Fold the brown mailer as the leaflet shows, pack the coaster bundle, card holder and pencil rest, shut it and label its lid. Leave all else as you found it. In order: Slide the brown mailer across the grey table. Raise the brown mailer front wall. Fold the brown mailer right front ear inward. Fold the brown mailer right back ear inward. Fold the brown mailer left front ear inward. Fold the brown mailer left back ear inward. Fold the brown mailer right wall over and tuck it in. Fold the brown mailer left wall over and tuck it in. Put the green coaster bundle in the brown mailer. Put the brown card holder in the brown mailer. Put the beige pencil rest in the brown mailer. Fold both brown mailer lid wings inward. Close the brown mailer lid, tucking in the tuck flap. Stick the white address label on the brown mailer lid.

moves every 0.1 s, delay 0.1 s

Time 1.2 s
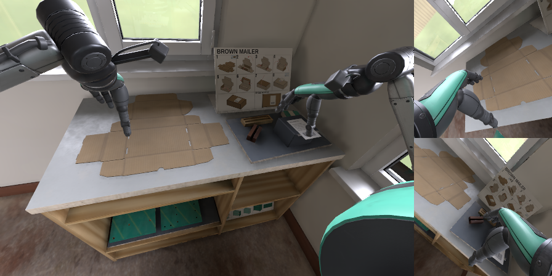C545 R569572344501600500458501591096t515488623i521606624m504606625r487607622l472604602e611575265 L453566331500600501542501409096t515512623i521394624m504394625r487393622l472396602e402541254 E475535

hold
B501499494
B504498479
B508497462
B511495450
B512494445
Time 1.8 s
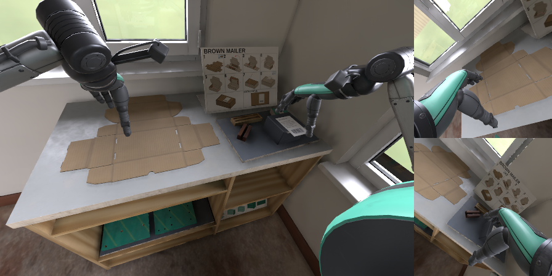C544 R569572344501600500458500591096t515488623i521606624m504606625r487607622l472604602e610575267 L453565331500600501542501409096t515512623i521394624m504394625r487393622l472396602e401542251 E475535

B511495448
B508496459
B504498477
L499499498
hold
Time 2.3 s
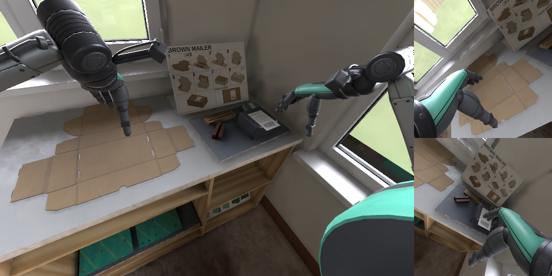C545 R569572344501600500458500591096t515488623i521606624m504606625r487607622l472604602e610575265 L453566331499600500542501409096t515512623i521394624m504394625r487393622l472396602e402541253 E475535

hold
hold
hold
hold
hold
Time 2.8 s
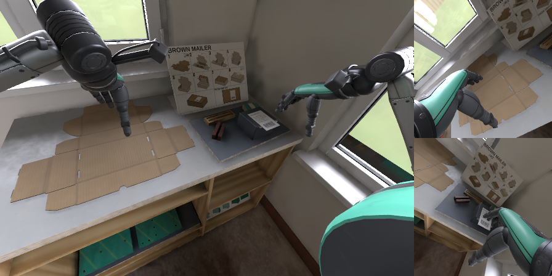C545 R569572344501600500458501591096t515488623i521606624m504606625r487607622l472604602e611575265 L453566331500600501542501409096t515512623i521394624m504394625r487393622l472396602e402542253 E475535

E503501
E521507
E551518
E582528
E601535
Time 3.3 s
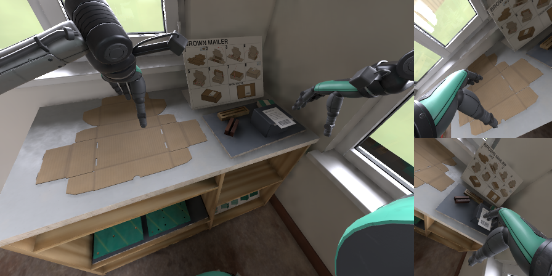C547 R582571336501600500469501595096t515488623i521606624m504606625r487607622l472604602e615574252 L466564337500600501531501405096t515512623i521394624m504394625r487393622l472396602e406540265 E482537

E600534
E578527
hold
hold
hold
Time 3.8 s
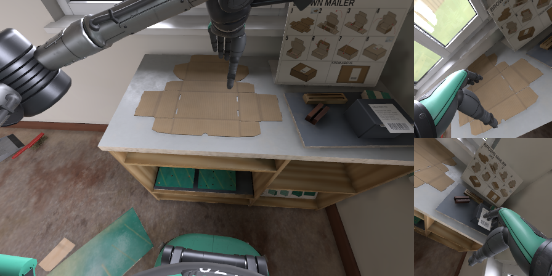C556 R619568295501600499510501600096t515488623i521606624m504606625r487607622l472604602e616570206 L513561343500600501490501400096t515512623i521394624m504394625r487393622l472396602e429537301 E506545

hold
hold
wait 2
R487504517499500500500t500504501i500496501m500496500r500496500l500497502 L485504510499500500500t500496501i500504501m500504500r500505500l500503502
R474507535498500500500t500510501i500490501m500490500r500490500l500493504 L470509521498500500500t500490501i500510501m500510500r500510500l500507504
R469508543498500500500t500511501i500488501m500488500r500488500l500491504 L463512526498499500500t500489501i500512501m500512500r500512500l500509504
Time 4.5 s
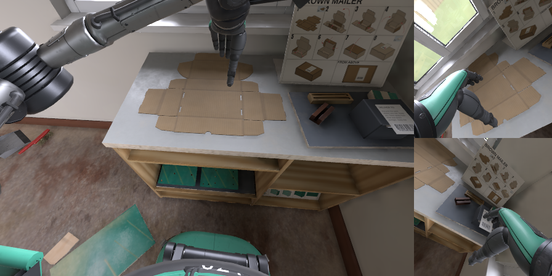C556 R617569298500600498512502599096t515491624i521602625m504604625r488604622l472603603e616569205 L511562346500600500488500401096t515509624i521397625m504396625r488397622l472397603e429538303 E507546

R470508541499500501500t500513500i500488500m500488500r500488500l501491504 L465512524498499500500t500487500i500512500m500512500r500512500l501509504
R478507531499500501500t500512500i500489500m500488500r500488500l501492503 L473508518t500488500i500511500m500512500r500512500l501508503
R484505522t500512500i500489500m500488500r500488500l500491502 L481505513499500500500t500488500i500511500m500512500r500512500l500509502
R487504518t500505500i500499500m500499500r500494500 L484504510t500495500i500501500m500501500r500506500
R489504518500501501500t501519498i500492499m500496499r500495500l500494500e504481515 L484505510499500500500t501481498i500508499m500504499r500505500l500506500
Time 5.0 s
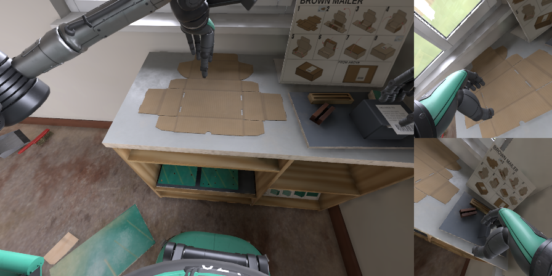C557 R604572316500600495511505599059t515510624i521583626m504584625r488584622l473587609e625549216 L496567356500600497489497401059t515490624i521417626m504416625r488416622l473413609e418541299 E507546

R488505522t500503500i500496500m500495500r500497500l500496500e497511527 L480506513499499500500t500497500i500504500m500505500r500503500l500504500
R481506529500500500500m500495500e489534541 L476508517499499500500m500505500e488499495
R476509534499499500500m500497500e483535548 L472510520498499501500m500503500
R473508539498499500500t500498500m500499500e479526550 L469509522498500500500t500502500m500501500
R471508541 L466510524498500500500
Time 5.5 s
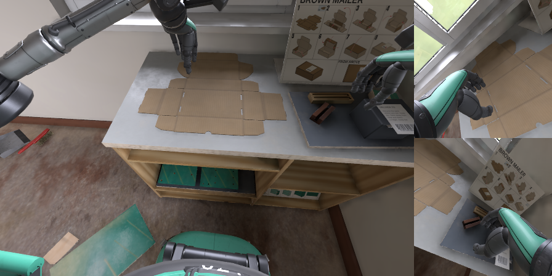C557 R594575331500600493510507599050t515514624i521580626m504580625r488580622l472582609e622555233 L484571364499600494490494401051t515486624i521420626m504420625r488420622l472418609e412541296 E507546

R470508542499500500500 L464510524
R470509542499500500500 L465511524499499500500
R471509542499500500500 L465511524498499500500
R472510542499500500500 L465511524
R472510542 L465511524498499501500
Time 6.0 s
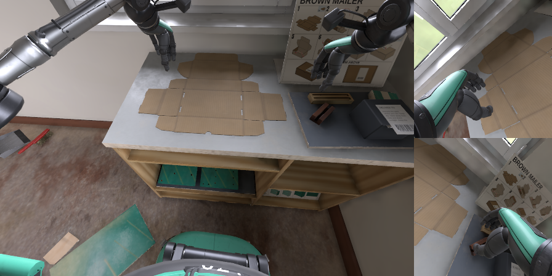C557 R577580354500599489509511599050t515514624i521580626m504579625r488580622l472582609e607562259 L465577377499599490491490401050t515486624i521420626m504421625r488420622l472418609e408542294 E507546

R472509542500500501500 L465511524
R472509542499500501500 L467513523499500500500
R474513540 L470519520499500500500
R480526531500500500500 L479529514e504505502
R487539521 L489537508500499501500
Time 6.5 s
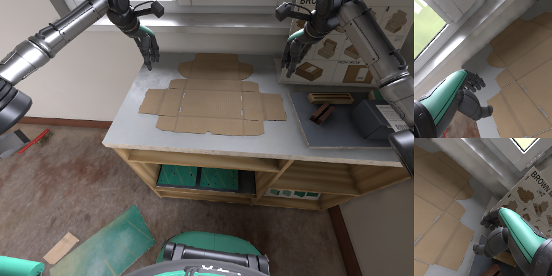C557 R562584374499599486508514599050t515514624i521580626m504579625r488580622l472582609e587557278 L448585388499599486491486401050t515486624i521420626m504421625r488420622l472418609e410544295 E507546

R495548511 L497542503
R501548503 L500539501
R503531499 L500523500
R502511499
hold
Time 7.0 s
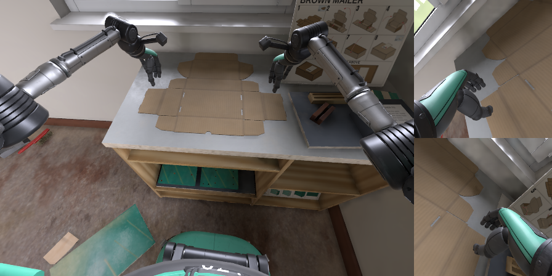C557 R558605380499599486508514599050t515514624i521580626m504579625r488580622l472582609e579561280 L445603391498599486492486401050t515486624i521420626m504421625r488420622l472418609e413550294 E507546

L500499499
hold
hold
R501500500
L501499500
R501499499
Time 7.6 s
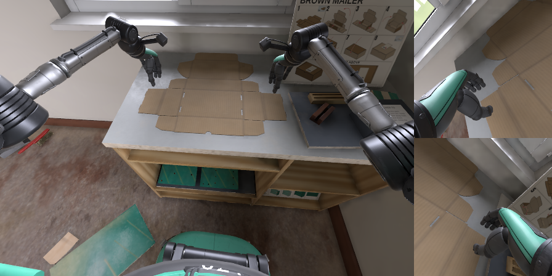C557 R559605380499599486508514599050t515514624i521579626m504579625r488580622l472582609e579562280 L445603391498599486492486401050t515486624i521420626m504421625r488420622l472418609e413550294 E507546

hold
hold
R499502500 L500502500
R493514503 L502515499
R488525505 L504529499
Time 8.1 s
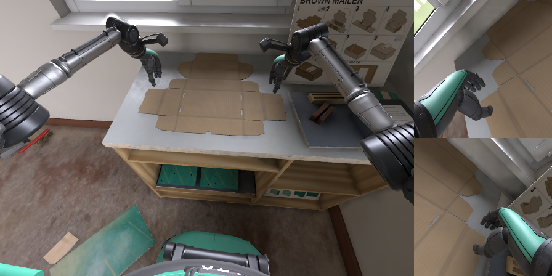C557 R559605380499599486508514599050t515514624i521580626m504579625r488580622l472582609e579562280 L446604391498599486492486401050t515486624i521420626m504421625r488420622l472418609e413550295 E507546

R491526503 L503530499
R498520500 L501521499
R500511499 L500511499
hold
hold
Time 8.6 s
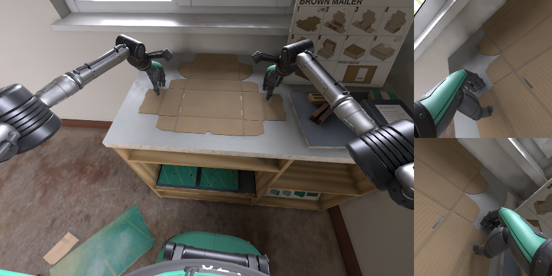C556 R555615382499599488508512599050t515514624i521579625m504579625r488580622l472582609e574564281 L447615392499599487492487401050t515486624i521420625m504421625r488420622l472418609e416554295 E507546

hold
R500504488e513506493 L500503489
R500502476 L500502476
R502503467 L501502467e470499483
R503503464i500497500 L503502463498500500500i501503500
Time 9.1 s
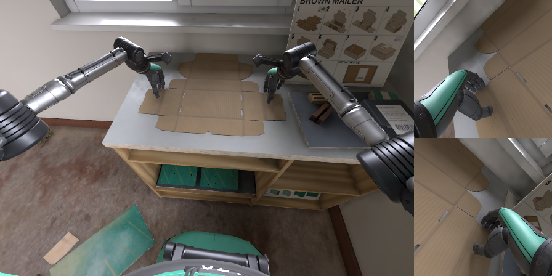C557 R555615377499599488508512599051t515514624i521582626m504579625r488580622l472582609e580567277 L447614387499599488492488401051t515486624i521419626m504421625r488420622l472418609e410555291 E507546

R504503462497500500500i500497500 L504502463
R504503462 L504502463
R504503463 L504501463i500502499
R503503463i500497499 L504501463
R503503462497499500500 L504501464i500502500
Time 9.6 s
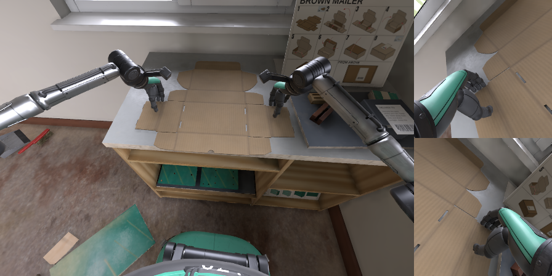C557 R557615358499599488509512599051t515514624i521580626m504580625r488580622l472582609e594574263 L449614368499599488492487401050t515486624i522421625m504421625r488420622l472418609e396554282 E507546

R504503463i500497500 L504501465
R504502467 L504500468
R503502471m500499501 L504501472i499501500
R502502474i500499500 L503501476i499500500e491494491
R502503478 L502501479
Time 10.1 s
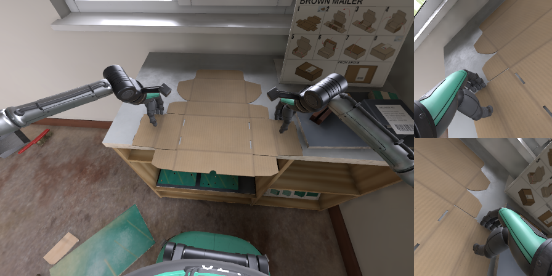C557 R560615340499599488508512599050t515514624i521578625m504579625r488580622l472582609e603576250 L451615349499599487492487401050t515486624i521422625m504421625r488420622l472418609e388553273 E507546

R502503486 L501501487
Li500499500
hold
Ri500501500
R500500499 L500498501i501499501
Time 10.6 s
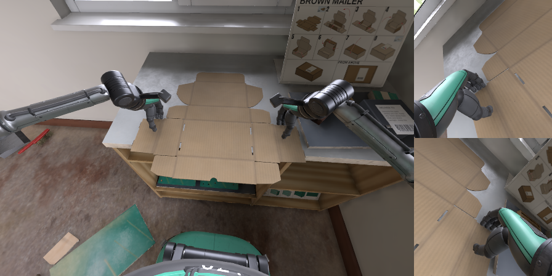C557 R560615335499599487508513599049t515514624i521578625m504579625r488580622l472582609e606575246 L452615345499599487492487401050t515486624i520422625m504421625r488420622l472418609e386551271 E507546

R499485504 L497484505
R497470509e499491515 L495470509
R497475507i500501500 L496476507
R499491502
Rm500501499 L500499500i500500499
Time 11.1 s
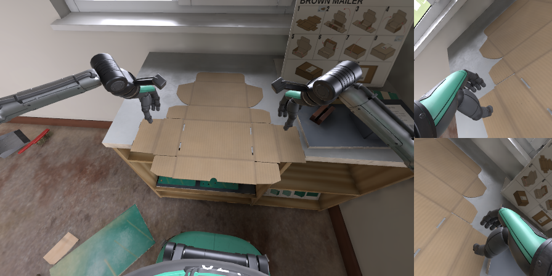C557 R559606337499599486508514599050t515514624i521579625m504579626r488580622l472582609e606573250 L450606347499599486492486401050t515486624i521421626m504421625r488420622l472418609e386548271 E507546

hold
hold
R497500501500499500500 L497500499500499500500 B500499498
R492500503 L492500498 B500498495
R488500504500498500500 L488500498500498500500 B500496492
R484500505500497500500 L484500497500497500500 B500494489
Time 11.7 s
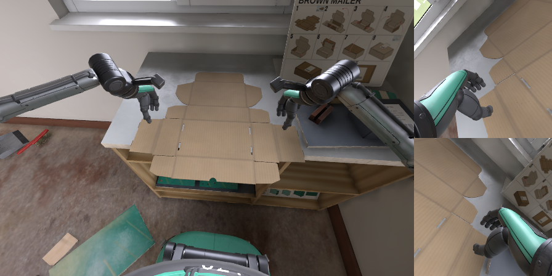C557 R558606338499599486507514599050t515514624i521579625m504580625r488580622l472582609e605573251 L449606347499599486493486401050t515486624i521421625m504421625r488420622l472418609e385548271 E507546

R481500507500497500500 L480499496500497500500 B500493486
R478500508500497500500 L476499495500497500500 B499492483
R474500508501496500500 L472500494500496500500 B499491481
R471500508501496500500 L471500492500496500500 B499490480
R469500509500496500500 L470499492500496500500 B499489479
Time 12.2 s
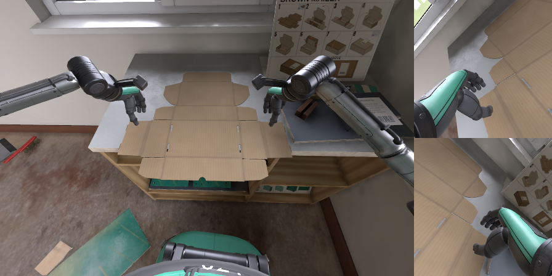C557 R548606341500599486502514599050t515514624i521579625m504580625r488580622l472582609e599575257 L439606344500599486498486401050t515486624i521421625m504421625r488420622l472418609e381544264 E507546

R469500509500496500500 L469500491500496500500 B499489478
R469500508500495501500 L469500490500496500500 B500489478
R469500507500496501500 L469499491500495500500 B500489478
R470500506501496500500 L471499491499495500500 B499489479
R473500505501496500500e485497512 L474500491499496500500 B499490481
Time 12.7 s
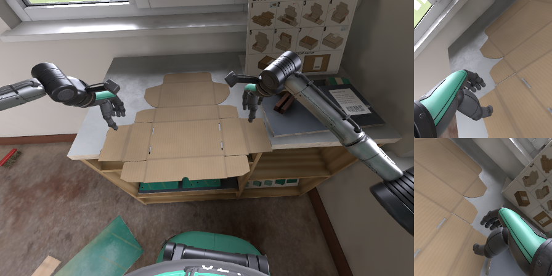C557 R529606346501599485493515599050t515514624i521579625m504580625r488580622l472582609e586576266 L420606339501599487507487401050t515486624i521421625m504421625r488420622l472418609e375537252 E507546

R475499504500497500500 L476499491500497500500 B500491483
R479499504500497500500 L479500492500497500500 B500493485
R482501503 L483501494 B499494488
R487500502501498500500 L488500495500498500500 B499496491
R492499501 L492499496 B500497494
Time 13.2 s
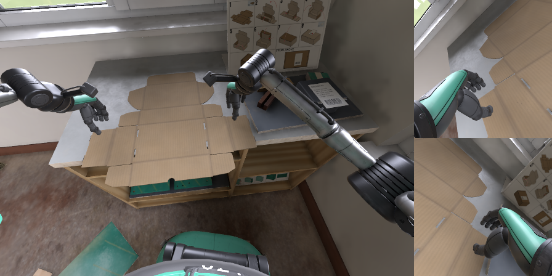C557 R517606348502599486487514598050t515514624i521579625m504580625r488580622l472582609e578575271 L408606335502599486513486402050t515486624i521421625m504421625r488420622l472418609e372532244 E507546

R496499500
hold
hold
hold
hold
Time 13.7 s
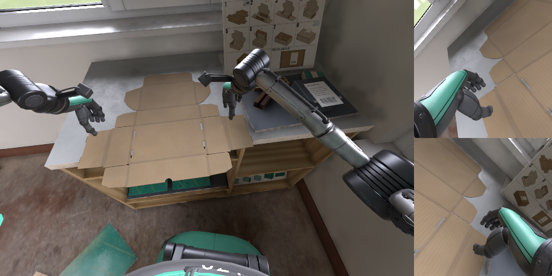C557 R514606349502599487486514598050t515514624i521579625m504580625r488580622l472582609e577575272 L406606334502599486514486402050t515486624i521421625m504421625r488420622l472418609e372531243 E507546

E502500
E517499
E542496
E567493
E575492
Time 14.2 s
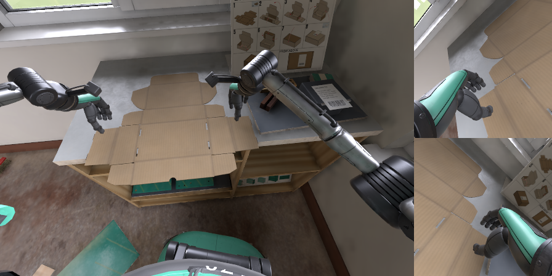C556 R522606347501599486492514599050t515514624i521579625m504580625r488580622l472582609e580575267 L413606340501599486508486401050t515486624i521421625m504421625r488420622l472418609e374531251 E511545

E559494
hold
hold
hold
hold
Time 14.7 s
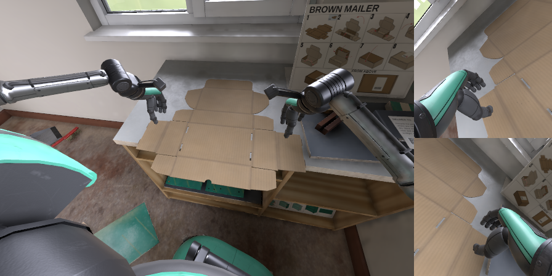C553 R554607337498599487519514597050t515514624i521579625m504580625r488580622l472582609e587576244 L447607359497599486481486403050t515486624i521421625m504421625r488420622l472418609e385532284 E527544

hold
hold
R496499498501499500500 L501500500500502500500t500501500i500499500m500499500r500499500
R479499489505494501500 L509499501499509497500t500505500i500495500m500495500r500495500l501497500
R461499480510489502500 L517499502498518495500
R452498475513486503500 L520498503498522494500l500497500
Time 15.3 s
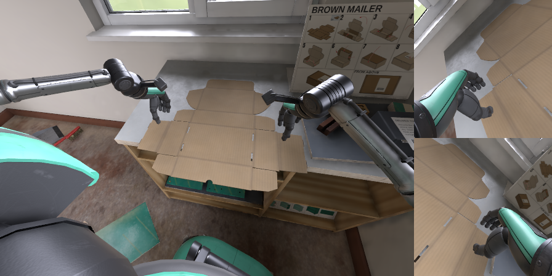C553 R548607333497600492514508599050t515514624i521579625m504580625r488580622l472582609e588577241 L450607359498599485470485406056t515488624i521418625m504418625r488417622l473416609e385532285 E527544

R451498474513485503500 L521498503498522494500l499498500
R451499474513485503500 L521498503498522494500
R452499475512486503500e499511483 L521499504498523493500
R452499475512486503500 L521499504498523493500
R453499475513486503500 L521499503498523494500
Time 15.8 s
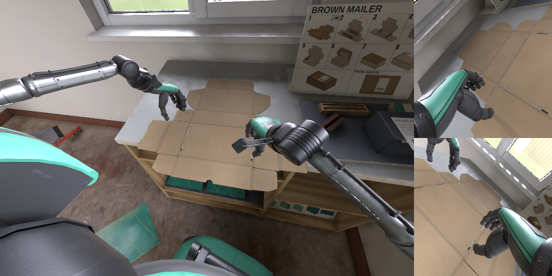C553 R522606321492598516487483598050t515514624i521579625m504580625r488580622l472582609e588586230 L462607361502598481432488428060t515491624i521416625m504416625r488415622l472413609e389537291 E527544

R453499475513485503500 L521499503498523494500
R452499475512485503500 L521499503498522494500
R452499475512486503500e492510489 L521499503498522494500
R453500475513486503500e492510490 L521499503498523494500
R455503475513486503500e490510489 L521499504498523494500
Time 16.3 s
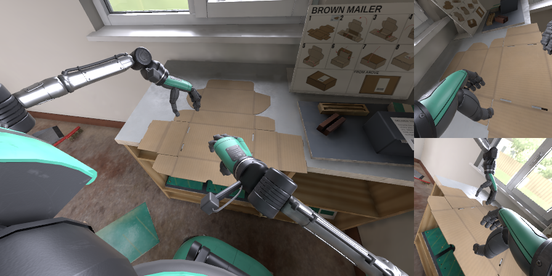C553 R499605309481592534466462586050t515514624i521579625m504580625r488580622l472582609e584592223 L472606362504597476409493459060t515491624i521416625m504416625r488415622l472413609e398546300 E527544

R458509475511487503500 L522499503498522494500
R472526480507491502500 L522499503498522494500
R487540485503496501500 L521501503498522494500
R497529492 L520506503498521495500
R500511497 L517511503498518496500
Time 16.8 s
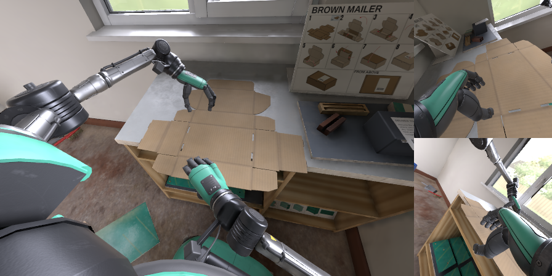C553 R480616298471585544453447571050t515514624i521579625m504580625r488580622l472582609e578598214 L485606364504595470400505505060t515491624i521416625m504416625r488415622l472413609e416554311 E527544

L510509502499510498500
L503503500500503499500
hold
hold
L500500500
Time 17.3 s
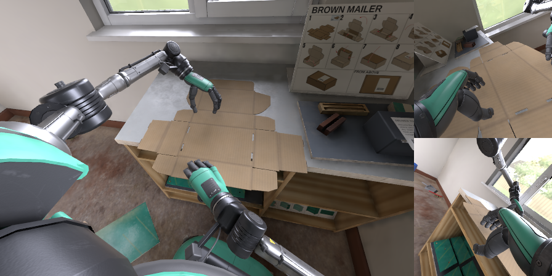C553 R481617298471585544453447571050t515514624i521579625m504580625r488580622l472582609e578598212 L489609365503595468402509518060t515491624i521416625m504416625r488415622l472413609e427557315 E527544

hold
R500499501
hold
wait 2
R500499500
Le502506499
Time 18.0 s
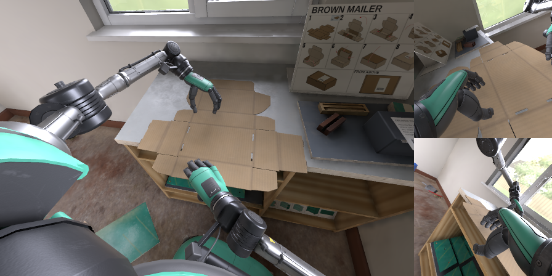C553 R480617298471585544453447571050t515514624i521579625m504580625r488580622l472582609e578598213 L489609365503595468402509517060t515491624i521416625m504416625r488415622l472413609e427557315 E527544

Le505512497
R500500500 L501500500e507515496
Le508515496
Le508516496
Le509515495
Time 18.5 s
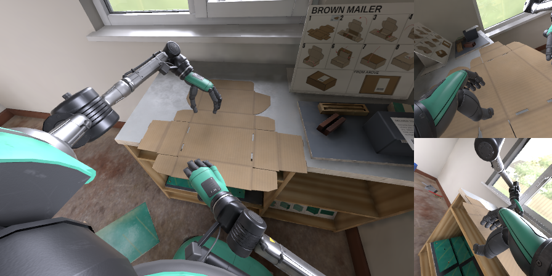C553 R481617298471585544453447571050t515514624i521579625m504580625r488580622l472582609e578598213 L489609365503595468402509517060t515491624i521416625m504416625r488415622l472413609e429562313 E527544

Le511514495
Le512513495
Le513513496
Le511510497
hold
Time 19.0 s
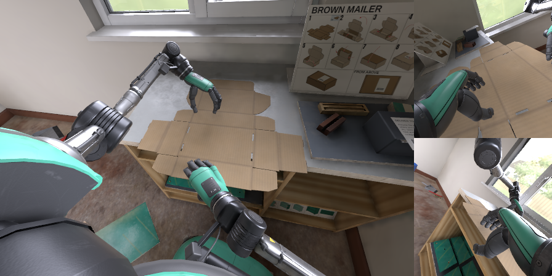C553 R480617298471585544453447571050t515514624i521579625m504580625r488580622l472582609e578598213 L489609365503595468402509517060t515491624i521416625m504416625r488415622l472413609e435570310 E527544

hold
hold
L500507500
L499515501
L499519501
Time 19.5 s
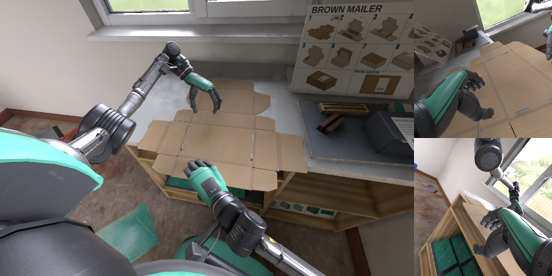C553 R480617298471585544453447571050t515514624i521579625m504580625r488580622l472582609e578598213 L489610365503595468402509517060t515491624i521416625m504416625r488415622l472413609e437571310 E527544

R500500502 L499517501
R502499509 L499510500
R504498518 L499507499
R505499523 Lt498501500
R505497524e503493520
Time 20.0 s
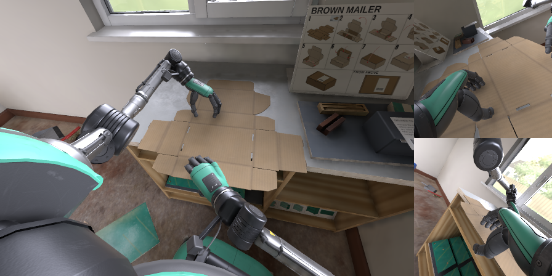C553 R481617302471585544453447571050t515514624i521579625m504580625r488580622l472582609e578597216 L488616366502595469402508517059t516490624i521416625m504416625r488415622l472413609e438572311 E527544

R504487522498500499500
R504476522496501498500 Lt497501500
R503469525495501497500t496508500 L500507499t500500501
R504466528494500495500t495511500 Lt503498501
R504461530492500494500t495513500 Lt506496501
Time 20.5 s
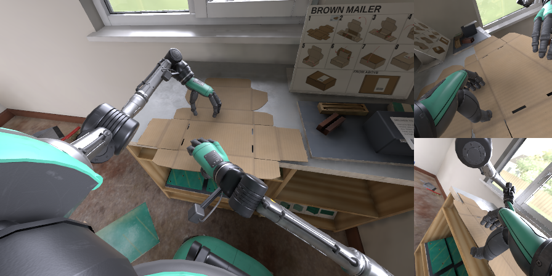C553 R483608313474588540453452574059t518506624i521579625m504580625r488580622l472582609e579592230 L488615366501595469402507518064t509494623i521416625m504416625r488415622l472413609e438571311 E527544

R503458531491500494500t495515500 Lt508494501
R503459532490499494500t496513500 Lt509494501
R505461534490500494500 Lt510493501
R506464536491500494500 Lt510493501
R507467539491500494500 Lt509493501
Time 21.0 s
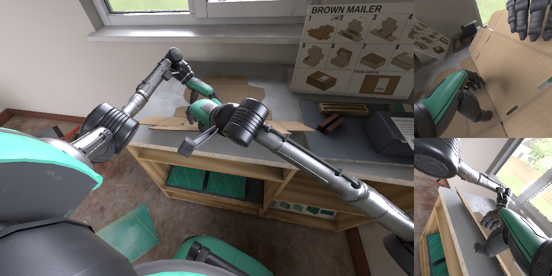C553 R485588327484596524448471581046t514519624i521579625m504580625r488580622l472582609e575576252 L488615366501595470402507518063t512494624i521416625m504416625r488415622l472413609e438571311 E527544

R508472541494500496500t499500500e485464527 Lt507493501
R508476539t500499500e493463521
R506485524t500497500e499474512
R503495509500500500500t500497500
Rt500496500 L500507496499500499500t502496500
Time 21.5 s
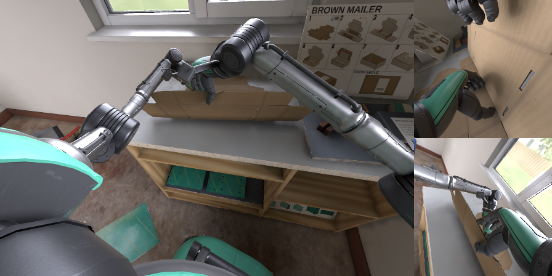C553 R489576344490598515446483582045t514520624i521579625m504580625r488580622l472582609e570558265 L488615366501595469402507518059t518490625i521416625m504416625r488415622l472413609e439571311 E527544

Rt500497500 L500507497t501496500
Rt500497500 Lt500497500i500500501
Rt500498500 Lt499498500
R500502497 Lt498498500
R496511481501500501500 Lt497498500
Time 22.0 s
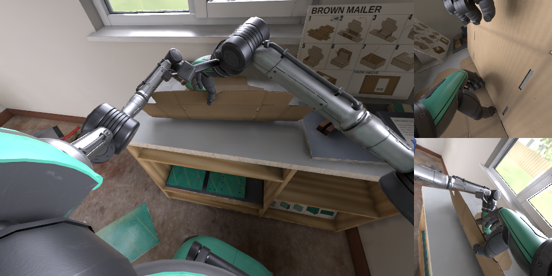C553 R489575345491598515446483582050t515514624i521579625m504580625r488580622l472582609e570558265 L488616366502595469402507518059t519489625i521415625m504416625r488415622l472413609e438571311 E527544

R492522463502500502500 Lt496498500r499501500
R491530456505500503500 Lt496499500
R492533455508499505500 Lt495499500
R492535456510499506500 Lt495499500
R492536456509499507500t501501499 Lt494499499
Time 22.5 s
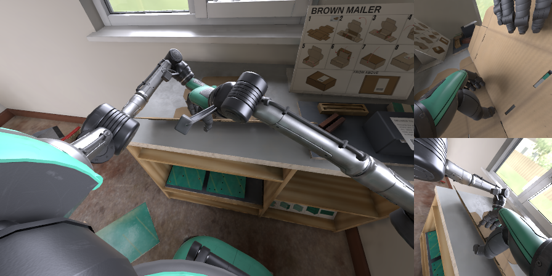C553 R486587327485596523448472581051t515513624i521579625m504580625r488580622l472582609e577571255 L488616366502595469402507518059t518490625i521415626m504416625r487415621l472413609e438571311 E527544

R495534455508499506500t501501500e515531458
R501529455507499505500 Lt493499499
R508515457505499503500 Lt492499500r500500501
R512500462503500502500
R508479480502499500500 Lt491499500
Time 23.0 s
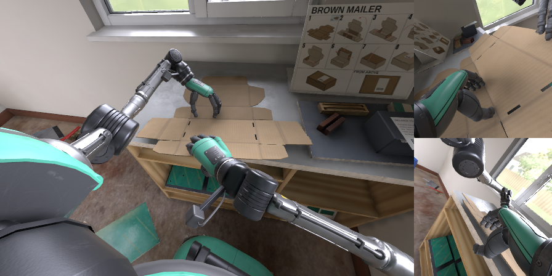C553 R485600304475589538451455574051t515514624i521580625m504580625r488580622l472582609e586586232 L488616366502595469402508518060t518490624i521416626m504416625r487415621l472413609e438572311 E527544

R503464499502498496500 L500503500499500500500t490500500
R501474513506496489500e501481529 L499484502497498500500
R502492519510493483500 L497464505495494501500t492500500r501500500
R502502520511492481500 L493461509491485503500t502500500
R502505518512492481500 L489472511486477504500t506501500
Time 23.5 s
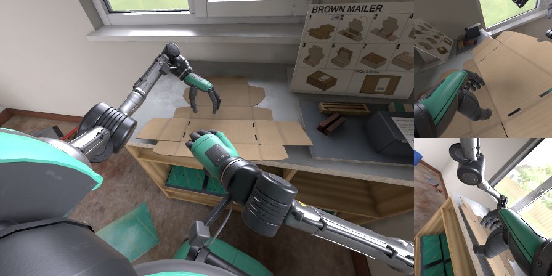C553 R488590302485587546440455566050t515514624i521580625m504580625r488580622l472582609e590580236 L488608366503594465401508513060t509490624i521416626m504416625r487415622l472413609e437570310 E527544

R502506518512492481500 L487483514483474505500
R503506520512492481500 L487490515483473505500
R503506520512492481500 L487493515483473505500t501500500
R503506519512492481500 L486494514483473505500
R503506518512492481500e498482515 L487493514484474506500
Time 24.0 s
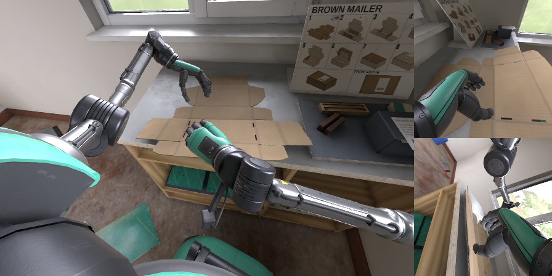C553 R490593314507576565418468547050t515514624i521580625m504580625r488580622l472582609e589573245 L482598373517581443406495465060t514491624i521416626m504416625r488415622l472413609e434566312 E527544

R503507518512492481500e498482515 L486493513484474506500
R504507519512492481500e497485513 L486492513484473506500
R504507519511492481500e496487511 L487493513483473506500
R505506519511492481500 L487492513483473505500
R504509518511492481500 L486493512484473505500
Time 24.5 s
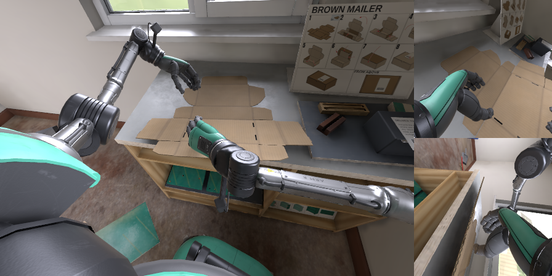C553 R492596325521554582405493529050t515514624i521580625m504580625r488580622l472582609e587564253 L475594380541564435436470429060t515491624i521416626m504416625r488415622l472413609e429564312 E527544

R503520515510493484500 L486495512483474504500
R503529512508494488500 L487495512482474502500
R502532506504497493500 L487496513482474501500
R501530501e494513497 L487498513482474499500
R500526499 L487500513482474496500
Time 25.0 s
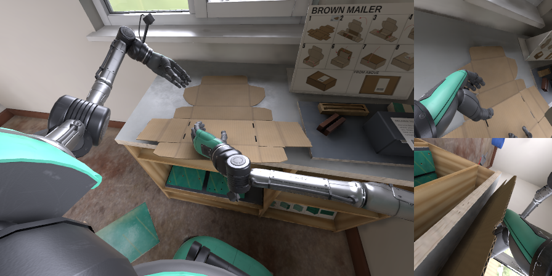C553 R493607333523534591403514519050t515514624i521580625m504580625r488580622l472582609e583565254 L469590387569546444477441422060t515491624i521416626m504416625r488415622l472413609e425564311 E527544

R500522498 L488503514482475494500
R500512499 L488504514482475492500
R501507499499500500500 L489505513482475491500
Ri502502501 L490506514482475490500
L491506514482475490500
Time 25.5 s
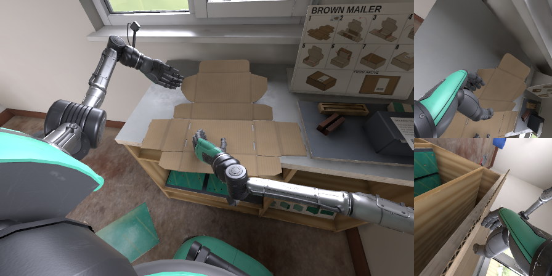C553 R493614333522533592403513519050t515514624i518578625m504580625r488580622l472582609e582570253 L463590396594521472501418442060t515491624i521416626m504416625r488415622l472413609e423565309 E527544

Ri503503501 L491505514482475490500
L491505513483475490500
Ri504504500 L491506513483475490500
L492509513483476490500e495509491
Ri505504501 L496521511486480492500
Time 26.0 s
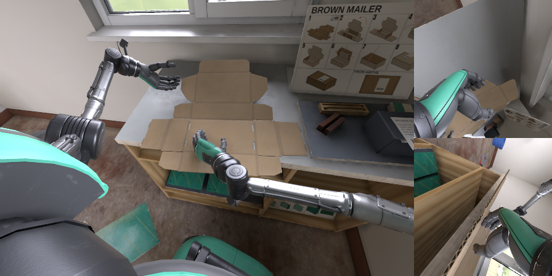C553 R493614333522533592403513519049t515514624i518577625m504580625r488580622l472582609e582570253 L458592405599499516504404474060t515491624i521416626m504416625r488415622l472413609e421571305 E527544

Ri505504501 L499531507489485494500
Ri506505501 L501524503494492496500
L500508502
Ri506505501
Ri507506501
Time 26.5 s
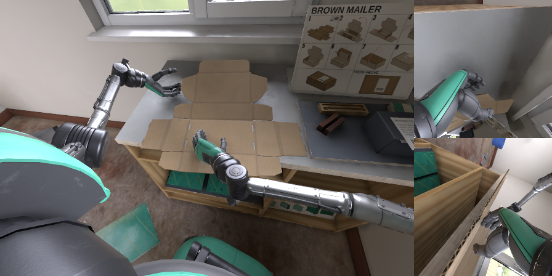C553 R493614333522533592403513519050t515514624i519578625m504580625r488580622l472582609e582570253 L457602409592494538497401490060t515491624i521416626m504416625r488415622l472413609e422575302 E527544

hold
Ri507506500
L500501501
Ri507507500 L500501502
hold
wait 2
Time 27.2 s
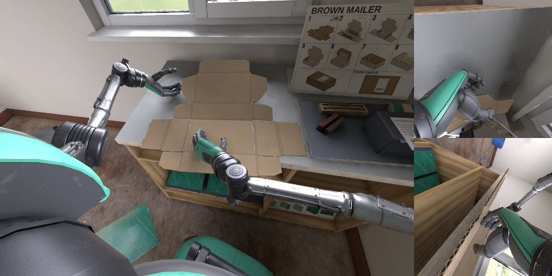C553 R493614333522532592403512519050t515514624i521578625m504580625r488580622l472582609e582570253 L457602409592494538498401490060t515491624i521416626m504416625r488415622l472413609e422575303 E527544

R501507499i506507501 L500499503502496500500
R501506499 L503497505503492500500
Ri506508501 L511498502502494500500
L519499500
Ri506508500 L523501499
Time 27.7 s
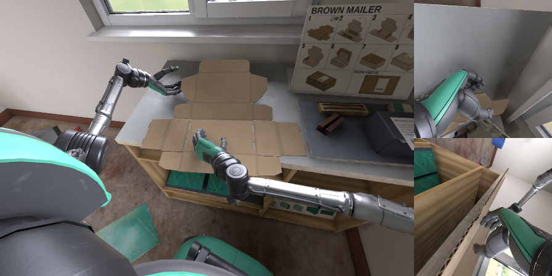C553 R493613333522532592403513519050t515514624i521579626m504580625r488580622l472582609e582570253 L460601410589493545499401486060t515491624i521416626m504416625r488415622l472413609e421578300 E527544

L523500497501502500500
L519494490508507501500
L515488483516513502500
L511488480519517503500
Ri505508500 L508490481519518504500
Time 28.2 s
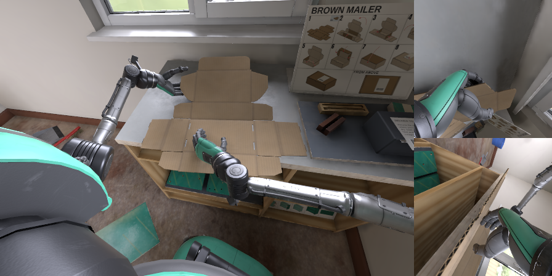C553 R493613333522532592403513519050t515514624i522579625m504580625r488580622l472582609e582570253 L471597404595489531499404471060t515491624i521416626m504416625r488415622l472413609e422582296 E527544

L507493481518518506500l501500500
L506495481517518507500
Ri505508501 L504495481517518508500
L503495480517517510500
L502496480517516511500i500501499l499500500
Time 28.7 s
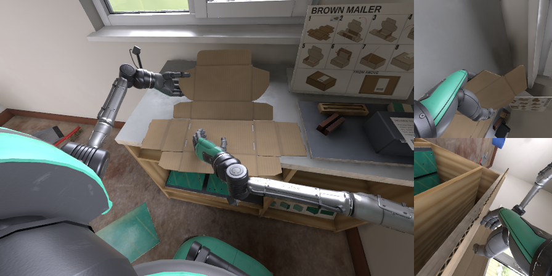C553 R493614333522532592403513519050t515514624i521579625m504580625r488580622l472582609e582570253 L474594392600498495496419442061t515491624i521415626m504415625r488415622l473413609e420583294 E527544

Ri505509500 L502496480518516511500
L501496479518515512500
L500496478518513512500
L499496476519512512500
L499496473520511512500
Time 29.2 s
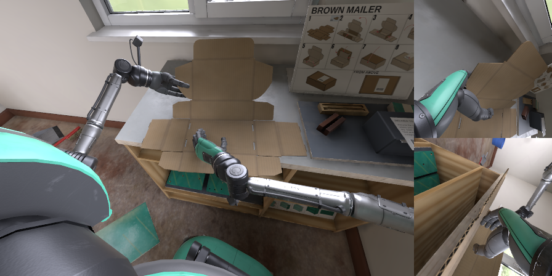C553 R493614333522532592403513519050t515514624i521579625m504580625r488580622l472582609e582570253 L474593379593527474493442419061t515491624i521416625m504415625r488415622l472413609e414583290 E527544

Ri504509501 L498496471522508511500
L498498470523506509500
Ri504510501 L498500468524504504500i500501501
L498503467525502500500i500502501
L498507467525501498500
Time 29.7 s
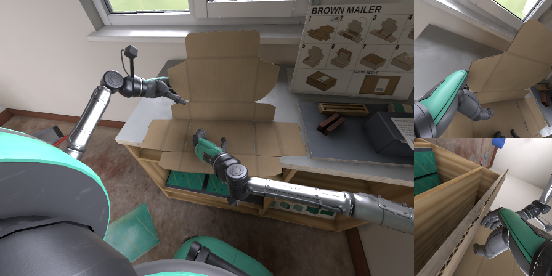C553 R493614333522533592403513519050t515514624i521578626m504580625r488580622l472582609e582570253 L472592365584551480491476403062t515491624i521414625m504415625r488415622l472413609e405586273 E527544

Ri505511500 L498511466525501498500i500504500
L498516466525501497500m500502500r499500500
L498521466525501497500i499504500
L499527466524501497500i499504500
L499529469522500497500m499503500r500501499e527504454
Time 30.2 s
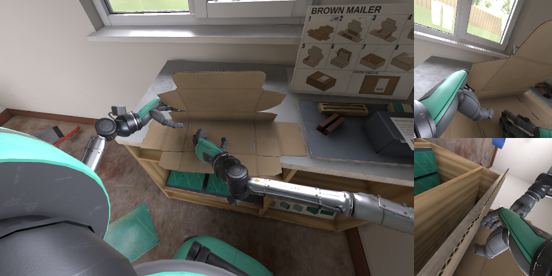C553 R494614333522532592403513519050t515514624i521579626m504580625r488580622l472582609e582570253 L470599346586551508491530405061t515491624i521416626m504414625r487415622l472413609e412596241 E527544

L500521481513500498500m499504500e513499474
Li500500499
Ri505510499 Li500498500
Ll500502501
L501501503497501500500i500498500r501500500
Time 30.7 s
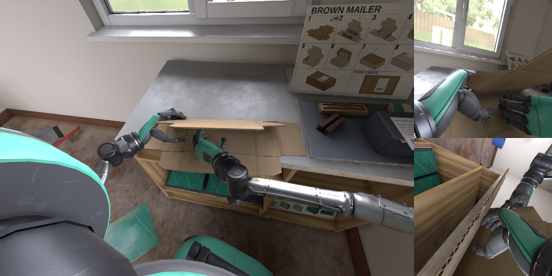C553 R494614333522532592403513519050t515514624i521580625m504580625r488580622l472582609e582570253 L470605339587547516491546412060t515491624i521417625m504416625r487415621l473412609e420596228 E527544

L502491514489501501500
L503481526480501501500
Ri506509501 L504478533475500502500m501500500l498502500
L504481535474500502500m501499500l499501500
Ri506509501 L503485535474499503500l500499500
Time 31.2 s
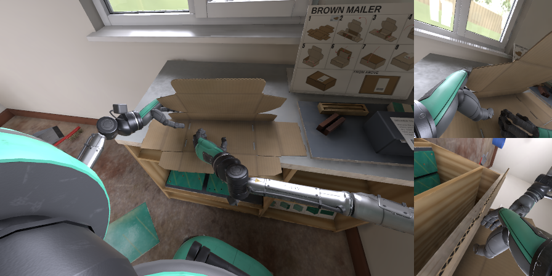C553 R494614333522532592403513519050t515514624i521580625m504580625r488580622l472582609e582570253 L471597349585552500489518402060t515491624i521416625m504417625r488415621l472415610e405591242 E527544

L503489534474499503500m500499500
L504493534474499501500
L503496534474498499500
Ri505509501 L503498534475497497500
R501503501498499499500 L499500533477497496500
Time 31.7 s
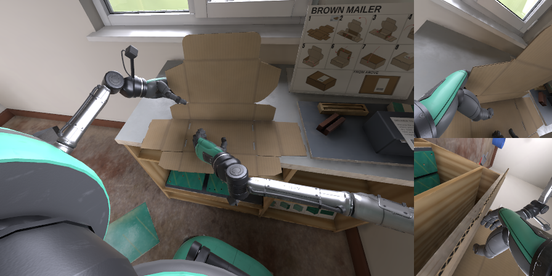C553 R493614333522532592403513519050t515514624i521579625m504580625r488580622l472582609e582570253 L473592367585547476490469405060t515491624i521416625m504416625r488415621l473413610e399580274 E527544

R505489511497495500500 L479501527483497496500
R510474520496492502500 L458502519490497496500t500503500i500497500m500497500r500497501l500497499
R510472510493496509500i500500499 L451501507498500498500t500505500i500495500m500495500r500495501l500495499
R507482491489502515500i496493499 L456498496506505501500m500495500
R506491481487505518500i496492499 L469495483514510504500l500499500
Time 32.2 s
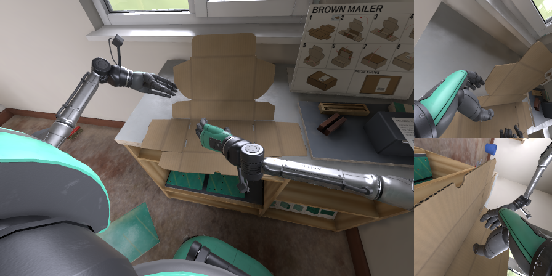C553 R497606336513542590401505511054t515514624i525586626m504580625r488580622l472582609e588561254 L457592376588535469489451413067t514494624i521412625m504412625r488411622l473409608e401574285 E527544

R506495480487506518500i497495500e515504485 L482493474519513507500l499500500
R505497480487507518500e514506485 L488494471521515508500
R505496480487507518500 L488494471521516507500
R506497480487507518500 L488494470521516507500l500498499
R506496480487507518500 L490494471521516507500t500502500i500498500m500498500r500497500l500496498
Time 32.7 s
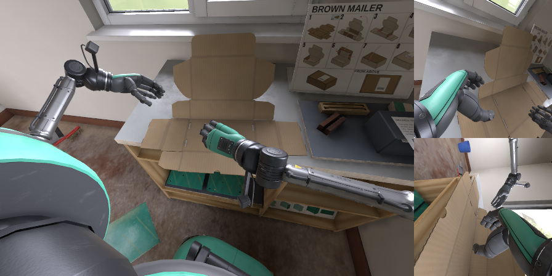C553 R499604326504564577405479523051t515514624i521580625m504580625r488580622l472582609e596563246 L447590363576556465473479406070t515496624i521411625m504411625r488410622l472411609e395575275 E527544

R506497479486506518500 L498495475520517507500t500505500i500495500m500495500r500495500l500493498
R506497480486506518500 L506497480518519507500
R506497481487506518500 L515499486516520508500
R506498481487507518500 L520500490516521508500
R506498480487507518500 L523500491515521508500
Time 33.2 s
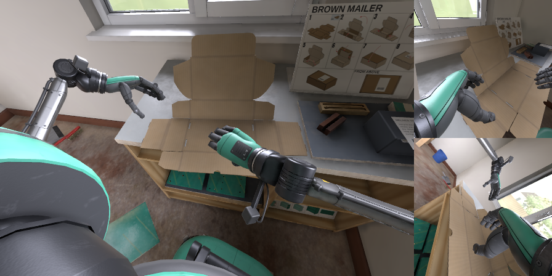C553 R502603313485581556422455544050t515514624i521579625m504580625r488580622l472582609e602568234 L448589351552579469441507420080t515500624i521406625m504406625r488406622l473404607e394577268 E527544

R506499480487506517500 L524500491515521508500
R507506480487505516500 L524501491515521509500l500501500
R508515482489505515500 L524501491514521509500
R509531488493503510500 L524501491514521508500l500501501
R509541494 L524500491515521508500l500501501e499489513
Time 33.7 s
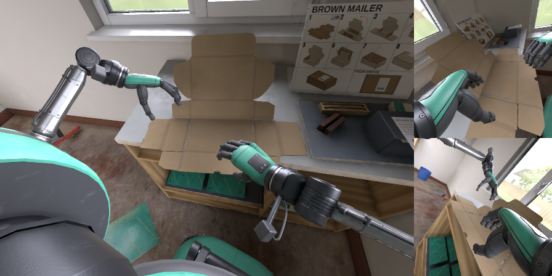C553 R505607303465585540442447562050t515514624i521579625m504580625r488580622l472582609e606572220 L460590346526594477413512453080t515501624i521406625m504406625r488405622l473405607e394574274 E527544

R505530497 L524501491515521508500l500501501
L524501491515520508500t500502500i500497500m500497500r500497500l500497499
R500501500 L525503491515520508500t500503500
L528507492514520507500
L533518500509514505500
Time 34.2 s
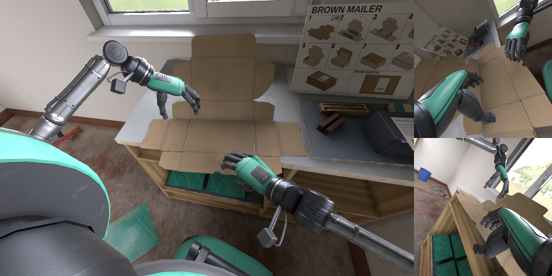C553 R507617302464585539443447563050t515514624i521579625m504580625r488580622l472582609e605576215 L472592343504600499400504493085t514503624i521403625m504403625r488403622l473404606e395569282 E527544

L536530508505507502500
L529541512
L518544513
L508529508
hold
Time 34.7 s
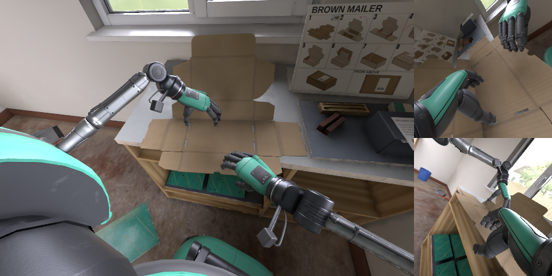C553 R507617302464585539443447563050t515514624i521579625m504580625r488580622l472582609e604576215 L486610347501600505400501504086t514504624i521403625m504403625r488403622l473403606e404574290 E527544

L500501500
hold
hold
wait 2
L500499499
hold
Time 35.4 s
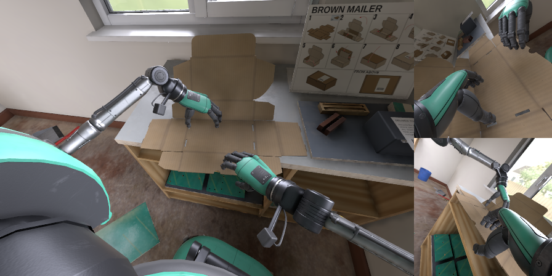C553 R507617302464585539443447563050t515514624i521579625m504580625r488580622l472582609e605576215 L487611348502600505400501503086t514504624i521403625m504403625r488403622l473403606e405575289 E527544

hold
hold
L500508500
L500516499
L500520498
R499500502 L501518498
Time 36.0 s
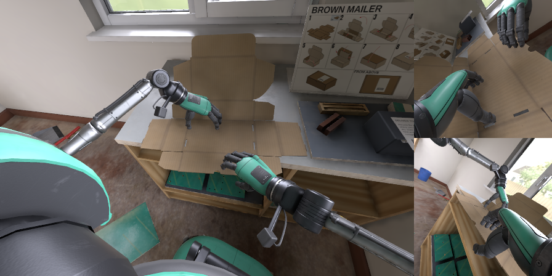C553 R507617302464585539443447563050t515514624i521579625m504580625r488580622l472582609e605576215 L487614348502600505400501503086t514504624i521403625m504403625r488403622l473403606e405576288 E527544

R496500510 L501511499
R493500518 L499510499
R491500523 Lt502497501m500498501
R492498522499501499500t500502500i500497500m500498500r500497500l500497500
R494486516495503496500t500504500i500498500m500499500r500494500l500494500e498488525 Lt502496501
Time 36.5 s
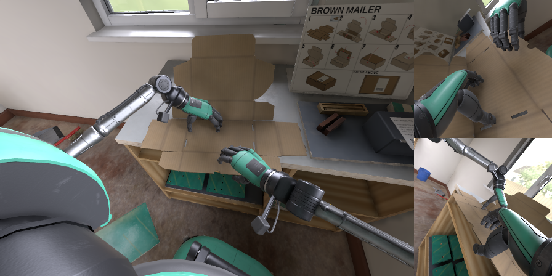C553 R505617309464585539443447563051t515514624i521579625m504580625r488580622l472582609e602577222 L487617348502600506400501503088t514506624i521403625m504404625r488403622l473403606e406577288 E527544

R497473512492504492500t499519498i500492499m500497500 Lm501498501
R499469513489505490500t500534494i500486498m500494499 Lm502498501
R500470516488505490500t501539491i500485497m500493499 Lt503495501m502497501
R502474522489505491500t501535488i500487496m500493498
R503478527490506493500t501525489i500491497m500495498 Lt503494501m502497501
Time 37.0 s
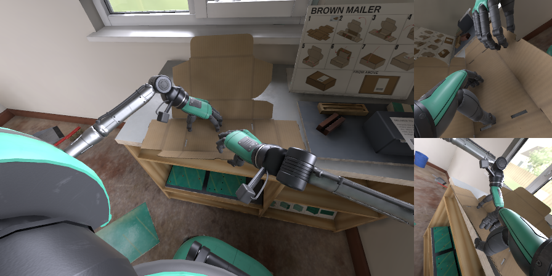C553 R504608314477593529443463573029t518527623i521567624m504575624r488574622l472576609e601566238 L487617348502600507400501503088t514506624i521403625m503403625r488403622l473403606e406577289 E527544

R505483530493506495500t501524488i499487496m500488497r500498500l500498500 Lt503494501m502497501
R507489531495505496500t499513495i499489497m500491499r500493500l500493500 Lt503495501m503498501
R508496532496505497500t497505499i500491498m500495501r500489500l500489500 Lt503495501
R509501532497505498500t496500501i501496500m500500502r500490500l500490500e489491515 Lt504496501
R509507530498504498500t496499501i501500501m500502502 L498511498m502502500
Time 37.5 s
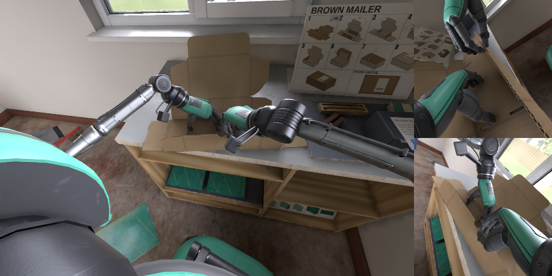C553 R507602328490598515448482584002t519543620i520558623m504561622r488568622l472569609e595558250 L487616348501600507400501503086t514502624i521403625m504400625r488403622l473403606e406577289 E527544

R510512526498504498500t495497501i500502500m500503501
R508510517t496495501i500502500m500503501 Lm501503500
Rt496494502i500501501 Lt506499500m501504500
R502503503t496495502i500502501m500502501 Lt507499501m501504501
Rt497495502 Lt507499501m500505501
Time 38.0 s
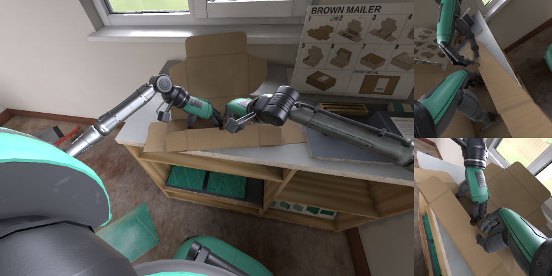C553 R510605338493599512452486587013t518536622i521562624m504565624r488562622l472564609e590557255 L487617348501600507400501503086t513502624i521403625m505400625r488403622l473403606e406577289 E527544

R500501500t497491501i500505500m500503500r500507500l500507500 Lt507499501
R497497493501499500500t497491501 Lt508500500m500505501
R495492486502497501500t497492500m500501500 Lm500505501
R493491481502497501500 Lm500506501
R492492479502497502500t498496500i500503501m500503501r500503500l500503500 Lt508500500
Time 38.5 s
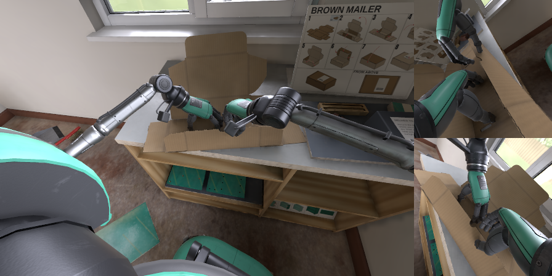C553 R509603335492599514450484585030t515523625i521567625m504568625r488568622l472570609e592557253 L487616348501600507400501504086t513503624i521403625m505401625r488403622l473403606e406577289 E527544

R492495478502496502500t499497500i500504501r500503500l500504500 Lt509500501
R492498477503496502500t499499500i500503500m500503500e510502489 Lm499506501
R493501477503496502500t500501500
R494502476503495502500t501501500i500503500m500503500r500503500l500503500 L497510499t510500500m499506501
R494492473503495503500m500503500 L497505499
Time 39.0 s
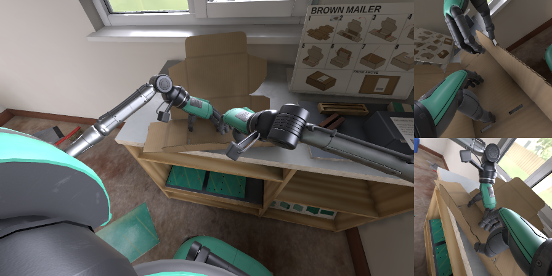C553 R506600323488597519446477581038t513519625i521571625m504571625r488571622l472574609e597558247 L488617348501600507400501504086t514503625i521403625m505402625r488403622l473403606e406577289 E527544

R494481471503496503500i500502500 L497498499m499507501
R496484481 L497492499
L499488500t499499500m500502500
R500500500500500500500 L500491500t494500500m500496499
Lt493500500m500495499
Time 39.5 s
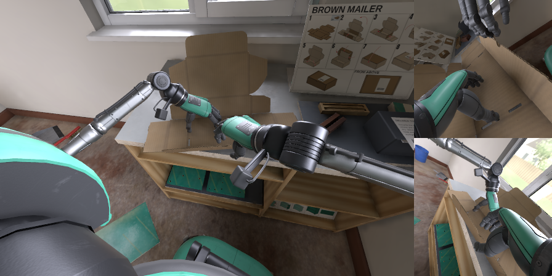C553 R504595312483596523442472577040t514519625i521574625m504574625r488574622l472576609e602559241 L487614347501600505400501503083t523504625i521403625m504408626r488403622l473403606e405576288 E527544

hold
Lt497500500
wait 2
R500500499
R499500499
hold
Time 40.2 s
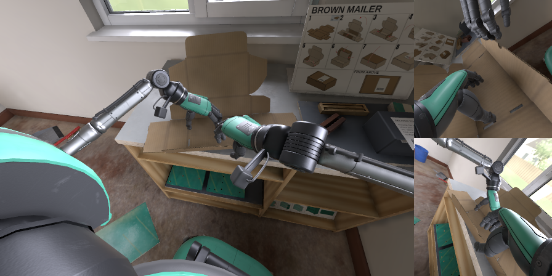C553 R504595312483596523442472577040t514519625i521574625m504574625r488574622l472576609e602559241 L487613347502600505400501503086t515503625i521403625m504403625r488403622l473403606e405576289 E527544

hold
hold
R502500501 L502500501 B499500501
R505500502 L506500503500501500500 B497501503
R509500504500501500500 L510499505 B493502505
R512499506500502500500 L513499507500502500500 B490502507
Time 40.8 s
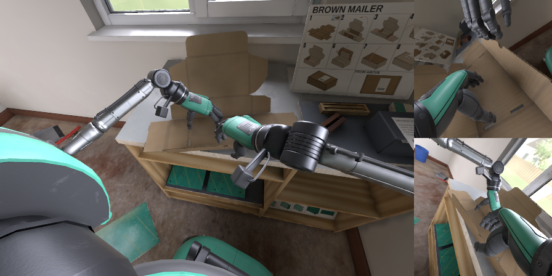C553 R505595312483596523442472577040t514519625i521574625m504574625r488574622l472576609e602559240 L488613348502600505400501504086t515503625i521403625m504403625r488403622l473403606e406577289 E527544

R513499506500502500500 L516499507500502500500 B489502509
R515499507500502500500 L517499508500502500500 B488503510
R514500508500502500500 L516501508 B489503509
R510500506 L512500506501501500500 B491502507
R507500503500501500500 L508500504501501500500 B494501505
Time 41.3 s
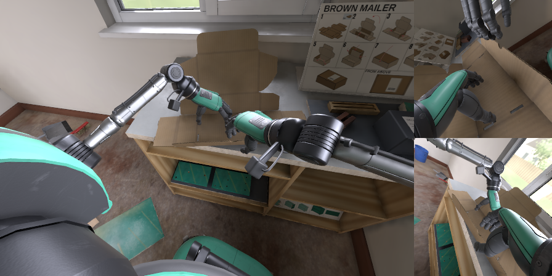C553 R512595316484596523445472579040t514519625i521574625m504574625r488574622l472576609e605557238 L496613352502600504400501507086t515503625i521403625m504403625r488403622l473403606e415579295 E527544

R504500501
hold
hold
hold
hold
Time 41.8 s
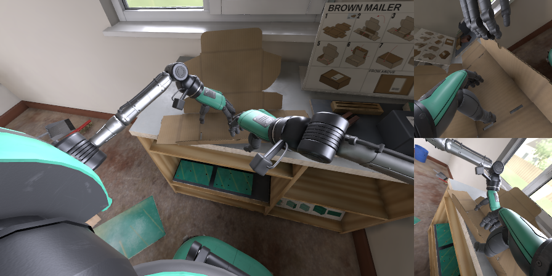C553 R514595317484596523446472579040t514519625i521574625m504574625r488574622l472576609e605557237 L498613353502600505400501508086t515503625i521403625m504403625r488403622l473403606e417579296 E527544

L500499500
hold
hold
hold
E491499
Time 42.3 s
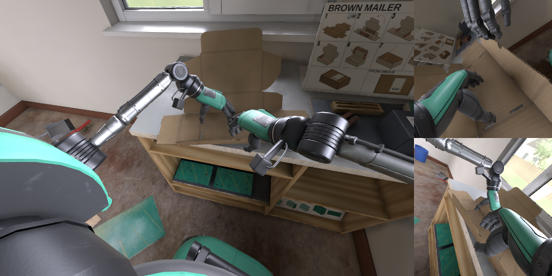C553 R514595317484596523446472579040t514519625i521574625m504574625r488574622l472576609e606557237 L498613353502600505400501508086t515503625i521403625m504403625r488403622l473403606e417579296 E527544

E471498
E449497
E443496
E457497
hold
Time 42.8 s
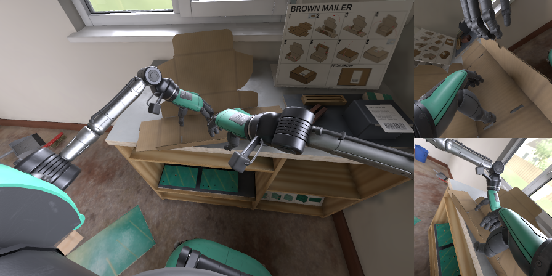C553 R502595318481596521436472571040t514519625i521574625m504574625r488574622l472576609e603557251 L482613352501600505400501495086t515503625i521403625m504403625r488403622l473403606e409579285 E520543

hold
hold
hold
hold
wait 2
Re498512496
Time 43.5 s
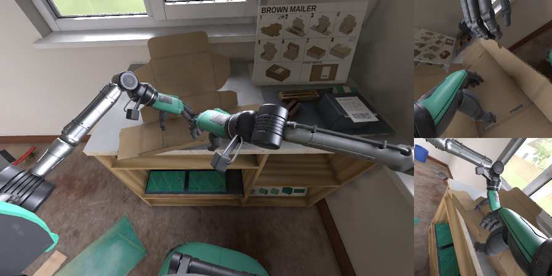C553 R491595317479596518428472564040t514519625i521574625m504574625r488574622l472576609e600557263 L468613349500600506401501484086t515503625i521403625m504403625r488403622l473403606e403579274 E513543

R499500499e495525491
Re492530489
Re490530488
R500501499e488531487
R499501499e486530487
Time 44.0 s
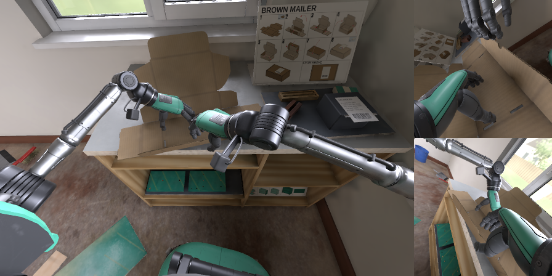C553 R491595317479596518429472564040t514519625i521574625m504574625r488574622l472577609e597569258 L468613349500600506401501484086t515503625i521403625m504403625r488403622l473403606e403579274 E513543

R499500500501499499500e483529486
R499500500e482526487
R499500499500500500500e489516492
Re496506497
hold
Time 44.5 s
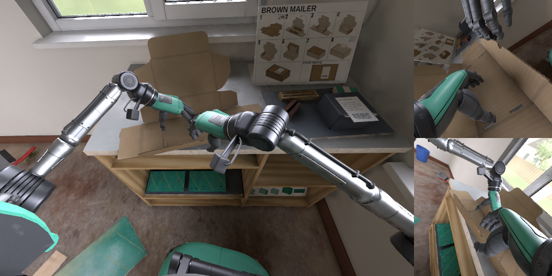C553 R491595317479596518428472564040t514519625i521574625m504574625r488574622l472577609e589582252 L468613349500600505401501484086t515503625i521403625m504403625r488403622l473403606e403579274 E513543

R500500500
hold
R504500498498501502500t501498500i500503500m500503500r500503500l501503500 L504500498500498500500t500497500i500505500m500504500r500502499l500504502
R514501491494506508500 L518501493500494500500t500496500i500506500m500505500r500503499
R523502485490510514500l500502500 L530502487500491500500i500506500m500505500r500504500l500504502
R527503483488512517500t500499500 L535502484500491500500t500497500m500504500r500505500
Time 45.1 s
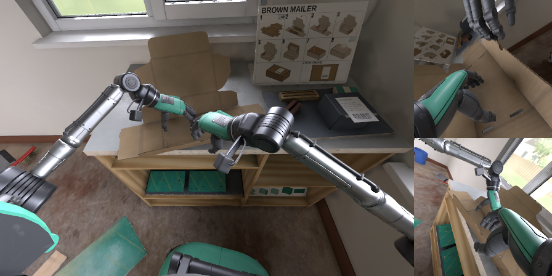C553 R493595317477596517430472566042t515518625i521575625m504576625r488576622l473578609e592583248 L470613348500600505402501481081t515502625i521406625m504405625r488404622l473406607e404580273 E513543

R527503483487512517500 L535503482500494500500t500497500
R527504483487511517500 L533503482t500499500i500501500m501500500
R526504484487511517500 L528503482t500491500i500506500m500503500
R526504484487512517500 L516501484500502500500t500498500i500501500m500501500
R527504483487512516500 L505500486500504500500i500498500
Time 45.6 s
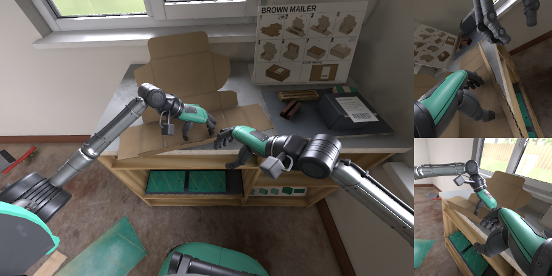C553 R506597307450586503456471585045t515517625i521577625m504577625r488577622l472579609e604583227 L487615340499600505404501470072t515497625i521411625m504410625r488410621l473409608e409585272 E513543

R527504482487511516500 L499500487500505500500i500497500
R526504483487511517500 L499501487500505500500
R526504483488512517500 L500500487500505499500
R526505483488512517500 L500500487500505500500i501500500
R526505482487511517500 L499501487500504500500
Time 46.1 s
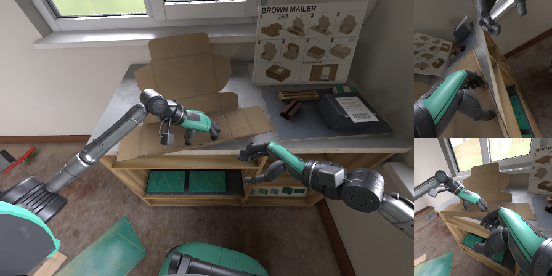C553 R521599297423564498486486598045t515517625i521577625m504577625r488577622l472579609e614573206 L490615332500600506402502478069t515495625i520411625m504411625r488410621l473409608e407585270 E513543

R523505485489510514500 L499501487499504500500
R513503492494506508500 L500500487499505500500
L500500487500505500500
R500500500499500500500 L499501488500505500500
L499501488500505500500i501500501
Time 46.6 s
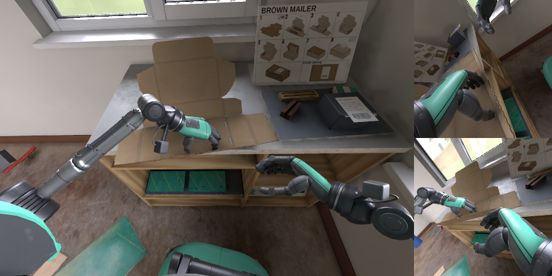C553 R530600291411546501501499600045t515517625i521577625m504577625r488577622l472579609e620559199 L490615325501600506401501487070t515495625i521411625m504411625r488410621l473409608e404584267 E513543

L500500487499505500500
L500499493499504500500
L497497511i501500500
L492495526
L484495529i500500499
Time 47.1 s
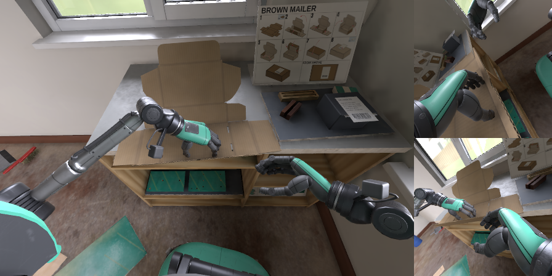C553 R530600291412547501501500600045t515517625i521577625m504577625r488577622l472579609e620559199 L489615322501600505400501494070t515495625i522411626m504411625r488410621l473409608e403584267 E513543

L476496525i499500499
L473497523501500500500
L472498523
L473498524
L477498521
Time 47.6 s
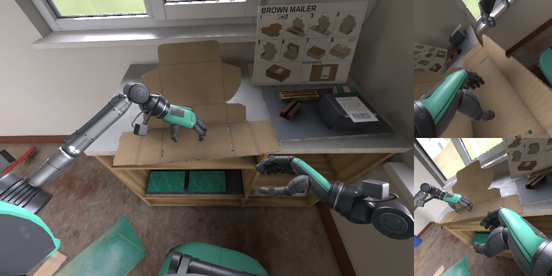C553 R530600291412547501501500600045t515517625i521577625m504577625r488577622l472579609e620559199 L477613336501600505400502494070t515495625i521411625m504411625r488410621l473409608e402580271 E513543

L487499511
L496499503
hold
hold
hold
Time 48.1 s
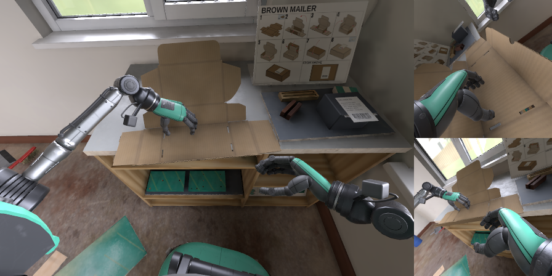C553 R530600291412547501501500600045t515517625i521577625m504577625r488577622l472579609e620559199 L471613342501600505400502494070t515495625i521411625m504411625r488410621l473409608e401578272 E513543

R504507508500497500500 L499506498500497500500t500502499i500499500m500498500r500499500l499499500
R507515516500495500500 L499513496500495500500t500507499i500493500m500493500r500494500l499494498
R508517520500494500500 L500516495500494500500t500508500i500492500m500492500r500493500l500494497
R507516520500494500500t500497500i500502500m500502500r500503500l500502500 L500514495500494500500l500495498
R504510523l500503500 L498512496499496501500
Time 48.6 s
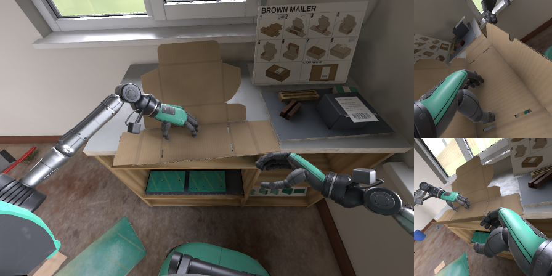C553 R532606298412547494493500600045t515517625i521577625m504577625r488577622l472579609e616569201 L471617341501600506401502487082t513501624i521404625m504404625r488404621l473405607e400579270 E513543

R499503528i500502500m500502500 Lt504503500
R495500533 Lt506504500
R492500533 L497511498499500499500t507505500
R488500527 Lt508505500
R483500520t500501500m500499500r500499500l500499500 Lt509506500m501499501
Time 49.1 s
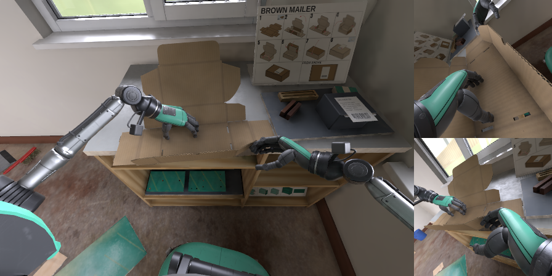C553 R530608313412546492491500600049t515514625i521578625m504579625r488580622l472582609e609580213 L471617340500600507401501484083t510501625i521403625m504403625r488403621l472402606e399579269 E513543

R479500513 Lt510506499
R476500507t500503500i500498500m500497500r500497500l500497500 Lt510506499
R476500501t500505500m500499500r500497500l500496500 Lt509504499
R477500498t501516497i500492499m500496499r500494500l500494500
R481500498t502528492i500485497m500492498 Lt509503500
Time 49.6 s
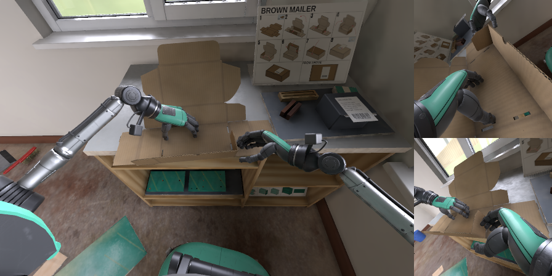C553 R520608317412547492491500600045t515517625i521577625m504577625r488577622l472579609e604584221 L471617340500600507401501485087t513505624i521403625m504402625r488403621l472402606e399579269 E513543

R485500500500499500500t503530490i500483496m500490498r500494500l500495500
R487500502t503527490i500483496m500490498r500494500l500495500 L498511498t507500500
R488500503t503520492i499485496m500493499
R490499502t502513495i499487496m500495499 Lt507499500m500500501
R491500501t502510495i500487495m500498499 Lt505496501
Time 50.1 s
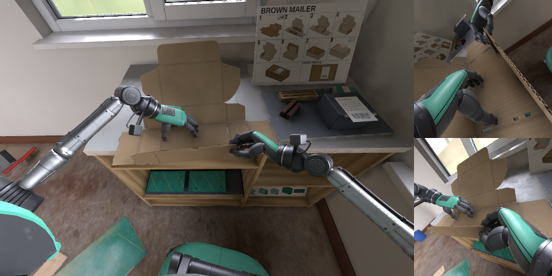C553 R512608317412547492491500600001t516547617i520562623m504564623r488568622l472571609e601586224 L471617341501600507401502485091t517509623i521403625m504404625r488403621l472402606e399580269 E513543

R491500501i500486494 Lt504495501
R491500501t503518492i500480493m500492499r500496500l500495500 Lt503493502
R490500501r500493500l500492500 Lt503492502m500497502
R491500501t503520491i500480493 Lt502490502
R493501501t503523488i499479492m501493498r500494500l501494500 Lt502489502m500493502
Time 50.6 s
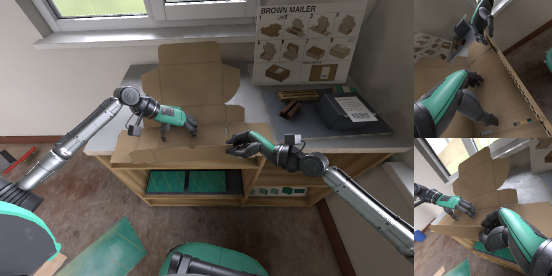C553 R510608317412547493492500600000t516545619i521559624m504559623r488563622l472564609e600587225 L470617341501600507401502485090t517510623i521403625m504407625r488403621l472402606e399580269 E513543

Rr500496500 Lt502488502
R494501501t503520490i501480492l500497500 Lt501488502m500491501
Rt503516493i504484494m500495498 Lt501488502m500490501
R495502500t502511496i501488496m500497499 Lt500487502m500489500
R497501501t499504499i497496499m500499500l500501500
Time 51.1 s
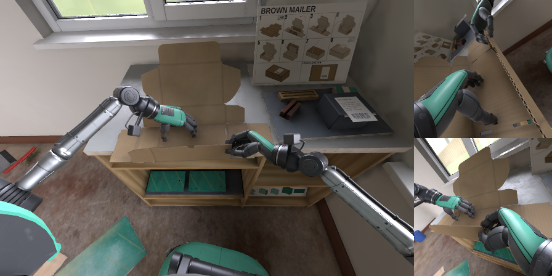C553 R510607318412547493492500600000t516544620i521559624m504558623r488558622l472559609e600588225 L470617341501600507401502484087t517507624i521403625m504407625r488403621l472402606e398579269 E513543

R502501502t499501499i497500500m500501500r500501500 Lt500487502m500488500
R508502501t499501499i498501500m500502500r500502500l501502500e507494499 Lt500487502
R515502499t499503499i499500500m500500499r500501500l501500500 Lt500487502m500490501
R520501496t499503499i499500500m500501500l500501500 Lt499487502
R521500494t500501498i499502499m500502500r500502500l500503500
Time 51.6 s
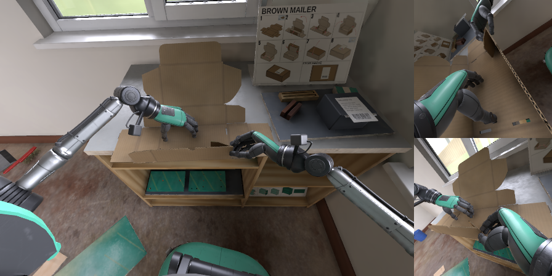C553 R513608317412547492491500600004t515541621i517561625m504560623r488559622l473561609e603586224 L470617340500600507401501484088t517505624i521403625m504401625r488403621l472402606e399579269 E513543

R520500495t500489501i500509500m500509501r500510500l500509500 Lm499494500
R521500497t500483504i501510501m500510502l500510500 Lt498487501
R523501501t500484504i503508501m500508502r500510500l500510500
R524501509500501500500t501489502m500504501 Lt498486501m500495500
R520502526500503503500i503502500
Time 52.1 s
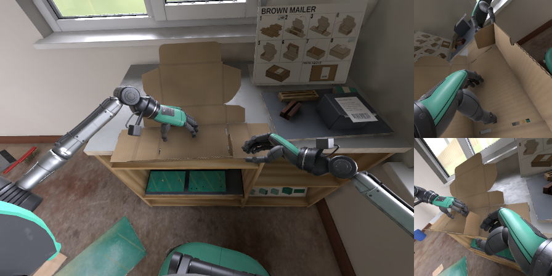C553 R526608315412547492491499600029t514527624i518570625m504570625r488571622l473573609e608581218 L470617340500600507401501484089t516505624i521403625m504400625r488403621l472402606e399579269 E513543

R516502543500505506500m500501500 Lm500496500
R514502551499506507500
R514502552500506506500 Lm500497501
R514502552500506506500t500499501 Lt498485502
R514502552500507507500 Lm500498501
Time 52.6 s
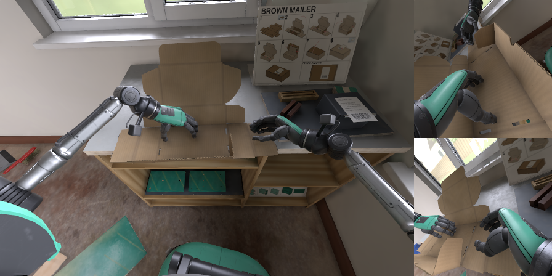C553 R534608338407537500500499600034t515523624i521572625m504571625r488572622l473574609e599587230 L470617340500600507401501484088t516505624i521403625m504401625r488403621l472402606e399579269 E513543

R514503552500507507500e477500537 Lm501498501
R514503552500508506500t500497500i500502500m500503500r500502500l500502500 Lt498485501
R511502552500510504500
R506503551500513502500i500502500r500502500l500502500 Lt497485501m501499500
R500504549500514500500t500497500i500503500m500503500r500503500l498505500
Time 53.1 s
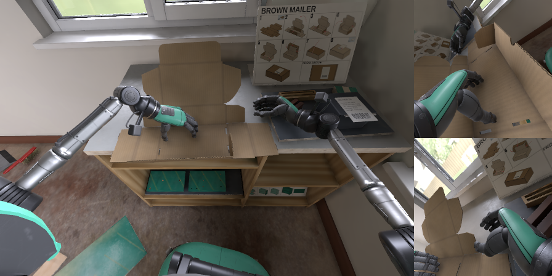C553 R539607366404526513513499599039t515519624i521574625m504574625r487574622l474576609e586587250 L470617340500600507401501484087t515504624i521403625m504401625r488403621l472402606e399579269 E513543

R492504544499514500500
R477504527499510500500l496505500 Lm501500501
R466504507t500498500i500502500m500502500r500502500l496505499 Lm501501501
R476503489500498500500t500497500i500503500m500503500r500503500l497505499
R492500477500494500500m500502500l500501500e517508482
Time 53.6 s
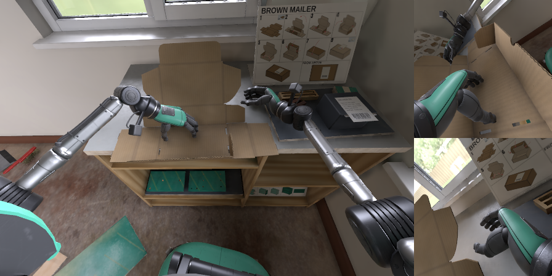C553 R529608379407526528528500596046t515517624i521577625m504578625r487578622l471583609e574584260 L470617340500600506401501484087t515504624i521403625m504401625r488403621l472402606e399579269 E513543

R499499470500491500500t500496500i500504500m500503500r500504500l501501500 Lm501502501
R495499468499489501500i500502500r500502500l501499501
R487502473499487500500t495489500i500504500m500504500r500504500l501502500 Lt498485502m500502502
R480504482500487500500t494492500i500501500m500501500r500500499l500499500
R475502491500488501500t495490499i500504500m500504500r500504500l500502500
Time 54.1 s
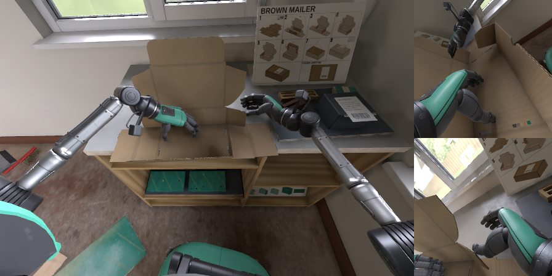C553 R525607364404526511511500599055t516512625i521582625m504582625r487583622l473585609e582587252 L470617340500600507401501484086t514503624i521403625m504402625r488403621l472402606e399579269 E513543

R475501497500488500500t498494499i500502500m500502500r500502500
R473502501500489500500 Lm500502501
R474503504500491500500t501502500i500497500m500497500r500497500l500497500 Lt499487501
R480502503t502508501m500498500
R486500500t503520499i500491500m500496499r500495500l500495500
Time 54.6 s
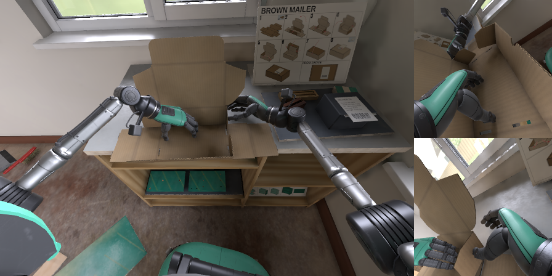C553 R512607362404525492491499600060t513508624i521583625m504583625r487583622l472584609e574585259 L471616340500600507401501484086t514503625i521403625m504402626r488403621l472402606e399579269 E513543

R488500498t503532494i500484498m500492498r500496500 Lt499487501m500503500
R489500499500500500500t504534491i500481497m500489498r500494500l500495500 Lt499488501
R492501499t503527491i500483496m500488498
R495501499t499485505i500505502m500501502
R497500499t498482506i500506502m500504502r500495500l500495500
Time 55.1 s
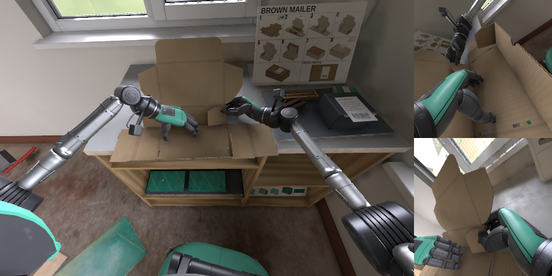C553 R507606360404526492491500600008t517544618i521564623m504570623r487576622l472578609e573586258 L471617340500600506401501484086t514503624i521403625m504402625r488403621l472402606e399579269 E513543

R497500500t499493503i500502501m500502501r500492500l500492500 Lt500488501
R498501500t501513496i500492498m500496499
R497501499t501519495i500490498m500495499
R498501499t501511497 Lm500503501
R498502499t500507498i500491498m500497500r500498500l500498500
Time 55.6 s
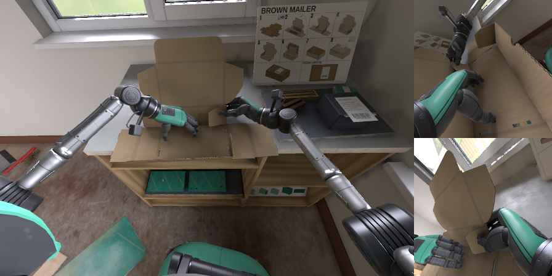C553 R506606359404526492492499600012t516541620i521566624m504570624r487568622l473570609e573587257 L471617340500600506401501484086t515503624i521403625m504402625r488403621l472402606e399579269 E513543

R498502499i500491498m500497500r500497500l500497500
R497501498t500505499m500497500r500497500l500497500
R497501498t500505499m500497500r500497500l500497500 Lm500504501
R497502499t500509497i499491498m500497499
Rt501513495i499488497m500496499
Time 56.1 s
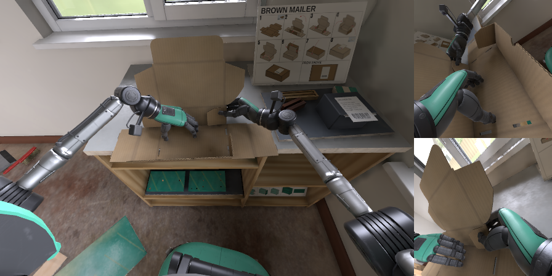C553 R505606358404526492492499600006t517543620i521562624m504566624r487564622l473567609e574588256 L471617340500600506401501484086t515504624i521403625m504402625r488403621l472402606e399579269 E513543

R497502500t501516493i499486495m500496499 Lt501488502
Rt502518490i500483493
Rt502521488i500481492m501497499 Lm500503502
Rt501517491i500484494
R500501502t500505498i499494499m500501500
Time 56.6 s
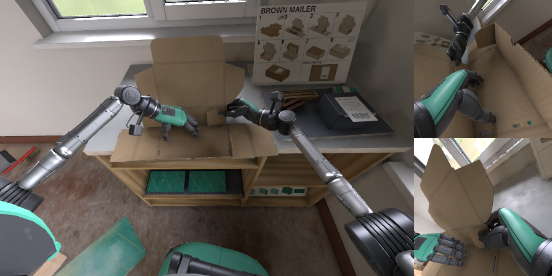C553 R505606358404526492492500600000t518546619i521563624m504560622r487563622l473565609e574588256 L471617340500600507401501484086t515504625i521403625m504403625r488403621l472402606e399579269 E513543

R504501502t500499500i499500500 Lt501489501m500503501
R509502505t499498501i499500500m499502501r500501500l500501500
R515503509t499500500i500498499m499500500r500501500l500501500
R518503513t499500500i500499500m500501500
R518504515t500500499i500500499m500502500r500502500l500502500
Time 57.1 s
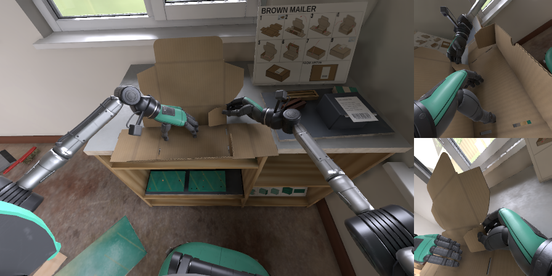C553 R510607360404526492491499600005t517543621i520565625m503562623r487564622l473566609e574587257 L471617340500600507401501484086t515503624i521403625m504402626r488403621l472402606e399579269 E513543

R519503514t499487501i500508500m500509501r500509500l500508500
R519502511t498482503m500508502r500508500 L498509499498500500500t501491501i500504500m500504500r500503500l500502501
R522501507t498484504i501505501 L494498499496497499500t500490500i500510500m500508500r500509500l500507503
R524500500500500498500t499491502e514494499 L488486498493493497500t501488500i500513500m500512500r500513500l500510503
R524493483501497489500t500490501i501505500m500507500r500506500l500506500 L478482497490487494500t501490500i500506500m500512500r500511500l500511502
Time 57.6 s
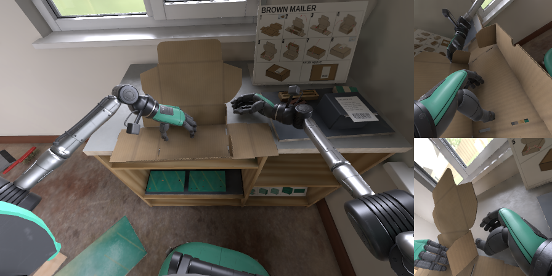C553 R521608364404526492491500600030t515526624i521572625m504570625r487572622l473574609e573582262 L469615339501600503402502481072t515496625i521410625m504408626r488409621l472406608e398579268 E513543

R521485465503493480500t500486500i500511500m500512500r500511500l500510500 L470486494486482493500t500496500i500506500m500505500r500505500
R518483455504490475500t500486500i500511500m500512500r500511500l500511500 L466491492484479492500t500497500m500504500r500502500l500503500e483493480
R517483454504489473500t500499500i500499500m500500501r500499500l500499500 L464492493483477492500t500488499i500509500m500503499e484493478
R510481460505489473500t500498500i500501500m500501500r500501500l500501500 L462494494482477492500t500501500i500501500m500501500
R500476469507487474500t500494500i500506500m500506500r500506500l500506499 L463494493483478491500t500495500i500504500m500503500r500503500l500503500
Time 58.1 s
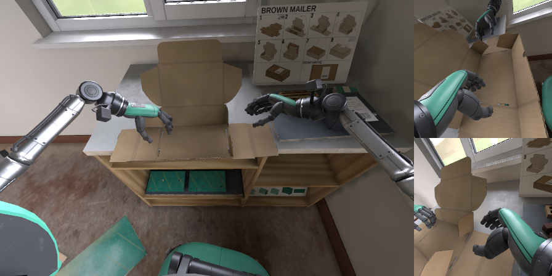C553 R533602345424563483478499598051t515514624i521580625m504580625r487580622l473582610e597578249 L453609335519596479416505446050t515484624i521421625m504418625r488417621l473416609e390575259 E513543

R488473478508485475500t500488500i500512500m500512500r500512500l500510499 L466496488485478489500t501484497i500510499m500508499r500506500l500505500
R479470486509484476500l500506499 L471498483487477487500t500497500i500502500m500503500r500503500
R474469490510484477500 L476501479489477486500m500502500r500503500
R473470490511484477500t500499500i500501500l500502499 L480502476492477484500
R465479492511486479500t500494500i500506500m500506500r500506500l500506497 L482503473493477484500
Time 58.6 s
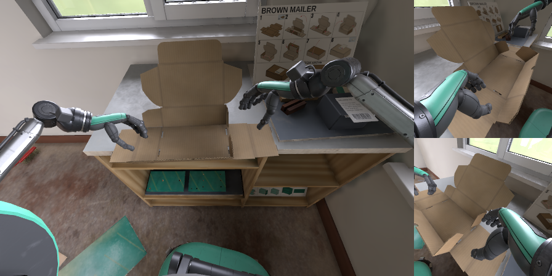C553 R526588335465592484452498588074t515502624i521591625m504591625r487592622l473592608e604566253 L438607326552581473448505415043t515481624i521424625m504422625r488422621l473421609e385575240 E513543

R455490495510488481500t500492500i500508500m500508500r500508500l499508497 L482504472494476484500
R448503498510490484500l500505498 L483505472494476483500
R447513500509493487500 L484505472494477483500
R458529500507496492500e473505516 L487504466494478484500
R473543500504498496500 L490503459495480485500
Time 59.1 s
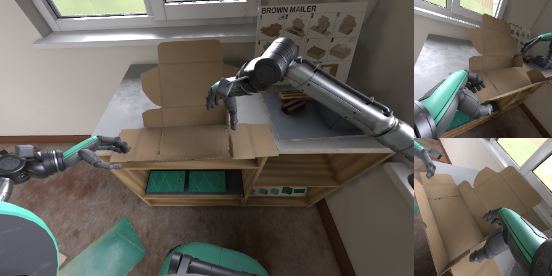C553 R502588334497600498437500577090t515494624i521599625m504599625r487600622l473599605e590561268 L429608312582557497493504400045t515483624i521423625m504423625r488423621l473421609e398582209 E513543

R485553499502499499500l499501500 L501502453497487490500
R491554498 L514500452498495496500
R496538498 L531500467
R499516499 L545500487
L536500498
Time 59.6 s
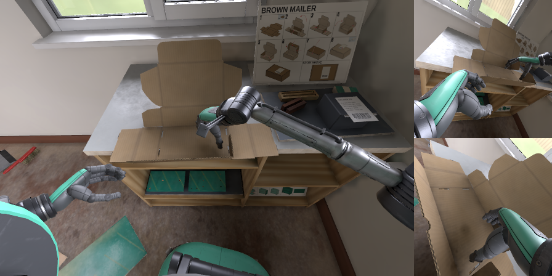C553 R495610334500600501435499576090t515494624i521599625m504599625r487600622l472599605e583569268 L434608292588547509510500401045t515483624i521423625m504423625r488423621l473421609e419577184 E513543

L515500500
hold
hold
R498508499500502500500 L491500508500504500500e481503512
R496515498500504500500 L484500515500507500500e469506522
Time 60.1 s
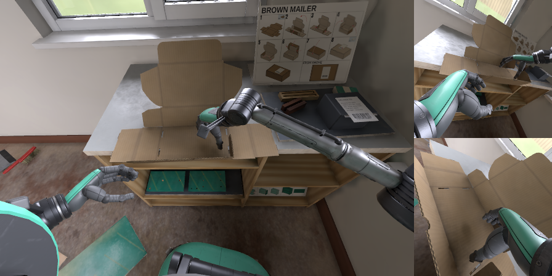C553 R495611334499600501436499577090t515494624i521599625m504599625r487600622l472599605e583570267 L443608292588547507508500400045t515483624i521423625m504423625r488423621l473421609e422577182 E513543

R494519498499504500500 L487501512500505500500
R494517498500504500500 L495500506500502500500t500503500i500498500m500498500r500497500l500498500
R498512497 L499499511
Rm501502501 L500500522l500498500
R500512499498500499500t503500500 L502501530
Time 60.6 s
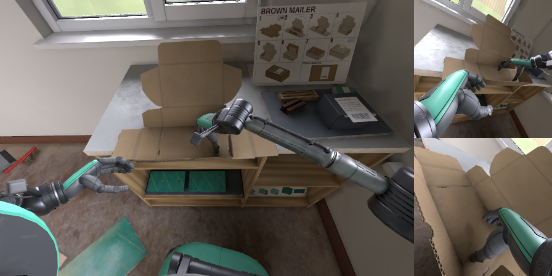C553 R493616334499600502441497581090t513494624i521599625m503599625r487600622l472599605e581573267 L439608298588547502502500400048t515485624i521422625m504422625r488421621l473419609e412580191 E513543

Rm502501501 L504501532
Rt504501501 L510500528i500499500
Rm502503502 L515500521t500499500i500499500m500501500r500501500l500501500
Rt505502501 L519500514
Rm502503502 L522500509t500497500i500502500m500502500r500502500l500503500
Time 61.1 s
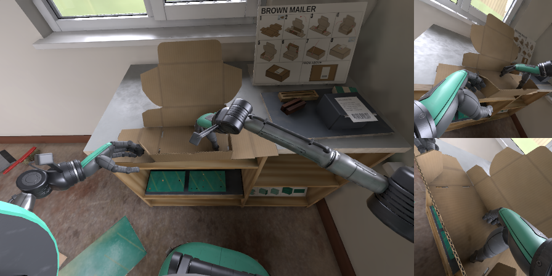C553 R493616334499600503441497581090t513494624i521599625m503598625r487600622l472599605e580573267 L444608312588547502502500400048t515485624i521422625m504421625r488420621l473419609e406585203 E513543

Rt505502500m502504501 L524500504t500495499m500501500r500504500l500503500
L523501501t501484497i500508499m500503499r500506500l500505500
Rt506502500m502504501 L518501501t502472493i500514498m500508499
Rt506502501 L513500502t503470491i500516497m500510498r500505500l500505500
Rm502504501 L511500503t503473490i500516496m500510498r500505500l500505500
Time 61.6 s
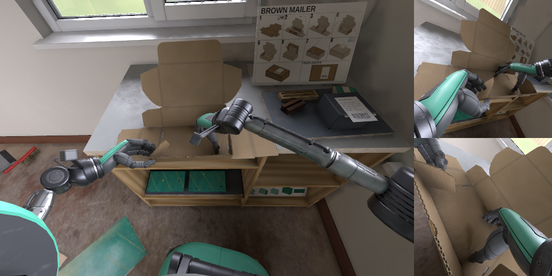C553 R493616334499600503441497581090t514494624i521599625m504598625r487600622l472599605e580573267 L455608314588547502502500400020t516465621i521432624m504428624r488427621l473424609e407587204 E513543

Rt506502501 L511500504t503483493i499514496
Rm502505502 L509500504t502488495i499513495m500504499
Rt507503501 L509500503t502491496
L509500502t503483492i500519493m500508498r500504500l500505500
Rm503506501 L510500502t504482491m500508499r500507500l500508500
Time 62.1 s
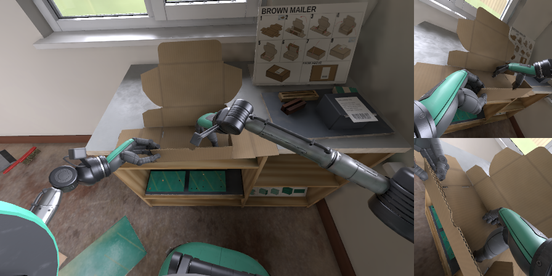C553 R493616335499600504441497581090t516493624i521599625m504598626r487600622l472599605e581573267 L458608315588547503503500400002t515455618i520439622m504437622r488431621l473429609e408587206 E513543

Rm503507501 L510501502t504480490i501519494r500507500
Rt504504501 L510501502t504478489i501520493m501506499r500505500l500505500
Lt504476488m501506498r500504500l500503500
Rm503506500 Lt503475487i498520492r500503500l500503500
Rt504505501 Lt502476488i497518493r500503500
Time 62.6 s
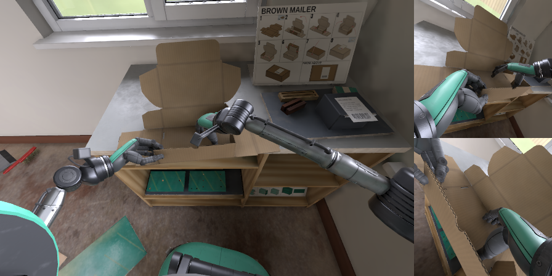C553 R494616335499600504441497581092t516493624i521599625m504600626r487600622l472599605e581573267 L460608315588547503503500400000t517457620i523442623m505442622r488440622l473438609e408588206 E513543

Rt504505501m503505500 Lt501480490i497515494m500503499
L505500502t501486494i499511496m500502499
Rm503503501 L502501503t501495499i501504499m500501500r500499500
Rt504505502 L498501503t501500500i501500500m500499500r500498500l500499500
Rm502502501 L492501501t501501500i501499500r500497500l500498500
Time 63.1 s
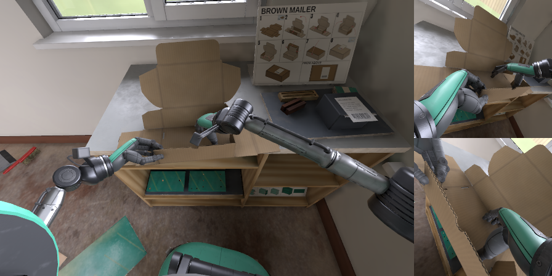C553 R493616334499600503441497581092t515493624i521599625m504602625r487600622l472599605e581573267 L460608315588547503503500400002t516458621i521441624m505442623r488442622l473440609e408588206 E513543

Rt503505501m502501501 L486501499t501498499i501500500m500500499r500499500l500499500
Rt500506501i500497500m500499500 L482501496t500498499i501500500m500499500r500499500l500499500
Rt500515502i500492502m499496501 L480501493t500499498i501498499m500497500r500497500l500497500
Rt500525502i500488502m500492501 L480501493t499511501i500490500m500489502r500490500l500490500
Rt501523502i500491501m500493501 L480500496t499516503r500489500l500490500
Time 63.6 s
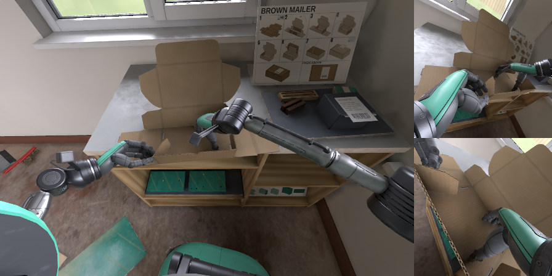C553 R493616334499600502441498581090t515494625i521596626m504602625r487600622l472599605e580573267 L453608313588547502503500400005t517460621i522439624m505440622r488439622l473437609e407586203 E513543

Rt501519502i500494501m501494501 L478500500t499514503i499493501m500492502l500492500
Rt501515501i500497500 L476501506500500499500t499508502r500496500
Rt501510501i500499500m500497501 L477502523500498497500t499504501i499499501m499498501
Rt501506501i500502500m500498501 L480502540500495495500l499499500
Rt501503500i500503499 L482502548500494493500e492512539
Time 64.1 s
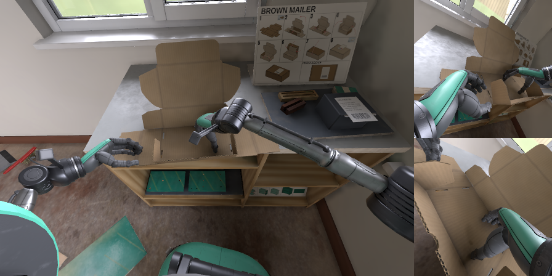C553 R493616334499600502441498581082t514499625i521593627m503600625r487600622l472599605e580573268 L440608318590544504505500400034t515477624i521429625m504429625r488428622l473426609e406586206 E513543

Rt501501500i500504499m501499500 L482503549501494493500
Rt501501500 L482503549501494494500
Rt501500501i500502500 L483502549501493494500
Rt501500500i500502500 L483502549500493493500
L483502548500493494500t500503500i500497500m500497500r500498500l500498500
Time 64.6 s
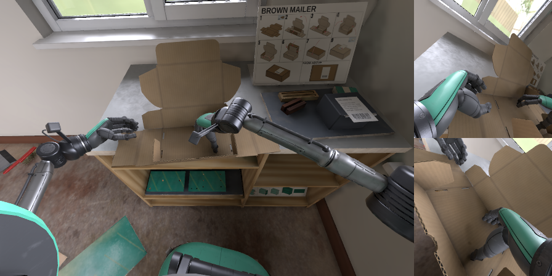C553 R493616334499600501441498581085t514497625i521597626m504598624r487600622l472599605e580573267 L430608344594532515515501401034t515478624i521429626m504429625r488428622l472426609e404593228 E513543

Rt501499500 L486502549500490496500l500497500
Rt501499500 L491502549500487498500l500498500
L499502547500486500500t500504500i500497500m500497500r500497500l500497500
Ri500501500 L508501542500487501500t500503500l500497500
Rm500501501 L523501527500491500500e507503510
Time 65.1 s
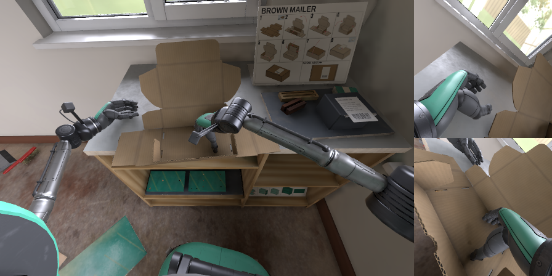C553 R493616334499600502441498581086t514497625i521598626m504598624r487600622l472599605e580573267 L425608370591526533534500406043t515482624i521425626m504425625r488424622l472422609e407594248 E513543

L533501509t500502500i500498500m500498500r500498500l500498500e505504498
L524501490500501501500t500503500i500497500m500497500r500497500l500497500
Rt501499500 L510499477500505501500t500502500i500498500l500498500
L505498471500509500500t500503500i500497500m500497500r500496500l500497500
L508498471500511499500r500498500l500499500
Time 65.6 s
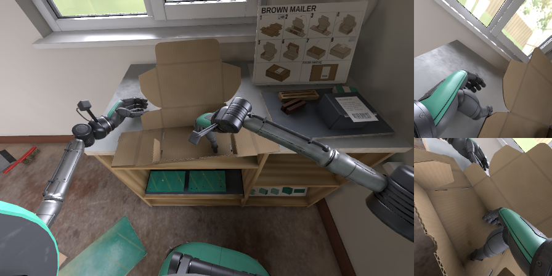C553 R492616334499600502441498581087t514497625i521599626m504598624r487600622l472599605e580572267 L435608370590526535536500407048t515484624i521421626m504421625r488421622l472418609e408595246 E513543

L513499477500512500500t500506500i500496500m500496500r500496500l500497500
L518500485500512500500i500498500m500499500r500499500l500499500
L523500493500512500500t500507500i500497500m500497500r500497500l500497500
L526501498500512500500i500499500m500499500r500499500l500499500
L527502503500511500500
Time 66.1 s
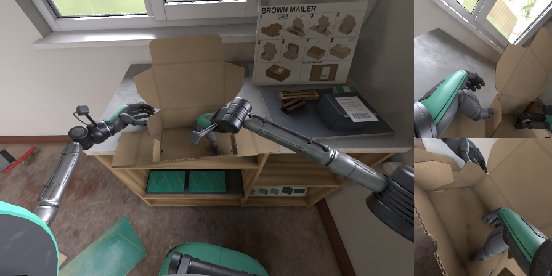C553 R493616334499600502441498581087t514497625i521599626m503598624r487600622l472599605e580573267 L443607358595526515515500401056t515489624i521417626m504418625r488417622l472415609e407595243 E513543

L525502505500509500500t500498500i500503500m500503500r500503500l500503500
Ri500499500 L520501504t501493500i500502500m501501500l500503500
L515500501499501500500t501481498i499508499m501504499r500505500l500505500
L513499499t502469494i499515498m500508498r500504500l500504500
L511499499500500500500t502478496i500511499m500507499r500504500l500504500
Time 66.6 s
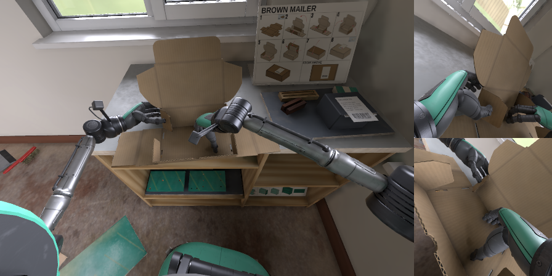C553 R492616334499600502441498581086t514497625i521598626m503598624r487600622l472599605e580572267 L455607358597526502502500400043t515479623i521423625m504420625r488420622l472419609e410595249 E513543

L508499499t501488498i500510499m500508500r500505500l500504500
Ri500501500 L505500499t500495499i500510498m500508500r500509500l500509500
L503500499t500495499i500511497m500508499r500510500l500509500
L503500499t499501501i500506499m500504500r500508500l500508500
L503500499t499502502i500502501m500502501r500506500l500506500
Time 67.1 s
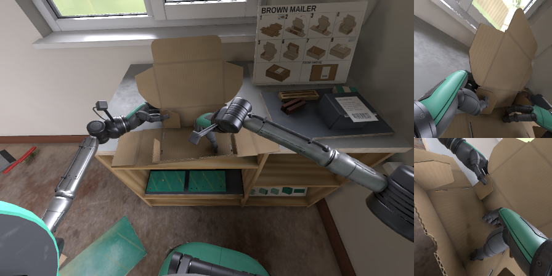C553 R492616334499600502441498581087t514497625i521599626m503598624r487600622l472599605e580573267 L458607357597526502502500400014t516463621i521436623m504432624r488430622l473429609e410596248 E513543

Ri500499500 L503501499t499501501i500501501
L503501499t500496499i500503500m500502500
L503501499t500494498i500504499m500502499
L503501499t501493498i500505498
L503501499i500505498
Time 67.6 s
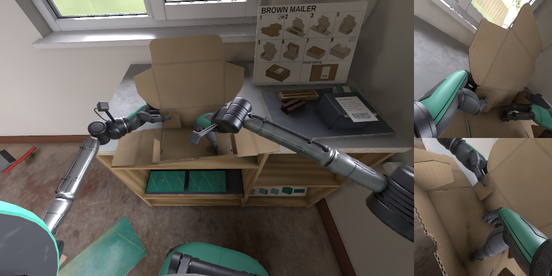C553 R492616334499600502441498581086t514497625i521598626m503598624r487600622l472599605e580572267 L460607356597526502502500400011t515462621i521437624m504436624r488436622l473434609e410596247 E513543

L503500499i500505499m500501500
L503500499t501494498i500508498m500504499r500503500l500503500
Ri500501500 Lt501490496i500510497m500505499
L502501500t501486494i500512496m500505499
Lt502482492i499513495m500504499
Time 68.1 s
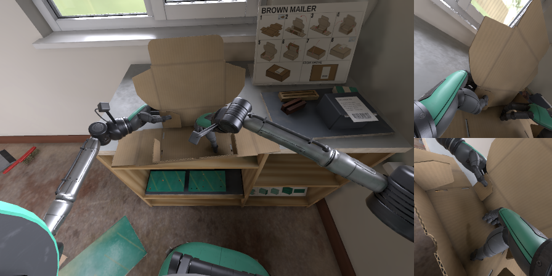C553 R493616334499600502441498581086t514497625i521598626m503598624r487600622l472599605e580573267 L460607356597526502502500400006t516460621i521439624m504439623r488439622l473437609e410596246 E513543

Lt502480491i499515495m500503499
Ri500499500 L501501501500501500500t502478490i499518494m500505499r500502500l500502500
L496501500501505502500t502481492i500516495r500503500l500503500
L491501499502508504500t501488495i500511496m500503499r500502500l500502500
L488502499502508504500t500496498i500504498m500501499r500499500l500499500
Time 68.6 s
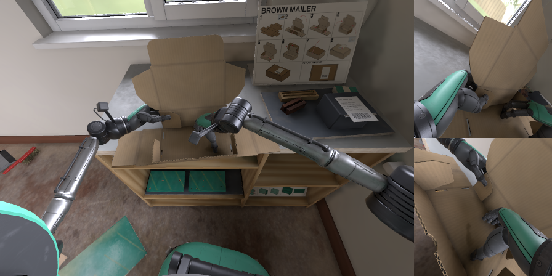C553 R492616334499600502441498581086t514497625i521598626m504598625r487600622l472599605e580573267 L460607355596528498498501400002t516458621i521439625m504442623r488442622l473440609e410596247 E513543

R503512498 L485502499503508505500t499499499i499502499r500499500l500499500
L486502501504514506500t498500499i499501499m500500499r500498500l500498500
L491502503505521507500
L494502504505523508500t499500500i500501500m500499500r500498500l500498500
Ri500501500 L494502503505521509500t499502500i500499500m500496501r500496500l500496500
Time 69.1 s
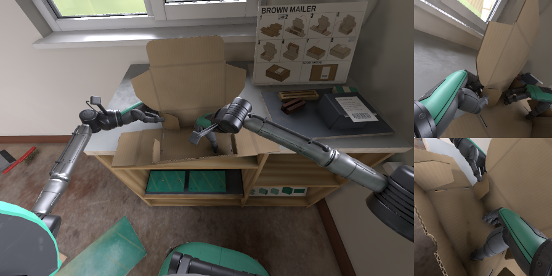C553 R493616334499600502441498581086t514497625i521598626m504598625r487600622l472599605e580573267 L454608354589539475470507405006t516460621i520436625m504442622r488440622l473438609e407592257 E513543

L494502502506518508500t499512501i500492500m500490501r500490500l500490500
L494502501506516507500t499510502i500497500m500495502r500495500l500495500
Ri500499500 L495502499509509504500t499514502i500492500m500492501r500492500l500493500
Rt501500500 L497502498511503500500t500508502m500495501r500496500
L499503497511500498500t500511501i501490499m500490500r500492500l500491500
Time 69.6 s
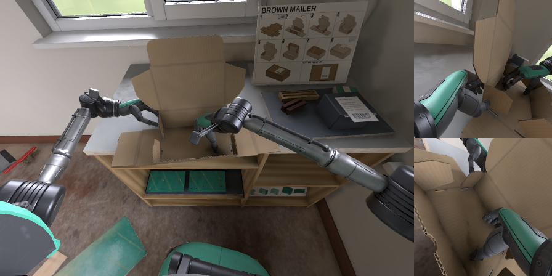C553 R492616334499600502441498581086t514497625i521598626m504598624r487600622l472599605e580572267 L450610353575553460446514417030t515474623i521426625m504432624r488430622l473428609e407585271 E513543

L499503497510499498500t500504501i501494500m500496501r500497500l500497500
Rt501499500 L498503497509499498500t500508501i501491500m500493501r500493500l500494500
L498503498508500498500t500504500i500495500m500496500r500497500l500497500
L498504498507500497500t500509500i500491500m500492500r500492500l500494500
L499504498506500497500t500503500i500497500m500497500r500498500l500498500
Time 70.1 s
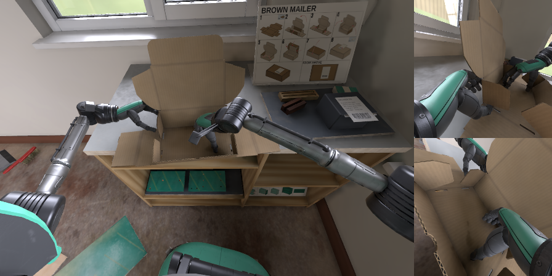C553 R493616334499600502441498581086t514497625i521598626m504598624r487600622l472599605e580572267 L450611352577556470447531421051t515484624i521414625m504422625r488422622l473420609e408588267 E513543

Ri500501500 L499504498503500498500t500507500i500493500m500494500r500494500l500493500
L500504499501500499500t500504500i500497500r500497500l500496500
L500505500501499499500t500506500i500496500m500495500r500494500l500496499
Rt501500500i500499500m500500501 L500505500501499499500m500497500l500498499
Rt501501500i500498500 L500509500501500499500i501500500
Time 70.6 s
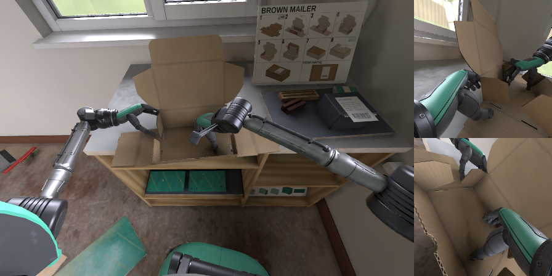C553 R492616334499600502441498581086t514497625i521599626m504598624r487600622l472599605e580573267 L449613351579555474449537422067t515492625i521405625m504414625r488414622l473412609e409589265 E513543

L501513500i500502500
L502512500i500504500
Rt501500500i500501500 Lt493506499
Rt501499500 Lt490507500i500504501
Lt488508499
R503511498m500500501 Lt486509499i500504501
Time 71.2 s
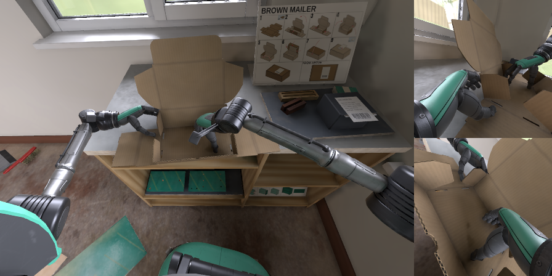C553 R493616334499600502441498581086t514497625i521598626m504598625r487600622l472599605e580573268 L449615352580554474449537422063t523489624i521408625m504413625r488412622l473411609e410590266 E513543

R504504497499496500500 Lt485510499
R505497495499493500500 Lt483510499
R503495493t501500500e509495499 Lt482511499i500503500
R501497492500500500500t501505500i500497500m501497500e506497498 Lt480511498
R500500491t500497499i500501500m501500500 Lt479511498
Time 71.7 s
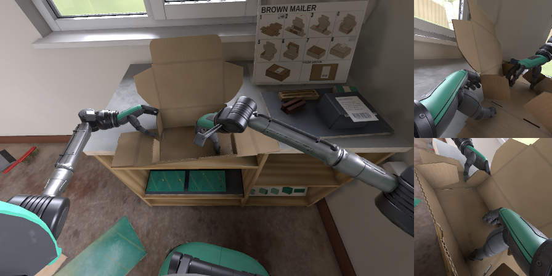C553 R494614331499600501436499577086t515497625i521598626m504599626r487600622l472599605e583571267 L449614351580554474449537422064t522491624i521411626m504413625r488412622l473411609e409589266 E513543

R499501490499501500500m500501500 L501509498t478511497i501501500
R499501490499502500500 Lt477511497
R499502491 Lt476512497
R500502495 Lt483508499r500502500l500501501
R500500500t502495500 Lt492498500i500503500m500502500r500505500l500504500
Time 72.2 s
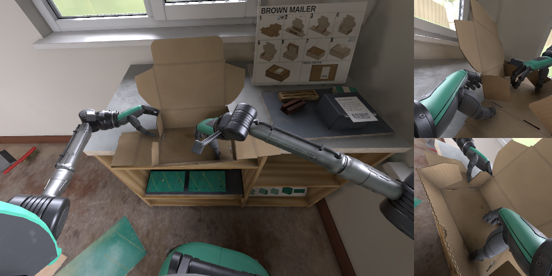C553 R494614327499600501438499579086t513498625i521599626m504599626r487600622l472599605e584572265 L449615352580554474449537422064t521491625i521411626m504413625r488412622l473411609e409590266 E513543

R502491510t503494499 L501510495501498500500t494492499i500506500m500503500
R504479519500501500500t503494499 L502510492501497500500t494490499i499506500m500504500
R509466518t501500500 L502507494502498500500t493498500i500503500m500501500e497503489
R516458512t499502500i500498500m500498500r500499500l500497501 Lt492499500i500507500m500506500r500506500l499505500
R525460505502506501500t499507500i500493500m500492500r500493500l500492503 Lt492502500r500507500l499508501
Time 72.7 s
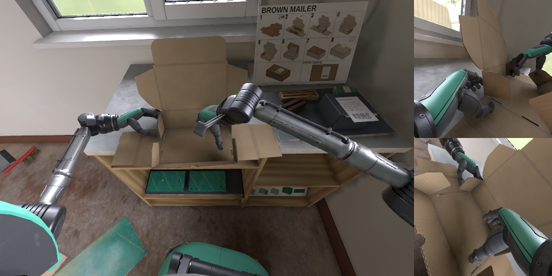C553 R496606331500600501439499579092t516492624i521599626m504599625r487600622l472599605e585568268 L449616350580554476452537421050t523480624i520414625m504417625r488417622l473415609e409591262 E513543

R532469499503512501500t499511500i500490500m500488500r500489500l500490503 Lt492503500i500506500m500504500
R536485495504517502500t500511500i500490500m500488500r500489500 Lt492504501i500503500
R538499494505521502500t500510500i500490500m500495500r500489500l499498500e527502477 Lt492505501l499503500
R540506493506523502500t500508500i500497500m500495500r500496500l499501499 Lm500499500
R540508491508523502500t500503500i500497500m500496500r500496500l499502498
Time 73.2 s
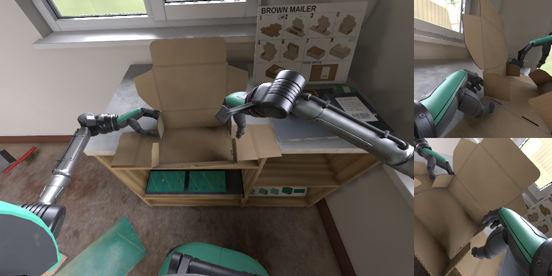C553 R513593331497600508460491591064t515506625i521586626m504586626r487586622l473584611e597565261 L449616350581555477452538421046t523480624i520416626m504421625r488424622l474420609e408590262 E513543

R539514486512520502500t500503500i500498500l499503498 Lt492506500i501502500
R538521480516516501500t500504500l500501498
R538525476519513501500t501516498i500492499m500496499
R536525476521512501500t500498500i500502500m500502500r500502500l500502500e520506447
R530525479521511503500e514504452
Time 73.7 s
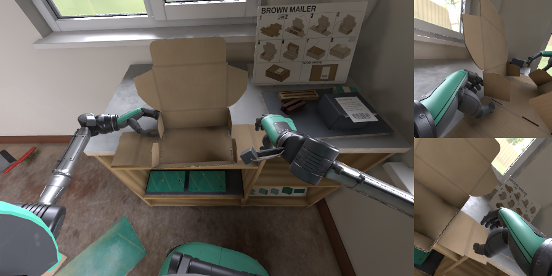C553 R537602323499592538497462592045t516519624i521579625m504580625r487582622l473585609e610570238 L449616350581555477452538421047t523481624i521416626m504421625r488424622l474420609e408591262 E513543

R523525482521509505500m500504500e507505459
R517524486521506507500
R513524489521505509500 Lt492506501i500501500
R511524490522504510500
R509522491520503509500
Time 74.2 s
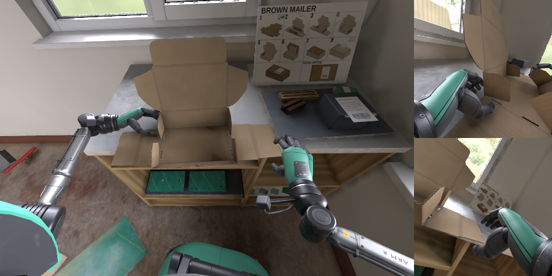C553 R548612317496570572518430569059t515510625i521584626m504584625r487584622l473587609e614573217 L449616350581555477452538421047t523480624i521416626m504421625r488424622l474420609e408591262 E513543

R504514495512502506500
R501506499
R500502500501500500500
R499501500
hold
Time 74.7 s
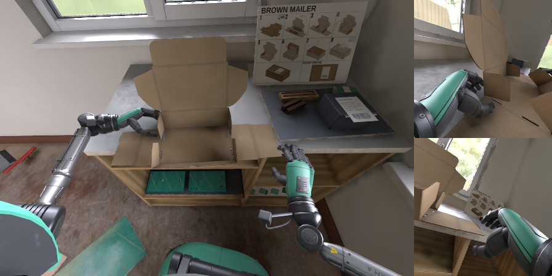C553 R550616315493557582525421556060t515510625i521584626m504584625r487584622l473587609e611577213 L449616350581555477452538421047t523480624i521416626m504421625r488424622l474420609e408591262 E513543

hold
hold
R500500509 L502507497504501499500
R500500517 L503508496507502498500
R501500520 L503508497505502499500
R501500520
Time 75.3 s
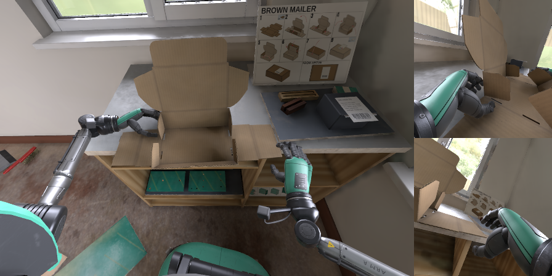C553 R550617319493557582525421556060t515510625i521584626m504584625r487584622l473587609e610579215 L449616349581554479451543424046t525479624i520415626m504421625r488424622l473421609e409591262 E513543

R501500520 L502507498501500500500
R500498518500501500500t500498499i500501499m500501500r500502500l500501500e497502512
R500491512499501500500
R501483505499500501500t500497500i500503500m500503500r500503500l500502500
R500477502498499503500t500496500i500504500m500504500r500504500l500504499
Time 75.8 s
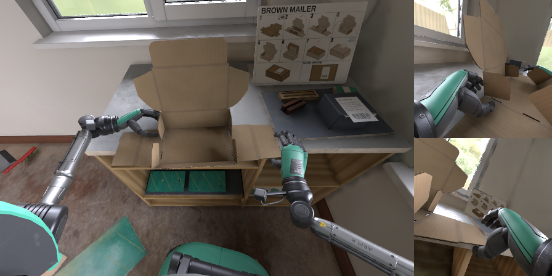C553 R550615328494557582525422557062t515508624i521585625m504585625r487586622l473588609e608580220 L449616349581554479451544425046t526478623i520415626m504421625r488424622l473422609e409591262 E513543

R499474503498500505500t500496500
R499472504497501511500t500497500i500502500l500501500
R499471505496501516500t501497500i500502500m500502500r500502500
R496471506494501518500t501496500i500504500m500504500r500504500l500503499
R493471506492502517500i500502500m500503500r500502500l500502499e504492509
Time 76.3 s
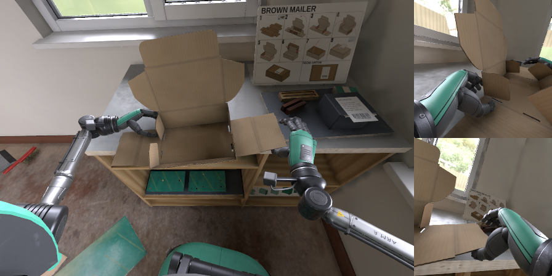C553 R550603329486559579535428560071t514503624i521589625m504589625r487590622l472592608e612575220 L449616349581554479451544424045t526478623i520416625m504421625r488424622l473422609e409591262 E513543

R487471507489503514500t501493500i500507500m500507500r500507499l500506497e500496517
R481473508487503511500t502497501i500502500m500502500r500502499l500502499e494502525
R474483508485503504500t502493500i500506500m500506500r500506500l500505498e485508533
R470496506483503497500e477512540
R466511505482502492500t504497500
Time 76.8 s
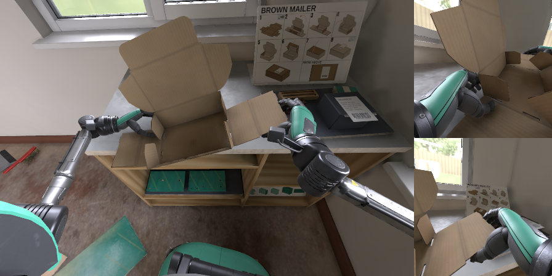C553 R542588332473570566553454571091t513493624i520603624m504596625r487596621l472597606e610575231 L449616349581554479451544424045t525478623i520416625m504421625r488424622l473422609e409591262 E513543

R468522504484501490500t505501501i502490503
R480515503490500493500t506503501
R493506501496500497500i500499500
Rt503502500
Rt502501500 L502506499
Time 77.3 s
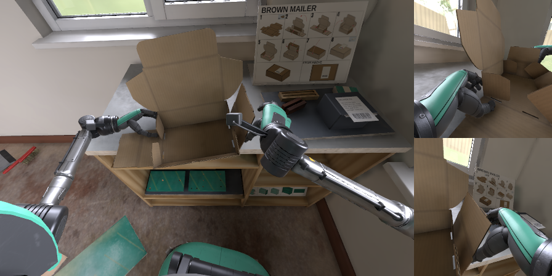C553 R531593332483585550550464579091t516493624i521598625m504599625r487599622l473599605e599580244 L449616349581554479451544425045t526478623i520415626m504421625r488424622l473422609e409591262 E513543

hold
hold
Rt501500500
R499500501500499497500t501497500i500503500m500503500r500503500l499502499
R496498501501495492500t500497500
R494496502502492488500t500497499
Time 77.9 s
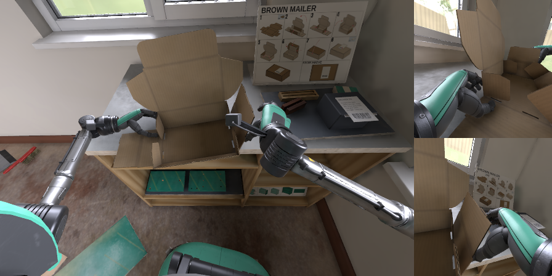C553 R530594332484585550550464579090t516494624i521599625m504599625r487600622l473599605e599580245 L449616349581554479451544425045t526478623i520415626m504421625r488424622l473422609e409591262 E513543

R494495502503490487500
R494495502502490487500e504490507
R494495502502490487500
R494495502502490487500t501496499i500504499m500504500r500505500l500504497
R494496500503490487500
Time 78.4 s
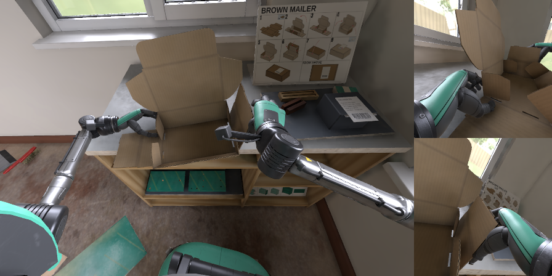C553 R528591333495586551527451583096t516490623i521602625m504602625r487602622l472600605e600576248 L449616349581554479451544425045t526478623i520415626m504421625r488424622l473422609e409591262 E513543

R495497493503490489500t500496499
R497502481503492494500
R499505472504493498500t499500500e516497480
R500507468504493499500i500499500e517496477
R496507472504495500500t499501500e509501481
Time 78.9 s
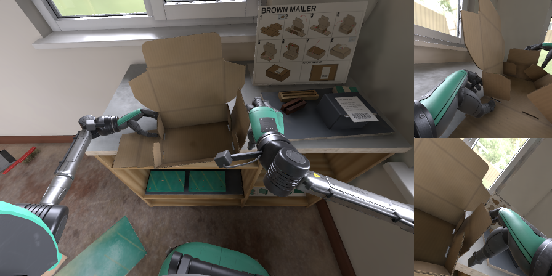C553 R526590325501582558502442582096t516486622i521606624m504606625r487607622l473601604e605573244 L449616349581554479451544425045t526478623i520415626m504421625r488424622l473422609e409591262 E513543

R484511481504499500500t500501500e492513494
R479511489504502500500e483518504
R486506496i501500500
hold
R500500501
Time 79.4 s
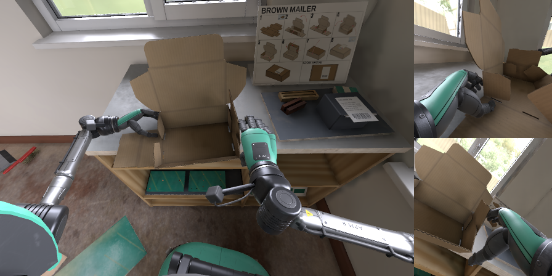C553 R520594316500577563500437577096t515488623i521605624m504606625r487607622l473601604e603578240 L449616349581554479451544425045t526478623i520415626m504421625r488424622l473422609e409591262 E513543

hold
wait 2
R500501502i500499500
Ri500498500
Ri500497501
R499500501i500495502
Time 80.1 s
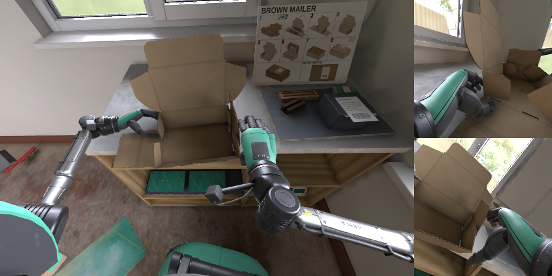C553 R520594317499578563500437578096t515488623i521604624m504606625r487607622l473601604e603578240 L449616349581554479451544425045t526478623i520415626m504421625r488424622l473422609e409591262 E513543

hold
Ri500495501
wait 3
Ri500499500
hold
hold
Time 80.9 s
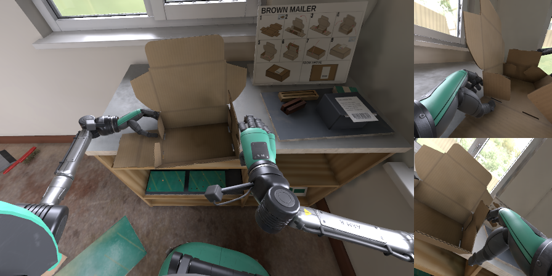C553 R520594317499578563500437578096t515488623i521596626m504606625r487607622l473602604e603578241 L449616349581554479451544425045t526478623i520415626m504421625r488424622l473422609e409591262 E513543

Ri500499500
Ri500499501
Ri500499501
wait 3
Ri500501499
hold
Ri500502499
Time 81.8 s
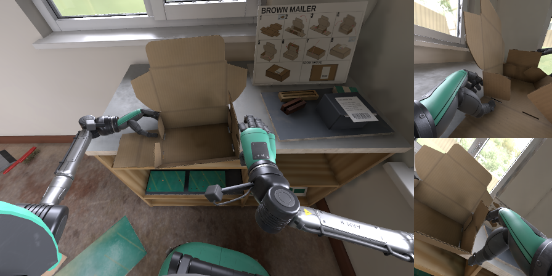C553 R520594317499578563500437578096t515488623i520595627m504606625r487607622l473602604e603578241 L449616349581554479451544425045t526478623i520415626m504421625r488424622l473422609e409591262 E513543

Ri500500501
Ri500499501
Ri501500500
hold
Ri501503499
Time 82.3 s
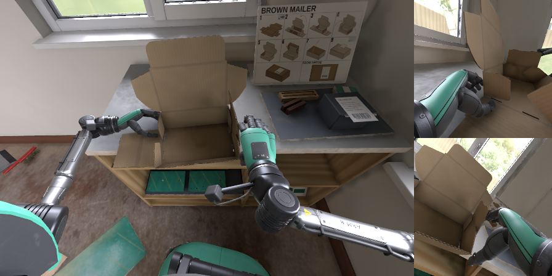C553 R520594317499578563500437578096t515488623i521596627m504606625r487607622l473602603e603578241 L449616349581554479451544425045t526478623i520415626m504421625r488424622l473422609e409591262 E513543

hold
hold
R492505504503503499500t500503501i500497501m500496500r500496500l500499500
R485508508506505499500t500506502i500497501m500497500r500497500l500497502 L502506498501500500500
R486506513504501500500i500501500m500495500r500496500 L501505495506498499500
R491501519501495500500t500509502i500501499m500499500r500493500l499498501 L501504492510497498500
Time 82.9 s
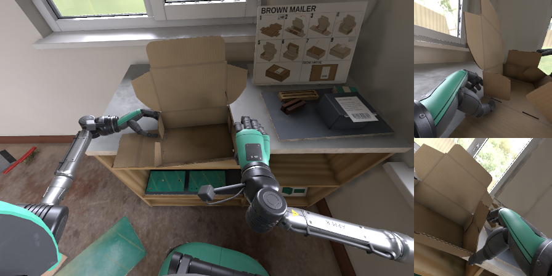C553 R517596318502575566503434575094t515490623i521596627m504603625r487604622l473600605e598582242 L449616349582554479451544425045t526478623i520415626m504421625r488424622l473422609e409591262 E513543

R493499522499490500500t500517503i500496501m500498501 L502504493507498499500
R494499520497489500500t501525502i501490502m500496501
R496500513498492500500t501520501i501492501 L503505498502500500500
Rr500499500l500499500
Rt501502500i502498500r500498500l500498501 L503506498501501500500
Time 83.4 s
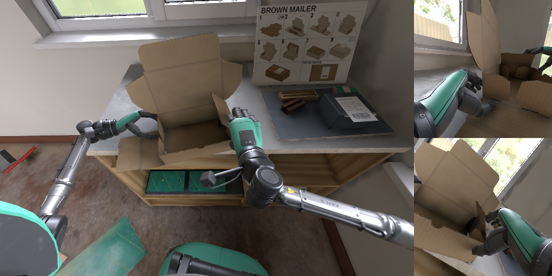C553 R513596327495575566493434575073t514507626i519593627m504599626r487597622l472598606e599578246 L449616348583554487455551427045t526478623i519415625m504421625r488424622l472422609e410593257 E513543

R499500501t501494499i502501499m500501499r500497500l500498501
Rt501493499e501497503
Rt501496499r500498500
Rt501500500m500499500r500498500l500498501
R500501504498494500500t501500500i501500500m500499500r500498500
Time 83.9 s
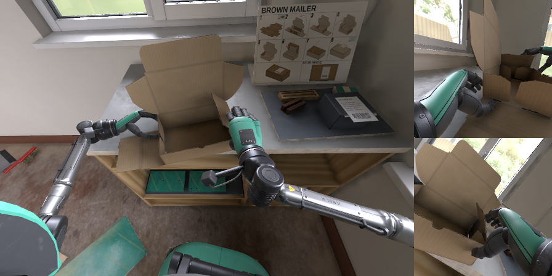C553 R513596328493575565492434575077t514504625i519594626m504598625r487594622l472595607e600578246 L449616348583554487455551427045t526478623i519415625m504421625r488424622l472422609e410593257 E513543

R500500510497487500500t501499500
R501499512497483500500t501499500i502501500m500501500
R501499512496483500500t500500499
R499501510493484498500t500501500
R498502509491486497500t499501500
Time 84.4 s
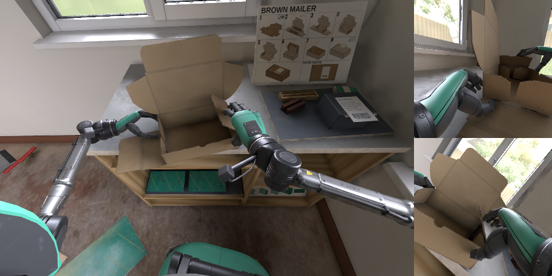C553 R512596332480578559475438574082t516499625i520595625m504598625r487592622l472593608e606570246 L449616348583554487455551427045t527478623i519416625m504421625r488424622l472422609e410593257 E513543

R497503507489488496500
R497505506488490494500e501468522
R496505506487492493500e497467525
R495505506486493492500e492469525
R495506506486493491500
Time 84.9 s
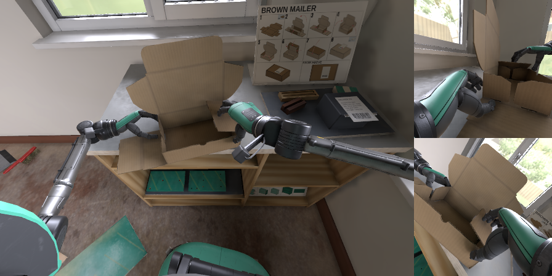C553 R510598334478590537453457577084t516498624i521595626m504599625r487592622l472593608e607555256 L449616348583554487456551427045t527478623i519416625m504421625r488424622l472422609e410594257 E513543

R495506506486493491500
R495507505487493491500
R495508505487494490500
R496508504486495489500
R496509504486497489500
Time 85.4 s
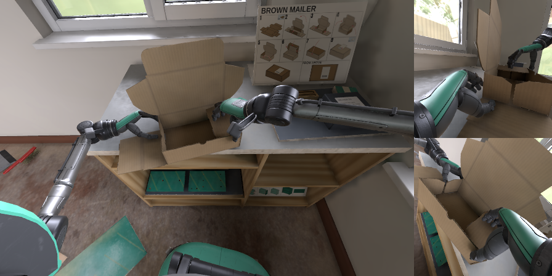C553 R508602335491599512438485577084t516498624i521595626m504599625r487592622l472593608e600541268 L449616348583554487455552427044t526477623i520416625m504421625r488424622l472422609e410594257 E513543

R497510504486498489500
R498511504486499489500e474492517
R499508502490500492500
hold
hold
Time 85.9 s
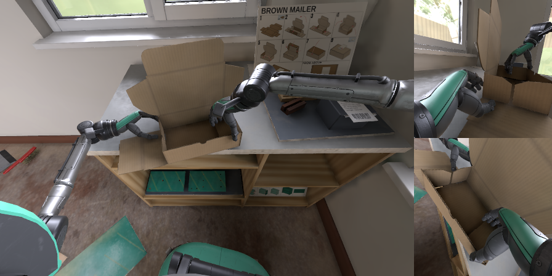C553 R507606336509599490435514575086t515495624i521595626m504599625r488594622l472593608e589536276 L449616348583554487455552427044t527477623i520416625m504421625r488424622l472422609e410594257 E513543

R506503499499498499500t500504501
R511503497500495499500t500503501i500501500r499500500l500501499
R514504496500494499500t499497500i500505500m500503500r499504500l500504498
R515504496500494499500t499496500i500504500m500501500r499504500l499506497
R514503498500491499500t500493499i500506499m500504500r499507500l499505498
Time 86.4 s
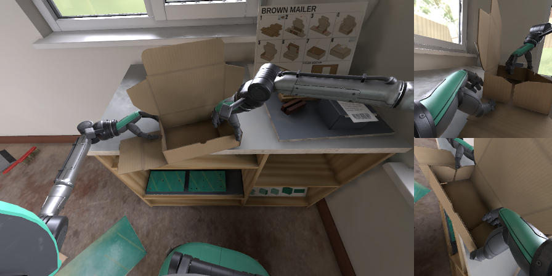C553 R510606334510599491430514570086t515497625i521597626m504599625r488597621l474594607e591536275 L449616348583554487455552427044t527477623i520416625m504421625r488424622l472422609e410594257 E513543

R513503499501487498500t500497500i500503500m500502500r499504500l497505498
R512503499502485498500t500497499i500504499m500503500r499504500l497507497
R511503500502484499500t500501500i499499500m500499500r499499501l497504498
R509503502503485498500l497502499e503502498
R506504504504485498500t500504501m500498500r499495501l499498501e500501500
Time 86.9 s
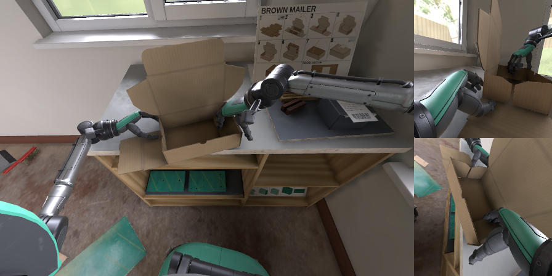C553 R516606334513599497415513551096t515490624i521600626m504603625r488607621l472602603e595538272 L449616348583554487455552427044t527477623i520416625m504421625r488424622l472422609e410594257 E513543

R504504505504485498500i500501499m500497500r499493501l501497502
R503504505503486498500t500504500m500495500r500499501l501496502
R502504504503488498500t500503500
R501505503504490499500i501501498m500501500r500501500l500497501
R500504503504492499500i501498498m500501500l500497501
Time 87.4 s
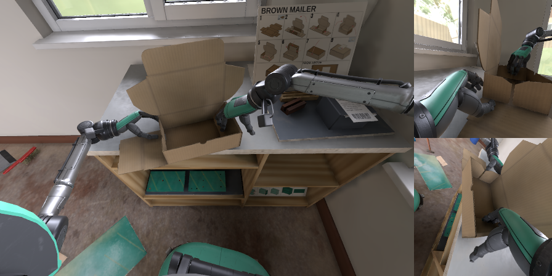C553 R517607336515599509404512527087t515495624i520595627m504599625r488605622l472598606e595540272 L449616348583554487455552427044t527477623i520416625m504421625r488424622l472422609e410594257 E513543

R500503503504492499500t500499500i500504499m500498500l500499500
R499503502504491499500t500502501m500496501r500499500l500501500
R499504502504491499500t500506501i500501501m500493501l500500501
R499504503504491499500m500494500r500498500l500498501
R500504503504491499500
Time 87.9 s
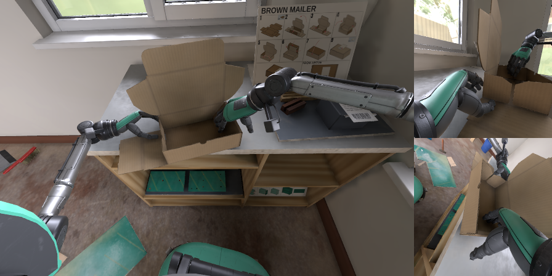C553 R517609338513597519401511511085t515499626i521600626m504598625r488604621l472596606e595542272 L449616348583554487455552427044t527477623i520416625m504421625r488424622l472422609e410594257 E513543

R500504502504490500500i500499500
R500505501504489502500r500499500
R500505502505488502500r500498500
R499505502505488502500e501506498
R499505502505488502500i500499500m500498501l500499500e500506499
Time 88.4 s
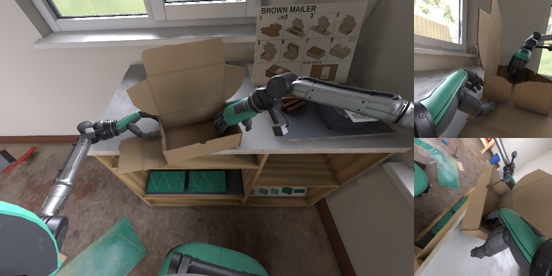C553 R516610339506595530401509492078t515503626i521597627m504594625r488602621l472594607e595546271 L449616347583554487455552427044t527477623i520416625m504421625r488424622l472422609e410594257 E513543

R500506502505488502500r500498500e500508498
R500506502505488502500e499509498
R500505502504488502500t500501500e498508499
R500504501503491501500r500498500
R500501501502495500500
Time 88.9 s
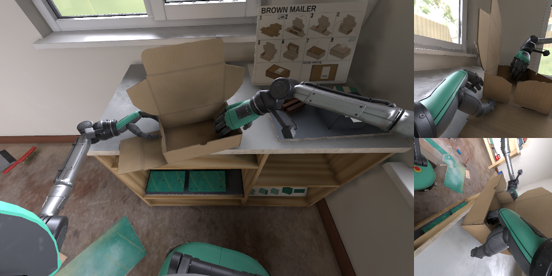C553 R515613340494592538405506470077t515503626i521597626m504593626r488599621l473593607e595550270 L449616347583554487455552427044t527477623i520416625m504421625r488424622l472422609e410594257 E513543

R501500501501497499500
R502500501501497499500r500498500
R502499502501497499500l500500501
hold
R502500501500498499500r500498500
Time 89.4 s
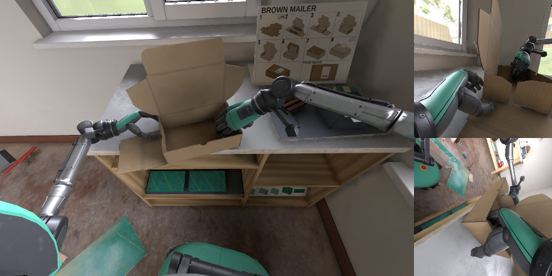C553 R516612340491591540407507463076t515504626i521598626m504593626r488597621l473593607e594551270 L449616347583554487455552427044t527477623i520416625m504421625r488424622l472422609e410594257 E513543

R502500501501497499500
R502499501501496499500
R501500501501497499500r500498500
R501500502501497500500
R502500501501497500500
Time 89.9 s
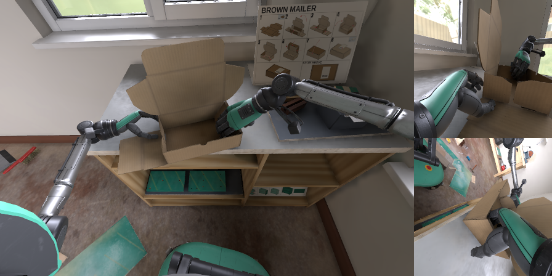C553 R516612341490591541410509458077t515504626i521599626m504593626r488594621l473593608e594551270 L449616347583554487455552427044t527477623i520416625m504421625r488424622l472422609e410594257 E513543

R502499501501497499500r500498500
R502499501501497499500
R501500502501497499500
R502500502500497499500r499499500
hold
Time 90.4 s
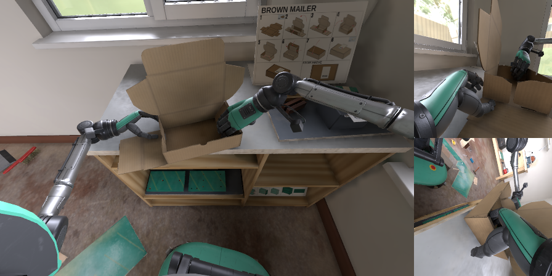C553 R517612341489590542412511453077t515504626i521599626m504593626r488592621l473593608e594551270 L449616347583554487455552427044t527477623i520416625m504421625r488424622l472422609e410594257 E513543

hold
hold
hold
hold
hold
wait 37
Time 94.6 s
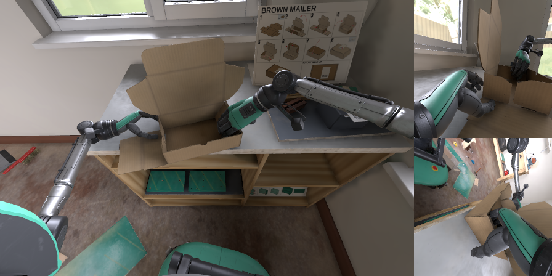C553 R517611342488590542413511452077t515504626i521599626m504593626r487591621l473593608e593551271 L449616347583554487455552427044t527477623i520416625m504421625r488424622l472422609e410594257 E513543

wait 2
R500500500
R499498500t500499500r500501501l500501500
R499496500t500494499i500499500m500504500r500505501l500504498
R499495499t500490499i500502500m500508500r500509500l500507497
R500495499t500490498m500508499r500509500l499507497
Rt500494499i501501500
R500500501500500500500
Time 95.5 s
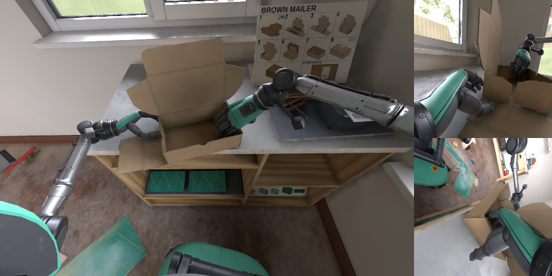C553 R517610341489590542413511452089t515496625i520602625m504598626r487598622l473597606e594550270 L449616347583554487455552427044t527477623i520416625m504421625r488424622l472422609e410594257 E513543

Rt500502500i501502499m501498500r501498500l500498501
Rt500509502i500498501m501497501r501495500l500496502
R500501500
Ri500498501m500498500r500497500
hold
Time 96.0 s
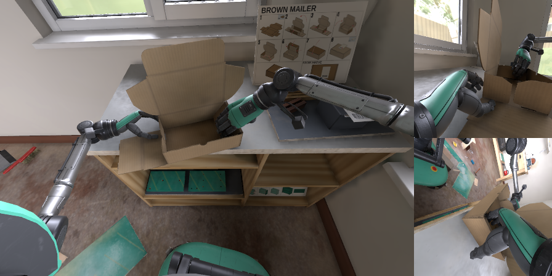C553 R517609341488590542413511452085t515500626i520602625m504598626r488598622l472597606e594550270 L449616347583554487455552427044t527477623i520416625m504421625r488424622l472422609e410594257 E513543

Rt500501500
hold
hold
Ri501499500r500499500
hold
hold
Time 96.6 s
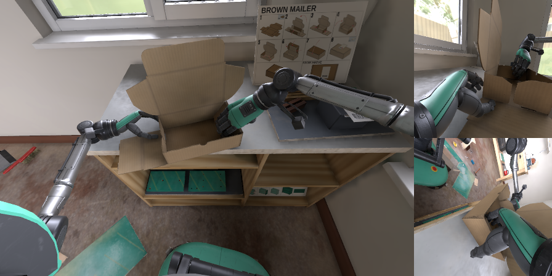C553 R517609341488590542413511452082t515501626i520600626m504597625r488597622l472597606e594550270 L449616347583554487455552427044t527477623i520416625m504421625r488424622l472422609e410594257 E513543

Ri500501500
hold
hold
hold
hold
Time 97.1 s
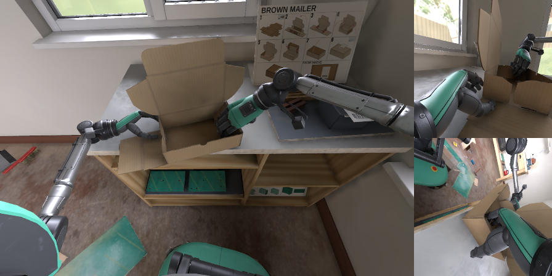C553 R517609341488590542413511452082t515501626i521600626m504597625r488596622l472597606e594550270 L449616347583554487455552427044t527477623i520416625m504421625r488424622l472422609e410594257 E513543

hold
hold
hold
hold
hold
hold
hold
hold
hold
hold
hold
hold
hold
hold
hold
hold
hold
hold
hold
hold
hold
hold
hold
hold
hold
hold
hold
hold
hold
hold
hold
hold
hold
hold
hold
hold
R500501501
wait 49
R500501500
hold
hold
R500501501
hold
hold
hold
hold
hold
hold
hold
hold
hold
hold
hold
hold
hold
hold
hold
hold
hold
hold
hold
hold
hold
hold
hold
hold
hold
hold
hold
hold
hold
hold
hold
hold
hold
hold
hold
hold
hold
hold
hold
hold
hold
hold
hold
hold
hold
hold
R500501501
hold
hold
hold
hold
hold
hold
hold
hold
hold
hold
hold
hold
hold
hold
hold
hold
hold
hold
hold
hold
hold
hold
hold
hold
hold
hold
hold
hold
hold
hold
hold
hold
hold
hold
hold
hold
hold
hold
hold
hold
hold
hold
hold
hold
hold
hold
hold
hold
R500501500
R500502500
hold
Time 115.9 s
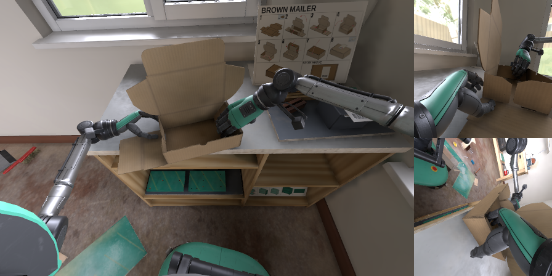C553 R517610341488590542413511452082t515501626i520600626m504597625r488596622l472597606e594550270 L449616347583554487455552427044t527477623i520416625m504421625r488424622l472422609e410594257 E513543

R500501501
hold
hold
hold
hold
hold
hold
hold
hold
hold
hold
hold
hold
hold
hold
hold
hold
hold
hold
hold
hold
hold
hold
hold
hold
hold
hold
hold
hold
hold
hold
hold
hold
hold
hold
hold
hold
hold
hold
hold
hold
hold
hold
hold
hold
hold
hold
hold
R500501501
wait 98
R500502501
hold
hold
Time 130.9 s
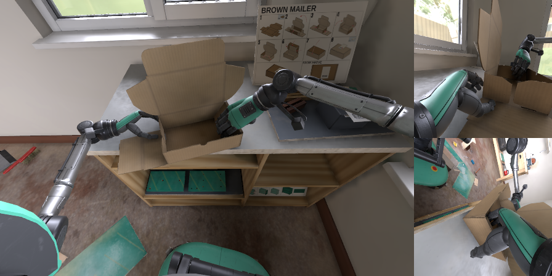C553 R517610341488590542413511452082t515501626i520600626m504597625r488596622l472597606e594550270 L449616347583554487455552427044t527477623i520416625m504421625r488424622l472422609e410594257 E513543

hold
hold
hold
hold
hold
hold
hold
hold
hold
hold
hold
hold
hold
hold
hold
hold
hold
hold
hold
hold
hold
hold
hold
hold
hold
hold
hold
hold
hold
hold
hold
hold
hold
hold
hold
hold
hold
hold
hold
hold
hold
hold
hold
hold
hold
hold
hold
hold
hold
hold
hold
hold
hold
hold
hold
hold
hold
hold
hold
hold
hold
hold
hold
hold
hold
hold
hold
hold
hold
hold
hold
hold
hold
hold
hold
hold
hold
hold
hold
hold
hold
hold
hold
hold
hold
hold
hold
hold
hold
hold
hold
hold
hold
hold
hold
hold
R500501500
hold
hold
R500501501
hold
hold
hold
hold
hold
hold
hold
hold
hold
hold
hold
hold
hold
hold
hold
hold
hold
hold
hold
hold
hold
hold
hold
hold
hold
hold
hold
hold
hold
hold
hold
hold
hold
hold
hold
hold
hold
hold
hold
hold
hold
hold
hold
hold
hold
hold
hold
hold
hold
hold
hold
hold
hold
hold
hold
hold
hold
hold
hold
hold
hold
hold
hold
hold
hold
hold
hold
hold
hold
hold
hold
hold
hold
hold
hold
hold
hold
hold
hold
hold
hold
hold
hold
hold
hold
hold
hold
hold
hold
hold
hold
hold
hold
hold
hold
hold
hold
R500502501
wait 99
R500501500
hold
hold
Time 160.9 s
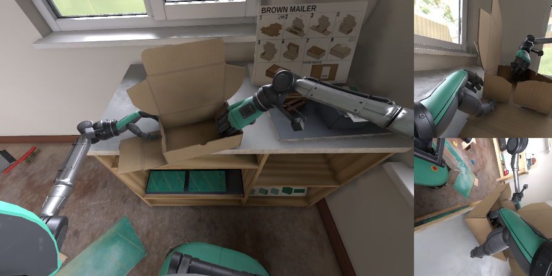C553 R517611341488590542413511452082t515501626i520600626m504597625r488596622l472597606e594551270 L449616347583554487455552427044t527477623i520416625m504421625r488424622l472422609e410594257 E513543

R500501501
hold
hold
hold
hold
hold
hold
hold
hold
hold
hold
hold
hold
hold
hold
hold
hold
hold
hold
hold
hold
hold
hold
hold
hold
hold
hold
hold
hold
hold
hold
hold
hold
hold
hold
hold
hold
hold
hold
hold
hold
hold
hold
hold
hold
hold
hold
hold
hold
hold
hold
hold
hold
hold
hold
hold
hold
hold
hold
hold
hold
hold
hold
hold
hold
hold
hold
hold
hold
hold
hold
hold
hold
hold
hold
hold
hold
hold
hold
hold
hold
hold
hold
hold
hold
hold
hold
hold
hold
hold
hold
hold
hold
hold
hold
hold
hold
R500501501
hold
hold
hold
hold
hold
R500501500
hold
hold
R500501501
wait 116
R501499501t500499499i501500500m500501500r500501500
R501497501t500493498i501502499m500504500r500505500l500503498
R501497501t500488497i501504498m500508500r500508500l500506497
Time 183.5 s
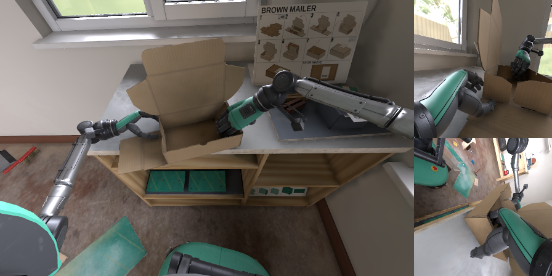C553 R517611341488590542413511452083t515501626i520601626m504597625r488596622l472597606e594551270 L449616347583554487455552427044t527477623i520416625m504421625r488424622l472422609e410594257 E513543

Rt500488498i500505499m500508500r500508500l500507496
Ri500506498r500506499
Ri500505498
Ri501502499r500501500
hold
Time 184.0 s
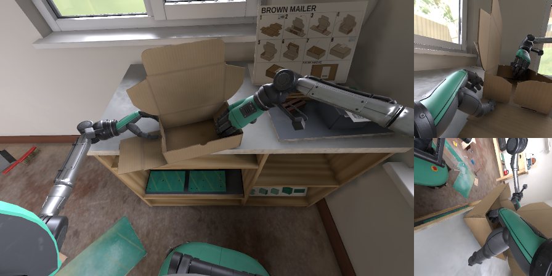C553 R517610341488590542413511452096t515488623i520608623m504607625r488607621l473602604e594550270 L449616347583554487455552427044t527477623i520416625m504421625r488424622l472422609e410594257 E513543

hold
Ri501499501
Ri501498501
Ri501497501
Rt500508501i500493502m500496500r500497500l499496502
R499502500t500510501i500494502m500495500r500495500l500495503
R499503500t500508501m500495500l500495503
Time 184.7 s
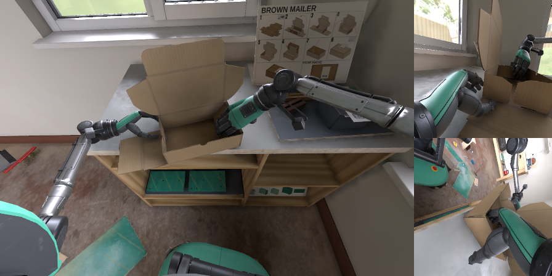C553 R517610341488590542413511452096t515493624i521606624m504604625r488605622l473598606e594550270 L449616347583554487455552427044t527477623i520416625m504421625r488424622l472422609e410594257 E513543

Rt500507500m500495500r500496500l500495502
Rt500506500m500495500r500496500
Rt500506500m500495500r500496500l500495502
Rt500507500m500495500r500496500l499495501
Rt500507500m500495500r500496500
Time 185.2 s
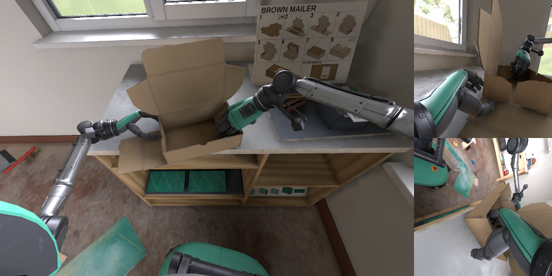C553 R517611341488590542413511452081t515503624i521603625m504596625r488598622l473589609e594551270 L449616347583554487455552427044t527477623i520416625m504421625r488424622l472422609e410594257 E513543

Rt500506500m500495500r500496500l500497500
Rt500505500m499500500r500496500l500497499
Rt500504500m500501500r500496500l500497500
Rt500504500r500496500l500496500
Rr500495500l500495500
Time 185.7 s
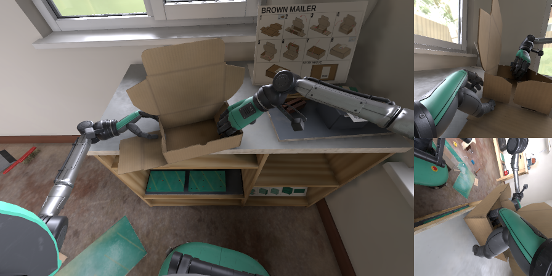C553 R517611341488590542413511452072t515512624i521603625m504594625r488592622l473583609e594551270 L449616347583554487455552427044t527477623i520416625m504421625r488424622l472422609e410594257 E513543

Rt500503500r500495500
Rt500503500r500495500l500496500
Rr500495500l500496500
Rt500502500r500495500l500496500
Rt500502500r500495500l500496500
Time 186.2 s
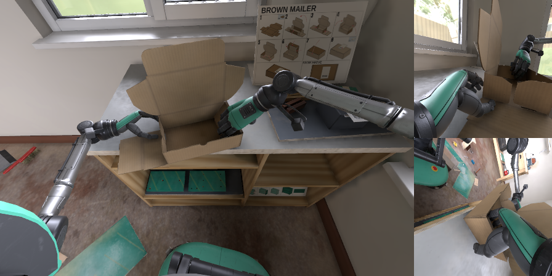C553 R517611341488590542413511452068t515516624i521603625m504594625r488583622l473575609e594551270 L449616347583554487455552427044t527477623i520416625m504421625r488424622l472422609e410594257 E513543

Rr499495500l500496500
Rt500502500r500499500l500495500
Rr500501500l500495500
Rt500502500l499495500
Rl499495500
Rt500502500l500495500
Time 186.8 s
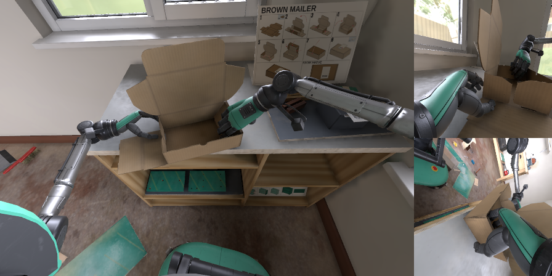C553 R517611341488590542413511452065t515519624i521603625m504594625r488581622l473567609e594551270 L449616347583554487455552427044t527477623i520416625m504421625r488424622l472422609e410594257 E513543

Rl500494500
Rt500502500l500494500
Rl500494500
Rt499502500l501500500
hold
Rt500502500
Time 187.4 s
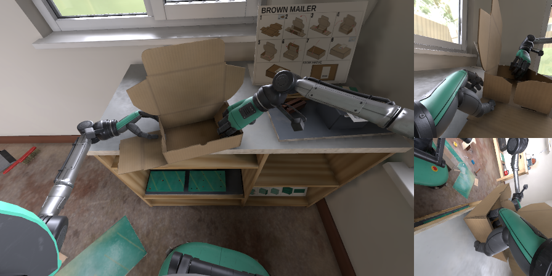C553 R517611341488590542413511452062t515522624i521603625m504594625r488581622l472561610e594551270 L449616347583554487455552427044t527477623i520416625m504421625r488424622l472422609e410594257 E513543

Rt500502500
Rt500502500
Rt500502500
Rt500502500
Rt500502500
Rt500502500
Rt500502500
Rt500502500
Rt500502500
hold
Rt500502500
R499501501
R498502501t500502500
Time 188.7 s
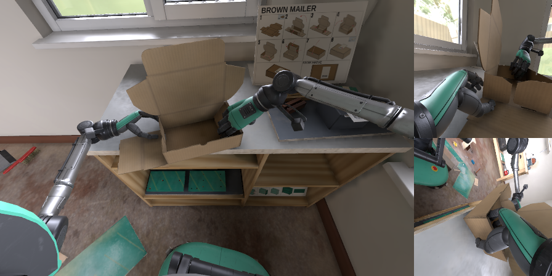C553 R517611341488590542413511452054t515529624i521603625m504594625r488582622l472561610e594551270 L449616347583554487455552427044t527477623i520416625m504421625r488424622l472422609e410594257 E513543

R498502500
Rt499502500
hold
Rt500501500
Rt500501500
hold
Rt500501500
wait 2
Rt500501500
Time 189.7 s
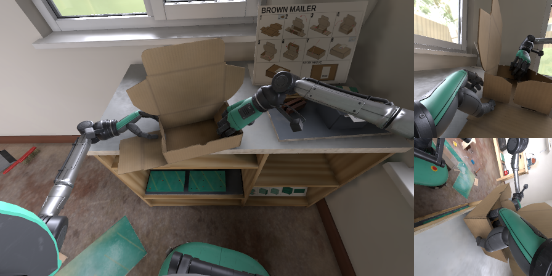C553 R517611341488590542413511452051t515533624i521603625m504594625r488582622l473561610e593551270 L449616347583554487455552427044t527477623i520416625m504421625r488424622l472422609e410594257 E513543

Rt501503498i500495501m500498500r500511500l499528500
Rl500532498
Rt500503499i500495501m500498500r500507500
R500500501t500501500
Rm500499500
Rt500502500i500496501
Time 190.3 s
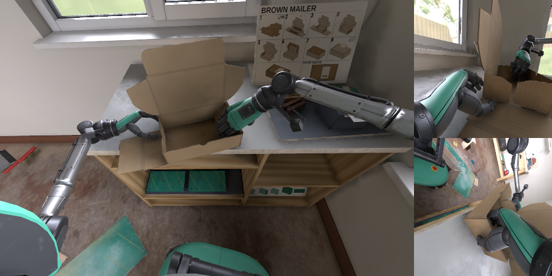C553 R517611341488590542413511452045t516536623i521600626m504592625r488591622l473591609e593551270 L449616347583554487455552427044t527477623i520416625m504421625r488424622l472422609e410594257 E513543

hold
Rt500502499
Rt500503499m500499500
Rt500504499i500496501
Rt500505498i500495501m500499500
Rt500505498m500499500r500499500
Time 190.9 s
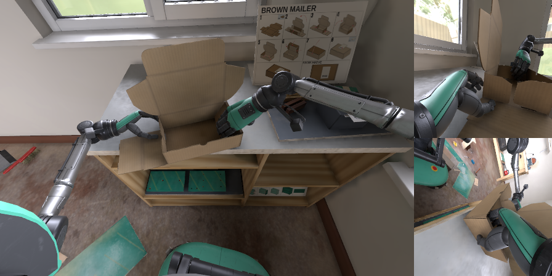C553 R517611341488590542413511452043t516537623i521599626m504591625r488591622l473591608e593551270 L449616347583554487455552427044t527477623i520416625m504421625r488424622l472422609e410594257 E513543

Rt500506498i500495501
Rt500507498i500495501m500498500
Rt500508497i500494501r500499500
Rt501509497
Rt501510497i500494501m500499500r500499500
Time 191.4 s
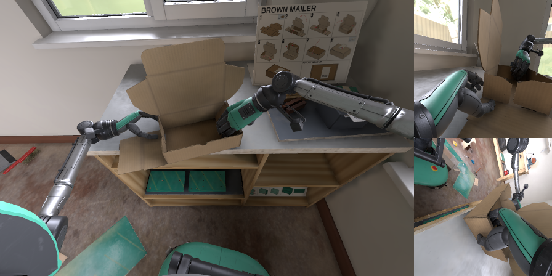C553 R517611341489590542413511452039t516538622i521596626m504589625r488590622l473592608e593551270 L449616347583554487455552427044t527477623i520416625m504421625r488424622l472422609e410594257 E513543

R501500501t501510496i500494501m500498500
R502500501t500511496i500494501r500499500
Rt500510496i500494501m500498500r500498500l500501500
Rt500509496i500493500
Rt500510496i500493500m500498500l500499500
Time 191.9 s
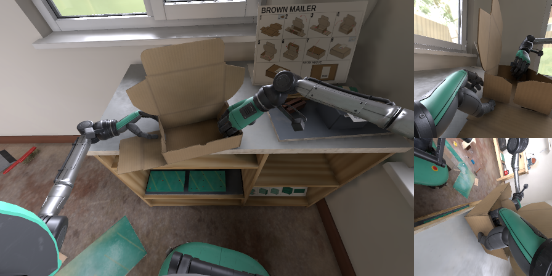C553 R518611341488590542413511452031t516543621i521592627m504587625r488588622l473592608e594551270 L449616347583554487455552427044t526477623i520416625m504421625r488424622l472422609e410594257 E513543

Rt501511495i500494500l500499500
R499500500t501512495i500494500m500497499
Rt501512495i500493500r500498500
Rt500513495i500492500m500497500r500497500l500499501
Rt500513494i500492500m500497500r500497500l500498501
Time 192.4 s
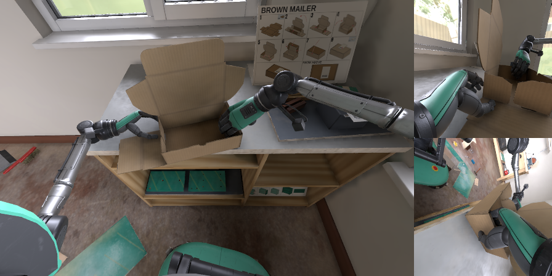C553 R518611341489590542413511452024t517546620i521588627m504584624r488587622l473591608e594551270 L449616347583554487455552427044t526477623i520416625m504421625r488424622l472422609e410593257 E513543

Rt500514494i500492500m500497500r500497499l500496501
Rt500515493i500490499m500497499l500498501
Rt500516492r500501500l500498500
Rt500517491i500489499m500496499
R499500501t500519491i500488499m500496500r500498500l500499500
R502500501t500520490i500487499r500495500l500499500
R504500502t500520490i500486499m500495500r500495500e502496500
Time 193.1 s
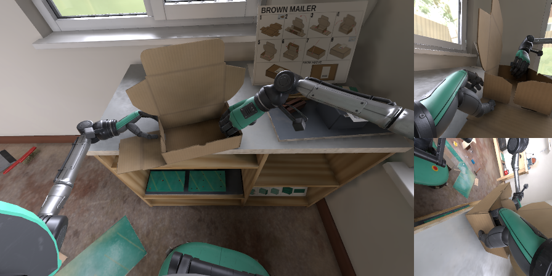C553 R518611341488590542413511452020t517549620i521587626m504581624r488583621l473587609e594551270 L449616347583554487455552427044t526477623i520416625m504421625r488424622l472422609e410593257 E513543

R504500502t500520490i500483499m500493499r500499500
R505500502t501520489i500482498m500491498r500503500l500499500
R505500502t501520489i500480498m500490498r500503500
R505501502t501519489i500479498m501489498r500497500l500499500
Rt502519489i500479498m501489498r500494499l500499500
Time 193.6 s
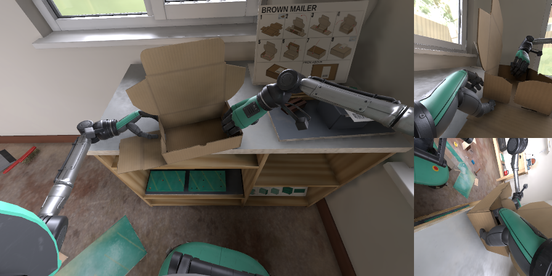C553 R520611342488590542413511452013t516554619i521585625m504580624r488583622l473585609e595550270 L449616347583554487455552427044t526477623i520416625m504421625r488424622l472422609e410594257 E513543

R504500502t502519489i500480497m501489498r500494499l500499500
R504500502t502520488i500480497m500489498r500495500l500499500
R503500501t501518492i500484497m500492499r500496500
Rt502521489i500482496m500491498r500495500l500499500
Rr500499500
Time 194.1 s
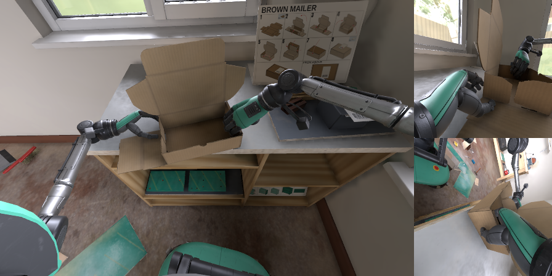C553 R521611342489590542413511452004t516558619i521578625m504575624r488574621l473583610e595550270 L449616347583554487455552427044t527477623i520416625m504421625r488424622l472422609e410594257 E513543

Rt502522487i500480495m500489497l500499500
hold
Rr500499500l500499500 L497502499t491510501m500499500
R502500500 L489492499t491513501i501499500m500496500r500495500l500496501
R502500499500500500500 L478484495500499501500t491512501i501501500m500497500r500494500l500494500
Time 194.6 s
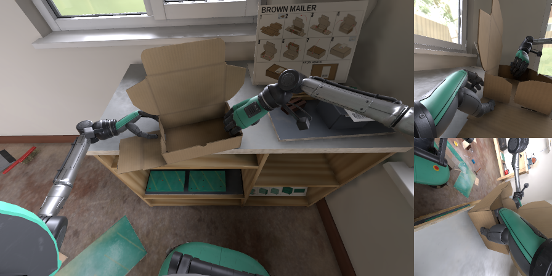C553 R521611342489590542413511452003t516559620i521579625m504575625r488573621l473581610e595550269 L448615347583554487455551427045t525478624i520416626m504420625r488424622l472422609e410593256 E513543

R501500498t503523486i500477495m500486496r500495499l500499500 L466481486499497503500t492510500i500499500m500496500r500493500l501495500
R499500497 L464480479497493507500t496504500m500498500l500495500
R499501497500500500500 L477475478493487512500l500497500
R500501498t502520489i499481496m501489497r500497500 L492470478490483516500r500499500
R501501498500501500500t500513493i500486497m501491497r500499500 L500468478490482518500
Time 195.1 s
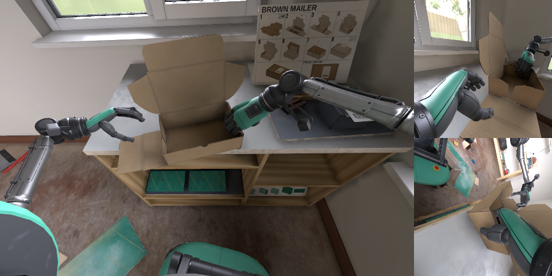C553 R521611341489590542413511453003t516558621i521577625m504574624r488571621l473580610e596550269 L434604338576565494460539417060t515491624i521415626m504416625r488416622l473413610e400589243 E513543

R500502496500502500500t501515492i500485497m501490497 L509468481495486518500t500499500r500502500l500502500
R499501491500505500500t501514493i500486497m500491497r500501500 L525470486504495518500t500492500i500503500m500502500
R498501487500508500500t501518490i500484497m500490497r501500500 L539473492511504518500t500499500i500501500m500501500r500501500l499500500
R497501486500509500500t502523487i500482496m500489497r500498500l500499500 L547477496515510517500t500494500i500503500m500502500l500501500e488486513
R496501486500509500500t503527483i500480495m501487496r500496499 L549481498517513516500t500502500i500501500
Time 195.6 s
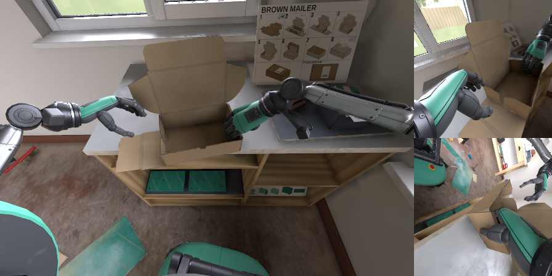C553 R521612337493590543409511461004t515557621i521577625m504574624r488572621l473580610e599550266 L445589331549587507460530414055t515487625i521417626m504417625r488417622l472415609e389579229 E513543

R496501486499509500500t503526484r500497499 L550483500517514515500t500501500l500501500
R496501486499509500500i500480495r500496499l500499500 L551488502516513513500
R496501486500509500500 L553496505514512508500
R495501488500507500500t502516491i500488498m500492498r500498500 L554504508512512504500
R494501495t500503499i500498500m500499500r500499500l500501500 L553508510510512502500e518512539
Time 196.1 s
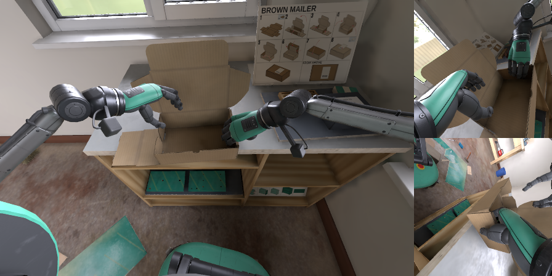C553 R519612330499590544404511476003t515557621i521576625m504574625r487571621l473579610e604547263 L470584333532592522435539434055t515488625i521418626m504418625r488417622l473416610e384571246 E513543

R493501501500500500500t500499500i500501500m500501500r500501500 L553509511509511501500
R493502502500498500500i500501500m500501500e494498506 L555509511509511501500
R494501503500498500500l500499500 L551514510509511501500
R493500503500498500500l500498500 L540526507507509501500
R494500502500498500500r500499500l500497500 L526530504505506501500
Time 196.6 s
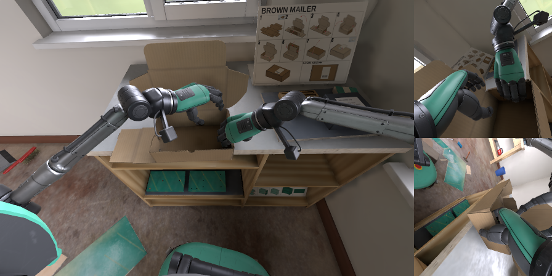C553 R516613330500590544403511477008t515554622i521578625m504575625r487572621l472580610e602547264 L498589339534589531422545457055t515488625i521418626m504418625r488417622l473416610e398581265 E513543

Rr500497500l500496500 L512518502
Rt500503499r500496500l500496500
R499500500r500496500l500496500 L501501500
Rr500496500l500496500
Rt500504498l500495500 L499502500
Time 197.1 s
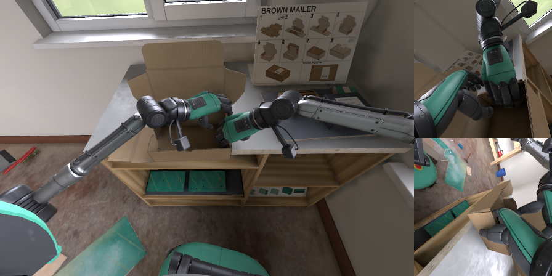C553 R514613330499590544404511475008t515554622i521578625m504575625r487570622l472573610e601547265 L505597340535588533419546463055t515488625i521418626m504418625r488417622l473416610e403585266 E513543

Rm500499500r501496499l500495500 L496507500
Rt500505498m500497500r501496499l500495500 L494512500500499500500
Rt500506497m500496500r501495499l501496500 L493513499
Rt500507497l501496500 L494511499500499500500
Rr500495498 L497508499
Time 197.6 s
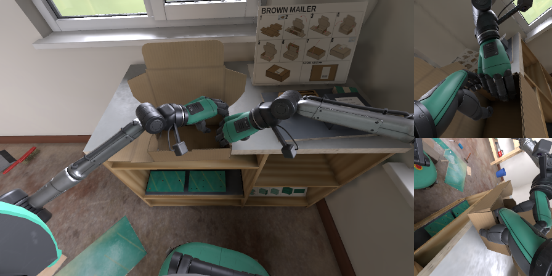C553 R514613330499590544404511475007t515554622i521578625m504574625r488569622l472566610e601547265 L503601340535588534420546462055t515488625i521418626m504418625r488417622l473416610e402585264 E513543

Rt501508496m500497499 L499506500
Rt501509496m500496499r500495498l500498499 L500506500
Rt500496501i500496500m500499500r500499500l500499499 L500507500i501503500
Rt500494502m500501500r500500501 L500508500i501505500
Ri500501500r500502501l500503500 L500508501
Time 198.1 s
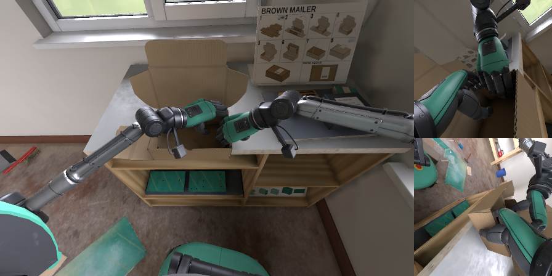C553 R514613330499590544404511475008t515552623i521577625m504573625r487568621l473564609e601547266 L502603340536587535421548462057t515488625i521414625m504418625r488417622l473416610e401585263 E513543

Rt501510496i500495499m500497499r500502500l500508500 Li500508500
Rt503527487i500486498m500492498 Li500509500
Rt506539476i499477495m501488497r500499499 Li500510500
Rt505535477m501488496r501496499 Li500510500
Ri500477494m501487496r501494499l500498500 Li500510500
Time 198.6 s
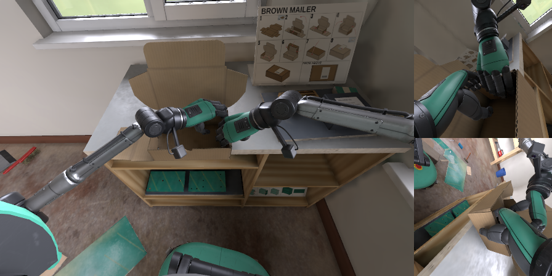C553 R515613330499590544404511475003t516555622i521575625m504572625r487570621l473571609e601547266 L502603340536586535421548462056t515488625i521415625m504418625r488417622l473416610e401585263 E513543

Li500510500
hold
Rr500497499l500501500 Li500511500
hold
Li500511500
Li500511500
L500509500i500512500
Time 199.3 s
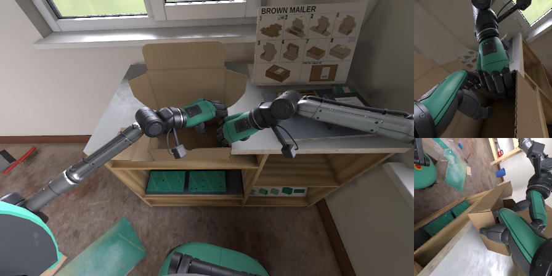C553 R515613331499590544404511475003t516556622i521575625m504572625r488569621l472571609e601547266 L502603340537586535421549462055t515488625i521417626m504418625r488417622l473416610e401585263 E513543

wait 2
R501500500t504532478r500496499l500499500 L501509500
R502500501 L502509501i501512500 B499500502
R504500502500501500500 L504509503498501503500i501512499 B497499505
R506500503500502500500 L506510504499502503500 B496498508
R508500504500502499500 L508510505499502503500 B495497511
R510500505500503499500 L510510506498502503500i500512499 B493497513
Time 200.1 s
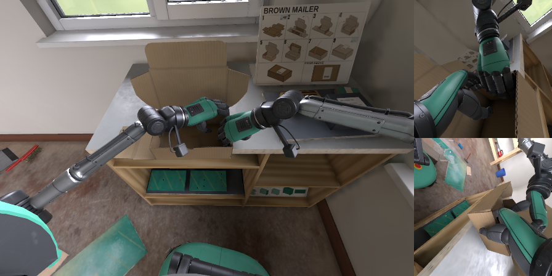C553 R516613331499590544403511476003t516555622i521575625m504572625r487569621l472570609e602547265 L504602341537586535421549464055t515488625i521418626m504418625r488417622l473416610e402585264 E513543

R512500506500503500500 L512509507498503503500 B492496515
R513500507500503500500 L514510508498504503500 B491496517
R515500507500504500500 L516509509499504503500i501513499 B490495519
R516500507500505500500 L517510509499504503500 B490495521
R517500507500505500500 L518510508499505503500 B490495522
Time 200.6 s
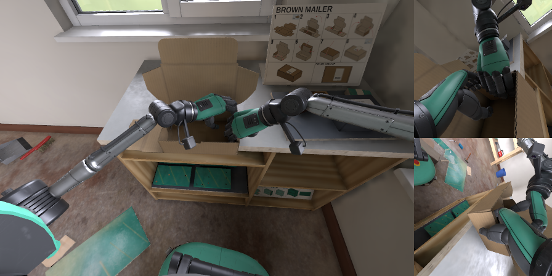C553 R521613334502590544402511481003t516555622i521575625m504572625r487568621l472570609e603547263 L510602345539586533419549468055t515488625i521418625m504418625r488417622l473416610e408586269 E513543

R518500507500504500500 L518510509499505503500i500513499 B489495522
R518499508500504500500 L518510509498505503500 B488494523
R518500507500505499500 L519510508498504504500 B488494523
R517500506500505499500 L519509507499504504500i500514499 B489494522
R517500506500504500500t503532479l500501500 L518510507499505503500 B490495522
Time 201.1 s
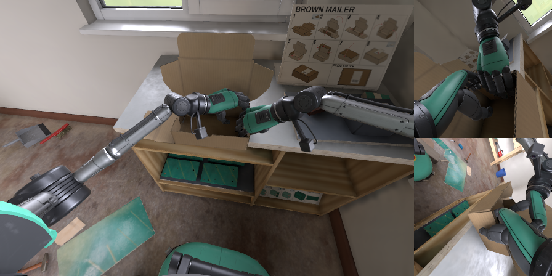C553 R532613339506590544401511491003t516556622i521575625m504572625r487568621l472570609e606547260 L521602350542586529417549475055t515488625i521417625m504418625r488417622l473416610e418586278 E513543

R516500505500504500500e505496496 L517510507499505503500 B490495521
R514499505500504500500 L515510506499504503500i500515499 B490496519
R513499504500503500500 L514510505499503503500 B491496517
R511500504500503500500 L512509504500503503500 B493496514
R509500503 L509509503 B494497512
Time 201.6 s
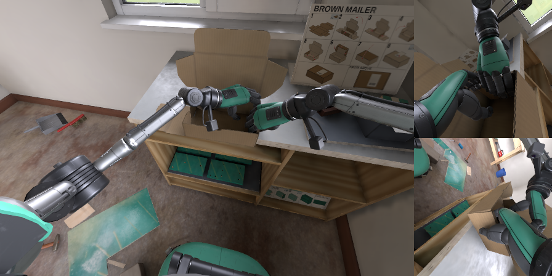C553 R540613341509590543401511498003t516555622i521575625m504572625r487568621l472571609e609546258 L530602354544586526415549481056t515488625i521417626m504418625r488417622l473416610e426585284 E513543

R507499502500502500500 L507510503499502503500i500516499 B495498510
R504499502 L505510502499502503500 B496498507
R502500501 Li500517498 B498499504
hold
hold
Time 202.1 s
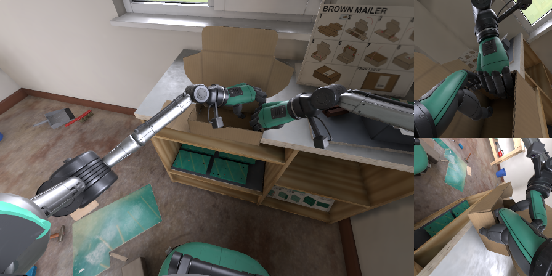C553 R543613342510590543401511501003t516555622i521575625m504571625r487568621l472571609e609546257 L534602355545586525414549484056t515488625i521417626m504418625r488417622l473416610e430585286 E513543

R499500501t503528483i499480495m500489496r501498499l500499500 L497488500499498502500i500517498
R498500501t501512495i500492499m500495499r500499500 L493477498497495504500
R498500500t500499500i500501500m500501500r500501500l500501500 L480478498494488505500i500504500
R497500500l500502500 L466486498491481506500i500489501
R497501500t500499500i500502500m500502500r500502500l500503500 L459490498490477506500i500487501r500501500
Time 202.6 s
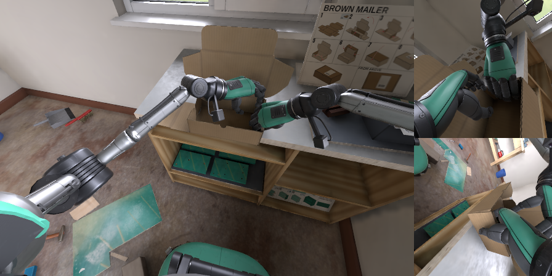C553 R543612342510590543401511501004t516554623i521575625m504572625r488568621l472570609e609546257 L532596354541588524414546477048t515488625i521433624m504418625r488417622l473416610e426583286 E513543

R497501500t500499499i500502500m500502500r500503500l500503500 L459491498490476506500i500490501
Rt499495499i500504500m500504500r500505500l500505500 L459492499490476506500
R498500499t499479500i500510500m500510500r500510500l501508500 L461492499490478506500i500498500
R497500499t499469501i500514500m500514500r500514500l501511501 L475494499494486504500
Rt499471502i500509500m500510500r500509500l501507500
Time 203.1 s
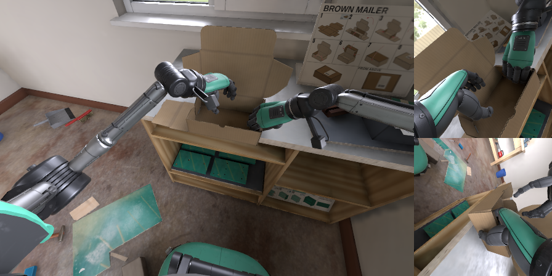C553 R542613342510590543401511501020t516546622i521582625m504578625r488575621l472577609e609546257 L507591353520596520432528432055t515488625i521418626m504418625r488418622l472416610e416582281 E513543

R498500500i500502500m500503500r500503500l500503500
Ri500497500m500498500r500498500l500499500
R499500500i500496500m500496500r500496500l499498500
Ri500496500m500496500r500496500l500497500
Ri500496500m500496500r500496500l500497500
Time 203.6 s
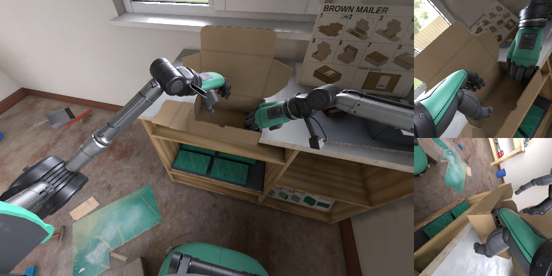C553 R541613342510590543401511501055t515517624i521588625m504585625r488582621l473583609e608546258 L505591353518597519435526429055t515488625i521418625m504418625r488418622l472416610e416582281 E513543

Ri500496500m500496500l500498500
Ri500496500m500495500 L500500500
Ri500496500
R500499499i500495500
Ri500495500
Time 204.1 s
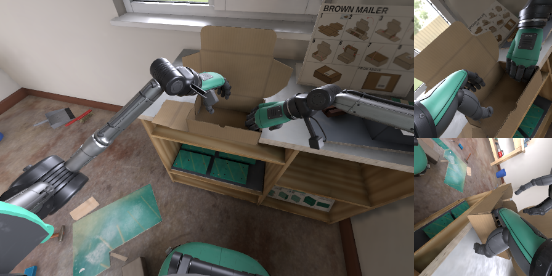C553 R541613342510590543401511501048t515517624i521582625m504578625r488578621l472580609e608546258 L505591353518597519435526429055t515488625i521418625m504418625r488418622l472416610e416582281 E513543

Ri500497500
hold
hold
R499477501494501502500t500494500i500506500m500505500r500506500l500505500 L479503505498494501500t500503500i500498500m500498500r500497500l500497500
R498456504488502504500t500497500i500503500m500503500r500503500l500503500 L459505511496488502500
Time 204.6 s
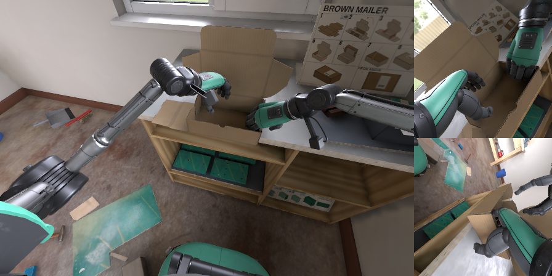C553 R541612341510590541401511501046t515516624i521578625m504578625r488578621l472580609e609546258 L504591353517597519435526428055t515488625i521418625m504418625r488418622l472416610e416582281 E513543

R495453506487506505500t500492500i500507500m500507500r500507500l500507500 L451506513496486503500i500498500
R493464506489512505500t500489500i500510500m500511500r500510500l500509498e494483510 L451507513496486503500
R492477506491517505500t500484500i500515500m500515500r500515500l500512496 L451506512496486503500
R491488506494520505500t500486500i500513500m500513500r500513500l500509496 L451508510497485502500t500498500i500502500m500502500r500502500l500502500
R490494506496522505500l500507497 L453513503504485500500t501493500i500504500l500503500
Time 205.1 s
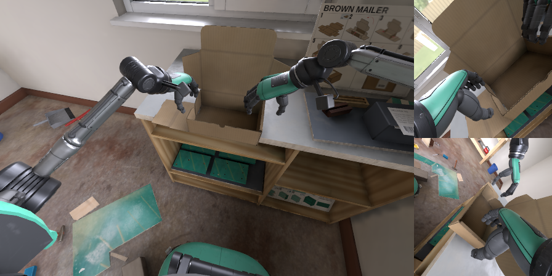C553 R538593344508598521402504520080t515500625i521594626m504594625r487595622l473592608e606538262 L477594360509598515456517412060t515491625i521416625m504416625r488415622l472413610e405579276 E513543

R490496505497523504500l499506497 L454519494513486497500t500498500i500502500l500501500
R490497505497522504500 L456522487518486495500t500492500i500504500m500503500l500501500
R490497505497522505500e496491504 L459523484520487494500t500504500i500497500m500498500r500498500l500498500e484511434
R490499505497522505500 L466523486521489492500t500505500
R490499505497522504500 L472523488521490490500
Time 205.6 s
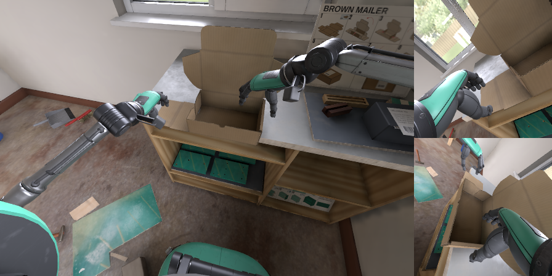C553 R533592347507599511419499559090t515494624i521599626m504599625r487600622l473596606e605535264 L453605356510590543482544412054t515486625i521418625m504418625r488416622l473414610e391580251 E513543

R491499506496523504500 L478522490520492487500
R491498506497523504500 L482522492520494486500
R490501505497522504500 L485522493520494485500
R490505505497521504500 L489521493518495486500
R490518505497518503500e488504510 L495514496512497491500
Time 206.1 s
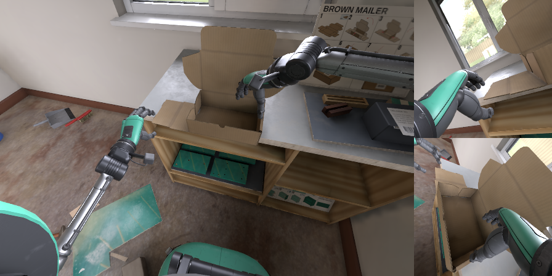C553 R528592349503600504447498585090t515494624i521599626m504599625r487600622l473596606e601533267 L443614353521566572505573431060t515490625i521416625m504416625r488415622l473413610e414597220 E513543

R489532505498513502500e486510511
R490543504499507501500e486518509
R491544502e487521507
R495528500 L501500499
R499510499
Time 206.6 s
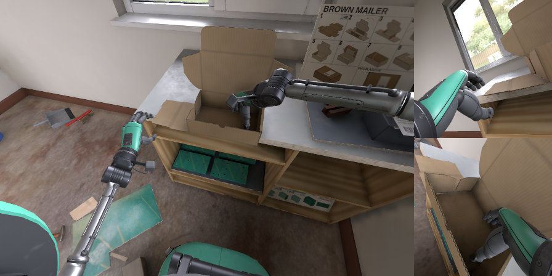C553 R521611351500600500465500594090t515494624i521599626m504599625r487600622l473596606e594539272 L442618353524557579512579439060t515490625i521416625m504416625r488415622l473413610e425601217 E513543

R501500500
hold
R500501500
R500506499500501500500
R500512497
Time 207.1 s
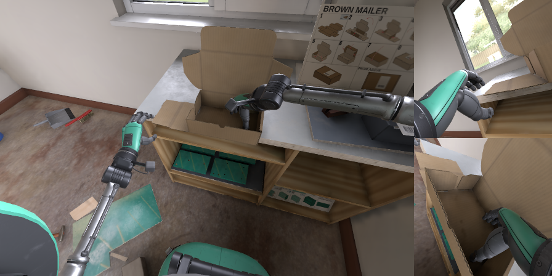C553 R521612351500600501466499594090t515494624i521599626m504599625r487600622l473596606e593541273 L442618352524557579512579439060t515490625i521416625m504416625r488415622l473413610e425601217 E513543

R500515496
R500515496 L500500501
R500509498 L501500508
L503500516
L504500520
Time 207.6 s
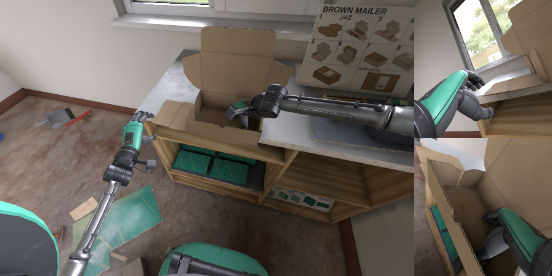C553 R521617351499600502466498594090t515494624i521599626m504599625r487600622l473596606e593544273 L442618355524557579512579440060t515490625i521416625m504416625r488415622l473413610e426601219 E513543

L504500520500501500500
Rt501501500 L504500519
L504498518t500501500i500499500m500499500r500499500l500499500
L502491512499500500500
L500483505498500500500t500503500i500498500m500497500r500498500l500498500
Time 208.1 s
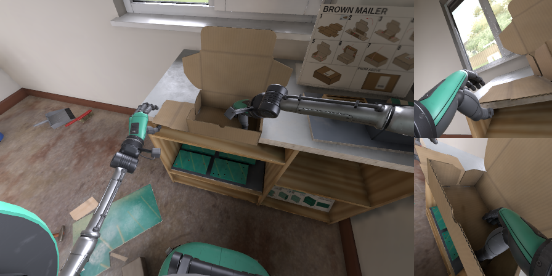C553 R521617351499600502466498594091t515494624i521599626m504599625r487600622l473596606e593544273 L444617365525557579512579439060t515491625i521415625m504416625r488415622l473413609e425603229 E513543

L500477502498500498500t500505500i500495500m500495500r500496500l500497499
Rm501501502 L500475503497500496500i500496500l500497499
Rt501502501 L501473504494500490500
L502471504492500485500t500503500i500497500m500497500r500497500l500497499
L504471504490500484500t501503500i500496500m500497500r500496500l500497499
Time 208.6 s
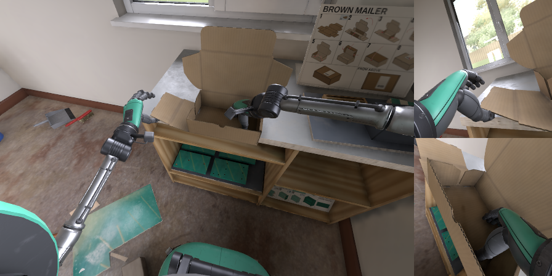C553 R521617351499600503466497594090t515494625i521599626m504599626r487600622l473596606e593544273 L445604366531559574520572434071t515497624i521411625m504411625r488411622l473409608e416600232 E513543

L508471504488499486500t501503500m500497500l500497499
Rm500501500 L515472504486498489500t501507500i500493500m500493500r500493500l500494498e484490523
Rt500506501i500497501m500499500 L521474503484497493500t501504500i500497500m500496500r500497500l500497499
Rt500511502i499494501m500497500 L525483500483497500500t502506500i500495500m500495500r500495500l500496498
Rt500514502i499493501m500496500 L529495498484498507500
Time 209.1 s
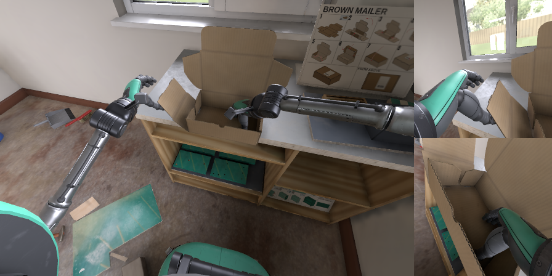C553 R521617351499600502466498594089t515495625i521597626m504600625r487600622l473596606e593544273 L453590367542568560536548420088t513506624i521404625m504404625r487403622l473403606e407595243 E513543

L530510497486498512500t503502500
Rt501512501 L527519497488498514500t503500500
Rt501509501i501500500 L517514499492499509500t502499500
Rt501506501i501501500m501498501 L506505500497500503500t502499500
Rt500503501i500502500
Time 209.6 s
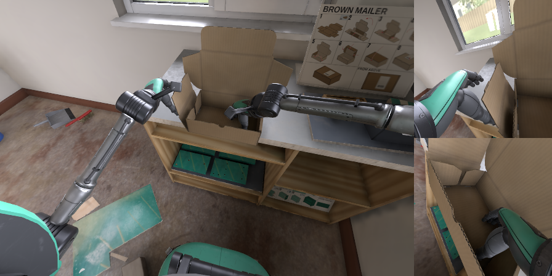C553 R521617350499600501466499594083t515498625i520593627m504599625r487600622l473597606e593544273 L464595365527585545531536412092t515508624i521400625m504401625r487401622l473401605e413596256 E513543

Rt500502500i500503499 Lt501499500
Rt500500499i500503499m500499500 L501501501501501501500t500499500r500501499l500499500
Rt500502500 L505502499505505504500t499494501i500503501m500501500l500501500
Rt500501500 L510503496509509507500t500488502i500506501m500503500r500502500l500502501e489497492
Rt500500501i500501500m500500501 L513503494511511509500t501480502i499511502m501506500r500501500e487496491
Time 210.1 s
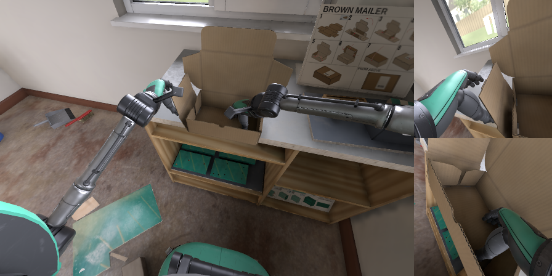C553 R521617350499600501466499594085t515497625i521597626m504598625r487600622l473597606e593544273 L466596364526584547525542413085t515502625i521402626m504402625r487402621l473403606e412595255 E513543

L513503494511511509500t501479500i499511501m500507500r500502500l499500500
Rt501499500i500501500 L513503495511511509500t501476498i500513500m500508500
Rt501501499 L513504495511511509500t501487498i500508499r500502500l499500500
Rt501505500i500497500m501499500 L512504495511511508500t500526498i501490498m500496500
L512504495511512508500t500524499i500498499m500505500r500512500l500509502
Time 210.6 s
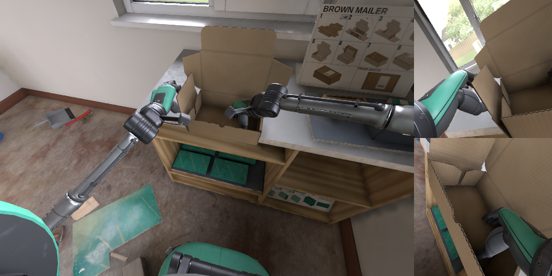C553 R521617350499600502466498594086t515497625i521598626m503598625r487600622l472597606e593544273 L472597362523577559498561421044t515474625i521419627m504412625r488404621l473406607e407593251 E513543

Rt500504501i500499501m500499501 L512504495511513508500t501527497i500496499m500501500r500506500l500503501
Rt500502501i500502500m500499501 L511503495510513507500t501519496i500495499m500497499r500498500l500496499
Rt500501501m500500501 L509502497507515504500t501510499i500491500m500493500l499493498
Rt501500500 L506502498505517501500t500497501i501493499m500496500r500496500l499494498
Ri500501500 L505501498502518500500t500491502
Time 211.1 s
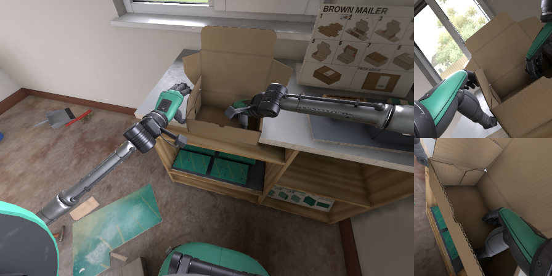C553 R521617350499600501466498594085t515497626i521597626m504598625r487600622l472597606e593544273 L478598359530569565471572437087t515509622i520407626m504407625r488407622l473407608e401589249 E513543

Rt500502500i500499500 L504501499500517500500
Rt500502500i500499500 L502501500500511500500t500496501i502500500
Rt501501500i500501500 L501501500i502501501
Rt501500500
Li503503501
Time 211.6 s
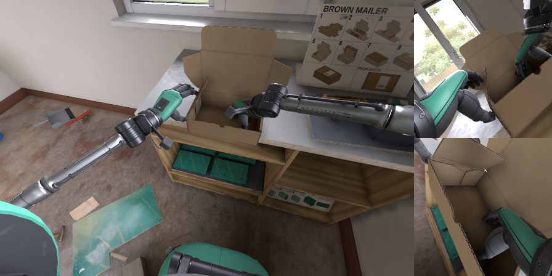C553 R521617350499600502466498594086t514497625i521597626m503598625r487600622l472597606e593544273 L480598359542568559460573445080t515500624i520404625m504407625r488406622l472405607e392580255 E513543

hold
Rt500499500 Lt500496500i501504501m500501500
Lt500490501i500507501m500503500e502504498
Lt500485500i500509501m500504500e506508495
Lt501490500e508510493
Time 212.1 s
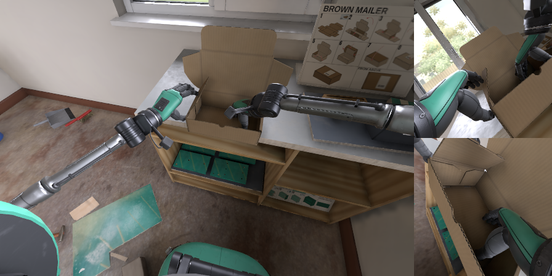C553 R521617350499600502466498594087t515496625i521598626m504598625r487600622l472598606e593544273 L480598358543568559460573445075t515496625i520405625m504408625r488406622l472405607e393580255 E513543

L501501500t501498500i501505500m501500500e509511493
Lt501504500i501502500m500498500e509512493
Lt501505500i501501500e511513493
Lt501506500i501500500e513514492
L501501501i501499500m500499500e515514491
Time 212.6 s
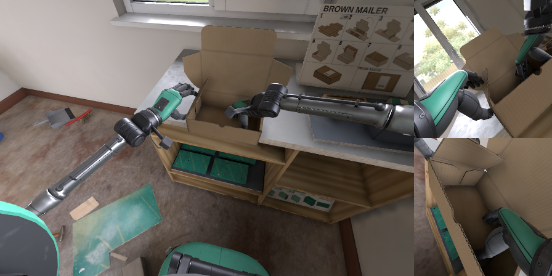C553 R521616350499600502466498594087t514496625i521598626m503598625r487600622l472598606e593544273 L480598358543568559460573445068t514492625i520409626m504409625r488406622l472405607e397586251 E513543

Lt501504500e517515490
Lm500499500e521517489
Le526520488
Lt500501500i501499500e532521487
Lt500501500e538522486
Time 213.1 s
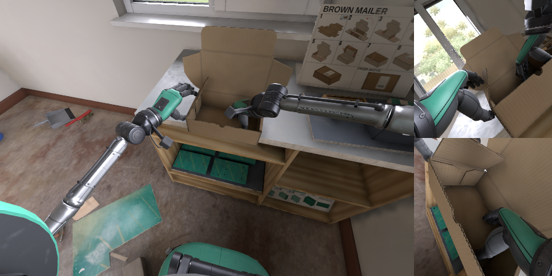C553 R521617351499600502466498594087t514496625i521598626m503598625r487600622l472598606e593544273 L480598359543568559460573445073t515497625i520409626m504408625r488406622l472405607e407595245 E513543

Le543520487
L502501500t500502500i501498500m500499500e531513492
Li502498500e514505497
hold
Li502498500
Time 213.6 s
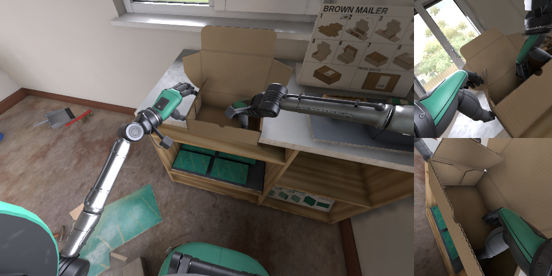C553 R521617350499600502466498594087t514496625i521598626m504598625r487600622l472598606e593544273 L480598358543568559460573445076t514499625i520408625m504407625r488406622l472405607e423602240 E513543

hold
L502502500499503501500t501502500i501499500r500501500l500501500
L504503500498510502500t501496500i501503500m500502500
L505504500497516503500t501485501i500509501m500505500r500502500l500501500
L504504499496518503500t502469498i501517500m500509499
L504504499496518504500t504455491i500526498m500513498r500503500l500502501
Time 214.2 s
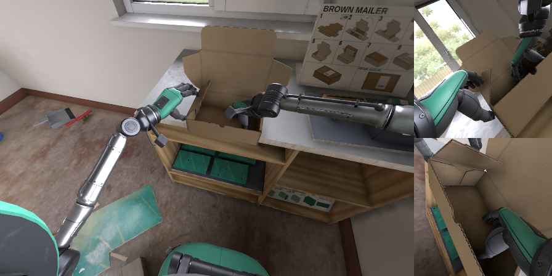C553 R521617350499600502466498594087t514496625i521598626m504598625r487600622l472598606e593544273 L481598358548570552451571449072t514496625i520408625m504409625r488407622l472407607e415599246 E513543

L505503499496518506500t505462490i500523497m500511499
L507503500496518507500t506476492i500513498m500506499
L508505499495517508500t504500500i501500500m500498501r500501500l500501501
R499506498498500500500t502501500 L508506499496516510500t503515503i501496501m500499501r500509500l500508501
L508508498496515512500t502528504i501488501m500494501r500505500l499502500
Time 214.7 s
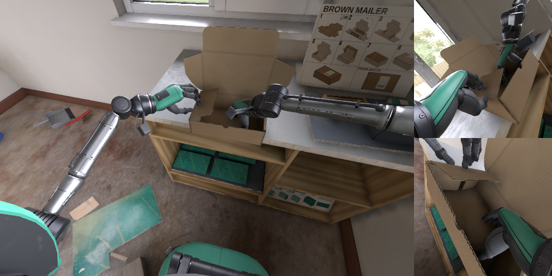C553 R522617351500600502467498594088t513494624i521598626m503597625r487600622l472598606e593544272 L483600357553579531430561464022t513462620i520428624m504422624r488410622l472408608e410592260 E513543

L507509499498514512500t502520503i501495501m500501501r500509500l499507500
L505509500500513513500t501517501i501492500m500497500r500499500l500499500
L503509500503512514500t500505500i501497500m500499500r500501500l501502500
L502509499505512514500t500501500r500499500
L502509499506511513500t500496500i500501500r500504500l500505500
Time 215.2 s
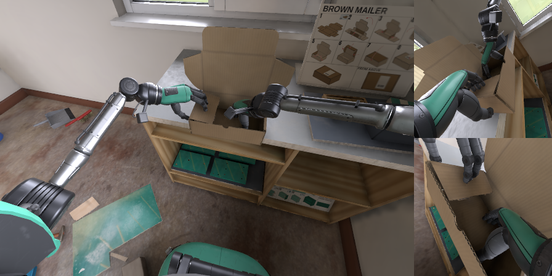C553 R522617350500600502467498594088t513495624i521598626m503598625r487600622l472598606e593544272 L485604356539590518411542484059t515491624i521416625m504417625r488417622l472414609e410586272 E513543

L502511500507511512500t500491500i500505500m500503500r500505500l500504500
L501512501509512511500l500503500
L500511501511512509500t500494500i500505500m500503500r500501500l500502500
L498511501511512508500t500495500i500505500m500503500r500501500l500503500
L498511502511512508500i500505500m500503500l500504500
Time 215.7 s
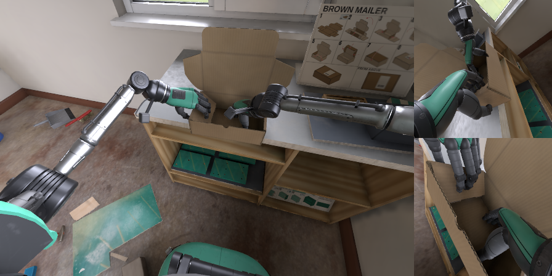C553 R522617350500600502467498594088t513495624i521598626m503598625r487600622l472598606e593544273 L485609356525593526403523509049t515482624i521419625m504418625r488422622l473420609e411583277 E513543

L499510502510511507500t500496499i500506499m500504500
L498505502507508505500t500496499i500506499m500504500r500501500l500503500
L498502502503505504500i500506500l500503500
L498501502502504504500t500496500i500506500m500503500r500501500l500503500
L498501502502504503500t500496500i500506500r500501500
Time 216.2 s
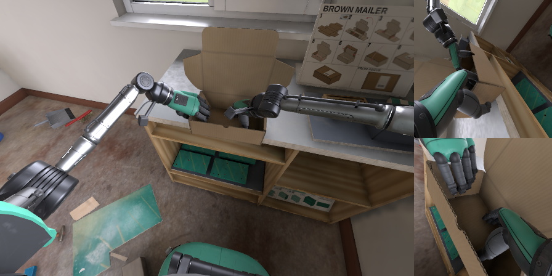C553 R522617350500600502467498594088t513495624i521598626m503598625r487600622l472598606e593544273 L484612357519591536405509528038t515476623i521423625m504424625r488423622l473425609e412582279 E513543

L497501502502504503500t500494499i500507499m500503500r500501500l500502500
L497501502502504504500t500494499i500508499m500504500r500502500l500503500
L498500502502504504500t501493499i500508499m500504500l500503500
L498500502502504503500t501494499i500508499m500504500r500502500l500503500
L498500502502504503500t501493498i500510498m500504499r500502500l500503500
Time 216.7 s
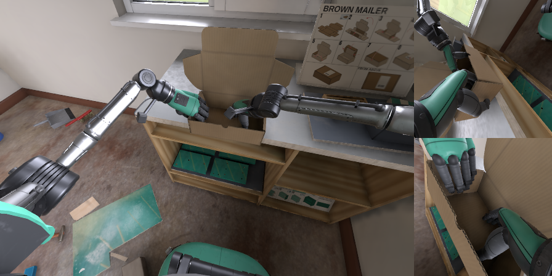C553 R521617350500600502467498594088t514495624i521598626m504598625r487600622l472598606e593544273 L483612357516591538407501536025t516468622i521427625m504429625r488425622l473429609e412580281 E513543

L497501502502504503500t500493498i500511498m500504499r500502500l500503500
L497501502502504503500t500492498i500512498r500502500
L497501502501504504500t500491498i500513498m501503500r500503499
L497501503501504504500t500491497i500514497m501504499l500501500
L496502503502504504500t499490497i500515497r500502500
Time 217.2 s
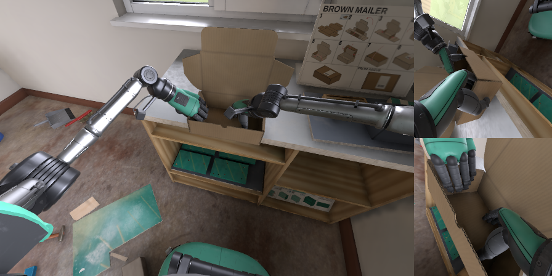C553 R521617350499600502467498594088t515495624i521598626m504599625r487600622l472598606e593544273 L483612358514591540410495543021t517465622i520427625m504432625r488428621l473433609e413579283 E513543

L496502502502504504500t499489496i500516497
L496502502502503503500t499488495i500517496m500504499r500502500
Lt499487495r500502500
Lt498486495i501518496r500503500
L497503502500500502500t498485494i501519495m500505498
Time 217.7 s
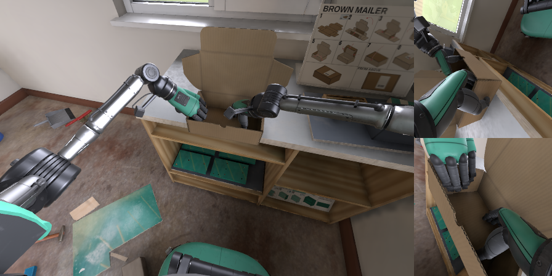C553 R521617350499600502466498594089t516495624i521598626m505600625r487600622l472598606e593544273 L482612359513590542413490548020t518464622i520427626m504432625r488431621l473433609e413578284 E513543

Lt498484493r500503499
Lt498483493i501520495r500503499
Lt498482492
Lt498481492i500521495m500505499
hold
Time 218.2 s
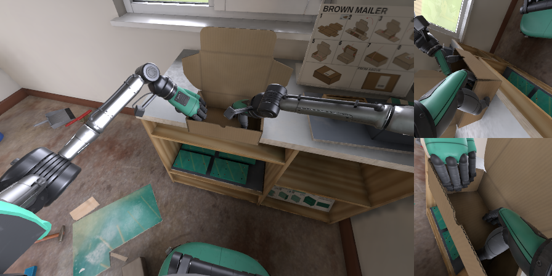C553 R521617350499600502466498594089t516495624i521598626m505600625r487600622l472598606e593544273 L482612359512590542413490548019t518464622i520428625m504433624r488435620l473433609e413578284 E513543

Lt498479491i500522494m501506498r500501500
hold
Lt498478490i501523494r500502500
Lt498477489i501523493m500507498
Lt498476488i500524493r500502500
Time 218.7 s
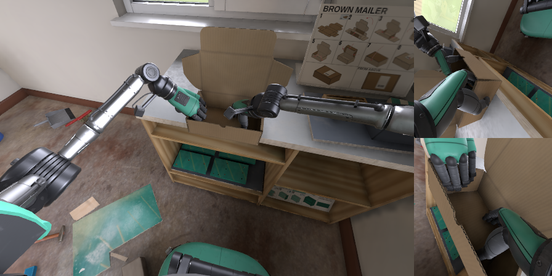C553 R521617350499600502466498594089t516495624i521598626m505600625r487600622l472598606e593544273 L482612359512590542413490548019t518464622i520428625m504433625r488437620l473433609e413578284 E513543

hold
Lt499475488i500524493r500502500
L499502501t499472486i501526492m501509497r500502500l500501500
Lt500471486i500526492r500502500l500504500
Lt501470485m500508498r500503500l500504500
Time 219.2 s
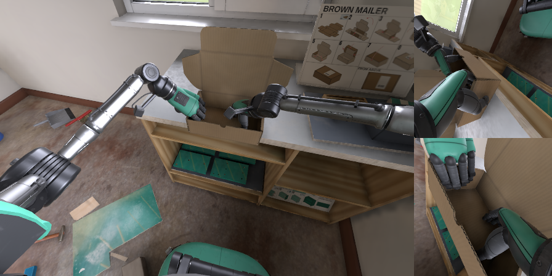C553 R521617350499600502466498594089t516495624i521598626m504600625r487600622l472598606e593544273 L481612359511590542413489547007t516459621i521436624m504439623r488440620l473434609e413578284 E513543

Lt502473485i499521492m500507498l500505500
Lt502472484i500523491m500508497r500503499
hold
hold
hold
R499484502498499500500t500506501i500496500m500497501r500492500l500496502 L502501501
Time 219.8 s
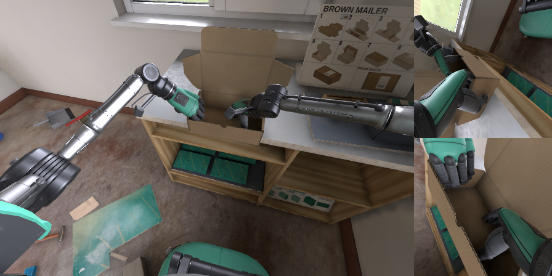C553 R521617350500600502466498594089t515495624i521598626m504599625r487600622l472598606e593544273 L481612359511590542413489547003t515458621i521438625m504441623r488444619l473440609e413578284 E513543

R496463506499497500500t500521502i500489501m500493501e500480503 L503502501500500500500
R485454510504495501500t501537499i500481501m500489500e497478505
R475460509507492502500t502545493i499477500m500487499l500498501e494486505 L501503500
R476472509511488504500t500486498i500505498m500499499r500496500l500496501e498495501 L502503501500499500500
R483482509515484505500t499476500i500508498m500498500r500495500l500495501
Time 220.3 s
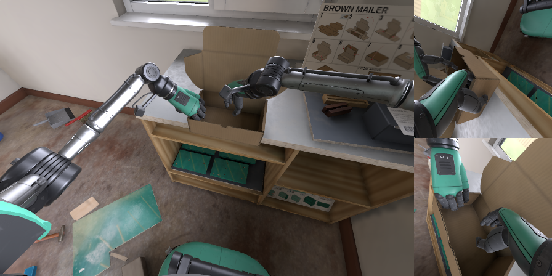C553 R514599354497600508457491590030t516536623i520576627m504586625r488592622l472593608e592537274 L482612359512590542412489547003t515458621i521438625m504441623r488444620l473440609e413578284 E513543

R488490508517483506500t499481501i501503499r500495500l500495501 L502503500m501509497r500501500l499501500
R493495505512488504500t499498500i500496500m500494501r500494500l500495500
Ri500497500m500495500l500496500
hold
hold
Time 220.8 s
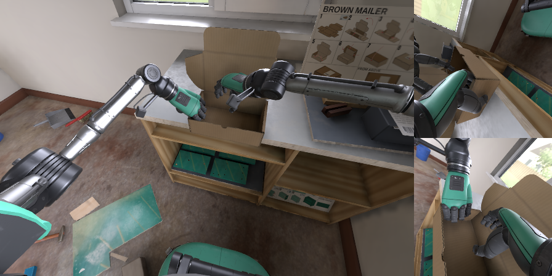C553 R509595357487596526442472576055t515512625i521582625m504582625r488583622l472584609e594539272 L482613359512590542412489546003t515458621i521438625m504441624r488444620l472441609e414578284 E513543

R500500500500500500500 L500500500500500500500
Lt503471484m500509496r500502500
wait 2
Lr501503499
R499499501501499500500 L500501500
R497498502504496501500 L500503500500500501500
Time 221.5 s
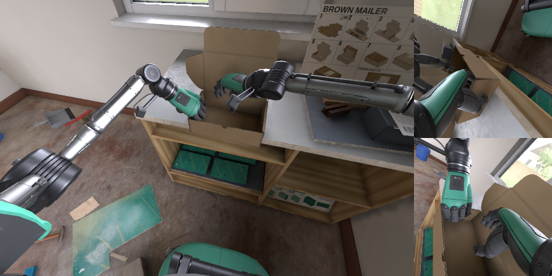C553 R509595357487596526441472576055t515512625i521582625m504582625r488583622l472584609e594539272 L482612359512590542412490546003t515458621i521438625m504441624r488444620l472441609e413578284 E513543

R492497504508492503500 Lt502474487i499520493m501508496
R487497508513487505500 L500503500500500501500t503471484i499522491m501509495
R476501511513487504500
R463509513509491503500 L500503500500500501500t504469482i499523490m500511495l500502500
R465511511505495502500
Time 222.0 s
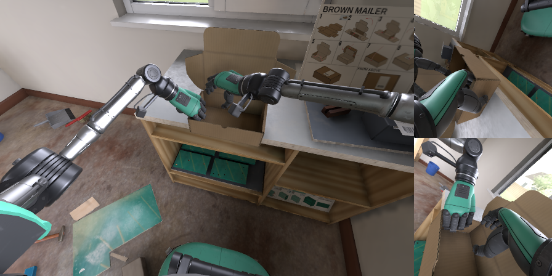C553 R499594362476589539431456558055t515512625i521582625m504582625r488583622l472584609e592541274 L482613359511590543412489546003t515458621i520439625m504442623r488445620l472441609e413578284 E513543

R482505506
hold
hold
hold
hold
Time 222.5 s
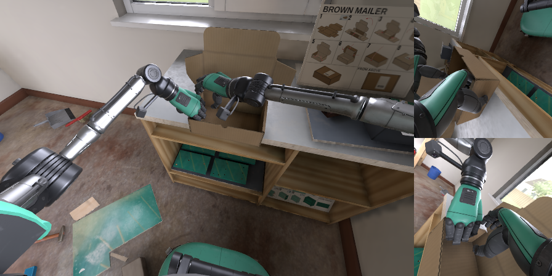C553 R492596364473587541430453555055t515512625i521582625m504582625r488583622l472584609e585545277 L482613359511590543412489547003t514458621i516439624m503442623r488445620l472443609e414578284 E513543

hold
R501501501
hold
R500500501
Lt504469483i504523490r500503499
hold
R500501500
R501506501
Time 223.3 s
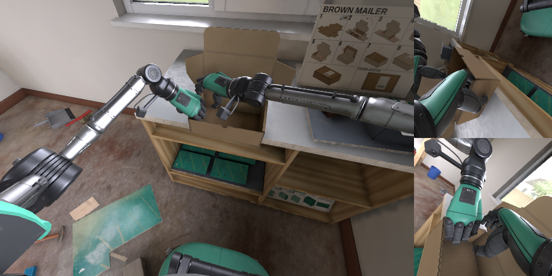C553 R492596364473587541430453555055t515512625i521582625m504582625r488583622l472584609e585545277 L482613359511590543412489547003t514458621i516440624m503442623r488445620l472443609e414578284 E513543

R502511502500501500500
R502514503500502500500
R502514503500502499500 Lt503476489i504520493m501508496
R501510502 Lt501492497i502506498m501503499r500501500
R500505500 Lt500501500i499500500m500499500r500499500l500499500
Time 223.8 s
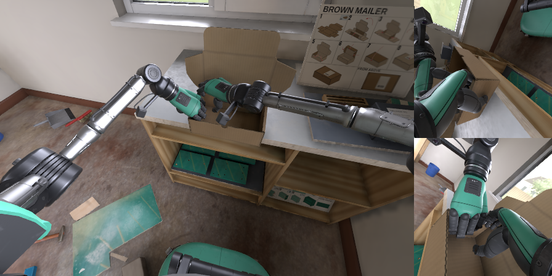C553 R493602365475588541432454556055t515512625i521582625m504582625r488583622l472584609e584550276 L482612359511590543412489547003t515459622i518439625m503442623r488445620l472443609e414578284 E513543

R500504500 Li497499499r500498500l500498500
R500505500 Lt499501500i498498500m499498500r500498500l500497500
R500506500i501498500 Lm500499500l500498500
R500507500 Lt500500499r500499500
Ri501496500 Li500502500m500501500
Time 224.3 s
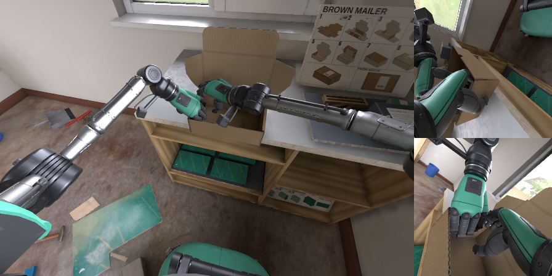C553 R493603365474587542432453556056t515512625i521585625m504582625r488583622l472584609e584552276 L482613359511590543412488546009t514462622i515436625m503440624r488443620l472440609e414578284 E513543

Lt501506502i504501500m501500501r500500501l500503500
Ri500494501 Lt501507503i506504501m501502502r500502501l500505500
R500506500i500493501 Li505499500m501503501r500503501l500505500
Li502499500m500504501r500504500l500505500
Ri500492500 L499501500t500501500m500505500r500505500
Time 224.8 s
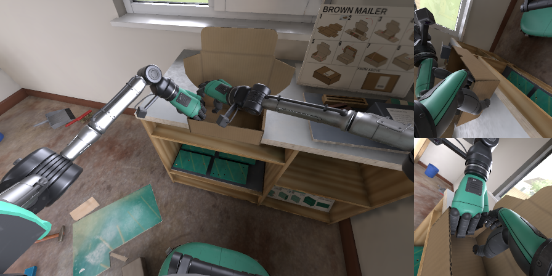C553 R493603365474587542432452556056t515512625i521585626m504582625r488583622l472584609e583552276 L482613359511590543412488546014t515468624i521438626m504441625r488444621l472444609e414578284 E513543

Ri500492500 Lt501490498i500506499m500502499r499500500l500498500
Ri500491499 Lt503474490i499515495m501506496r500501499
Lt505462480i499521491m501509494r500499500
Ri500491499 Lt505464479i499521490m501511494r501503499
Li499522490r501506498l500501500
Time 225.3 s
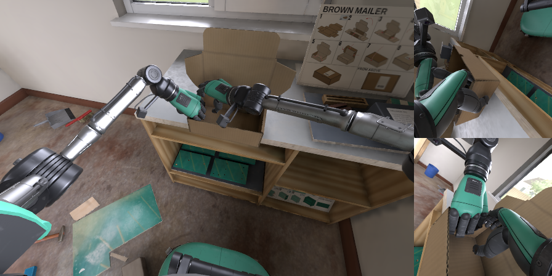C553 R493603365473587542432452556056t515512625i521584625m504582625r488583622l472584609e583552276 L482613359511590542412488546004t516461623i521441625m504443625r487446621l472444609e414578284 E513543

Lm500512494r501506497
Ri501491500
hold
Ri501490500
hold
hold
Ri500489500
Lt504466480i503522490
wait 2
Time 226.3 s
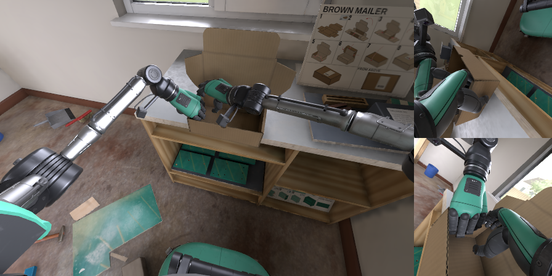C553 R493602365473587542432452556055t515512625i521583626m504582625r488583622l472584609e583552276 L482613359511590542412488547003t516460622i516441624m503444624r488447621l472445609e414578284 E513543

R501497498
R503486496i500489499
R511477491499500499500
R522473486i500505500 Lt503467481i504523490m502511495r500503499
R534477481i500509500e535478482 Lt501473486i504520492m502509496r500502499
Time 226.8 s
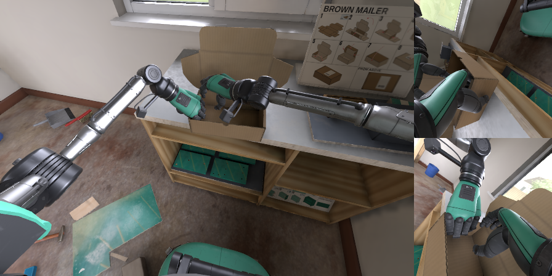C553 R497596362475587542432453556050t515512625i521572625m504582625r488583622l472584609e587548274 L482613359511590542412489547002t516460622i516441624m503444624r488448620l472445609e414578284 E513543

R541483478t500498499i500509500m500501500r500501500l500502500e538477477 Lt499478490i504518493m501507497r500501500
R545486478498501500500t500497499i500507500m500503500r500502500e536476474 Lt499476488m500508496
R547488481496503500500l500502500e531472474 L502500501t499472485i499519492m500509495r500502499
R548491487494504499500 L513499504t499467482i498520491m501510495r500503499
R550495492493506498500 L525498508t499466481i498522491
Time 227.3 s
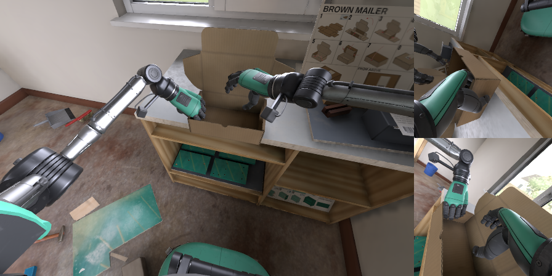C553 R520587352477589540433456560060t514510624i521584625m504584625r488584622l472587609e606537262 L483613360511590542412489546003t518460622i521441625m504445624r487448621l472445609e414578284 E513543

R551496495492507497500 L532497511t497472486i498518493m500508496r501502499
R551497495491508497500 L533498512t496473486i496515494r501501499
R551497496491508497500 L532499511t497468483i496516493m500509496r501503498
R551498495490507497500 L531500510t499465480i498520491m501510495r501505498
R551497495490507497500e511499481 L531499511
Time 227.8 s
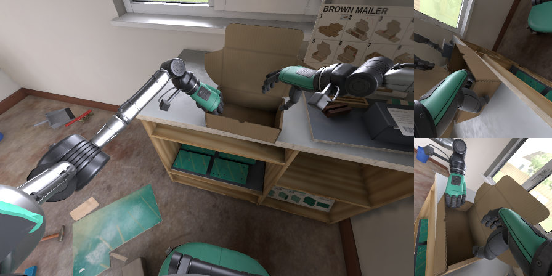C553 R548586349486595528440470574060t514509624i521584625m504585625r488585622l472587609e614524251 L500613365511590542412489547003t517461623i522442625m504444625r488447621l472445609e427577291 E513543

R551497495491507497500e509498483 L532499511
R551498495491508497500 L532499511i496518491
R551498495491508497500 L530500510
R551498495491507497500 L524500508
R551498495491507497500e503498493 L517501506
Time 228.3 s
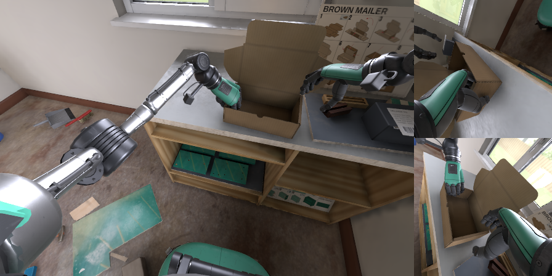C553 R577585346494599513450486586060t514509624i521584625m504585625r488585622l472587609e619524242 L517612371511590542412489547003t518461623i523442625m504444625r488447621l472445609e443572297 E513543

R551498495491507496500e501496496 L514501505t498468482i497518492m500509495
R547497496492507496500e500496499 L512502504t496475488i497514495m500507497r500504498
R529499498495504498500 L508501502t496474487
Lt496476489i497513495
Lt498472486i498516493m501508496r501505498
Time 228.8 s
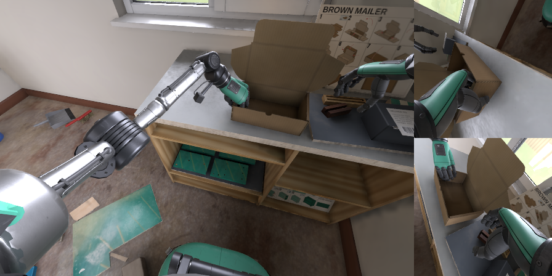C553 R598585344500600500459500591060t514509624i521584625m504585625r488585622l472587609e620524240 L523613374511590542412489547004t517461623i522442625m504444625r487447621l472445609e451569299 E513543

R499499500 Lt499468483i499519491m501509495
L499501500t499474488i500515494m501507497r501504498
Lt499491497i499505498m500502499r500501499
L499501500t499500500i498499500m499499500r500499500l500499500
Lt499501500i499498500m499498500r500498500l500498500
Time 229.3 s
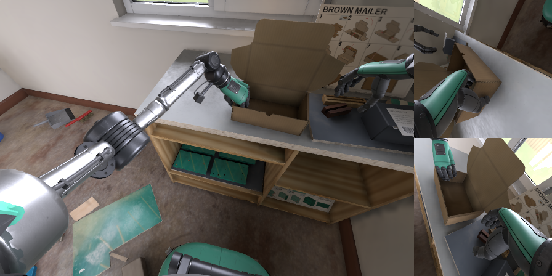C553 R598585344500600500459500591060t514509624i521584625m504585625r488585622l472587609e620524240 L523613374511590542412489546005t517462623i521441625m504444625r487447621l472445609e451569299 E513543

Lt500502500i500498500m500498500r500498500l500497500
Lt500502500i500498500m500498500r500498500l500497500
Lt500506500i500495500m500494500r500493500l500493500
Lt499512500i500489500m500489500r500490500l500489500
Lt499512500i500489500m500489500r500486501l501489500
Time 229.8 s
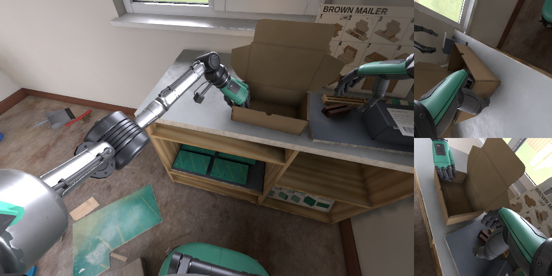C553 R598585344500600500459500591060t514509624i521584625m504585625r488585622l472587609e620524240 L523614374511590542412489546012t517466623i521437625m504440625r487443621l472440609e451569299 E513543

Lt499508501i500494501r500489501l500490500
Lt499504501
Li500501500
hold
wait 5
L500496500t500502500i500498500m501497500r500497500l500497500
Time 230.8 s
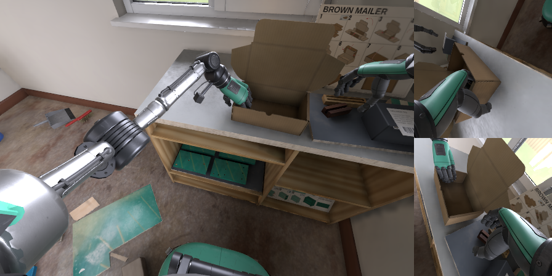C553 R598585344500600500459500591060t514509624i521584625m504585625r488585622l472587609e620524240 L523613374511590542412489546035t515478625i521428625m503429625r487428622l473426609e451569299 E513543

L500478500t500505500i500495500m501494500r500495500l500495500
L499460501500499500500t500502500i500498500m500498500r500498500l500498500
L495457502496493500500
L492466503491487499500
L489478505489483498500
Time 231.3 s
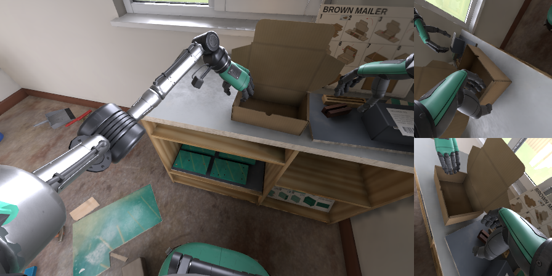C553 R598585344500600500459500591060t514509624i521584625m504585625r488585622l472587609e620524240 L522598374508592539409491540040t515481625i521425625m504426625r487425622l473423609e450566301 E513543

L487487505488481498500
L487492505488481498500
L487495505488481497500
L487497505488481498500
L486497505488481498500
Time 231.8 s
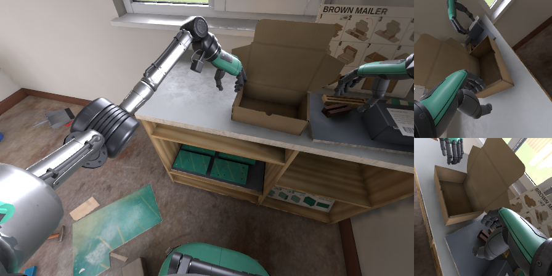C553 R598585344500600500459500591060t514509624i521584625m504585625r488585622l472587609e620524240 L514593376502598519400501507040t515481625i521426625m504426625r487425622l473423609e447563302 E513543

L486496505488481498500
L486497505488481498500
L486496505488481498500
L486497505488481498500
L486497505488481498500
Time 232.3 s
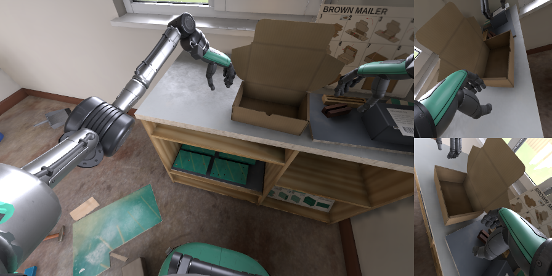C553 R598585344500600500459500591060t514509624i521584625m504585625r488585622l472587609e620524240 L507591378504600497404503471040t515481625i521426625m504426625r487425622l473423609e445562303 E513543

L487498505488482498500
L492498503493489499500
hold
L500500499500500500500
L500500499
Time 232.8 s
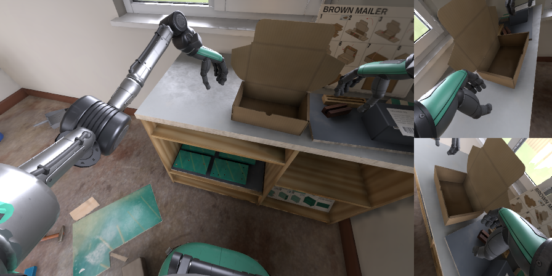C553 R598585344500600500459500591060t514509624i521584625m504585625r488585622l472587609e620524240 L503590379508598484413500451040t515481625i521426625m504426625r487425622l473423609e443562303 E513543

hold
hold
E492497
E468489
E435478
E403467
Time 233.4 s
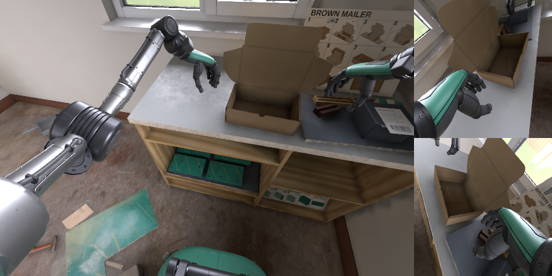C552 R590585351500600500452500588060t514509624i521584625m504585625r488585622l472587609e619524248 L492591378509598485416500446040t515481625i521426625m504426625r487425622l473423609e438563298 E509541

E382460
E378459
E392464
E421474
hold
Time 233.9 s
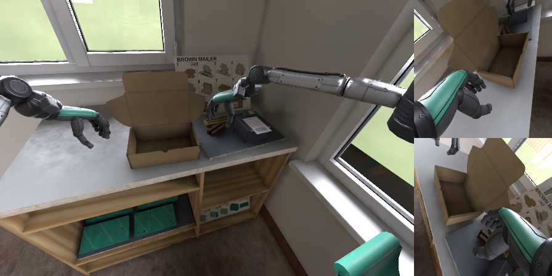C540 R507590378500600500412500547060t514509624i521584625m504585625r488585622l472587609e588529308 L410596347516598493460500408040t515481625i521426625m504426625r487425622l473423609e409567251 E475530

hold
hold
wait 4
R500500499
R499500498 L499500498 B501499499
R498500497 L498500495500499500500 B502498499
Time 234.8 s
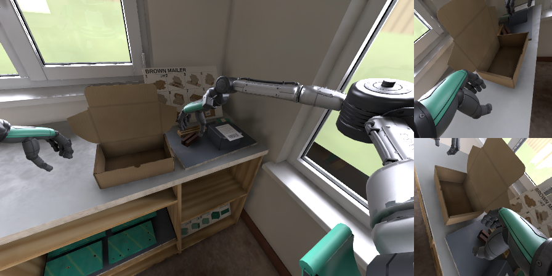C537 R491591377500600500407500538060t514509624i521584625m504585625r488585622l472587609e579530317 L398597337517598494470500405040t515481625i521426625m504426625r487425622l473423609e407568241 E469528

R496500496 L497500494 B504497498
R495500494 L496499492 B505496497
R494499492500499500500 L496499490 B506495496
R494499490 L495500488500499500500 B507495496
R493499489500499500500 L495499486e491506486 B508494495
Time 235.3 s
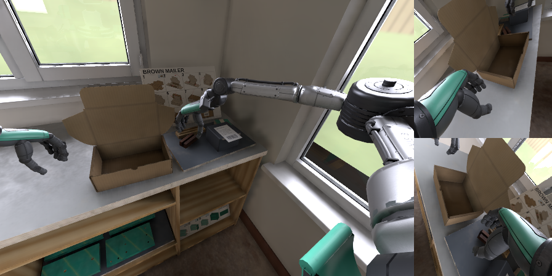C537 R489591375500600500407500537060t514509624i521584625m504585625r488585622l472587609e579530317 L396597334517598495471500404040t515481625i521426625m504426625r487425622l473423609e405571238 E469528

R492500488 L493500484500499500500e491506484 B508493495
R492500487500499500500 L493501483e492507484 B509492494
R491500485499498500500 L493499482500499499500 B511491494
R490500485 L493499481500498499500 B512491493
R489500485500499500500 L492500480 B512491493
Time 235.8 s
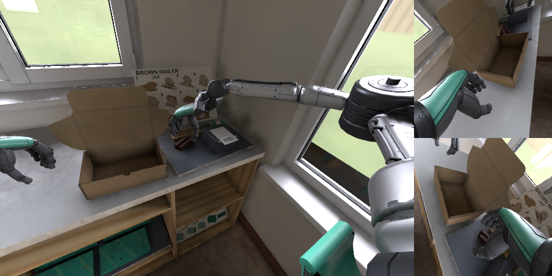C537 R485591368500600500406500535060t514509624i521584625m504585625r488585622l472587609e579529317 L393596324517599496473500404040t515481625i521426625m504426625r487425622l473423609e401574229 E469528

R489499483500498500500 L492500478499499500500 B512490493
R489499482e498494500 L492499477499498500500 B512490493
R489499482500499501500 L493500478 B512490492
R489500482500498500500 L492500477500499500500 B513489492
R489500482500498500500 L492500477500499500500 B513489492
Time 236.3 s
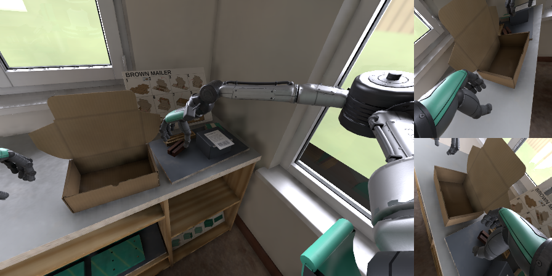C537 R479591359500600500406500533060t514509624i521584625m504585625r488585622l472587609e578527316 L389596313517599496476500403040t515481625i521426625m504426625r487425622l473423609e397578218 E469528

R490500483 L492500478500498499500 B513490492
R490499483500499500500 L492500478 B512490492
R490499482500498500500 L493499478500499500500 B512490493
R491499483499498500500 L494499480499499500500 B511491493
R491499485 L494500481499499500500 B511491493
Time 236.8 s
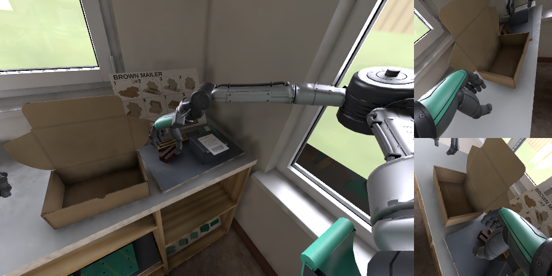C537 R474591349500600501405500530060t514509624i521584625m504585625r488585622l472587609e577526317 L384596300517599497478500402040t515481625i521426625m504426625r487425622l473423609e395580206 E469528

R492500486500499500500 L494500482500499500500 B510492494
R493499487500498500500e496495501 L495500483500499500500 B510492495
R493499487e497495500 L495500484 B509493495
R494499489e497497501 L496499487500499500500 B507494495
R496501491500499500500e498499501 L496500489 B506495496
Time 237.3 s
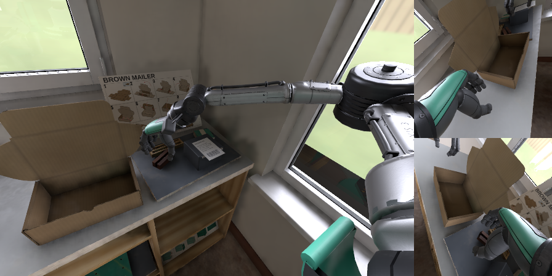C537 R469591342500600500404500528060t514509624i521584625m504585625r488585622l472587609e574524317 L381597291517599497480500402040t515481625i521426625m504426625r487425622l473423609e394580197 E469528

R496500492e498498500 L498499490 B505496497
R497499494 L498499493 B504497498
R498499495 L498500495499499499500 B503498498
R499499497 L499500496 B502498499
L500500498500500500500
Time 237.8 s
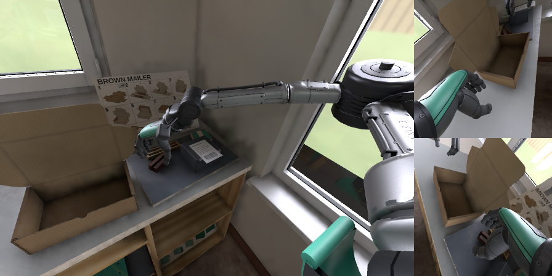C537 R468591338500600500404500527060t514509624i521584625m504585625r488585622l472587609e573523318 L380597287517598497481500402040t515481625i521426625m504426625r487425622l473423609e394580193 E469528

hold
hold
hold
hold
R500500500
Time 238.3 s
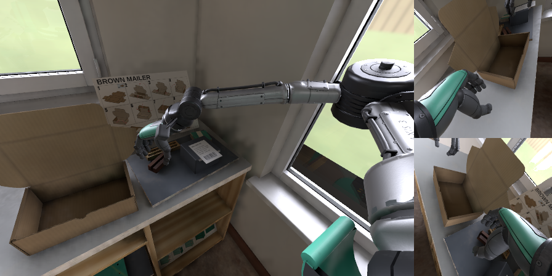C537 R468591338500600500404500527060t514509624i521584625m504585625r488585622l472587609e573523318 L380597286517598497482500402040t515481625i521426625m504426625r487425622l473423609e394580193 E469528

hold
L500499500
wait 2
E505503
E523513
E544525
E554531
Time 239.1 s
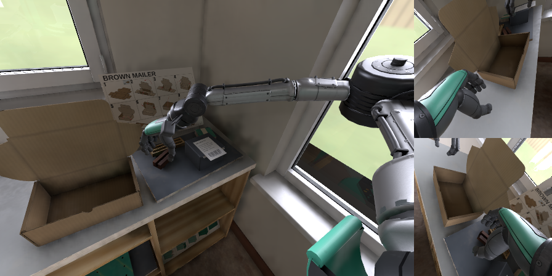C538 R470591339500600500404500530060t514509624i521584625m504585625r488585622l472587609e575523316 L381596289517598496479500402040t515481625i521426625m504426625r487425622l473423609e393580196 E470529

E543525
hold
hold
hold
hold
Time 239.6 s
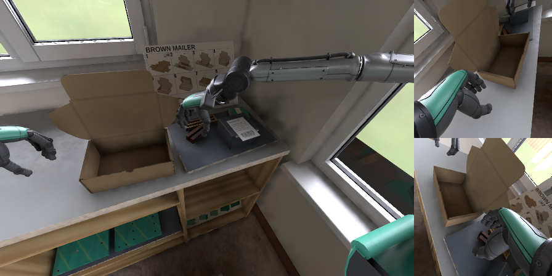C546 R493588343500600500412500548060t514509624i521584625m504585625r488585622l472587609e591520300 L396593312516598493460500408040t515481625i521426625m504426625r487425622l473423609e389577218 E482535

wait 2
R508511508500503500500t501499500i500501500m500501500r500501500l500501500
R516521518501506500500t501494500i500506500m500506500r500507500l501503500
R524517528501510501500t500488500i500512500m500512500r500512500l501507498
R530506535501512501500t500484500i500515500m500516500r500516500l500510496
R533501537502513501500t500484499i500515499m500515500r500514500l499512495e508502495
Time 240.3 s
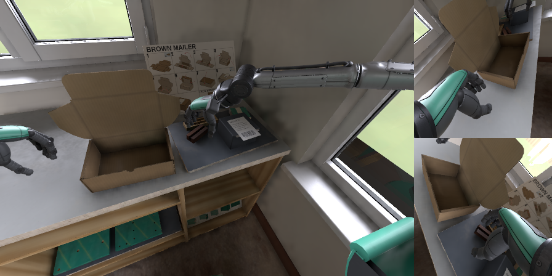C546 R499593350500600501417499555073t515503624i521591625m504591625r487592622l473591608e593523300 L396593313516598493460500408040t515481625i521426625m504426625r487425622l473423609e389577218 E482536

R533499537502513501500m500510500r500510500e506501496
R532499538502513501500t500496499l500505497e505503497
R532501537502513501500l500503498e503502498
R532500537502513501500l500502499
R532498538502513501500
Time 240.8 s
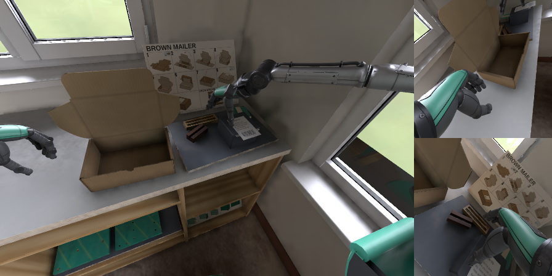C546 R514593369498600503431496572096t515488623i521606624m504606626r487607622l472602604e597524298 L396593312516598493460500408040t515481625i521426625m504426625r487425622l473423609e389576218 E482536

R533500537502513501500
R533500537502513501500
R532500538502513501500
R531500537502513501500e489503508
R530503535502512500500e487503508
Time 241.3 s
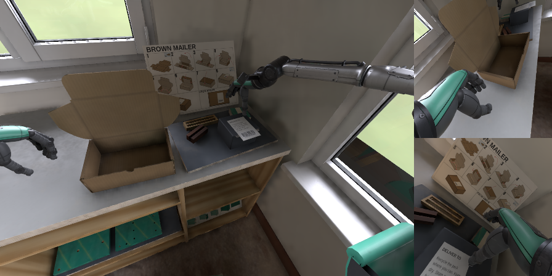C546 R533594393496600507453492588096t515488623i521606624m504606626r487607622l472604602e594527300 L396593313516598493460500408040t515481625i521426625m504426625r487425622l473423609e389577218 E482536

R526505531503510500500e486504509
R516505518502507500500e491505507
R506501506
hold
hold
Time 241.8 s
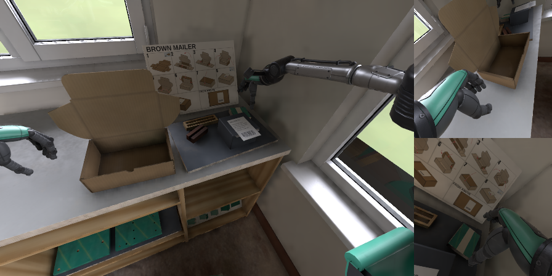C546 R544596405496599509467490594096t515488623i521606624m504606626r487607622l472604602e589529303 L396593313516598493460500408040t515481625i521426625m504426625r487425622l473423609e389577218 E482536

hold
R499500500
hold
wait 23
R500502500
R501517500500504500500
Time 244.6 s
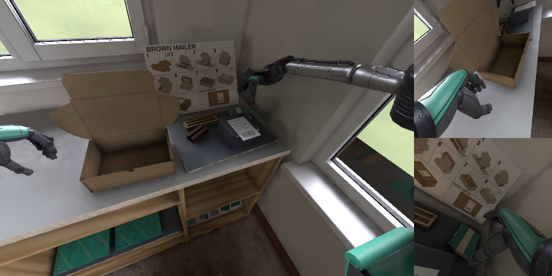C546 R543596405497599510467489594096t515488623i521606624m504606626r487607622l472604602e589529303 L396593313516598493460500408040t515481625i521426625m504426625r487425622l473423609e389577218 E482536

R502532501500507500500
R503537501500508500500
R503534501500506500500
R501526501500503500500
R501518500
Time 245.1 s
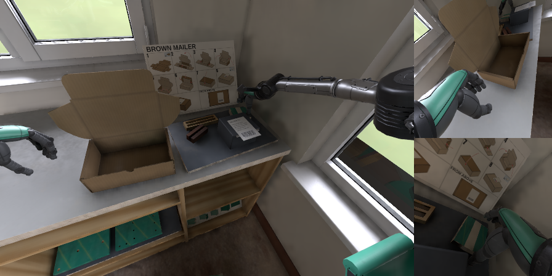C546 R544612406497599510477490597096t515488623i521606624m504606626r487607622l472604602e586534305 L396593313516598493460500408040t515481625i521426625m504426625r487425622l473423609e389577218 E482536

R500509499
hold
R500500500
Rt500507502i500494502m500497500r500497500l500498501
Rt500513501i500488501m500491499r500491500l500494503
Rt500515501i500486501m500489500r500489500l500492504
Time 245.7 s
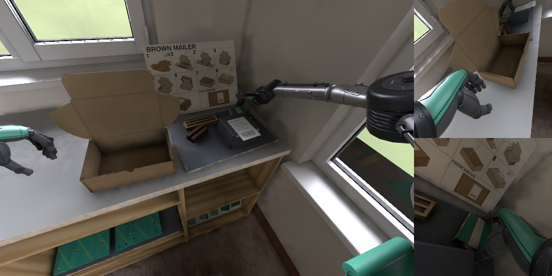C546 R544616406497599510477490597096t515489623i521605625m504606625r487606622l472604603e584537306 L396593313516598493460500408040t515481625i521426625m504426625r487425622l473423609e389577218 E482536

Rt500511500i500490499m500488500r500489500
Rt500499500i500496500m500487500r500489500l500495502
Rt501516501i499493501m500498500r500495500l500495502
Rt501536497i499485501m500497500
Rt503552491i499478500m500494500r500496500
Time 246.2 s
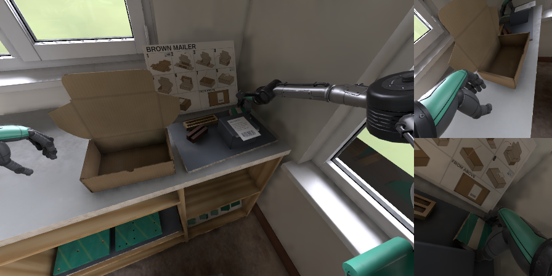C546 R544616406498599510477490597077t515499624i521591626m504591625r487591622l472594607e584537306 L396593313516598493460500408040t515481625i521426625m504426625r487425622l473423609e389577218 E482536

Rt502547491i500476499m500490499
Rt502547490i500472498m500487499l501498501
Rt502546490r501493500
hold
Rm501487499
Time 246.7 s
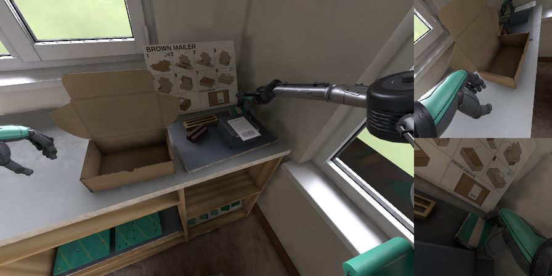C546 R544616406497599510477490597074t516504625i521593625m504593625r487593622l473590609e584537306 L396593313516598493460500408040t515481625i521426625m504426625r487425622l473423609e389577218 E482536

hold
hold
R501499500
hold
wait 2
R500483499
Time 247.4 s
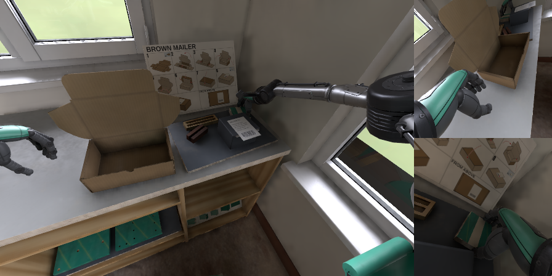C546 R544616406498599510477490597074t516504625i521593625m504593625r488593622l473590609e584537306 L396593313516598493460500408040t515481625i521426625m504426625r487425622l473423609e389577218 E482536

R500467499t501546490r500493500
R499454500
R497451497
R486458486
R475472474
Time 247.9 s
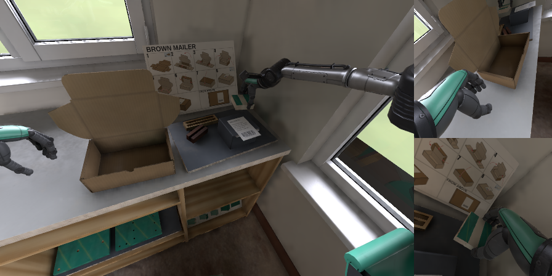C546 R544596405498599511478489597074t516504625i521593625m504593625r487593621l473590609e589530303 L396593313516598493460500408040t515481625i521426625m504426625r487425622l473423609e389577218 E482536

R468487465499499500500
R464497461e507490494
R462502459499499501500e504492496
R461502459499498501500e502496498
R462502459498498500500e499497500
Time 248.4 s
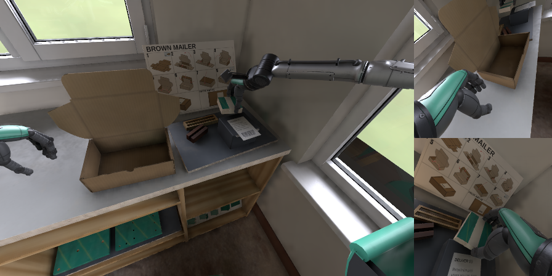C546 R526591385498599511476489597074t516504625i521593625m504593625r487593621l473590609e594523299 L396593312516598493460500408040t515481625i521426625m504426625r487425622l473423609e389576218 E482536

R463502459e494495503
R463501460499499500500
R463502460
R463502460499498500500t500546490r501492500
R462502460e480495510
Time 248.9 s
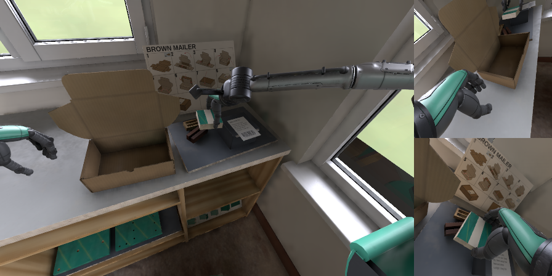C546 R506592363497599511475489596074t516504625i521593625m504593625r487593621l473590609e591522301 L396593313516598493460500408040t515481625i521426625m504426625r487425622l473423609e389577218 E482536

R461501461e476492511
R460500464500499500500
R455501472
R450500480499498499500e456496514
R448500485e450498512
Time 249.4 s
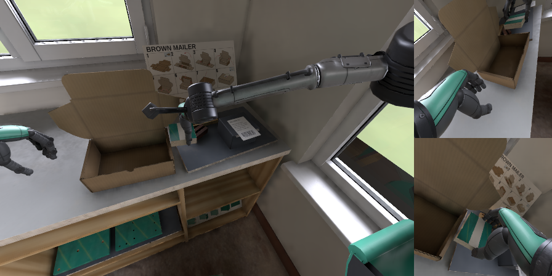C546 R484593344497599510473489596074t514504624i521592625m504593625r488593621l473590609e577520307 L396593313516598493460500408040t515481625i521426625m504426625r487425622l473423609e389577218 E482536

R448499487500499500500e451499508
R448499487e451503505
R448498488501499501500t503547490r500492501e451502501
R448500487500498500500
R448499488
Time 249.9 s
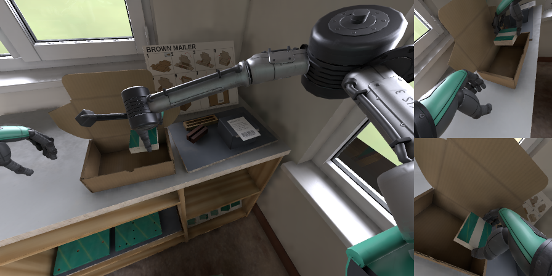C546 R455593337497599510470490595074t514504625i521592625m504593625r488593622l473590609e549520311 L396593313516598493460500408040t515481625i521426625m504426625r487425622l473423609e389577218 E482536

R452505488
R459509490501499501500e461510491
R477507494
R493502498
hold
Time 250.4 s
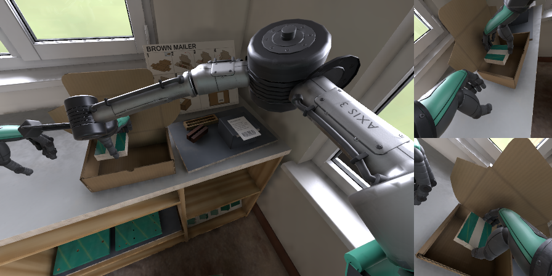C546 R435596331498600510469490595074t514504625i521592625m504593625r488593622l473590609e528525307 L396593312516598493460500408040t515481625i521426625m504426625r487425622l473423609e389577218 E482536

hold
hold
hold
R501519501
R501537501
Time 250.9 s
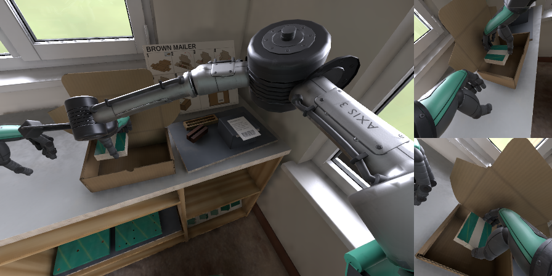C546 R435596331497599510469489594074t514504625i521592625m504593625r488593622l473590609e528525307 L396593313516598493460500408040t515481625i521426625m504426625r487425622l473423609e389577218 E482536

R501541500e492521499
R501534500t504547490m500487499r500493500e492517498
R501526499e494514498
R501519499e494510498
R500510500e497506499
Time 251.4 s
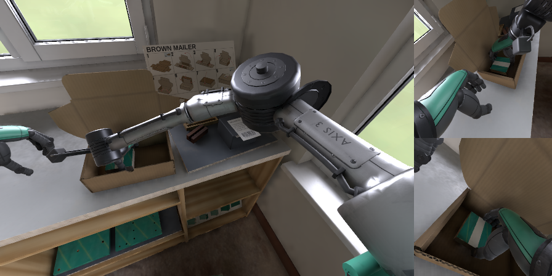C546 R435616332497599510469490595074t516504625i521592625m504593625r487593622l473590609e525535307 L396593313516598493460500408040t515481625i521426625m504426625r487425622l473423609e389577218 E482536

R500503500
hold
hold
Rt501536495i500479499m500491499r500495500
Rt500512500i500493501m500497500r500498500
R500499500500501500500t500499500i500501500m500501500r500501500
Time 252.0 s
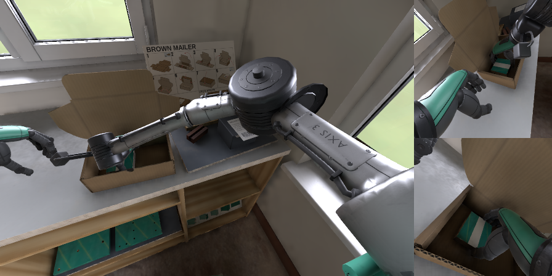C546 R435617331497599510469490595074t516504625i521593625m504593625r487593622l473590609e524536307 L396593313516598493460500408040t515481625i521426625m504426625r487425622l473423609e389577218 E482536

Rt500499500i500501500m500501500r500501500l500501499
Rt500499500i500502500m500502500r500502500l500502499
Rt500499500i500502500m500503500r500503500l500504499
Rt500495500i500505500m500505500r500506500l500507497
R501500500t500491499i500505500m500508500r500508500l500508497
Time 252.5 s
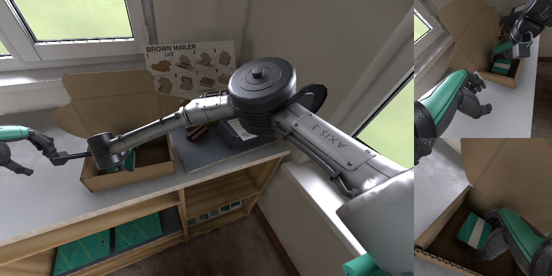C546 R435617332497599510470490595080t516500624i521596625m504596625r487595622l473589609e524537307 L396593313516598493460500408040t515481625i521426625m504426625r487425622l473423609e389577218 E482536

Rt499494500i500505500m500504500r500505500l499508497
Ri500501500m500501500r500501500
R500496500t499506500i500496500m500497500r500497500l499498501
R500477500t500512500i500490500m500492500r500492500l500493503
R500457500t500512500i500489500m500488500r500488500l500489503
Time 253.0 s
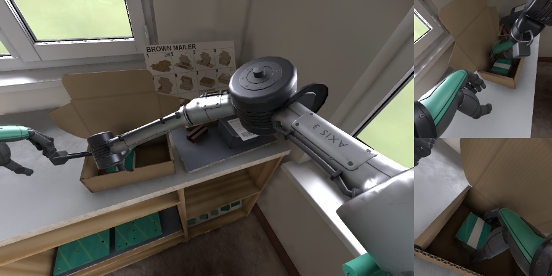C546 R436616331497599510470490595087t515496625i521598626m504600625r487600622l472596606e524536307 L396593313516598493460500408040t515481625i521426625m504426625r487425622l473423609e389577218 E482536

R503449500500499500500t500512500i500489500m500488500r500488500l500489502e512471503
R510452502501498499500t500506500i500489500m500488500r500488500l500496500e517470503
R526467505502495498500t500505500i500496500m500495500r500495500l500499499e530476506
R541484509503492497500t500504500i500496500m500495500r500495500l500499499e543482508
R549495511504490496500t500510500i500495500m500498500e549488507
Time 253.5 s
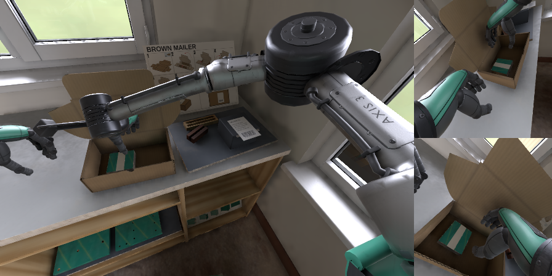C546 R441594333498599512466488593059t515509624i521583626m504584625r487584622l473585609e534523309 L396593313516598493460500408040t515481625i521426625m504426625r487425622l473423609e389577218 E482536

R551499511504489496500t500501500i500498500r500498500l500499500e551492504
R551500511504490496500t500509499i500495499m500496499e552492500
R550500510504490496500t500497500i500501500m500499500e551493496
R550500510504490496500e552494492
R550500512504490496500e551497489
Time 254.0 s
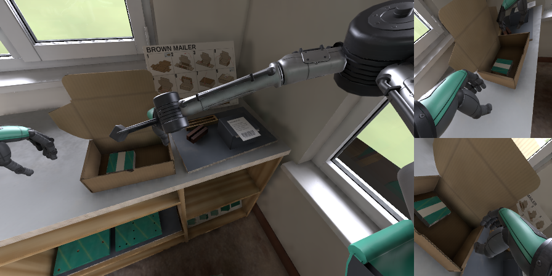C546 R471593341502598521446483582048t515516624i521579625m504580625r487582622l473583609e562518310 L396594313516598493460500408040t515481625i521426625m504426625r487425622l473423609e389577218 E482536

R548500516504490496500
R542502523504489496500e545512486
R527499536505489497500
R515504544504490497500
R506517537503493497500
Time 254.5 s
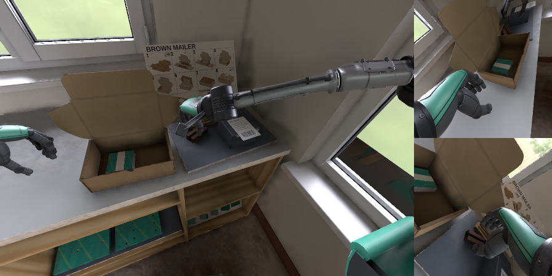C546 R491593355503595530430481568053t515513624i521580626m504581625r487582622l473583609e585520304 L396593313516598493460500408040t515481625i521426625m504426625r487425622l473423609e389577218 E482536

R502529525503496498500e494522507
R501522513502498499500e497521505
R501508504
hold
R499500499500500500500
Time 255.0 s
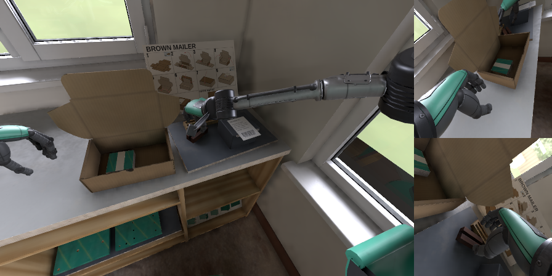C546 R492602365504594533425481564053t515513624i521580626m504581625r487582622l473583609e583527306 L396593312516598493460500408040t515481625i521426625m504426625r487425622l473423609e389577218 E482536

R499500499
hold
R500501500
R500509503497497503500
R499517505493494506500
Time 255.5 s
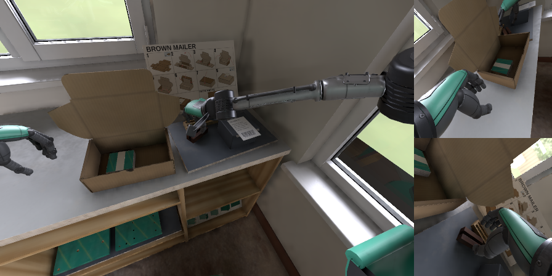C546 R492602365503595532425481563053t515513624i521580626m504581625r487582622l473583609e583527306 L396593313516598493460500408040t515481625i521426625m504426625r487425622l473423609e389577218 E482536

R500521506493495506500
R500521505495496505500
R501520502497497503500
R500516500
R500508500
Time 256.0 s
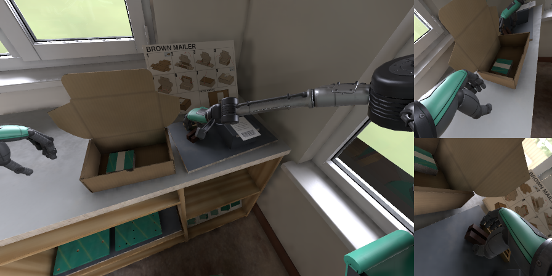C546 R492614366494597522421481559053t515513624i521580626m504581625r487582622l473583609e582531307 L396593313516598493460500408040t515481625i521426625m504426625r487425622l473423609e389577218 E482536

R500502500
hold
Rt500503500i500497500m500497500r500497500l500497500
Rt500508500i500491500m500492500r500492500l500491500
Rt500512500i500488500m500488500r500488500l500488500
Rt500511500i500488500m500488500r500488500l500488500
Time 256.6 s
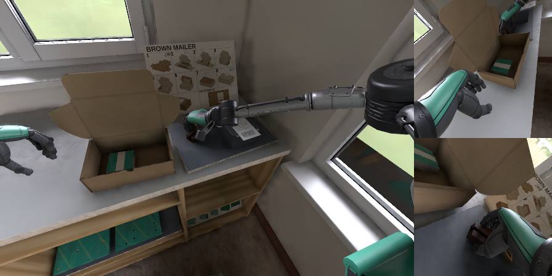C546 R491615366493597523421481559046t515516625i521577626m504577625r487578622l473579609e582533307 L396593313516598493460500408040t515481625i521426625m504426625r487425622l473423609e389577218 E482536

Rt500506500i500497500m500495500r500495500l500495500
Rt501515496i499492497m500497498r500496500l500497500
Rt503532489i499484495m500493497r500496499
Rt505544481i499476492m500489495r501494498
Rt504542482m501488496r501493498
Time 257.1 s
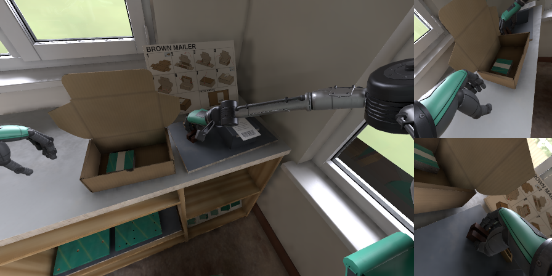C546 R491615367494597523421481559033t515522624i521570625m504571625r487568622l473568609e582533307 L396593313516598493460500408040t515481625i521426625m504426625r487425622l473423609e389577218 E482536

Rt504542481i499473491m501485495r501494498l500497500
Rr500496499
hold
hold
R500486500
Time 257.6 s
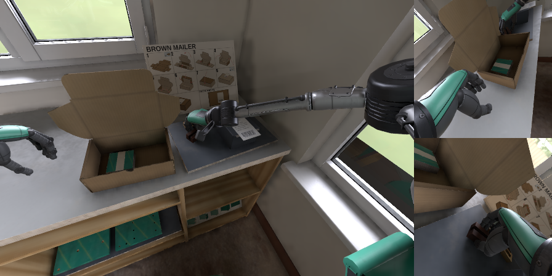C546 R491615367494597523421481559032t516524624i520571626m504571626r487567621l472565609e582533307 L396593313516598493460500408040t515481625i521426625m504426625r487425622l473423609e389577218 E482536

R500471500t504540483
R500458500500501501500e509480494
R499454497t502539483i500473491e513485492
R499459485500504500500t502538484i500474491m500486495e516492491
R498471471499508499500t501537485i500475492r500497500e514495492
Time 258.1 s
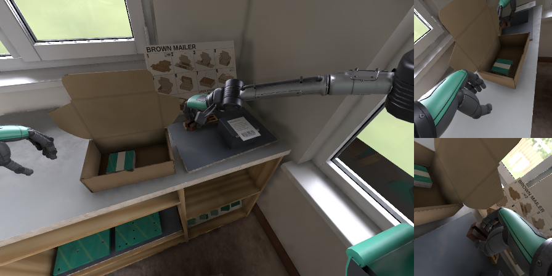C546 R491597366493597523422481560032t516524624i521571626m504571625r487567621l472565609e585526305 L396593313516598493460500408040t515481625i521426625m504426625r487425622l473423609e389577218 E482536

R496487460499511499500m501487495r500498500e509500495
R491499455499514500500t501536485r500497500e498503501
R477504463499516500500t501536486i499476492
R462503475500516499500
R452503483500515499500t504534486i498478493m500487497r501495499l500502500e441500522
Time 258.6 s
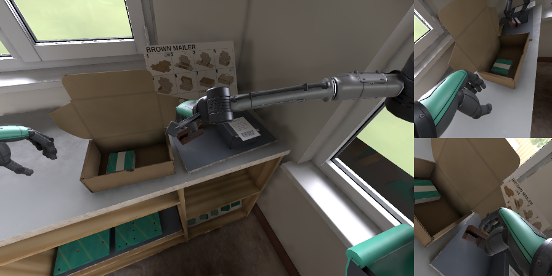C546 R485592346499597523439481577000t515544618i521556622m505562622r487565621l472565609e586526305 L396593313516598493460500408040t515481625i521426625m504426625r487425622l473423609e389577218 E482536

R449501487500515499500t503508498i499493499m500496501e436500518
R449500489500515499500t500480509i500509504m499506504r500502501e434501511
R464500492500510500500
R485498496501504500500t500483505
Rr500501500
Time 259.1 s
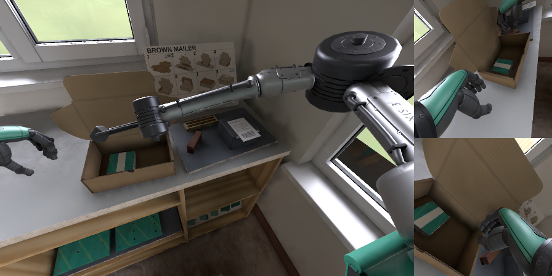C546 R463594340505597523459481589015t515533624i521563626m504563625r488565622l472567609e555527312 L396594313516598493460500408040t515481625i521426625m504426625r487425622l473423609e390577219 E482536

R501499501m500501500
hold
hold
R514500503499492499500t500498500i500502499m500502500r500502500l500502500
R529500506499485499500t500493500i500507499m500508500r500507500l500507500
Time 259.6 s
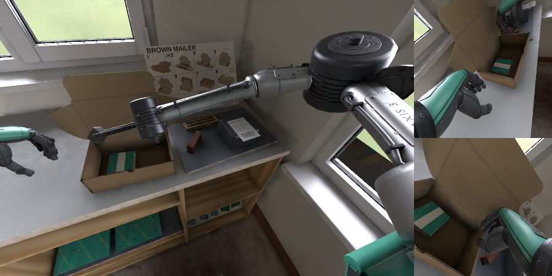C546 R463594340505597523457481589020t515529624i521564626m504564625r488565622l472567609e554527312 L396594313516598493460500408040t515481625i521426625m504426625r487425622l473423609e389577218 E482536

R536499507499482500500t500487500i500513500m500513500r500511500l500512500
R536499507498481500500t500488500m500511500r500511500l500511500e550495488
R534500507498481499500i500507500
R532500507498481499500
R531500509498482499500i500501500
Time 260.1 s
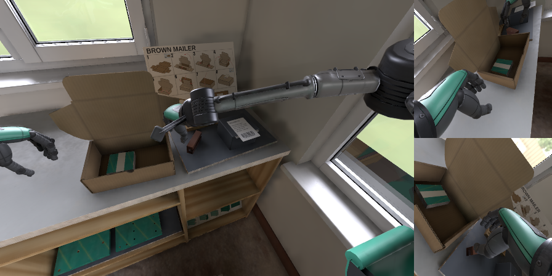C546 R479594344500598522432484572047t515516624i521577625m504578625r488578622l472580609e579526308 L396594313516598493460500408040t515481625i521426625m504426625r487425622l473423609e389577218 E482536

R528499513499482499500
R522500520499482499500
R515502526499482499500e503492497
R508512527500485500500e493499504
R504521523500489500500e490508507
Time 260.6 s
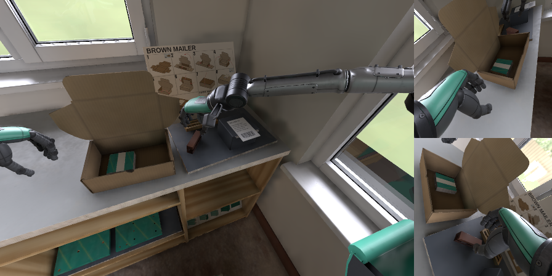C546 R492595354496598518410489542048t515515624i521578625m504578625r488579622l472581609e590523302 L396594313516598493460500408040t515481625i521426625m504426625r487425622l473423609e389577218 E482536

R503517512500494499500
R502505504
hold
hold
R499522496500498500500 L500500500
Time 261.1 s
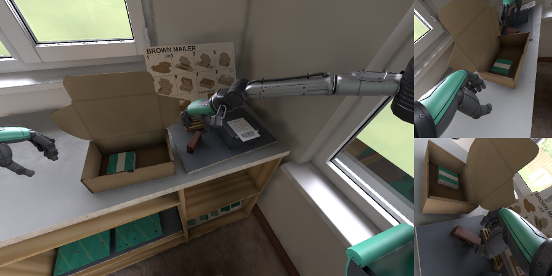C546 R493601359495598517407489535048t515515624i521578625m504578625r488579622l472581609e588526304 L396594313516598493460500408040t515481625i521426625m504426625r487425622l473423609e389577219 E482536

R498543494500496500500
R499543495e491515506
R500529498500499500500
R500514499
hold
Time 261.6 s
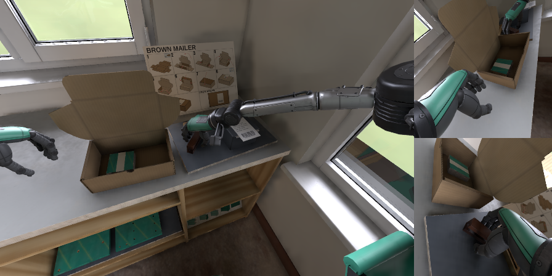C546 R492617357494598516406489531048t515515624i521578625m504578625r488579622l472581609e584532306 L396594313516598493460500408040t515481625i521426625m504426625r487425622l473423609e389577218 E482536

hold
R501501500t501503500i500497500m500497500r500497500l500498500
Rt501508500i500492500m500492500r500491500l500492500
Rt501512500i500488500m500488500r500488500l500488500
Rt501512500i500488500m500488500r500488500l500488500
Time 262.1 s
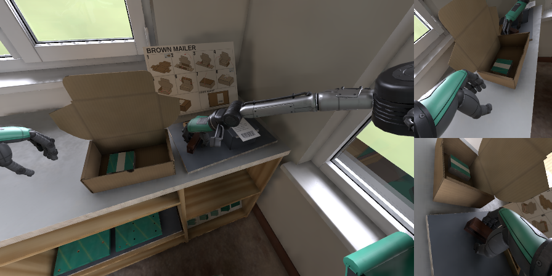C546 R493618357495598516405490531041t514517624i521573625m504573625r488573622l472575609e584533306 L396594313516598493460500408040t515481625i521426625m504426625r487425622l473423609e389577218 E482536

Rt501511500i500488500m500488500r500488500l500488500
Rt500511500i500495500m500495500r500494500l500495500
Rt500506500i500494500m500499500r500495500l500495500
Rt502517495i500492497m500496498r500497499l500495500
Rt504532487i499483493m501491496r500494498
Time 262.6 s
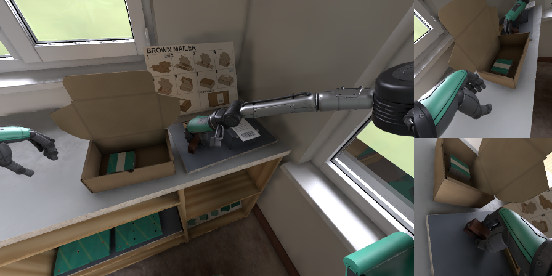C546 R493618357495598516405490531021t515526626i521562626m504562626r487561623l472562609e584533306 L396594313516598493460500408040t515481625i521426625m504426625r487425622l473423609e389577219 E482536

Rt506544477i499477489m501488494r501492497l501497499
Rt505542478m501489495r501493498l501497499
Rt504544478i495475489m500487495
Rm500489496
Rt504545478l501498500
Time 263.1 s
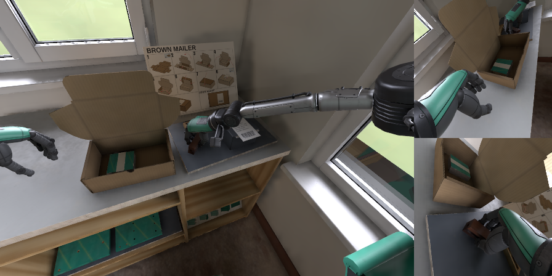C546 R493618357494598517406489531018t516527625i529559625m504559624r488559622l472559609e584533306 L396594313516598493460500408040t515481625i521426625m504426625r487425622l473423609e389577218 E482536

hold
R500498501t505542480i494477490l502498499
R500485501
R499469500t504540481m501490496
R499455499t504540482l500501500e509483494
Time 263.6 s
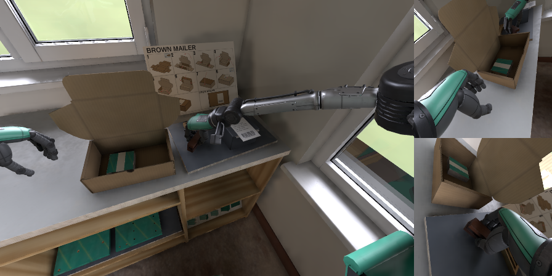C546 R493613357494598516406489531018t516528624i525561626m503560625r488558622l473558609e585532306 L396594313516598493460500408040t515481625i521426625m504426625r487425622l473423609e389577218 E482536

R498450499500501500500t504539482e509480493
R490456496499506500500e499477497
R481468493499512500500e490478501
R476483491499516500500e482482505
R474495490499518499500
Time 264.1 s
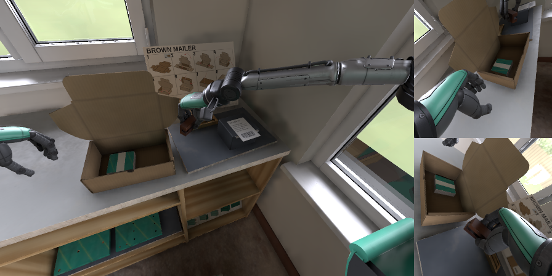C546 R488593355497598517410490543018t516528624i525561626m504560625r488558622l473559609e586521304 L396594313516598493460500408040t515481625i521426625m504426625r487425622l473423609e389577218 E482536

R474501490499518499500
R473501491500518500500t503538483l499500500
R474502491500519500500
R474501491500519500500
R474501491500519500500
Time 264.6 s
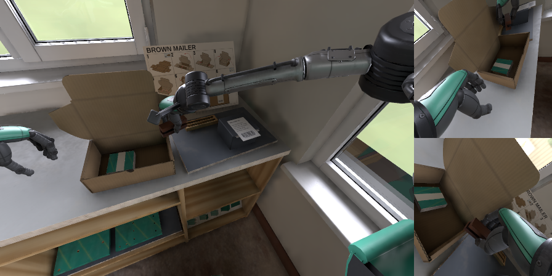C546 R474592350503598517430490571018t516528624i525561626m504560625r488558622l472559609e572519309 L396594313516598493460500408040t515481625i521426625m504426625r487425622l473423609e389577218 E482536

R474501491500519500500e461498505
R474502491500519500500
R474502491500518499500
R476508491500517499500
R479511493500515500500i495475489l500499500
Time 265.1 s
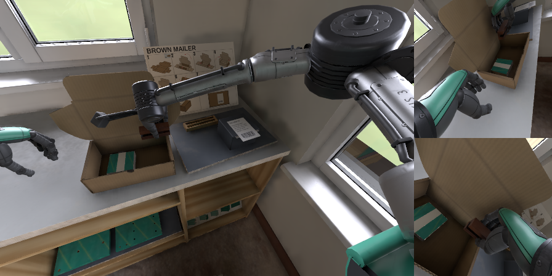C546 R460594345509598515459490591018t516528624i525561626m504560625r488558622l472559609e551520311 L396594313516598493460500408040t515481625i521426625m504426625r487425622l473423609e389577218 E482536

R487508496500509500500
hold
hold
hold
hold
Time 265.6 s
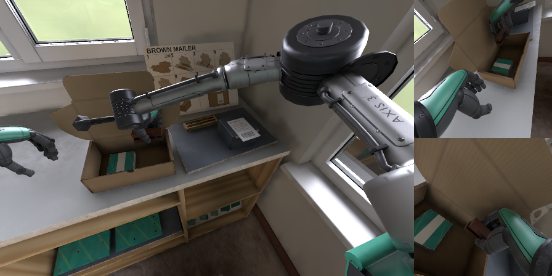C546 R455597343510599514470490595018t516528624i523561626m504560625r488558622l472558609e540523311 L396594313516598493460500408040t515481625i521426625m504426625r487425622l473423609e389577218 E482536

hold
R500515499
R501529499e495513501
R501535500e494518501
R501533500e497526502
R501527499e499523501
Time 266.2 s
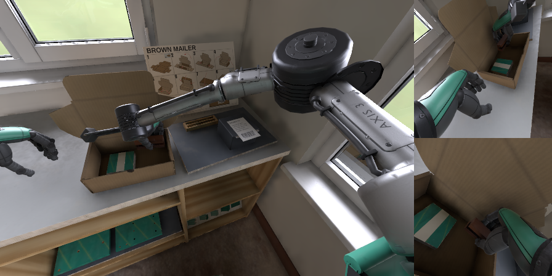C546 R456607343510599514470490595018t516528624i523561626m504560625r488558622l472558609e539528311 L396594313516598493460500408040t515481625i521426625m504426625r487425622l473423609e389577218 E482536

R501520500e498516500
R500515500501500500500e497510499
R501514499e497508500
R500507500
R500502500
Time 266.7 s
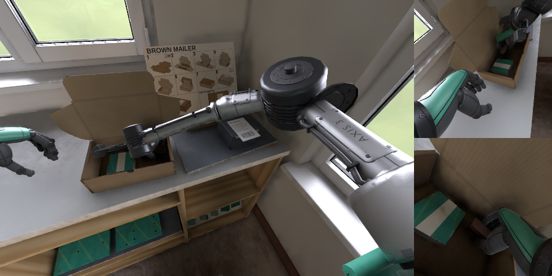C546 R456618343510598514470489595018t516528624i523561626m504560625r488558622l472558609e538537311 L396594313516598493460500408040t515481625i521426625m504426625r487425622l473423609e389577218 E482536

hold
hold
Rt502529489i497481492m501493497r501496498l500499500
Rt500510498i499493498m500498499r500499499l500499500
Rt500499500i501500500m500501500r500501500l500501500
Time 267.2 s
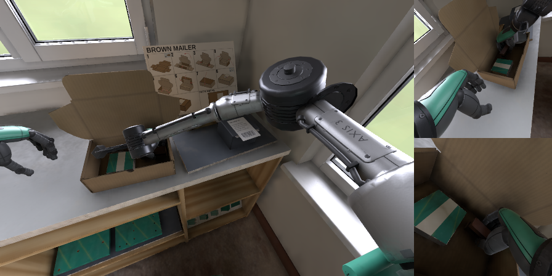C546 R456618343510598514470489595018t516528624i522561626m504560625r488558622l472558609e537537311 L396594313516598493460500408040t515481625i521426625m504426625r487425622l473423609e389577218 E482536

Rt500499500i501501500m500501500r500502500l500502500
Rt500499499i500502500m500502500r500502500l500503500
Rt500499500i500502500m500503500r500503500l500503500
Rt500497500i500506500m500506500r500507500l500508500
R500500500t500494500i499509499m500510500r500511500l499514500
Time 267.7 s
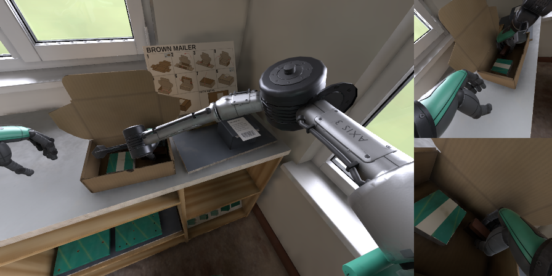C546 R456619343510598514470489595024t516524624i523564626m504562625r488561622l472560609e538537311 L396594313516598493460500408040t515481625i521426625m504426625r487425622l473423609e389577218 E482536

Rt500497500r500510500l500511500
Rl501507500
Ri499501500
Rt500501500
R500496500t500498500i500502500m500503500r500503500l500503500
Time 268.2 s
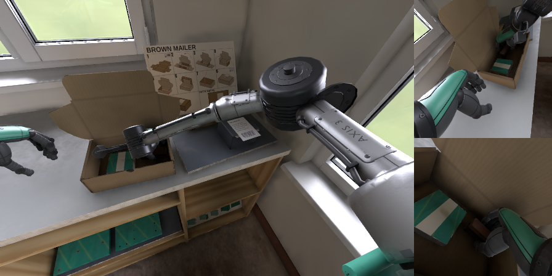C546 R456619343510598514470489595037t516520625i521572625m504572625r488573622l473574609e537537311 L396594313516598493460500408040t515481625i521426625m504426625r487425622l473423609e389577218 E482536

R500477500t499496500i500505500m500505500r500505500l500506500
R501456500t499498500i500502500m500503500r500502500l500503500
R504446500t500494500i500506500m500508500r500506500l500506500e514471501
R511449499499499500500t500489500i500511500m500512500r500511500l500510500e520470500
R528466498498498501500l501507501e535479501
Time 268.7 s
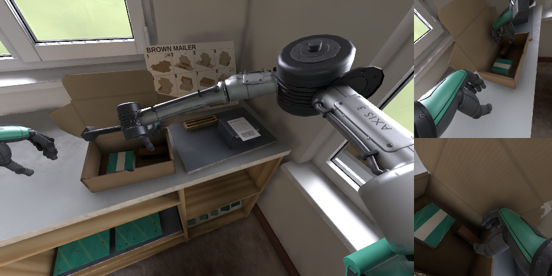C546 R456603343510598515470489595045t515517625i521577625m504578625r488577622l473580609e542529312 L396594313516598493460500408040t515481625i521426625m504426625r487425622l473423609e389577218 E482536

R544483498497498502500t500493500r500506500l501503500e550487500
R553495498497498502500i500502500m500501500l500502500e557493497
R555498497497497501500e559495492
R555500496496497501500e560499487
R553499499497497501500e556502483
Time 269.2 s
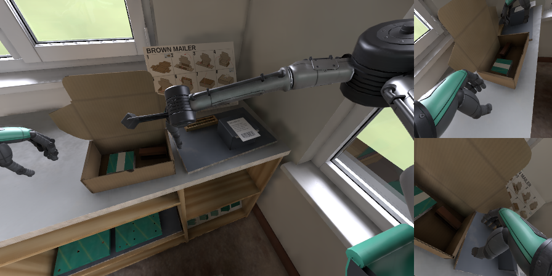C546 R482594342507599511465492593066t515506625i521587625m504587625r488587622l473588610e567523310 L396594313516598493460500408040t515481625i521426625m504426625r487425622l473423609e389577218 E482536

R546500511497497502500e547503482
R536501526496497502500
R519499542497497502500
R504500551498497501500
R497500554498497501500
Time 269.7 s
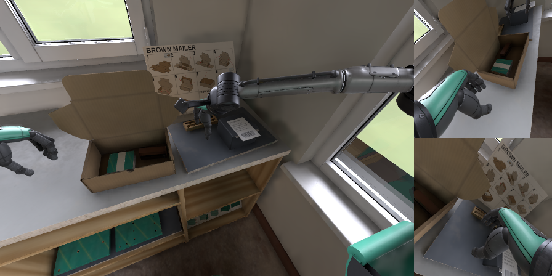C546 R500594355503600505460496592066t515506625i521587625m504587625r488587622l473588609e588524303 L396594313516598493460500408040t515481625i521426625m504426625r487425622l473423609e389577218 E482536

R495499555498497502500e477502511
R496499555499498502500e472502512
R497502553499498502500
R497516542500498501500
R498527529500499501500
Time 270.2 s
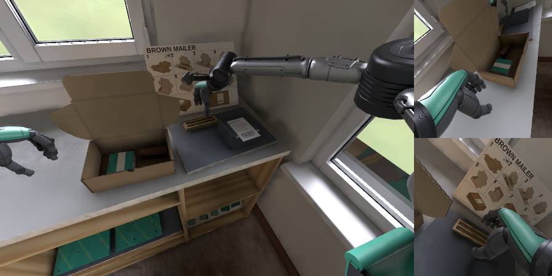C546 R497595384501600500455500589066t515506625i521587625m504587625r488588622l473589609e576527309 L396594313516598493460500408040t515481625i521426625m504426625r487425622l473423609e389577218 E482536

R498521514
R499508504
hold
hold
hold
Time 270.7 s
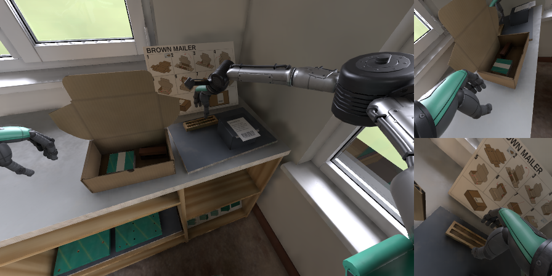C546 R497602389500600500454500589066t515506625i521587625m504587625r488588622l473589609e569533311 L396594313516598493460500408040t515481625i521426625m504426625r487425622l473423609e389577218 E482536

R499500500
hold
R499500500
hold
hold
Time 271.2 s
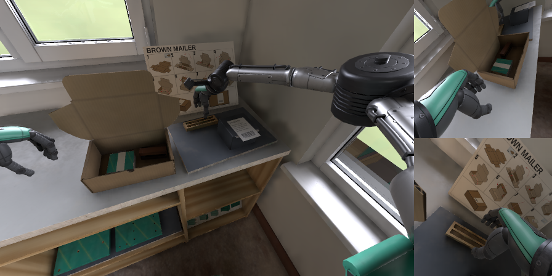C546 R496603389500600500455500589066t515506625i521587625m504587625r488588622l473589609e569533311 L396594313516598493460500408040t515481625i521426625m504426625r487425622l473423609e389577218 E482536

hold
R499520499500499500500
R499538498e492515502
R500539498
R499526500
R500513500
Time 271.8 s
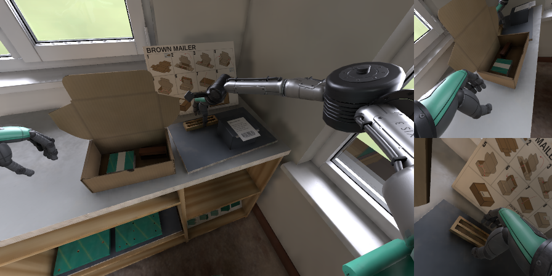C546 R496615389500600499454500589066t515506625i521587625m504587625r488588622l473589609e566538312 L396594313516598493460500408040t515481625i521426625m504426625r487425622l473423609e389577218 E482536

R500503499501500500500
hold
Rt500502500i500497500m500497500r500498500l500499500
Rt500508500i500491500m500492500r500492500l500494500
Rt500511500i500488500m500488500r500488500l499491500
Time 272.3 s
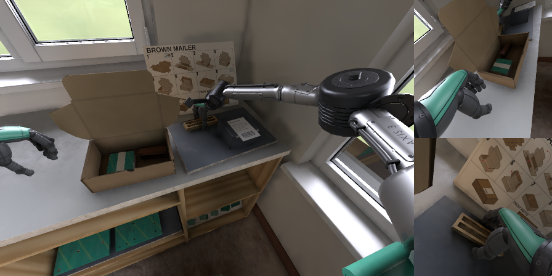C546 R496618389500600500454500589066t515506625i521587625m504587625r488587622l473588609e566539312 L396594313516598493460500408040t515481625i521426625m504426625r487425622l473423609e389577218 E482536

Rt500511500i500488500m500488500r500488500l499493499
R500499500t500510500i500488500m500488500r500488500l500492499
Rt500510500i500495500m500495500r500495500l500490499
Rt500500499i500499500m501500500r500494500l500495500
Rt501517496i499493498m501497498r500497499l500496500
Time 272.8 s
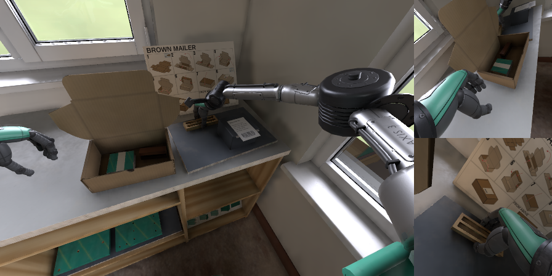C546 R496618389500600500454500589039t515517625i521571626m504571626r488571622l473573609e566539312 L396594313516598493460500408040t515481625i521426625m504426625r487425622l473423609e389577218 E482536

Rt503533489i499483495m500492497r500495499
Rt504544483i499477493m500489496r500494498
Ri500477492m500489496
Rt503543483i500474492m501486496l500497500
hold
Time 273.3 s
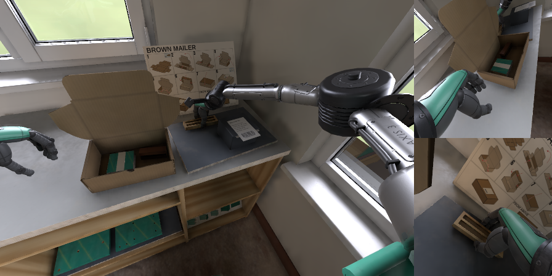C546 R496618389500600500454500589036t517521624i521572625m504571625r487570622l472569609e566539312 L396594313516598493460500408040t515481625i521426625m504426625r487425622l473423609e389577218 E482536

hold
hold
Rt502542483i499476492m500487496
Rt501541484m500488496
R501499500t501540485i499477493
Rt501539485
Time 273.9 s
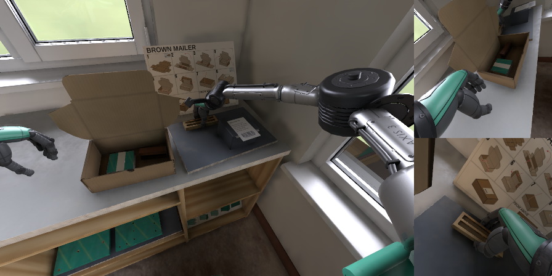C546 R496618389500600500454500589036t516520624i522571626m504571625r487570622l472566609e566539312 L396594313516598493460500408040t515481625i521426625m504426625r487425622l473423609e389577218 E482536

R501499499t501539486
Rt501538486
Ri498478493m500489496r501495499
hold
R500491500
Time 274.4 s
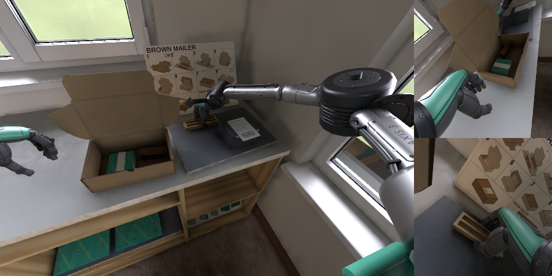C546 R496618389500600500454500589036t516520624i521571625m504571625r487570622l472566609e566539312 L396594313516598493460500408040t515481625i521426625m504426625r487425622l473423609e389577218 E482536

R500476500
R500460500
R500450499e508476498
R501452491t500539486i500477493e513475496
R504462476499502500500e523478492
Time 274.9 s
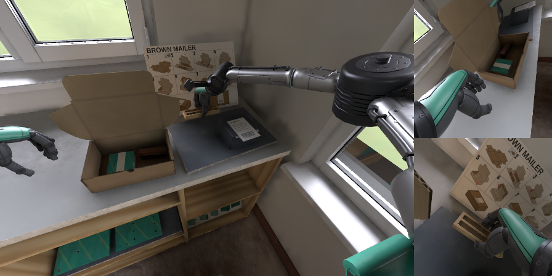C546 R496600388500600501454499589036t516520624i520571625m504570625r488570622l472566609e569533311 L396594313516598493460500408040t515481625i521426625m504426625r487425622l473423609e389577218 E482536

R509478461498503500500e531481488
R511491451499503500500
R512501446499504500500
R513504444499504500500
R509504445498504500500e525500486
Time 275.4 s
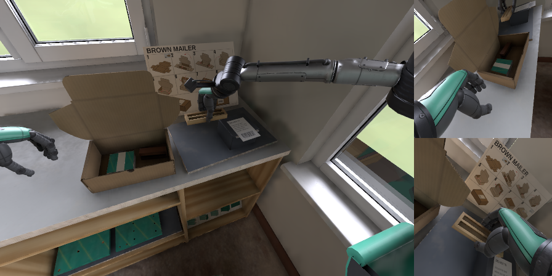C546 R502592365500600501460499591036t515520624i520571625m504571625r488570622l472566609e586524305 L396594313516598493460500408040t515481625i521426625m504426625r487425622l473423609e389577218 E482536

R502504446498505500500e516498490
R486504455498505499500e498496501
R465502470499504499500e473496515
R450501481499504499500e455493522
R446501486499504499500e446496522
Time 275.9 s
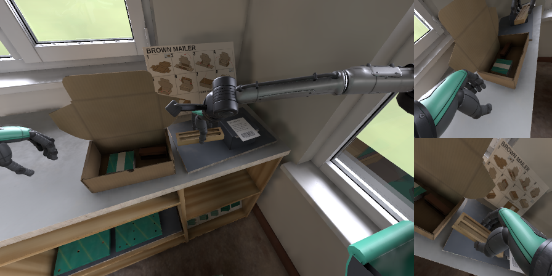C546 R494594343500600501467499595036t515520624i520571625m504571625r488570622l472566609e588523303 L396594313516598493460500408040t515481625i521426625m504426625r487425622l473423609e389577219 E482536

R445500487499504499500e444498518
R446500487500504500500e444500513
R446497488501504501500e444498507
R447500487500504500500e443502503
R446499488500504500500e444504499
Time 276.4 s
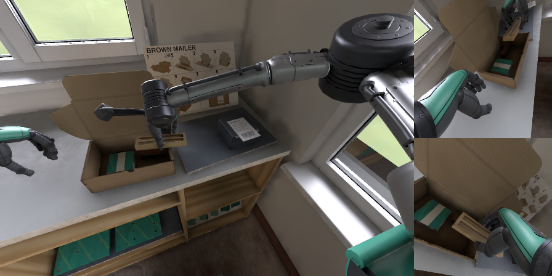C546 R465594335500600500475500597036t515520624i520571625m504571625r488570622l472566609e558522311 L396594313516598493460500408040t515481625i521426625m504426625r487425622l473423609e389577218 E482536

R446500488500504500500
R449503489501504500500
R453507490501504501500
R466508492e464509489
R485504496
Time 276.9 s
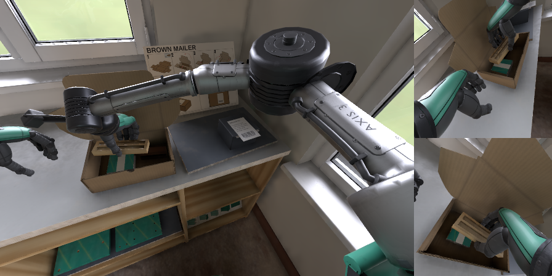C546 R438596328500600499483501598036t515520624i520571625m504571625r488570622l472566609e529527308 L396594313516598493460500408040t515481625i521426625m504426625r487425622l473423609e389577218 E482536

hold
hold
R501500500
R500500500500501500500
R500502500
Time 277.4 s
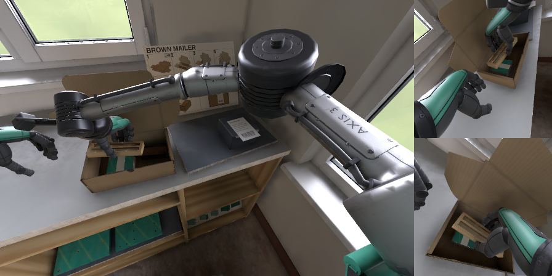C546 R436597328500600500483500598036t515520624i520571625m504571625r488570622l472566609e525527306 L396594313516598493460500408040t515481625i521426625m504426625r487425622l473423609e389577218 E482536

R499515501500500500500
R498529501500499500500
R499531501t500538486r500494498
R500525501501499500500
R500519500e500518500
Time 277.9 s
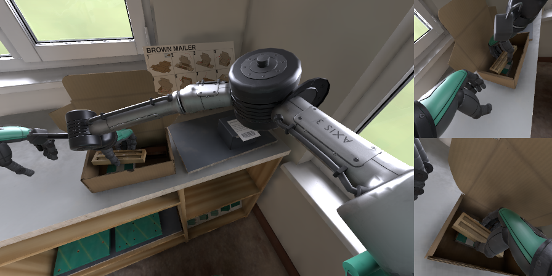C546 R435607328500600499483501598036t515520624i520571625m504571625r487570622l472566609e523533306 L396594313516598493460500408040t515481625i521426625m504426625r487425622l473423609e389577218 E482536

R500515499
R501508500
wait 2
R500500500t500530491i500483495m500491497r501495499
Rt500510498i500494499m500497499r500498500
Rt500499500i500501500m500501500r500501500l500501500
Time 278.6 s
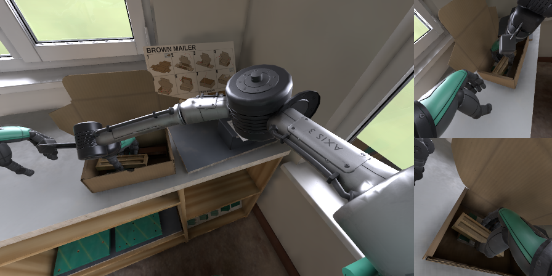C546 R435613329500600500482500598036t514520624i520571625m504571625r487571622l472566609e523539306 L396594313516598493460500408040t515481625i521426625m504426625r487425622l473423609e389577218 E482536

Rt500499500r500501500l500502500
Rt500499500i500502500m500502500r500502500l500503500
Rt500499500i500502500m500502500r500503500l500503500
Rt500495500i500505500m500505500r500506500l500507500
Rt501493500i500509500m500509500r500509500l501512500
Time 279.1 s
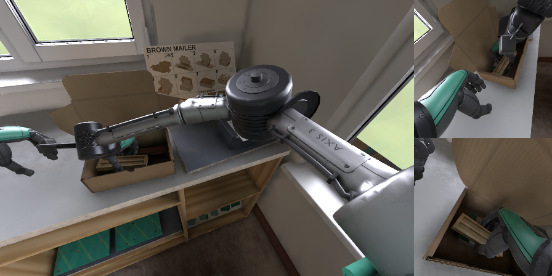C546 R435613329500600500482500598042t514516624i520574626m504574625r487574622l472570609e523539306 L396594313516598493460500408040t515481625i521426625m504426625r487425622l473423609e389577218 E482536

Rt501495500i501506500m500507500
Rt501499500l500507500
R500496499l499504500
R500476499
R501454500t500504500i500497500m500497500r501497500l500498500 L499498501500499499500t500497500i500503500m500502501r500503500l500502500
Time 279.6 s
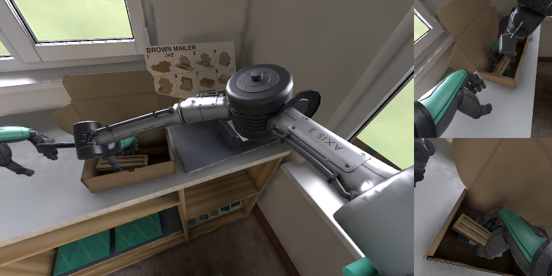C546 R435613329500600500482500598055t515512624i521581626m504582625r487582622l473583609e523538306 L396594313516598493460500408040t515481625i521426625m504426625r487425622l473423609e389577218 E482536

R505445502499496500500t500506500i500495500m500495500r500495500l500495500e515472505 L491491508501493493500t500494499i500502500m500501500l500503500
R511447502498491499500i500495500m500495500r500495500e521470506 L482485516501486486500t501484497i500507499m500503499
R517452504497486499500t500504500i500496500m500495500r500496500l500496500 L477482519501483483500t500497500i500502500m500501500
R521458505496483499500t500509499i500495499m500497499r500494500l500495500 L477483519501482483500t500504501i500499500
R521457507496483499500t500501500i500497500m500498500r500497500l500499500 L478482520501482483500i500498501
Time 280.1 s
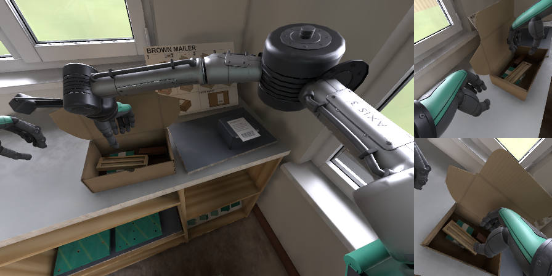C546 R441585330501600498467503594042t515518624i521575626m504575625r487576622l472577609e533525309 L389588320537593499480507402027t515471624i521431625m504428625r487428622l473426609e390576223 E482536

R518453508497485499500t500501500i500498500r500497500l500498500 L478482519501482483500i500499500
R508449511498490500500t501516496i500491498m500494499e513481498 L478482518501482483500t500502500
R499447512499495500500t500501500i500499500m500498500e499480495 L479484517501483484500
R493446514t500508499i500496500m500497500e489480493 L487491511501489491500
R491449517500500500500t499493502i500504501m500501501 L495497503501496497500
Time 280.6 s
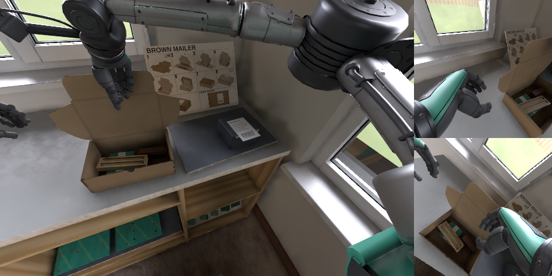C546 R445558335503600494449507586027t515528623i521569625m504571625r487572622l472575609e544516310 L379578330562577517515510402034t515478624i521429625m504428625r487428622l473426609e391574230 E482536

R489457526501500501500l500499500
R488467535503500502500
R489489536503500502500
R491508532503501502500
R495511520
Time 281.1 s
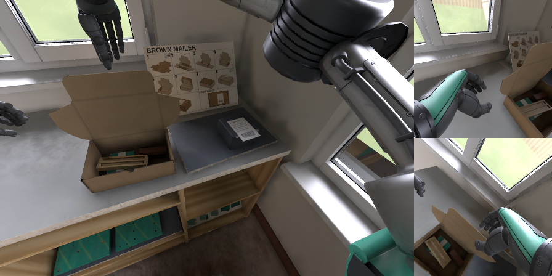C546 R439543351502600496449504586033t515523624i521571625m504571626r487572622l472574609e532511306 L378578330562576518516510402034t515478624i521429625m504428625r487428622l473426609e391574230 E482536

R498505507502500501500
R500501500
hold
hold
hold
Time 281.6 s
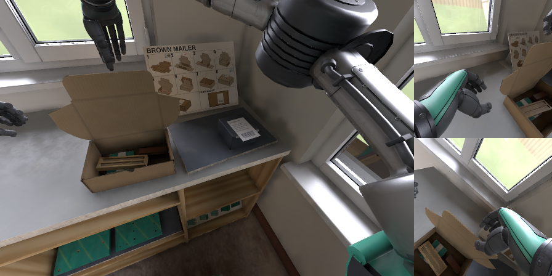C546 R438545354501600498449502586033t515523624i521571625m504571626r487572622l472574609e530514306 L378578330562576518516510402034t515478624i521429625m504428625r487428622l473426609e391574230 E482536

hold
R500501501
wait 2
R500499499
hold
R501503499t500506500i500495500m500494500r500494500l500495500
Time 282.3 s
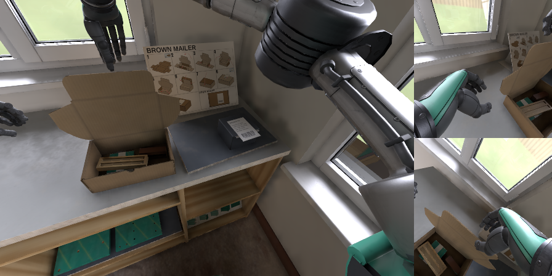C546 R438545354501600498449502586033t515523624i521571625m504571626r487572622l472574609e530514306 L378578330562576518516510402034t515478624i521429625m504428625r487428622l473426609e391574230 E482536

R503511499501500500500i500490500e507502503
R504517499i500495500m500494500r500494500l500495500e510504504
R504518498501500501500t500505500i500495500m500494500r500495500l501495500e511505505
R504515499t501504499i500498499m500498499l501495500
R502506499t502517495i499490497m500495498l500497500
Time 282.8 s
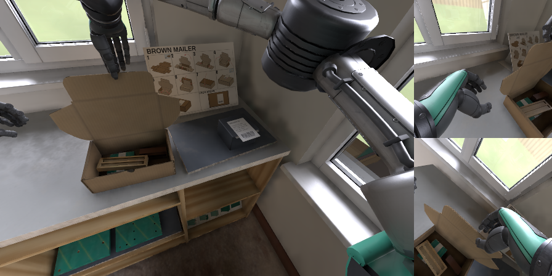C546 R439552354500600499449500586019t515529624i521564625m504564626r487564622l472567609e534516307 L378578331562576518516510402034t515478624i521429625m504428625r487428622l473426609e391574230 E482536

Rt500502500i500499500m500499500
R500500499t501511497i500495499m500496499
Rt502519492i500490497m501493498r500494500l500494500
Rt505534481i499481491m501488495r500493500l500493500
Ri499480491
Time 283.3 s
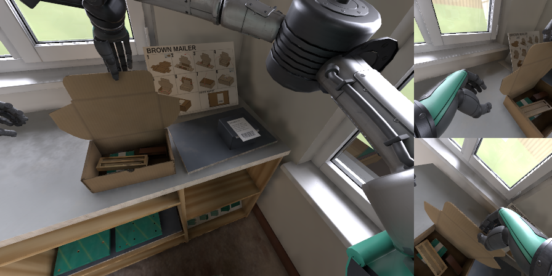C546 R440553354500600500449500586000t516543621i521557624m504558624r487561622l472563609e535516308 L378578330562576518516510402034t515478624i521429625m504428625r487428622l473426609e391574230 E482536

Ri499478490m500492497r500496499l500497500
Rm500491497l500498500
Rt504528483i502477489m500490496r500498500l500498500
Rt503529483i500476489r500498500l501498500
hold
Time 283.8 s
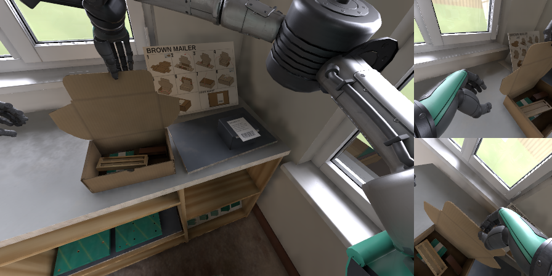C546 R440553354500600500449500586000t517545621i520557624m503555624r487553622l472555609e535516308 L378578330562576518516510402034t515478624i521429625m504428625r487428622l473426609e391574230 E482536

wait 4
R500499499
Ri499476488m501490495r500499500l500499500
hold
hold
R501500498509500502500
R502501497519501505500
R502502496522501506500t502530482m502490495r501494497
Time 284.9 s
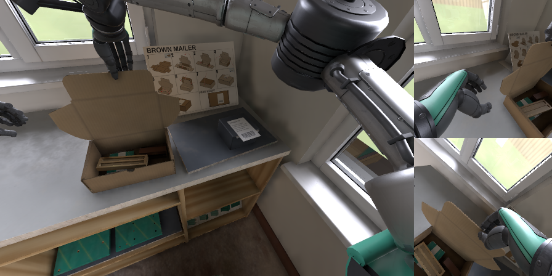C546 R440553354497600509450490586000t516545621i519556625m503554624r487553622l473554609e537516308 L378578330562576518516510402034t515478624i521429625m504428625r487428622l473426609e391574230 E482536

R502503496521500506500
R501506497521500506500e514498501
R501509498522500506500t502529483m501489494e509500501
R502513497522500506500
R502517498521501506500t502527484i500474487r502493497
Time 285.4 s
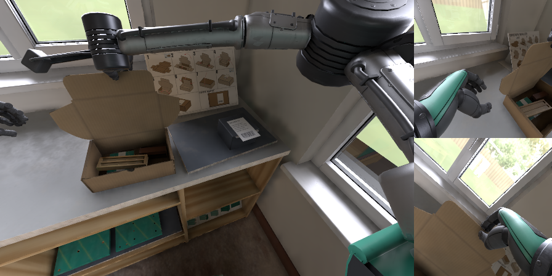C546 R440553354484586549454449573000t516546620i519557625m503555624r487553622l473554610e545514310 L378578330562576518516510402034t515478624i521429625m504428625r487428622l473426609e391573230 E482536

R501521500521501506500t502526485m502487493l500498499
R501527501521501505500t504529482i500476489m502489495r501493497e493521504
R501532500521501505500e488522503
R501535501521501505500e484526502
R501534501521500506500e484533502
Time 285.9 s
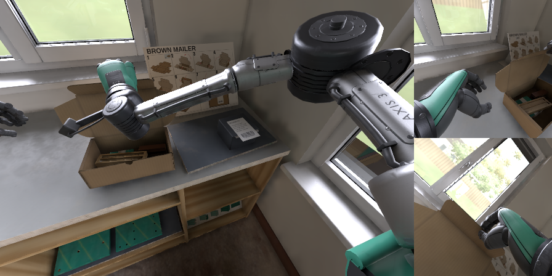C545 R440559353475559577462421548000t517547620i520558626m505556625r487554622l473552609e544522312 L378578331562576518516510402035t515478624i521429625m504428625r487428622l473426609e391574231 E482536

R501531500521500506500e486542501 L500499501
R501532500521501506500t504531480r501495498e488551498
R501531500520501506500e489550495
R501522499513500503500e493532495
hold
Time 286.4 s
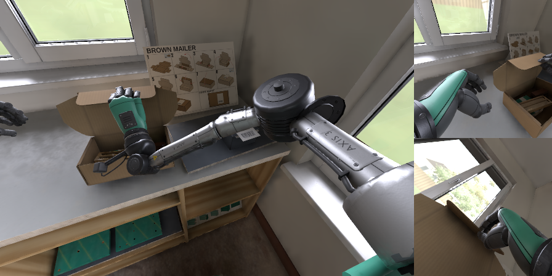C546 R440572353469518593475404510000t518544622i520558625m505557625r488551621l473552609e537543311 L378578330562576518516510402035t515478624i521429625m504428625r487428622l473426609e391574230 E482536

R501505501t503534478i499477489m500489495r500498499
hold
R501504501497501499500
R499497501491501497500e510498503
R499489502485501495500t500526486i497482493m500492497e518495505
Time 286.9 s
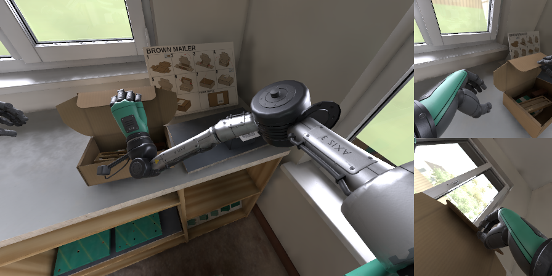C546 R440573353468516593476403508000t519544622i524558625m505556625r487551621l473552609e537546310 L378578331562576518516510402035t515478624i521429625m504428625r487428622l473426609e391574230 E482536

R499484502482500494500t500510496i498494498m500498499r500499500
R499481501481500494500t499500500i500501500m500501500r500501500l500501500
R499480501481500494500t500499500i500502500m500503500r500502500l500502500
R500479499483500494500t500501499i501500500m500501500r500501500l500501500
R505474486486500496500t500500499i500500499m500501500l500501500e512479501
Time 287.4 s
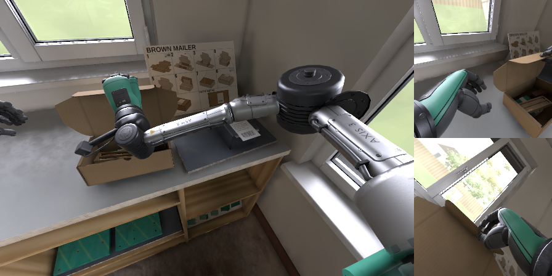C546 R440564353473549583465415539002t519542622i524560626m504557625r487552621l473553609e545540312 L378577330562576518516510402035t515478624i521429625m504428625r487428622l473426609e391574230 E482536

R512470474487500498500t500496500i500503500m500504500r500503500l500504500e516479501
R524476479484501501500t498486501i499510500m500510500r500515500l499511500e525485500
R533488489478501504500t496479501i498512500m500513500r501514500l499514501e536493499
R537496498476502505500t497484502i498508500l500514501e541497497
R537502502475502505500t498493501r500508500l500510500e541500495
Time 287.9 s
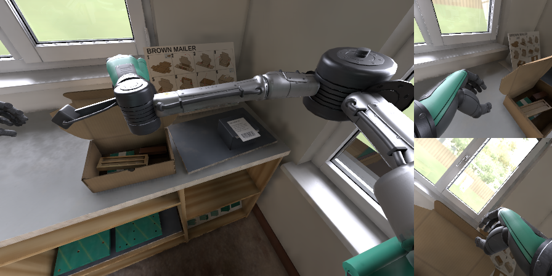C546 R452555344472573562465432565029t517526623i522570625m504568625r488566621l472566609e558532313 L378578331562576518516510402035t515478624i521429625m504428625r487428622l473426609e391574230 E482536

R536503503475502506500e541502493
R536503503475502506500t499501500i499500500e540501490
R537503504475501505500l500501500
R537502503476501505500
R537504503476501506500
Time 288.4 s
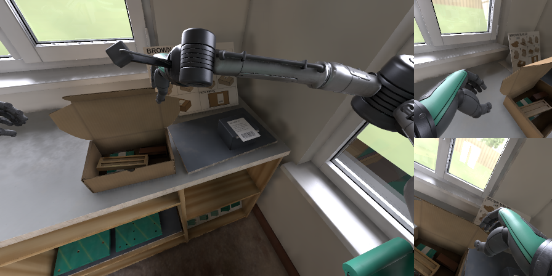C546 R471558345466591524472466590034t515522624i521572625m504571625r487572621l472574609e580532308 L378578331562576518516510402035t515478624i521429625m504428625r487428622l473426609e391574230 E482536

R535505506476501506500
R533509516478498507500
R530514526481495509500 L501500501t500498500i500502500m500503500r500502500l500502500
R524518537487493511500 L504500508498501500500t501493499i500503500m500502500
R518521544493491511500 L508500515496503499500t500498500i500501500m500502500
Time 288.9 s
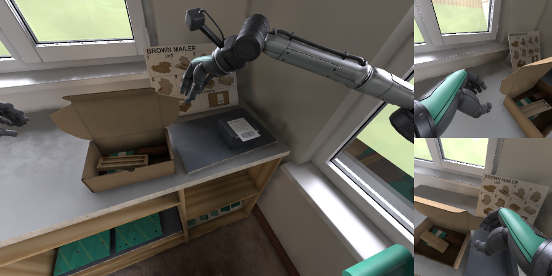C546 R488563352455588485469500595034t515522624i521572625m504571625r487572621l472574609e595536300 L378578331562576518516510402032t515477624i521430625m504430625r487429622l473427609e391574230 E482536

R515523548495490511500 L510501518495503498500t500493498i500503499m500502499l500501500
R510524546496490511500t500502500i500498500m500498500r500498500l500498500e483516510 L510501518495503498500t499502500i500499500m500501500
R492525533497490509500t500504499m499500500 L510500517495503498500
R476524519499491506500t501514497i500492498m500497499 L509500515495503499500t500504501
R479516507500494502500t500502500i500498500m500500501 L505500510m500499500
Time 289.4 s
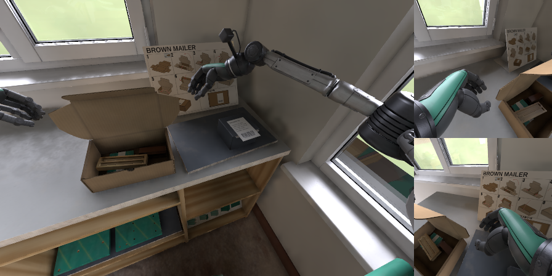C546 R491574371444576468452502588031t515524624i521570625m504570625r487571621l472573609e588544303 L383578339565575508511501401028t515474624i521431625m504431625r487430622l473428609e393567242 E482536

R491506500500498500500t501509499i500495499m500497500 L502500503
Rt499493502i500503501m500500501
hold
R500500500
Rt500497500
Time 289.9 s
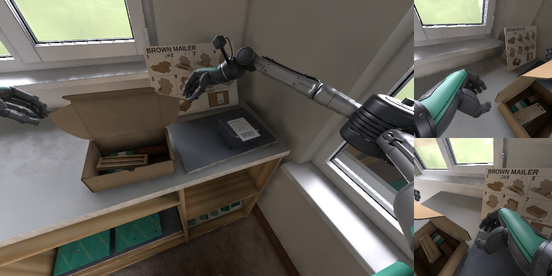C546 R486578373444575464448501585028t515526624i521568625m504569625r487570621l472572609e582547306 L385578342566575505509499400031t515476624i521430625m504430625r487430622l473428609e394565245 E482536

R497500498501500500500t500505500i500495500m500495500r500496500l500495500 L502500500501500500500t500496500i500504500m500505500r500506500l500505500
R494499494503500501500 L508499499503500501500
R491499490505500502500i500495500m500494500r500495500l500495500 L513499498505500501500t500496500i500504500m500505500r500506500l500505500
R490499490505500502500t500501500i500499500m500499500r500495500l500495500 L515499498505499501500t500496500i500504500m500505500r500504500l500504500
R490499490505500501500t501511497i500494498m500497499 L515499499505499501500i500504500
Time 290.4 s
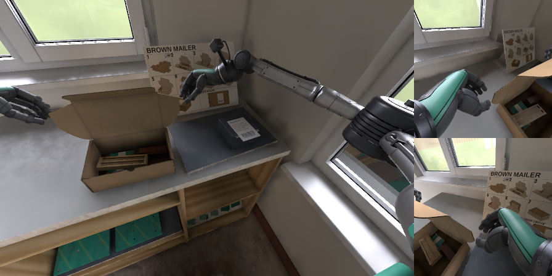C546 R483578371443576468448496585018t515530624i521563625m504563626r487565621l472567609e584548305 L389578341565576509509504401021t515471624i521435625m504436625r487436622l473433609e395569243 E482536

R490499491505500501500t500501500i500498500m500498500r500499500l500498500 L515499499505500502500i500501500m500501500
R490499491505500502500t501506498i500497499m500498499r500499500 L515500499505500502500t501485495i500508497m500504498
R491500490504500502500t502515495i500492498m500495498 L514499498505500501500t500498500i500501500m500501500
R493499492503500501500t500501500i500499500m500499500 L511499498504500500500t501490497i500505499m500503499
Rt500505499i500497500m500498500r500495500l500496500 Lt502484493i499509497m500505498
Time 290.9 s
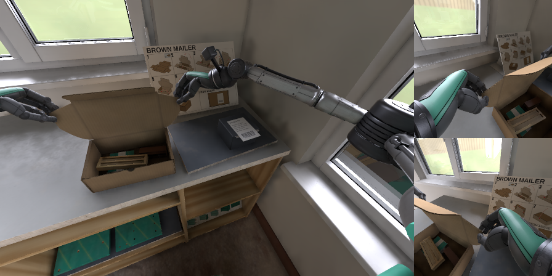C546 R477578366441577475448487585002t516541621i521557624m504559624r487562621l472564609e586548304 L396578341562577517510513401008t516463623i521440624m504440625r487438622l473436609e396576237 E482536

Rt499490503i500504501m500503501r500500501l500501500 L501500500500500500500t499505502i500498501m500498501
R500500500i500504501r500501500l500501500 Lt499511504
Rt499493502i500503501m500496501r500496500l500495500 Lt499510503i501495501m500502501r500506500l500505500
Rm500496500l500495500 Lm500505500
Rm500495500r500495500l500495500 Li500499500m500505500r500506500l500505500
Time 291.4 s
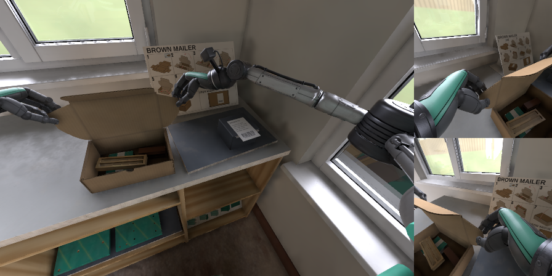C546 R477577365441577476448487584013t515532624i521562626m504559626r487559622l472560609e586548304 L397578341562577517510514401013t515468625i521438625m504442625r487441622l473438609e396577236 E482536

Rm500495500r500494500l500495500 Li500499500m500505500r500506500l500505500
Rm500495500r500495500l500495500 Lm500505500l500505500
Rt500502500i500498500m500497500r500497500l500497500 Lt501490498i500504499m500501499r500500499l500502500
Rt502518495i500490497m500497498 Lt503474490i499513496m501504497r500499499
Rt504532486i499482493m501494496 Lt500497500i500503500m500501500r500501500l500502500
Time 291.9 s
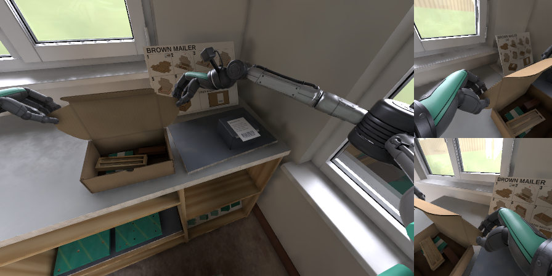C546 R477577366441577476448487584008t515534624i521560626m504553626r487552622l472554609e586548304 L397578341562577517510514401004t515463623i521440624m504448625r487447621l473445609e396577236 E482536

Rt506538478i499479490m501491494 Lt499507502i500498502m500499501
Rt505533480m501489494 Lt500491497i500503499m500504498r500500501l500501500
Rt504532481i500479490m500487493r500499500l500499500 Lt503472486i499513494m501508495r500499500l500499500
Rm500486493r500498500l500498500 Lt506463478i499518491m501511494
Lt505467480m501511494
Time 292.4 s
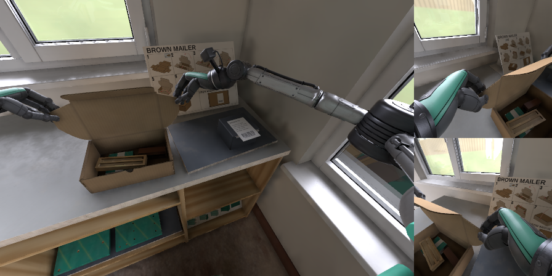C546 R477578366441577476448487584000t516543622i519556624m504553625r487551622l472554609e586548304 L397578341562577517510514401000t516458622i521443624m504448625r487448622l473446609e396577236 E482536

Rt503533481i499477490m503489495r500498500l500498500 Li500518492m501513493r500501500l500501500
R499499499 Lt504468481i500519492m500514493
hold
R499500499500499500500 Li493516492
R499500499
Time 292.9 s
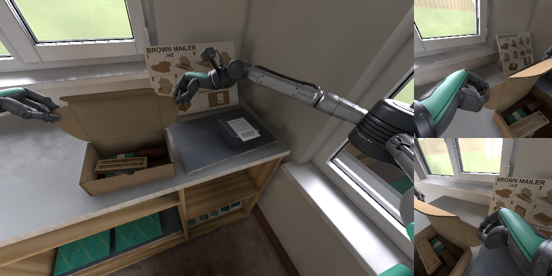C546 R477577366441577476448487585000t517543622i522555625m502550624r487549622l472551609e586548304 L396578341562577517510514401000t519458622i529446624m509447625r487448622l473446609e396577236 E482536

Rt502533480i498477488m503488493
hold
Lm496515491
Ri499479489m497488494
hold
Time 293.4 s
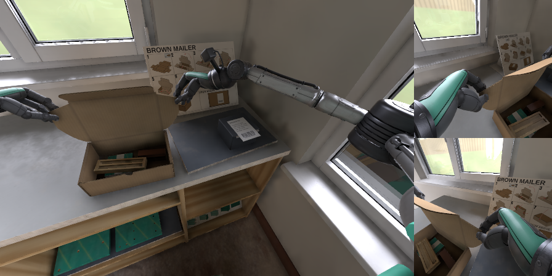C546 R477578366441577476448486584000t520542623i521554625m508551625r487549622l472551609e586549304 L396578341562577517510514401000t517457622i522444624m507447625r487448622l473446609e396577236 E482536

R499499498500501501500 L503500499500499500500
R500499493500509500500 L504500495500491500500
R500500486499518500500 L507500490500482500500
R499499481499521500500t499533480m500489494 L509499487500478500500
R497500480499521500500 L511499487500478499500
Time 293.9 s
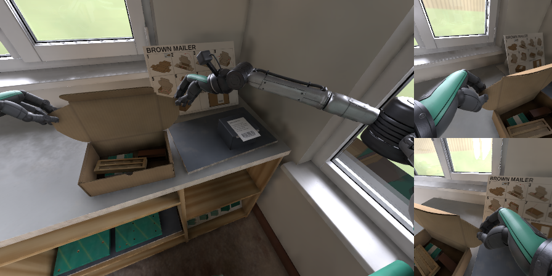C546 R478578363438577487464487592000t518543622i520554625m505550624r487549622l472551609e590546302 L397578339557577528528514405000t516457622i522444624m506447625r487448622l473446609e396581230 E482536

R495501482499522501500 L514499490500478499500
R492501483499522501500 L516500492500478499500
R488502482499522500500e486508507 L519500492500478499500t506469482i498518492m499516491
R485503481499522500500t503535478i500479489m500490494e478508511 L522501493500479499500
R484505481500522500500e471511513 L523502495500479500500i500520491
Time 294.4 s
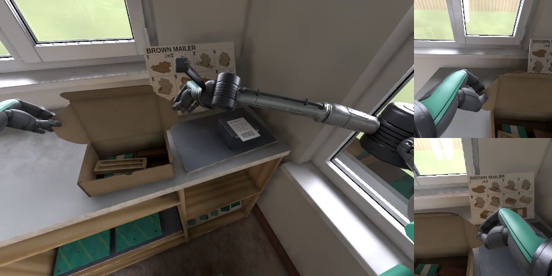C546 R477577357438577515506486599000t518543622i520555625m505550624r487549622l472551609e590548302 L403578334541577550565514425000t517456622i517443624m505448624r487448622l473446609e398588218 E482536

R482507482501521500500e466513513 L522504496501478500500t504469482m501514493
R481508483502520501500e462513512 L522504497503479500500
R482508483504519502500t501533480i501476489m502491496e459515510 L525504498505482500500t494468481i494519491m501506496
R484510484506517503500e461515507 L525505497508485501500i492520490
R486513484509514504500e466515503 L522507495512488502500
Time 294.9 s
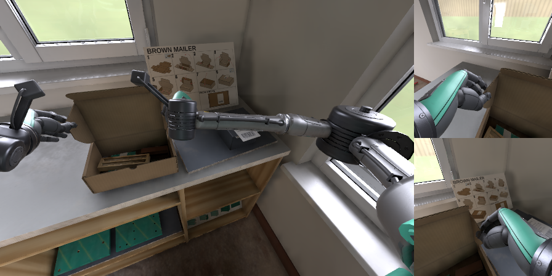C546 R471577349446573543544481588000t523543622i519557625m505549623r487549622l472551609e573554308 L412579332517573566589518457000t524456622i522442625m505450623r487448622l473446609e410596220 E482536

R491517482514508505500t496534479i501476488e480516499 L516510491517492503500t493470482i500520491m499511494
R497520480519502506500e493518495 L512514486520497505500
R500522480520499507500e500522492 L512517484522501506500t491470482i500519492
R501522481520497508500t494533479i501475488e502529487 L512517485522503506500t488468481i496517492m497510495
R501524482520496507500e504534483 L510519485522503506500
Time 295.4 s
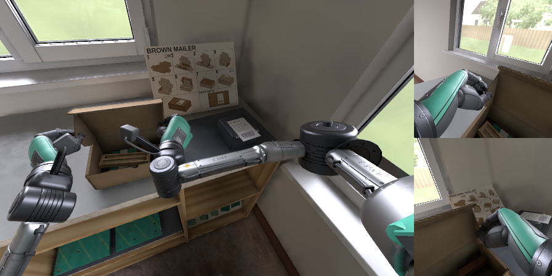C546 R470584341446548569558462572000t524544622i518558626m506549624r487549622l472551609e565563307 L417585325501549587590538477000t528457622i524443625m508451623r487448622l473446609e420603203 E482536

R502525483520496506500t492533479i501474487m499492496e504535480 L508520486522503506500t487468480i496518491m497508496e528503464
R502525485520496506500e504533478 L506521488521503505500e524501475
R503524487519496506500t491532480i500473487e503529478 L505522490519504505500t487468480i499519491e510499485
R502516492512497504500e501518486 L505516494512504503500t491470481i503521489m502510495e500498493
hold
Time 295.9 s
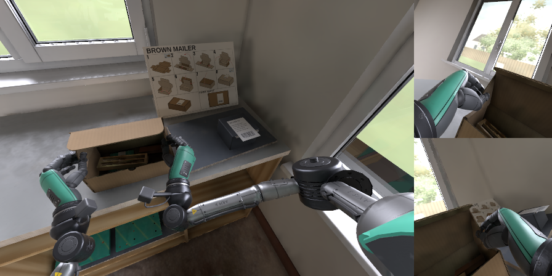C546 R473594335442515580563446556000t523545622i519558625m503548624r487549622l472551609e566580296 L418594319499515599584554493000t521455622i516443624m502450623r487448622l473446609e432604186 E482536

R497501498501498501500t491532480i500474487 L503502501t490471482
L504500501501502500500t488470481i500520491
hold
Rt490531480i500475488
Rt488529481 Lt493475486i500518492m503507496
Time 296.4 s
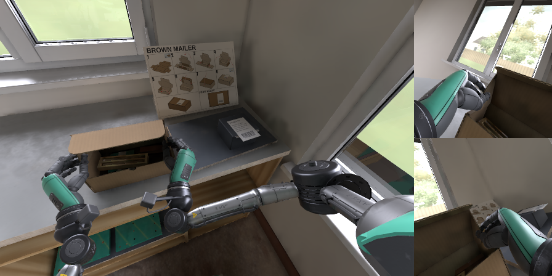C546 R473595334441513580563446555000t523545622i519558626m503548624r487549622l472551609e566582295 L418595319498513599584554494000t523455622i520442624m502452623r487449622l473446609e432604186 E482536

R498501498500499500500t485523487i500480491m501495497 L502499501499503501500t495490496i500507498m501503499
R499501498500499501500t485516491i501483493m501497498e502505495 L502498501499504501500t500501500i500499500m500501500
R501501499499500502500t487512494i502485495m502497499e503508492 L501498500499504501500i500498500m499500499r500499500l500498500
R502502499499501502500t489510495i504486495m502497499e503508493 L499498500499504502500t499501499i501497500m499499499r500497500l500497500
R501501499500501502500t489508496i501488496m501498499e501507493 L498498500498503502500t499501499i501498500m499497499r500497500l500497500
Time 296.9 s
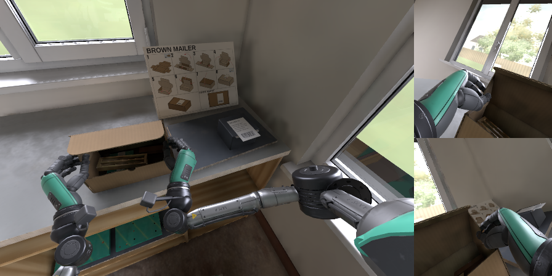C546 R474595335442512581565447555000t521544622i519558626m504550624r487549622l472551609e566584293 L419595319501515599583555491000t524458622i519440624m503451624r487448622l473446609e431604185 E482536

R501501499500501502500t489508496i501490496m500499499e501506493 L498498500498502501500t499506500i500495500m499494500r500495500l500494500
R501501499t490508497e502504496 L499498500499502501500t495514502i501489501m500490501r500491500l500488500
Rt490508497i500491497 L499499498499502502500t494509502i501492501m500491502r500492500l500493500
Rt491507496m500499499 L500502487498502502500t494510502i501492501m501488502r500489500l500492500
Rt491507496i500492497 L502505474498503502500t496505501i500497500m501493501r500494500
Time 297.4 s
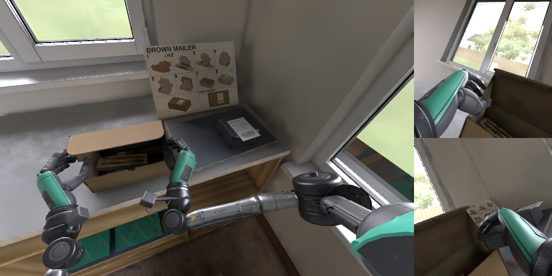C546 R474595334443511582568450554000t519541624i521558626m505550624r487549622l472551609e567586291 L418594318505518598581557485020t518469624i521429625m502440624r487437622l473434610e428603184 E482536

Rt492507497m500499500 L499505469495502499500t498509501i500493500m502490501r500491500l500491500
Ri500491497 L493504472491500495500t499508500m501491500r500492500l500492500
Rt503504499i499498500r500502500l500502500 L487501484487498491500i500497500m501493500e499489482
Rt503505498i499498500 L482498496485496489500i500501500e482490497
Rt502499502i500500502m500500501 L479496503482497490500t500504500i500499500m500497500r500497500l500497500e454483509
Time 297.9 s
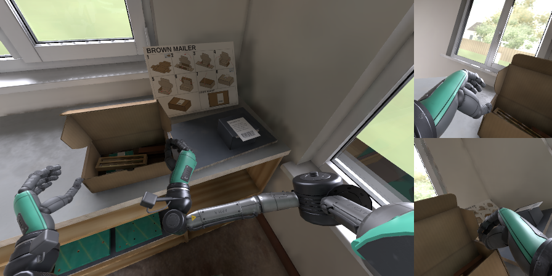C546 R474595334443511582567449554000t513543622i521552624m504551625r487549622l472551609e567586291 L415597305508530595584549477040t515479624i521422625m504426625r487426622l473424610e426596170 E482536

Ri500498501 L477496507478502493500t500506500i500498500m500495500r500495500l500495500e433470517
Rt500500501i500497500 L477495510475507498500i500498500e427457523
Rt501502499i500497499m500499499 L480493512475511503500e432445528
Rt501504499i500497499 L486493511479512504500e448448525
Rt501504499i500497499m500499499 L493495505489507503500e475470514
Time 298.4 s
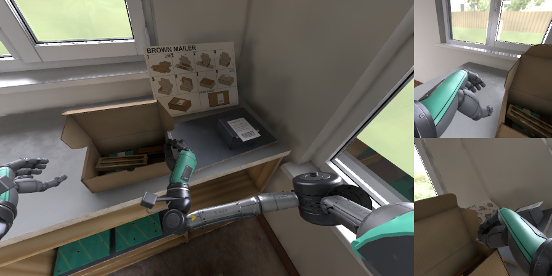C546 R474595335443511582567449554000t515541624i521552626m504550625r487551622l472553609e567587291 L404595309517567572583529453050t515485624i521420625m504421625r487420622l473419610e394578180 E482536

L498499501
hold
hold
L497498503495503501500
Re502504496 L493496507490507503500
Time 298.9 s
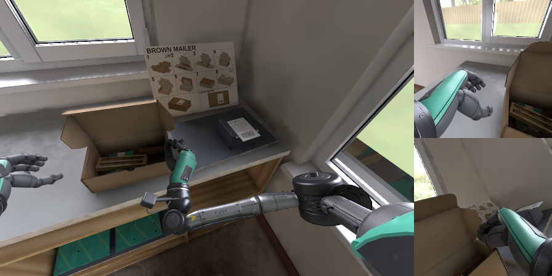C546 R474595334443511582567449554000t515542624i521552626m504550625r487551622l472553609e567586291 L402595310519572566581527447050t515486624i521420625m504421625r487420622l473419610e388570183 E482536

L491494508488508504500
Re503505494 L492493508486508504500t500503500i500498500m500498500r500498500l499497500
L494488509483511505500t500508500i500492500m500492500r500492500l499492499
L499482511480514506500t500513500i500487500m500487500r500487500l500491499
L509475510479516507500t500512500i500489500m500488500r500488500l500490497
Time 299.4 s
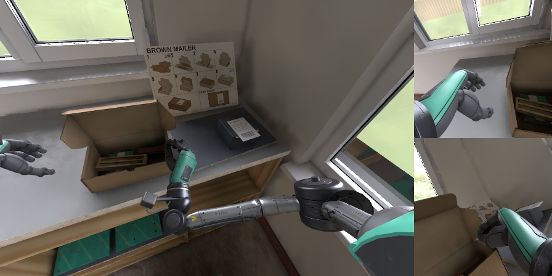C546 R474595335443511582567449554000t515542624i521552626m504550625r487551622l472553609e567588289 L399591314522589541568516428061t515491624i521415626m504415625r487415622l472413609e380558193 E482536

R500500501 L520470509479518508500
L524468508479518509500i500498500
L525468508479518509500t500497500i500502500m500503500r500502500l499500500
L527469509480517508500t500495500i500501500m500501500r500504500l499500500
L532472510482515507500t500491500i500504500m500502500
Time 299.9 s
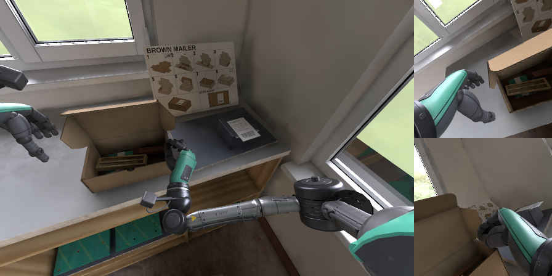C546 R474595335444511582568449554000t515542624i521552626m504550625r487551622l472553609e567588289 L409576317514599496541491409076t515499624i521408626m504408625r487407622l473409609e382563221 E482536

L540484512488510505500t500499500i501500500
L547497514i501502500m500502500
L550503516i501501500e519497531
L549507516i502499500e517493527
L533509512499501500500i504497500e511496517
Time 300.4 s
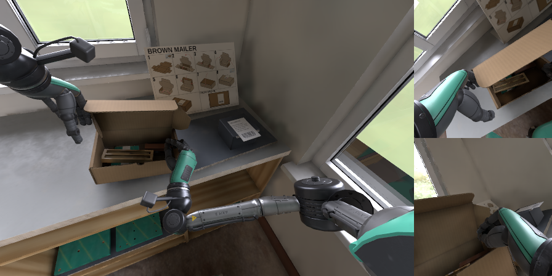C545 R474595335444511582567449553000t515542624i521552626m504550625r487551622l472554610e568588289 L429570323507598482532480407070t515496624i518412625m504409625r487409622l473410609e392559247 E482536

hold
hold
L499500499i502499500
L500500500
hold
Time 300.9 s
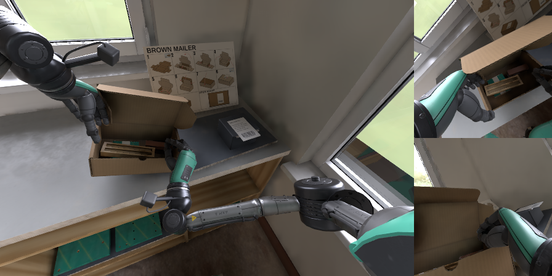C546 R474595335443511582567449554000t515542624i521552626m504550625r487551622l473553609e568588289 L437572325507598481531480407072t515496624i522410626m504410625r487409622l473410609e395558251 E482536

R501500501
Li500500499
hold
hold
Li500499500
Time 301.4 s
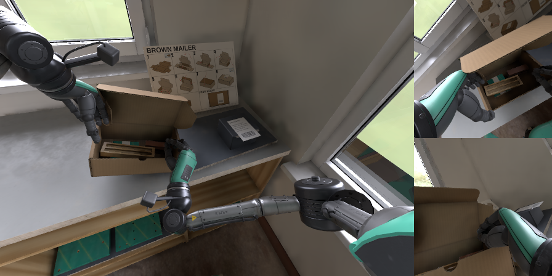C546 R474595335443511582567449554000t515542624i521552626m504550625r487551622l473553609e568588289 L437572325507598481531480407072t515496624i522410625m504410625r487409622l473410609e395558250 E482536

hold
L498501499i500500501
L494505498
L491507497
L490508497
L490507497
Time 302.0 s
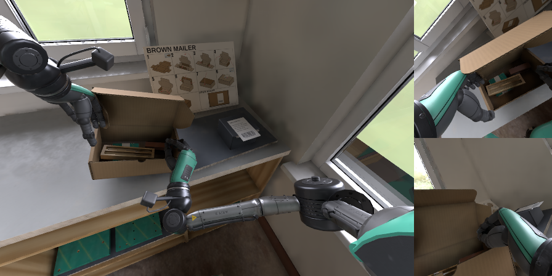C546 R474595335443511582567449554000t515542624i521552626m504550625r487551622l473553609e568588289 L434574324507598481531480407072t515496624i521410626m504410625r487409622l473410609e393559248 E482536

Rl499500500 L490508497
L491508497
L491508497
L491508497
L491508497
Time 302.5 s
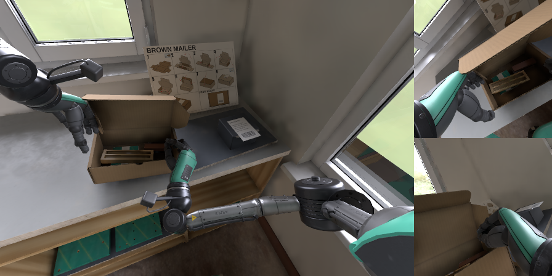C546 R474595335443511582567449554000t515542624i521552626m504550625r487551622l474553609e568588289 L428579322507598481531480407072t515496624i521410626m504410625r487409622l473410609e391560243 E482536

L491508497i500500499
L491509497
L491509497
L492509497i500499500
L492509497l500498499
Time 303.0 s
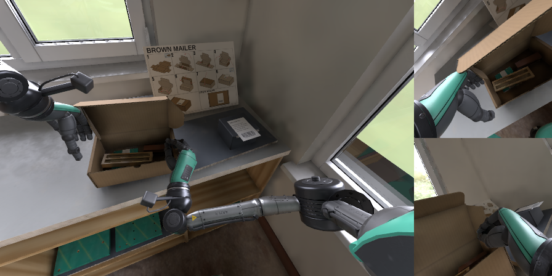C546 R474595335443511582567449554000t515542624i521552626m504550625r487551622l473553609e568588289 L423584320507598481531480407072t515496624i521410625m504410625r487409622l473410609e388562238 E482536

L492509497
R502496499495498497500t501502499i499498499m500501500r500502500l500501500 L489508496
R505489497486496492500t500496500i500504500m500506501r500507500l499506500 L485505495i500500501
R508483497481494489500i500504500m500506500r500506500 L481502494
R509481499479492488500t500489500i500510500m500511500r500510500l500508500 L480500493
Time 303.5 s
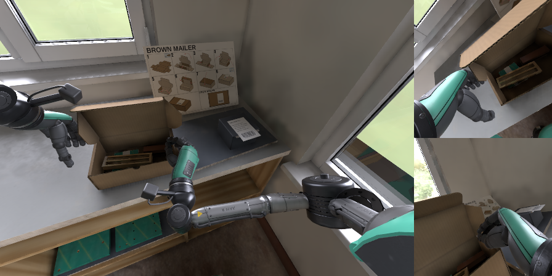C546 R476592334442527577561452563000t515540624i521554625m504554625r487555622l472556609e571586289 L417588318507598481531480407072t515496624i521409625m504410625r487409622l473412609e386562232 E482536

R512480503479491488500t500486500i500514500m500514500r500512500l500512500e527475509 L476497492501500500500
R515479507479490489500t500485500i500514500m500514500l500511500e528470510 L471493491502499499500
R518481514481488490500r500509500l500510500e535465506 L472491492506496496500t500494500i500503499m500506500r500505500l499503500
R522484522485484491500i500504500l500506500 L480491497513493492500t500489500i500509499m500511500r500511500l499509500
R526484530488480492500 L489492500517492490500t500488500i500511500m500512500r500512500l499508499
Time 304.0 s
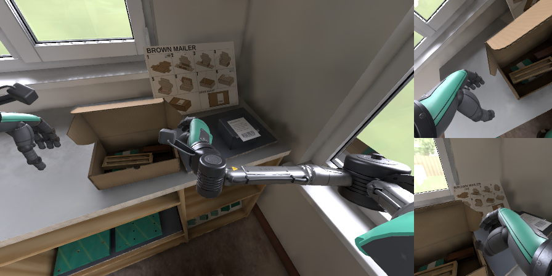C546 R483584338439563547536469588033t515523624i521570625m504571625r487570622l472572609e587573293 L403585315511599488534485407066t515493624i521412625m504413625r487412622l473415610e381559222 E482536

R529486536491478494500 L494495502518491489500t500489500i500513500m500512500r500512500l499505498
R524487531494482497500 L496496503519491488500t500499500i500504500m500499500r500505500
R513492516498491499500 L497496503519491488500t500490498i500505499m500502499r500505500l500504500
L497496503518491489500t499500500i500502500m500503500l500503500
L497497503518491489500t500497500i500504500l500503500
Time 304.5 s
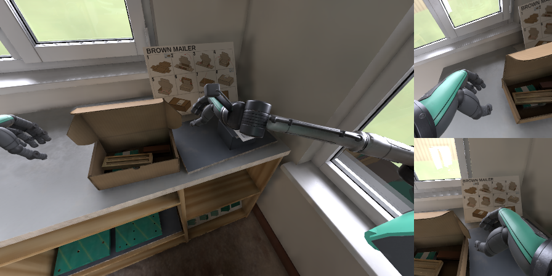C546 R493579349435573521506477597035t515522624i521571625m504572625r487572622l472574609e605554288 L401582318530592525548508413040t515479624i521425625m504423625r487426622l472424609e377555203 E482536

L497497503519491489500t500499501i500503501m500504501r500501500e498479477
L498497503519491489500t501485497i500507499m500503499l500501500
L500498502514494491500t500499500i500501500m500501500
L501500501507497495500
hold
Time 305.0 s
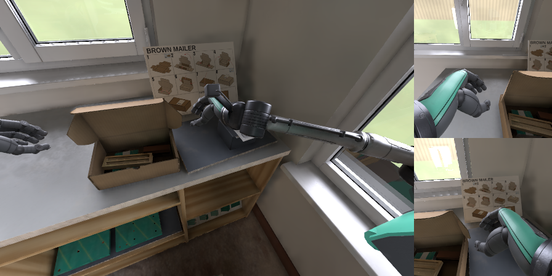C546 R493580350435573522506477597035t515522624i521571625m504572625r487572622l472574609e605554288 L400580320540573555562523425029t515474623i521430625m504429625r487428622l472426609e377546193 E482536

hold
L500499500
hold
hold
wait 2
R494503497503506502500t501501500i500499500r500497500l500497500 L510503500502493500500r500503500l500503500
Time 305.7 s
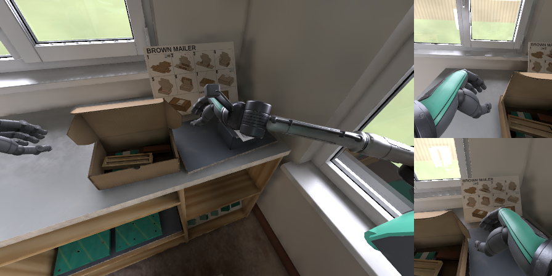C546 R493580350435573522507477597035t515522624i521571625m504572625r487572622l472574609e605554288 L401580321540573556563523425035t515478624i521429625m504428625r487428622l472426609e377546192 E482536

R488506495506512504500t501510499i500495499m500498500r500494500l500494500 L519505501505484499500t501489498i500505499m500503499
R484506495507513504500t500502500i500498500r500498500l500498500 L522505502508480499500t500499500i500502500m500502500
R483504497507512504500t500503500i500496500m500495500r500494500l500495500e475521511 L521504503508481499500t500495500i500503500m500502500r500504500l500504500
R485501501505508502500t500502500i500496500l500495500 L518502507506485499500t501484496i500509498m500505499r500505500l500505500
R487498505502503501500t500503500i500495500m500495500l500496500 L515500511505489500500t500498500i500503500m500504500r500505500
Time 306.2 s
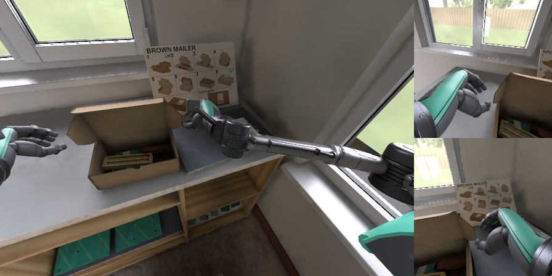C546 R488581349436567538523470593027t515527624i521568625m504570625r487568622l472570609e597564292 L407582322527567569577528443028t515473624i521431625m504430625r487431622l472429609e382566196 E482536

R488498507m500495500 L511498514503494500500t500500501i500502501m500504500r500504500l500504500
R489498507t500502500i500498500 L506497516i500500502m500503501
R489497507t501511497i500494498m500498499 L503497516t501493498i500504499m500502499
R489497506t502524492i499487496m500495498r500495500l500495500 L502497514t502477492i500512496m500506498r500504500l500504500e504505517
R493498504t499500501i500497500m500496500r500494500l500494500 L502497509t500499501i500505500m500504500r500506500l500504500e501501511
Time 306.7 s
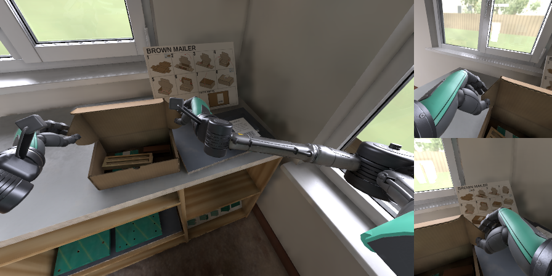C546 R480580352437565543528468590015t516532623i521561625m504562625r487563622l472565609e589567296 L413581330517563576585530456015t515467624i521438625m504436625r487437622l472435609e390580207 E482536

Rt499490503i500505502r500494500l500494500 Lt499508503i500498501r500506500l500505500
Ri500505501m500498501r500494500l500494500 L501500500500500500500t499512503i500496501m500502501r500506500l500505500
Rm500496501r500494500l500494500 Lm500504500r500506500l500505500
Rm500496500l500495500 Lt500503500m500504500l500505500
Rm500495500 Lm500504500l500504500
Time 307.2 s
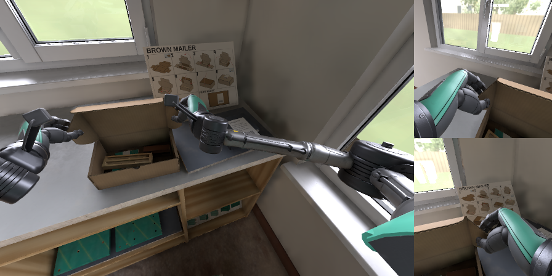C546 R479580353437565543528468590014t515531624i521562625m504558625r487554622l472557609e587567297 L413581332517563576585530456013t515468624i521438625m504441625r487445622l472442609e390580209 E482536

Rt500503500m500499500r500502500l500501500 Lm500504500
Rt502520494i500491497m500496498l500503500 Lm500504500
Rt500502500i500499500m500498500r500499500l500499500 Lt501493499i500504499m500501500r500498500l500498500
Rt500501501i500498501m500498500l500498500 Lt502476492i500513496m500504497l500498500
Rt499493502m500501500 Lt505463482i499521492m501509495r500499500l500499500
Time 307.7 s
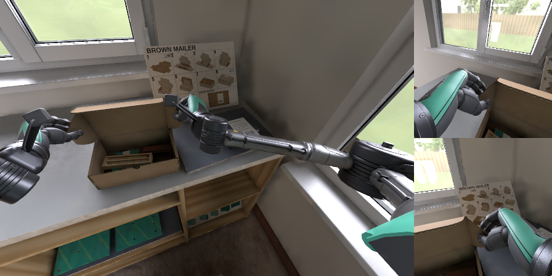C546 R479580353437565543528468590001t516540622i521558624m504553625r487553622l472555609e587567297 L413581332517563576585530456012t515469624i521437625m504447625r487449622l472447609e390580209 E482536

Ri500497500 Lt505465480i499520491m501510494r500501500l500501500
Ri500495500 Lt504469482m501512494
Rt500499500i500495500 Li500520491r500502500l500502500
Ri500497500 Lm499514493
Rt502518494i500493496m500496498r500499500
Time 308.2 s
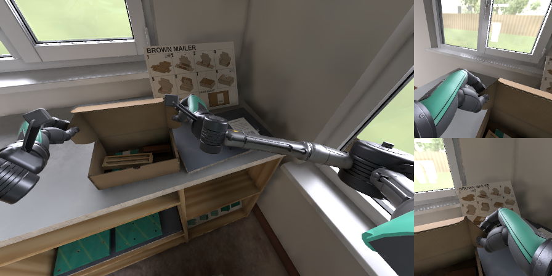C546 R479580353437565543528468590007t515533624i521556626m504554625r487551622l472553609e587567297 L413581332517563576585530457000t518457621i520444624m507447625r487448622l472446609e390580209 E482536

Rt504533485i499485492m500492496
Rt504534483i499483491m500491496
Rt504529485i499480490m501492496
Rt504529485i500479490m501491495l500499500
Rt504529484i501478489m501489494r500499500l500498500
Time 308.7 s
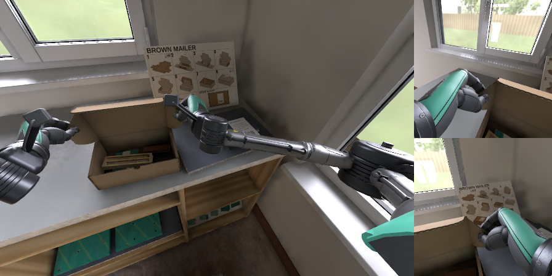C546 R479580353437565543528468590000t515542622i518555624m503552624r487550622l472553609e587567297 L413581332517563576585530456000t517457622i518444624m506448625r487449622l472447609e390580209 E482536

Rt504530483i500477489
Rt504533481i498476488m503489494
hold
Lt502469482
Rm497488494
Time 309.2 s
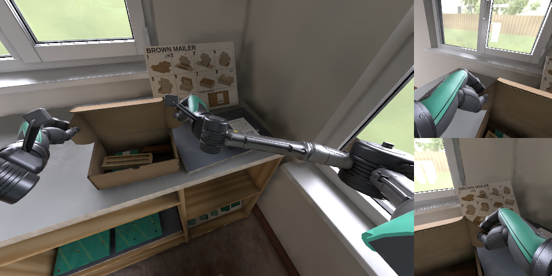C546 R479580353437565543529468590000t517541622i521554625m508551624r487549622l472551609e587567297 L413580332517563576585530457000t517457622i518444624m506448625r487449622l472447609e390580209 E482536

hold
hold
R494501494500507502500 L507501499501498499500
R488503489501514503500 L513502499502495499500
R484503487501515504500 L517503499503493499500t501470482m499514492
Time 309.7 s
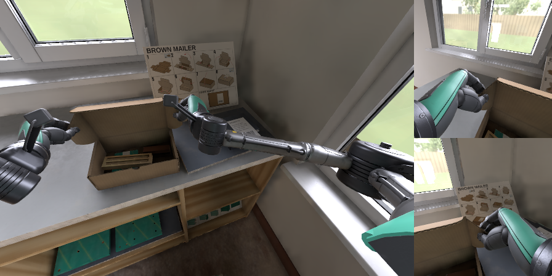C546 R478580353438564546533468589000t516541622i521555625m504551624r487549622l472551609e585568297 L414581332516562577586530458000t517457622i518444624m506448625r487449622l472447609e391581210 E482536

R483504487502514505500e464516504 L517504500505492499500
R485507486507511505500t501534481i498474487 L516509496510494500500
R489510484511506505500 L514514491515498503500t498469482i502521490
R493514483515502506500t499533481i499475488m501492495 L512517488517501504500e508509476
R496517483518499507500 L511519489518502504500e506506477
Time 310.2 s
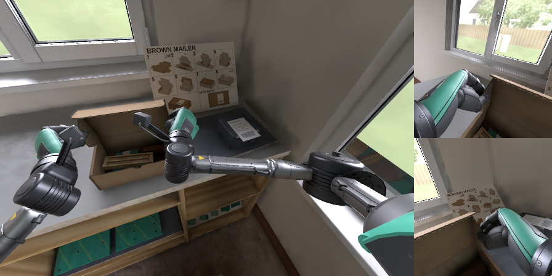C546 R474583347446553566557465574000t519542623i520557626m504549624r487549622l472551609e571578297 L419583329503549587589538476000t520457622i518443624m506448625r487449622l472447609e399590209 E482536

R498519483519497506500 L509520490518503505500t496470483m499515492
R500521485519496505500t498531482i500472486m502490494e503509491 L508521491517504505500
R501522487519496506500e500508493 L507522491517504505500
R501521489518496505500 L506521492516503505500
R498514492511497503500t497531482 L505514496510503503500
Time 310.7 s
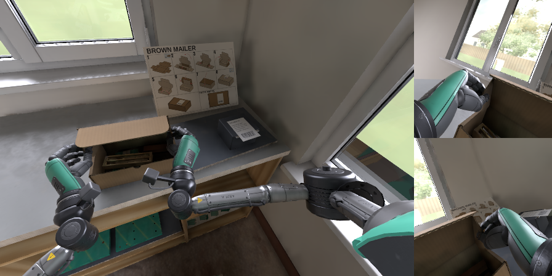C546 R476591340443519580563448558000t519542622i520558626m503549623r487549622l472551609e571584292 L421591323499519598585552491000t519457622i519442624m505448625r487449622l472447609e403593199 E482536

R497506496 L504506500t495471482i501523489m500514492
hold
Rt495531482
Rt494528484i500475488m502492495 L504501501499503501500t495477488i500518492m499511494
R498501499t492522489i500479491m502494496 L504500501t497492497i500506498m499504498
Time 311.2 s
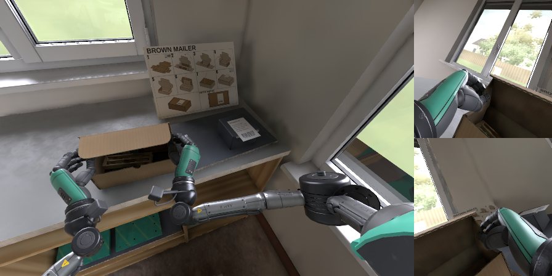C546 R476594339443509581565445552000t519542622i520558626m503548623r487549622l472551609e570586291 L421594322499510600583555496000t520457622i519442625m506448625r487449622l472447609e405595199 E482536

R498501500499498501500t490517492i500481492m502495497 L502500501498504502500t500501500i501500500m501499500r500499500l500499500
R499501501499499501500t489514493i501483493m502496497 L501499501497504502500i501499500m501498500r500498500l500498500
R500502502499500501500t490513494i502484494m502496498 L500498501497503502500t500502500i501499500m501498500r500497500l500497500
R501502503498500501500t491512494i502485494 L499498502498502502500t499502500i500498500m501497500r500497500l500497500
R501502503498500501500t491512495i500487495m501498499 L498498502498502501500t498506500i501495500m501493500r500493500l500493500
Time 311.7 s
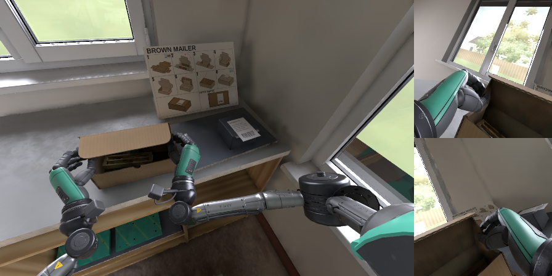C546 R476593339443509582567447553000t517540623i520557626m504549623r487549622l472551609e570586291 L422594322502513599582556491002t520460622i519439625m505446625r487447622l473445609e403593198 E482536

Rt491512495i499488496m500499500 L498497501498502501500t496512501i501491500m500490500r500489500l498488500
Rt491512495 L499498498497502502500t496507501i502494500m499494500r500491500l500492500
Rt492511495 L501503487498502502500t497509501i501493500m499492500r500490500l500491500
Ri500489496 L503508474499502502500i501497500m499495500
L503510468497502500500t499510501i500492501m499490501r500491500l500490500
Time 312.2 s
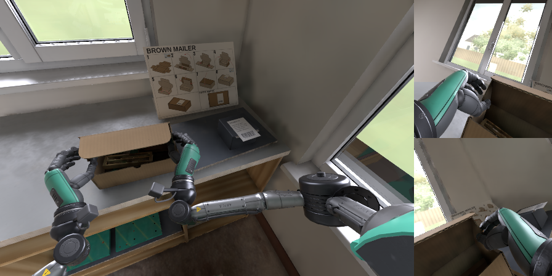C546 R477593340443509582568449553000t518539624i520556626m505549624r487549622l472551609e570586290 L422594318506517598580559485026t516472624i521429625m505434625r487433622l472432609e400590196 E482536

L499509470494501498500i500495501r500493500
Rm499500500 L489504482488498492500i500498500
Rt492511496 L479499494482496487500t500502500i500502500m500498500e482476494
L475496502477497488500t500506500i500497500m500494500r500495500l500495500e475469502
L475494506475501491500
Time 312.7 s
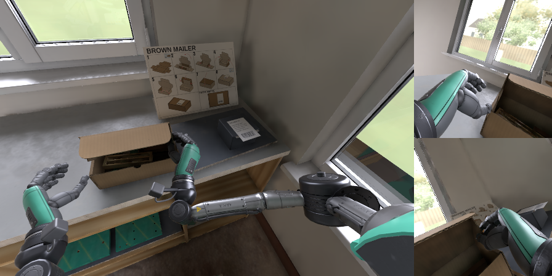C546 R477593340443509582568449553000t518539624i521556626m504549624r487549622l472551609e570586290 L416597308508537593587543476041t515480624i521425626m504425626r487425622l472423609e393580186 E482536

L478492510475506497500
L480491513476511503500
L481492514476514505500
L482492514476514506500
L483491514477514507500
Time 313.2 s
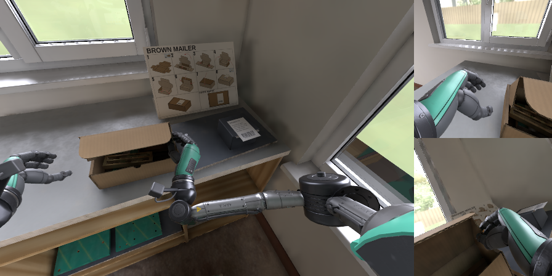C546 R477593340443509582568449553000t518539624i521556626m504549624r487549622l472551609e570586290 L405595313519574564580526446050t515486624i521421626m504420626r487421622l472419609e380559192 E482536

L485492513479514506500
L491495508487509503500
hold
hold
L501500500500500500500
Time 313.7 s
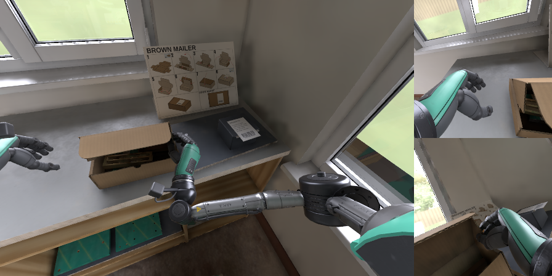C546 R477593340443509582568449553000t518539624i521556626m504549624r487549622l472551609e570586290 L400593317522588541569516429050t515486624i521421626m504420626r487421622l472419609e378555198 E482536

hold
L501498501499501501500t500502500i500498500m500499500r500498500l500498500
L508488503492506503500t500508500i500493500m500493500r500492500l500492500
L516477506485512506500t500513500i500487500m500488500r500487500l501490499
L521472507482515507500t500512500i500488500m500488500r500488500l501492498
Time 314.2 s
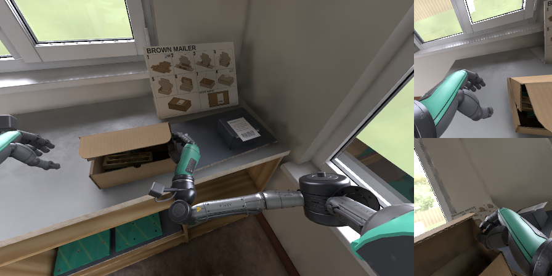C546 R477593340443509582568449553000t518539624i521556626m504549624r487549622l472551609e570586290 L402591317522591536566514426055t515488624i521418626m504418626r487418622l472415609e378557201 E482536

L522472507481516508500l500494498
L522472506481516508500
L522472507481515508500t500497500i500501500m500503500r500502500l500501501
L527476509483513507500i500503500r500503500
L534481511486511506500t500499500i500500499m500499500
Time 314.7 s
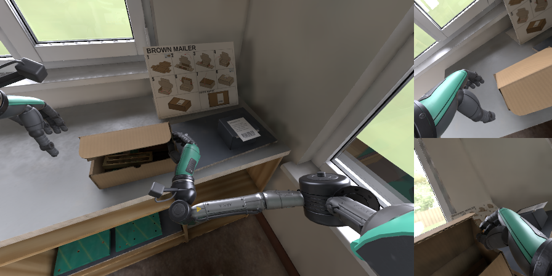C546 R477593340443509582568449553000t518539624i521556626m504549624r487549622l472551609e570586290 L413576319513599497542492410078t515499624i521407626m504407626r487406622l472405607e383560227 E482536

L539491513491507504500t500495500i500502500m500501499
L542500515t500499500i500501500e520498533
L544504515t500496500i500503500e520500528
L541504514t500502500i500501500
L526503509
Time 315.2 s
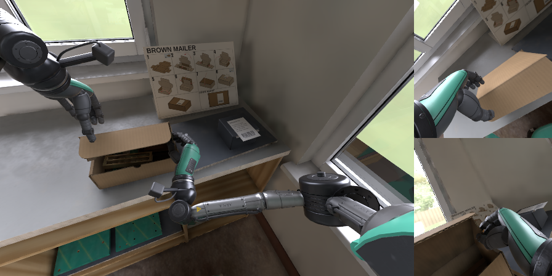C546 R477593340443509582568449553000t518539624i521556626m504549624r487549622l472551609e570586290 L437572326506598482533481407070t515494625i521410625m504410625r487409622l473408608e394557249 E482536

Lt500502500
L500500500
hold
hold
hold
L500500501
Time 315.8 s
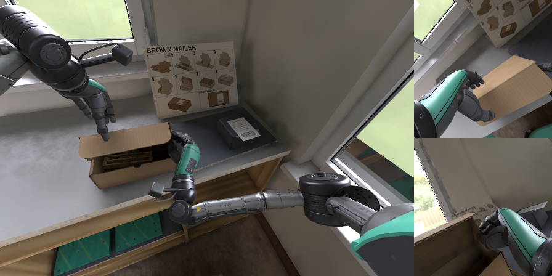C546 R477593340443509582568449553000t518539624i521556626m504549624r487549622l472551609e570586290 L441572327506598482533481407072t515496625i521410625m504410625r487409622l473408608e397558253 E482536

Rt492510496i500490497m501500500 L500501501
hold
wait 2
Rt492520490i499483492m500497498 L499512502499500499500r500504500l500503501
Rt496520491i499484493m500496498 L499524503t501489500i500506500m500503500
Rt498507498i499495499m500499500 L499524502501500500500t500499500i500502500r500501500
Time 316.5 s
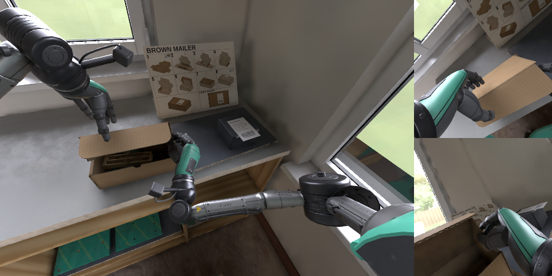C546 R477593340443509582568449553000t518539624i522556626m505548623r487549622l472551609e570586290 L441575328506598482533480407072t515496625i521410625m504410625r487410622l473408608e398559253 E482536

Rt499499501i499501501m500502501l500501500 L500516499503500501500t500491500i500505500m500504500r500501500
Rt499498500i500502500m500503500r500502500l500502500 L501508498503500501500t500502500i500499500m500501501
Rt499498499i500502499m500503500r500503500l500503500 Lt500502500
Rt499498499i500502499m500503500r500504500l500503500 Lt500504500
Rt499494500i500506500m500508501r500507500l500506500
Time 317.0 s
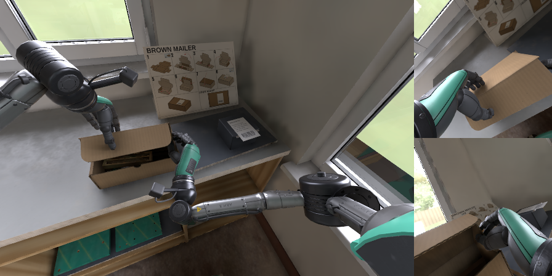C546 R477594340443510581567449553002t519537624i521558626m504550623r487550622l472552609e570586290 L441582328506599485533484407064t515492625i521413625m504413625r487412622l473410609e397562250 E482536

Rt498489501i500510500m500514502r500516500l500515500
R502500498t497496501i500502500m500508502r500508500l500508500 Lt500497500i500502500m500501500r500504500l500504500
R507503487501496496500t498494501i500503500m500508501r500509500l500510500 Lt500492500i500504500m500502500r500505500l500505500
R514507477500492492500t498498500i500500499m500504500r500503500l500504500
R520508477495491491500t499492500i500507500m500509500r500508500l500509500e534486497 Lm500503500r500503500l499502500
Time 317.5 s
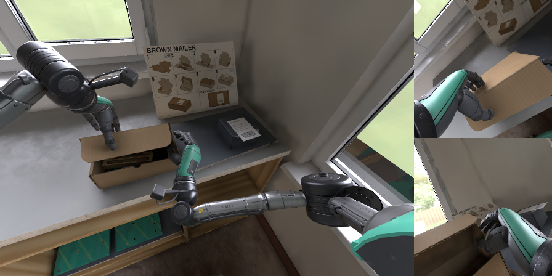C546 R477594339442510581566448554020t516529625i521565626m504562625r487563622l473565609e572586290 L441582328506599485533484407066t515494625i521413625m504412626r487415622l473413609e397562250 E482536

R522505484489493492500t499492500i500508500m500509500r500509500l500509500 Lt500495500i500504500m500505500r500503500l499502500
R520500498482498496500t500494500 L500502499504500502500i500505500m500506499l500502500
R518496510477503498500t500501500i500500499m499500500r500501500l500500499 L500504499508500503500t501496500r500502500l500502500
R516493518476502495500t500497500i500504500m500504500r500503500l500503500 L500505499510500503500t501494500i500504500m500505500r500502500l500502500
R514492520477498491500t500494500i500506500m500506500r500506500l500506500e521471507 L500505499511500504500t501493499i500504500m500503500r500503500l500503500
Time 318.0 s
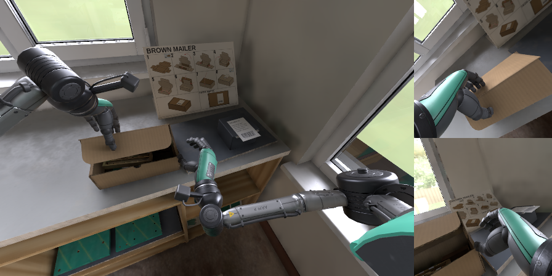C546 R488597333437536569554457572038t515520625i521573625m504573625r487574622l473576609e588578288 L441583328503599491533490406057t515489625i521418625m504417625r487420622l473418609e396563248 E482536

R511490521480493487500 L501505499511500504500l500503500
R508490521483489484500i500503500 L501506499511500504500t500493500i500504500m500503500r500503500l500503500
R506491521485487482500 L500506500510500503500t500494500i500505500m500503500r500503500l500503500
R506491521486487482500 L500506500510500503500t500494500m500503500r500503500l500503500
R505491521486486483500 L500506500510500503500t501493499m500502500
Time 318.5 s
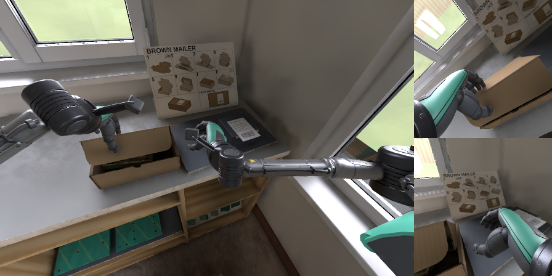C546 R494594343444572541533473591049t515515625i521579625m504579625r487580622l473582609e598562292 L441585329496599510533511406049t515485624i521422626m504421625r487424622l473422609e393566242 E482536

R504491519487487484500 L500506500510500503500
R502494512492492490500 L500506500510500504500
L500507499510500504500t501496500
L501509498512500504500i500502499
L501512496514500505500e496506485
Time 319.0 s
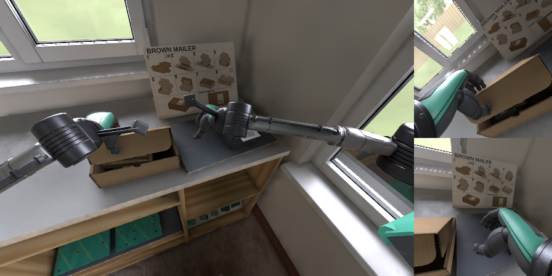C546 R496592350458589519511485598050t515514625i521579625m504579625r487580622l473582609e598554295 L441587329490595528531530410044t515482624i521424626m504423625r487426622l473424609e391569237 E482536

L502514495515500505500t501494500i500505500m500503500r500504499l500503500
L502515495515500505500i500504500
L503516494513500504500r500502500
L503516494511500503500
L503515495508500502500t502495499
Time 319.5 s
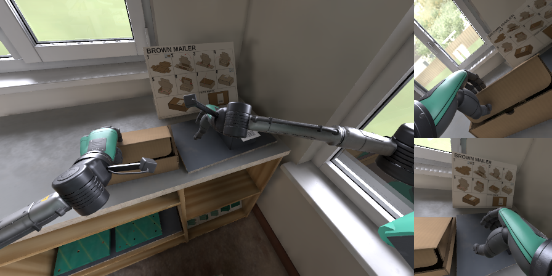C546 R496592350458589519511484598050t515514625i521579625m504579625r487580622l473582609e598554295 L441594327482584551528554421041t514481624i521426625m504425625r487428622l473427609e390574228 E482536

L503514495505500502500t502493499i500504500m500503500l500502500
L502510497
Li500505499m500504499r500502499l500502500
hold
Lt502497500i500504499m500504499
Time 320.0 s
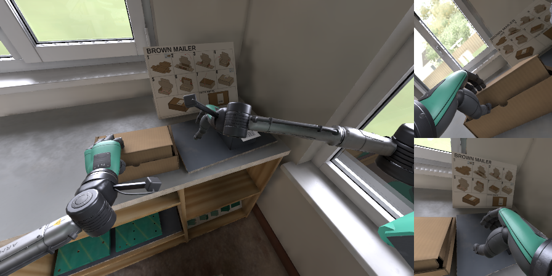C546 R496592350458589519511484598050t515514625i521579625m504579625r487580622l473582609e598554295 L442598325479579558526562426040t515479624i521425626m504424626r487427622l473429609e391576225 E482536

Lt502498500i500503500m500503499r500501500
Lt502499500i500502500
R502497503502497497500t500506500i500495500m500495500r500494500l500495500 L503504499497500499500t501500500i500501500m500501500r501500500
R505491507505493491500r500490500l500490500 L508505497493500497500t499500500i500501500m500500501r500501500
R506487510507490488500t500506500i500495500m500495500r500494500l500496500 L511506495489500496500t500502500i500499500m500499500r500499500l500499500
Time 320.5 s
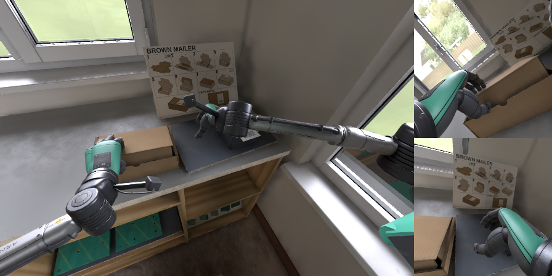C546 R496591351460590520507482598044t515517625i521577625m504576625r487577622l473579609e598554295 L442599324480581556527559424039t514477624i521424626m504423626r487427622l473429609e391576225 E482536

R507486510507490487500t500505500i500495500m500495500r500495500l500496500e502487502 L510507495486501495500t501505501m500499500r500498500l500498500e502498510
R508487510508490486500t500504500i500495500m500495500l500497500 L506508496485501495500t502505501i500501500m500501500r500499500l500499500e501495510
R507487510508489486500t501511498i500495499m500497499l500497500 L503509496484500494500t501508502i500500499m500501500r500499500l500499500
R506487510507489486500t500502500i500498500m500499500 L503512496484500494500t502515502i500496500m500498500r500496500l500496500
R507487510507490486500t500499500 L503516496486500495500t503527502i500489500m500491499r500488500l500484500
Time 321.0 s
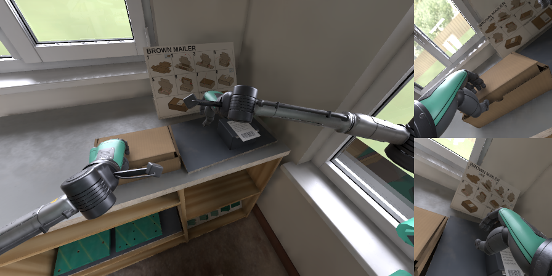C546 R501584356480594527481469593027t515528624i521569625m504570625r487570622l473572609e599548296 L446601322488593534531536412033t513469622i521424625m504420626r487425622l473428609e392575230 E482536

R505490508506492490500 L502517497489500497500t504538501i500487500m501486498r500485500l500482499
R502496504503496495500 Lt505545500m501485499l500487499
Lt505548498m501489500
Lt504542495m500493500l500498500
Lt505542493i500496500
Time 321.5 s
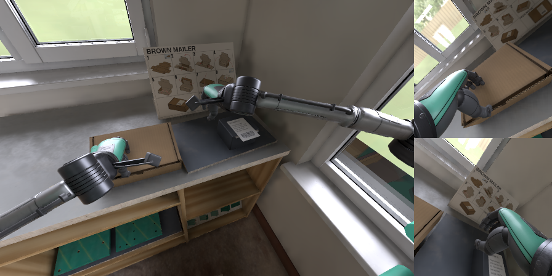C545 R503581359489594532469466589030t515525624i521569625m504570625r487570622l473572609e599546296 L446601322491596526532527409059t515484624i521414625m505406624r487410622l472408608e392575233 E482536

Lt505542492i500493501m500497501
Lt505540491i500491500m500499501
R499500502 Lt501521497i500492500
Lt500508499i500496500m500503501
R499500502 Lt500496499i500503500m500507501
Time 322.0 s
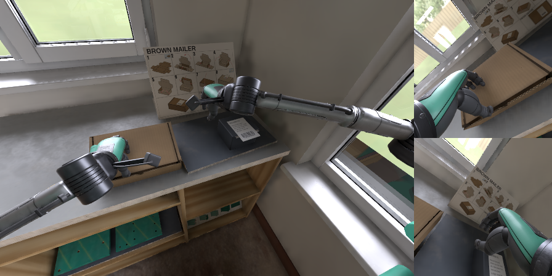C545 R503581359489594532469466589030t515525624i521569625m504570625r487570622l473572609e599546297 L446601322491596527532528409061t515486626i521417625m504403624r487410622l473409609e392575232 E482536

L502518497496500499500t501489499i500510500m500512501
Lt501495499i500509500m500513500
R500501501501500501500 L500513500t501502500i500508500m500510500r500504500l499500500
R506504498508500503500 L498509503t501510501i500503500
R513509495515501504500 L497507506t501517502i500499500m500502500r500505500l500502500
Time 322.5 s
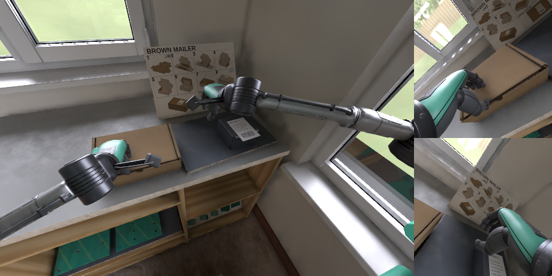C545 R503581359488594533469465589030t515525624i521569625m504570625r487570622l473572609e599546296 L446603321492597524532525409035t515468622i521421625m504415625r487411622l473409609e392575233 E482536

R515510493518501505500 L497505507t500520502i500495500l500503500
R515510493519500506500 L497503508t500520502m500499500r500502500l500502500
R516511492519500506500 L497502508t501519502i500497500
R519511490519501505500 L497500507t501518501
R526511486518501505500 L497493506t501515501
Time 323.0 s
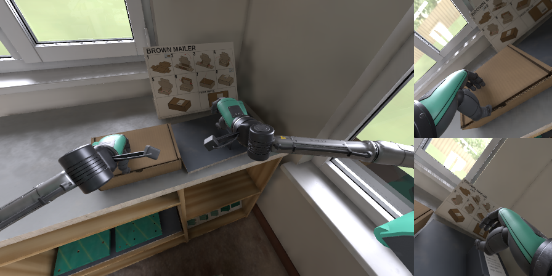C546 R511585356479574564477433570030t515524624i521569625m504570625r487570622l473572609e609550286 L445601324492597522532524408054t515485624i521417625m504417625r487416622l474417611e393574234 E482536

R533512481516501505500 L498484505t500502501i500503500m500502500r500503500l499495498
R538510476513501504500 L498477504501503501500t499489500i500508500m500508500r500508500l499500498e495489505
R542509475510501503500t500501500r500499500l500499500 L497476504500507501500t500489500i500512500m500512500r500512500l499504498
R544509477508499502500t500505499i500497499m500498499 L493484506498514501500t500490500i500511500m500512500r500512500l499506499
R545511480506497502500t500501500i499500500m500499500 L489493509496521501500t500490500i500505500m500505500r500505500l499509499
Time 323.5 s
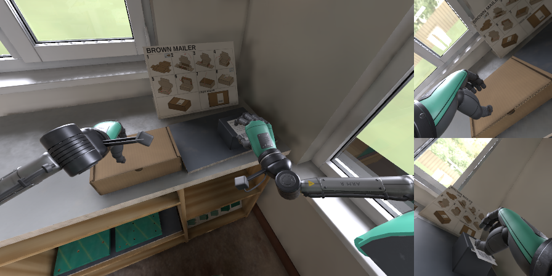C546 R531589345475554581484416551029t515525624i521569625m504570625r487569622l473571609e619546272 L444592327493597522525524406042t515483625i521427626m504426625r487426622l473420609e391570236 E482536

R547512484504495501500i500500501m500499500 L487497510496524501500t500496500i500503500m500504500r500504500l500505500
R545512489502494501500i500501500 L487497510497525501500t500496500l500505500
R529508494 L488497510497525501500t500493498i500505499m500503500l500503500
R511503498500499500500 L488497510496524501500t502477493i500512496m500506498
L487498511496524501500t500499500i500499500m500499500
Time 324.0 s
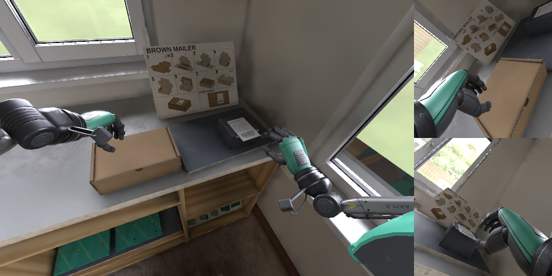C546 R549594339467549581482413545027t515526624i521568625m504569625r487569622l473571609e624533260 L438590331498598517485517403028t515475624i521433625m504432625r487431622l472428609e385563232 E482536

L487498511497524501500t499507502
L488497511497524501500
L488497510497525501500
L489497510496525502500
L489497510496524502500
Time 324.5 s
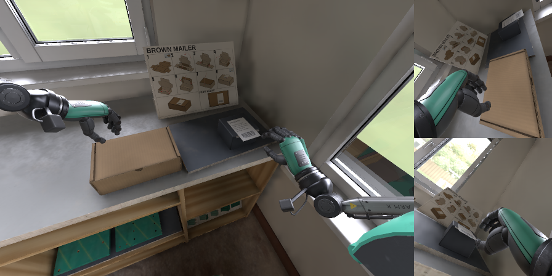C546 R550594339468549581482413545028t515526624i521568625m504569625r487569622l473571609e624533260 L431589337502600509439508422028t515474624i521432625m504431625r487432622l472429609e386559236 E482536

L489498510497524502500
L488498510497525502500
L489497510496525502500
L490497510496523502500
L494499506498514501500
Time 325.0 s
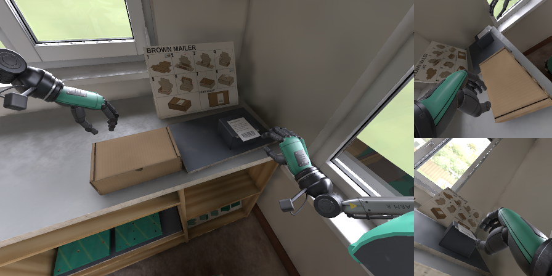C546 R550594339468549581482413545028t515526624i521568625m504569625r487569622l473571609e624533260 L425588342501600501410501457028t515475624i521432625m504431625r487432622l472429609e395556251 E482536

hold
hold
hold
hold
hold
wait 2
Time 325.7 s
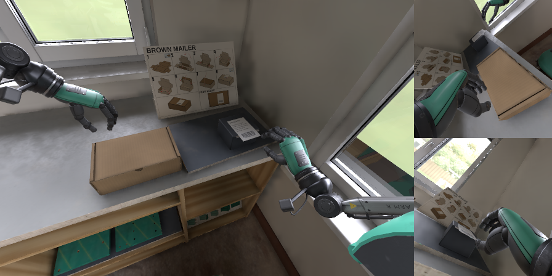C546 R550594339468549581482413545028t515526624i521568625m504569625r487569622l473571609e624533260 L424588343500600500407500464028t515475624i521432625m504431625r487432622l472429609e398553256 E482536

hold
R496510507505498502500t500501500i500501500r500499500l500499500
R492519513508497503500t501507499i500498500m500498500
R490518516507498503500t500502500i500501500m500499500
R491510517504499502500t500507498i500497499m500498499
R492504516503499501500t499496500i500499500m499500500
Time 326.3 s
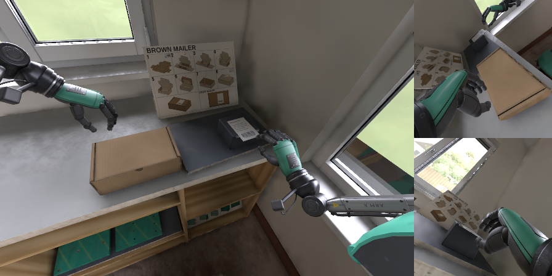C546 R547599344464540584484409537023t516530624i521568625m504567625r487568622l473570609e621542266 L424588343500600500407500464028t515475624i521432625m504431625r487432622l472429609e398553256 E482536

R493501515t500496501m500500501
R494501515m500501501
R495501514
R496501508
hold
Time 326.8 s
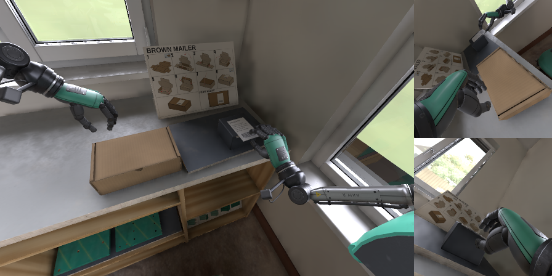C546 R543601352462538585485407535026t515526625i521567625m504568626r487568622l473570609e619548271 L424588343500600500407500464028t515475624i521432625m504431625r487432622l472429609e398553256 E482536

hold
R500499500t500504500i500499501m500496500r500496500l500497500
Rt500506500i500497501m500494500r500494500l500495500
Rt500506500i500496500m500494500r500494500l500495500
Rt500505500i500493500m500494500r500494500l500495500
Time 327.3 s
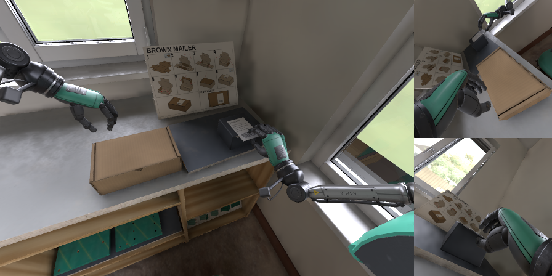C546 R542601353463538585485407535018t515531625i521565626m504563626r487563622l473567609e618548271 L424588343500600500407500464028t515475624i521432625m504431625r487432622l472429609e398553256 E482536

Rt500505500i500494500m500494500r500494500l500495500
Rt500505500i500494500m500494500r500494500l500494500
Rt500505500i500493500m500494500r500494500l500494500
Rt500505500i500494500m500494500r500494500l500494500
Rt500505499i500494499m500496499l500494500
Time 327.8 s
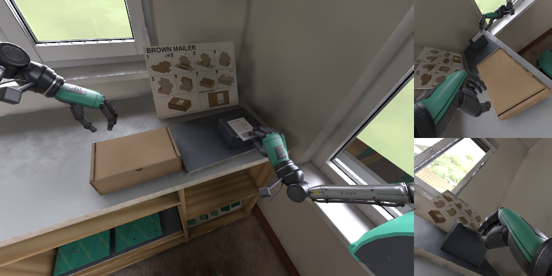C546 R542601353463538585485407535002t515538625i521555626m504554626r487554622l473558610e618548271 L424588343500600500407500464028t515475624i521432625m504431625r487432622l472429609e398553256 E482536

Rt500505498m500498498r500495499l500493500
Rt501513495i499494497m500496497
Rt502520492i499490496m501494497r501496498
Rt502521491i499490495r501496498
R500499499m501494497l500499500
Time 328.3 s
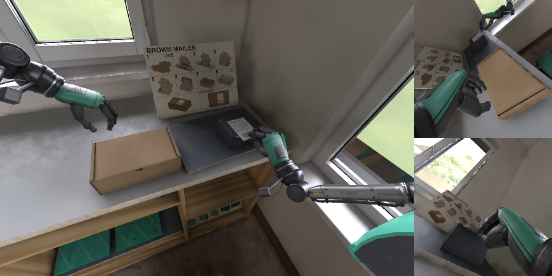C546 R542601353463538585484407534000t515540624i521552625m504552625r487551622l473550610e618548271 L424588343500600500407500464028t515475624i521432625m504431625r487432622l472429609e398553256 E482536

R500494501497500500500i499490496r501496498
R499487502495500499500
R498482503494500498500i500490496
R498481504493500497500
R497479506494500498500
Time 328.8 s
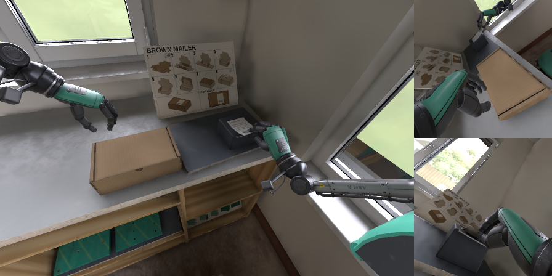C546 R542596354464544582482410540000t515542623i520552625m505553625r488548621l473549610e620544269 L424588343500600500407500464028t515475624i521432625m504431625r487432622l472429609e398553256 E482536

R497477506495500498500
R495475504
R493473501501500501500
R491472498504500502500
R491472497506500503500
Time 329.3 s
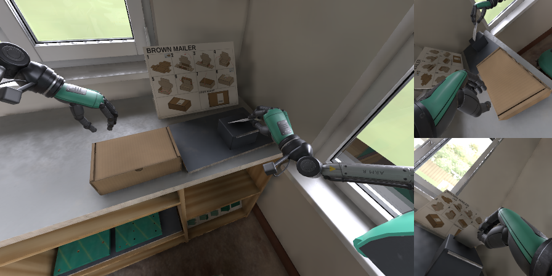C546 R540584356465550579480413546000t516542623i521552625m505553625r488547620l473549610e622538266 L424588343500600500407500464028t515475624i521432625m504431625r487432622l472429609e398553256 E482536

R495482498505500502500
R498494499
hold
hold
R480500495t502517493i499489495m500493497
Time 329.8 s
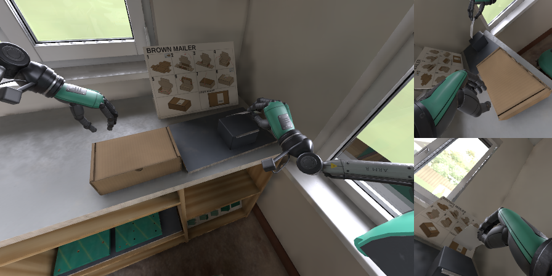C546 R537576355464544582482410540000t516542623i521552625m505553625r488547620l473549610e622537265 L424588343500600500407500464028t515475624i521432625m504431625r487432622l472429609e398553256 E482536

R459500489
R450501487e486524527
R451501487
R451499487
R452501486
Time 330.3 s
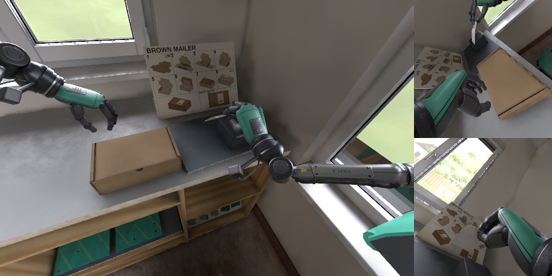C546 R516576350464544582483410540000t516542623i522552625m504552625r488547620l473549610e617546275 L424588343500600500407500464028t515475624i521432625m504431625r487432622l472429609e398553256 E482536

R451500487501499500500
R451500487
R452501487
R452502487e459525523
R452505487e456523521
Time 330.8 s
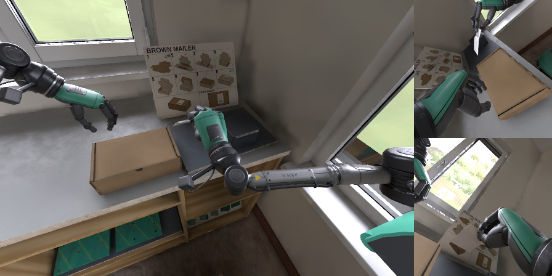C546 R490577342464544582483410540000t516542623i522552625m504552625r488547620l473549610e600562290 L424588343500600500407500464028t515475624i521432625m504431625r487432622l472429609e398553256 E482536

R453506487e454523516
R453508486e454522512
R453508486e453520508
R453508487501500500500e452518505
R457508488e456514502
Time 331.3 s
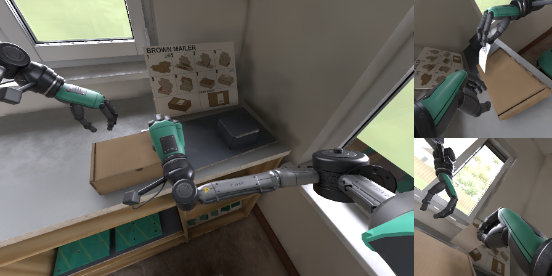C546 R464580335464544582483410540000t516542623i522552625m504552625r488547620l473549610e574575298 L424588343500600500407500464028t515475624i521432625m504431625r487432622l472429609e398553256 E482536

R473504492
hold
hold
hold
R500500500
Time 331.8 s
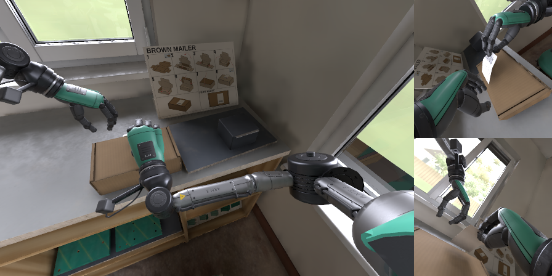C546 R455582332464543583483410540000t516542623i522552625m504552625r488547620l473549610e562578298 L424588343500600500407500464028t515475624i521432625m504431625r487432622l472429609e398553256 E482536

hold
R500504499500501499500
R501510498499503499500m500492496
R501514496498503499500
R502514494497502499500
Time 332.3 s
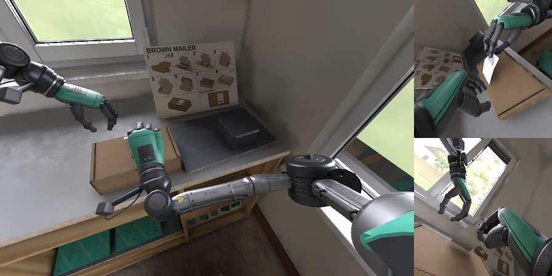C546 R455585332467545583483411541000t516542623i522552625m504552625r488547620l473549610e561580298 L424588343500600500407500464028t515475624i521432625m504431625r487432622l472429609e398553256 E482536

R503514492496501499500
R504514492495500498500
R503515493495500498500
R503515495495500498500
R502512497e501500499
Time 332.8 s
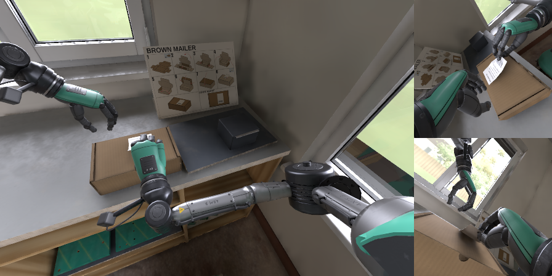C546 R456593328469552579481415549000t516542623i522552625m504552625r488547620l473549610e561583295 L424588343500600500407500464028t515475624i521432625m504431625r487432622l472429609e398553256 E482536

hold
R500500499499500500500
hold
hold
R500500500 L522504505500499500500
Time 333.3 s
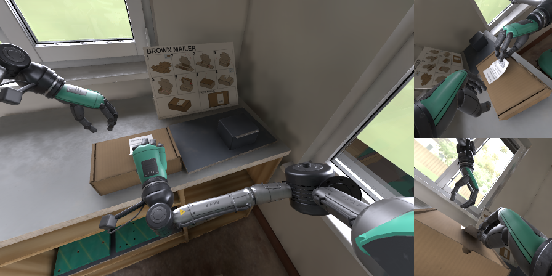C546 R457596328469555578480416551000t516542623i522552625m504552625r488547620l473549610e562583295 L424588343500600500407500464028t515475624i521432625m504431625r487432622l472429609e398553256 E482536

L544509509500497500500e510504509
L552513511500497501500
L548515510500497500500
L535521507
L519524504
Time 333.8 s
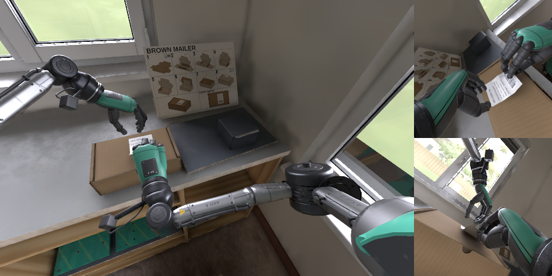C546 R457596328469555578480416551000t516542623i522552625m504552625r488547620l473549610e562583295 L446594348500600500408500460028t515475624i521432625m504431625r487432622l472429609e404556260 E482536

L507522501501500500500
Rt501512496i498491497m501494497 L501518500
R500499500t500504499i499497499m500498499 L499510500
R500499500t500499500i500501500m500501500r500501500l500501500
R500499501499500499500i501502500m500501500r500502500l500502500
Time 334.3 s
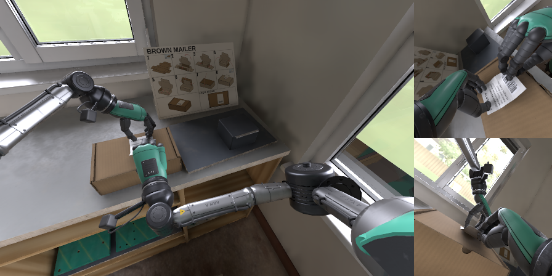C545 R457596328469554578480416551000t516541624i521552625m504552626r488547620l473549610e562583295 L449602349500600501408500460028t515475624i521432625m504431625r487432622l472429609e407560262 E482536

R499499501498500499500t500499500i501502500m500502500r500503500l500503500
R499498501t500498500i501503500m500502500r500503500l500503500 Lm499500501
R500498501499500500500t500494500i500506500m500507500r500508501l499507500
R500498501t499486500i499511500m500512500r500510500l500517500
R499498501499500500500t499481499i499512500m500513499r500514501l500516500
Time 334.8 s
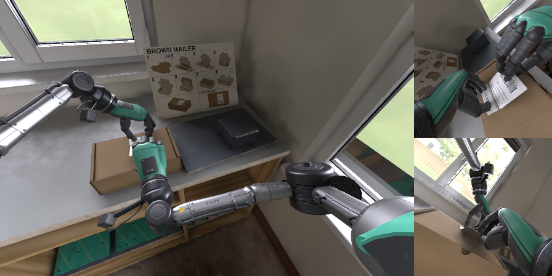C545 R457595328470556577479417552004t516538624i522557625m504556626r488552620l473554610e562583295 L449602349500600501408500460028t515475624i521432625m504432625r487432622l472429609e407560262 E482536

Rt498483499i499509500m500509500r500511501l500508500 Lt500499500
Rt498488499r500510501l500505499
Lt499499500m500498501
Rl500503500
Rt498498500 L499508498
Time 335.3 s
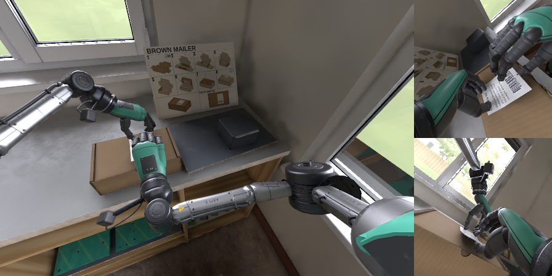C546 R456595328470557577480418553038t515517623i521569625m504570625r488570621l473571609e561583295 L449602349500600501408500460028t516475624i521432625m504433625r487432622l472429609e407560262 E482536

Rt500506501 L502507492t498498500
Rt501508501 L505507486
Rt501507501 L507506483
R501500499t500502500i500502500m500502500r500502500l500502500 L507506481t504500501i501500500m500498501
R503500494 L506506483t505501501e490503490
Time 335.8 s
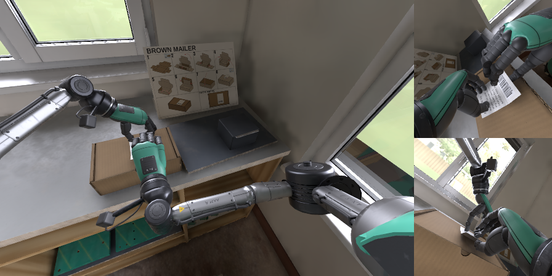C546 R456595328470557576479418553032t515522624i521569625m504570625r488570621l472572609e562583295 L451602345500600501408500460026t511473624i521432625m504432625r487432622l472429609e404562258 E482536

R505499488 L505505485m501498501
R507499485 L505505486t506502501
R506500485 L505505487i499500500
R504500491 Lt505502500
R501500497 L501505496
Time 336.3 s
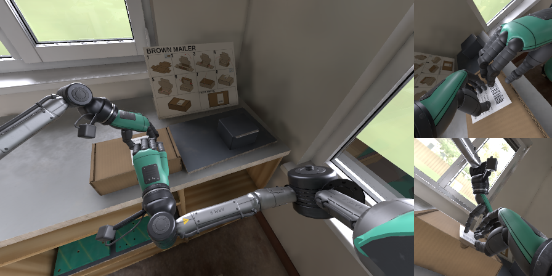C546 R459595321470557576480418553034t515522624i521571625m504571626r488572622l472574609e563584294 L454602337500600501408500460027t514474625i521432625m504431625r487432622l472429609e400563254 E482536

hold
Lm500498501
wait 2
R504497491e501499501 Lt501501501
R511494485 L500504497m500498501
R521489496 L502505493
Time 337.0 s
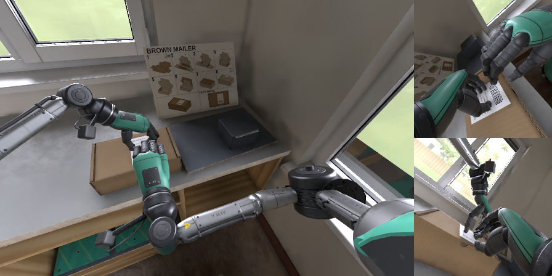C546 R461594318470557576480418553034t515522624i521571625m504571626r488572622l472574609e564584293 L454602337500600501408500460028t516474624i521432625m504432625r487432622l472429609e400563253 E482536

R531485512 L504505488t501502500
R536484523e540478504 L505505485
R536484528499500500500t500497500i500503500m500503500r500503500l500503500e541474503 L506505484m499499501
R535484531498499499500e542471499 L506505484t501501500
R534484533498498499500e542469496 L505505485
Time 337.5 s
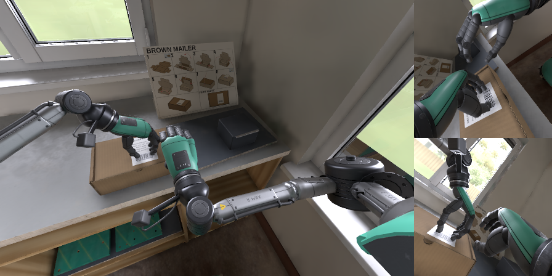C546 R478586327470558576479418554037t515521624i521573625m504573626r488574622l473575609e581576294 L457602331500600501408500460029t515476624i521432625m503432625r487432622l472429609e397564250 E482536

R532485536496497499500e540465493 L503505490
R531486538494495498500 Lt501500500
R530486539494494498500 Lm501498500
R530487539494494497500
R530486539493493497500 Lt502499501m501498501
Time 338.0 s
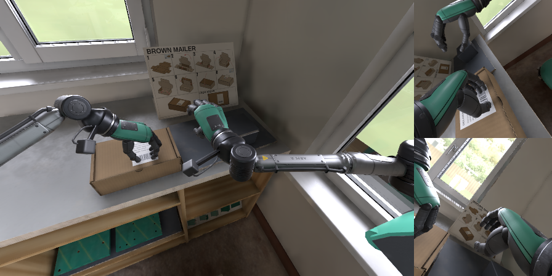C546 R494579348466565568470424558040t515519624i521574625m504574626r488575622l473576609e602558290 L458603328500600501408500460029t515475624i521432625m504432625r487432622l472429609e396564248 E482536

R527487536494494498500 Lt501499500
R517491522497496500500 Lt501494499i500503500m500501500
R506496508499499500500 Lt501489497i500506499m500503499
Lt501491498i500504499
Lt500497500i500501500m500501500
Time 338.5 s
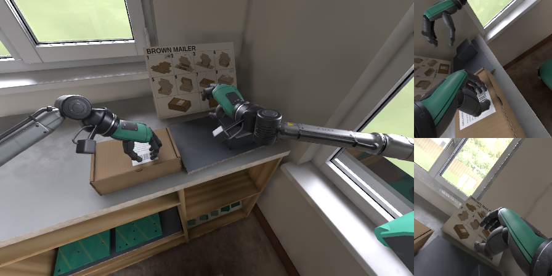C546 R503575359463571560463429561040t515519624i521574625m504574626r488575622l473576609e610548285 L458603328500600501408500460019t516468623i521435625m504433624r487432622l472429609e396564248 E482536

Lt499508502i500495501m500498501
Li501494501
R499501500 Lt499509502i501494501m500497502
R499501500 Lt500508502i501495501
Lt500508502
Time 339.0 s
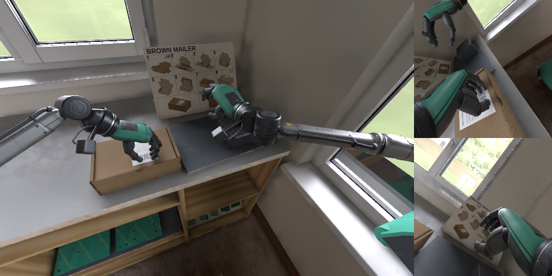C546 R503575359464571561463429560040t515519624i521574625m504574626r488575622l473576609e610548285 L458603328500600501408501460024t515471624i521431625m504433625r487432622l472429609e396565248 E482536

Lt500508501
Lt499508501m500497501
Lt499508501i499500500
L498498499t499507501m500496501
R500500500 L498485499t499507501
L490475498500497500500t500508500i500496500m500493501r500494500l500495500
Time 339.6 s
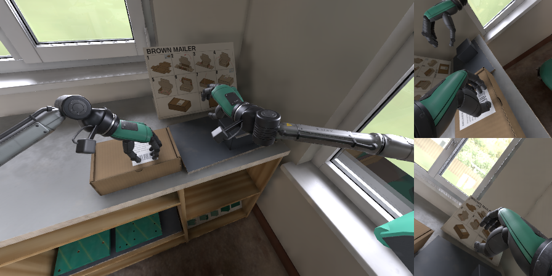C546 R503575359464571561464429561040t515519624i521574625m504574626r488575622l473576609e610548285 L458602328500600500408500460032t515477625i521430626m504431626r487432622l472429609e395564248 E482536

L477475493500491500500t501507499i500491499m500491499r500489500l500491500
L466480489500487500500t501505499i500492500r500490500l500492500
L459484487499485500500l500494500
L456487487499484500500e478487468
L456488487500483500500
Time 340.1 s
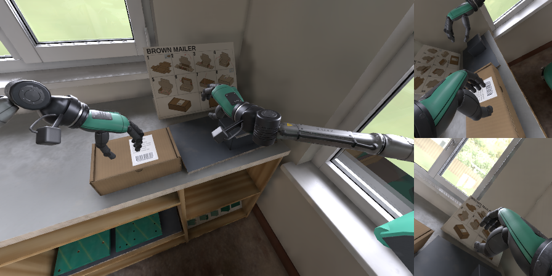C546 R503575359464571561464429560040t515519624i521574625m504574626r488575622l473576609e610548285 L447592324500600501415500447050t515486624i521421625m504421625r487421622l472420609e387559239 E482536

L456488486500483500500
L456488486499484500500
L456487486499484500500
L456487487500484500500
L466490490500487500500
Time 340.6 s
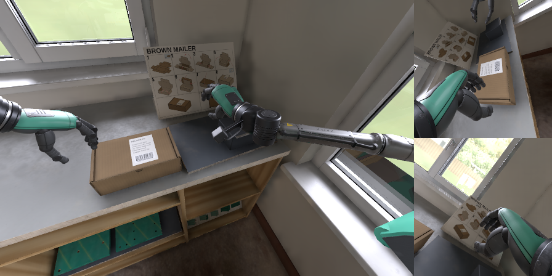C546 R503575359463571561464429560040t515519624i521574625m504574626r488575622l473576609e610548285 L420584316500600500438500421051t515486624i521421626m504420625r487420622l472418609e378552220 E482536

L484495495
hold
hold
hold
hold
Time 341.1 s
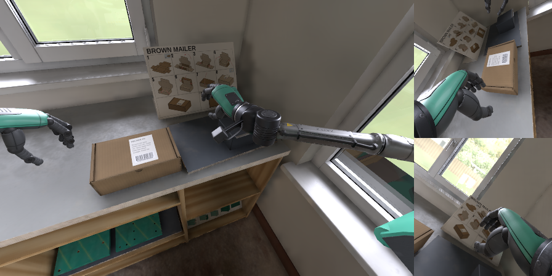C546 R503575359464571561464429561040t515519624i521574625m504574626r488575622l473576609e610548285 L411581313500600500448500415051t515486624i521421626m504420625r487420622l472418609e377549214 E482536

hold
hold
hold
hold
hold
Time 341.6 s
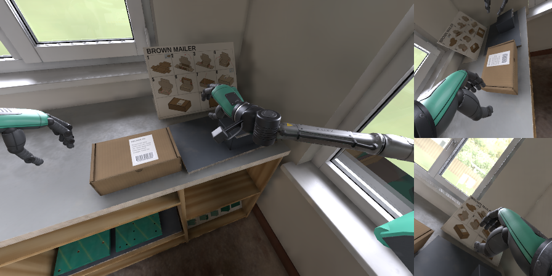C546 R503575359464571561464429561040t515519624i521574625m504574626r488575622l473576609e610548285 L411582313500600500447500415051t515486624i521421626m504420625r487420622l472418609e377549214 E482536

hold
hold
hold
hold
hold
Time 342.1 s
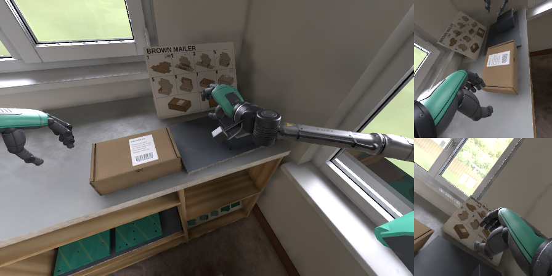C546 R503575359464571561464429561040t515519624i521574625m504574626r488575622l473576609e610548285 L411582313500600500447500415051t515486624i521421626m504420625r487420622l472418609e377549214 E482536

done
